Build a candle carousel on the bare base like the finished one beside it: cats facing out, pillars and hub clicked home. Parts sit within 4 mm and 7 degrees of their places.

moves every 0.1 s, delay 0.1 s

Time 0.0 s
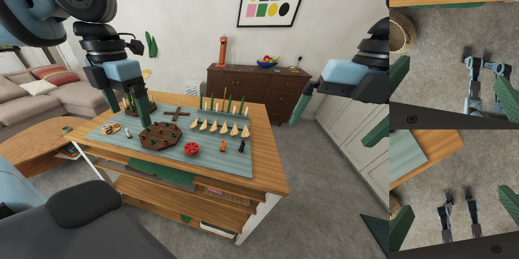C537 R562540302499600500584501446110e591500232 L455540319501600500584500445110e381496297 E533538

hold
R500497500e502503502 L500497500e500495498
R499489499e504506505 L500490499e500485493
R500481499501500500500e504504507 L500481499501500500500e500475490
R500474499e501498507 L499475499e501470489
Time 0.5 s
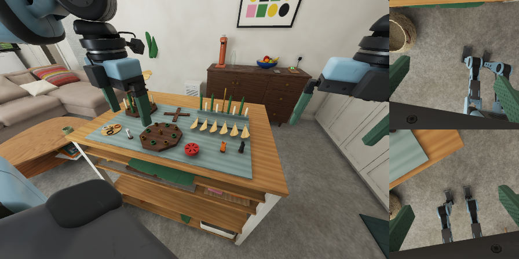C537 R563538303499600500584501446110e593505235 L455539319501600501584500445110e382494295 E533538

R500473500e498492506 L500474500e501470490
R499477500500500499500e496490504 L500477500e501473493
R500482500e497489502 L500481500500500500500e500475494
R500482500e497489502 L500482500e500475494
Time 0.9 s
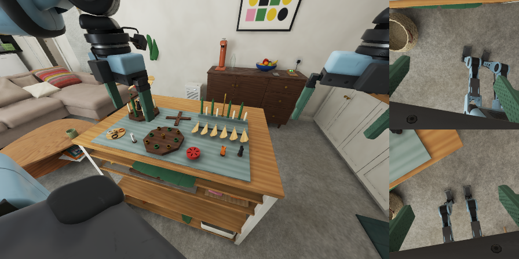C537 R565537306500600501584500446110e594510239 L457538322501600501584500445110e385491295 E533538

R500483500e496489502 L500483500e501475495
R500488501e497491502 L500487501e501475497
R501497502499500501500e498498502 L501495502499500500500e502481499
R501503502e500503502 L501501502
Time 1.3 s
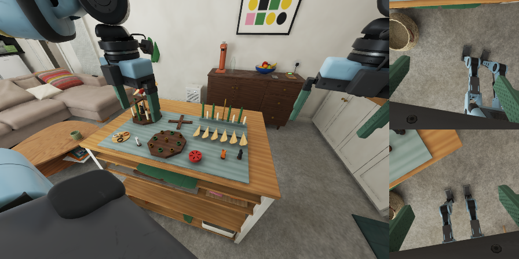C537 R567541310500600501584501446110e595517244 L459542326501600501584500445110e388491297 E533538

hold
hold
hold
L500499499
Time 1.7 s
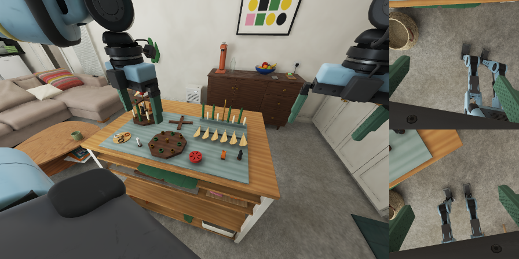C537 R567543310499600500584501446110e595518244 L459543326501600500584499445110e388491297 E533538

R500500500 B502502504
B508506512
B515512523
B522518533
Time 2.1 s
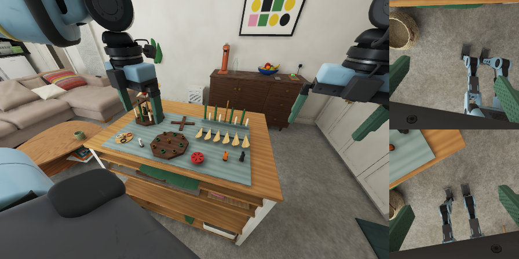C537 R567542310499600501584501446110e595518245 L459542326501600501584500445110e388491298 E533538

B528524543
B534529551
B538533558
B540535563
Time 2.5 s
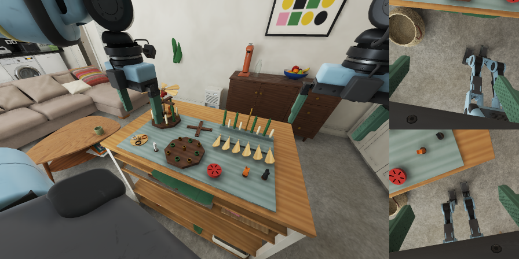C537 R567543310499600500584501446110e595518244 L459542326501600501584500445110e388491298 E533538

B542537566
B543538568
B543538568
B542537566
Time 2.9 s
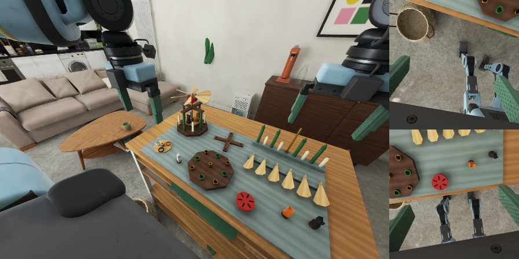C537 R567543310499600500584501446110e595518244 L459543326501600500584499445110e388491297 E533538

B540535562
B536532556
B532528549
B527523542
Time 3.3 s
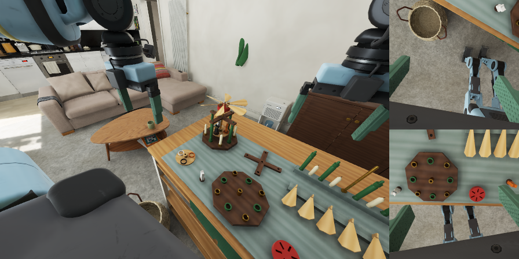C537 R567543310499600500584501446110e595518243 L460543326501600500584499445110e388491297 E533538

B521517533
B514511522
B507506511
hold
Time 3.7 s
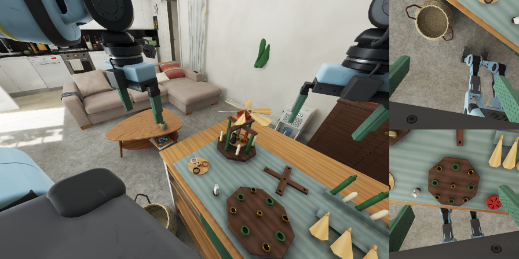C537 R567543310499600500584500446110e595517243 L460543326501600500584499445110e388491297 E533538

hold
hold
hold
hold
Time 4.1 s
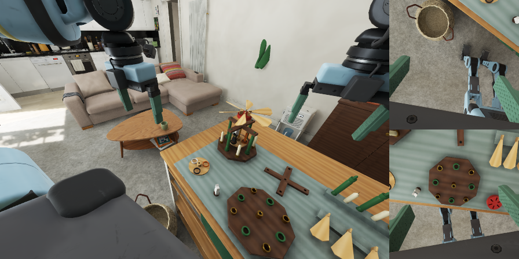C537 R567543310499600500584501446110e595518244 L460542326501600500584499445110e388491297 E533538

hold
hold
hold
E491502
E468507
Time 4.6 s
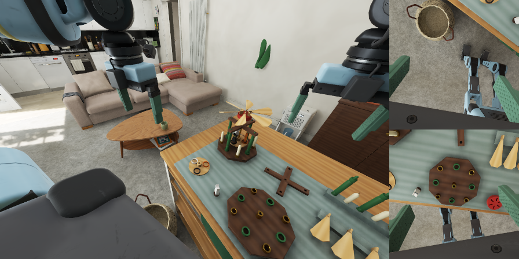C537 R567543310499600500584501446110e595518244 L459542326501600500584499445110e388491297 E532538

E436514
E403522
E377528
E363531
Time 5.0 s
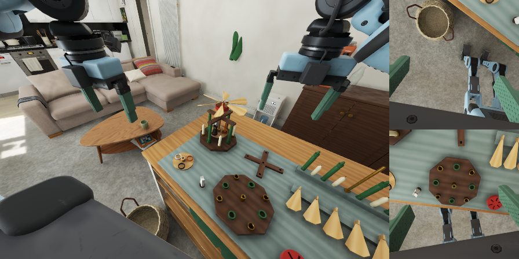C541 R541541328499600500596501472110e586516273 L433541313501600501596499471110e373489265 E516541

E363531
E377527
E403522
E439514
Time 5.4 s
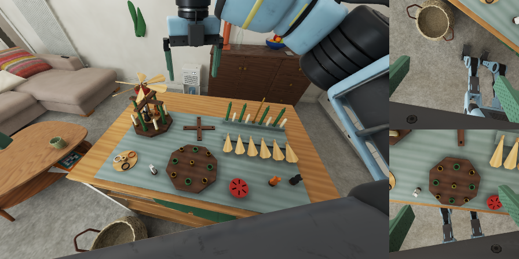C548 R480539340499600499596501529110e548514318 L397539269500600501596499528110e373487195 E483549

hold
hold
hold
hold
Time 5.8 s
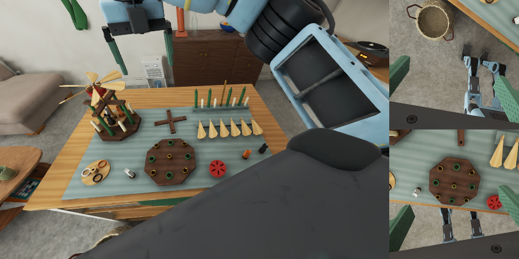C550 R463538337499600499590501543110e534513326 L393538254500600501591499542110e379486178 E475551

hold
hold
R508503507e509499503
R517506515500501500500e519495504
R526508522500506500500e528489503 Le501498500
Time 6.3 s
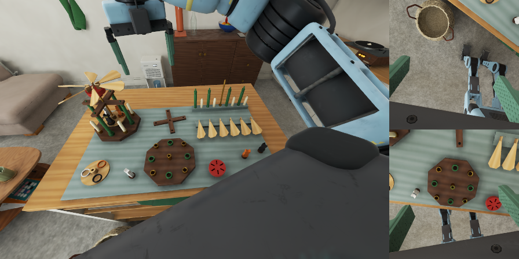C550 R466540340500600499590501543110e538513327 L392538254500600501591499542110e380486178 E474551

R531510527500511500500e534488501
R538514533500517500500e536496503
R542514537500520500500
R544517538500523500500
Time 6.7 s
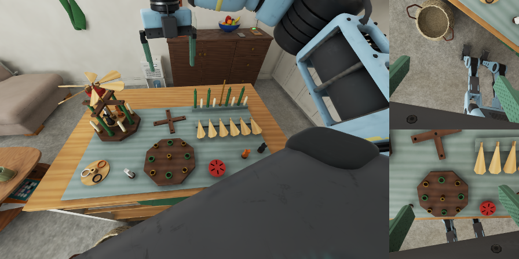C550 R482545354499600500598501521110e552511328 L392538254500600501591499542110e380486178 E474551

R544519538500525500460
R544518538500526500460
R543518538500526500460
R543520537500525499460
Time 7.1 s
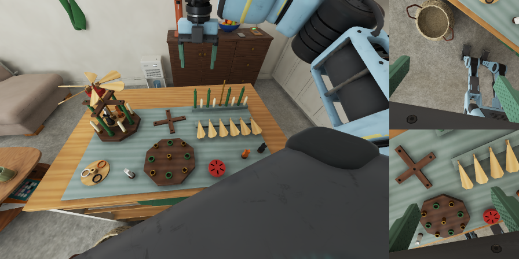C550 R501553371499600499598501482077e564516329 L392538254500600501591499542110e380486178 E474551

R543522537500525499460
R542522537501524500470
R541524536501522500500e510508501
R537525532500519500500
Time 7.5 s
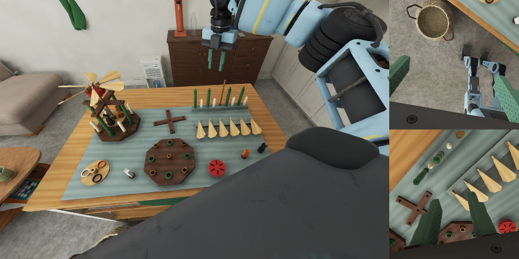C550 R517562385499600500588500452033e570520330 L392538254500600501591499542110e380486177 E474551

R532525527500515500500
R523525520501509499500
R514524513501504499500
R506514506
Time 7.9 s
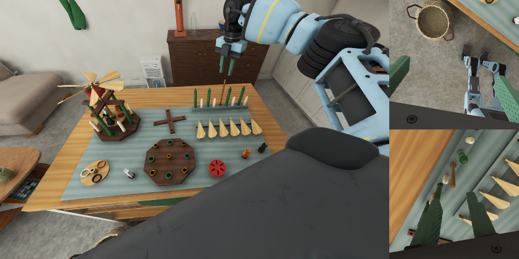C550 R530574395500600500577500436033e571526330 L393538254500600501591499542110e380486177 E474551

hold
hold
hold
hold
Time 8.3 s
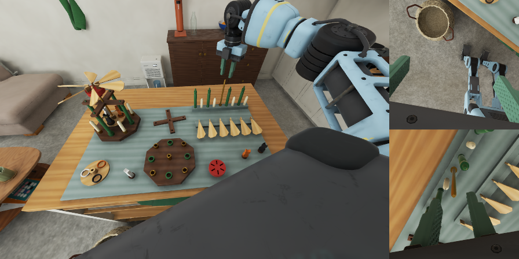C550 R531575396500600500577500436033e571526330 L393538254500600501591499542110e380486177 E474551

R500513500
R500525500500500501500
R500531500
R499529501
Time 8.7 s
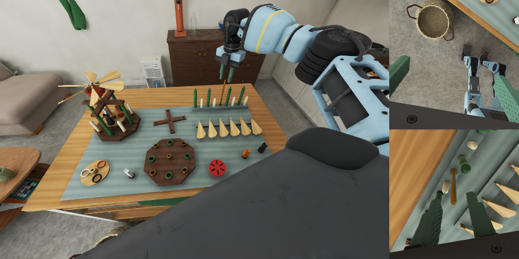C550 R531583396499600500577500436033e573530331 L393538254500600501591499542110e380486177 E474551

R500522500
R500513500500500500467
R500506500
R500502500
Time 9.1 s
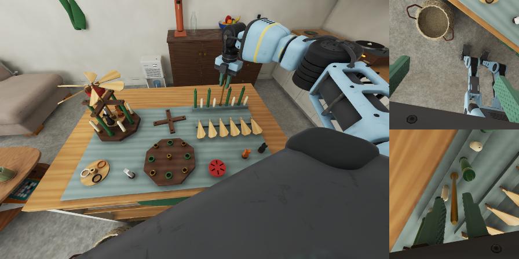C550 R531590396499600500577500436009e573533331 L393538254500600501591499542110e380486177 E474551

hold
R500498500
R500489500
R500478500
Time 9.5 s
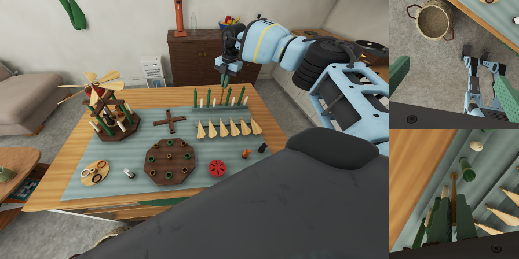C550 R531588396499600500577500436007e573533331 L393538254500600501591499542110e380486177 E474551

R500468500
R498462497
R489463486500497500500
R479469473500493500500
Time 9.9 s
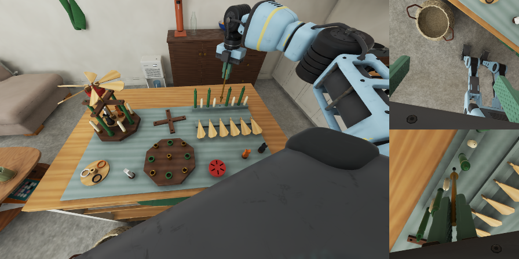C550 R529573393499600500578501437007e573526330 L393538254500600501591499542110e380486177 E474551

R471477462500487500500
R465484455499482500500e508489495
R463490451499478500500
R462493451499475500500
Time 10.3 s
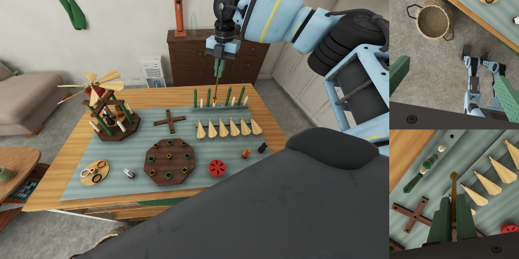C550 R515566375499600500591501459007e576521328 L393538254500600501591499542110e380486177 E474551

R462496451500474500500
R461497450500473500500
R461499450499472500500
R462501450499473500500e478495503
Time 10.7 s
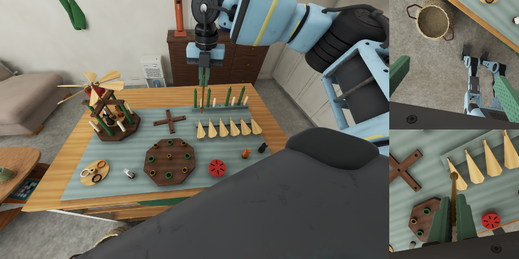C550 R498564353500600500600500498007e571520329 L393537254500600501591499542110e380486177 E474551

R462502451500473500500e476493502
R462503451500474500500
R461506451500476500500
R463508452499477500500
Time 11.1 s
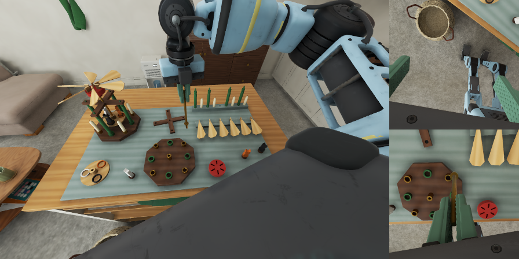C550 R482566331500600500593500536007e559519330 L393538254500600501591499542110e380486177 E474551

R467511457499481500500
R471514463500485500500e468501498
R479517473500492500500
R487518482500497500500
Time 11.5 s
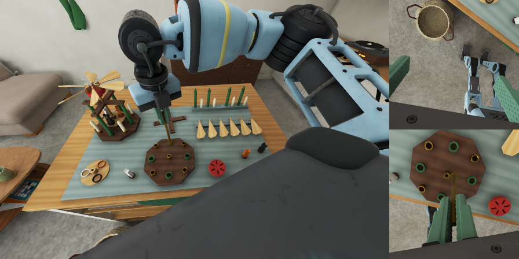C550 R469572316500600500583500556007e545520330 L392538254500600501591499542110e380486178 E474551

R494513492
R498503498500500501500
hold
hold
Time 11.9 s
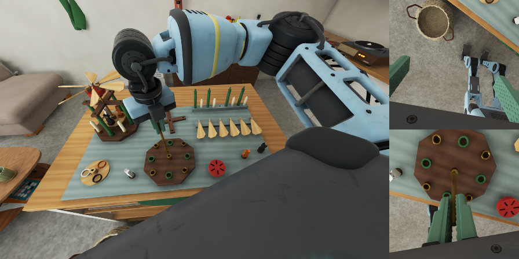C550 R467576313500600500582500557007e543522330 L392538254500600501591499542110e380486178 E474551

R502502498
R503504496
R502506497
R501506499
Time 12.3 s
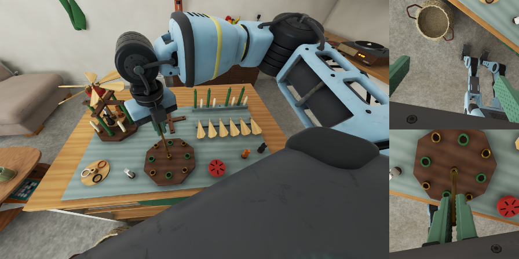C550 R468577312500600500582500557007e544523331 L392538254500600501591499542110e380486178 E474551

R500506500
R500506500
R500508500
R500510500
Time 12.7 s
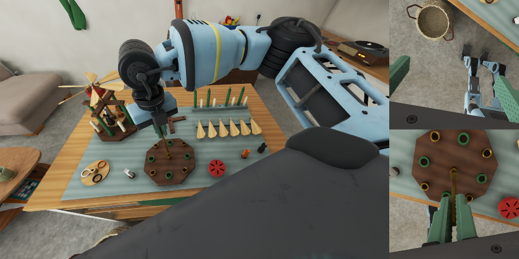C550 R468580312500600500582500557007e544524331 L392538254500600501591499542110e380486178 E474551

R500510500
R500510500
R500508500
R500506500
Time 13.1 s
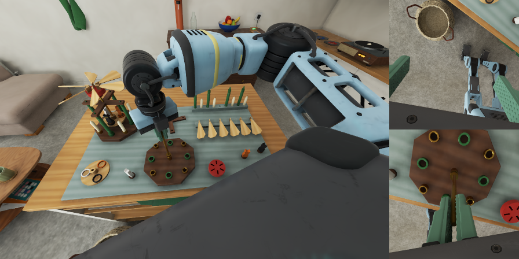C550 R468585312500600500582500557007e543527331 L392538254500600501591499542110e380486178 E474551

R500503499
hold
R500500500
hold
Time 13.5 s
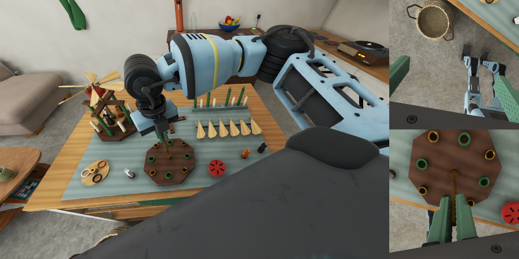C550 R468585312500600500582500557007e543527331 L392538254500600501591499542110e380486178 E474551

R500500500500500500519
hold
hold
hold
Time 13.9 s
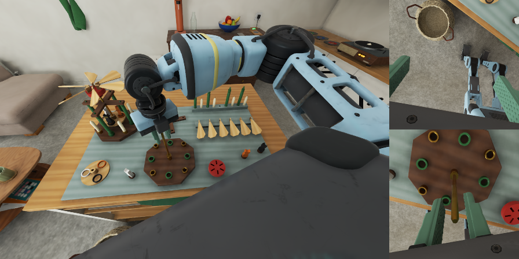C550 R468585312500600500582500557026e543527331 L392538254500600501591499542110e380486178 E474551

R500499500
R500491500
R500481500
R500471500
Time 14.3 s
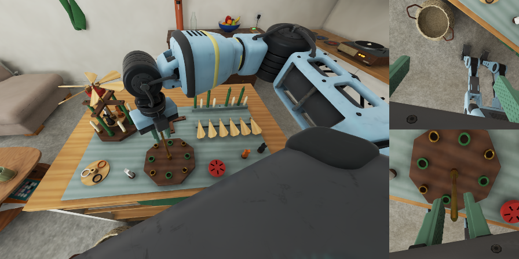C550 R468581312500600500582500557026e544525331 L392538254500600501591499542110e380486178 E474551

R503466501
R515470507e517484499
R530478514e531487500
R543488520
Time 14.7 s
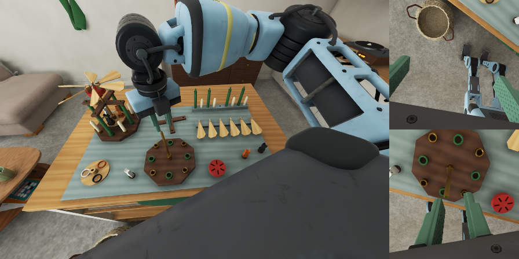C550 R475568315500600500582500557026e551518330 L393538254500600501591499542110e380486177 E474551

R551495524
R554502525
R553504526499500500518
R553506526e552510489
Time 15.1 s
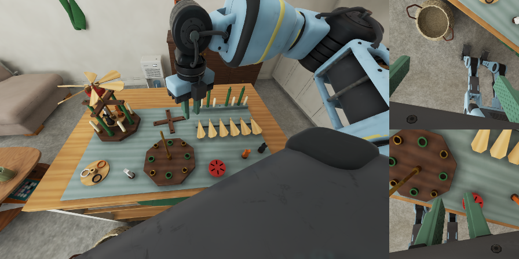C550 R497568326499600500582501557034e575522329 L392538254500600501591499542110e380486177 E474551

R553507526500500499500e552508485
R553508525
R553509525
R553509525
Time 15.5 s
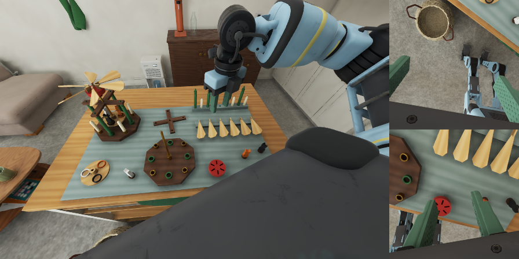C550 R521572337499600500582501557044e596527321 L392538254500600501591499542110e380486177 E474551

R552509525
R549508523
R543507521
R535506518
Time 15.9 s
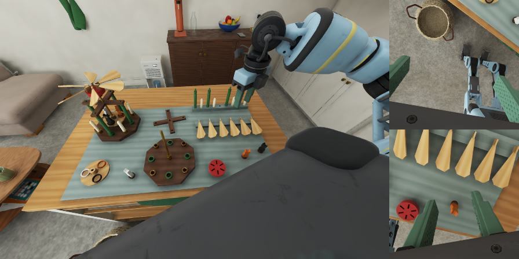C550 R542575347499600500582501557044e610532312 L392538254500600501591499542110e380486177 E474551

R527504513e514501488
R515502507
hold
R500500500
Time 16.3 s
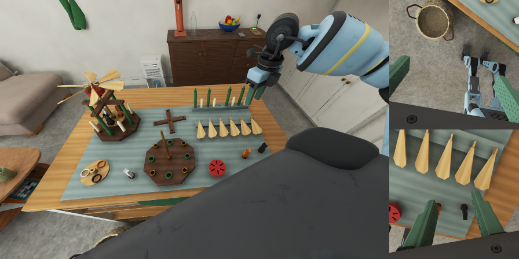C550 R549576351499600500582501557044e614533309 L393537254500600501591499542110e380486177 E474551

hold
hold
hold
hold
L498500500500499499500
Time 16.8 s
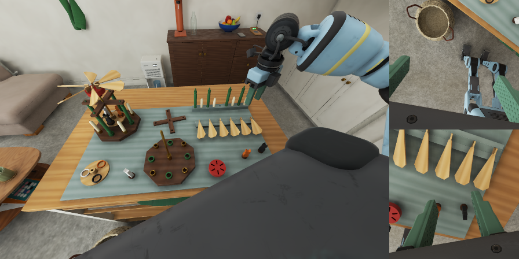C550 R549576351500600500582500557044e614533309 L393538254500600501591499542110e380486177 E474551

L496499499501497499500
L493498498502496498500
L490497497503495497500
L487497497504493496500e497508488
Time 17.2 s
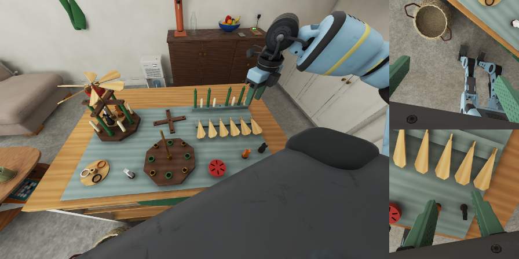C550 R549576351500600500582500557044e614533309 L390537253503600504588495547110e378488175 E474551

L484497496504491495500e498508487
L482497495504490494500e496512485
L481498494505489493500e494516484
L479499493506488493500e494518483
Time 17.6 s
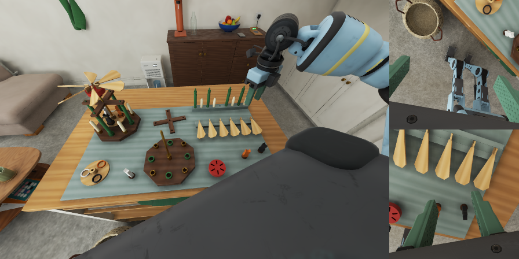C550 R549576351500600500582500557044e614533309 L382536251511599512579484559110e377494168 E474551

L477501493506487491500e494521484
L476503493506487490500e493524485
L475505493506487489500e492527486
L476507494506487488500e492529488
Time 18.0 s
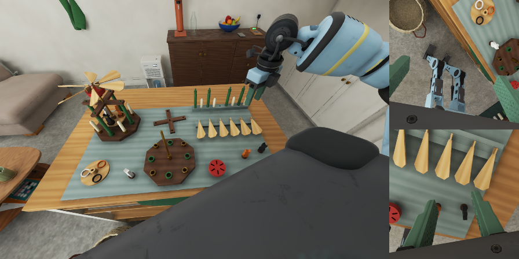C550 R549576351499600500582500557044e614533309 L371537248523594524562467571110e373505162 E474551

L477511495505488486500e491531491
L478514497505488485500e490534494
L479517501505489485500e490534498
L481521505504490484500e490535502
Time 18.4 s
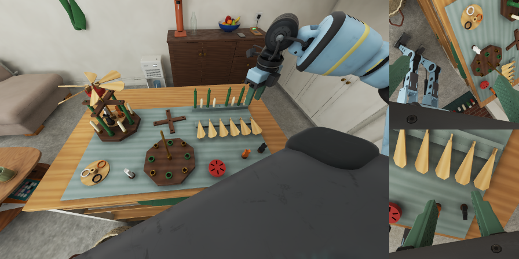C550 R549576351500600500582500557044e614533309 L362543247538585537539449577110e369519159 E474551

L484522508503491484500e489536507
L488523513502493484500e489534512
L492524518501494484500e488531518
L495526522500496484500e488532522
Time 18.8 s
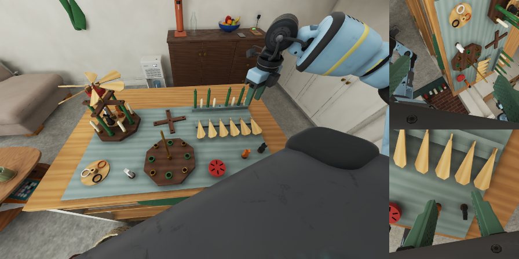C550 R549576351500600500582500557044e614533309 L356552252553572545516439578110e365534164 E474551

L499524527499497485500e489529527
L502522531498499487500e491522530
L506519535496500488500e492518535
L510517537495501490500e493514538
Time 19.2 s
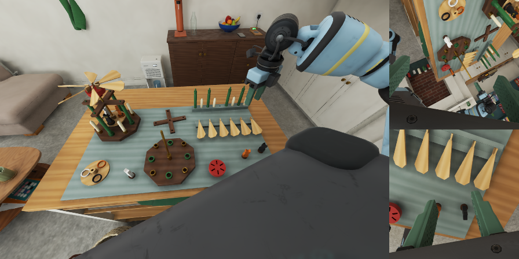C550 R549576351500600500582500557044e614533309 L357562266566561544502440580110e360545178 E474551

L513515538494502492500e495509539
L514511538494502494500e496504541
L515507538493503496500e498498542
L516504537492503498500e500493542
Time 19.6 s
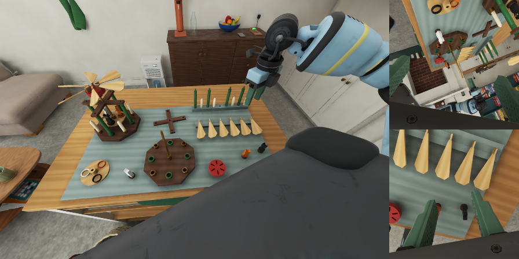C550 R549576351500600500582500557044e614533309 L363567282574558535499448586110e359547196 E474551

L516500535492503500500e502489540
L516498532492503501500e504485538
L517497527491503502500e505482536
L518495521491504502500e507482531
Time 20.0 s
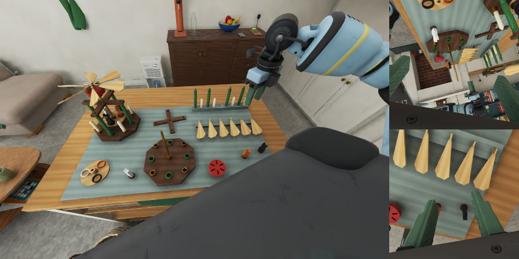C550 R549576351500600500582500557044e614533309 L370566296575562524504460592110e360540213 E474551

L519495515490505501500e508483529
L519495510489505501500e508483527
L517495506489505501500e509483523
L515493504490505501500e510483519
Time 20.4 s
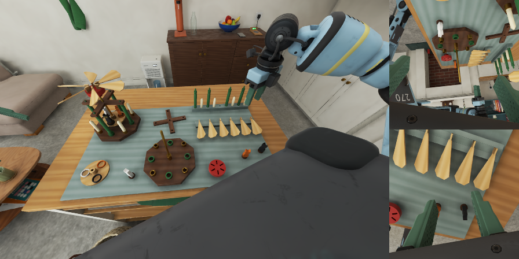C550 R549576351500600500582500557044e614533309 L378564301575566507512476596110e364533225 E474551

L513493503491504502500e509484518
L511494502491503502500e509485515
L509492502492502502500e509484513
L507492501493502502500e508488513
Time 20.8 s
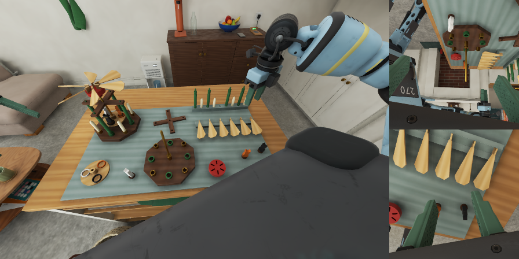C550 R549576351500600500582500557044e614533309 L383561302573568495517489598110e368526232 E474551

L505492501494502502500e508490512
L504493501495501502500e507490509
L503494500496501502500e506491505
L503495500497501502500e505492505
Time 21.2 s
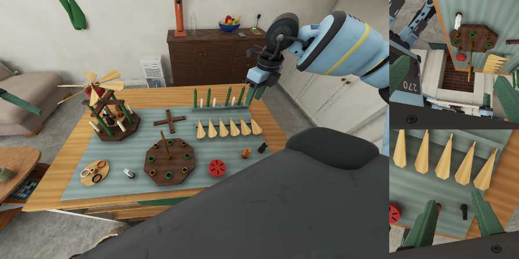C550 R549576351500600500582500557044e614533309 L385558303571570488519497598110e371522236 E474551

L502497500498500502500e503493504
L501497500499500501500
hold
L500501500499500500500
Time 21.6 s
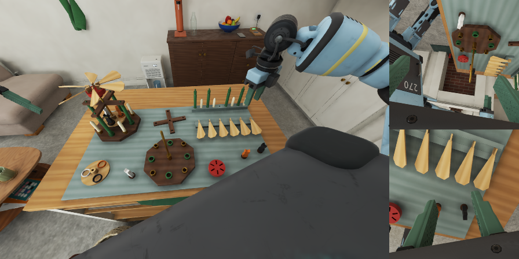C550 R549577351500600500582500557044e614533309 L386557303570571486520499598110e372521237 E474551

hold
hold
hold
L499510499
L498521499
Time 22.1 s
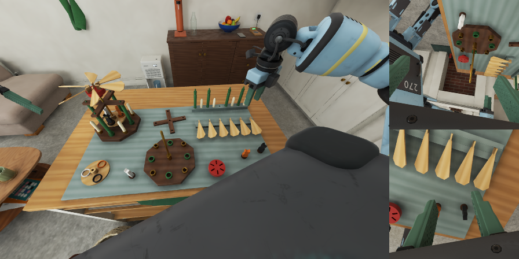C550 R549577351500600500582500557044e614533309 L386558303569571486520500598110e372521237 E474551

L497531499500498500500
L497538499500496500460
L496546498501495500460
L496551498501495500460
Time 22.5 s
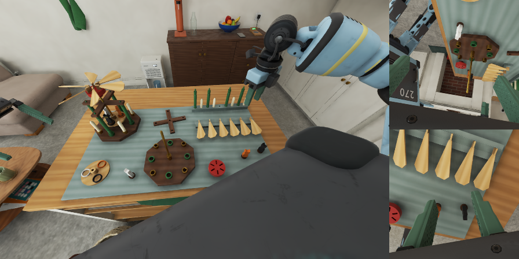C550 R549577351500600500582500557044e614533309 L384573302570571489516500599102e369529235 E474551

L496554498500494500460
L497554498500493501464
L500551498500494501500
L502545497500495500500
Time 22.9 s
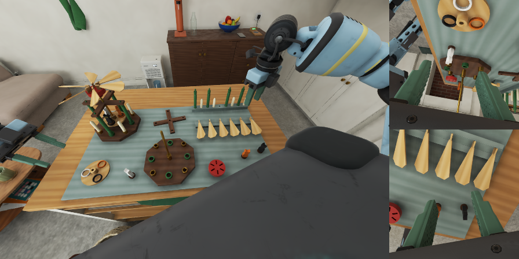C550 R549577351500600500582500557044e614533309 L383596302570571495507500600045e367540233 E474551

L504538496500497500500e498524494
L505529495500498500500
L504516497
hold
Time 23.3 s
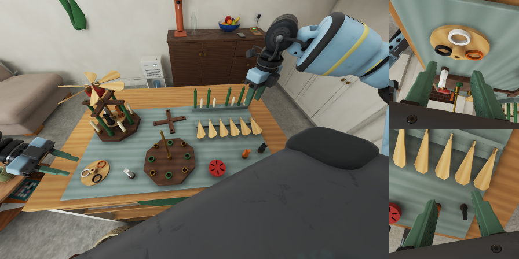C550 R549576351500600500582500557044e614533309 L385610300571570498502500600044e367547230 E474551

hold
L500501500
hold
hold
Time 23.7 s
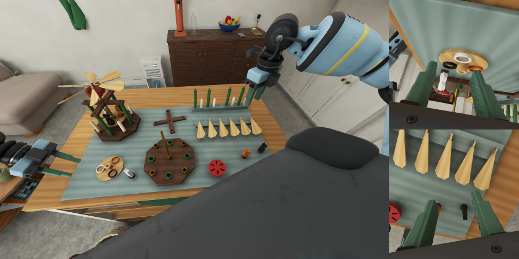C550 R549576351500600500582500557044e614533309 L385611300571571498502500600044e367547230 E474551

L501499500
L507496504500501500500
L515492509500503500500
L524492514500506500500
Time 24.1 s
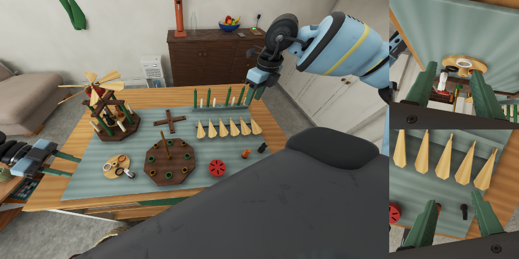C550 R549576351500600500582500557044e614533309 L387610301571571498503500600044e367547232 E474551

L529495517500508500500
L528500514500507500500
L523504509500505500500
L513504504
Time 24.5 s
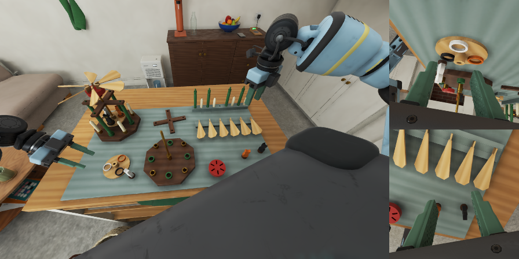C550 R549576351500600500582500557044e614533309 L398608307570571490514500599044e372548239 E474551

hold
hold
L509502503501500500500e501497502
L520506505
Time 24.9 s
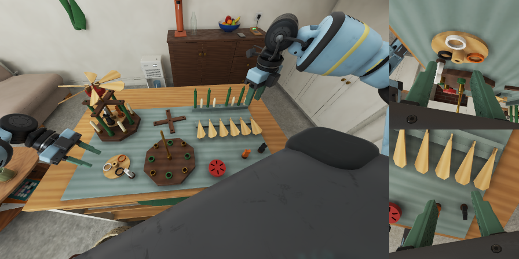C550 R549576351500600500582500557044e614533309 L401609308570571490515500599044e372547240 E474551

L525514502
L524520498
L520520496
L515516497
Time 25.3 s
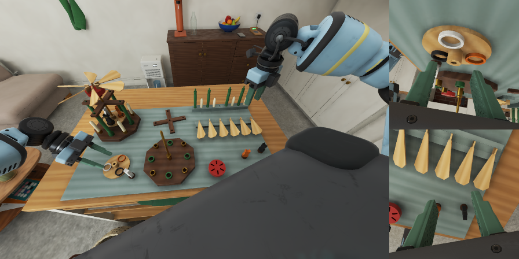C550 R549576351500600500582500557044e614533309 L411616308570571490515500599044e373551241 E474551

L510511498
L506506499
L503502500
L501501500
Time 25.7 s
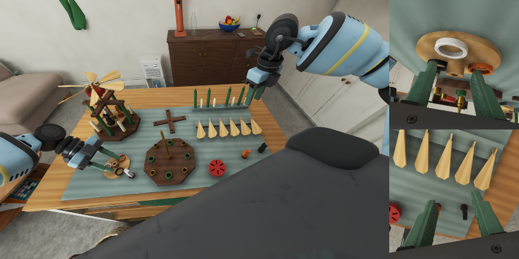C550 R549576351500600500582500557044e614533309 L415620307570571490515499599044e373552241 E474551

hold
L499500500500500500460
L499500500500500500460
L500500500500500500460
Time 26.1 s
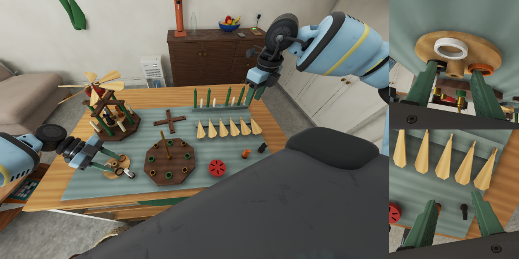C550 R549576351500600500582500557044e614533309 L415620307570571490515499599035e373552241 E474551

L500500500500500500473
hold
hold
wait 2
L500490500
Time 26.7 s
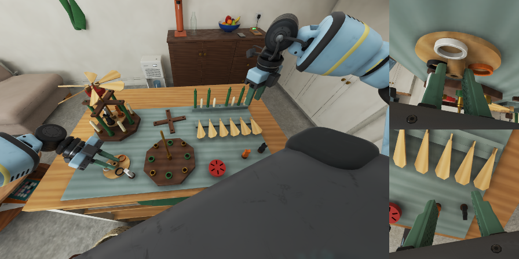C550 R549576351500600500582500557044e614533309 L415620307570571490515499599022e373552241 E474551

L500478500e496486498
L500467501e495479497
L501461500
L503454500
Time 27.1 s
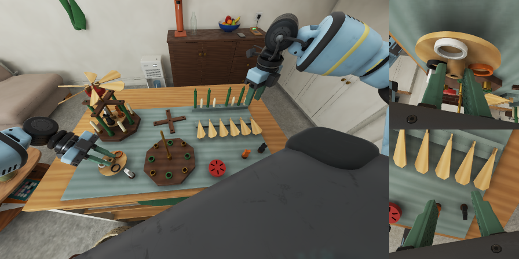C550 R549576351500600500582500557044e614533309 L416607307570571490515499599022e371545240 E474551

L506449501
L514446503e499473498
L523446504500503500500e504472505
L533449502500512500500e513475518
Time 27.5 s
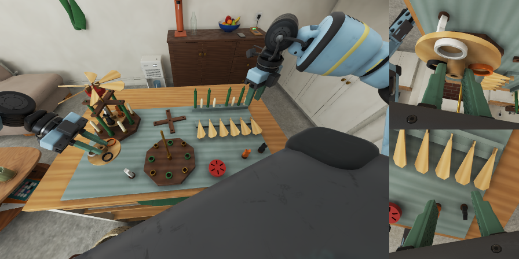C550 R549576351500600500582500557044e614533309 L421584308569571489516499599022e371533239 E474551

L540454501499521500500e524479531
L545461502499527500500e535483542
L549467503500530500500e543487545
L552474503500529500500e548490543
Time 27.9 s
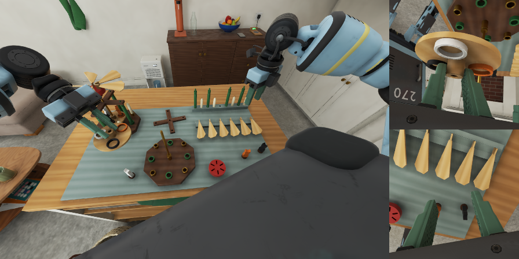C550 R549576351500600500582500557044e614533309 L441567309560571464552500586022e385526255 E474551

L554480503500525500500e551491539
L552489504500515500500e543495529
L547497505e532497519
L535507504500501499500
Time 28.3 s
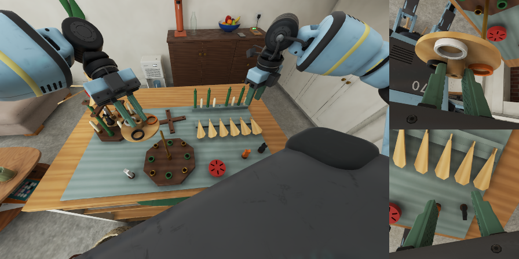C550 R549576351500600500582500557044e614533309 L463561310549572450571501570022e403523268 E474551

L523512503
L511510502
L504503501500499500500
hold
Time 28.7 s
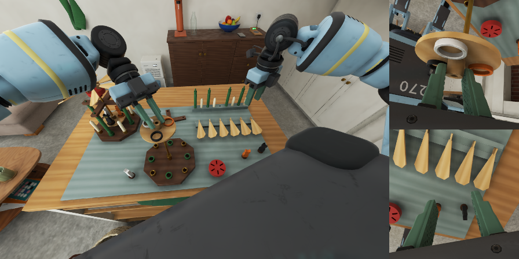C550 R549576351500600500582500557044e614533309 L469565311549571450571500570022e407525270 E474551

hold
L501503502
L502506503
L502508502
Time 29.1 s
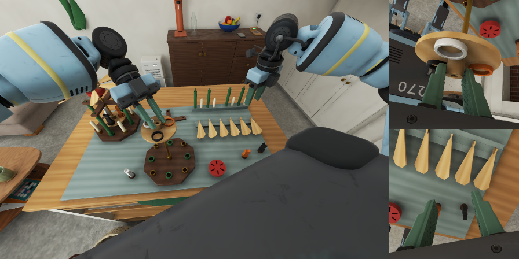C550 R549576351500600500582500557044e614533309 L470566312549571450571500570022e408526270 E474551

L501508501
L500507500
L500507500
L500507500
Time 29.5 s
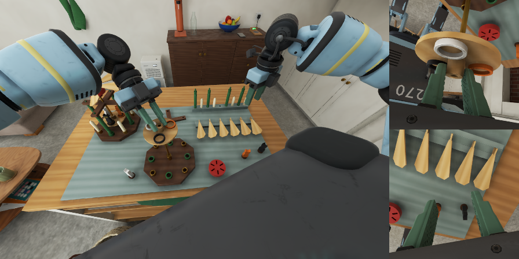C550 R549576351500600500582500557044e614533309 L470569312549571450571500570022e408528271 E474551

L500507500
L500505500
hold
hold
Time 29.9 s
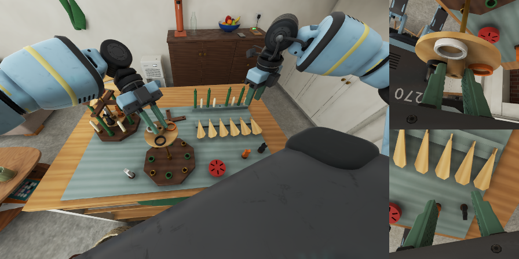C550 R549576351500600500582500557044e614533309 L470571312549571450571500570022e408529271 E474551

hold
L500506500
L500515500
L500526500
L500533500e501514502
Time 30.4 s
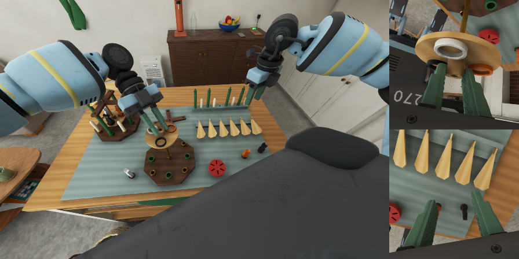C550 R549576351500600500582500557044e614533309 L470574312549571450571500570022e408531271 E474551

L500536500e502516502
L500537500e502519502
L500538499e503520502
L500538499e504520501
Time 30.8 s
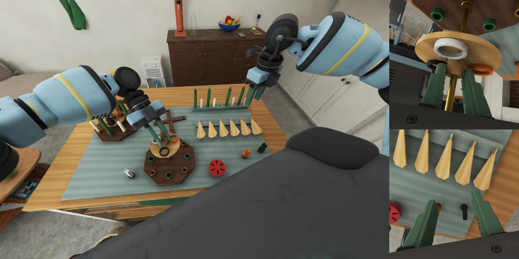C550 R549576351500600500582500557044e614533309 L470592312549571450571500570022e409541272 E474551

L500533500e505518501
L500529500
L500519500
L500511500
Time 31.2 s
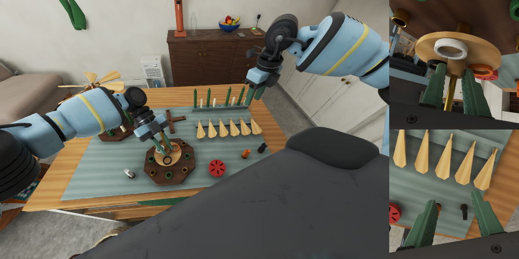C550 R549577351500600500582500557044e614533309 L470606312549571450571500570022e411548272 E474551

L500505500
hold
hold
hold
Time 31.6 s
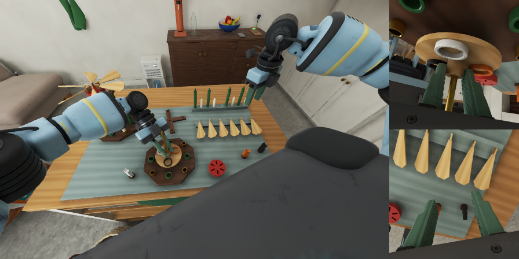C550 R549577351500600500582500557044e614533309 L470607312550571450571500571022e411548272 E474551

L499501499500501500512
hold
L500501500
hold
L498496503
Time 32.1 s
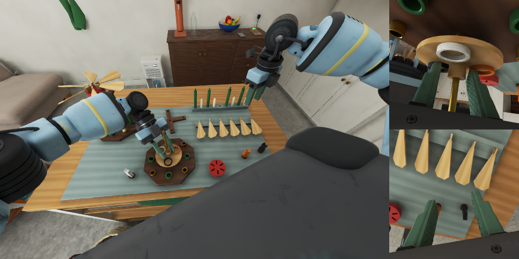C550 R549576351500600500582500557044e614533309 L470608312549571450572500570034e411549272 E474551

L492489507
L487481513
L483476517
L482476509502503503500
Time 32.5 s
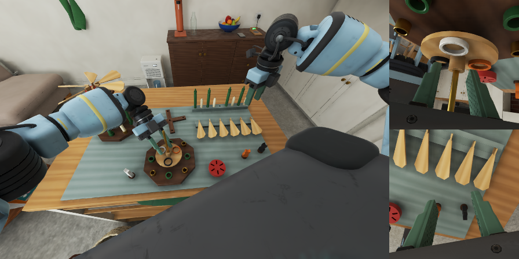C550 R549576351500600500582500557044e614533309 L466602316549571450571500570034e413546273 E474551

L483480491507510507500e485473496
L484487477512516509500e474466490
L487495470516520510500
L489499468518523511508
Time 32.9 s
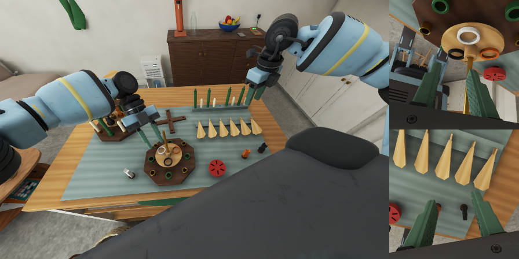C550 R549576351500600500582500557044e614533309 L459594311533582453582500557034e404533269 E474551

L487501469521526511500
L484502470524528509500
L480503473525528506500
L476504477525528503500e467480468
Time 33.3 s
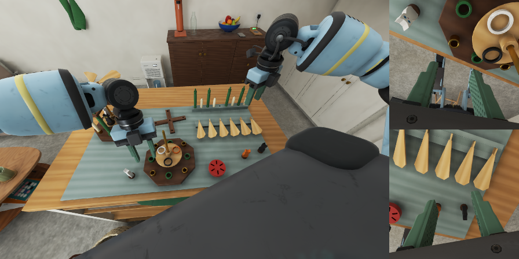C550 R549576351499600500582500557044e614533309 L452595298505597477598500520042e392521260 E474551

L472505482525528500500
L469505487525527498500
L467507493523525496500
L468508499519522496500
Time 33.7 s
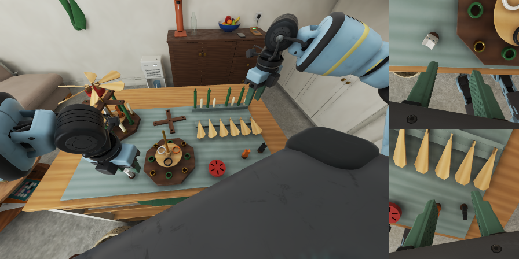C550 R549577351499600500582500557044e614533309 L440597291504599514598499479042e374520240 E474551

L473511503513516497500
L479512506508509498500
L489508504
L496503502501501499500
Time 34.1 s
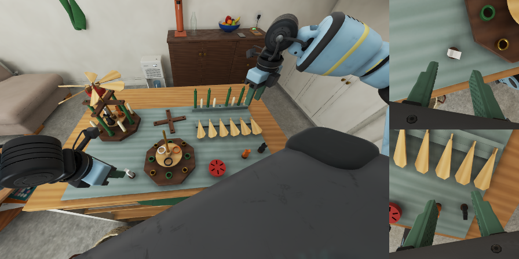C550 R549576351500600500582500557044e614533309 L429602293513595530591501459042e366526228 E474551

L500500500
hold
L501499501498499501500
L503497505494500503500
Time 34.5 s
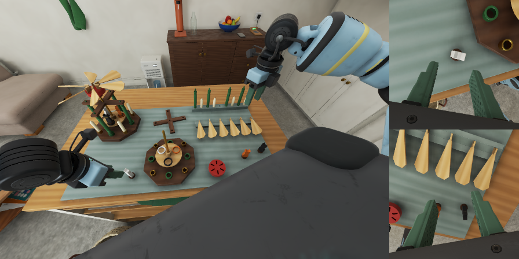C550 R549576351500600500582500557044e614533309 L429602293513595530591500459042e366526229 E474551

L505494508488500505500e517485528
L506495509482500508500e527482540
L507497510478500510500
L508502509480501509500
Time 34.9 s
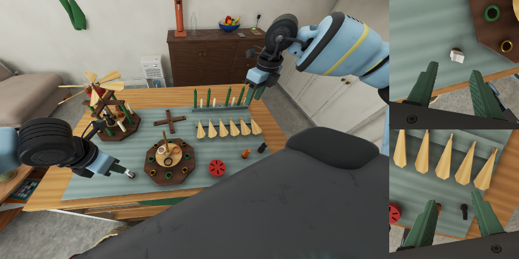C550 R549577351500600500582500557044e614533309 L431600296504599509591500459042e377520244 E474551

L507505507485501507500
L503505503492501504500
hold
L499500500500500500500
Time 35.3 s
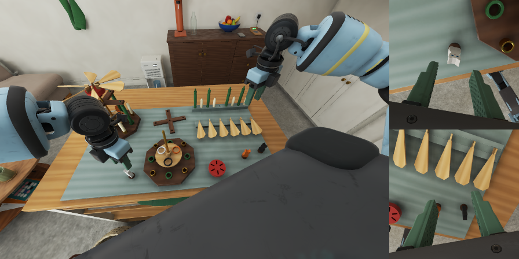C550 R549576351500600500582500557044e614533309 L433602298495599491591500458042e384521252 E474551

hold
L500502500
L500512499
L499522497
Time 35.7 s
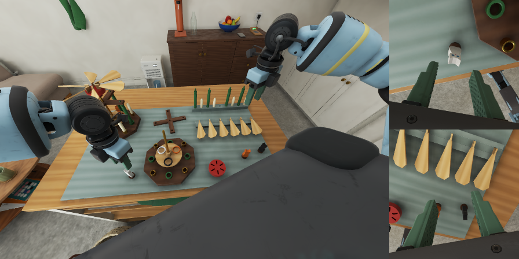C550 R549576351500600500582500557044e614533309 L433602298496599491591500458042e384522253 E474551

L499526497
L499525497
L500518498e502506503
L500511499e501504502
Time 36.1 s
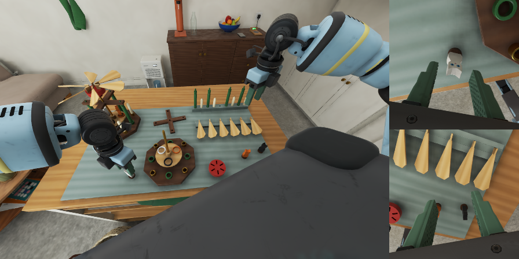C550 R549576351500600500582500557044e614533309 L433613297496599491591500458042e384528254 E474551

L500505500e499503500
Le500500500
hold
L500500500500500500460
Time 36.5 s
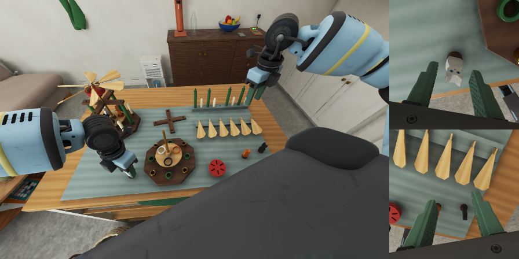C550 R549576351499600500582500557044e614532309 L432615297496599491591500458042e384528254 E474551

L500501500500500500460
L500500500500500500465
hold
hold
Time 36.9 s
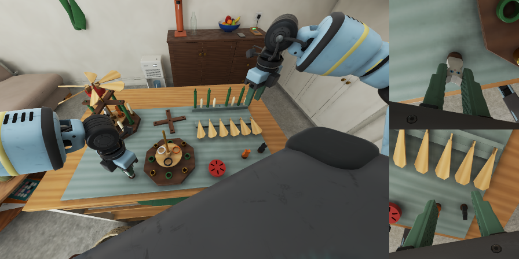C550 R549577351500600500582500557044e614533309 L433615297496599491591500458019e384528255 E474551

hold
L500489500
L500478500
L500467501
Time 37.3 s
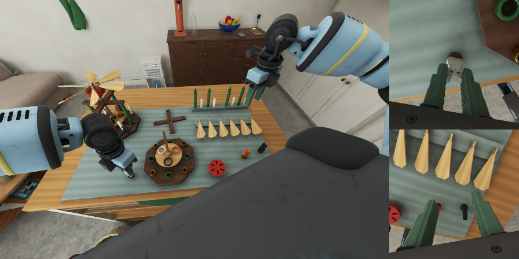C550 R549576351500600500582500557044e614533309 L433611297496599491591500458019e383526253 E474551

L501463501500498500500
L510467507500487500500
L519477513500475500500e515485510
L524485517500466500500e520488515
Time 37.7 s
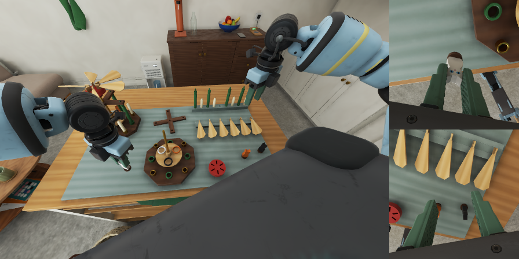C550 R549576351500600500582500557044e614533309 L437597300497600490597500476019e386519254 E474551

L524490517500460500500e519494515
L523495516500458500500e518497514
L523495516501458500500e518494512
L524497516501458500500e519494512
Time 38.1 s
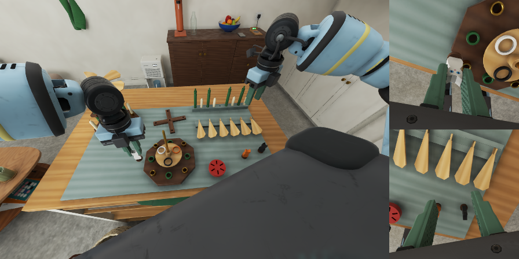C550 R549576351500600500582500557044e614533309 L447594307503600491593500537019e394516260 E474551

L524499517500459500500e520495512
L522500517500462500500
L521502516501467501500
L518507512500475500500
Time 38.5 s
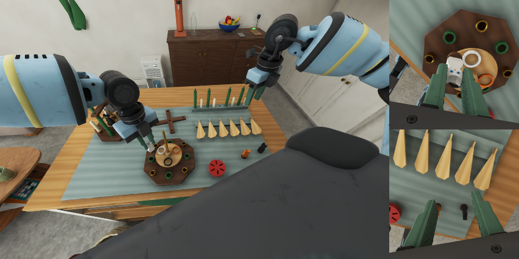C550 R549577351500600500582500557044e614533309 L457594314507600494559501581019e403514265 E474551

L515509510500484500500
L508507506500492500500
hold
hold
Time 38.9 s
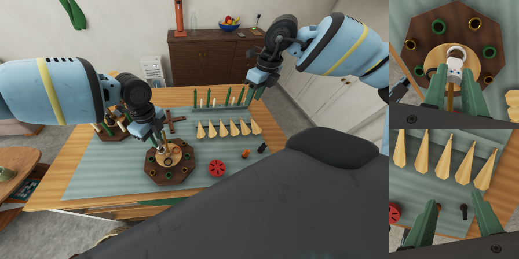C550 R549577351500600500582500557044e614533309 L461597317508600495545501589019e406516267 E474551

hold
L502502501500500502500
L503504502500500504500
L502505501
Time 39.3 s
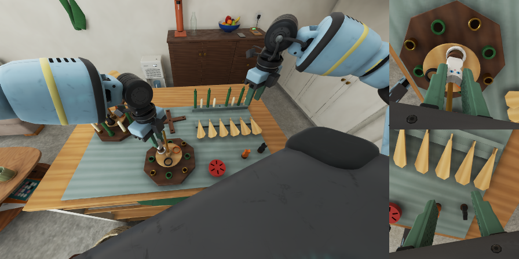C550 R549577351500600500582500557044e614533309 L462597317505600495545502589019e408516268 E474551

L501505500
L500507499
L500508500
Le502500501
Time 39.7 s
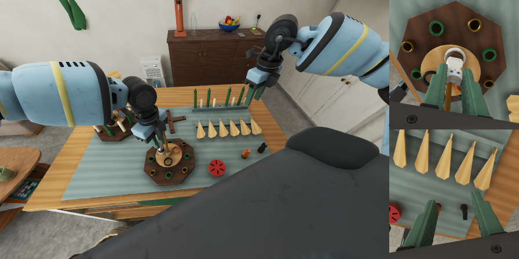C550 R549577351500600500582500557044e614533309 L462600317505600495545502589019e409518269 E474551

hold
L500500500500500501500
hold
hold
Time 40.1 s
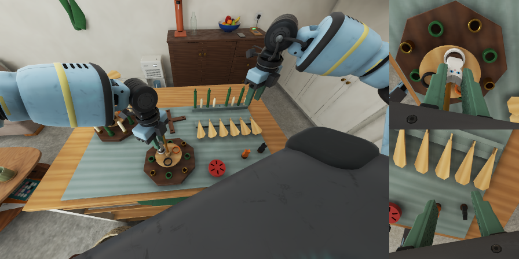C550 R549577351500600500582500557044e614533309 L462601318504600495545503589019e410517269 E474551

hold
L500500500500500500515
hold
hold
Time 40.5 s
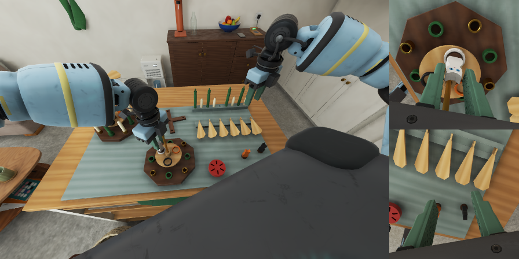C550 R549577351500600500582500557044e614533309 L462601318504600495545503589034e410517269 E474551

hold
R500501499500501500500 L500497500
R500504492500503499500 L500484500
R500509483499506499500 L498471498
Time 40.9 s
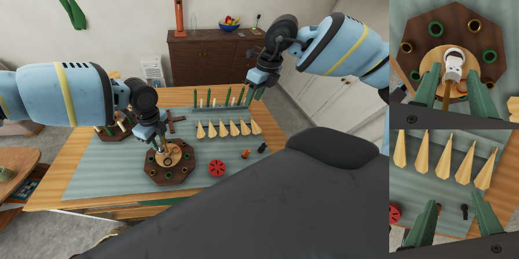C550 R549577349500600500583500555044e614533308 L462598317504600495545503589034e410516269 E474551

R500515473498512499500 L487467492
R499521466497519499497 L474470485e476479479
R499527461496526499500 L460476477501500500500e466478470
R499531458496531499500 L452482472e460483464
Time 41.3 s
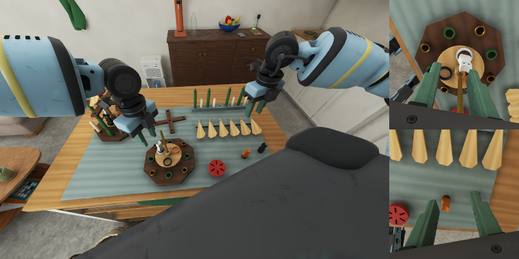C550 R549586335501600496595500531041e618536304 L451585311504600496545502589034e399506259 E474551

R499531460496530499500 L449486470501500501500e459488460
R499530465496525500500 L448489469501500501510e460494458
R499527475497517500500 L448491469500500501500e463496456
R500523483498510500500 L447493469500500502500e467498454
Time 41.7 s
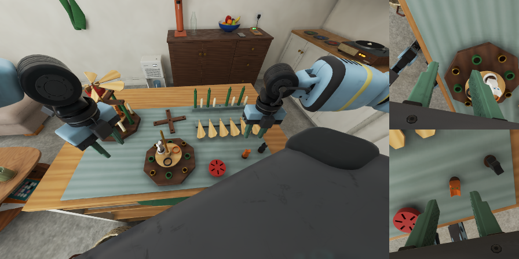C550 R549599321500600490600500494041e622539300 L429580298503600498545501589044e382503241 E474551

R500514492499505500500 L447495469e469502452
R500504498 L448494469501500501500e469513451
L448494469501500501500e470519448
L448496469e475522449
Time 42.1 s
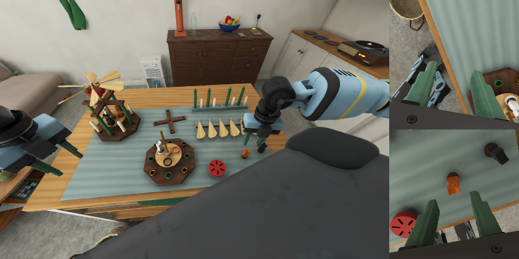C550 R549603318499599490599500490041e622539300 L406577284501600500546500589044e368508219 E474551

L452496471500500501500e480524452
L457496474500500502500e486522459
L464496480e492515469
L473498485e496509478
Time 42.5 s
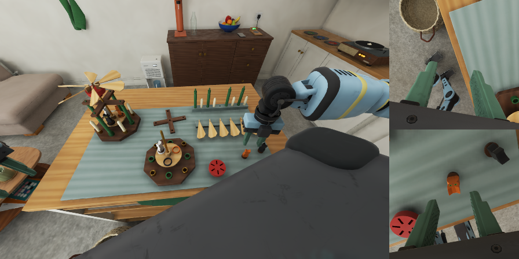C550 R549602319499599490599500490041e622539300 L387575273500600500546500589044e361517201 E474551

L485499492
L495500497
hold
hold
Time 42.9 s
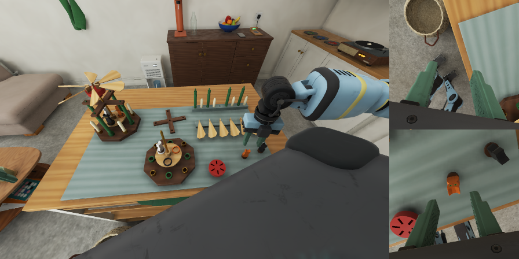C550 R549603318499599490599500490041e622539300 L383575271500600500546500589044e361518197 E474551

R500511499500501501500
R500522498500503501500
R500527498
R500526498
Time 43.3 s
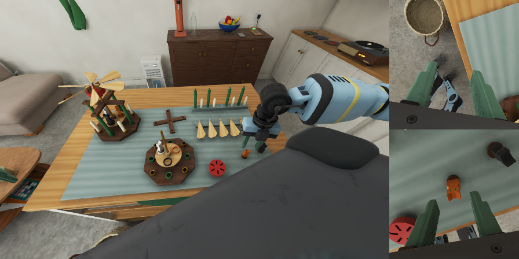C550 R549609318498599489599500487041e622540300 L383575271500600500546500589044e361518197 E474551

R500519498
R500511498
R499505499
R500502500
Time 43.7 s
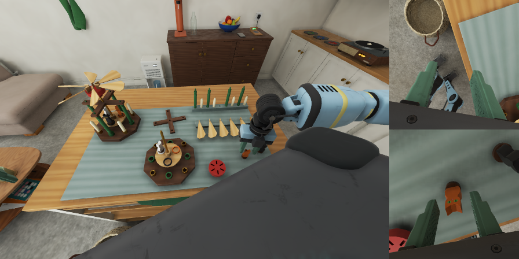C550 R549616317498599490599501487041e621542301 L383575271500600500546500589044e361518197 E474551

hold
R500500500500500500460
hold
hold
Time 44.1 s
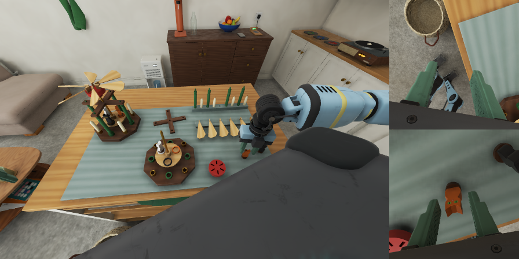C550 R549616317498599490599501487023e621542301 L383575271500600500546500589044e361518197 E474551

hold
hold
hold
R500489500
R500478500
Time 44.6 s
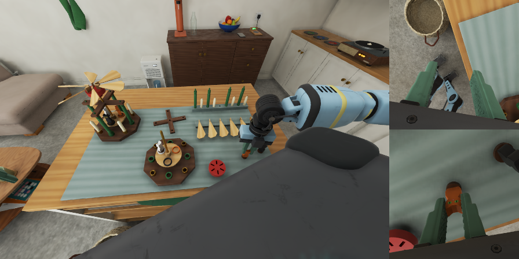C550 R549616317498599489599500487019e622542300 L383575271500600500546500589044e361518197 E474551

R500468500
R497463500
R484465500499504500500
R468471500499508500500
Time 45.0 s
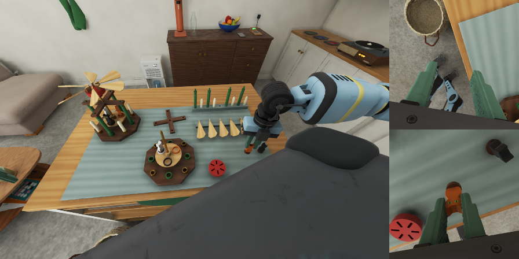C550 R547601317498599490599501486019e621539301 L383575271500600500546500589044e361518197 E474551

R453479501500513500500e466489537
R445485500500518500500e455488541
R442490500500522500500e451490539
R441493499500523501500e449493534
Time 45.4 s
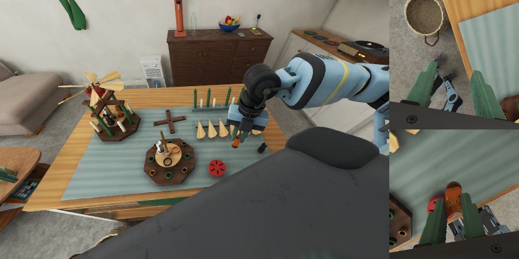C550 R527593317497599490594500465019e603535318 L383575271500600500546501589044e361518197 E474551

R441495500501524501500e449492529
R442497500500525501500
R441499500500524501500
R442502500500522501500
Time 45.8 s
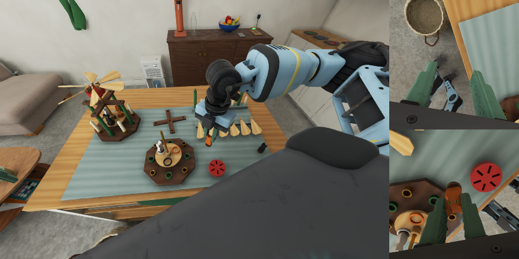C550 R501591317493599492575500434019e579533329 L383575271499600500546500589044e361518197 E474551

R448506500501519501500
R455508500501515501500e456500506
R467512500500509501500e467501503
R479514500500504500500e479505502
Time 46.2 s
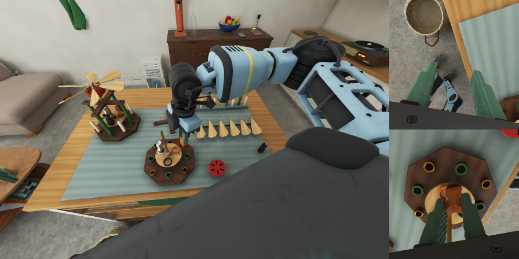C550 R479594317491599494556500417019e559533333 L383575271500600500546500589044e361518197 E474551

R490510500
hold
hold
hold
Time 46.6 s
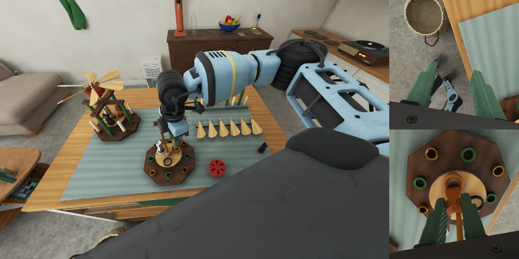C550 R475596316491599494554500416019e557534333 L383575271500600500546500589044e361518197 E474551

hold
R500500501
R500502501
R500507500500500499500
R500510500
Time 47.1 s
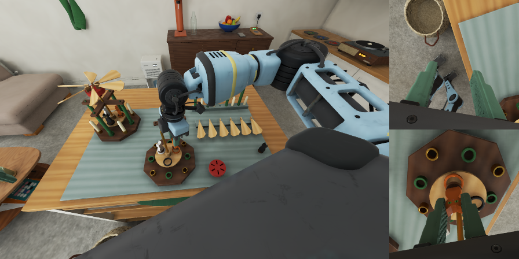C550 R476597317491599494554500416019e556534333 L383575271500600500546500589044e361518197 E474551

R500510500500499499500
R500507500
R499503500500500500500
hold
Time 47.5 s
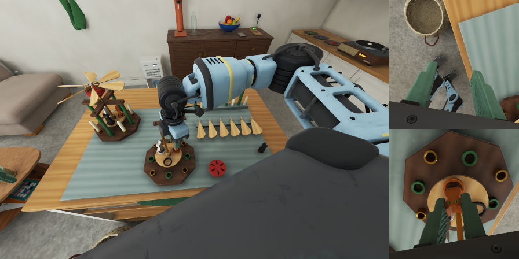C550 R476601317492600494555499416019e555536333 L383575271500600500546500589044e361518197 E474551

R500500499
hold
R500500500500500500515
hold
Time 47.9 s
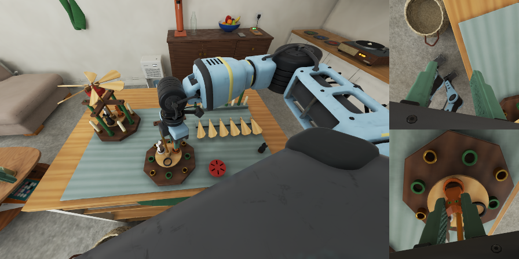C550 R475601317492600494554499416019e555536333 L383575271500600500546500589044e361518197 E474551

hold
hold
R500492500
R500477500
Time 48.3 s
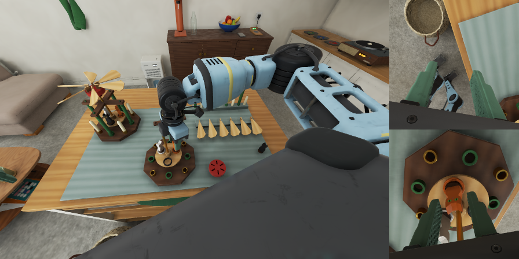C550 R475601317492600494554499416034e555536333 L383575271500600500546500589044e361518197 E474551

R508467503
R523467510
R538472517501500499500
R549479522501500498500e548488492
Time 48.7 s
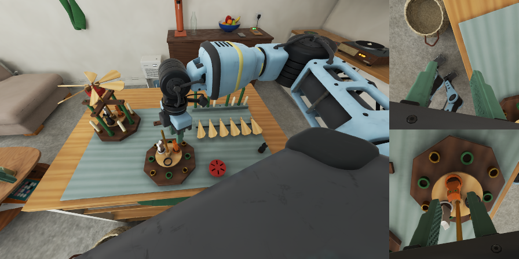C550 R482588320492600495554500416034e566530332 L383575271500600500546500589044e361518197 E474551

R555485525501500498510
R557488526501500498500
R557491525501500497500
R557491526501501497500
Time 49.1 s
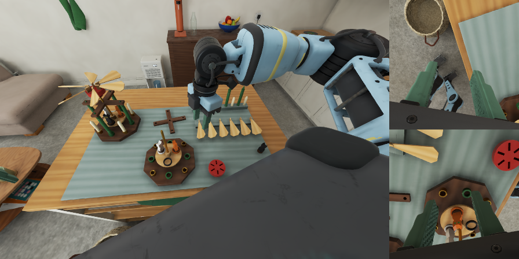C550 R506582331495600497554500416044e588529326 L383576271500600500546500589044e361518197 E474551

R558492526501501497500
R558493526502500498500e540501476
R555494525502500498500
R550495523501500498500
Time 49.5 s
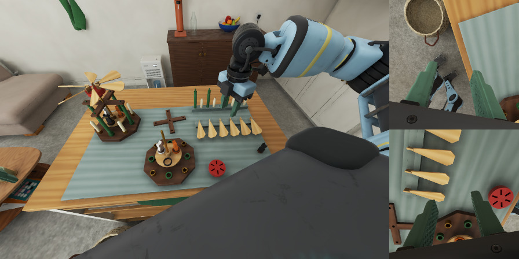C550 R531578342498600499554500416044e606530315 L383575271500600500546500589044e361518197 E474551

R543495520
R535497516
R523498510
R510499504500501499500
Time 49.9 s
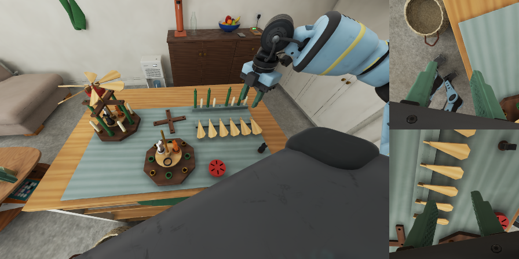C550 R548576350499600499554500416044e614532309 L383575271500600500546500589044e361518197 E474551

hold
hold
hold
B500500496
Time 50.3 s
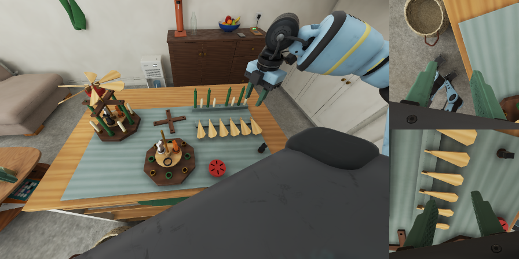C550 R550576350500600499553500415044e614532309 L383575271500600500546500589044e361518197 E474551

B499500483
B499499465
B499499450
B499499440
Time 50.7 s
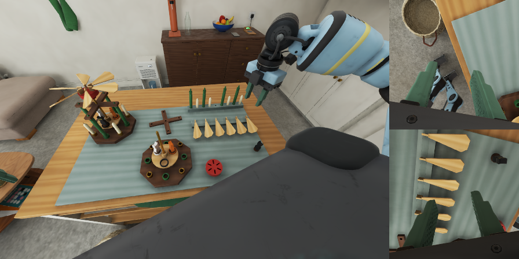C550 R550576350500600500553500415044e616532306 L383575271500600500546500589044e361518201 E474551

B499499437
B499499439
B499499447
B499499460
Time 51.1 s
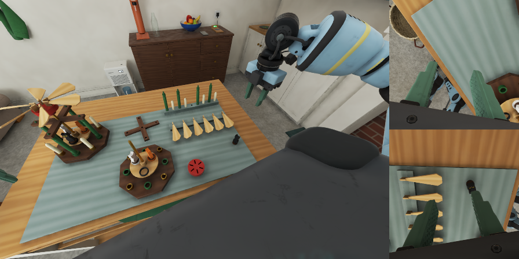C550 R549576350499600500553500415044e616532307 L383575271500600500546500589044e361518200 E474551

B499499477
hold
hold
hold
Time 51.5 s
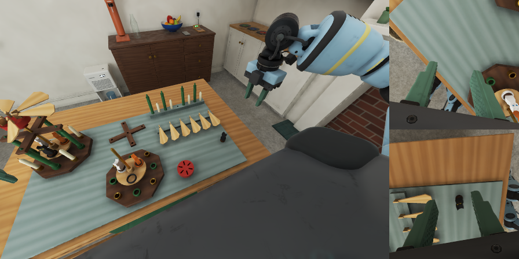C550 R549576350499600500553500416044e614532309 L383575271499600500546501589044e361518197 E474551

hold
hold
E501500
E516499
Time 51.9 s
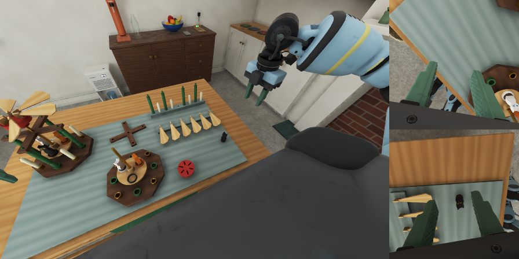C550 R549576350500600499553500415044e614532309 L383575271500600500546500589044e361518197 E474551

E544498
E578498
E605497
E619497
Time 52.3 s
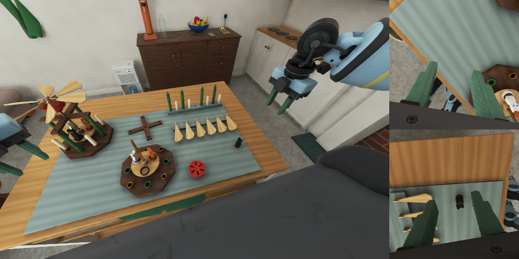C550 R579576331499600500529500404044e630532274 L398575299500600500568500574044e357518234 E490550

E614497
E591498
E556499
hold
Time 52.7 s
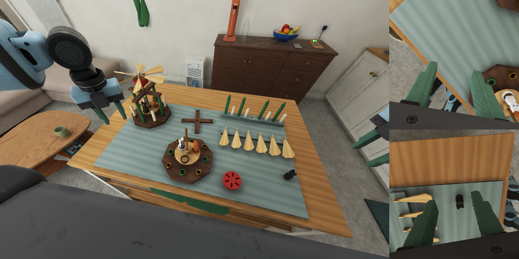C549 R611576290499600500489500401044e636533217 L432575331500600500591500541044e369518287 E513550

hold
hold
hold
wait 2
R491507501
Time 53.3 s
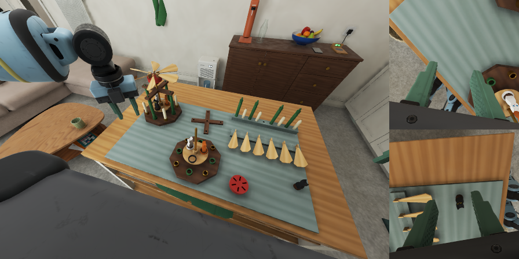C549 R615576283499600500484500401044e635533209 L437575335500600500593500536044e372518294 E516550

R481515503500500501497
R473524505501499503500
R468530506501498504500
R467536505501498505500
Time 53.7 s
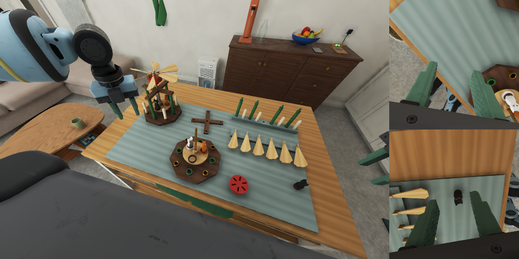C549 R606584285497600501484500401041e635535213 L437575335500600500593500536044e372518294 E516550

R469538504501499505500
R476535503501499504500
R484529502
R492516501500500502500
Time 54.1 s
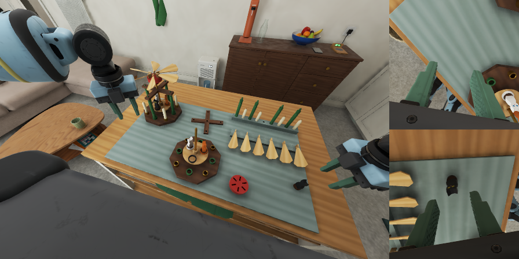C549 R594600286491600501486500401041e634539217 L437575335500600500593500536044e372518294 E516550

R497505500500500501500
hold
hold
R499511504500496500500e499499506
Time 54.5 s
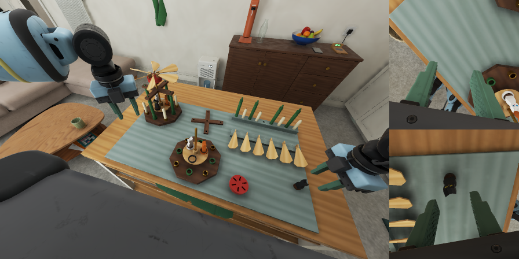C549 R592602286490599501486500401041e634540218 L437575335500600500593500536044e372518294 E516550

R498522507500493500500
R498527506500494500500
R498526502
R498519500
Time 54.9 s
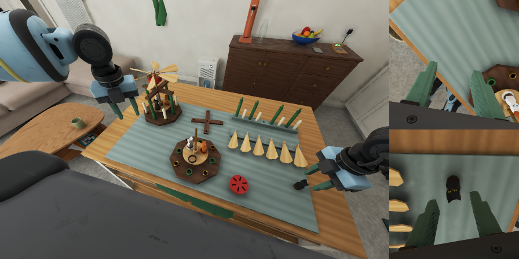C549 R591611288490599500494500400041e633542221 L437575335500600500593500536044e372518294 E516550

R498512500
R499506500
hold
hold
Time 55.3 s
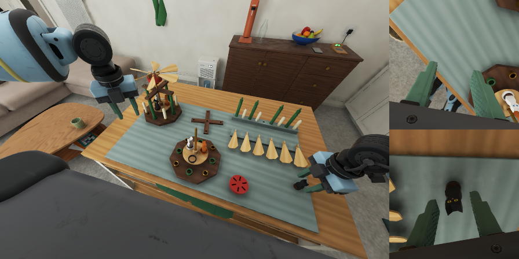C549 R591616288490599500494500400041e633543222 L437575335500600500593500536044e372518294 E516550

R500499500500500500460
hold
hold
hold
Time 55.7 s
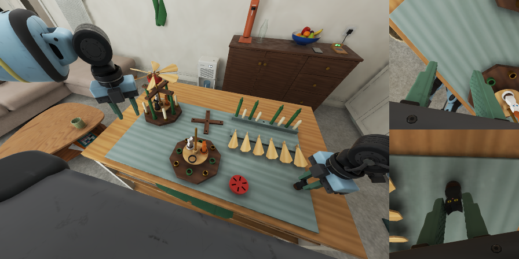C549 R591616288490599500494500400019e633543222 L437575335500600500593500536044e372518294 E516550

hold
hold
R500490500
R500478500
R500468500
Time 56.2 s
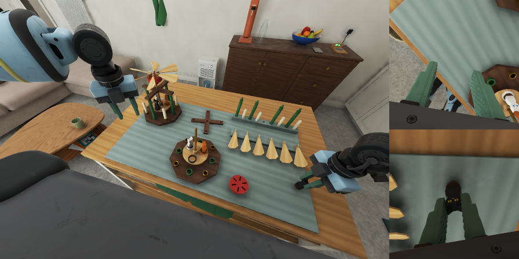C549 R591611288490599501494500400019e633542221 L437575335500600500593500536044e372518294 E516550

R497463500500501500500
R484463504500505500500e498486508
R468468508500510500500e494486522
R454476511500518500500e490488533
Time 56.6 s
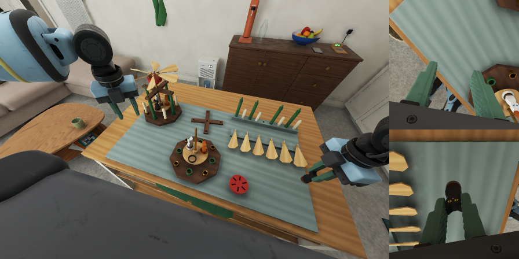C549 R586598290490599502488500401019e633538222 L437575335500600500593500536044e372518295 E516550

R445483513500526500500e486490541
R442486514500532500500e481490546
R441490514500535500500e475489549
R442492514501536500500e471489548
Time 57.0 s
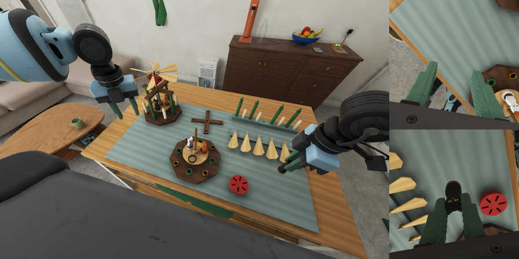C549 R559590296492600505444500417019e624532245 L437575335500600500593500536044e372518294 E516550

R443495513501537501500e467490546
R442497513500539501500e460491547
R441497513500540500500e454490546
R441499513500539500500e448492543
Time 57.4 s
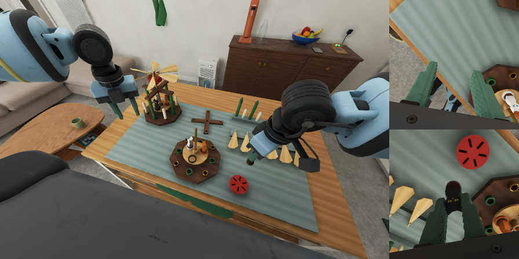C549 R534588301497600508408500460019e606527266 L437575335499600500593500536044e372518294 E516550

R441500513500538500500e445494538
R441503513500536501500e442497533
R442505513501533501500
R447508511501528500500
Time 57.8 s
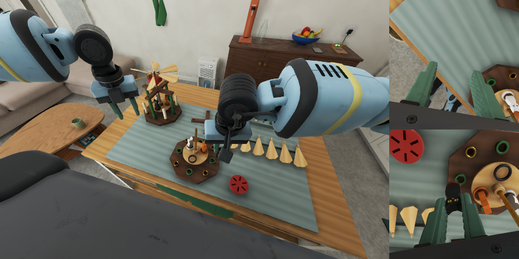C549 R508589307501600508401500513019e581526281 L438576335499600500593500536044e372518295 E516550

R453511510500522500500
R465515507500513501500
R478517505501505501500
R490512503
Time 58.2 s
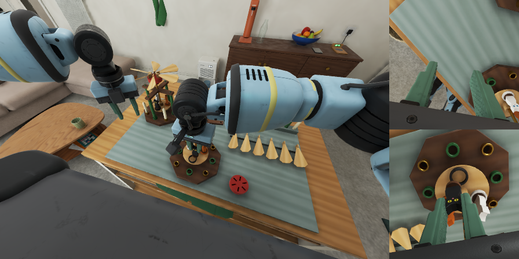C549 R492595310503600508406501534019e565530286 L438576335500600500593500536044e372518295 E516550

hold
hold
hold
R500503499500501501500
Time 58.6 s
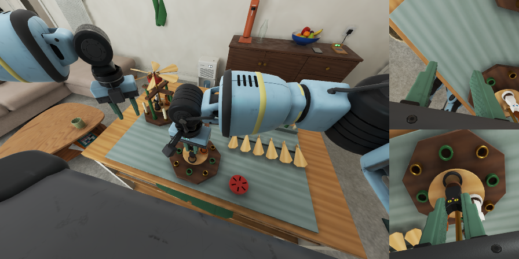C549 R492596310503600508406500534019e564530286 L438576335500600500593500536044e372518295 E516550

R500506497499501502500
R501508498
R501508500
R500508500
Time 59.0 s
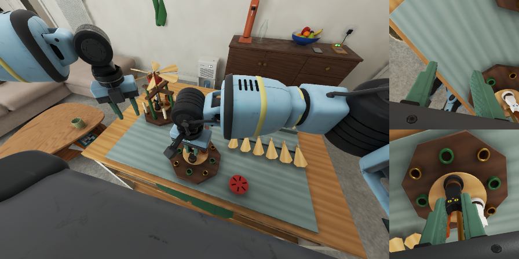C549 R492600310501600507406499535019e565533286 L437576335500600500593500536044e372518295 E516550

R499508500
R500505500
hold
hold
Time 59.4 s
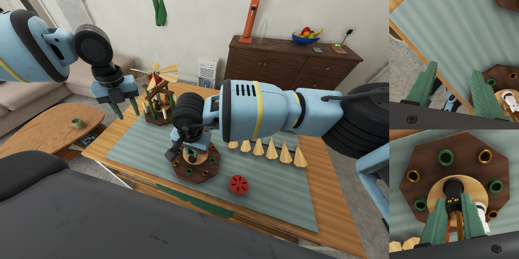C549 R492602310501600507406499535019e565534286 L438576335500600500593500536044e372518295 E516550

hold
R500500500500500500515
hold
hold
hold
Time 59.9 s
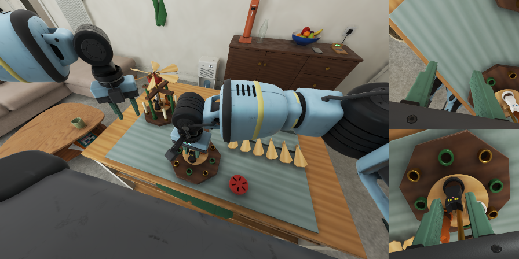C549 R492602310501600507406499535034e565534286 L438576335500600500593500536044e372518295 E516550

R500492500
R500477500
R508467497
R521466491
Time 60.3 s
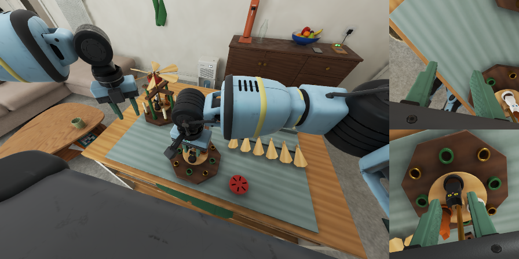C549 R492595310501600507406499535034e567529285 L438576335500600500593500536044e372518294 E516550

R538472486
R551479482499501500500
R557484479498501500500e556488476
R559489479498500500500
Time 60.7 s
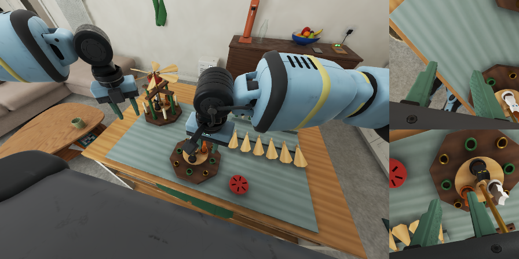C549 R510584303501600507407499536034e587523278 L437576335500600500593500536044e372518294 E516550

R560491478498500500510
R560493478498500500500
R561494478498500500500
R561495478497500500500
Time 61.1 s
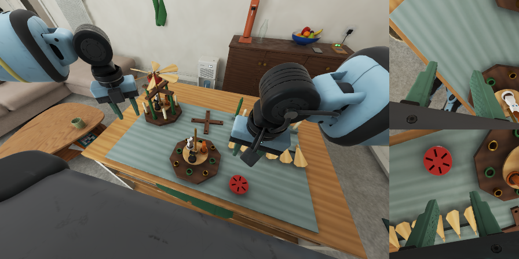C549 R536580294501600505407499535044e611523261 L437576335500600500593500536044e372518294 E516550

R561496478e543504447
R560497478498500500500e538504443
R560497478498500500500
R560496479498500500500
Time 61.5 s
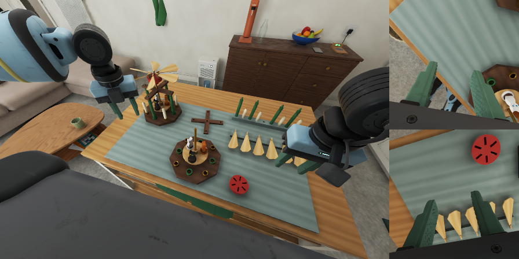C549 R562578284500600502407499536044e628526236 L437575335500600500593500536044e372518294 E516550

R558498479498500500500
R553498481
R545498484499500499500
R536498487
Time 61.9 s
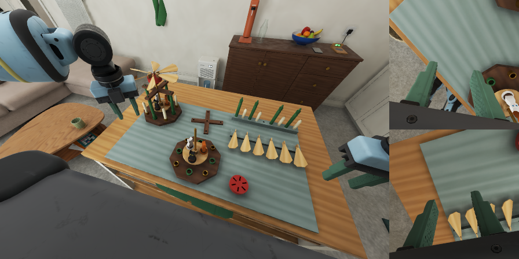C549 R586577276499600501407499535044e634531213 L437575335500600500593500536044e372518294 E516550

R524499492
R511499497
hold
hold
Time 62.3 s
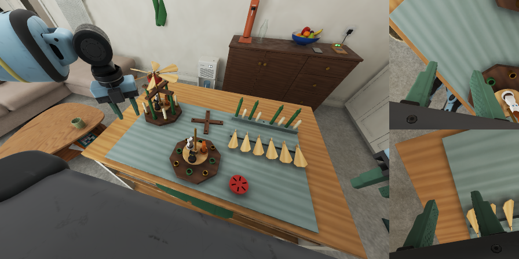C549 R595576273500600500406500535044e635533207 L437575335500600500593500536044e372518294 E516550

hold
hold
B500500501
B500500510
B499500526
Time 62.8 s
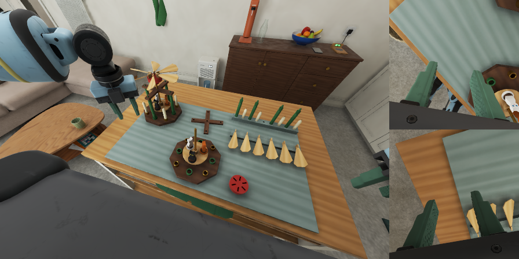C549 R595576273500600500406500535044e635533209 L437575335500600500593500536044e371518294 E516550

B498500543
B497500556
B497500563
B497499564
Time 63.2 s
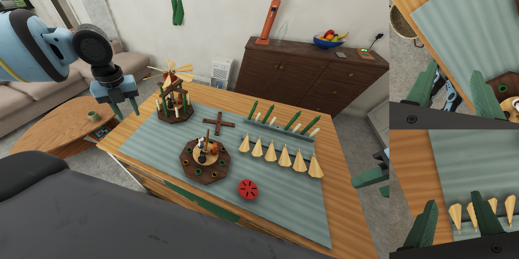C549 R595576273500600500406500535044e635533211 L437575335500600500593500536044e370518291 E516550

B498499558
B498500546
B499500530
B500500513
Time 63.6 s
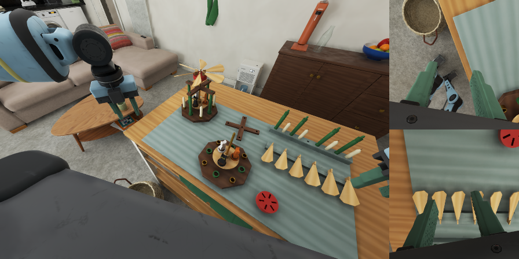C549 R595576273500600500406500535044e635533208 L437575335500600500593500536044e372518294 E516550

hold
R501501500
hold
hold
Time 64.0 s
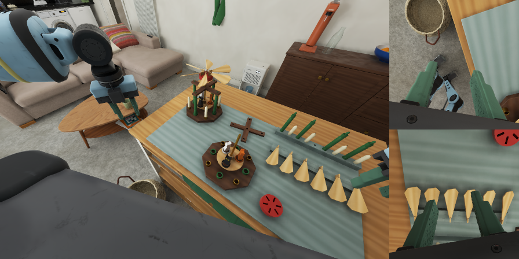C549 R595576273500600500406500535044e635533207 L437575335500600500593500536044e372518294 E516550

hold
hold
E498500
E482500
E452500
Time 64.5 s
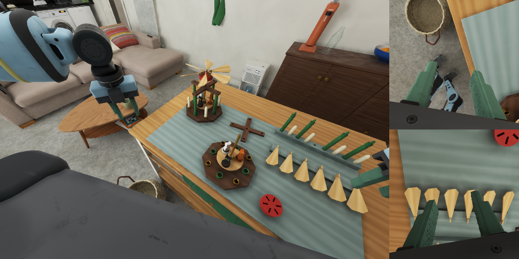C549 R595576273500600500406500535044e635533208 L437575334500600500593500537044e372518294 E516550

E418500
E394500
E389500
E404500
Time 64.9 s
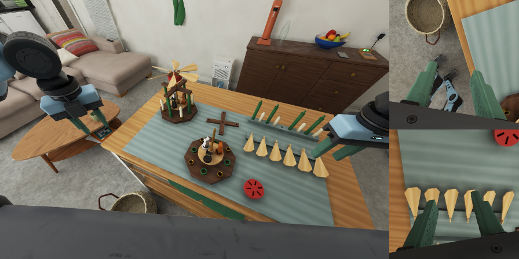C549 R575576305500600500400500501044e635533257 L406575309500600500575500566044e358518249 E496550

E436501
hold
hold
hold
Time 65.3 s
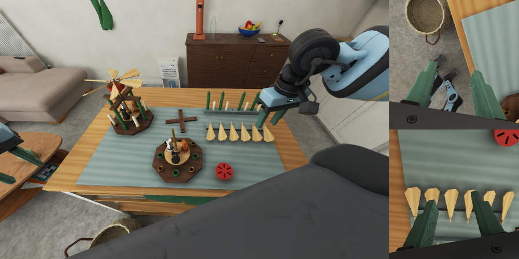C549 R551576324500600500403500474044e622533295 L388575282500600500554500584044e358518211 E480550

hold
hold
hold
R494499509
R488498519500502500500
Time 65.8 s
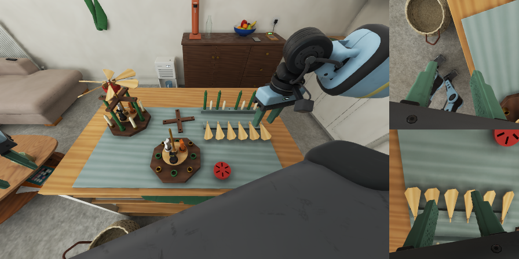C549 R550576326500600500404500473044e621532297 L387575281500600500554500584044e358518210 E480550

R483497528500505500500
R479496535500509500500
R474496542500514500500
R471497547500517500486e462491529
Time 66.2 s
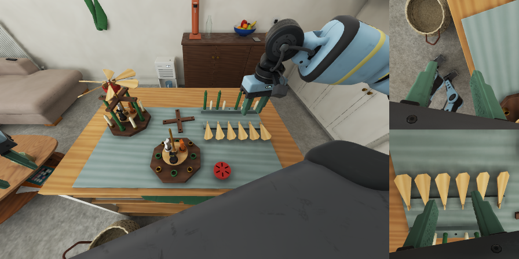C549 R541575341500600500401500486044e610531307 L387575281499600500554500584044e358518210 E480550

R469497550501519500500
R469497551501521500500
R470499550501522500500
R470500550501521500500
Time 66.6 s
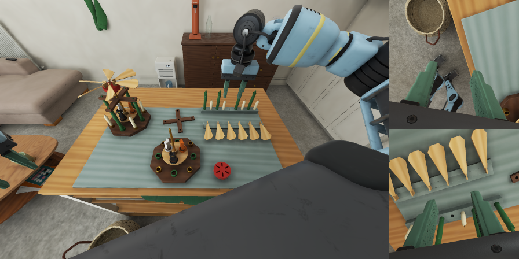C549 R527574362500600499401500517040e590528319 L387575281499600500554500584044e358518210 E480550

R471501548501519500500
R473502545501517500500
R476505539501515500500
R480506534501512500500
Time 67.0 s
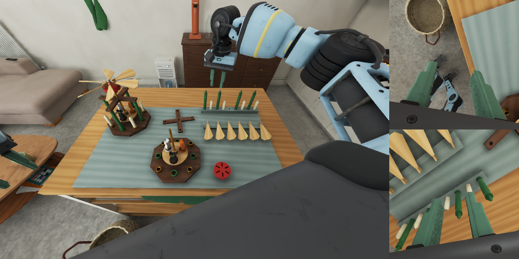C549 R515575382500600499409500542030e567528325 L387575281499600500554500584044e358518210 E480550

R483508530501509500500
R486512525501506500500
R489515519501503500500
R494510510
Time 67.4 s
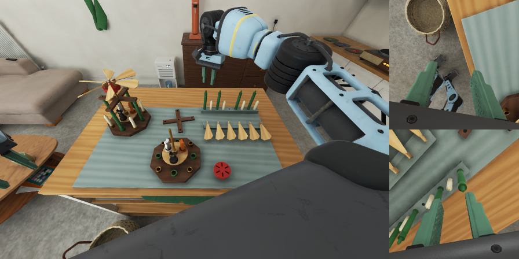C549 R509580392500600500414500550030e547531326 L387575281500600500554500584044e358518210 E480550

R499504503
R501500501
hold
hold
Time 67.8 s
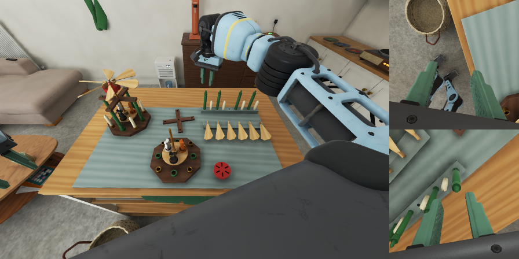C549 R508581393500600500414500550030e545531326 L387575281499600500554500584044e358518210 E480550

R499511502
R499521504499501501500
R500526503
R499524501500500500500
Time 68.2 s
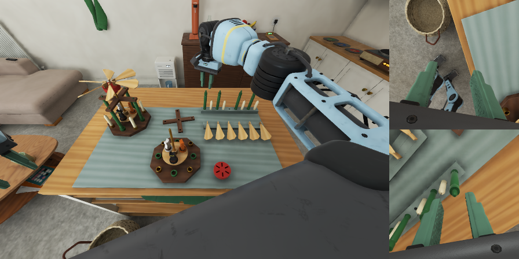C549 R508588394499600499414500551030e543535325 L387575281500600500554500584044e358518210 E480550

R500518500
R500510500
R500504500
R500503500500500500470
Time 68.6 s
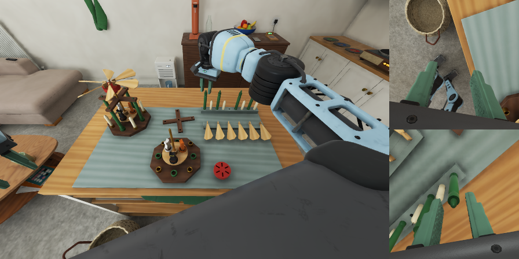C549 R508593394499600499414500551030e543538326 L387575281500600500554500584044e358518210 E480550

hold
hold
hold
hold
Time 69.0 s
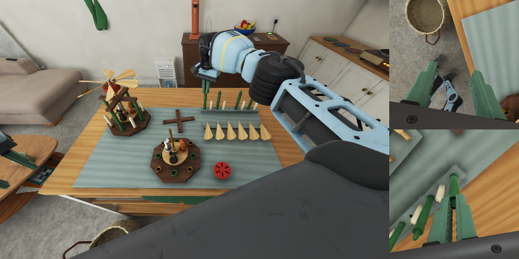C549 R508594394499600499414500551006e543538326 L387575281500600500554500584044e358518210 E480550

hold
R500498500
R500489500
R500479500
R500468499
R500463498
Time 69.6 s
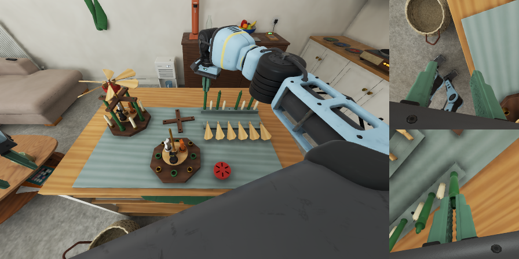C549 R508588394499600500414500551006e543534325 L387575281500600500554500584044e358518210 E480550

R502470493500499500500
R504480486500498500500
R506485483500497500500
R506485481499497500500
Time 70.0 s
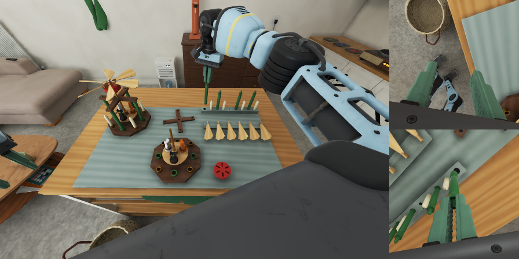C549 R509576390500600500413500549006e553528326 L387575281500600500554500584044e358518210 E480550

R505486474499494500500e535489497
R505486464500490500500
R505486458500487500500
R503486450499483501500
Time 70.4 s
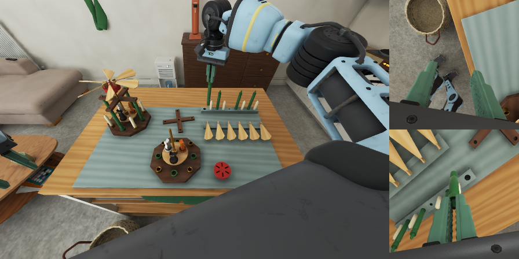C549 R512570377500600500408500539006e570524324 L387576281500600500554500584044e358518210 E480550

R499486443499480500500
R494487440499478500500
R489489439499476500500
R484492440499475500500
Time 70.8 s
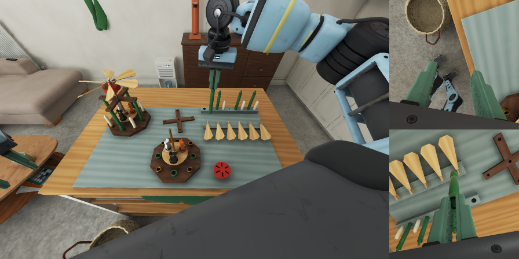C549 R510564353499600500400499510006e581522321 L387575281500600500554500584044e358518210 E480550

R479494442499475500500
R473497444500475500500e487492502
R469500445500475500500
R465505448499476500500
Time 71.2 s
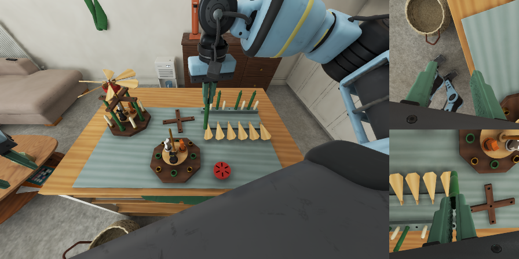C549 R501562328500600501404500473006e576520322 L387576281500600500554500584044e358518210 E480550

R462510451499477500500
R459515456500479500500
R459520461500480500500
R464526469499483500500e458509502
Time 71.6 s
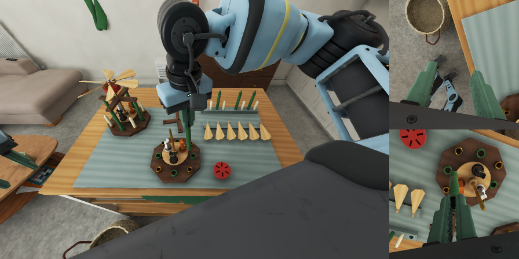C549 R485567307500600500418500442006e557521325 L387576281500600500554500584044e358518210 E480550

R471530478500488500500e467512501
R482530488500493501500e480514501
R491526494
R497516498
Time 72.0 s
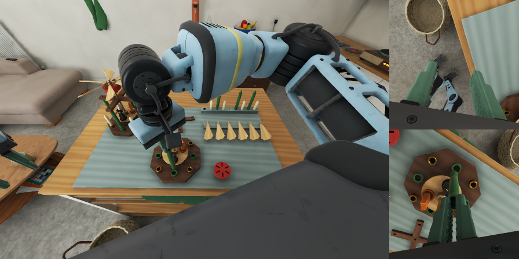C549 R474579299500600500429500430006e547526325 L387575281500600500554500584044e358518210 E480550

hold
hold
hold
R501503499
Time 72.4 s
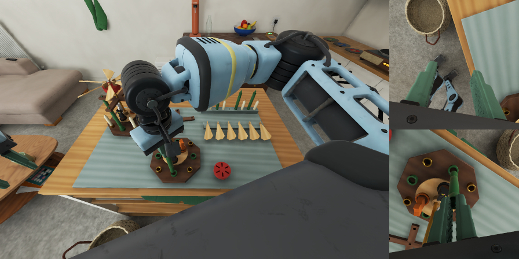C549 R474582298500600500428500430006e547527325 L387575281500600500554500584044e358518210 E480550

R502505498501500499500
R502507499
R500507499
R500507500
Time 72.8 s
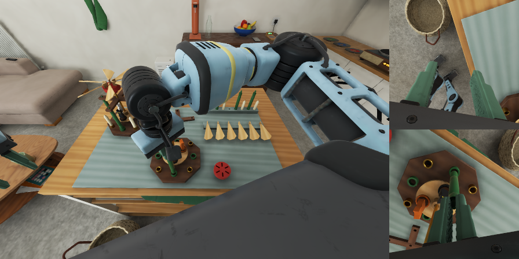C549 R474584298501600501428501430006e546528325 L387575281500600500554500584044e358518210 E480550

R500506500
R500507500
R500507500
R500506500
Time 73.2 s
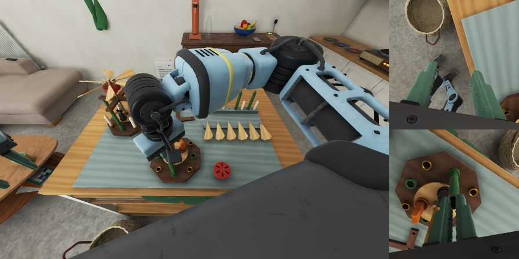C549 R474587298500600501428501430006e546530325 L387575281500600500554500584044e358518210 E480550

R500504500
hold
R500501500
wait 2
R500505500
R500509500
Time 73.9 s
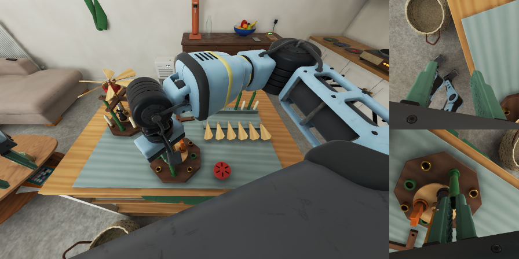C549 R474588298500600501428501430006e546530326 L387575281500600500554500584044e358518210 E480550

R501512500
R500515500
R500515500
R500514500
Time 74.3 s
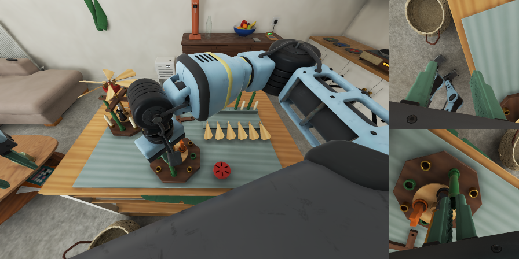C549 R474589298500600501428501430006e546531326 L387575281499600500554500584044e358518210 E480550

R501509501
R501504501
R500500500
R500498499
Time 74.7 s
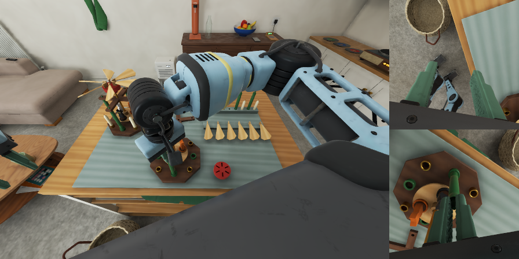C549 R474589298500600500428500430006e546531326 L387575281500600500554500584044e358518210 E480550

R500497499
hold
R500498500500500500500
hold
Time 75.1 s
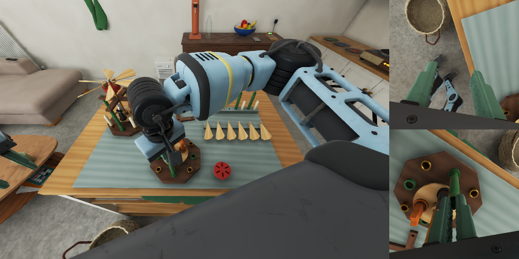C549 R474588298500600500428500430006e546531326 L387575281500600500554500584044e358518210 E480550

hold
R500501500
R500503500501500500517
hold
hold
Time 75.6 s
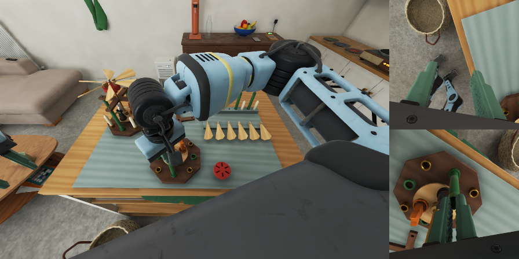C549 R474589298500600501428500430014e546531326 L387575281500600500554500584044e358518210 E480550

hold
R500499500
R500487500
R501474502
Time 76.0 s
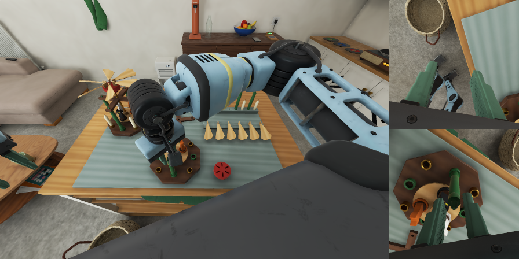C549 R474588298500600501428501430023e546530325 L387575281500600500554500584044e358518210 E480550

R508469514499503500500
R517471529499508500500
R524477544500515500500e535489500
R529484553500522500500e538492499
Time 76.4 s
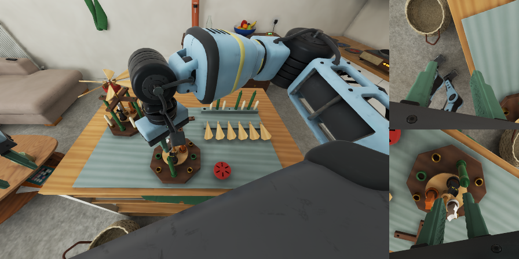C549 R479576306500600500423500436023e556524325 L387575281500600500554500584044e358518210 E480550

R531489556500527500500e536497498
R531492557500529500507e531499497
R531494557501530500500
R531498557500532500500
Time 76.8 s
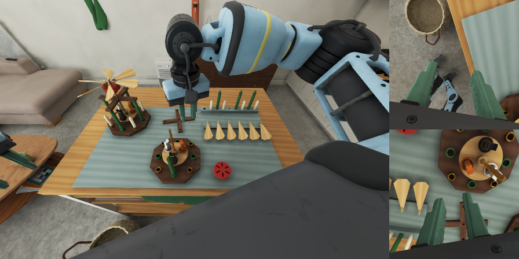C549 R492571331500600500404500473030e570523324 L387575281500600500554500584044e358518210 E480550

R531499557500533500500
R531500557500533500500
R531502557501532500500
R531504558501531500500
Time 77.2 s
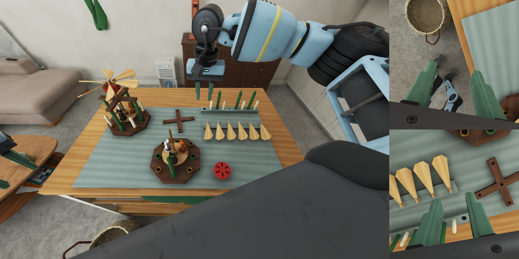C549 R506571356500600499402500522030e576525323 L387575281500600500554500584044e358518210 E480550

R531506557500529500500
R530508556500527499500
R527511552501523499500
R523515545501519500500
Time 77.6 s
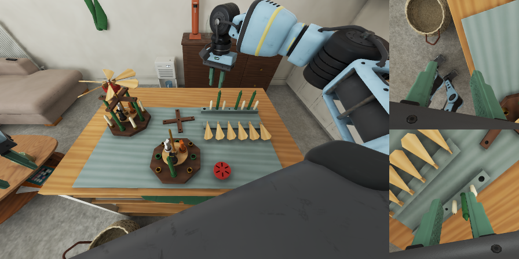C549 R519573381500600499421501561030e570527325 L387575281499600500554500584044e358518210 E480550

R517519534501511500500
R510519522501504500500
R504513511
hold
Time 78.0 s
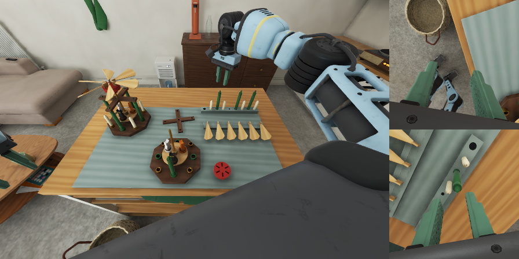C549 R526581394499600499430500572030e563531326 L387575281500600500554500584044e358518210 E480550

hold
hold
R499510500
R499521500501499500500
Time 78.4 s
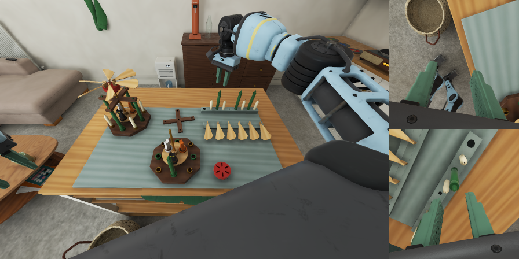C549 R526582394499600500430500571030e563532326 L387575281500600500554500584044e358518210 E480550

R499526500
R500523500
R500517500
R500509500
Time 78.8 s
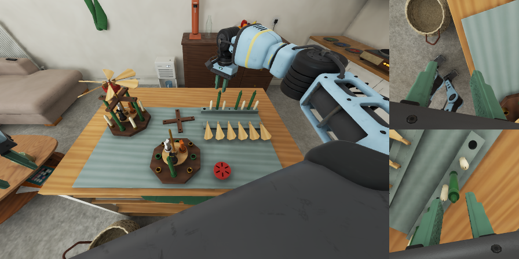C549 R526592394499600500429499571030e564536326 L387575281500600500554500584044e358518210 E480550

R499504500
R499502500500500500469
R500501500
hold
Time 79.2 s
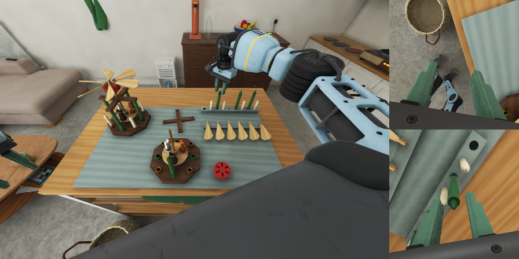C549 R526594394499600500429499571016e564537326 L387575281500600500554500584044e358518210 E480550

hold
R500498500
R500490500
R500479500
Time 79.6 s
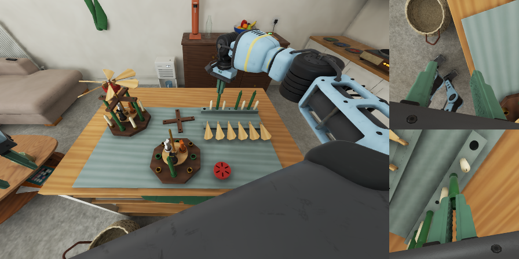C549 R526593394499600500429499571006e564536326 L387575281500600500554500584044e358518210 E480550

R500468500
R498461498
R491459490500499500500
R482461481500497500500
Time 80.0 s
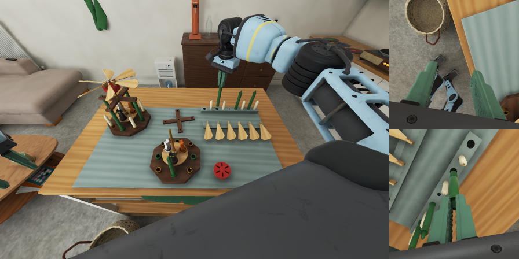C549 R525578393499600501429499571006e564529326 L387575281500600500554500584044e358518210 E480550

R474464471500493500500e507478496
R467467464499489500500
R464471461499487500500
R463474460500485500500
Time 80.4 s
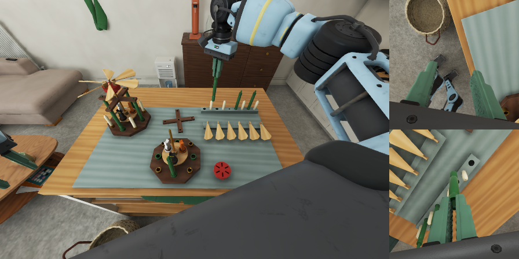C549 R513563380499600501421499561006e566521324 L387575281500600500554500584044e358518210 E480550

R462477458500484500500
R461479457499484500500
R461482457499483500500
R460485456499483500500
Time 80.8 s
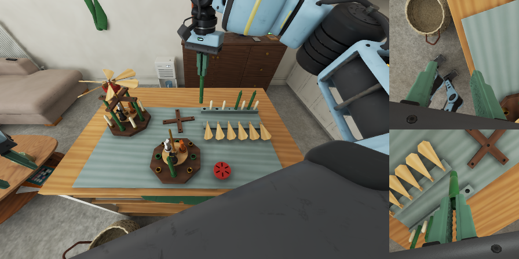C549 R497553362500600501409499541006e561515323 L387575281500600500554500584044e358518210 E480550

R461490455500483500500
R460493455500482500500
R460499456500482500500
R459505456499483500500
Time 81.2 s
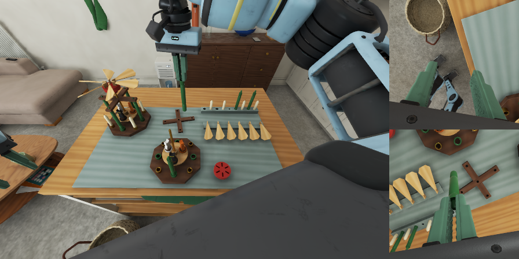C549 R479549342500600501401500515006e550513322 L387575281500600500554500584044e358518210 E480550

R461515457499484500500e471501497
R464523460500485500500
R469535465500485500500
R475544472500486500500
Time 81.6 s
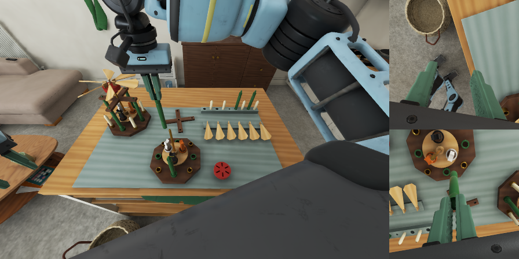C549 R463557324500600500400500491006e538516321 L387575281500600500554500584044e358518210 E480550

R483547482500489500500
R490544489500492501500
R495538495499495501500
R498529498
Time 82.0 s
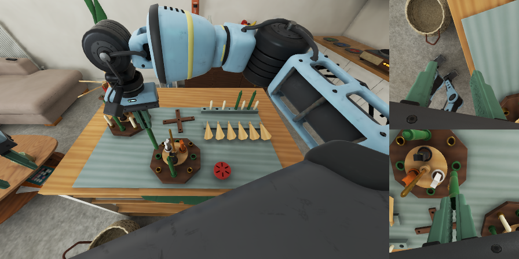C549 R456577316500600500403500476006e534526322 L387575281500600500554500584044e358518210 E480550

R500516499500500500500
hold
R500500500
hold
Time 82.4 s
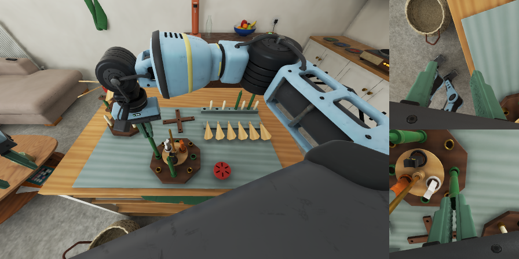C549 R456583316500600500403500475006e533528323 L387575281500600500554500584044e358518210 E480550

hold
R499502501
R498504502499500499500
R498505501
R499504500
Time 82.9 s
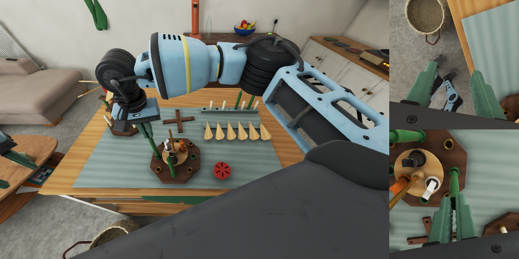C549 R455584316501600499403500475006e532529322 L387575281500600500554500584044e358518210 E480550

R500505500
R500506500
R500507500
R500507500
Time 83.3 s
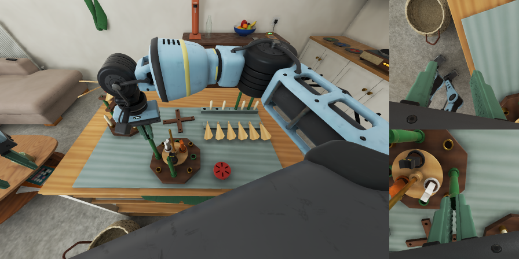C549 R455586316501600499403500475006e532530322 L387575281500600500554500584044e358518210 E480550

R500506500
R500504501
R500502500
R500501500
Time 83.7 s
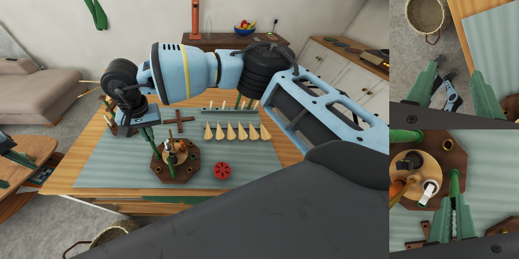C549 R455588316501600499403500475006e532531323 L387575281500600500554500584044e358518210 E480550

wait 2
R500505500
R500509500
R500513500
R500515500
R500515501
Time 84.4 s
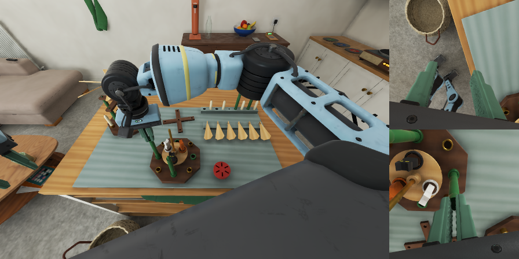C549 R455589317500600500403500475007e532532323 L387575281499600500554500584044e358518210 E480550

R500514501
R500509500
R500504500
R500501500
R500498500
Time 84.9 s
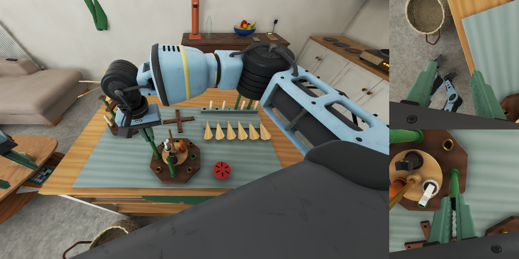C549 R455589316501600499403500475006e532531323 L387575281500600500554500584044e358518210 E480550

hold
hold
R500499500
R500501500500500500517
hold
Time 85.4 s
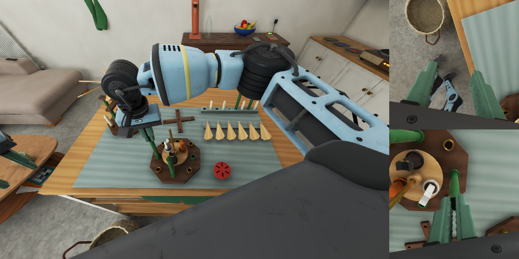C549 R455589316500600499403500475010e532531323 L387575281500600500554500584044e358518210 E480550

hold
hold
R500499500
R500487500
R501474501
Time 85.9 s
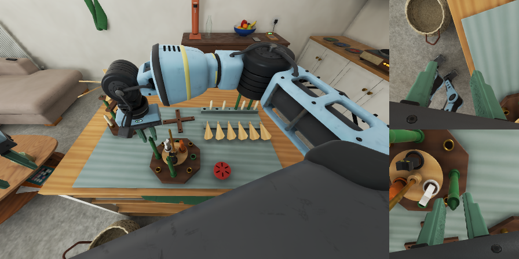C549 R455588316501600499403501475023e532530322 L387575281500600500554500584044e358518210 E480550

R511469509500502500500
R524471518500504500500
R535477527500509500500
R542483533500513500500
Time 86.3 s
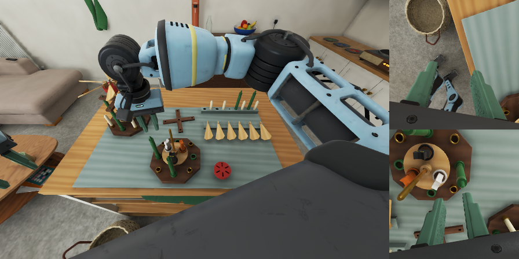C549 R462575322500600499402500480023e542524324 L387575281500600500554500584044e358518210 E480550

R546488536500516500500e543492504
R547491536500518500500
R546493536500519500500
R546495537500520500506
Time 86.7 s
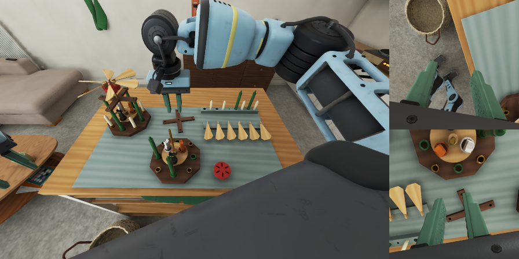C549 R482570337500600499400500505023e560522325 L387575281500600500554500584044e358518210 E480550

R547497538500521499500
R547498537500522499500
R546499537500522500500
R547500537501522500500
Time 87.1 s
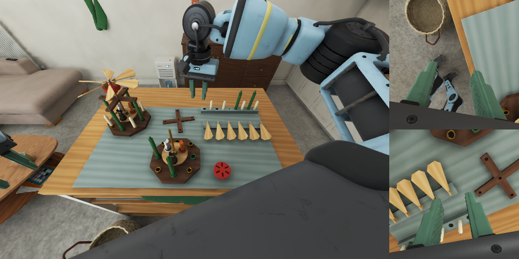C549 R502569354500600499407500536029e575524323 L387575281500600500554500584044e358518210 E480550

R547502537501522500500
R547503536500521500500e519501495
R546504536500520500500
R546505537500520500500
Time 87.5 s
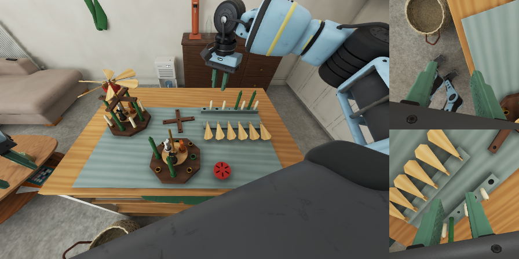C549 R523570370499600499423500564029e583524321 L387575281500600500554500584044e358518210 E480550

R546508537500518499500
R545510536501517499500
R541512532501514500500
R536515528501511500500
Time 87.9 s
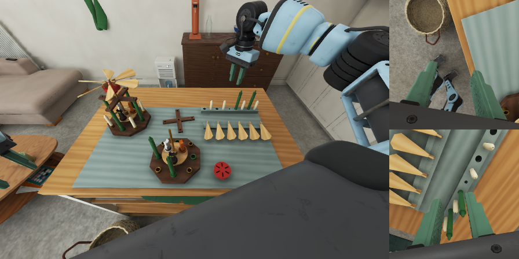C549 R543573386500600499444500583029e584527321 L387575281500600500554500584044e358518210 E480550

R526519521501506500500
R516520514
R507513507500500499500
hold
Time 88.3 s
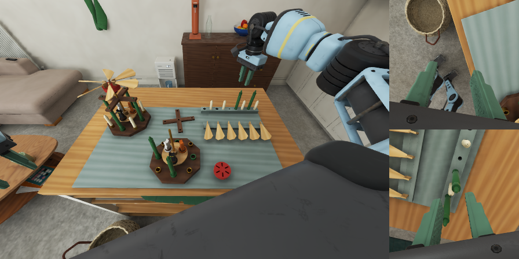C549 R553580393499600500450500587029e583530322 L387575281500600500554500584044e358518210 E480550

hold
hold
R501510501500500501500
R500520501
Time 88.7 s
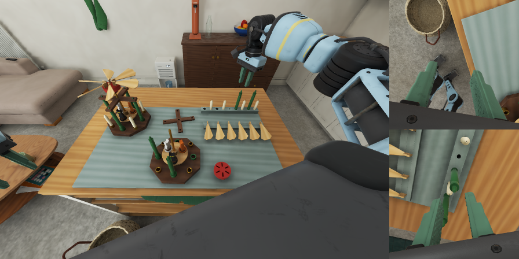C549 R553581394500600500450500587029e582532322 L387575281500600500554500584044e358518210 E480550

R500525501
R499523500
R500516500
R500509500
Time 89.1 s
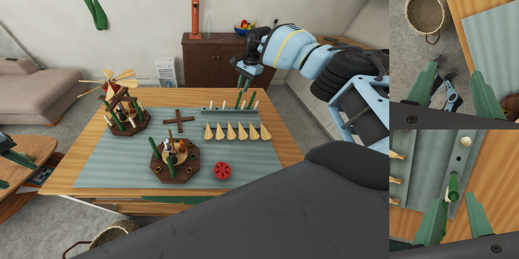C549 R553592394499600500450500587029e583536322 L387575281500600500554500584044e358518210 E480550

R500504500
R499503500500500500470
hold
hold
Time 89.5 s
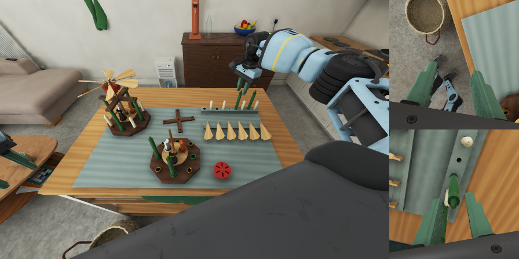C549 R553593394499600500450500587015e583537323 L387575281500600500554500584044e358518210 E480550

hold
R500498500
R500489500
R500479500
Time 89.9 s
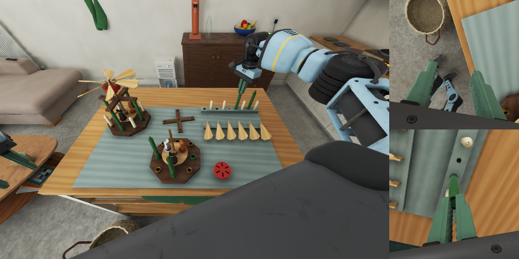C549 R553593394499600500450500587006e583536323 L387575281500600500554500584044e358518210 E480550

R500468500
R498462497
R490464487500497500500e508481494
R480472475500493500500e516483491
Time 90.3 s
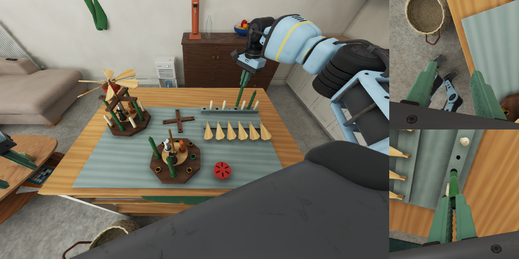C549 R552579393499600500450500587006e584529322 L387575281500600500554500584044e358518210 E480550

R472481463500487500500
R467488456499482500500
R464492454500478500500
R463496453500476500500
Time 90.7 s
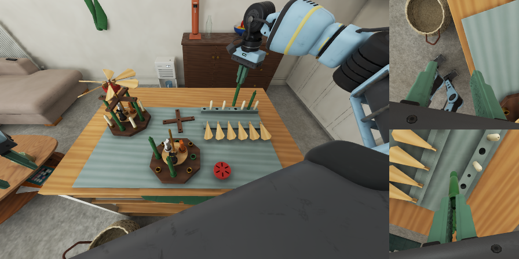C549 R539571377499600500432499574006e591526318 L387575281500600500554500584044e358518210 E480550

R463499452499474500500
R463500452499473500500
R463502453499472500500
R463503453499472500500
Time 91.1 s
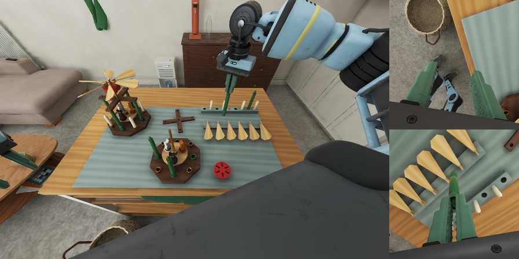C549 R524570356500600501409500542006e590525318 L387575281500600500554500584044e358518210 E480550

R463505452499473500500e486496505
R463506453500474500500
R463508453500475500500
R464511454499477500500
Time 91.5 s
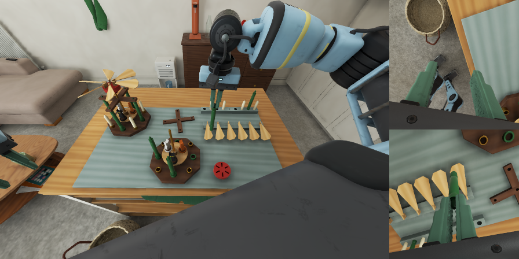C549 R508573335500600501400500503006e582525322 L387576281500600500554500584044e358518210 E480550

R468512459499481500500
R473515465500486500500
R481518475500492501500
R488518484
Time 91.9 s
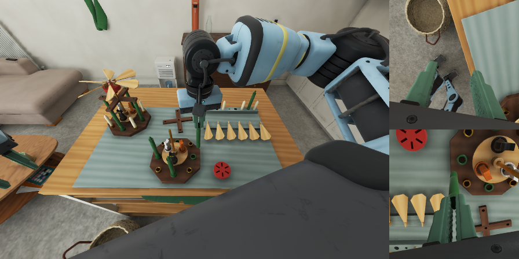C549 R495579318500600500403500477006e571527325 L387576281500600500554500584044e358518210 E480550

R494511493499499500500
R498503498e496497500
R500500500500500500500
hold
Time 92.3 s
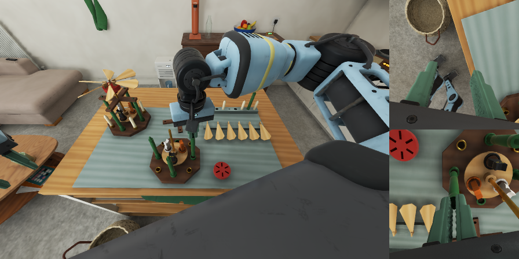C549 R493583315500600500403500475006e570527325 L387576281500600500554500584044e358518210 E480550

R500501501
R500504501
R500508501499500501500
R500508501
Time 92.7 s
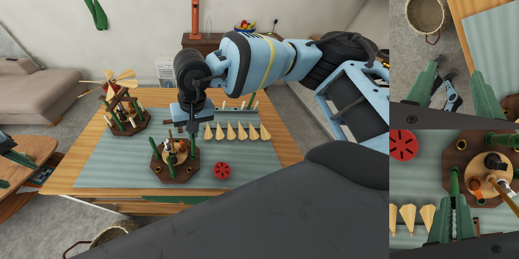C549 R493584316500600500403500476006e570528325 L387576281500600500554500584044e358518210 E480550

R500507500
R500507500
R500507500
R500506500
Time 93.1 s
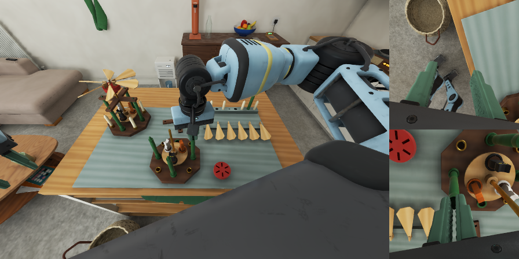C549 R493587316499600499403499476006e570530325 L387576281500600500554500584044e358518210 E480550

R500505500
hold
hold
R500505500
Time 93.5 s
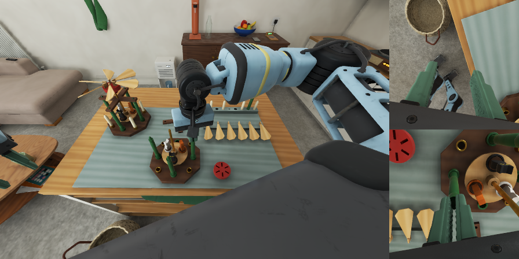C549 R493588316499600499403499476006e570531325 L387576281500600500554500584044e358518210 E480550

R500509500
R501513500
R501515500
R501515500
R500513500
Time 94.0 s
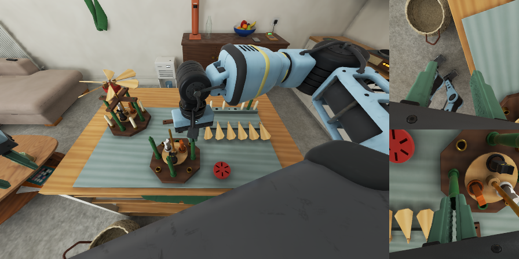C549 R492589316499600500403499476006e570531326 L387576281500600500554500584044e358518211 E480550

R501509500
R501503500
R500500500
R500497500
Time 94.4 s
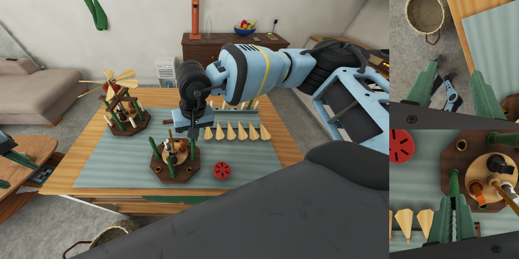C549 R493589316499600499403499476006e570531325 L387576281500600500554500584044e358518210 E480550

hold
R500497500
hold
hold
hold
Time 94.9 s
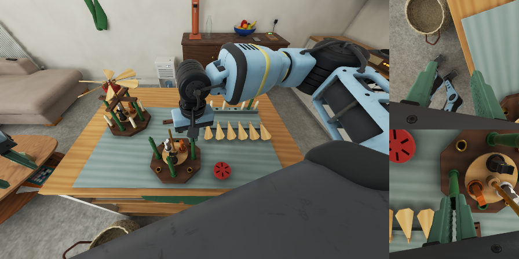C549 R493588316500600499403499476006e570531325 L387575281500600500554500584044e358518210 E480550

R500500500
R500502500500500500517
R500502500
hold
hold
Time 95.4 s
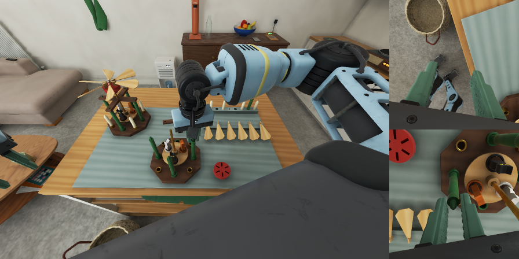C549 R493589316500600499403499476023e570531325 L387575281500600500554500584044e358518210 E480550

R500499500
R500487499
R502475501500501500500
R511470510500503500500
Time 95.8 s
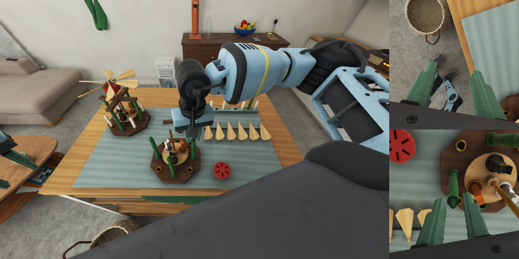C549 R493585316500600499403499476023e570528325 L387576281500600500554500584044e358518210 E480550

R521472521500506500500
R531477531500512500500e532489491
R538484537500518500500
R541489540500523500500
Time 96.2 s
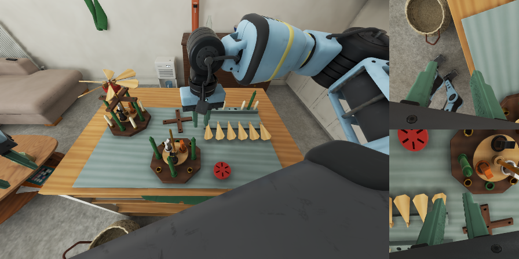C549 R503574326499600499401499489023e583524321 L387575281500600500554500584044e358518210 E480550

R542492541500525500500
R542495541500526500500
R542496541500527499506
R541497542500529499500
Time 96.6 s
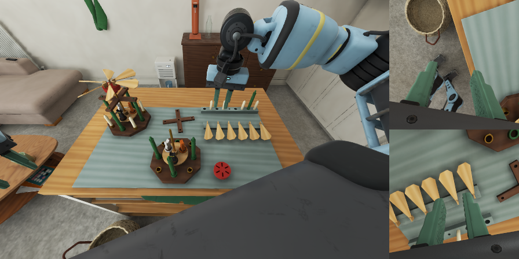C549 R521571344499600499404499527023e595526316 L387575281500600500554500584044e358518210 E480550

R541499542500529500500e515501492
R542501541501529500500e511500494
R542501541501529499500e507500496
R541502541500528499500
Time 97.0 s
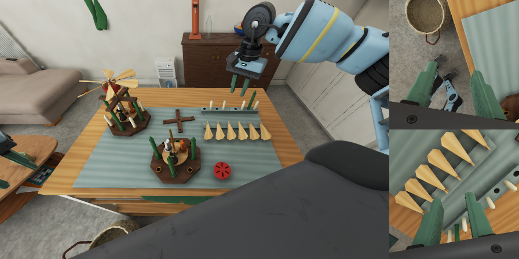C549 R540570362499600500425499566029e600526314 L387575281500600500554500584044e358518210 E480550

R541505541500527499500
R541507541501525500500
R540509541501523500500
R536511538500519499500
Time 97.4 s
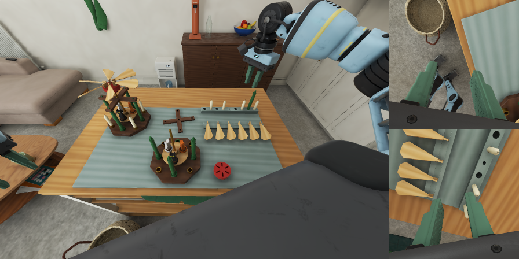C549 R558572380499600500457500590029e598528315 L387575281500600500554500584044e358518210 E480550

R531514532500515499500
R523518524501509499500
R515518516
R506512508
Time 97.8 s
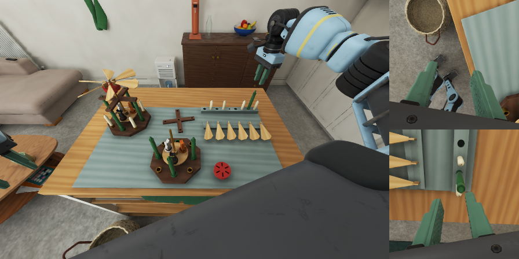C549 R570579393500600499475500597029e591531319 L387575281500600500554500584044e358518210 E480550

hold
hold
hold
R499511500
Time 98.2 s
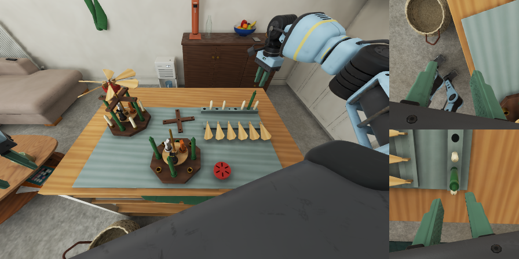C549 R571581394500600500474500597029e591531319 L387575281500600500554500584044e358518210 E480550

R499521501500500501500
R500525500
R500523500
R500517500
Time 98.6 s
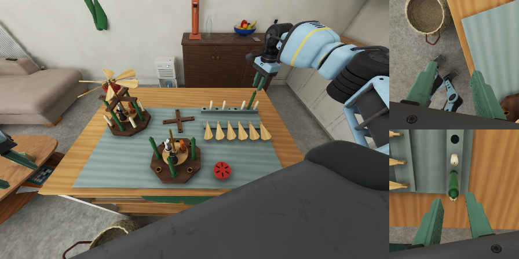C549 R571588394499600500474500597029e591534319 L387575281500600500554500584044e358518210 E480550

R500510500
R500504500
R500502500500500500470
hold
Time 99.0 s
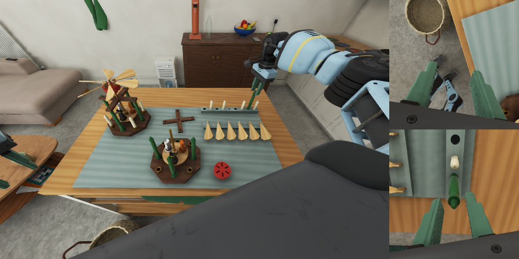C549 R571593394499600500474500597027e591537319 L387575281500600500554500584044e358518210 E480550

hold
hold
R500499500
R500490500
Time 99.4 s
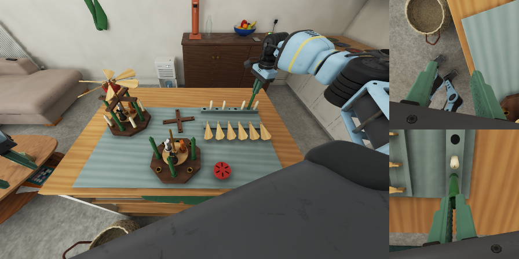C549 R571593394499600500474500597006e591537319 L387575281500600500554500584044e358518210 E480550

R500479500
R499468500
R498461499
R494456496500498500500e498479498
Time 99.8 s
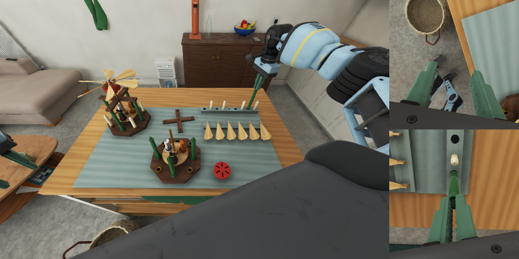C549 R571583394499600500474500597006e591532319 L387575281500600500554500584044e358518210 E480550

R488455492500496500500e498477498
R475460485500491500500
R463467478500487500500
R456478473500484500500
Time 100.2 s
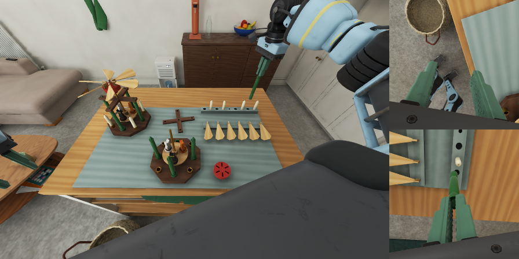C549 R563565389499600501465499594006e591524318 L387576281500600500554500584044e358518210 E480550

R452485471500482500500
R451492470499480500500
R450496470499479500500
R450500470500479500500e489495504
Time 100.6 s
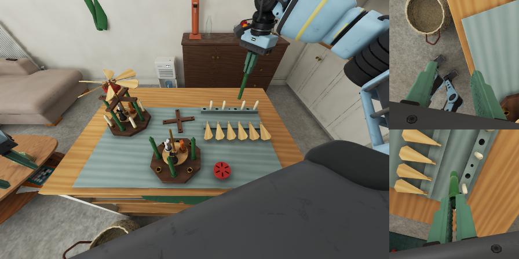C549 R542559377500600500440499580006e590522318 L387576281500600500554500584044e358518210 E480550

R450504470500479500500
R450506469499478500500
R450508470499478500500
R451510470500478500500
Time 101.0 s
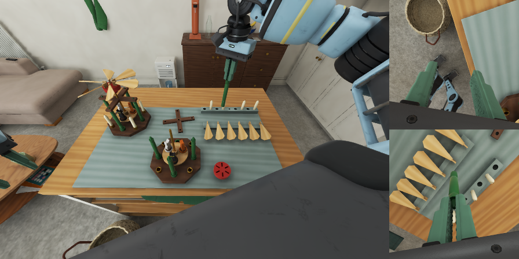C549 R520561363500600500417500556006e582521321 L387575281500600500554500584044e358518210 E480550

R452512470500479501500
R452514470500480501500
R452515471500480500500e469501506
R452518472500481500500
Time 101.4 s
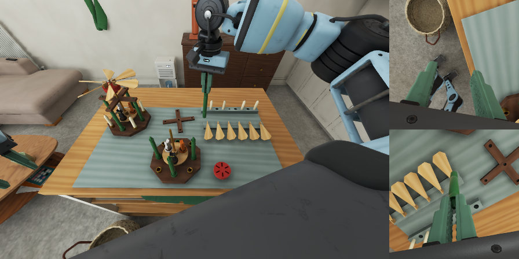C549 R499566350500600500404500528006e570522324 L387575281500600500554500584044e358518210 E480550

R454520472500483500500
R460523475500487500500
R467523480500490500500
R476522485499494500500
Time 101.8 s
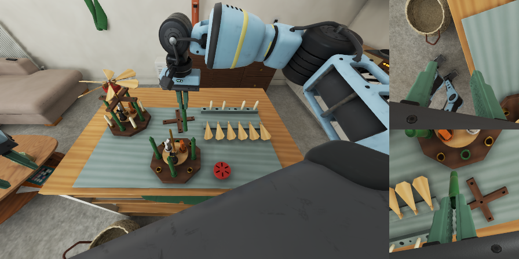C549 R480576338500600500400500505006e555526326 L387576281500600500554500584044e358518210 E480550

R485520491
R494513496
R499505499
hold
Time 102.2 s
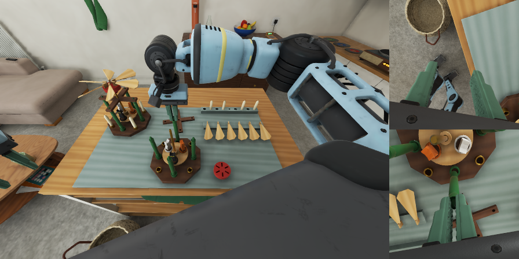C549 R475583335500600499400500501006e552529326 L387576281500600500554500584044e358518210 E480550

hold
R499503500
R499508500
R499509500
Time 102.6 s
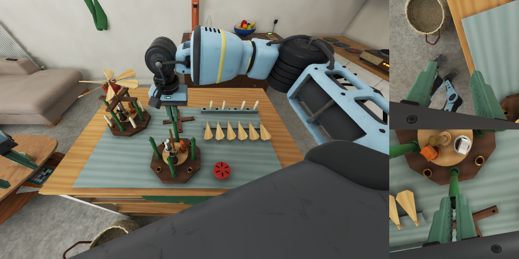C549 R475584335500600499400500501006e552530326 L387576281500600500554500584044e358518210 E480550

R500507500
R500507500
R500507500
R500506500
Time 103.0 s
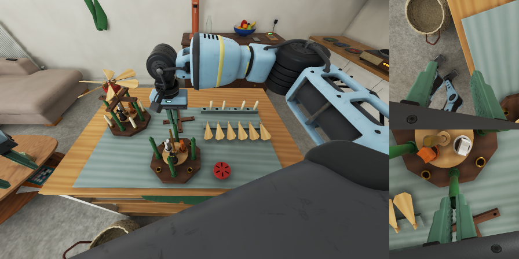C549 R474588335500600499400500501006e551531326 L387576281500600500554500584044e358518210 E480550

R500504500
R500502500
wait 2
R500505500
R500509500
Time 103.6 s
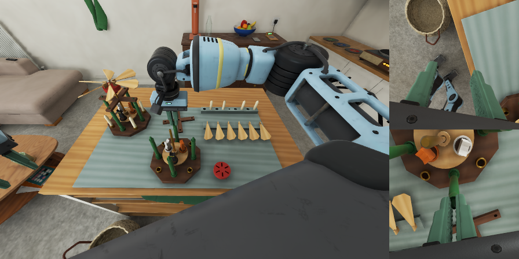C549 R474589335500600499400500501006e551532326 L387576281500600500554500584044e358518210 E480550

R500512500
R501515500
R501515500
R500513500
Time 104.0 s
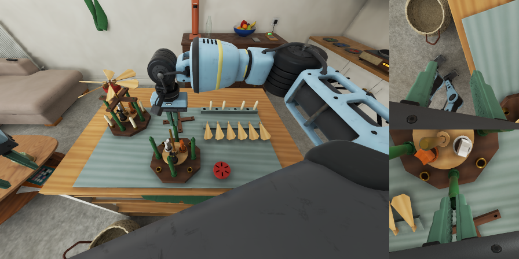C549 R474589335500600500400500501007e551532327 L387576281500600500554500584044e358518210 E480550

R500508500
R500503500
R500499500
R500497500
R500496500
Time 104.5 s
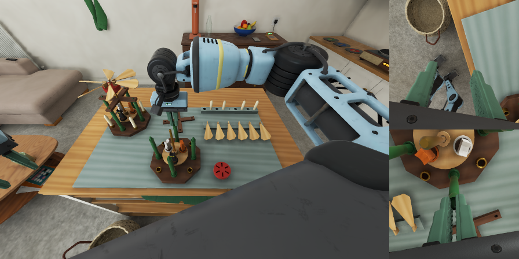C549 R475589334500600500400500501006e552532326 L387576281500600500554500584044e358518210 E480550

hold
hold
hold
R500501500
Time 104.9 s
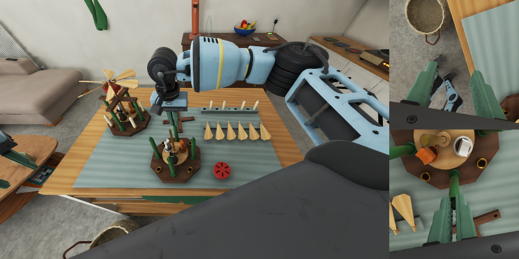C549 R475589335500600500400500501006e552532326 L387576281500600500554500584044e358518210 E480550

R500503500500500500517
R500503500
hold
hold
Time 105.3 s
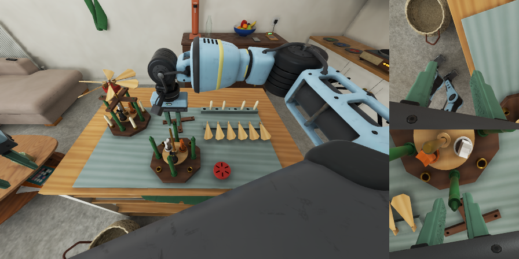C549 R474589335500600500400500501023e552532326 L387576281500600500554500584044e358518210 E480550

R500499500
R500487499
R502475502
R511474514499504500500e509485499
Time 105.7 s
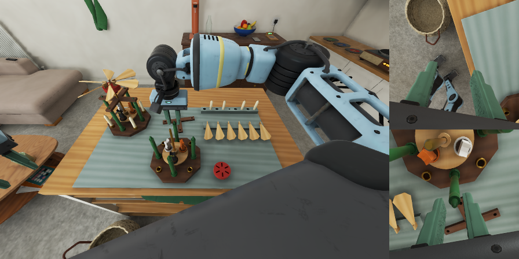C549 R475584335500600500400500501023e552530326 L387576281500600500554500584044e358518210 E480550

R522482528498509500500
R531493540497515501500
R536501546497521501510
R538508548497526501500
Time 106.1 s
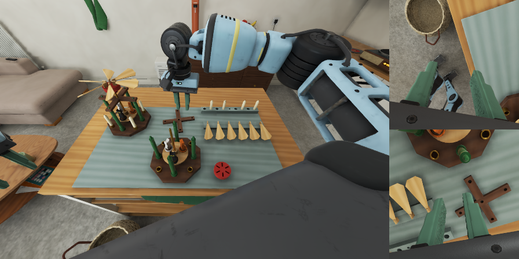C549 R487579350499600496403500523023e560528326 L387575281500600500554500584044e358518210 E480550

R536511548497527501500
R535514548496528502500
R535515548496529502500
R535517548497528502500
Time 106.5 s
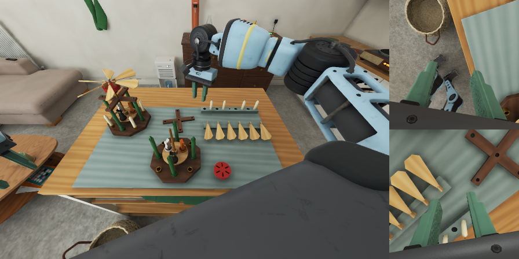C549 R501584369494599492418500557033e565531326 L387575281500600500554500584044e358518210 E480550

R533519546498526502500
R529521541499521502500
R524521536500517502500
R518522527500511501500
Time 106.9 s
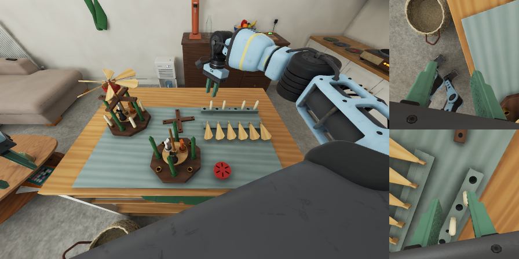C549 R516593390487599492446500584033e560538327 L387575281500600500554500584044e358518210 E480550

R511522519500506500500
R504515510
R500506503
R500500501501500500500
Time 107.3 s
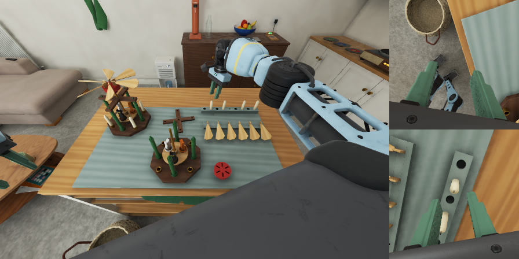C549 R519600395486599492450500587033e552542326 L387575281500600500554500584044e358518210 E480550

R500500500
hold
hold
R498508499
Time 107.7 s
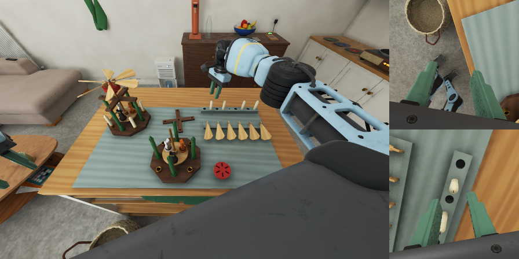C549 R519600395486599493451500587033e553542326 L387575281500600500554500584044e358518210 E480550

R497519499499499500500
R496526498
R495526498
R497520499
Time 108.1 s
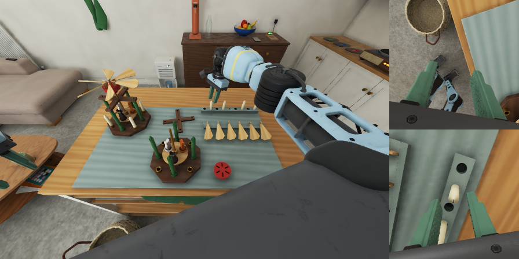C549 R518609394486599491450501587033e549547326 L387575281500600500554500584044e358518210 E480550

R498513499500500500466
R499506500
hold
R500500500
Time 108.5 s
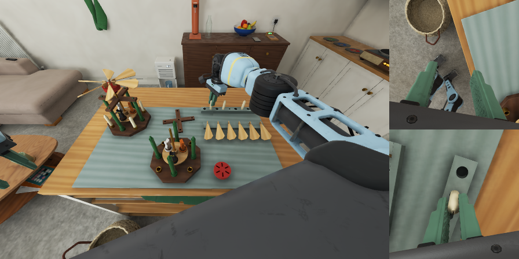C549 R517613394486599491450500587013e546549325 L387575281500600500554500584044e358518210 E480550

hold
R501492500
R500481500
R500469500
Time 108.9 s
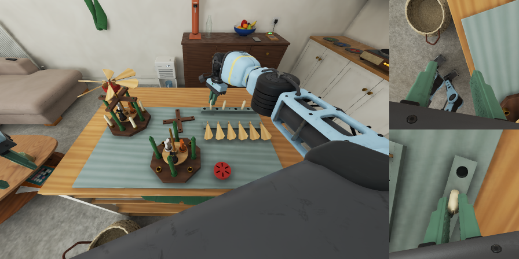C549 R517610394486599491450501587012e547548326 L387575281500600500554500584044e358518210 E480550

R500463499
R500466493500498500500
R500473485500496500500
R501477480500495501500
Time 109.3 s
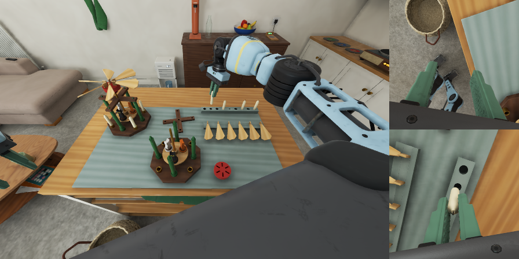C549 R517595391487599492447500585012e559539327 L387575281500600500554500584044e358518210 E480550

R500477473500489501500
R498475461499477500500e533484495
R495473452499467500500
R492474448499462500500
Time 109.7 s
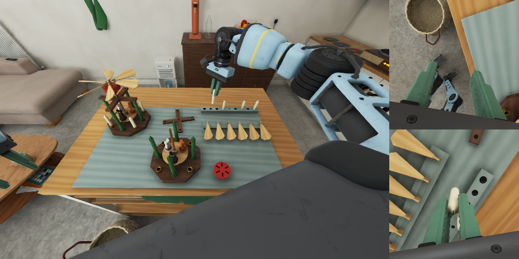C549 R516584376490599488424500565012e574533325 L387575281500600500554500584044e358518210 E480550

R489477447499459500500
R486478450499457500500
R484481452499457500500
R482484454499457500500
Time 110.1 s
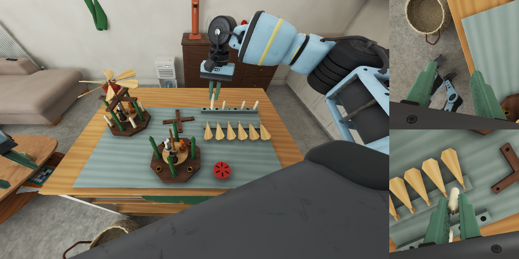C549 R511575354498599485400500508012e578529323 L387576281500600500554500584044e358518210 E480550

R480486457499457500500
R478488459499458500500e485490502
R476489460500458500500e480486502
R474491462500458500500e477483501
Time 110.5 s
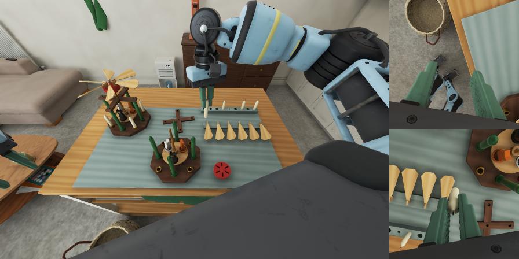C549 R502569335508599487415500447012e572525324 L387575281500600500554500584044e358518210 E480550

R472494463500458500500e473486501
R469497465500458500500e467490501
R467501466499458500500e464488499
R464505468499459500500e461491498
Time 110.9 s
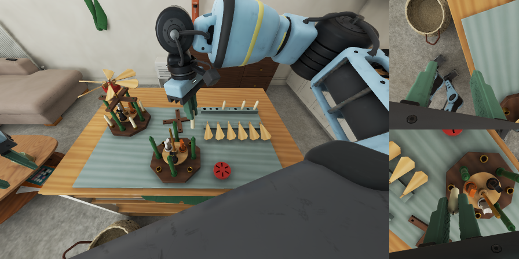C549 R489568320515599494464500407012e558519324 L387576281500600500554500584044e358518210 E480550

R462509470500459500500e456498497
R460517472500458500500e456508497
R459523475500458501500e456512495
R461535479500459500500e457519494
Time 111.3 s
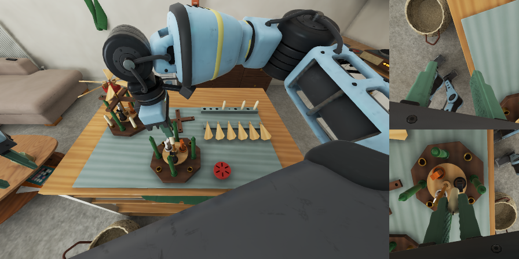C549 R472575307515599504527500404012e539521323 L387576281500600500554500584044e358518210 E480550

R465542484500462500500e464522494
R474545489500469500500
R484543494500477501500
R492537498500488501500
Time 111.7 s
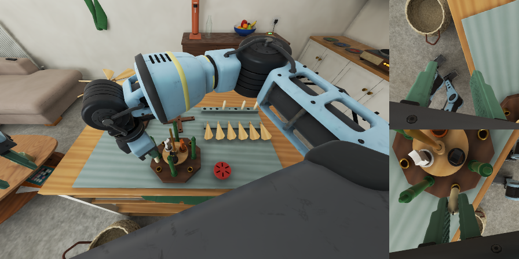C549 R460593302512599510568500427012e527531321 L387575281500600500554500584044e358518210 E480550

R497528500
R499514500
hold
hold
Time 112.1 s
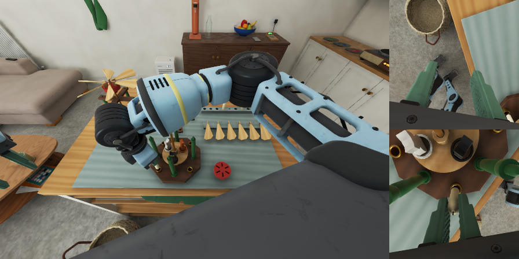C549 R459601301511599511570500429012e526535320 L387575281500600500554500584044e358518210 E480550

hold
hold
R501505501
R501510501499500500500
R501510500
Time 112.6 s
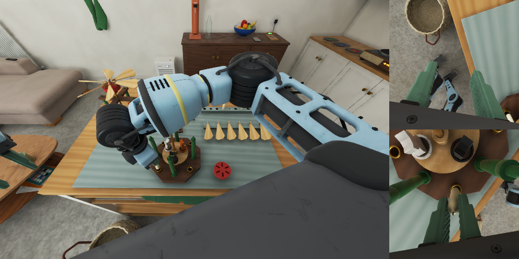C549 R459603302511599510570500429012e526536321 L387575281500600500554500584044e358518210 E480550

R501508500
R500510500
R500514501
R500514501
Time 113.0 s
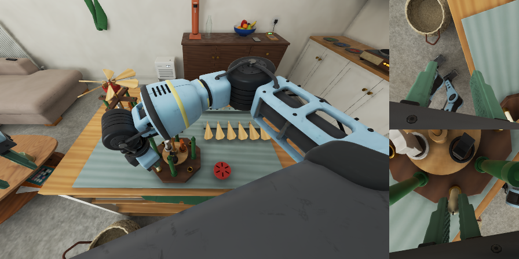C549 R459606302511599510570499429012e526538321 L387575281500600500554500584044e358518210 E480550

R501512501
R501509501
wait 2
R501505501
R501502501500500499516
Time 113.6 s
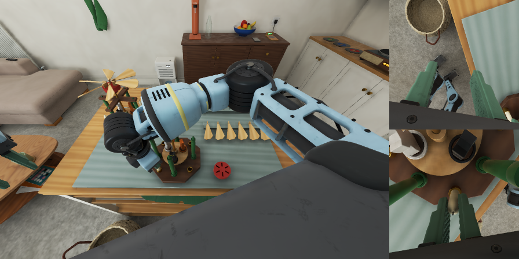C549 R459608302511599510570500429012e525539321 L387575281500600500554500584044e358518210 E480550

R501501501
hold
hold
R500497500
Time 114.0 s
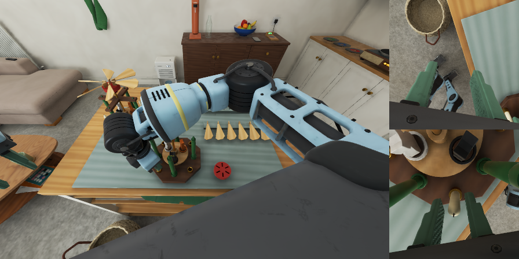C549 R460608302512599510570499429028e525539320 L387575281500600500554500584044e358518210 E480550

R500482500
R500466500
R501456501
R503453504
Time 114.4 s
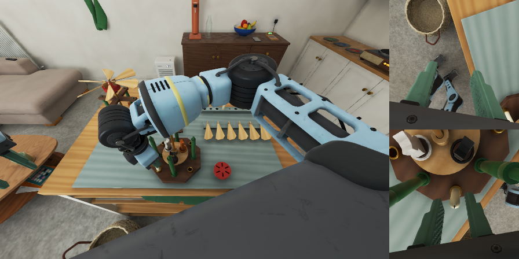C549 R460598302512599510570499429028e527532321 L387575281500600500554500584044e358518210 E480550

R509450511
R516450519
R523456527
R529464535
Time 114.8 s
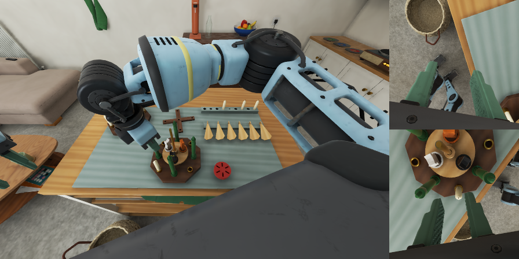C549 R464579306511599510570499429028e532524321 L387575281500600500554500584044e358518210 E480550

R534475541
R536484544e541494505
R537493545e539499504
R538499546500500500505e536504503
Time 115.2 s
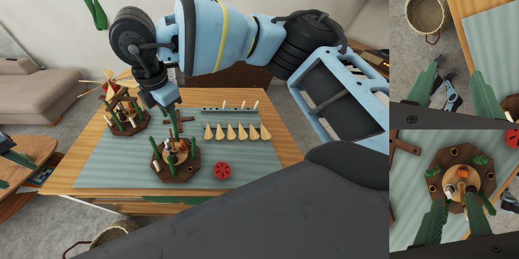C549 R477567324511599510570499429028e548519324 L387575281500600500554500584044e358518210 E480550

R538505546e534507502
R537507546e531506500
R537513545
R537513545
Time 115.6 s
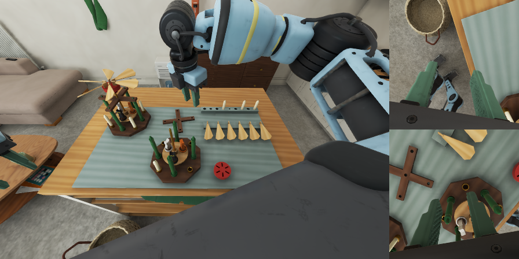C549 R496569346511599510570499429033e567523325 L387575281500600500554500584044e358518210 E480550

R537518544
R536519544
R535522543
R535524542
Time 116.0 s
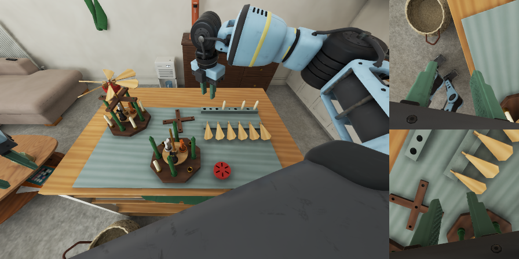C549 R512577366511599510570499429033e575529324 L387576281500600500554500584044e358518210 E480550

R534526542
R532528540
R529529536
R525528530
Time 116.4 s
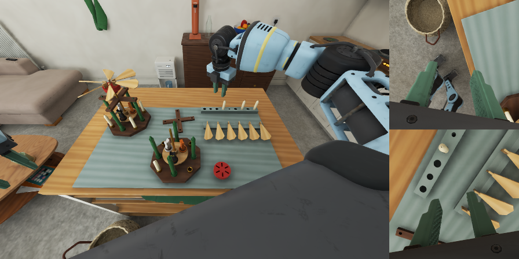C549 R526589384511599510570499429033e576535324 L387575281500600500554500584044e358518210 E480550

R518527522
R511523515
R505513507
R501504502
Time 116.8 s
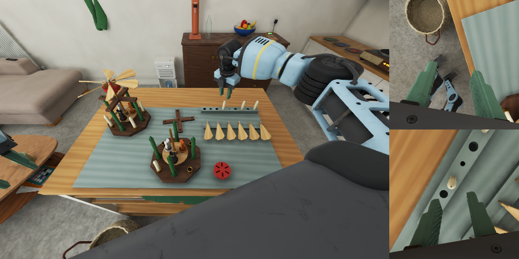C549 R534600392511599510570500429033e574540325 L387575281500600500554500584044e358518210 E480550

hold
hold
R501511502501500500500
R502522503
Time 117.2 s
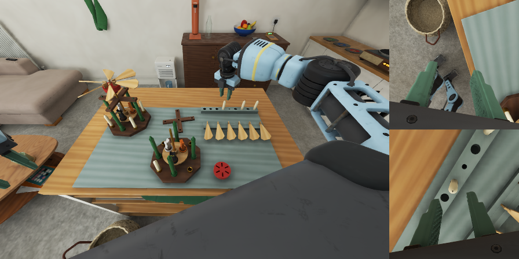C549 R534600393511599511570500429033e574540325 L387575281500600500554500584044e358518210 E480550

R503528503
R503525504
R502519502
R501511501500500500467
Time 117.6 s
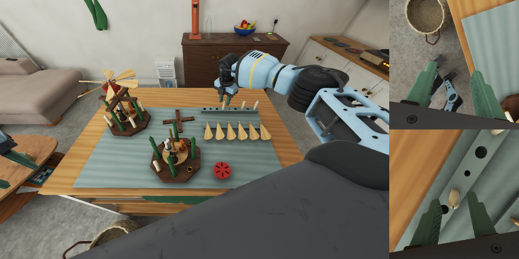C549 R535612394511599511570500429033e573546325 L387575281500600500554500584044e358518210 E480550

R500506500
hold
hold
R500498500
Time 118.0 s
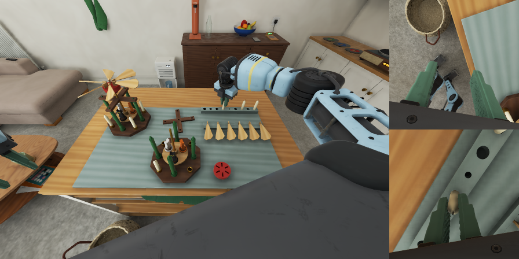C549 R535613394511599511570500429012e572546325 L387575281500600500554500584044e358518210 E480550

R500489500
R500479501
R500468500
R500463497
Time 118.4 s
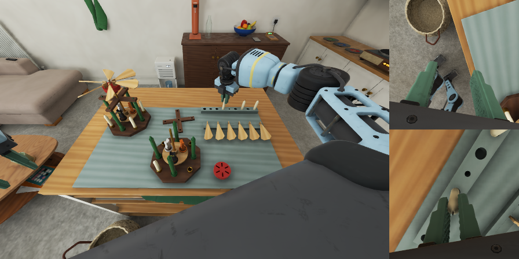C549 R535605394511599511570500429012e573543325 L387575281500600500554500584044e358518210 E480550

R503465484500497500500e522479495
R505473468500493500500
R505481455500488500500
R502487448499482500500
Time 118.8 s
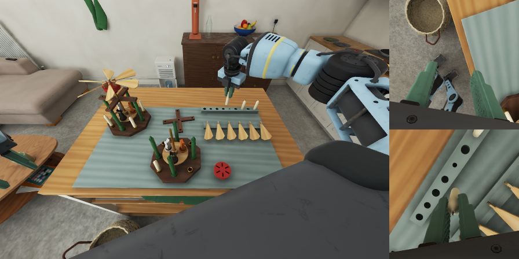C549 R537592382510599513577501437012e587535321 L387575281500600500554500584044e358518210 E480550

R498491444499478500500
R494494443499475500500
R489496443499473500500
R484498443499472500500
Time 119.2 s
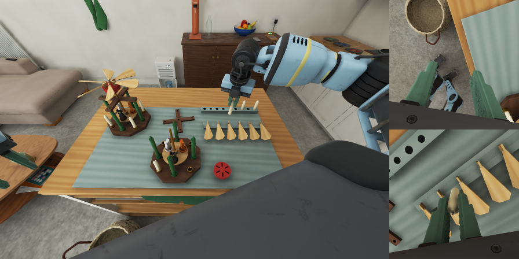C549 R534589358504599516595501468012e601534314 L387575281500600500554500584044e358518210 E480550

R479500444499471499500e508497495
R475501445499470499500e502495499
R471502447499470500500
R468504449499470500500
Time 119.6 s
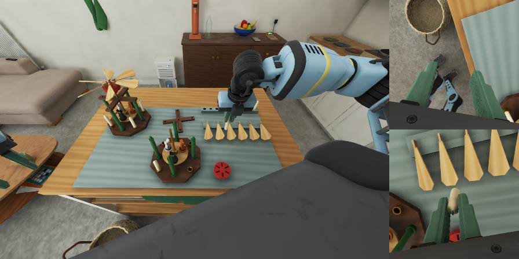C549 R524589334498599516599500512012e602533313 L387575281500600500554500584044e358518210 E480550

R464506452499471500500
R461506455499473500500
R458508458499474500500e461501519
R457510461500476500500e454500518
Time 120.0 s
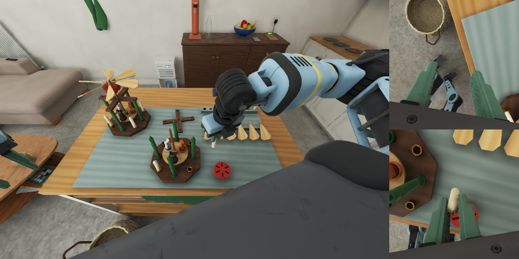C549 R508592314492599513586500551012e588534320 L387575281500600500554500584044e358518210 E480550

R459512468500480500500e452503515
R463514474500484500500e455506511
R472517482499491500500
R480516490
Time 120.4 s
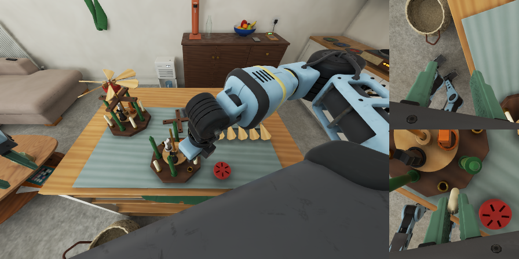C549 R492598303490599511572499570012e569536326 L387576281500600500554500584044e358518210 E480550

R490511495
hold
R500500500
hold
R500501500
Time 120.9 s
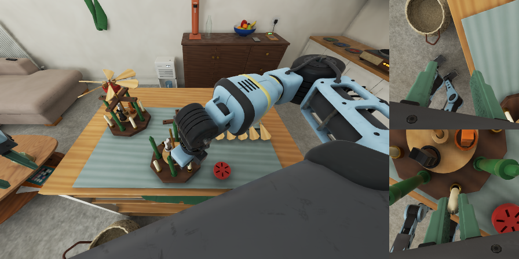C549 R489601301489599511572500570012e566538326 L387576281500600500554500584044e358518210 E480550

R500505501
R500510501
R500510500500500501500
R500508500
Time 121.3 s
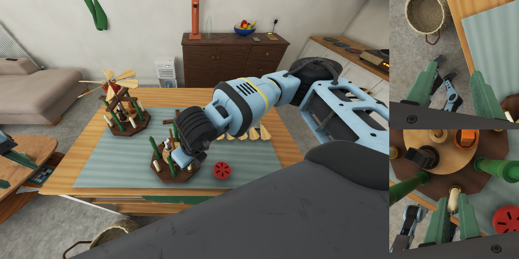C549 R489604301489599511572500570012e566540326 L387576281500600500554500584044e358518210 E480550

R500510500
R500513500
R500517501
R499518501
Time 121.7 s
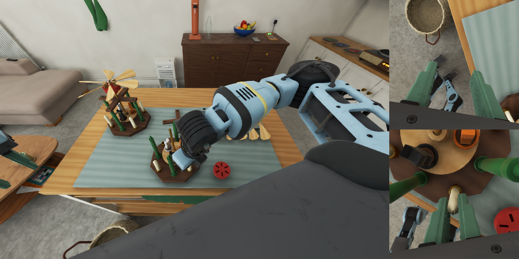C549 R489608302489599511572500570012e566543326 L387576281500600500554500584044e358518210 E480550

R500509501
R500507500
hold
hold
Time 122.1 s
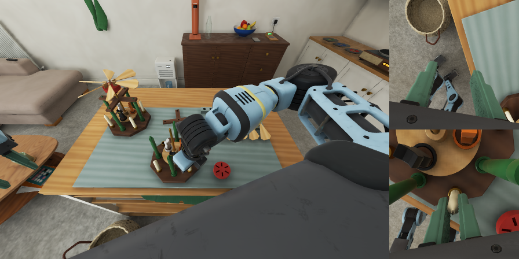C549 R489608302488599511572500570012e566543326 L387576281500600500554500584044e358518210 E480550

R500504500
R500502500500500500516
R500501500
hold
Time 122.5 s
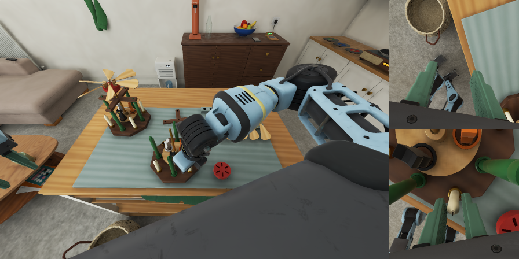C549 R490609301488599511572500570028e566543326 L387576281500600500554500584044e358518210 E480550

R500499500
R500497500
R500482501
R500466501
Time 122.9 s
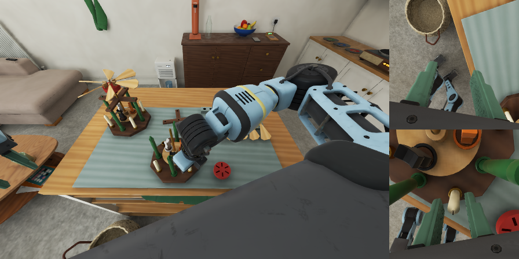C549 R490605301488599511572501570028e566542326 L387575281500600500554500584044e358518210 E480550

R503458504500502500500e506472499
R508457510499504499500
R517460522499510500500
R526466534500516500500
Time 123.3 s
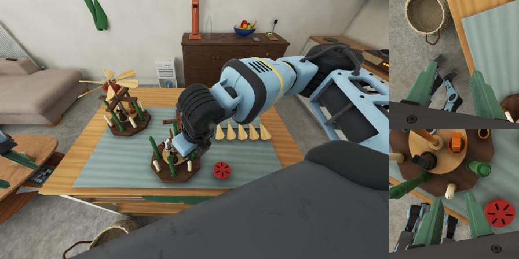C549 R493587307489599512577501564028e573531325 L387576281500600500554500584044e358518210 E480550

R532475541500520500500
R535483544500522500500
R536490546500524499500
R536494547500525499506e529497488
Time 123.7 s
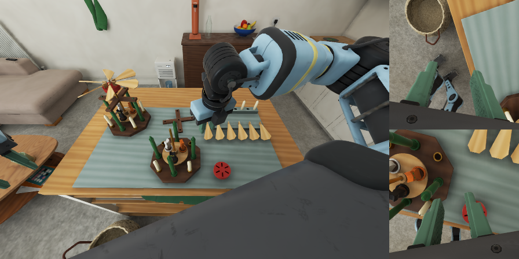C549 R508579326494599514593501536028e589529320 L387575281500600500554500584044e358518210 E480550

R537499547500525500500
R537502547500526500500
R537504546501526499500
R537506546501526499500
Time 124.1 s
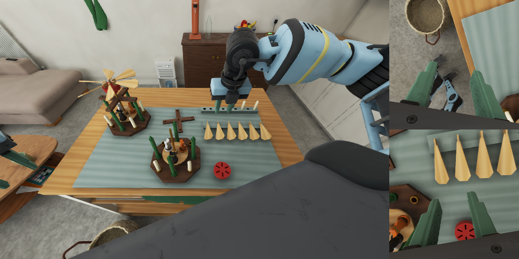C549 R524579346500599515600500497034e598530315 L387575281500600500554500584044e358518210 E480550

R536509546500526500500
R536511546500526500500
R536513545501525499500e502503499
R535515545501523499500e497503502
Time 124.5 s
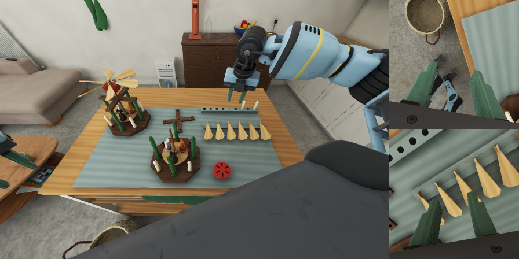C549 R540583366506599513591500459034e600532314 L387575281500600500554500584044e358518210 E480550

R534516544501522500500e494506504
R533519543501520500500e490507506
R530521539501517500500
R526523533500513500500
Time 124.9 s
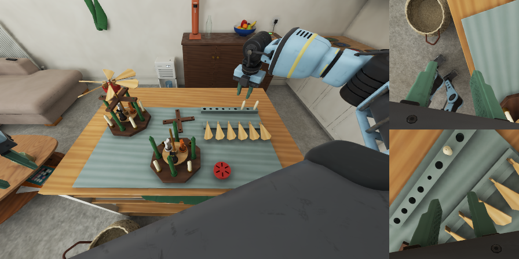C549 R555592385510599511575500433034e596535317 L387576281500600500554500584044e358518210 E480550

R519523525500507499500
R511520517
R505513508501500500500
hold
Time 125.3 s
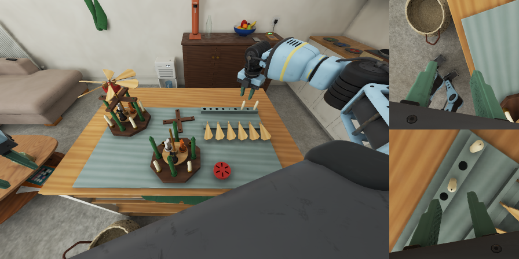C549 R561600392511599510570500429034e592539319 L387576281500600500554500584044e358518210 E480550

hold
hold
hold
hold
R500511502
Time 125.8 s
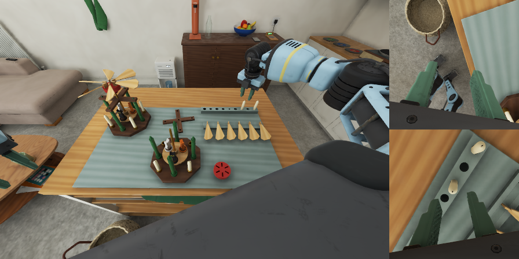C549 R561600392511599511570500429034e592539319 L387576281500600500554500584044e358518210 E480550

R501522503
R502527503
R503525503
R502519503
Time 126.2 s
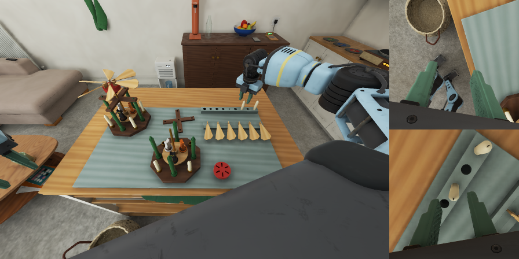C549 R562609394511599511570500429034e590544320 L387576281500600500554500584044e358518210 E480550

R501512502500499501466
hold
R501502500
R500500500
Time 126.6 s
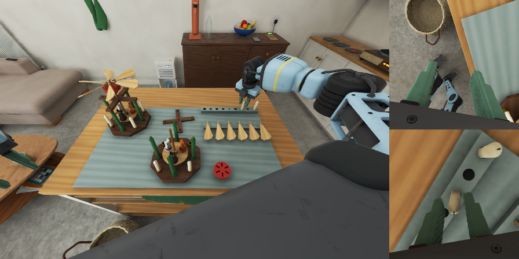C549 R562613394510599511571500429013e590545320 L387576281500600500554500584044e358518210 E480550

hold
hold
R500498500
R500490500
R500479500
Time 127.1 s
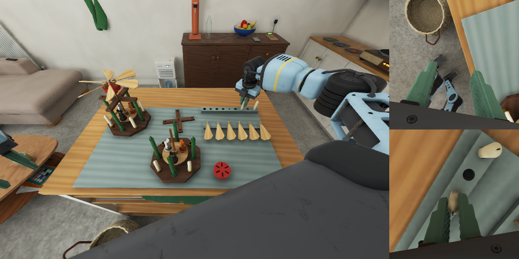C549 R562613394510599511571500429012e590544320 L387576281500600500554500584044e358518210 E480550

R500468500
R497462500500501500500
R484465500500503499500
R467471500500505499500
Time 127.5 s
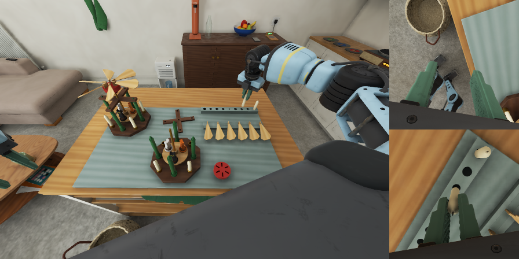C549 R561599394510599511570501428012e590539320 L387576281500600500554500584044e358518210 E480550

R452478499500511500500
R445485496500517500500
R443490491500520500500e461492510
R443493487500521500500
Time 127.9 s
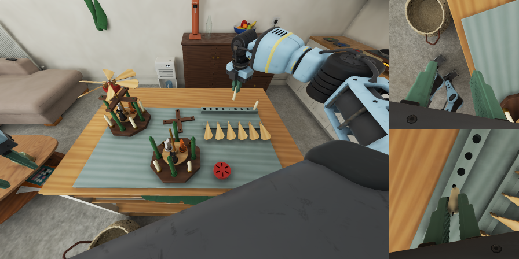C549 R540590393513599508555500416012e575535325 L387576281500600500554500584044e358518210 E480550

R443494483500523500500
R444497480500525500500
R445499477500526500500
R446500474500526500500
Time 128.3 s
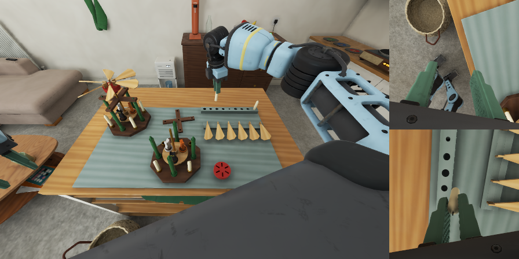C549 R518588386515599504527500404012e562534326 L387575281500600500554500584044e358518210 E480550

R447500470501526501500
R449502467500527501500
R451503465500527500500
R453504463500526500500
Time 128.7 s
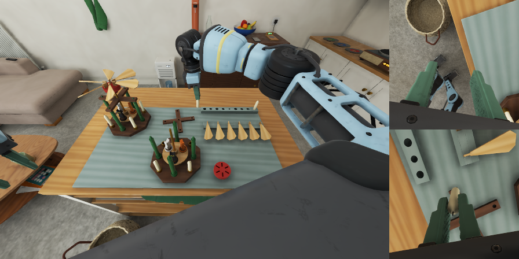C549 R492588372515599497482500402012e544535326 L387575281500600500554500584044e358518210 E480550

R455506459500525500500
R458508457500524500500
R461510455500523501500e481503497
R464511455500521501500
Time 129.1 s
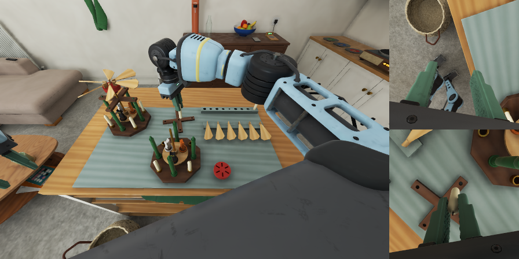C549 R475591356514599492452500413012e536537324 L387576281500600500554500584044e358518210 E480550

R470513457500517500500
R475515462500513500500
R484518472500508500500
R491518482
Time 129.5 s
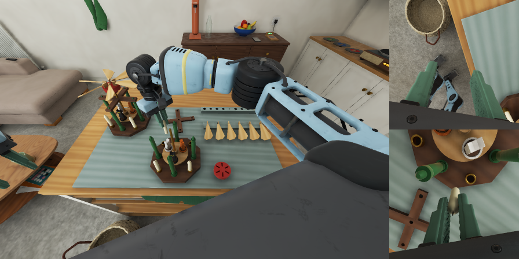C549 R461597335511599489430500429012e529540322 L387575281500600500554500584044e358518210 E480550

R496511491
R498504497
hold
hold
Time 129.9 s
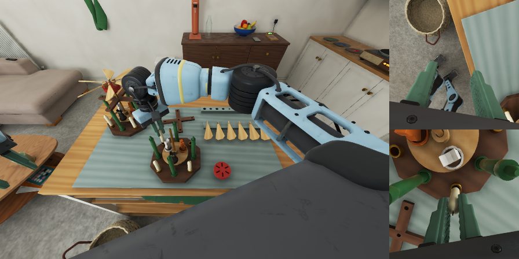C549 R459601332511599489429500430012e529542322 L387575281500600500554500584044e358518210 E480550

R501504500
R501509499
R500510499
R500508500
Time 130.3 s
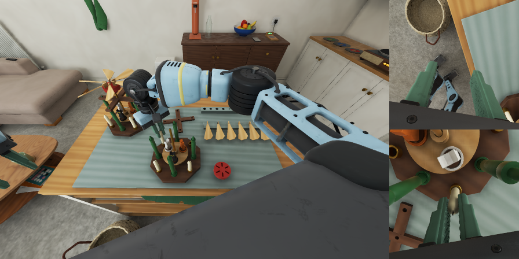C549 R459604332511599489429500430012e529543322 L387575281500600500554500584044e358518210 E480550

R500510500
R500513500
R500514500
R500513500
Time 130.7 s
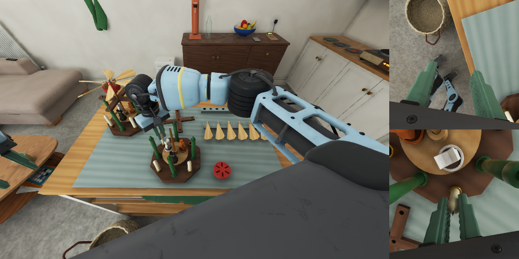C549 R459608332511599489429500430012e528545322 L387575281500600500554500584044e358518210 E480550

hold
R500507500500500501500
hold
hold
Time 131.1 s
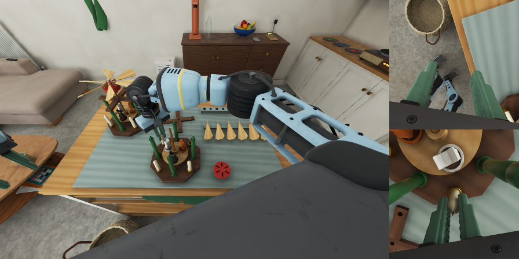C549 R459608332511599489429500430012e528545322 L387575281500600500554500584044e358518210 E480550

R500504500
R500502500500500500516
R500501500
hold
hold
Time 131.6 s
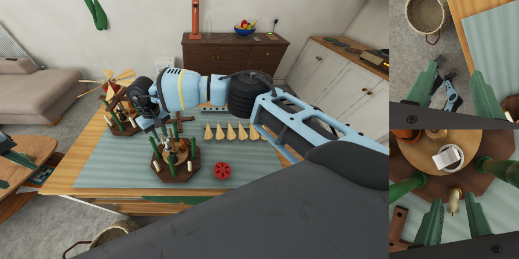C549 R459608332511599489429500430028e529545321 L387575281500600500554500584044e358518210 E480550

R500496500
R500482500
R501466501
R503457506500502500500
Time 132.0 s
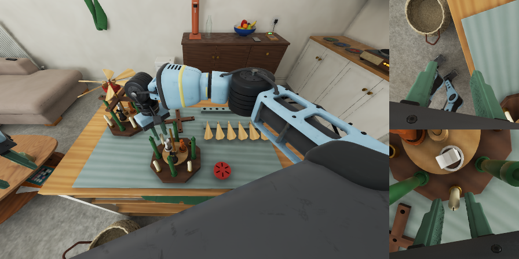C549 R459601332510599489429500430028e529541322 L387575281500600500554500584044e358518210 E480550

R509455512500506500500
R523458520500515500500
R538464525500524500500
R549474528499529500500
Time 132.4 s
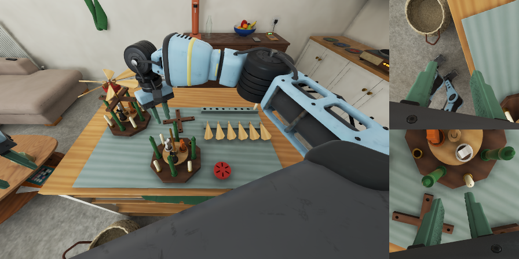C549 R469583340508599487415500447028e539533324 L387575281500600500554500584044e359518210 E480550

R553482528499532500500
R555489527500534500500
R556492527500536500500
R557496527500538500500
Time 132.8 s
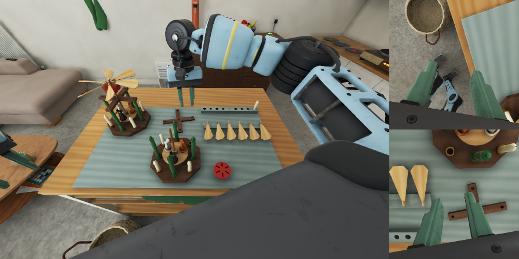C549 R493576352500599484400499495028e562531326 L387575281500600500554500584044e358518210 E480550

R557500526500539500506
R557502526499539500500e546500491
R557504526499539500500
R557505527500540500500
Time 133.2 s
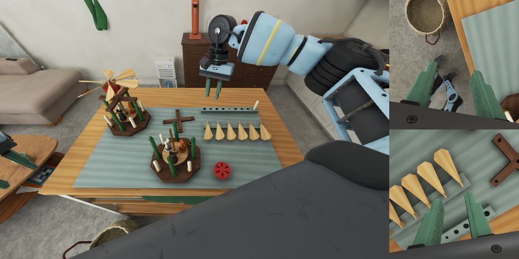C549 R518577364491599486415499552028e582531322 L387575281500600500554500584044e358518210 E480550

R557508526500540499500
R557509526500539499500
R557511526500538500500
R557513526500536500500
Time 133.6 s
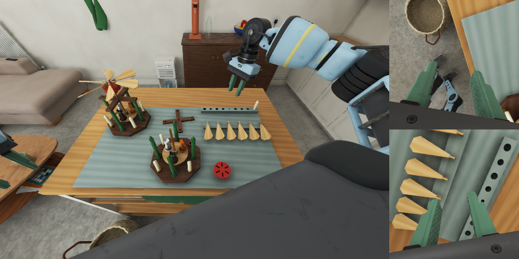C549 R543581375485599493459500591034e596534317 L387576281500600500554500584044e358518210 E480550

R557514526500535500500
R557517525501533499500
R555519524501530499500e510504494
R550522522500525500500e503504499
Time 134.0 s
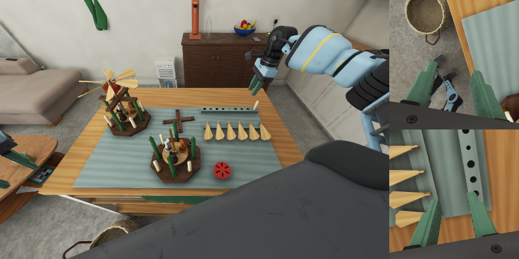C549 R567588387484599501508500600034e603537313 L387575281500600500554500584044e358518210 E480550

R543523520500519500500
R530525514500510499500
R517523510501503499500
R507515505
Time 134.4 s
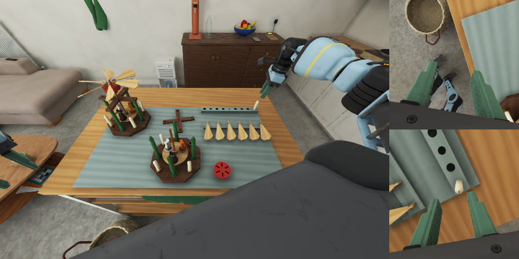C549 R582599393485599504526500596034e601540314 L387575281500600500554500584044e358518210 E480550

hold
hold
hold
R498511500
R496522501499501501500
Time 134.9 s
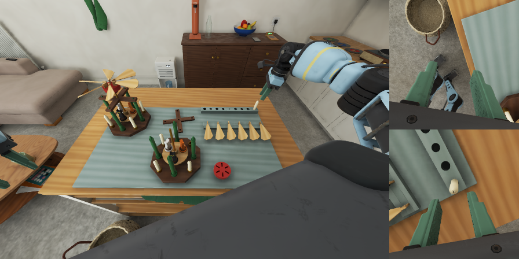C549 R582600394485599504526500597034e600541315 L387575281500600500554500584044e358518210 E480550

R496527502
R496525502500500500500
R497519501
R498511500500500500466
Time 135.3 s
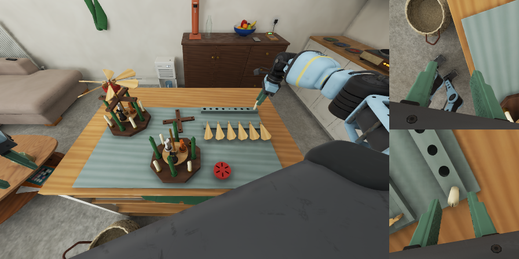C549 R580611394484599504527501596034e597546316 L387575281500600500554500584044e358518210 E480550

R499505500
hold
hold
hold
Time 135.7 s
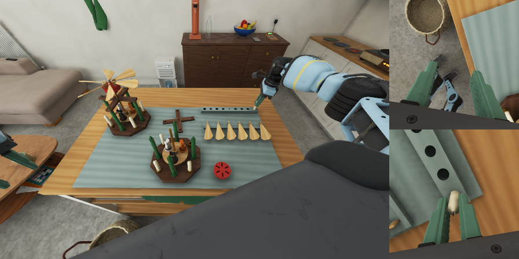C549 R580613394484599504527501596012e597547316 L387575281500600500554500584044e358518210 E480550

hold
R500498500
R500489500
R500479500
R500468500
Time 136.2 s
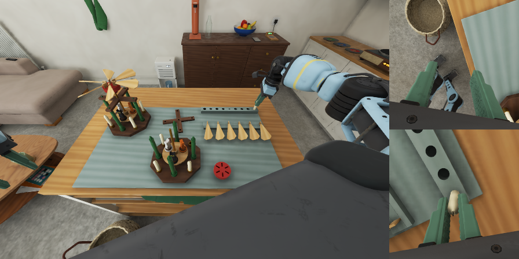C549 R580610394484599504527501596012e598545316 L387575281500600500554500584044e358518210 E480550

R498463498
R487464491500498500500
R474470483500495500500
R462479475500491500500
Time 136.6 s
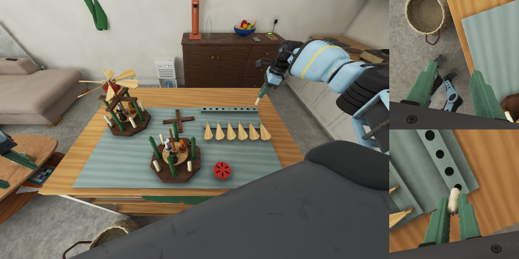C549 R576595391484599504525500597012e602539313 L387575281500600500554500584044e358518210 E480550

R455486470500488500500
R452491468500485500500
R451494467499483501500e501495499
R452497467499482501500e497495502
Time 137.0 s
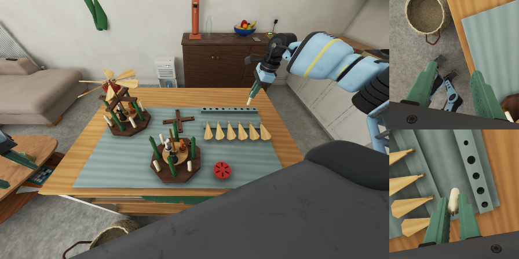C549 R557589378484599501505500600012e605537311 L387575281500600500554500584044e358518210 E480550

R452498467499481500500
R451499467500480500500
R451502466500480500500
R452503467500481500500
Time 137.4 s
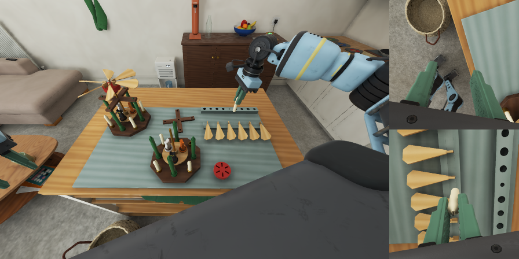C549 R536588364485599497477500597012e601536314 L387575281500600500554500584044e358518210 E480550

R452503467499481500500
R452504467499481501500e475498513
R452506467500482501500
R452508467500483500500
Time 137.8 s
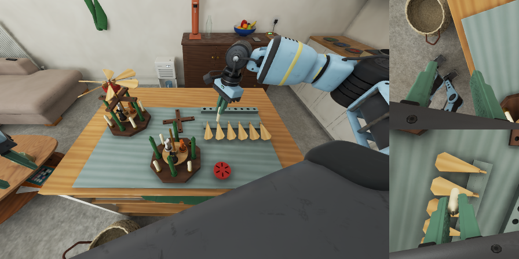C549 R515590349486599492450500587012e590536320 L387575281500600500554500584044e358518210 E480550

R454511468500484500500
R458514472500487500500
R465515476500490500500
R475517482
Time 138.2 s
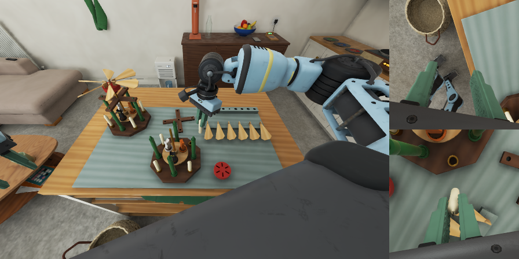C549 R496595336489599489432500573012e576539325 L387575281500600500554500584044e358518210 E480550

R484518489500498501500
R492511495
R498504499
hold
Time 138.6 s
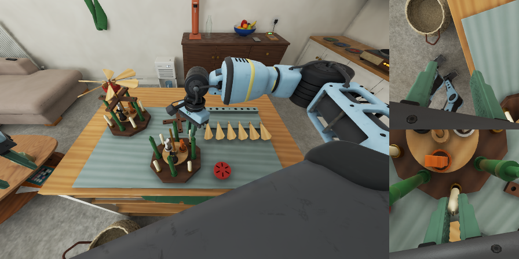C549 R490601331488599489430500571012e572541325 L387575281500600500554500584044e358518210 E480550

hold
R500504500500500499500
R499508500
R499509500
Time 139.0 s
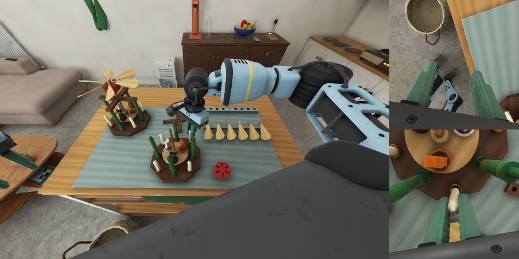C549 R489603331489599489430500571012e572542325 L387575281500600500554500584044e358518210 E480550

R500508500
R500511500
R500513500e499503500
R500513500
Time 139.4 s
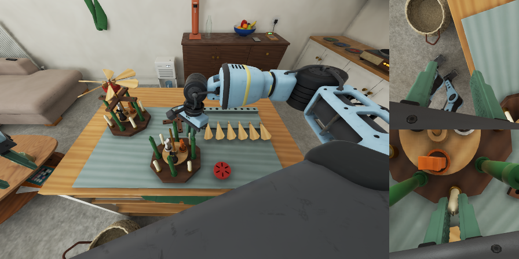C549 R489607332489599489430500571012e571544325 L387575281500600500554500584044e358518210 E480550

R500511500
hold
R500507500
hold
hold
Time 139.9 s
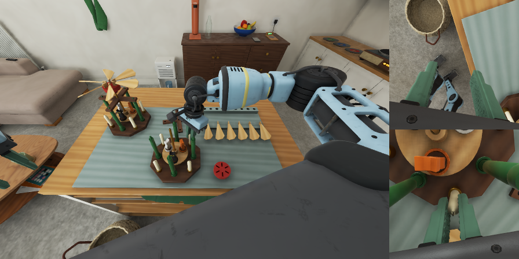C549 R489608332489599489430500571012e571544326 L387575281500600500554500584044e358518210 E480550

R500504500
R500502500500500500516
R500501500
hold
hold
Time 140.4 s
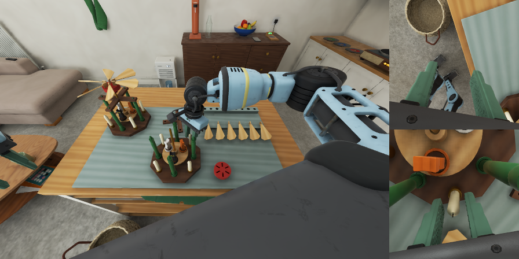C549 R489608331489599489430500571028e571544325 L387575281500600500554500584044e358518210 E480550

R500496500
R500482500
R500466500
R499457502500495499500
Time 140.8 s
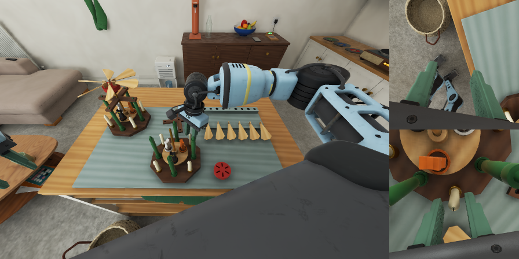C549 R489600331489599489430500571028e572541325 L387575281500600500554500584044e358518210 E480550

R498456505501489499500
R493458517502482498500
R487466530503475498518
R482489540503470498500
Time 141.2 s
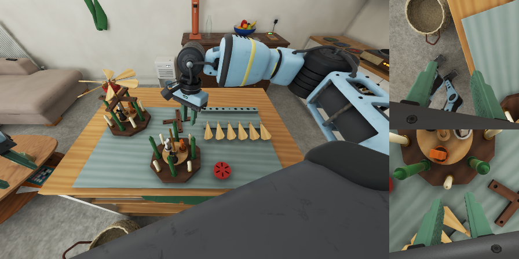C549 R486583339494599490414500550029e565532326 L387575281499600500554500584044e358518210 E480550

R480514546504468498500
R481530545506468498500
R482537541506469499500
R485539535505473500500
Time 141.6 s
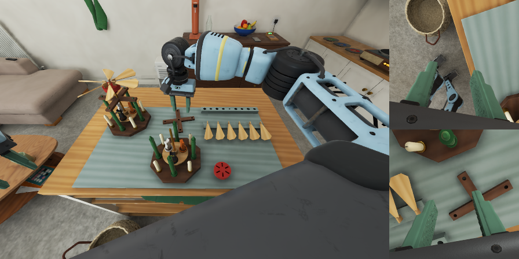C549 R478592357500600495400500505046e548537326 L387575281499600500554500584044e358518210 E480550

R488539529505478500500
R491534522504486500500
R494528514502492500500
R497516507
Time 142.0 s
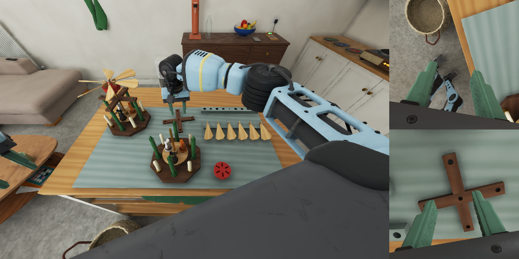C549 R474606367500600499402500482046e537544324 L387575281500600500554500584044e358518210 E480550

R499507502
R500501501
hold
R500502500
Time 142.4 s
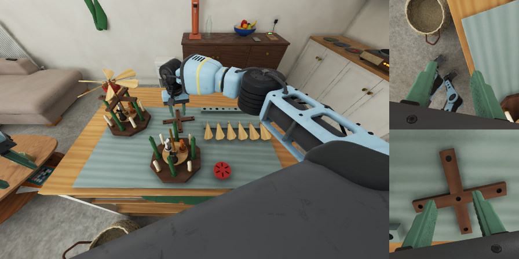C549 R474608368500600499402500481046e536545324 L387575281500600500554500584044e358518210 E480550

R499508501501500501500
R498517501
R499526501
R499531500
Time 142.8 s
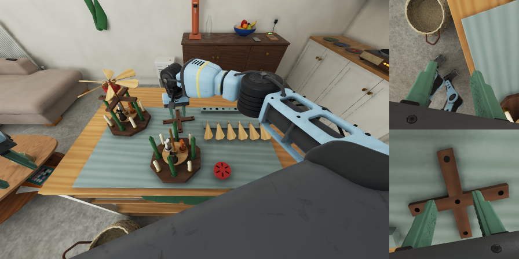C549 R473613368499600500402499481046e536547324 L387575281500600500554500584044e358518210 E480550

R500528500
R500522500
R500514500
R500509500
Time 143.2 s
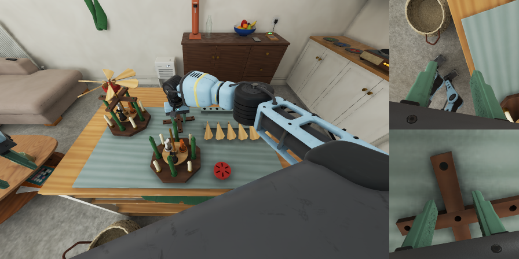C549 R473625368499600500402499481046e534554322 L387575281500600500554500584044e358518210 E480550

hold
hold
hold
R500500500500500500460
R500500500500500500460
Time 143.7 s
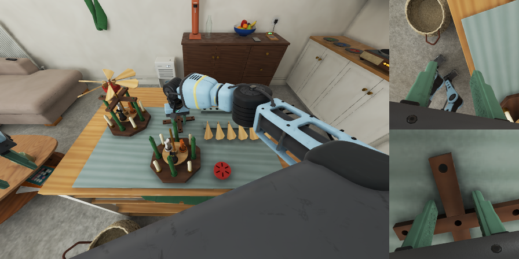C549 R473626368499600500402499481045e533554322 L387575281500600500554500584044e358518210 E480550

R500500500500500500460
R500500500500500500469
hold
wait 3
R500490500
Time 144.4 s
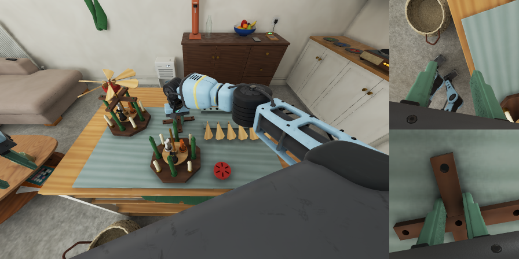C549 R473626368499600500402499481023e533555322 L387575281500600500554500584044e358518210 E480550

R500478500
R500467500
R500461498500499500500
R501457491500494500500
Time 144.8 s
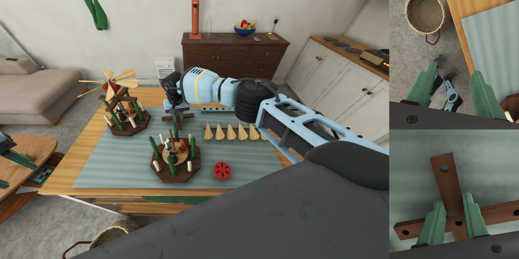C549 R473615368499600501402499481023e536548324 L387575281500600500554500584044e358518210 E480550

R503457482500488499500e519473506
R504456473499479499500
R505456466499471500500
R506456462499466500500
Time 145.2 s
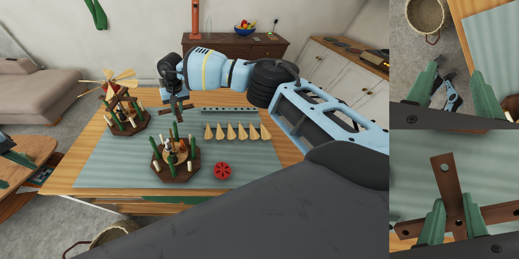C549 R474596359500600501409500458023e546536326 L387575281500600500554500584044e358518210 E480550

R506458460499463499500
R506459459500462499500
R506461457499461500500
R507463455499462500500
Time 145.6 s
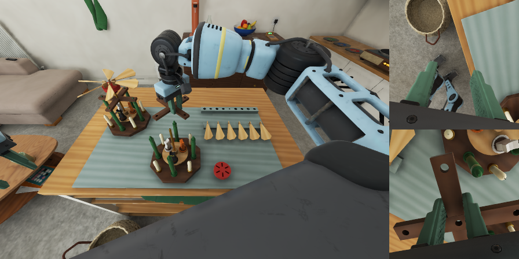C549 R477578342499600501445501417023e554528326 L387575281500600500554500584044e358518210 E480550

R507468454500465500500
R507479454500470499500
R506492458499476499500
R504507472499485500500e503501500
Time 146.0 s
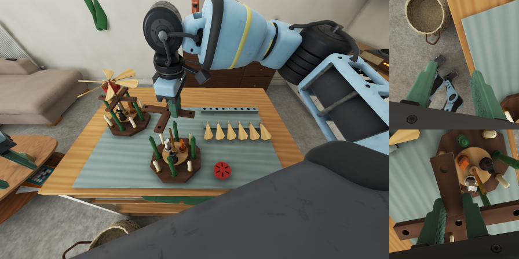C549 R480566322500600501490501400023e557523325 L387575281500600500554500584044e358518210 E480550

R502517486499493500500
R500514495
hold
hold
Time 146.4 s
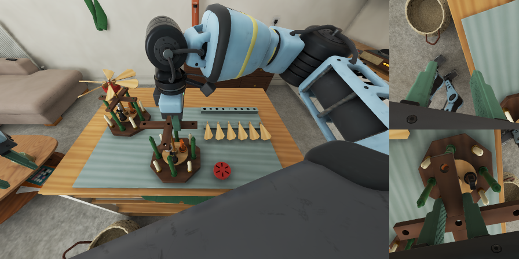C549 R481571316500600500500500400023e558526326 L387575281500600500554500584044e358518210 E480550

hold
R500504500
R501509500
R501510500
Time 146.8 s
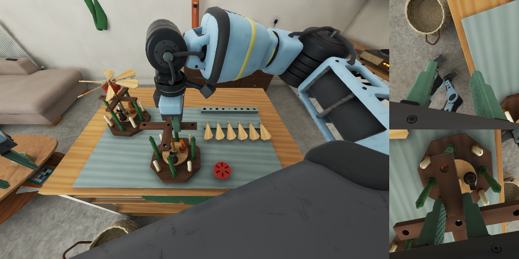C549 R481573316499600500500500400023e558527326 L387575281500600500554500584044e358518210 E480550

R500507501
R500506500
R500505500
R500503500
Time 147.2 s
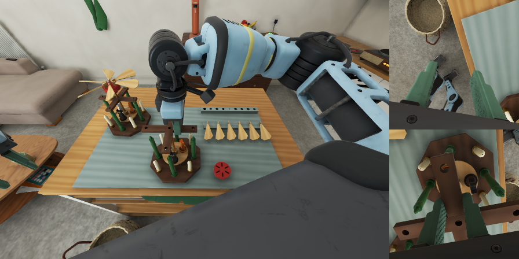C549 R481576316499600500500500400023e558528326 L387575281500600500554500584044e358518210 E480550

hold
hold
R500504500
R500509500
R500514500
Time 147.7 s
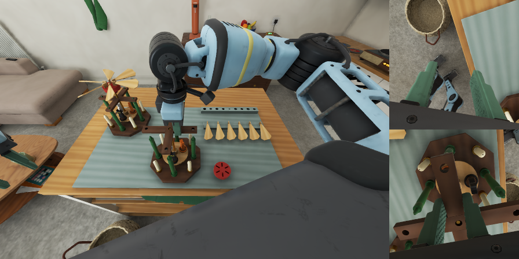C549 R481578316499600500500500400023e558529326 L387575281500600500554500584044e358518210 E480550

R500516500
R501513500
R500508500
R500506500
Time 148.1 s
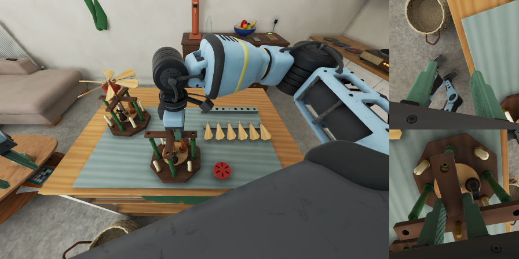C549 R481583316499600500500500400023e558532326 L387575281500600500554500584044e358518210 E480550

R500508500
R500510500
R500511500
R500507500
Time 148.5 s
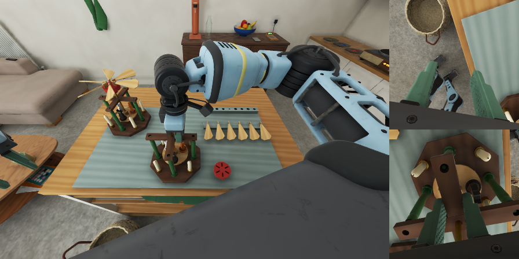C549 R481587316499600500500500400023e558535327 L387575281500600500554500584044e358518210 E480550

hold
hold
R500501500500500500515
hold
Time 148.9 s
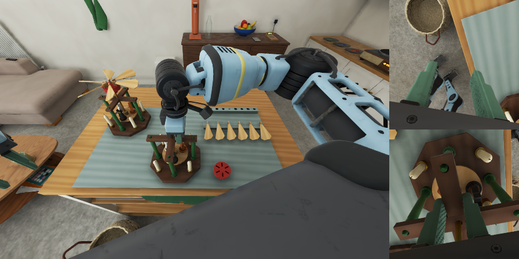C549 R481588316499600500500500400023e559535327 L387575281500600500554500584044e358518210 E480550

hold
hold
R500492500
R500478500
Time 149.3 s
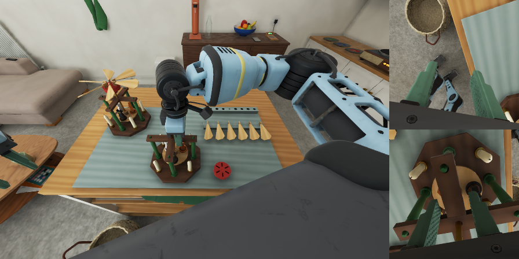C549 R481588316499600500500500400038e559535327 L387575281500600500554500584044e358518210 E480550

R509474497
R526482490500498500500
R542496484500496500500e539496496
R551510481500494500500e548503493
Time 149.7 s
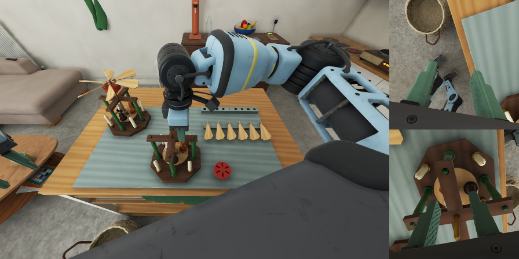C549 R489580314499600500502500400038e569531326 L387575281500600500554500584044e359518210 E480550

R553521479500493499540
R551529479499492499540
R545534482499492499540
R537537486500493499528
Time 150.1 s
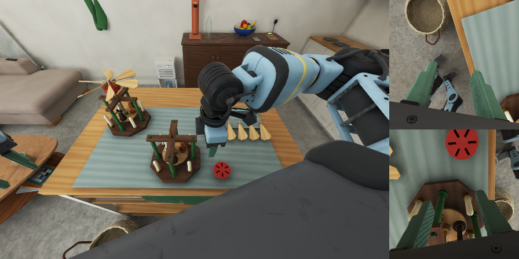C549 R511590305499600500513500401069e589537320 L387575281500600500554500584044e358518210 E480550

R526536490500495500500
R515533494
R506523497500499499500
R502510500
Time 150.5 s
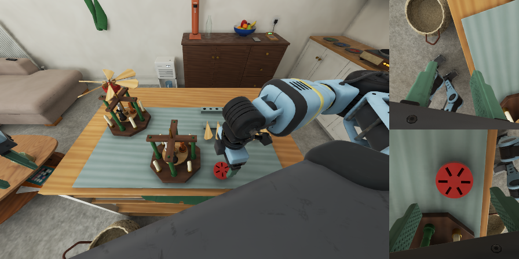C549 R521605301500600500519500402090e597545316 L387575281500600500554500584044e358518210 E480550

hold
R500500500
hold
R500504500e500497501
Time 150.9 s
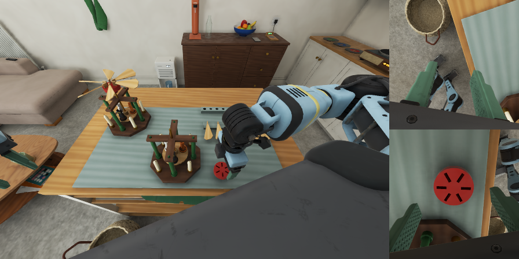C549 R521606301500600500519500402090e597545316 L387575281500600500554500584044e358518210 E480550

R500511501499500501500e501502499
R500519501
R500526500
R500527500
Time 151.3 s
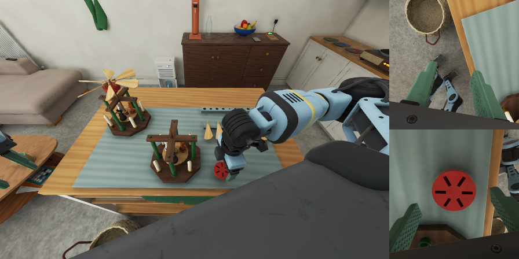C549 R521613301499600499519499402090e597548316 L387575281500600500554500584044e358518210 E480550

R500523500
R500517500
R500511500
R500506500
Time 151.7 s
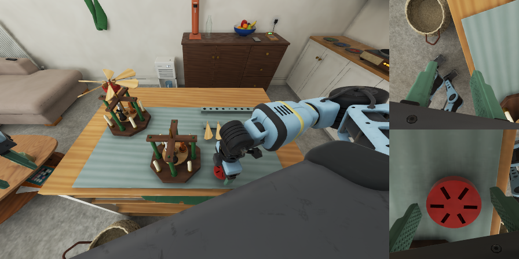C549 R521621301499600499519499402090e596553316 L387575281500600500554500584044e358518210 E480550

hold
hold
R500499500500500500460
R500500500500500500460
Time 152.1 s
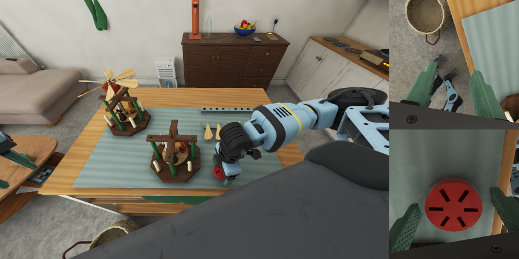C549 R521622301499600499519499402082e596553315 L387575281500600500554500584044e358518210 E480550

R500500500500500500460
R500500500500500500460
R500500500500500500490
R500500500500500500490
R500500500500500500490
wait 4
R500489500
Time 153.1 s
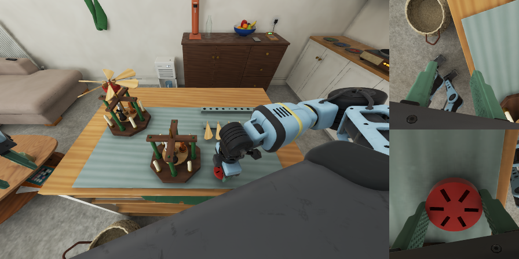C549 R521622301499600499519499402063e596553315 L387575281500600500554500584044e358518210 E480550

R500478500
R500468500e501481502
R499461500e500476503
R494454502500503500500
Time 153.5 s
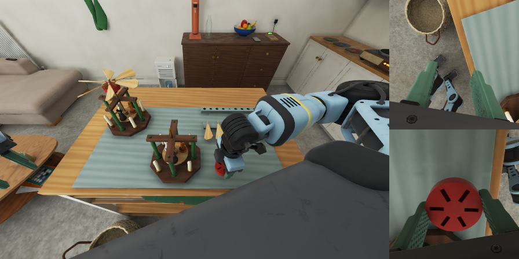C549 R521609301499600499519500402063e597545316 L387575281500600500554500584044e358518210 E480550

R487451504500506500500
R476451508500509499500
R467451511500512499500
R460455513500514500500e459472513
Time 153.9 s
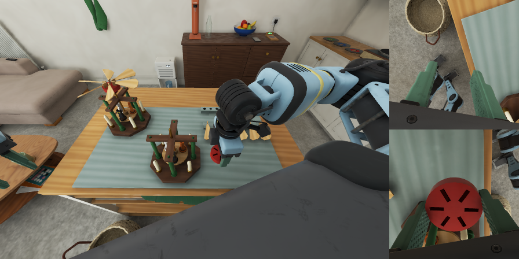C549 R512587304500600500506500400063e587535321 L387575281499600500554500584044e358518210 E480550

R455459515501515500500
R452464516501515500500
R450469516500514500500
R452474516500512500500
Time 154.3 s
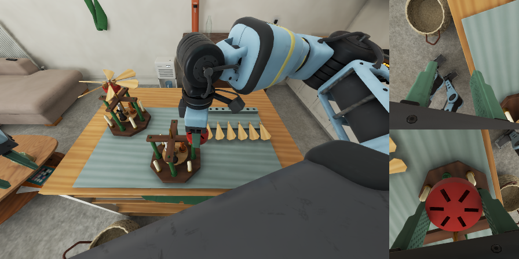C549 R491572311501600500484500401063e566525325 L387576281499600500554501584044e358518210 E480550

R457482514501509500500
R466495511501506501500
R476504508
R488506505
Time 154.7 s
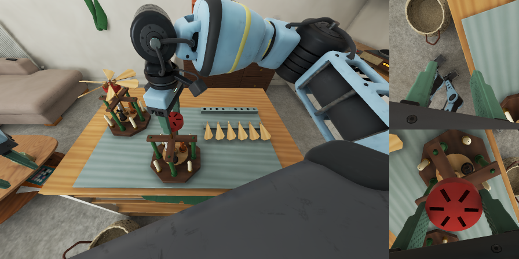C549 R476568316500600500474500403063e552523325 L387576281500600500554500584044e358518210 E480550

R496502502500500500500
hold
hold
R501504500
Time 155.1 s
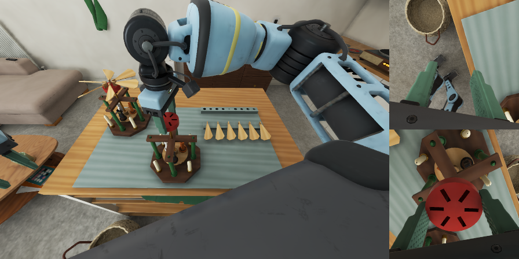C549 R474568317500600500474500403063e551523325 L387576281500600500554500584044e358518210 E480550

R501507500
R501508500
R500507500
R500508500
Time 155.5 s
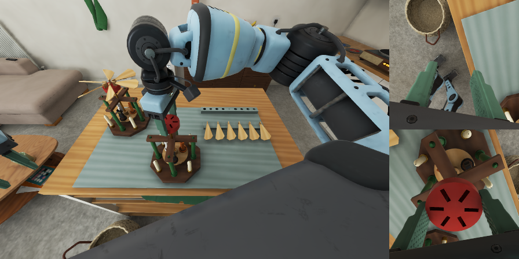C549 R475572317500600500474500403063e551525325 L387576281500600500554500584044e358518210 E480550

R500509500
R500508500
R500506500
hold
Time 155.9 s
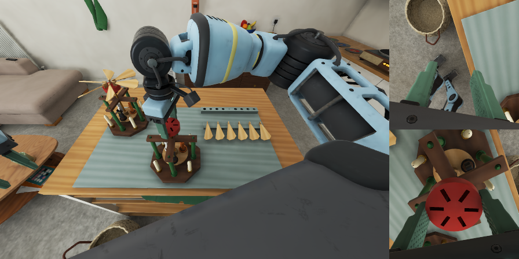C549 R475575317500600500474500403063e551527326 L387576281500600500554500584044e358518210 E480550

hold
R500505500
R500508500
R501511500
R501514500
R501514501
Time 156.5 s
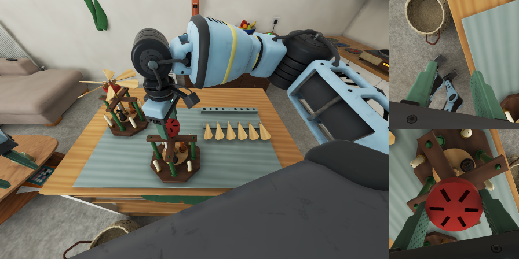C549 R474575317499600500474500403063e551527326 L387576281500600500554500584044e358518210 E480550

R501513501
R501509501
R501504501e500498500
R501499501
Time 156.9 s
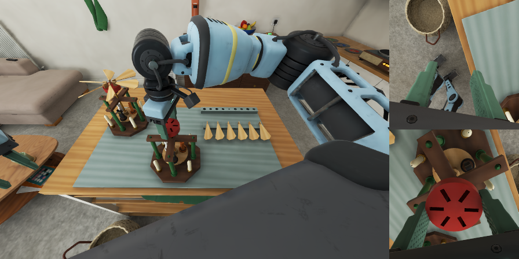C549 R474575317499600500474500403063e551527326 L387576281500600500554500584044e358518210 E480550

R501495500
hold
hold
R500499500
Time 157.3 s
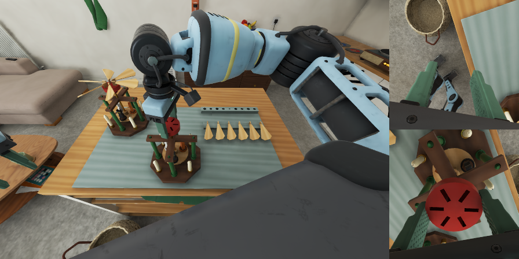C549 R475573316500600500474500403063e552525325 L387575281500600500554500584044e358518210 E480550

hold
hold
R501502500500500500500
R501505500500500500518
R500504500
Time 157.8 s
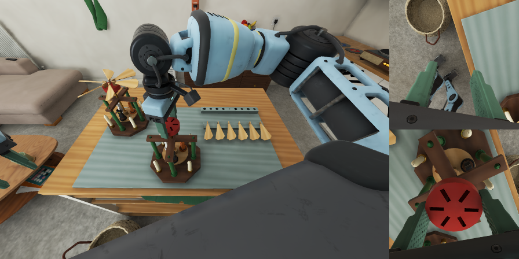C549 R475574316500600500474500403063e552526326 L387575281500600500554500584044e358518210 E480550

hold
hold
R500498500
R500486500
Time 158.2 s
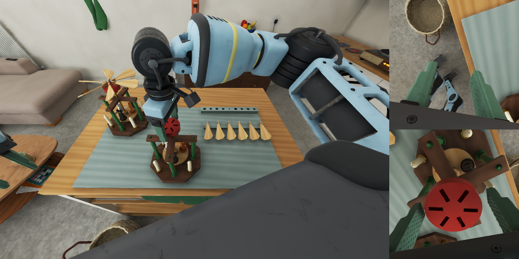C549 R475575316500600500474500403081e551526326 L387575281500600500554500584044e358518210 E480550

R501472501500501500500
R506466508500504499500
R512469517499508498500
R521487531498515496500
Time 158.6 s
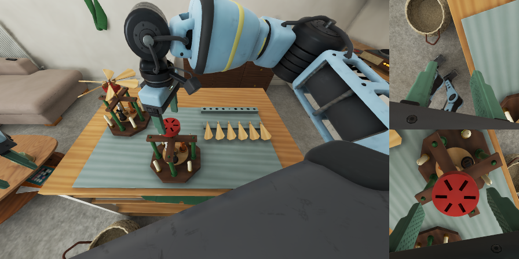C549 R476563319501600500470500405081e553520324 L387575281500600500554500584044e358518210 E480550

R528506541497522495500
R531521543497526495500
R529527541496529495460
R527531539495530494460
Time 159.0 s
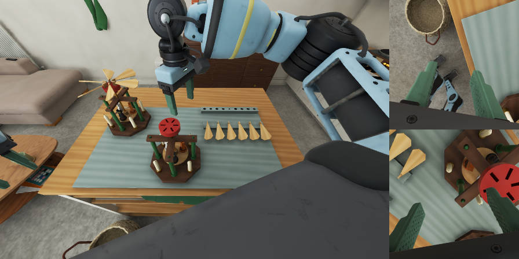C549 R488567336507600494440499420081e560524325 L387575281500600500554500584044e358518210 E480550

R525533537495531494460
R525535535495531495460e506515502
R524537534495530496470
R522539533494529498500
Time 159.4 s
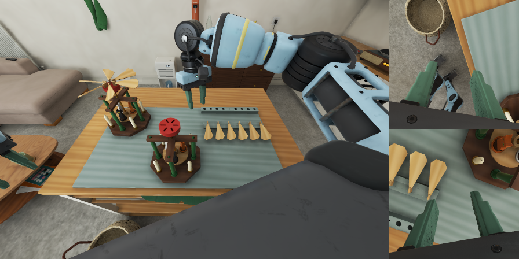C549 R499581352509598481410500456029e563531326 L387575281500600500554500584044e358518210 E480550

R521539531494527499500
R519539527495523499500
R516536522497518499500
R511532515498511499500
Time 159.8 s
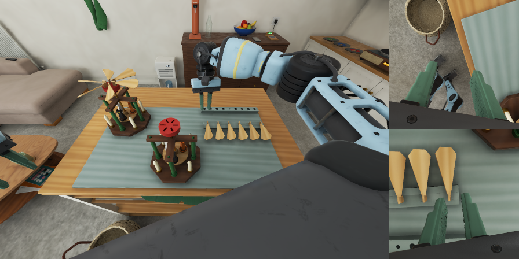C549 R507596363502596471401499490020e562539326 L387575281500600500554500584044e358518210 E480550

R507526508500505500500
R503515503
R501504501500500500500
hold
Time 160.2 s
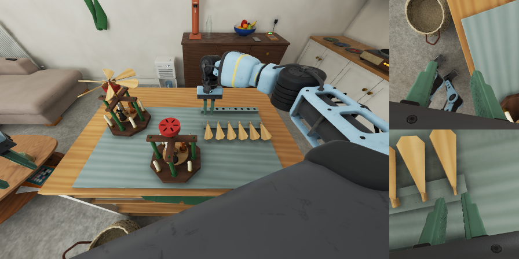C549 R511607368500595469400500501020e561545326 L387575281500600500554500584044e358518210 E480550

R500500500
R500502499
R500510497
R500518495
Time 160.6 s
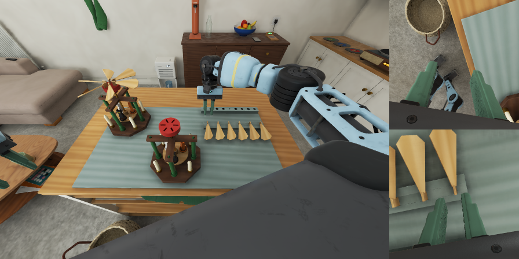C549 R511608368500595469400500500020e561545326 L387575281500600500554500584044e358518210 E480550

R500523494500500501500
R500523493
R500516495
R500509497
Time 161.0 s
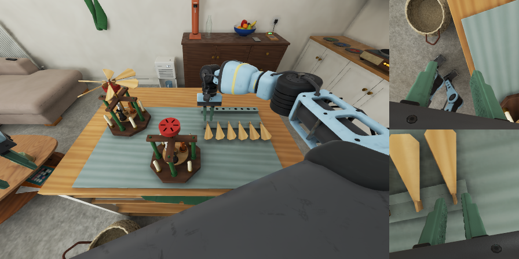C549 R511617365499595469400499500020e562550326 L387575281500600500554500584044e358518210 E480550

R499504499
R499503499500500500480
hold
hold
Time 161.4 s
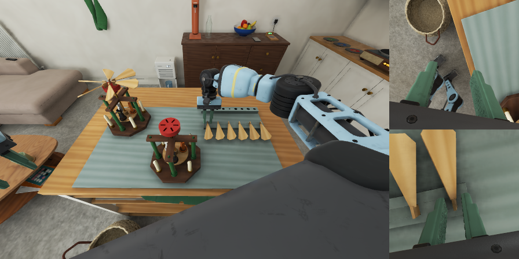C549 R510619364499595469400499500008e562550326 L387575281500600500554500584044e358518210 E480550

hold
R500498500
R500489500
R500479500
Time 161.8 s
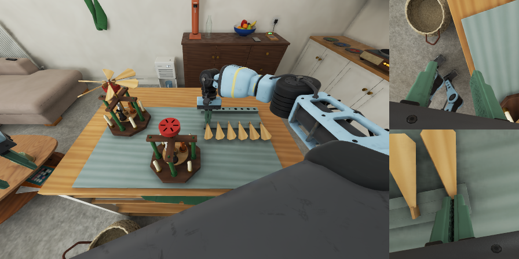C549 R510618364499595469400499500003e563550326 L387575281500600500554500584044e358518210 E480550

R500468500
R500461499
R497454496500502500500
R493451491499504500500
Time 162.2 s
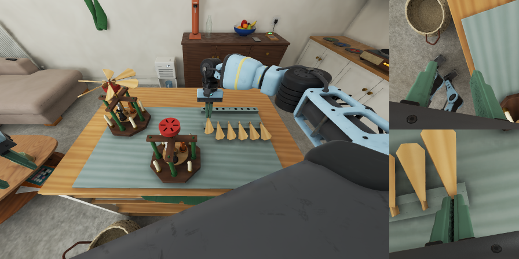C549 R510604364499595469400499501003e566542326 L387575281500600500554500584044e358518210 E480550

R487449483499507500500e504473500
R481448476499509500500
R477450470499510500500
R475454466499512500500
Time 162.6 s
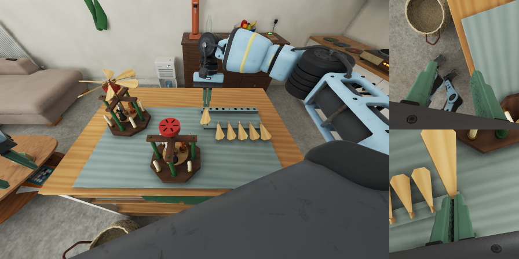C549 R504581356495595469401499512003e568531326 L387575281500600500554500584044e358518210 E480550

R473457464499512500500
R472459462498512500500
R470463459498513500500
R468466457499513501500
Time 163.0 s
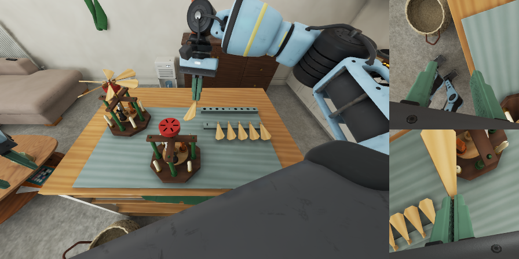C549 R492563340490594469405500530003e566523325 L387575281500600500554500584044e358518210 E480550

R466472455499512501500
R466480455499511501500
R469495459499509500500e484489498
R474508465499507500500e487495499
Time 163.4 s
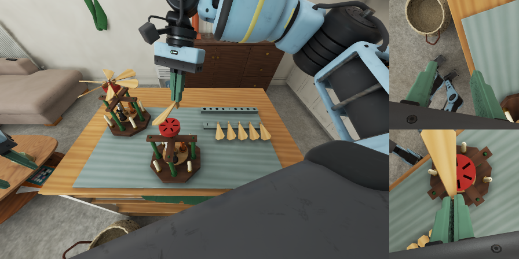C549 R478552320484594470411500546003e560516324 L387575281500600500554500584044e358518210 E480550

R483519477e491503501
R492523490500502501500
R498516497
hold
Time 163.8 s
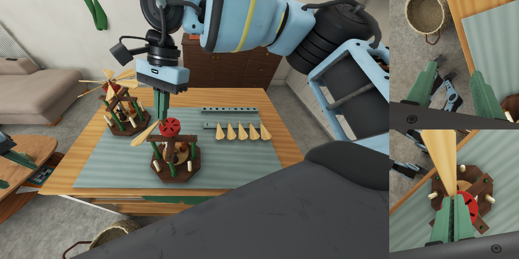C549 R471560311483594471414500551003e558518324 L387575281500600500554500584044e358518210 E480550

hold
hold
R501505501500500499500
R501509501
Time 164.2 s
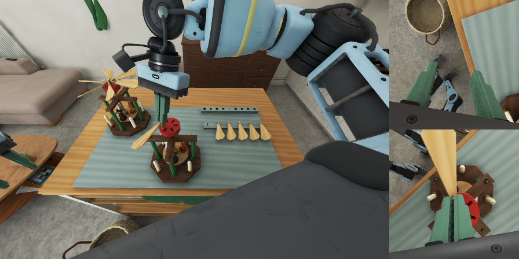C549 R471560311482594471414500551003e558518324 L387575281500600500554500584044e358518210 E480550

R501509501
R500507500
R500506500
R500505500
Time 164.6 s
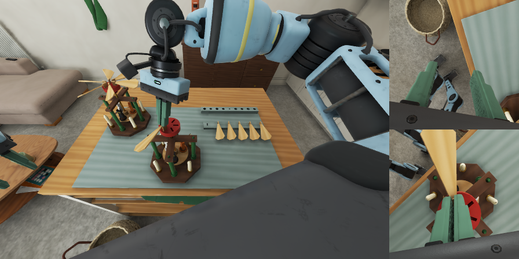C549 R472564312483594471414500551003e558520324 L387575281500600500554500584044e358518210 E480550

hold
hold
hold
R500503500
R500506500500500500510
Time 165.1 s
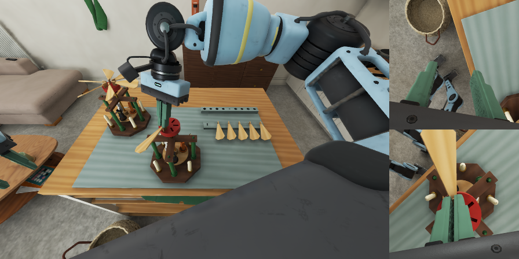C549 R472565312483594471414500551003e558520325 L387575281500600500554500584044e358518210 E480550

R500505500500500500506
hold
hold
R500498500
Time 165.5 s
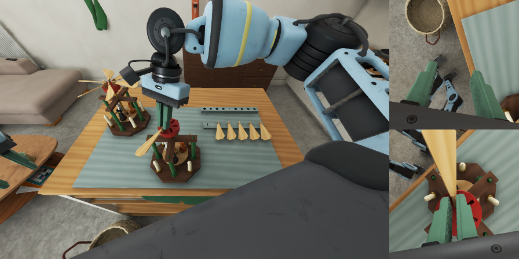C549 R472567312483594471414500551008e558521325 L387575281500600500554500584044e358518210 E480550

R500487500
R502477502
R512481513500498500500
R524493527500496499500
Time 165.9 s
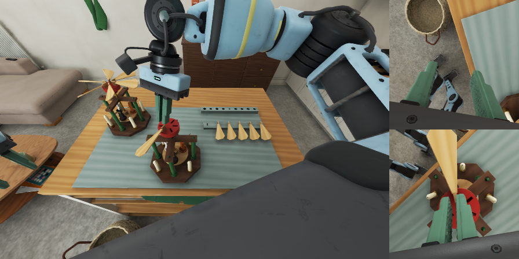C549 R474560314483594471413500550008e560518324 L387575281500600500554500584044e358518210 E480550

R533508537500494499500
R536520541501492500500
R537526541501490500500
R537528540501488499512
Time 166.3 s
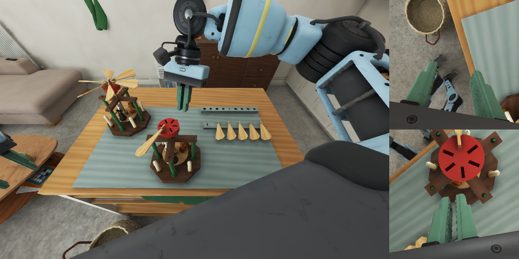C549 R489566331487594470408500539008e569524324 L387575281500600500554500584044e358518210 E480550

R536530540501488499500
R535532539500488500500
R535533538500487500500
R534534538501487500500e502512501
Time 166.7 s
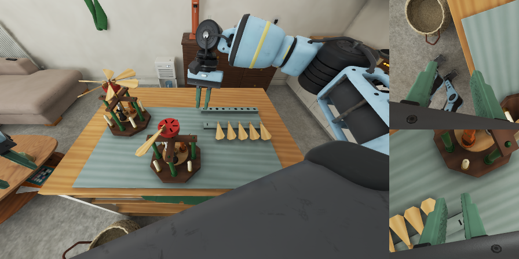C549 R504580348493594468402500521020e574532325 L387575281500600500554500584044e358518210 E480550

R534535537502488499500
R533536535502489500500
R530537530501491500500
R525535525501493500500
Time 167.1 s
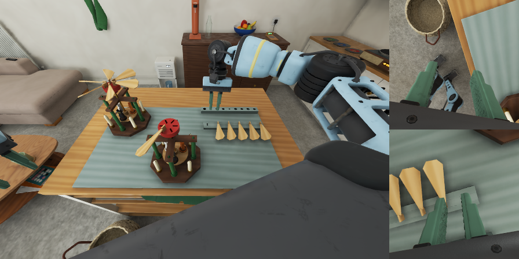C549 R519596363498595468400500506020e574539325 L387575281500600500554500584044e358518210 E480550

R517531517501495500500
R511526509
R505516503
hold
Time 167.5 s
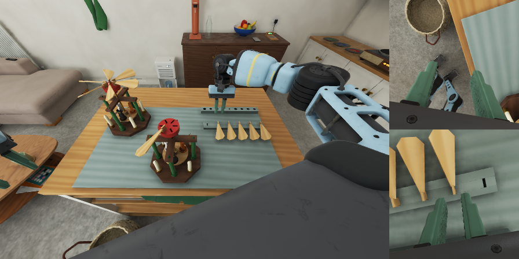C549 R524607368499595469400499501020e572544325 L387575281500600500554500584044e358518210 E480550

R500500500
hold
R500501500
R500509497500499500500
R500519494499499500500
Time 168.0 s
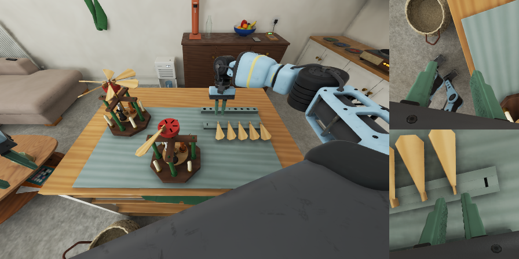C549 R524608368499595469400499501020e573544325 L387575281500600500554500584044e358518210 E480550

R500523493
R500522493
R500516495
R500510496
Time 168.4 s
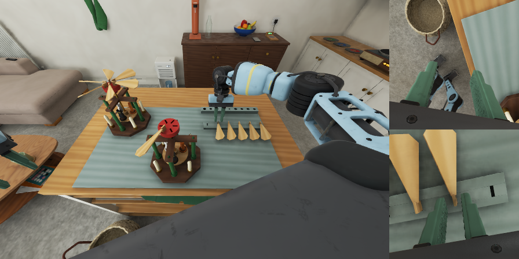C549 R524618365500595468400500500020e573549324 L387575281500600500554500584044e358518210 E480550

R499504499
R500502499500500500480
hold
hold
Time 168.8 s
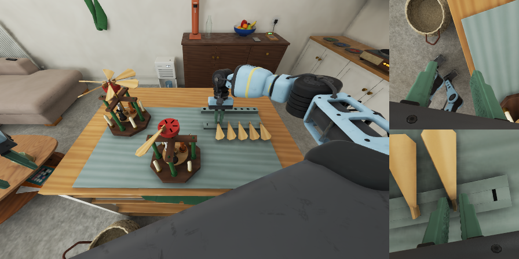C549 R524619364499595468400500500003e574550324 L387575281500600500554500584044e358518210 E480550

hold
R500498500
R500490500
R500479500
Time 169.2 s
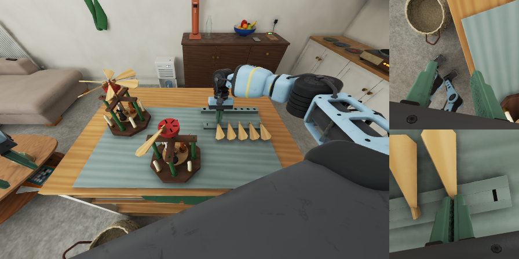C549 R524618364500595468400500500003e574549324 L387575281500600500554500584044e358518210 E480550

R500468500
R499461499
R496456496500498500500
R492453491500496500500
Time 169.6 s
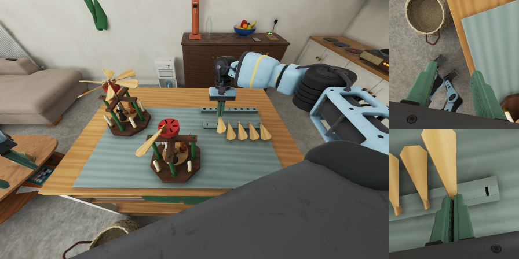C549 R523601363500595469400499499003e576542324 L387575281500600500554500584044e358518210 E480550

R484452483499494500500e498474500
R478453476499491500500e495476500
R473456470499490500500e491480501
R470461467499489500500e487482501
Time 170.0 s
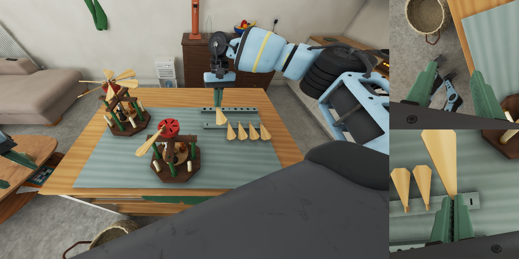C549 R516583356503595469401499489003e576533324 L387575281500600500554500584044e358518210 E480550

R468465464499488500500e483475500
R467468462499488500500e479475500
R465472461499488499500e474476499
R464474460499488500500e473475497
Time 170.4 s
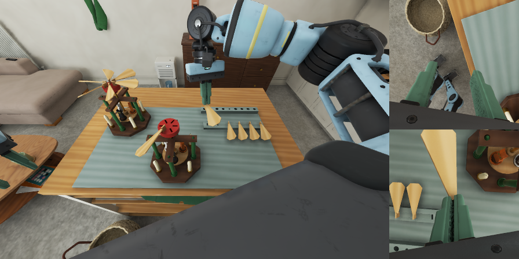C549 R500567337510594469405500469003e566521324 L387575281500600500554500584044e358518210 E480550

R463477459499489500500e470477496
R464482459499489500500e467483497
R466488462499491500500
R469493467499493500500
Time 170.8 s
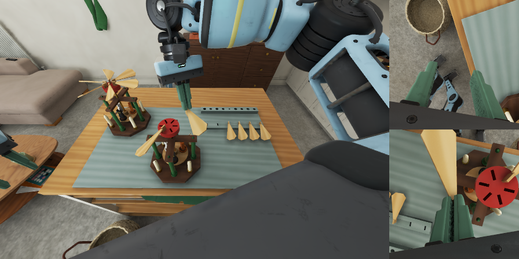C549 R485559320515594470411500454003e553513323 L387575281500600500554500584044e358518210 E480550

R477502474
R484509482
R492508491500500500500
hold
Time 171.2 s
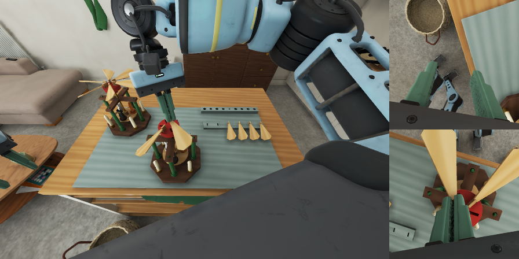C549 R477561311517594470413500451003e545514322 L387575281500600500554500584044e358518210 E480550

hold
hold
R499502499500500501500
R499504498
R499505499
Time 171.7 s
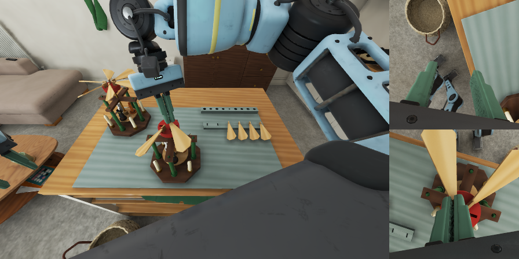C549 R477561311516594470413499451003e546514322 L387575281500600500554500584044e358518210 E480550

R500505500500501500500
R500506500
R500506500
R500506500
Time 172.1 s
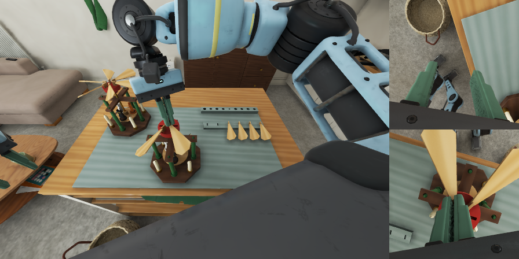C549 R477564311516594470412499452003e546515322 L387575281500600500554500584044e358518210 E480550

R500505500
hold
hold
hold
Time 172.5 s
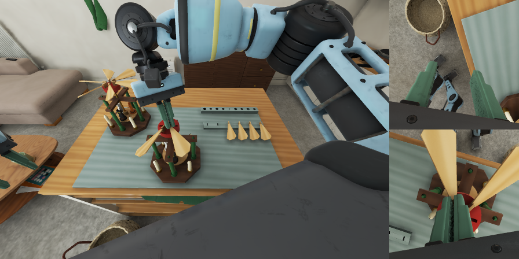C549 R477565311516594470412499452003e546516323 L387575281500600500554500584044e358518210 E480550

R500503500
R500506500500500500510
R500505500500500500506
hold
hold
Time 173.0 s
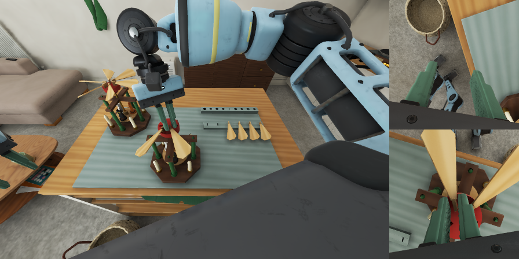C549 R477567311516594470412499452008e546517323 L387575281500600500554500584044e358518210 E480550

R500498500
R500487500
R502477502
R512480511500501500500
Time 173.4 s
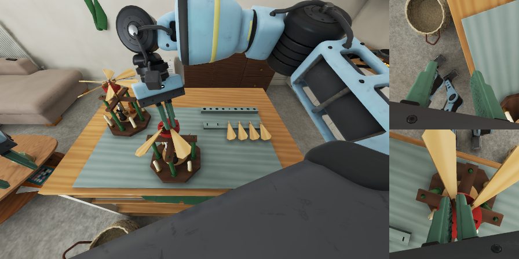C549 R477563311516594470412499452008e546514322 L387575281500600500554500584044e358518210 E480550

R524490522500502500500
R533503532500505500500
R538514537500507500500e536507503
R538522537500508500500
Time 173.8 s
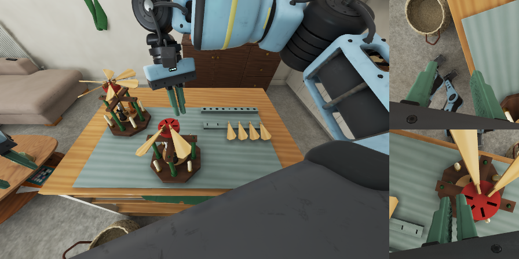C549 R488561322514594469410499457008e558516323 L387575281500600500554500584044e358518210 E480550

R537523536501509500512
R536526536501510500500
R536526536501511500500
R536528535501511500500
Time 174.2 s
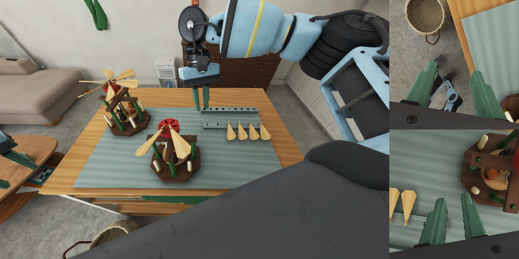C549 R504572338509594468405499470020e572523324 L387576281500600500554500584044e358518210 E480550

R535528534501511500500
R535530533501510499500
R534531533501510500500
R534532532501509500500
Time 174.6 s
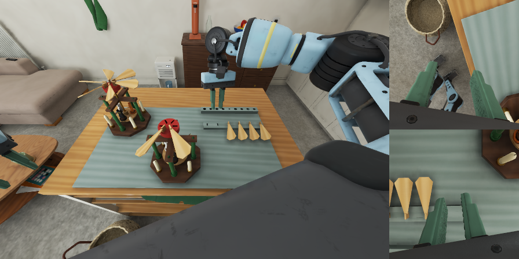C549 R520584353504595468401499486020e580530323 L387576281500600500554500584044e358518210 E480550

R534534531501509500500
R530534527501508500500e504513500
R526532522501506499500
R518528514501503499500
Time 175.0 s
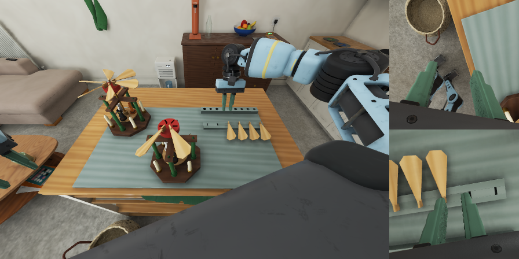C549 R532597364500595468400499498020e582535323 L387576281500600500554500584044e358518210 E480550

R511525506
R506514502
R502504501
hold
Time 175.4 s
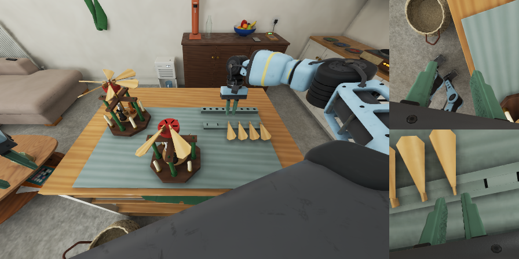C549 R538607368500595469400500500020e582539323 L387575281500600500554500584044e358518210 E480550

hold
R500510497499500501500
R500520494
R500524493
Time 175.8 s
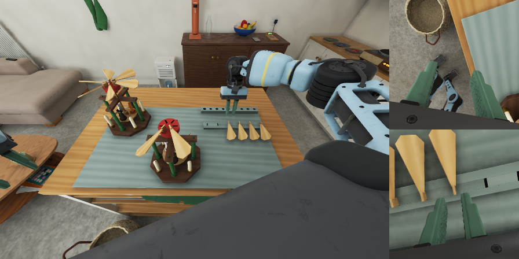C549 R538609368499595469400499500020e582540323 L387575281500600500554500584044e358518210 E480550

R499521493
R500516494
R500509497
R500505499
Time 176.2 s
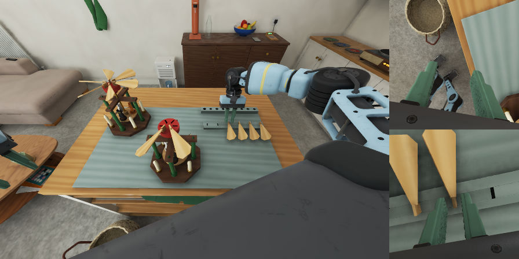C549 R538618364499595468400499500020e583545322 L387575281500600500554500584044e358518210 E480550

R499503499500500500480
hold
R500500500
hold
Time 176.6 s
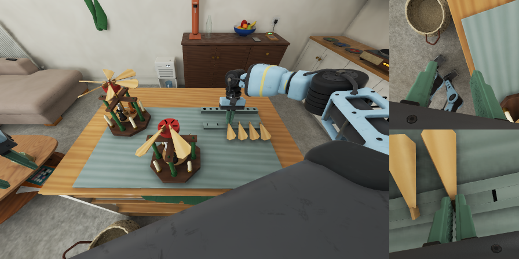C549 R538619364499595468400499500003e583545322 L387575281500600500554500584044e358518210 E480550

R500498500
R500489500
R499478500
R499468500
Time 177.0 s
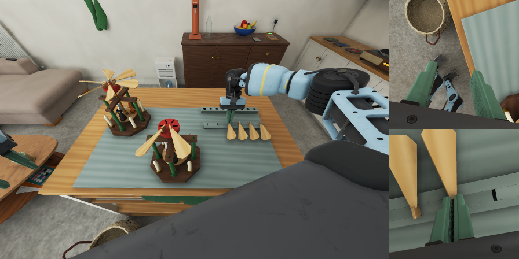C549 R538616364499595468400499500003e584543322 L387575281500600500554500584044e358518210 E480550

R499462499500499500500
R494462494500491500500
R486465489500481500500
R482470486499470500500e488482503
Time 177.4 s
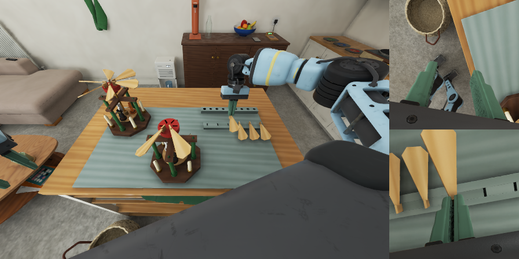C549 R536600363502595469400499491003e584536322 L387575281500600500554500584044e358518210 E480550

R482475486499462500500
R483479486500458500500
R483481488500457500500
R483483488500457499500
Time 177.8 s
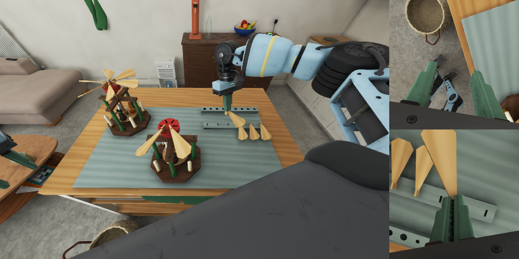C549 R528590356518595475422499438003e579529323 L387575281500600500554500584044e358518210 E480550

R484484489500457499500
R484486490499457500500e491488500
R483486491499458500500e490487500
R483487491500458500500e494488499
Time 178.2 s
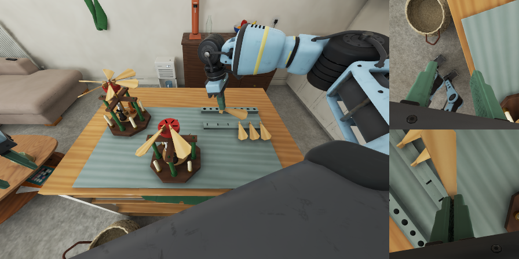C549 R522584352529595489468499405003e575526324 L387575281500600500554500584044e358518210 E480550

R483488491500457500500
R482487490500457499500
R482487490500457499500
R482488491500457500500
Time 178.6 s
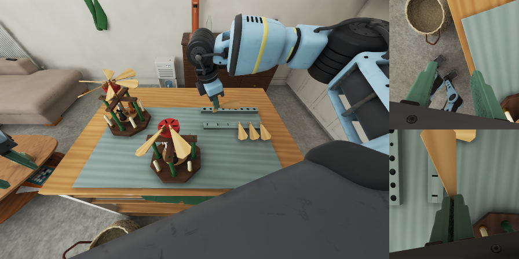C549 R513577348530595512540499408003e572521323 L387575281500600500554500584044e358518210 E480550

R481489491500458500500
R480488490500458500500e503493498
R480488489500457500500e505491497
R480489488500457500500
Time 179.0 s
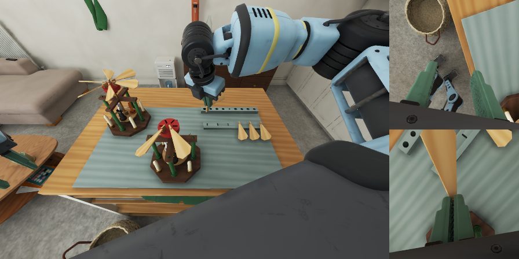C549 R505572343516595528587500451003e574517322 L387575281500600500554500584044e358518209 E480550

R479488488501457500500
R479491487500457500500
R478490486500457500500
R477489485500457500500
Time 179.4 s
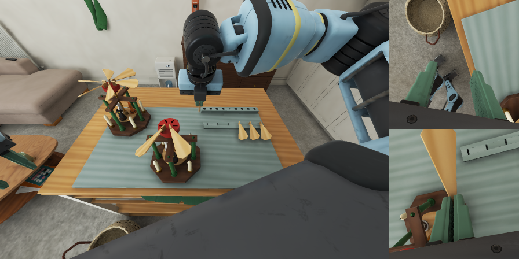C549 R496567337495594533599501514003e576517321 L387575281500600500554500584044e358518210 E480550

R477489484500457500500e501501500
R477489483501457500500e499500500
R476490482501457500500e495500501
R474491480500457500500
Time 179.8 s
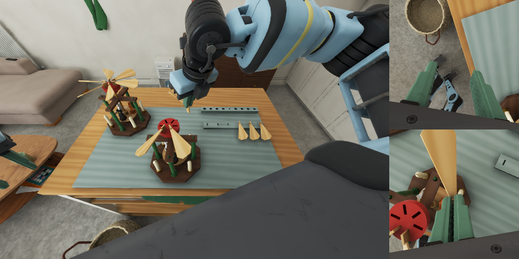C549 R486562330476594524570500571003e576518322 L387575281500600500554500584044e358518210 E480550

R474491479500457500500
R475492480500460500500
R476494480500466500500
R479501483500478500500
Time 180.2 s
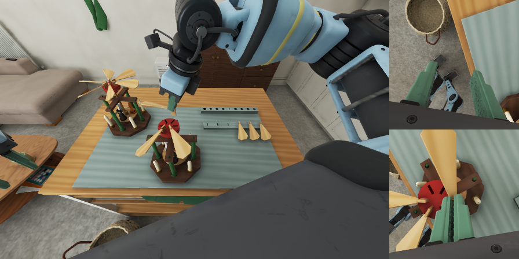C549 R474559322466594505517501599003e568521324 L387575281500600500554500584044e358518210 E480550

R483507486501490500500
R490507492500497500500
hold
R501500501500500500500
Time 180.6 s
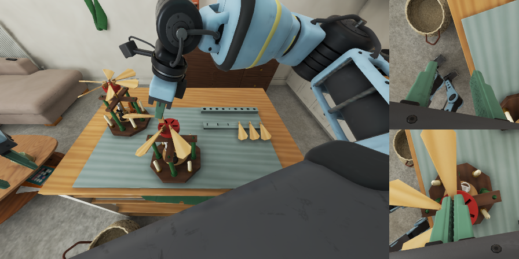C549 R468560317466594500502500600003e563522325 L387575281500600500554500584044e358518210 E480550

hold
R500500500
R499502499501499499500
R499505498
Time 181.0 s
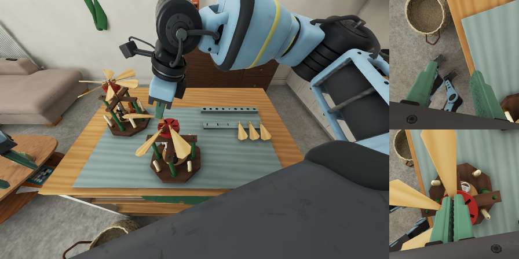C549 R469561317466594500501500600003e563522325 L387575281500600500554500584044e358518210 E480550

R499506498
R500506499
R500506500
R500506500
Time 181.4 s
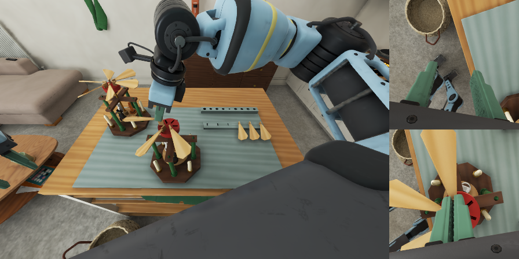C549 R468563316467594501501499600003e563523325 L387575281500600500554500584044e358518210 E480550

R500506500
R500505500
hold
hold
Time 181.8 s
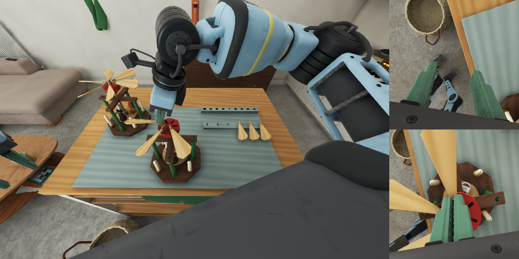C549 R468565316467594501501499600003e563524325 L387575281500600500554500584044e358518210 E480550

hold
R500503500
R500506500500499500510e501500500
R500505500500499500506
R500499500500500500500
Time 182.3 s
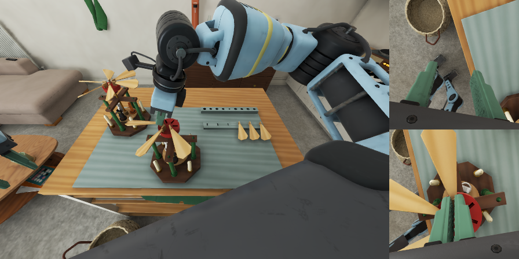C549 R468567316467594501500499600013e563524325 L387575281500600500554500584044e358518210 E480550

R500487500
R502477502500502500500
R514478510500508500500
R526486519500516500500
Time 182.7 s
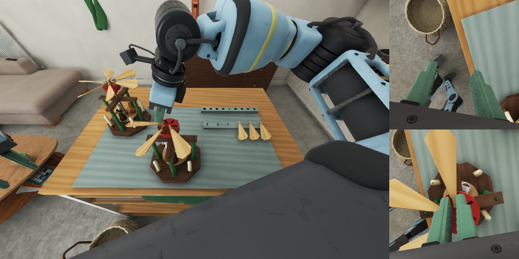C549 R469561317467594501503499600008e565521324 L387575281500600500554500584044e358518210 E480550

R533497525500528500500
R533506526500538500500e528492493
R531509525500543500500
R529510523500544500500
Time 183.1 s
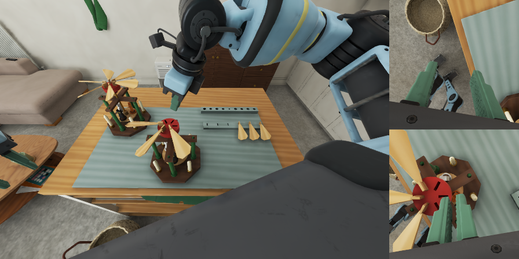C549 R483560328471594516547499588008e576518322 L387576281500600500554500584044e358518210 E480550

R529512521500544500500
R528511520500543500500
R527511518500543500500
R526511517500544501500e501497500
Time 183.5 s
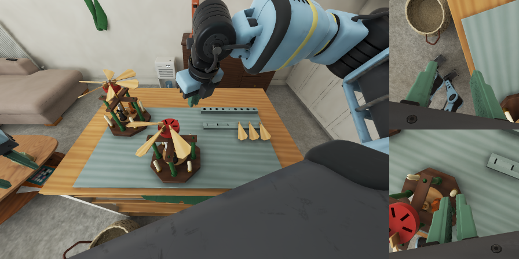C549 R495566337487594530591499541008e580519321 L387576281500600500554500584044e358518210 E480550

R526511516500544501500e500497499
R525511515500543500512
R525511515500543500500
R524513514500544501500
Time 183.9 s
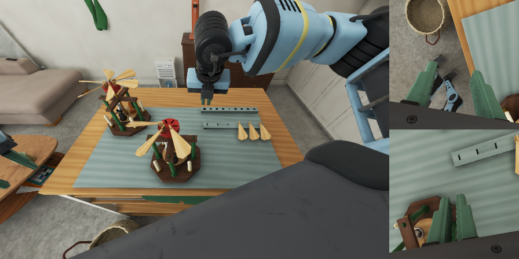C549 R507570344508594532597500477016e579519321 L387575281500600500554500584044e358518210 E480550

R524512513500544501500
R523512511500543500500e499502501
R523512511500543500500
R522512511500543501500
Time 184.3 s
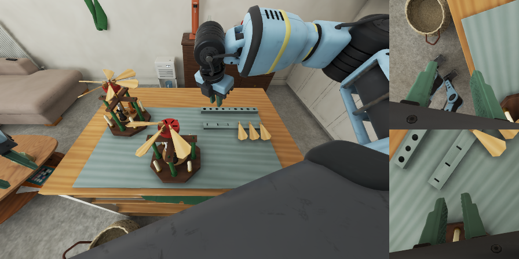C549 R516575348524595522569500427020e579520322 L387576281500600500554500584044e358518210 E480550

R522513511500543501500
R522514511500543500500
R521514511500544500500
R520514511501544501500
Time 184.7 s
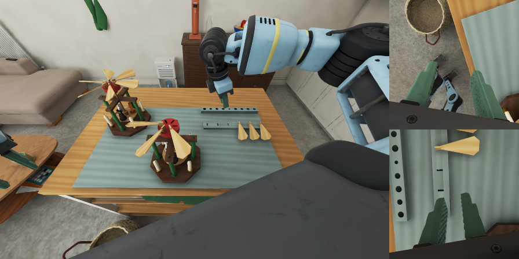C549 R527581354532595500501500400020e580525322 L387575281500600500554500584044e358518210 E480550

R521515511501543501500e508508499
R521516511500543500500e508506498
R521517512500543500500
R520518513501543500500
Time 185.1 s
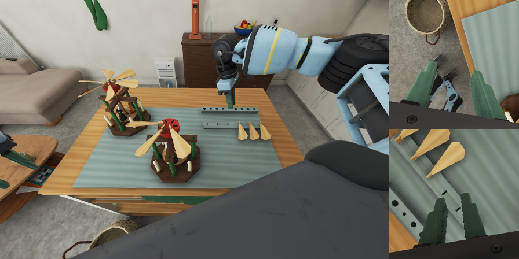C549 R536588359525595480439500420020e583529322 L387575281500600500554500584044e358518210 E480550

R521520513501543500500
R522521514501542500500
R521523513501539500500
R519524512501534501500
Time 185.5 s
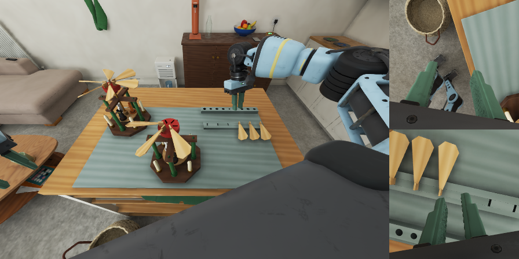C549 R545597365509595470404500473020e588535321 L387575281500600500554500584044e358518210 E480550

R517525508500522501500
R513524505500510500500
R507515502
hold
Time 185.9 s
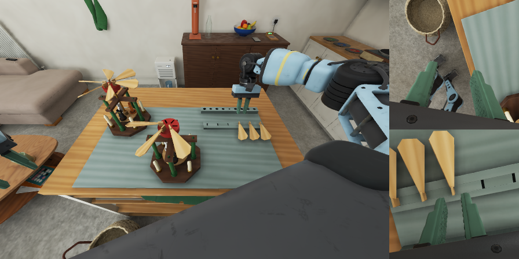C549 R551607368499595469400500501020e590540320 L387575281500600500554500584044e358518210 E480550

hold
hold
R500510497
R500520494500499501500
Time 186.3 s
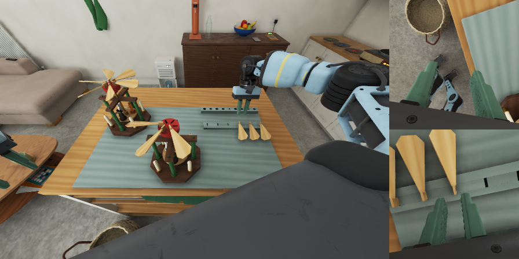C549 R552608368500595469400500501020e591541320 L387575281500600500554500584044e358518210 E480550

R500524493
R500522493500500501500
R500516495
R500509497
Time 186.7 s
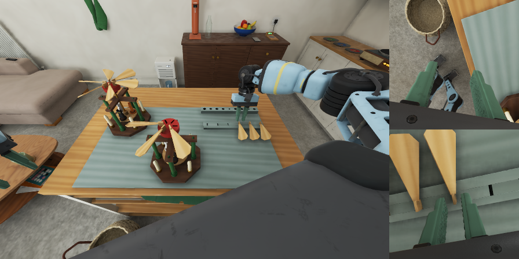C549 R552617365499595469400499500020e592545319 L387575281500600500554500584044e358518210 E480550

R500504499
R500502499500500500480
hold
hold
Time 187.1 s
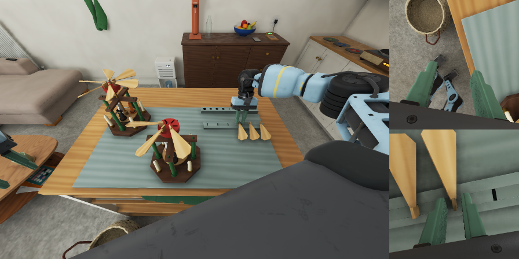C549 R552619364498595469400498500011e592545319 L387575281500600500554500584044e358518210 E480550

hold
R500499500
R500490500
R500479500e503487499
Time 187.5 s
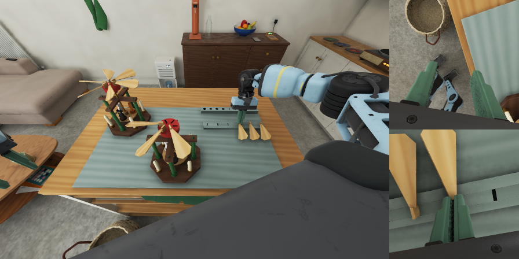C549 R552619364498595469400498500003e593544318 L387575281500600500554500584044e358518210 E480550

R500468500
R498461499500499500500
R490460494499492500500
R481461488499483500500
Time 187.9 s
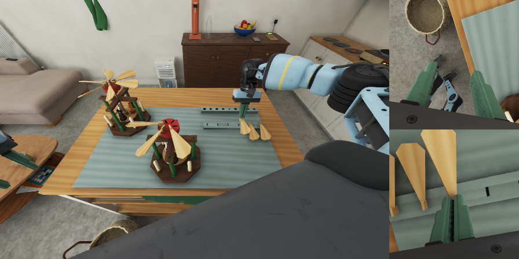C549 R551604364499595469400498498003e594537318 L387576281500600500554500584044e358518210 E480550

R475465484500471499500
R473470483500462499500
R472475484499458499500
R474478485499457500500e481484506
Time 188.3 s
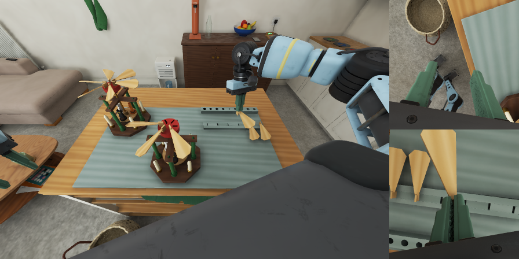C549 R540590357514595472412499453003e588531320 L387576281500600500554500584044e358518210 E480550

R475480485499457500500
R475481486500458500500e483481503
R475482487500458499500e482479502
R475483488500458499500e484482501
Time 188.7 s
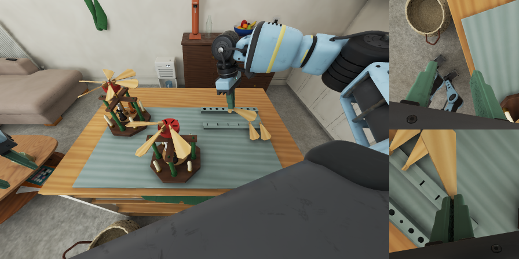C549 R529581351528595486459499409003e581523322 L387575281500600500554500584044e358518210 E480550

R475484488500458500500e486479499
R474485489500458500500e486478497
R474485489500458499500e488483498
R473486488500458499500
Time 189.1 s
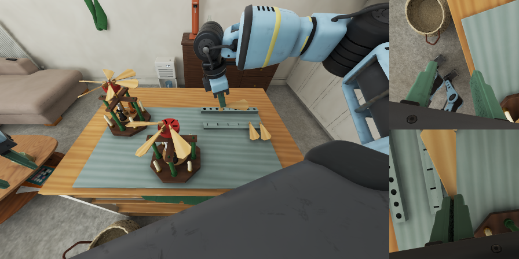C549 R518574346532595507522500402003e574515321 L387575281500600500554500584044e358518210 E480550

R472485488500458500500
R472487487500457500500
R470486486500457500500
R469486485500458499500e491491498
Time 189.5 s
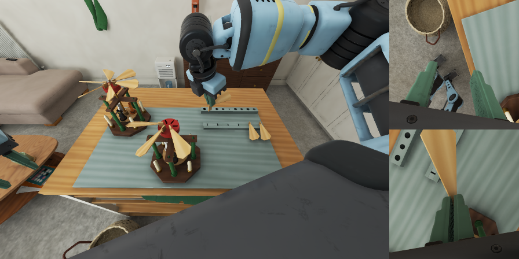C549 R506568340521594525576500435003e571512321 L387576281500600500554500584044e358518210 E480550

R467486484500458499500e491491498
R466486483500458500500e492494499
R464486482500457500500
R463489480500458500500
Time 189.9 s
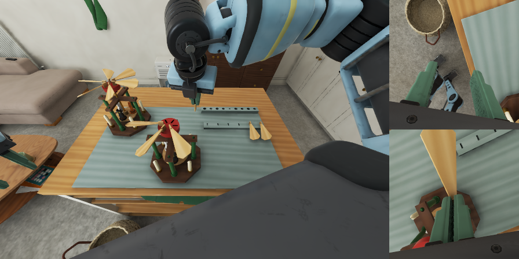C549 R491561333502594534600500494003e567509320 L387575281500600500554500584044e358518210 E480550

R462492479500461500500e483507504
R464493479501467500500
R471502483500480500500
R479508487500491500500
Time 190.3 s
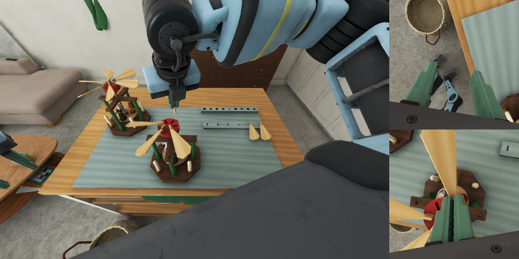C549 R475558323485594531589500546003e559511322 L387575281500600500554500584044e358518210 E480550

R488507493
hold
hold
hold
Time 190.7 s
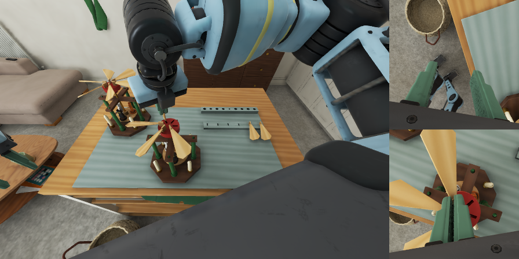C549 R471560321483594530587500550003e556511322 L387575281500600500554500584044e358518210 E480550

hold
R500505500
R500509500500499501500
R501509500
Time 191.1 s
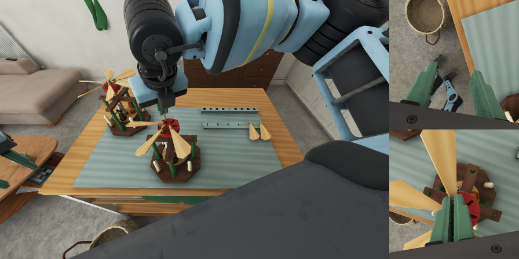C549 R471562321483594530587500550003e556512322 L387575281500600500554500584044e358518210 E480550

R501507501
R500506500
R500505500
R500503500
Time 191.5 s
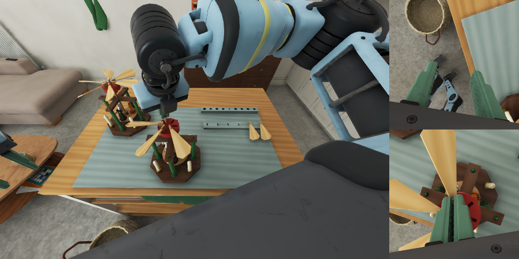C549 R471565321482594530586501550003e556514323 L387575281500600500554500584044e358518210 E480550

hold
hold
R500503500
R500505500500500499510
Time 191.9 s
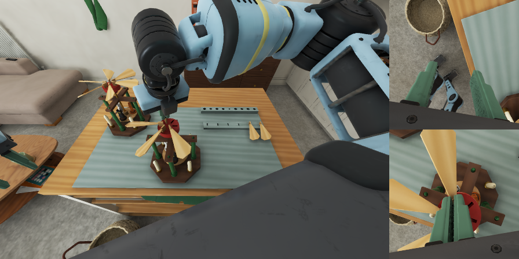C549 R471566321482594529586501550003e556514323 L387575281500600500554500584044e358518210 E480550

R500504500500500499506
R500499500
R500488500
R502477502500501501500
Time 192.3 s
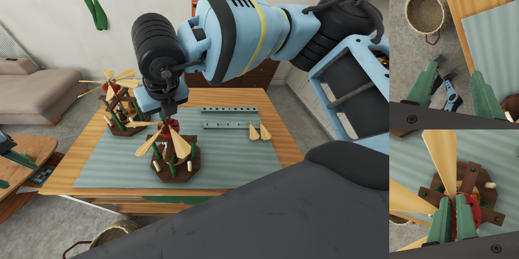C549 R471565321483594530586500550008e556514323 L387575281500600500554500584044e358518210 E480550

R516477509500507500500
R533485519500515500500
R543497525500527500500e530494496
R547508526500537500500
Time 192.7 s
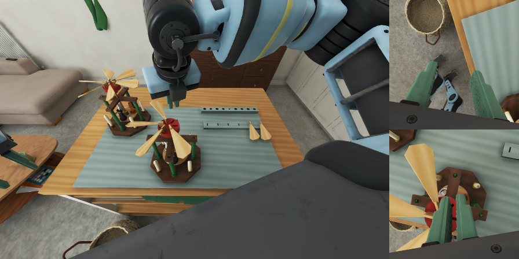C549 R483559328490594533596500529008e565511321 L387575281500600500554500584044e358518210 E480550

R545512525500542500500
R542514523499543500500
R540514520499543500500
R538514518500543500500e511504499
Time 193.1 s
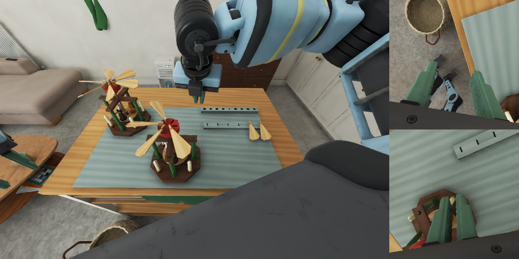C549 R502564338511594531594500466008e574513321 L387576281500600500554500584044e358518210 E480550

R536514517500543500500e510504499
R534514516500543501512e509507500
R534515515500544501500e511509500
R533515515500543500500
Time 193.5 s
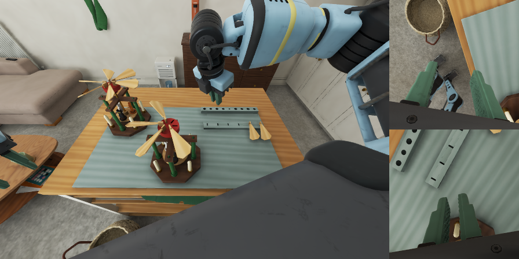C549 R517571345527595518553500415020e578516321 L387575281500600500554500584044e358518210 E480550

R532516514500543500500
R531516514500543500500
R530516514500543501500
R530517514501543501500e513510498
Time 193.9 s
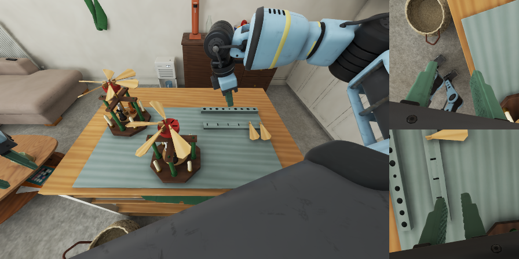C549 R531578352532595496490500400020e584521320 L387575281500600500554500584044e358518210 E480550

R530518514501543500500e513508497
R529518514500542500500
R529520514500542501500
R530521515501543501500
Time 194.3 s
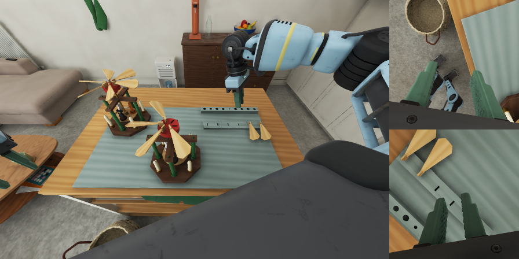C549 R542584357525595480438499421020e588524319 L387575281500600500554500584044e358518210 E480550

R532524516501543500500
R533526517501542500500
R532528517501539500500
R529530515501533500500
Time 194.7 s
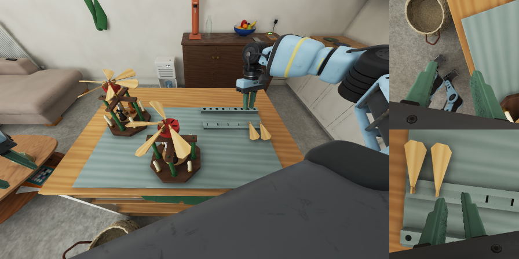C549 R558597365505595469402500482020e596533317 L387575281500600500554500584044e358518210 E480550

R523529509500520500500
R516526504500508500500
R507515502501502500500e501503500
R502505500
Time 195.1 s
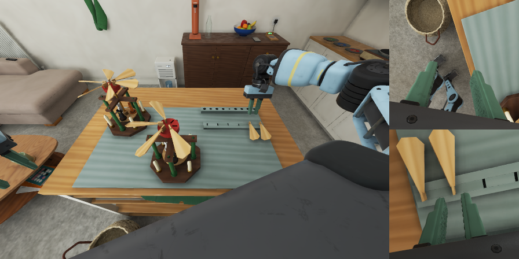C549 R566607368499595469400500501020e597538316 L387575281500600500554500584044e358518210 E480550

hold
hold
R500509498
R500519495499499501500
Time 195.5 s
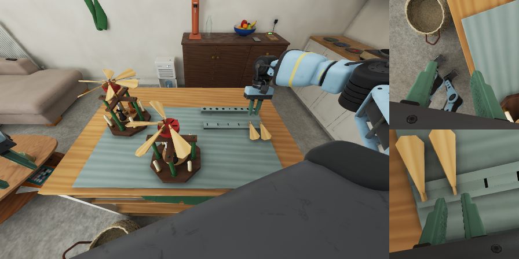C549 R565608367499595469400500501020e598538316 L387575281500600500554500584044e358518210 E480550

R500524493
R500522493
R500516494
R500509497
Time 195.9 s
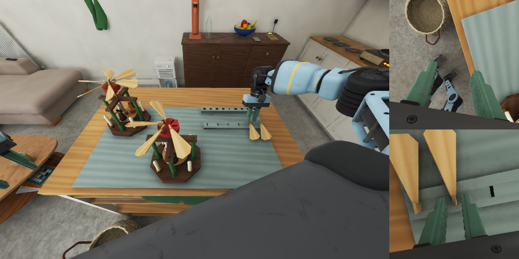C549 R565618364499595468400499500020e598541316 L387575281500600500554500584044e358518210 E480550

R500504499
R500502499500500500480
hold
hold
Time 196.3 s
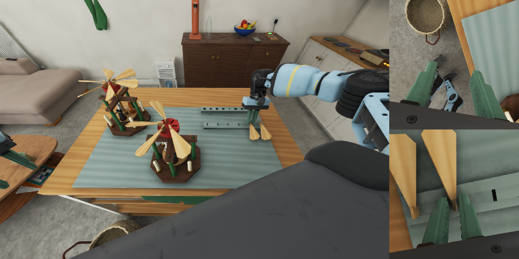C549 R565619364499595468400499500004e599542315 L387575281500600500554500584044e358518210 E480550

hold
R500498500
R500490500
R500479500
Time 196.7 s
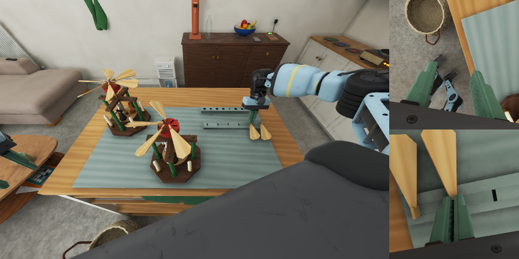C549 R565617364499595468400499500003e599541315 L387575281500600500554500584044e358518210 E480550

R500468500
R498462499
R489460494500497500500
R479461488500493500500e500481499
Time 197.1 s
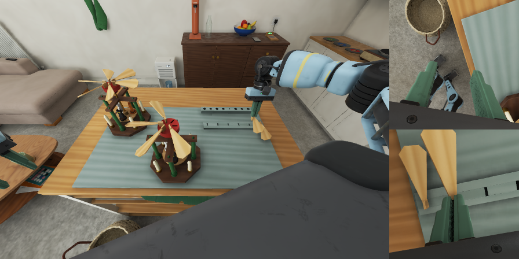C549 R563602363499595469400499498003e601535314 L387575281500600500554500584044e358518210 E480550

R470463483499487500500
R463466479499481500500
R459469476499477500500
R458470476499475499500
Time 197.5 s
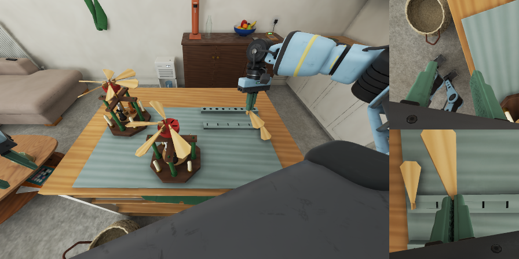C549 R548587354508595469404499472003e598528315 L387575281500600500554500584044e358518210 E480550

R457472476499474499500
R457473475499472500500e473481509
R456475475499471500500
R456476475500471500500e466476507
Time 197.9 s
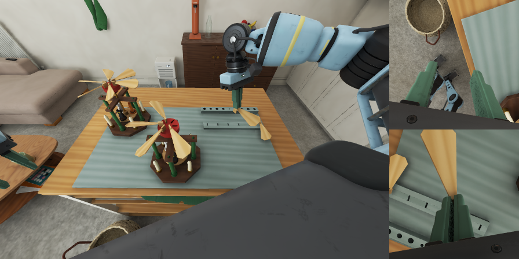C549 R530575343521595475424499435003e586521319 L387575281500600500554500584044e358518210 E480550

R455477475500471500500e461471503
R454477476499471500500e459468500
R454480475499472499500e456476500
R453478475500473500500e455473495
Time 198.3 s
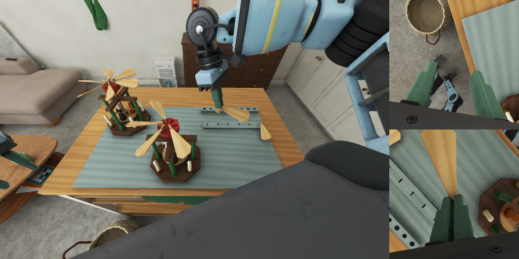C549 R510565333530594486459500409003e568509320 L387575281499600500554500584044e358518210 E480550

R453484475500475499500e455478493
R453485475500477500500e454483492
R456489477500481500500
R461495479500485500500e462492491
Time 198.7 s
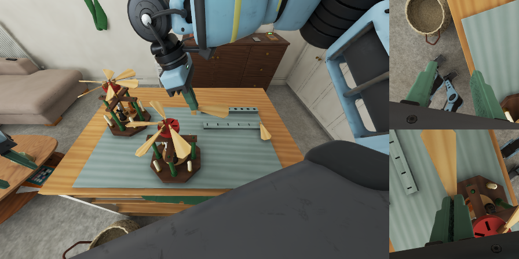C549 R490559322534594497493500400003e548501317 L387575281500600500554500584044e358518210 E480550

R471504484500492500500e470492490
R480509489e480494492
R490508495e489501498
Re498501500
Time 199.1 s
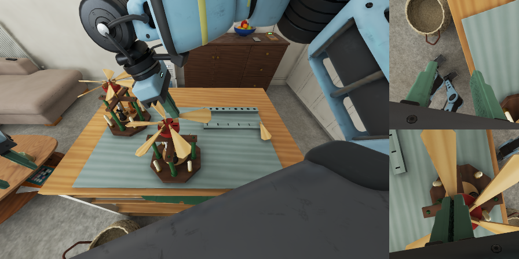C549 R480561316534594500500500400003e538499314 L387575281500600500554500584044e358518210 E480550

hold
hold
R500503499
R499507498500501500500
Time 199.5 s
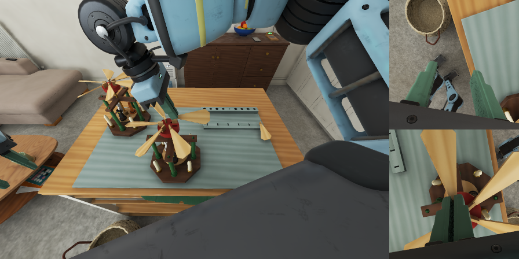C549 R480561316534594500500500400003e538499314 L387575281500600500554500584044e358518210 E480550

R499508499
R500507500
R501506500
R500505500
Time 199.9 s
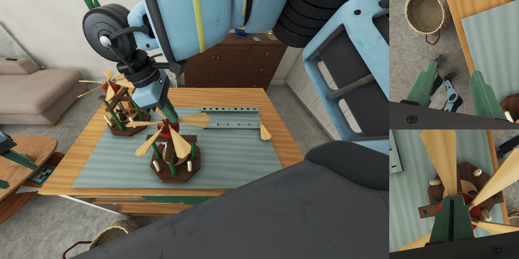C549 R480564316534594499499500400003e538500315 L387575281500600500554500584044e358518210 E480550

R500503500
hold
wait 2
R500503500
R500505500500500500510
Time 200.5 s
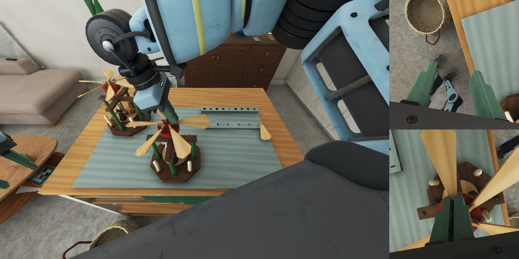C549 R480565316534594499499500400003e538501315 L387575281500600500554500584044e358518210 E480550

R500504500500500499506
R500500500
R500488500500500500500
R502477501
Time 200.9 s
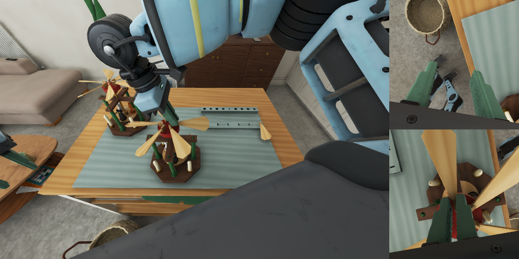C549 R480566316535594499499500400008e538501315 L387575281500600500554500584044e358518210 E480550

R515476508500502500500
R529483515500505500500
R542495523500510501500e540497505
R548506526500516501500e546502506
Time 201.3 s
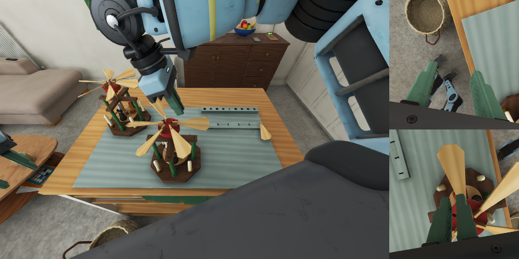C549 R489557321534594498493500400008e550498315 L387575281500600500554500584044e358518210 E480550

R550512527500520500500e545508506
R549515527500522500500e544511504
R548518526500523500500e543513502
R548519525500524500512e541514500
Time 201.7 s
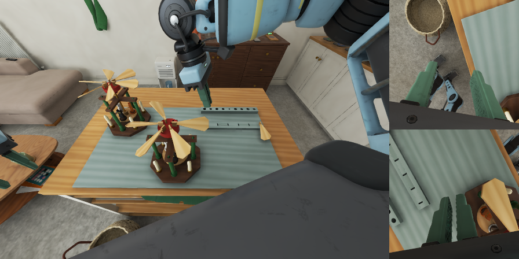C549 R510563333531594488463500407008e569502317 L387576281500600500554500584044e358518210 E480550

R548520525501525501500e540515498
R547521526501526501500e537517497
R546522526500526500500e532516496
R546523525500526500500
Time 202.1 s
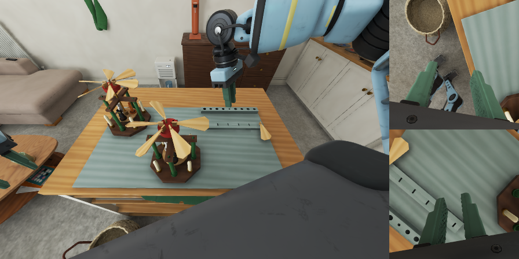C549 R531572344523595477431499428020e585509316 L387575281500600500554500584044e358518210 E480550

R545523525501526500500
R546526524501525500500
R545526524501524500500
R544527524501523500500
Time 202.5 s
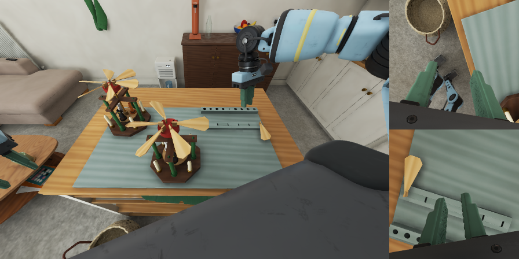C549 R548581353514595471411499455020e594516314 L387576281500600500554500584044e358518210 E480550

R543529523501522500500e514523498 Le500500500
R542531522501520500500
R539531519501517500500
R533530515501514500500e504521502
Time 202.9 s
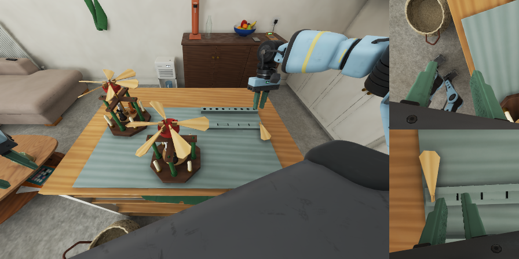C549 R570596365502595469400499491020e601527313 L387576281500600500554500584044e358518210 E480550

R524528509500508499500e502520501
R515524503
R507513501
R502505500
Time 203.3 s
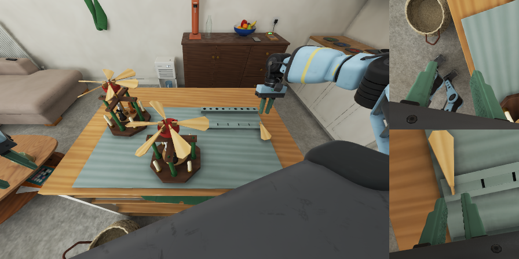C549 R579606368500595469400500501020e601533314 L387575281500600500554500584044e358518210 E480550

hold
hold
R500509498
R500519495501499501500
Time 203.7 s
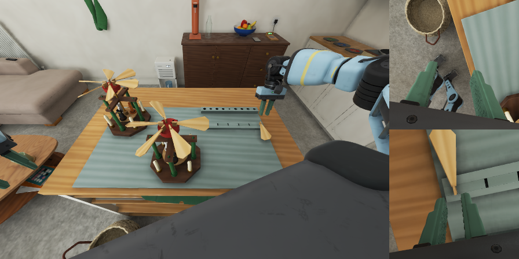C549 R579609368500595469400500501020e601534314 L387575281500600500554500584044e358518210 E480550

R500524493
R500522493
R500516495
R500509497
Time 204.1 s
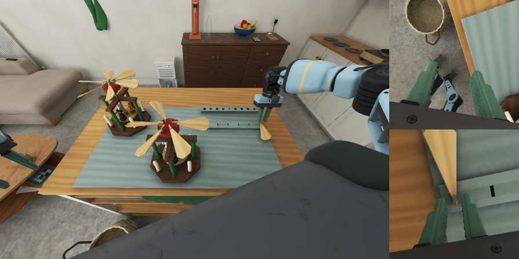C549 R579618365499595470400499500020e603538313 L387575281500600500554500584044e358518210 E480550

R500504498
R500502499500500500480
hold
hold
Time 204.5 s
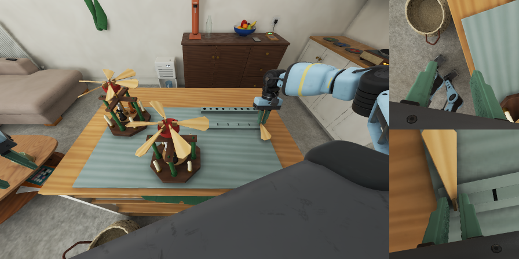C549 R579619364499595470400499500003e603538313 L387575281500600500554500584044e358518210 E480550

hold
R500498500
R500490500
R500479500
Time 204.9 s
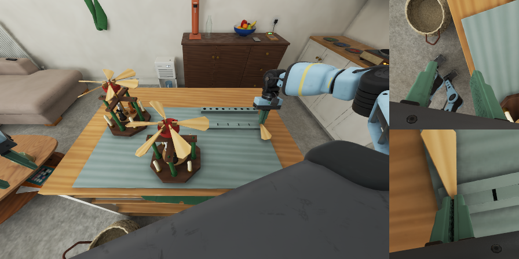C549 R579618364499595469400499500003e603538313 L387575281500600500554500584044e358518210 E480550

R499468500
R498461499
R489460495499496500500
R478461490499491500500e500480497
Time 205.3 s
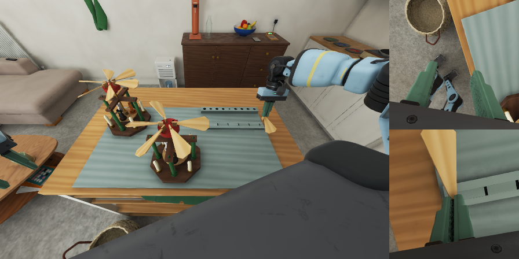C549 R577602363500595470400499498003e606532310 L387575281500600500554500584044e358518210 E480550

R466463485499481500500
R459465481499471500500
R455468479500464499500
R455470479500462499500
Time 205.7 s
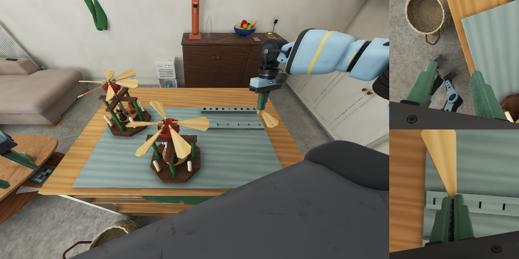C549 R561586356512595472409500459003e602523311 L387575281500600500554500584044e358518210 E480550

R455474480499461499500
R455476481499460500500e474480509
R456477482499460500500
R457478482499460499500
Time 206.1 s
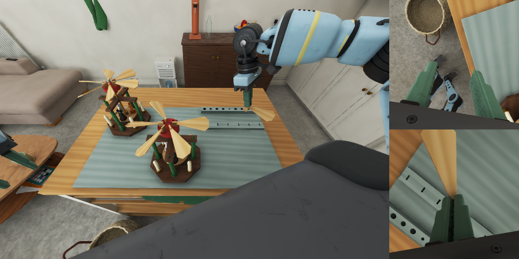C549 R541575347527595484449500414003e592515315 L387575281500600500554500584044e358518210 E480550

R456480482499460499500
R455481483500460500500
R454481483500460500500
R453482482500459499500e465484503
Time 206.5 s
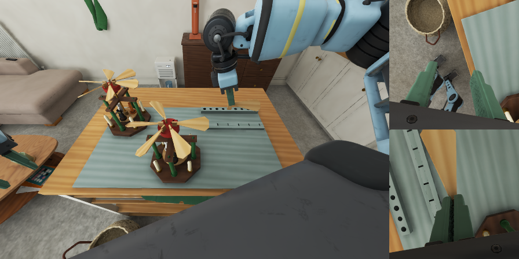C549 R522567339533594503508500400003e579510318 L387576281500600500554500584044e358518210 E480550

R450482481500459499500e463483501
R447483480500460499500e463486500
R446485479500462500500e461489499
R446488478500465500500e460492498
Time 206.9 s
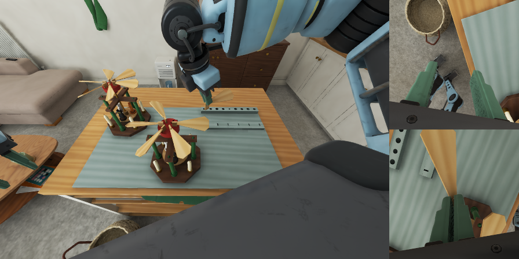C549 R499559330526594522564500423003e562503318 L387575281500600500554500584044e358518210 E480550

R449491479500471500500e461494497
R455497482500477500500e464498497
R467506487500487500500e471502498
R479513491e479504499
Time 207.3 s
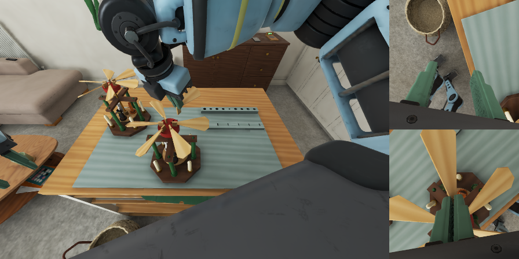C549 R480558322518594529586499449003e547502317 L387575281500600500554500584044e358518210 E480550

R490509495
hold
hold
hold
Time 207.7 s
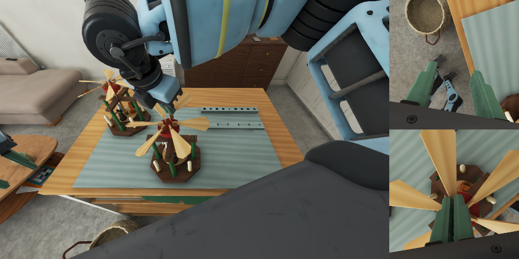C549 R477561321518594529586500449003e544502317 L387575281500600500554500584044e358518210 E480550

R500504500500499501500
R500508500
R500509500499499500500
R500507500
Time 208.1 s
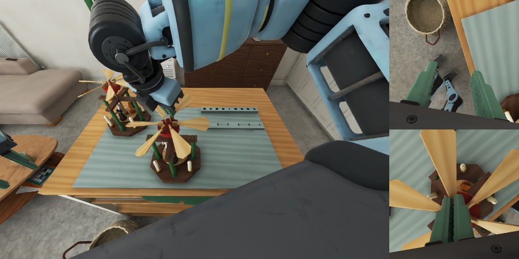C549 R477563321517594529587500450003e544504318 L387575281500600500554500584044e358518210 E480550

R500506500
R500505500
hold
hold
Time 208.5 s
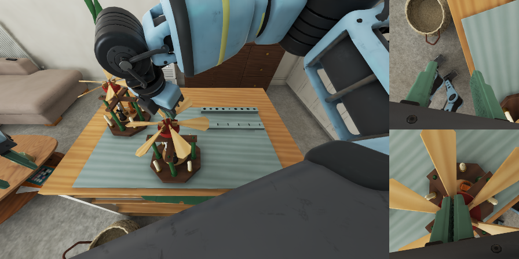C549 R477565321517594529587500450003e544505318 L387575281500600500554500584044e358518210 E480550

hold
R500503500
R500506500500500500510
R500505500500500500506
hold
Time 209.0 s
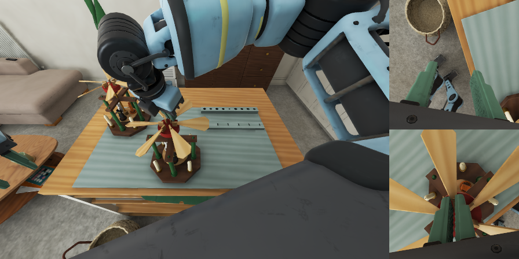C549 R477567321517594529587500450013e544506319 L387575281500600500554500584044e358518210 E480550

hold
R500498499
R500487500
R502476501
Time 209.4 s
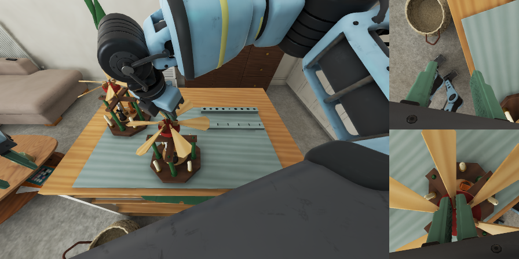C549 R477565321517594529587500450008e544505318 L387575281500600500554500584044e358518210 E480550

R515473504
R531478508498500501500
R545486513496500502500
R553494516495500503500e559505501
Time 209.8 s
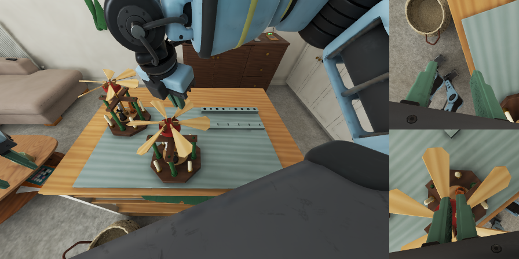C549 R489555324515595526587500450008e558502318 L387575281500600500554500584044e358518210 E480550

R555499516494500503500e562508497
R555502515493500503536
R555504515493501504500
R555504516493501504500
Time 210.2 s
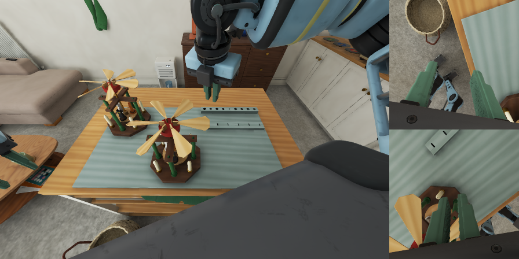C549 R513555331509598517587501450026e585509316 L387575281500600500554500584044e358518210 E480550

R556506516493500503500
R555507516493500503500e548521480
R555507516493500503500e543517477
R554506515494500503500
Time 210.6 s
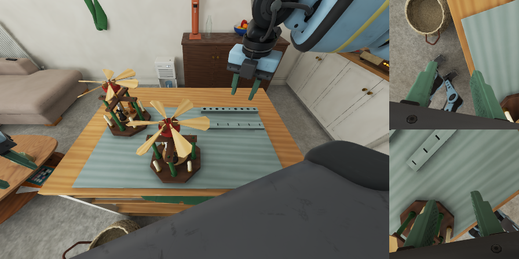C549 R537558338504600506587500450044e606518307 L387575281500600500554500584044e358518210 E480550

R550506514495500503500
R545507513496500502500
R537506511497500501500
R528504508
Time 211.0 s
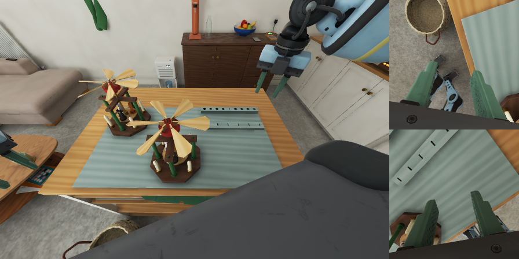C549 R557561344499600500587501450044e617525299 L387575281500600500554500584044e358518210 E480550

R515502505
R505501502
hold
hold
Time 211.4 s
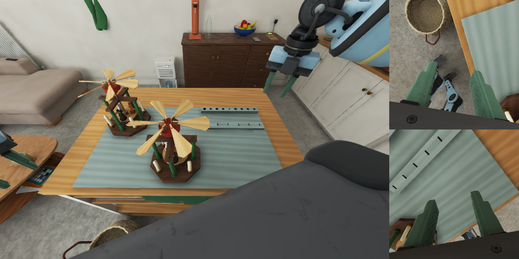C549 R561562345500600500587500450044e619526298 L387575281500600500554500584044e358518210 E480550

hold
hold
hold
hold
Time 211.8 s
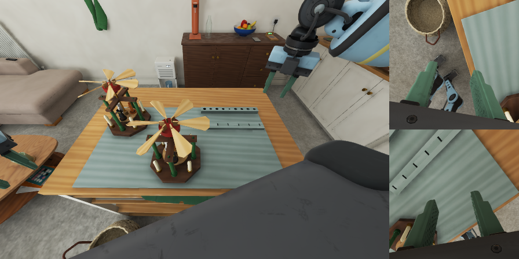C549 R561562345500600500587500450044e619526298 L387575281500600500554500584044e358518210 E480550

hold
hold
hold
hold
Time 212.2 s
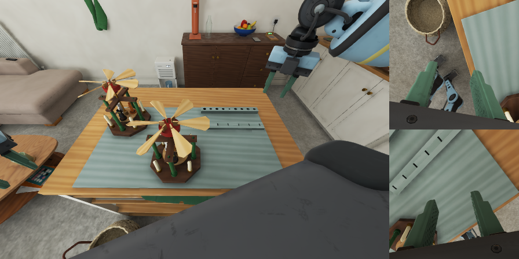C549 R561562345500600500587500450044e619526298 L387575281500600500554500584044e358518210 E480550

done
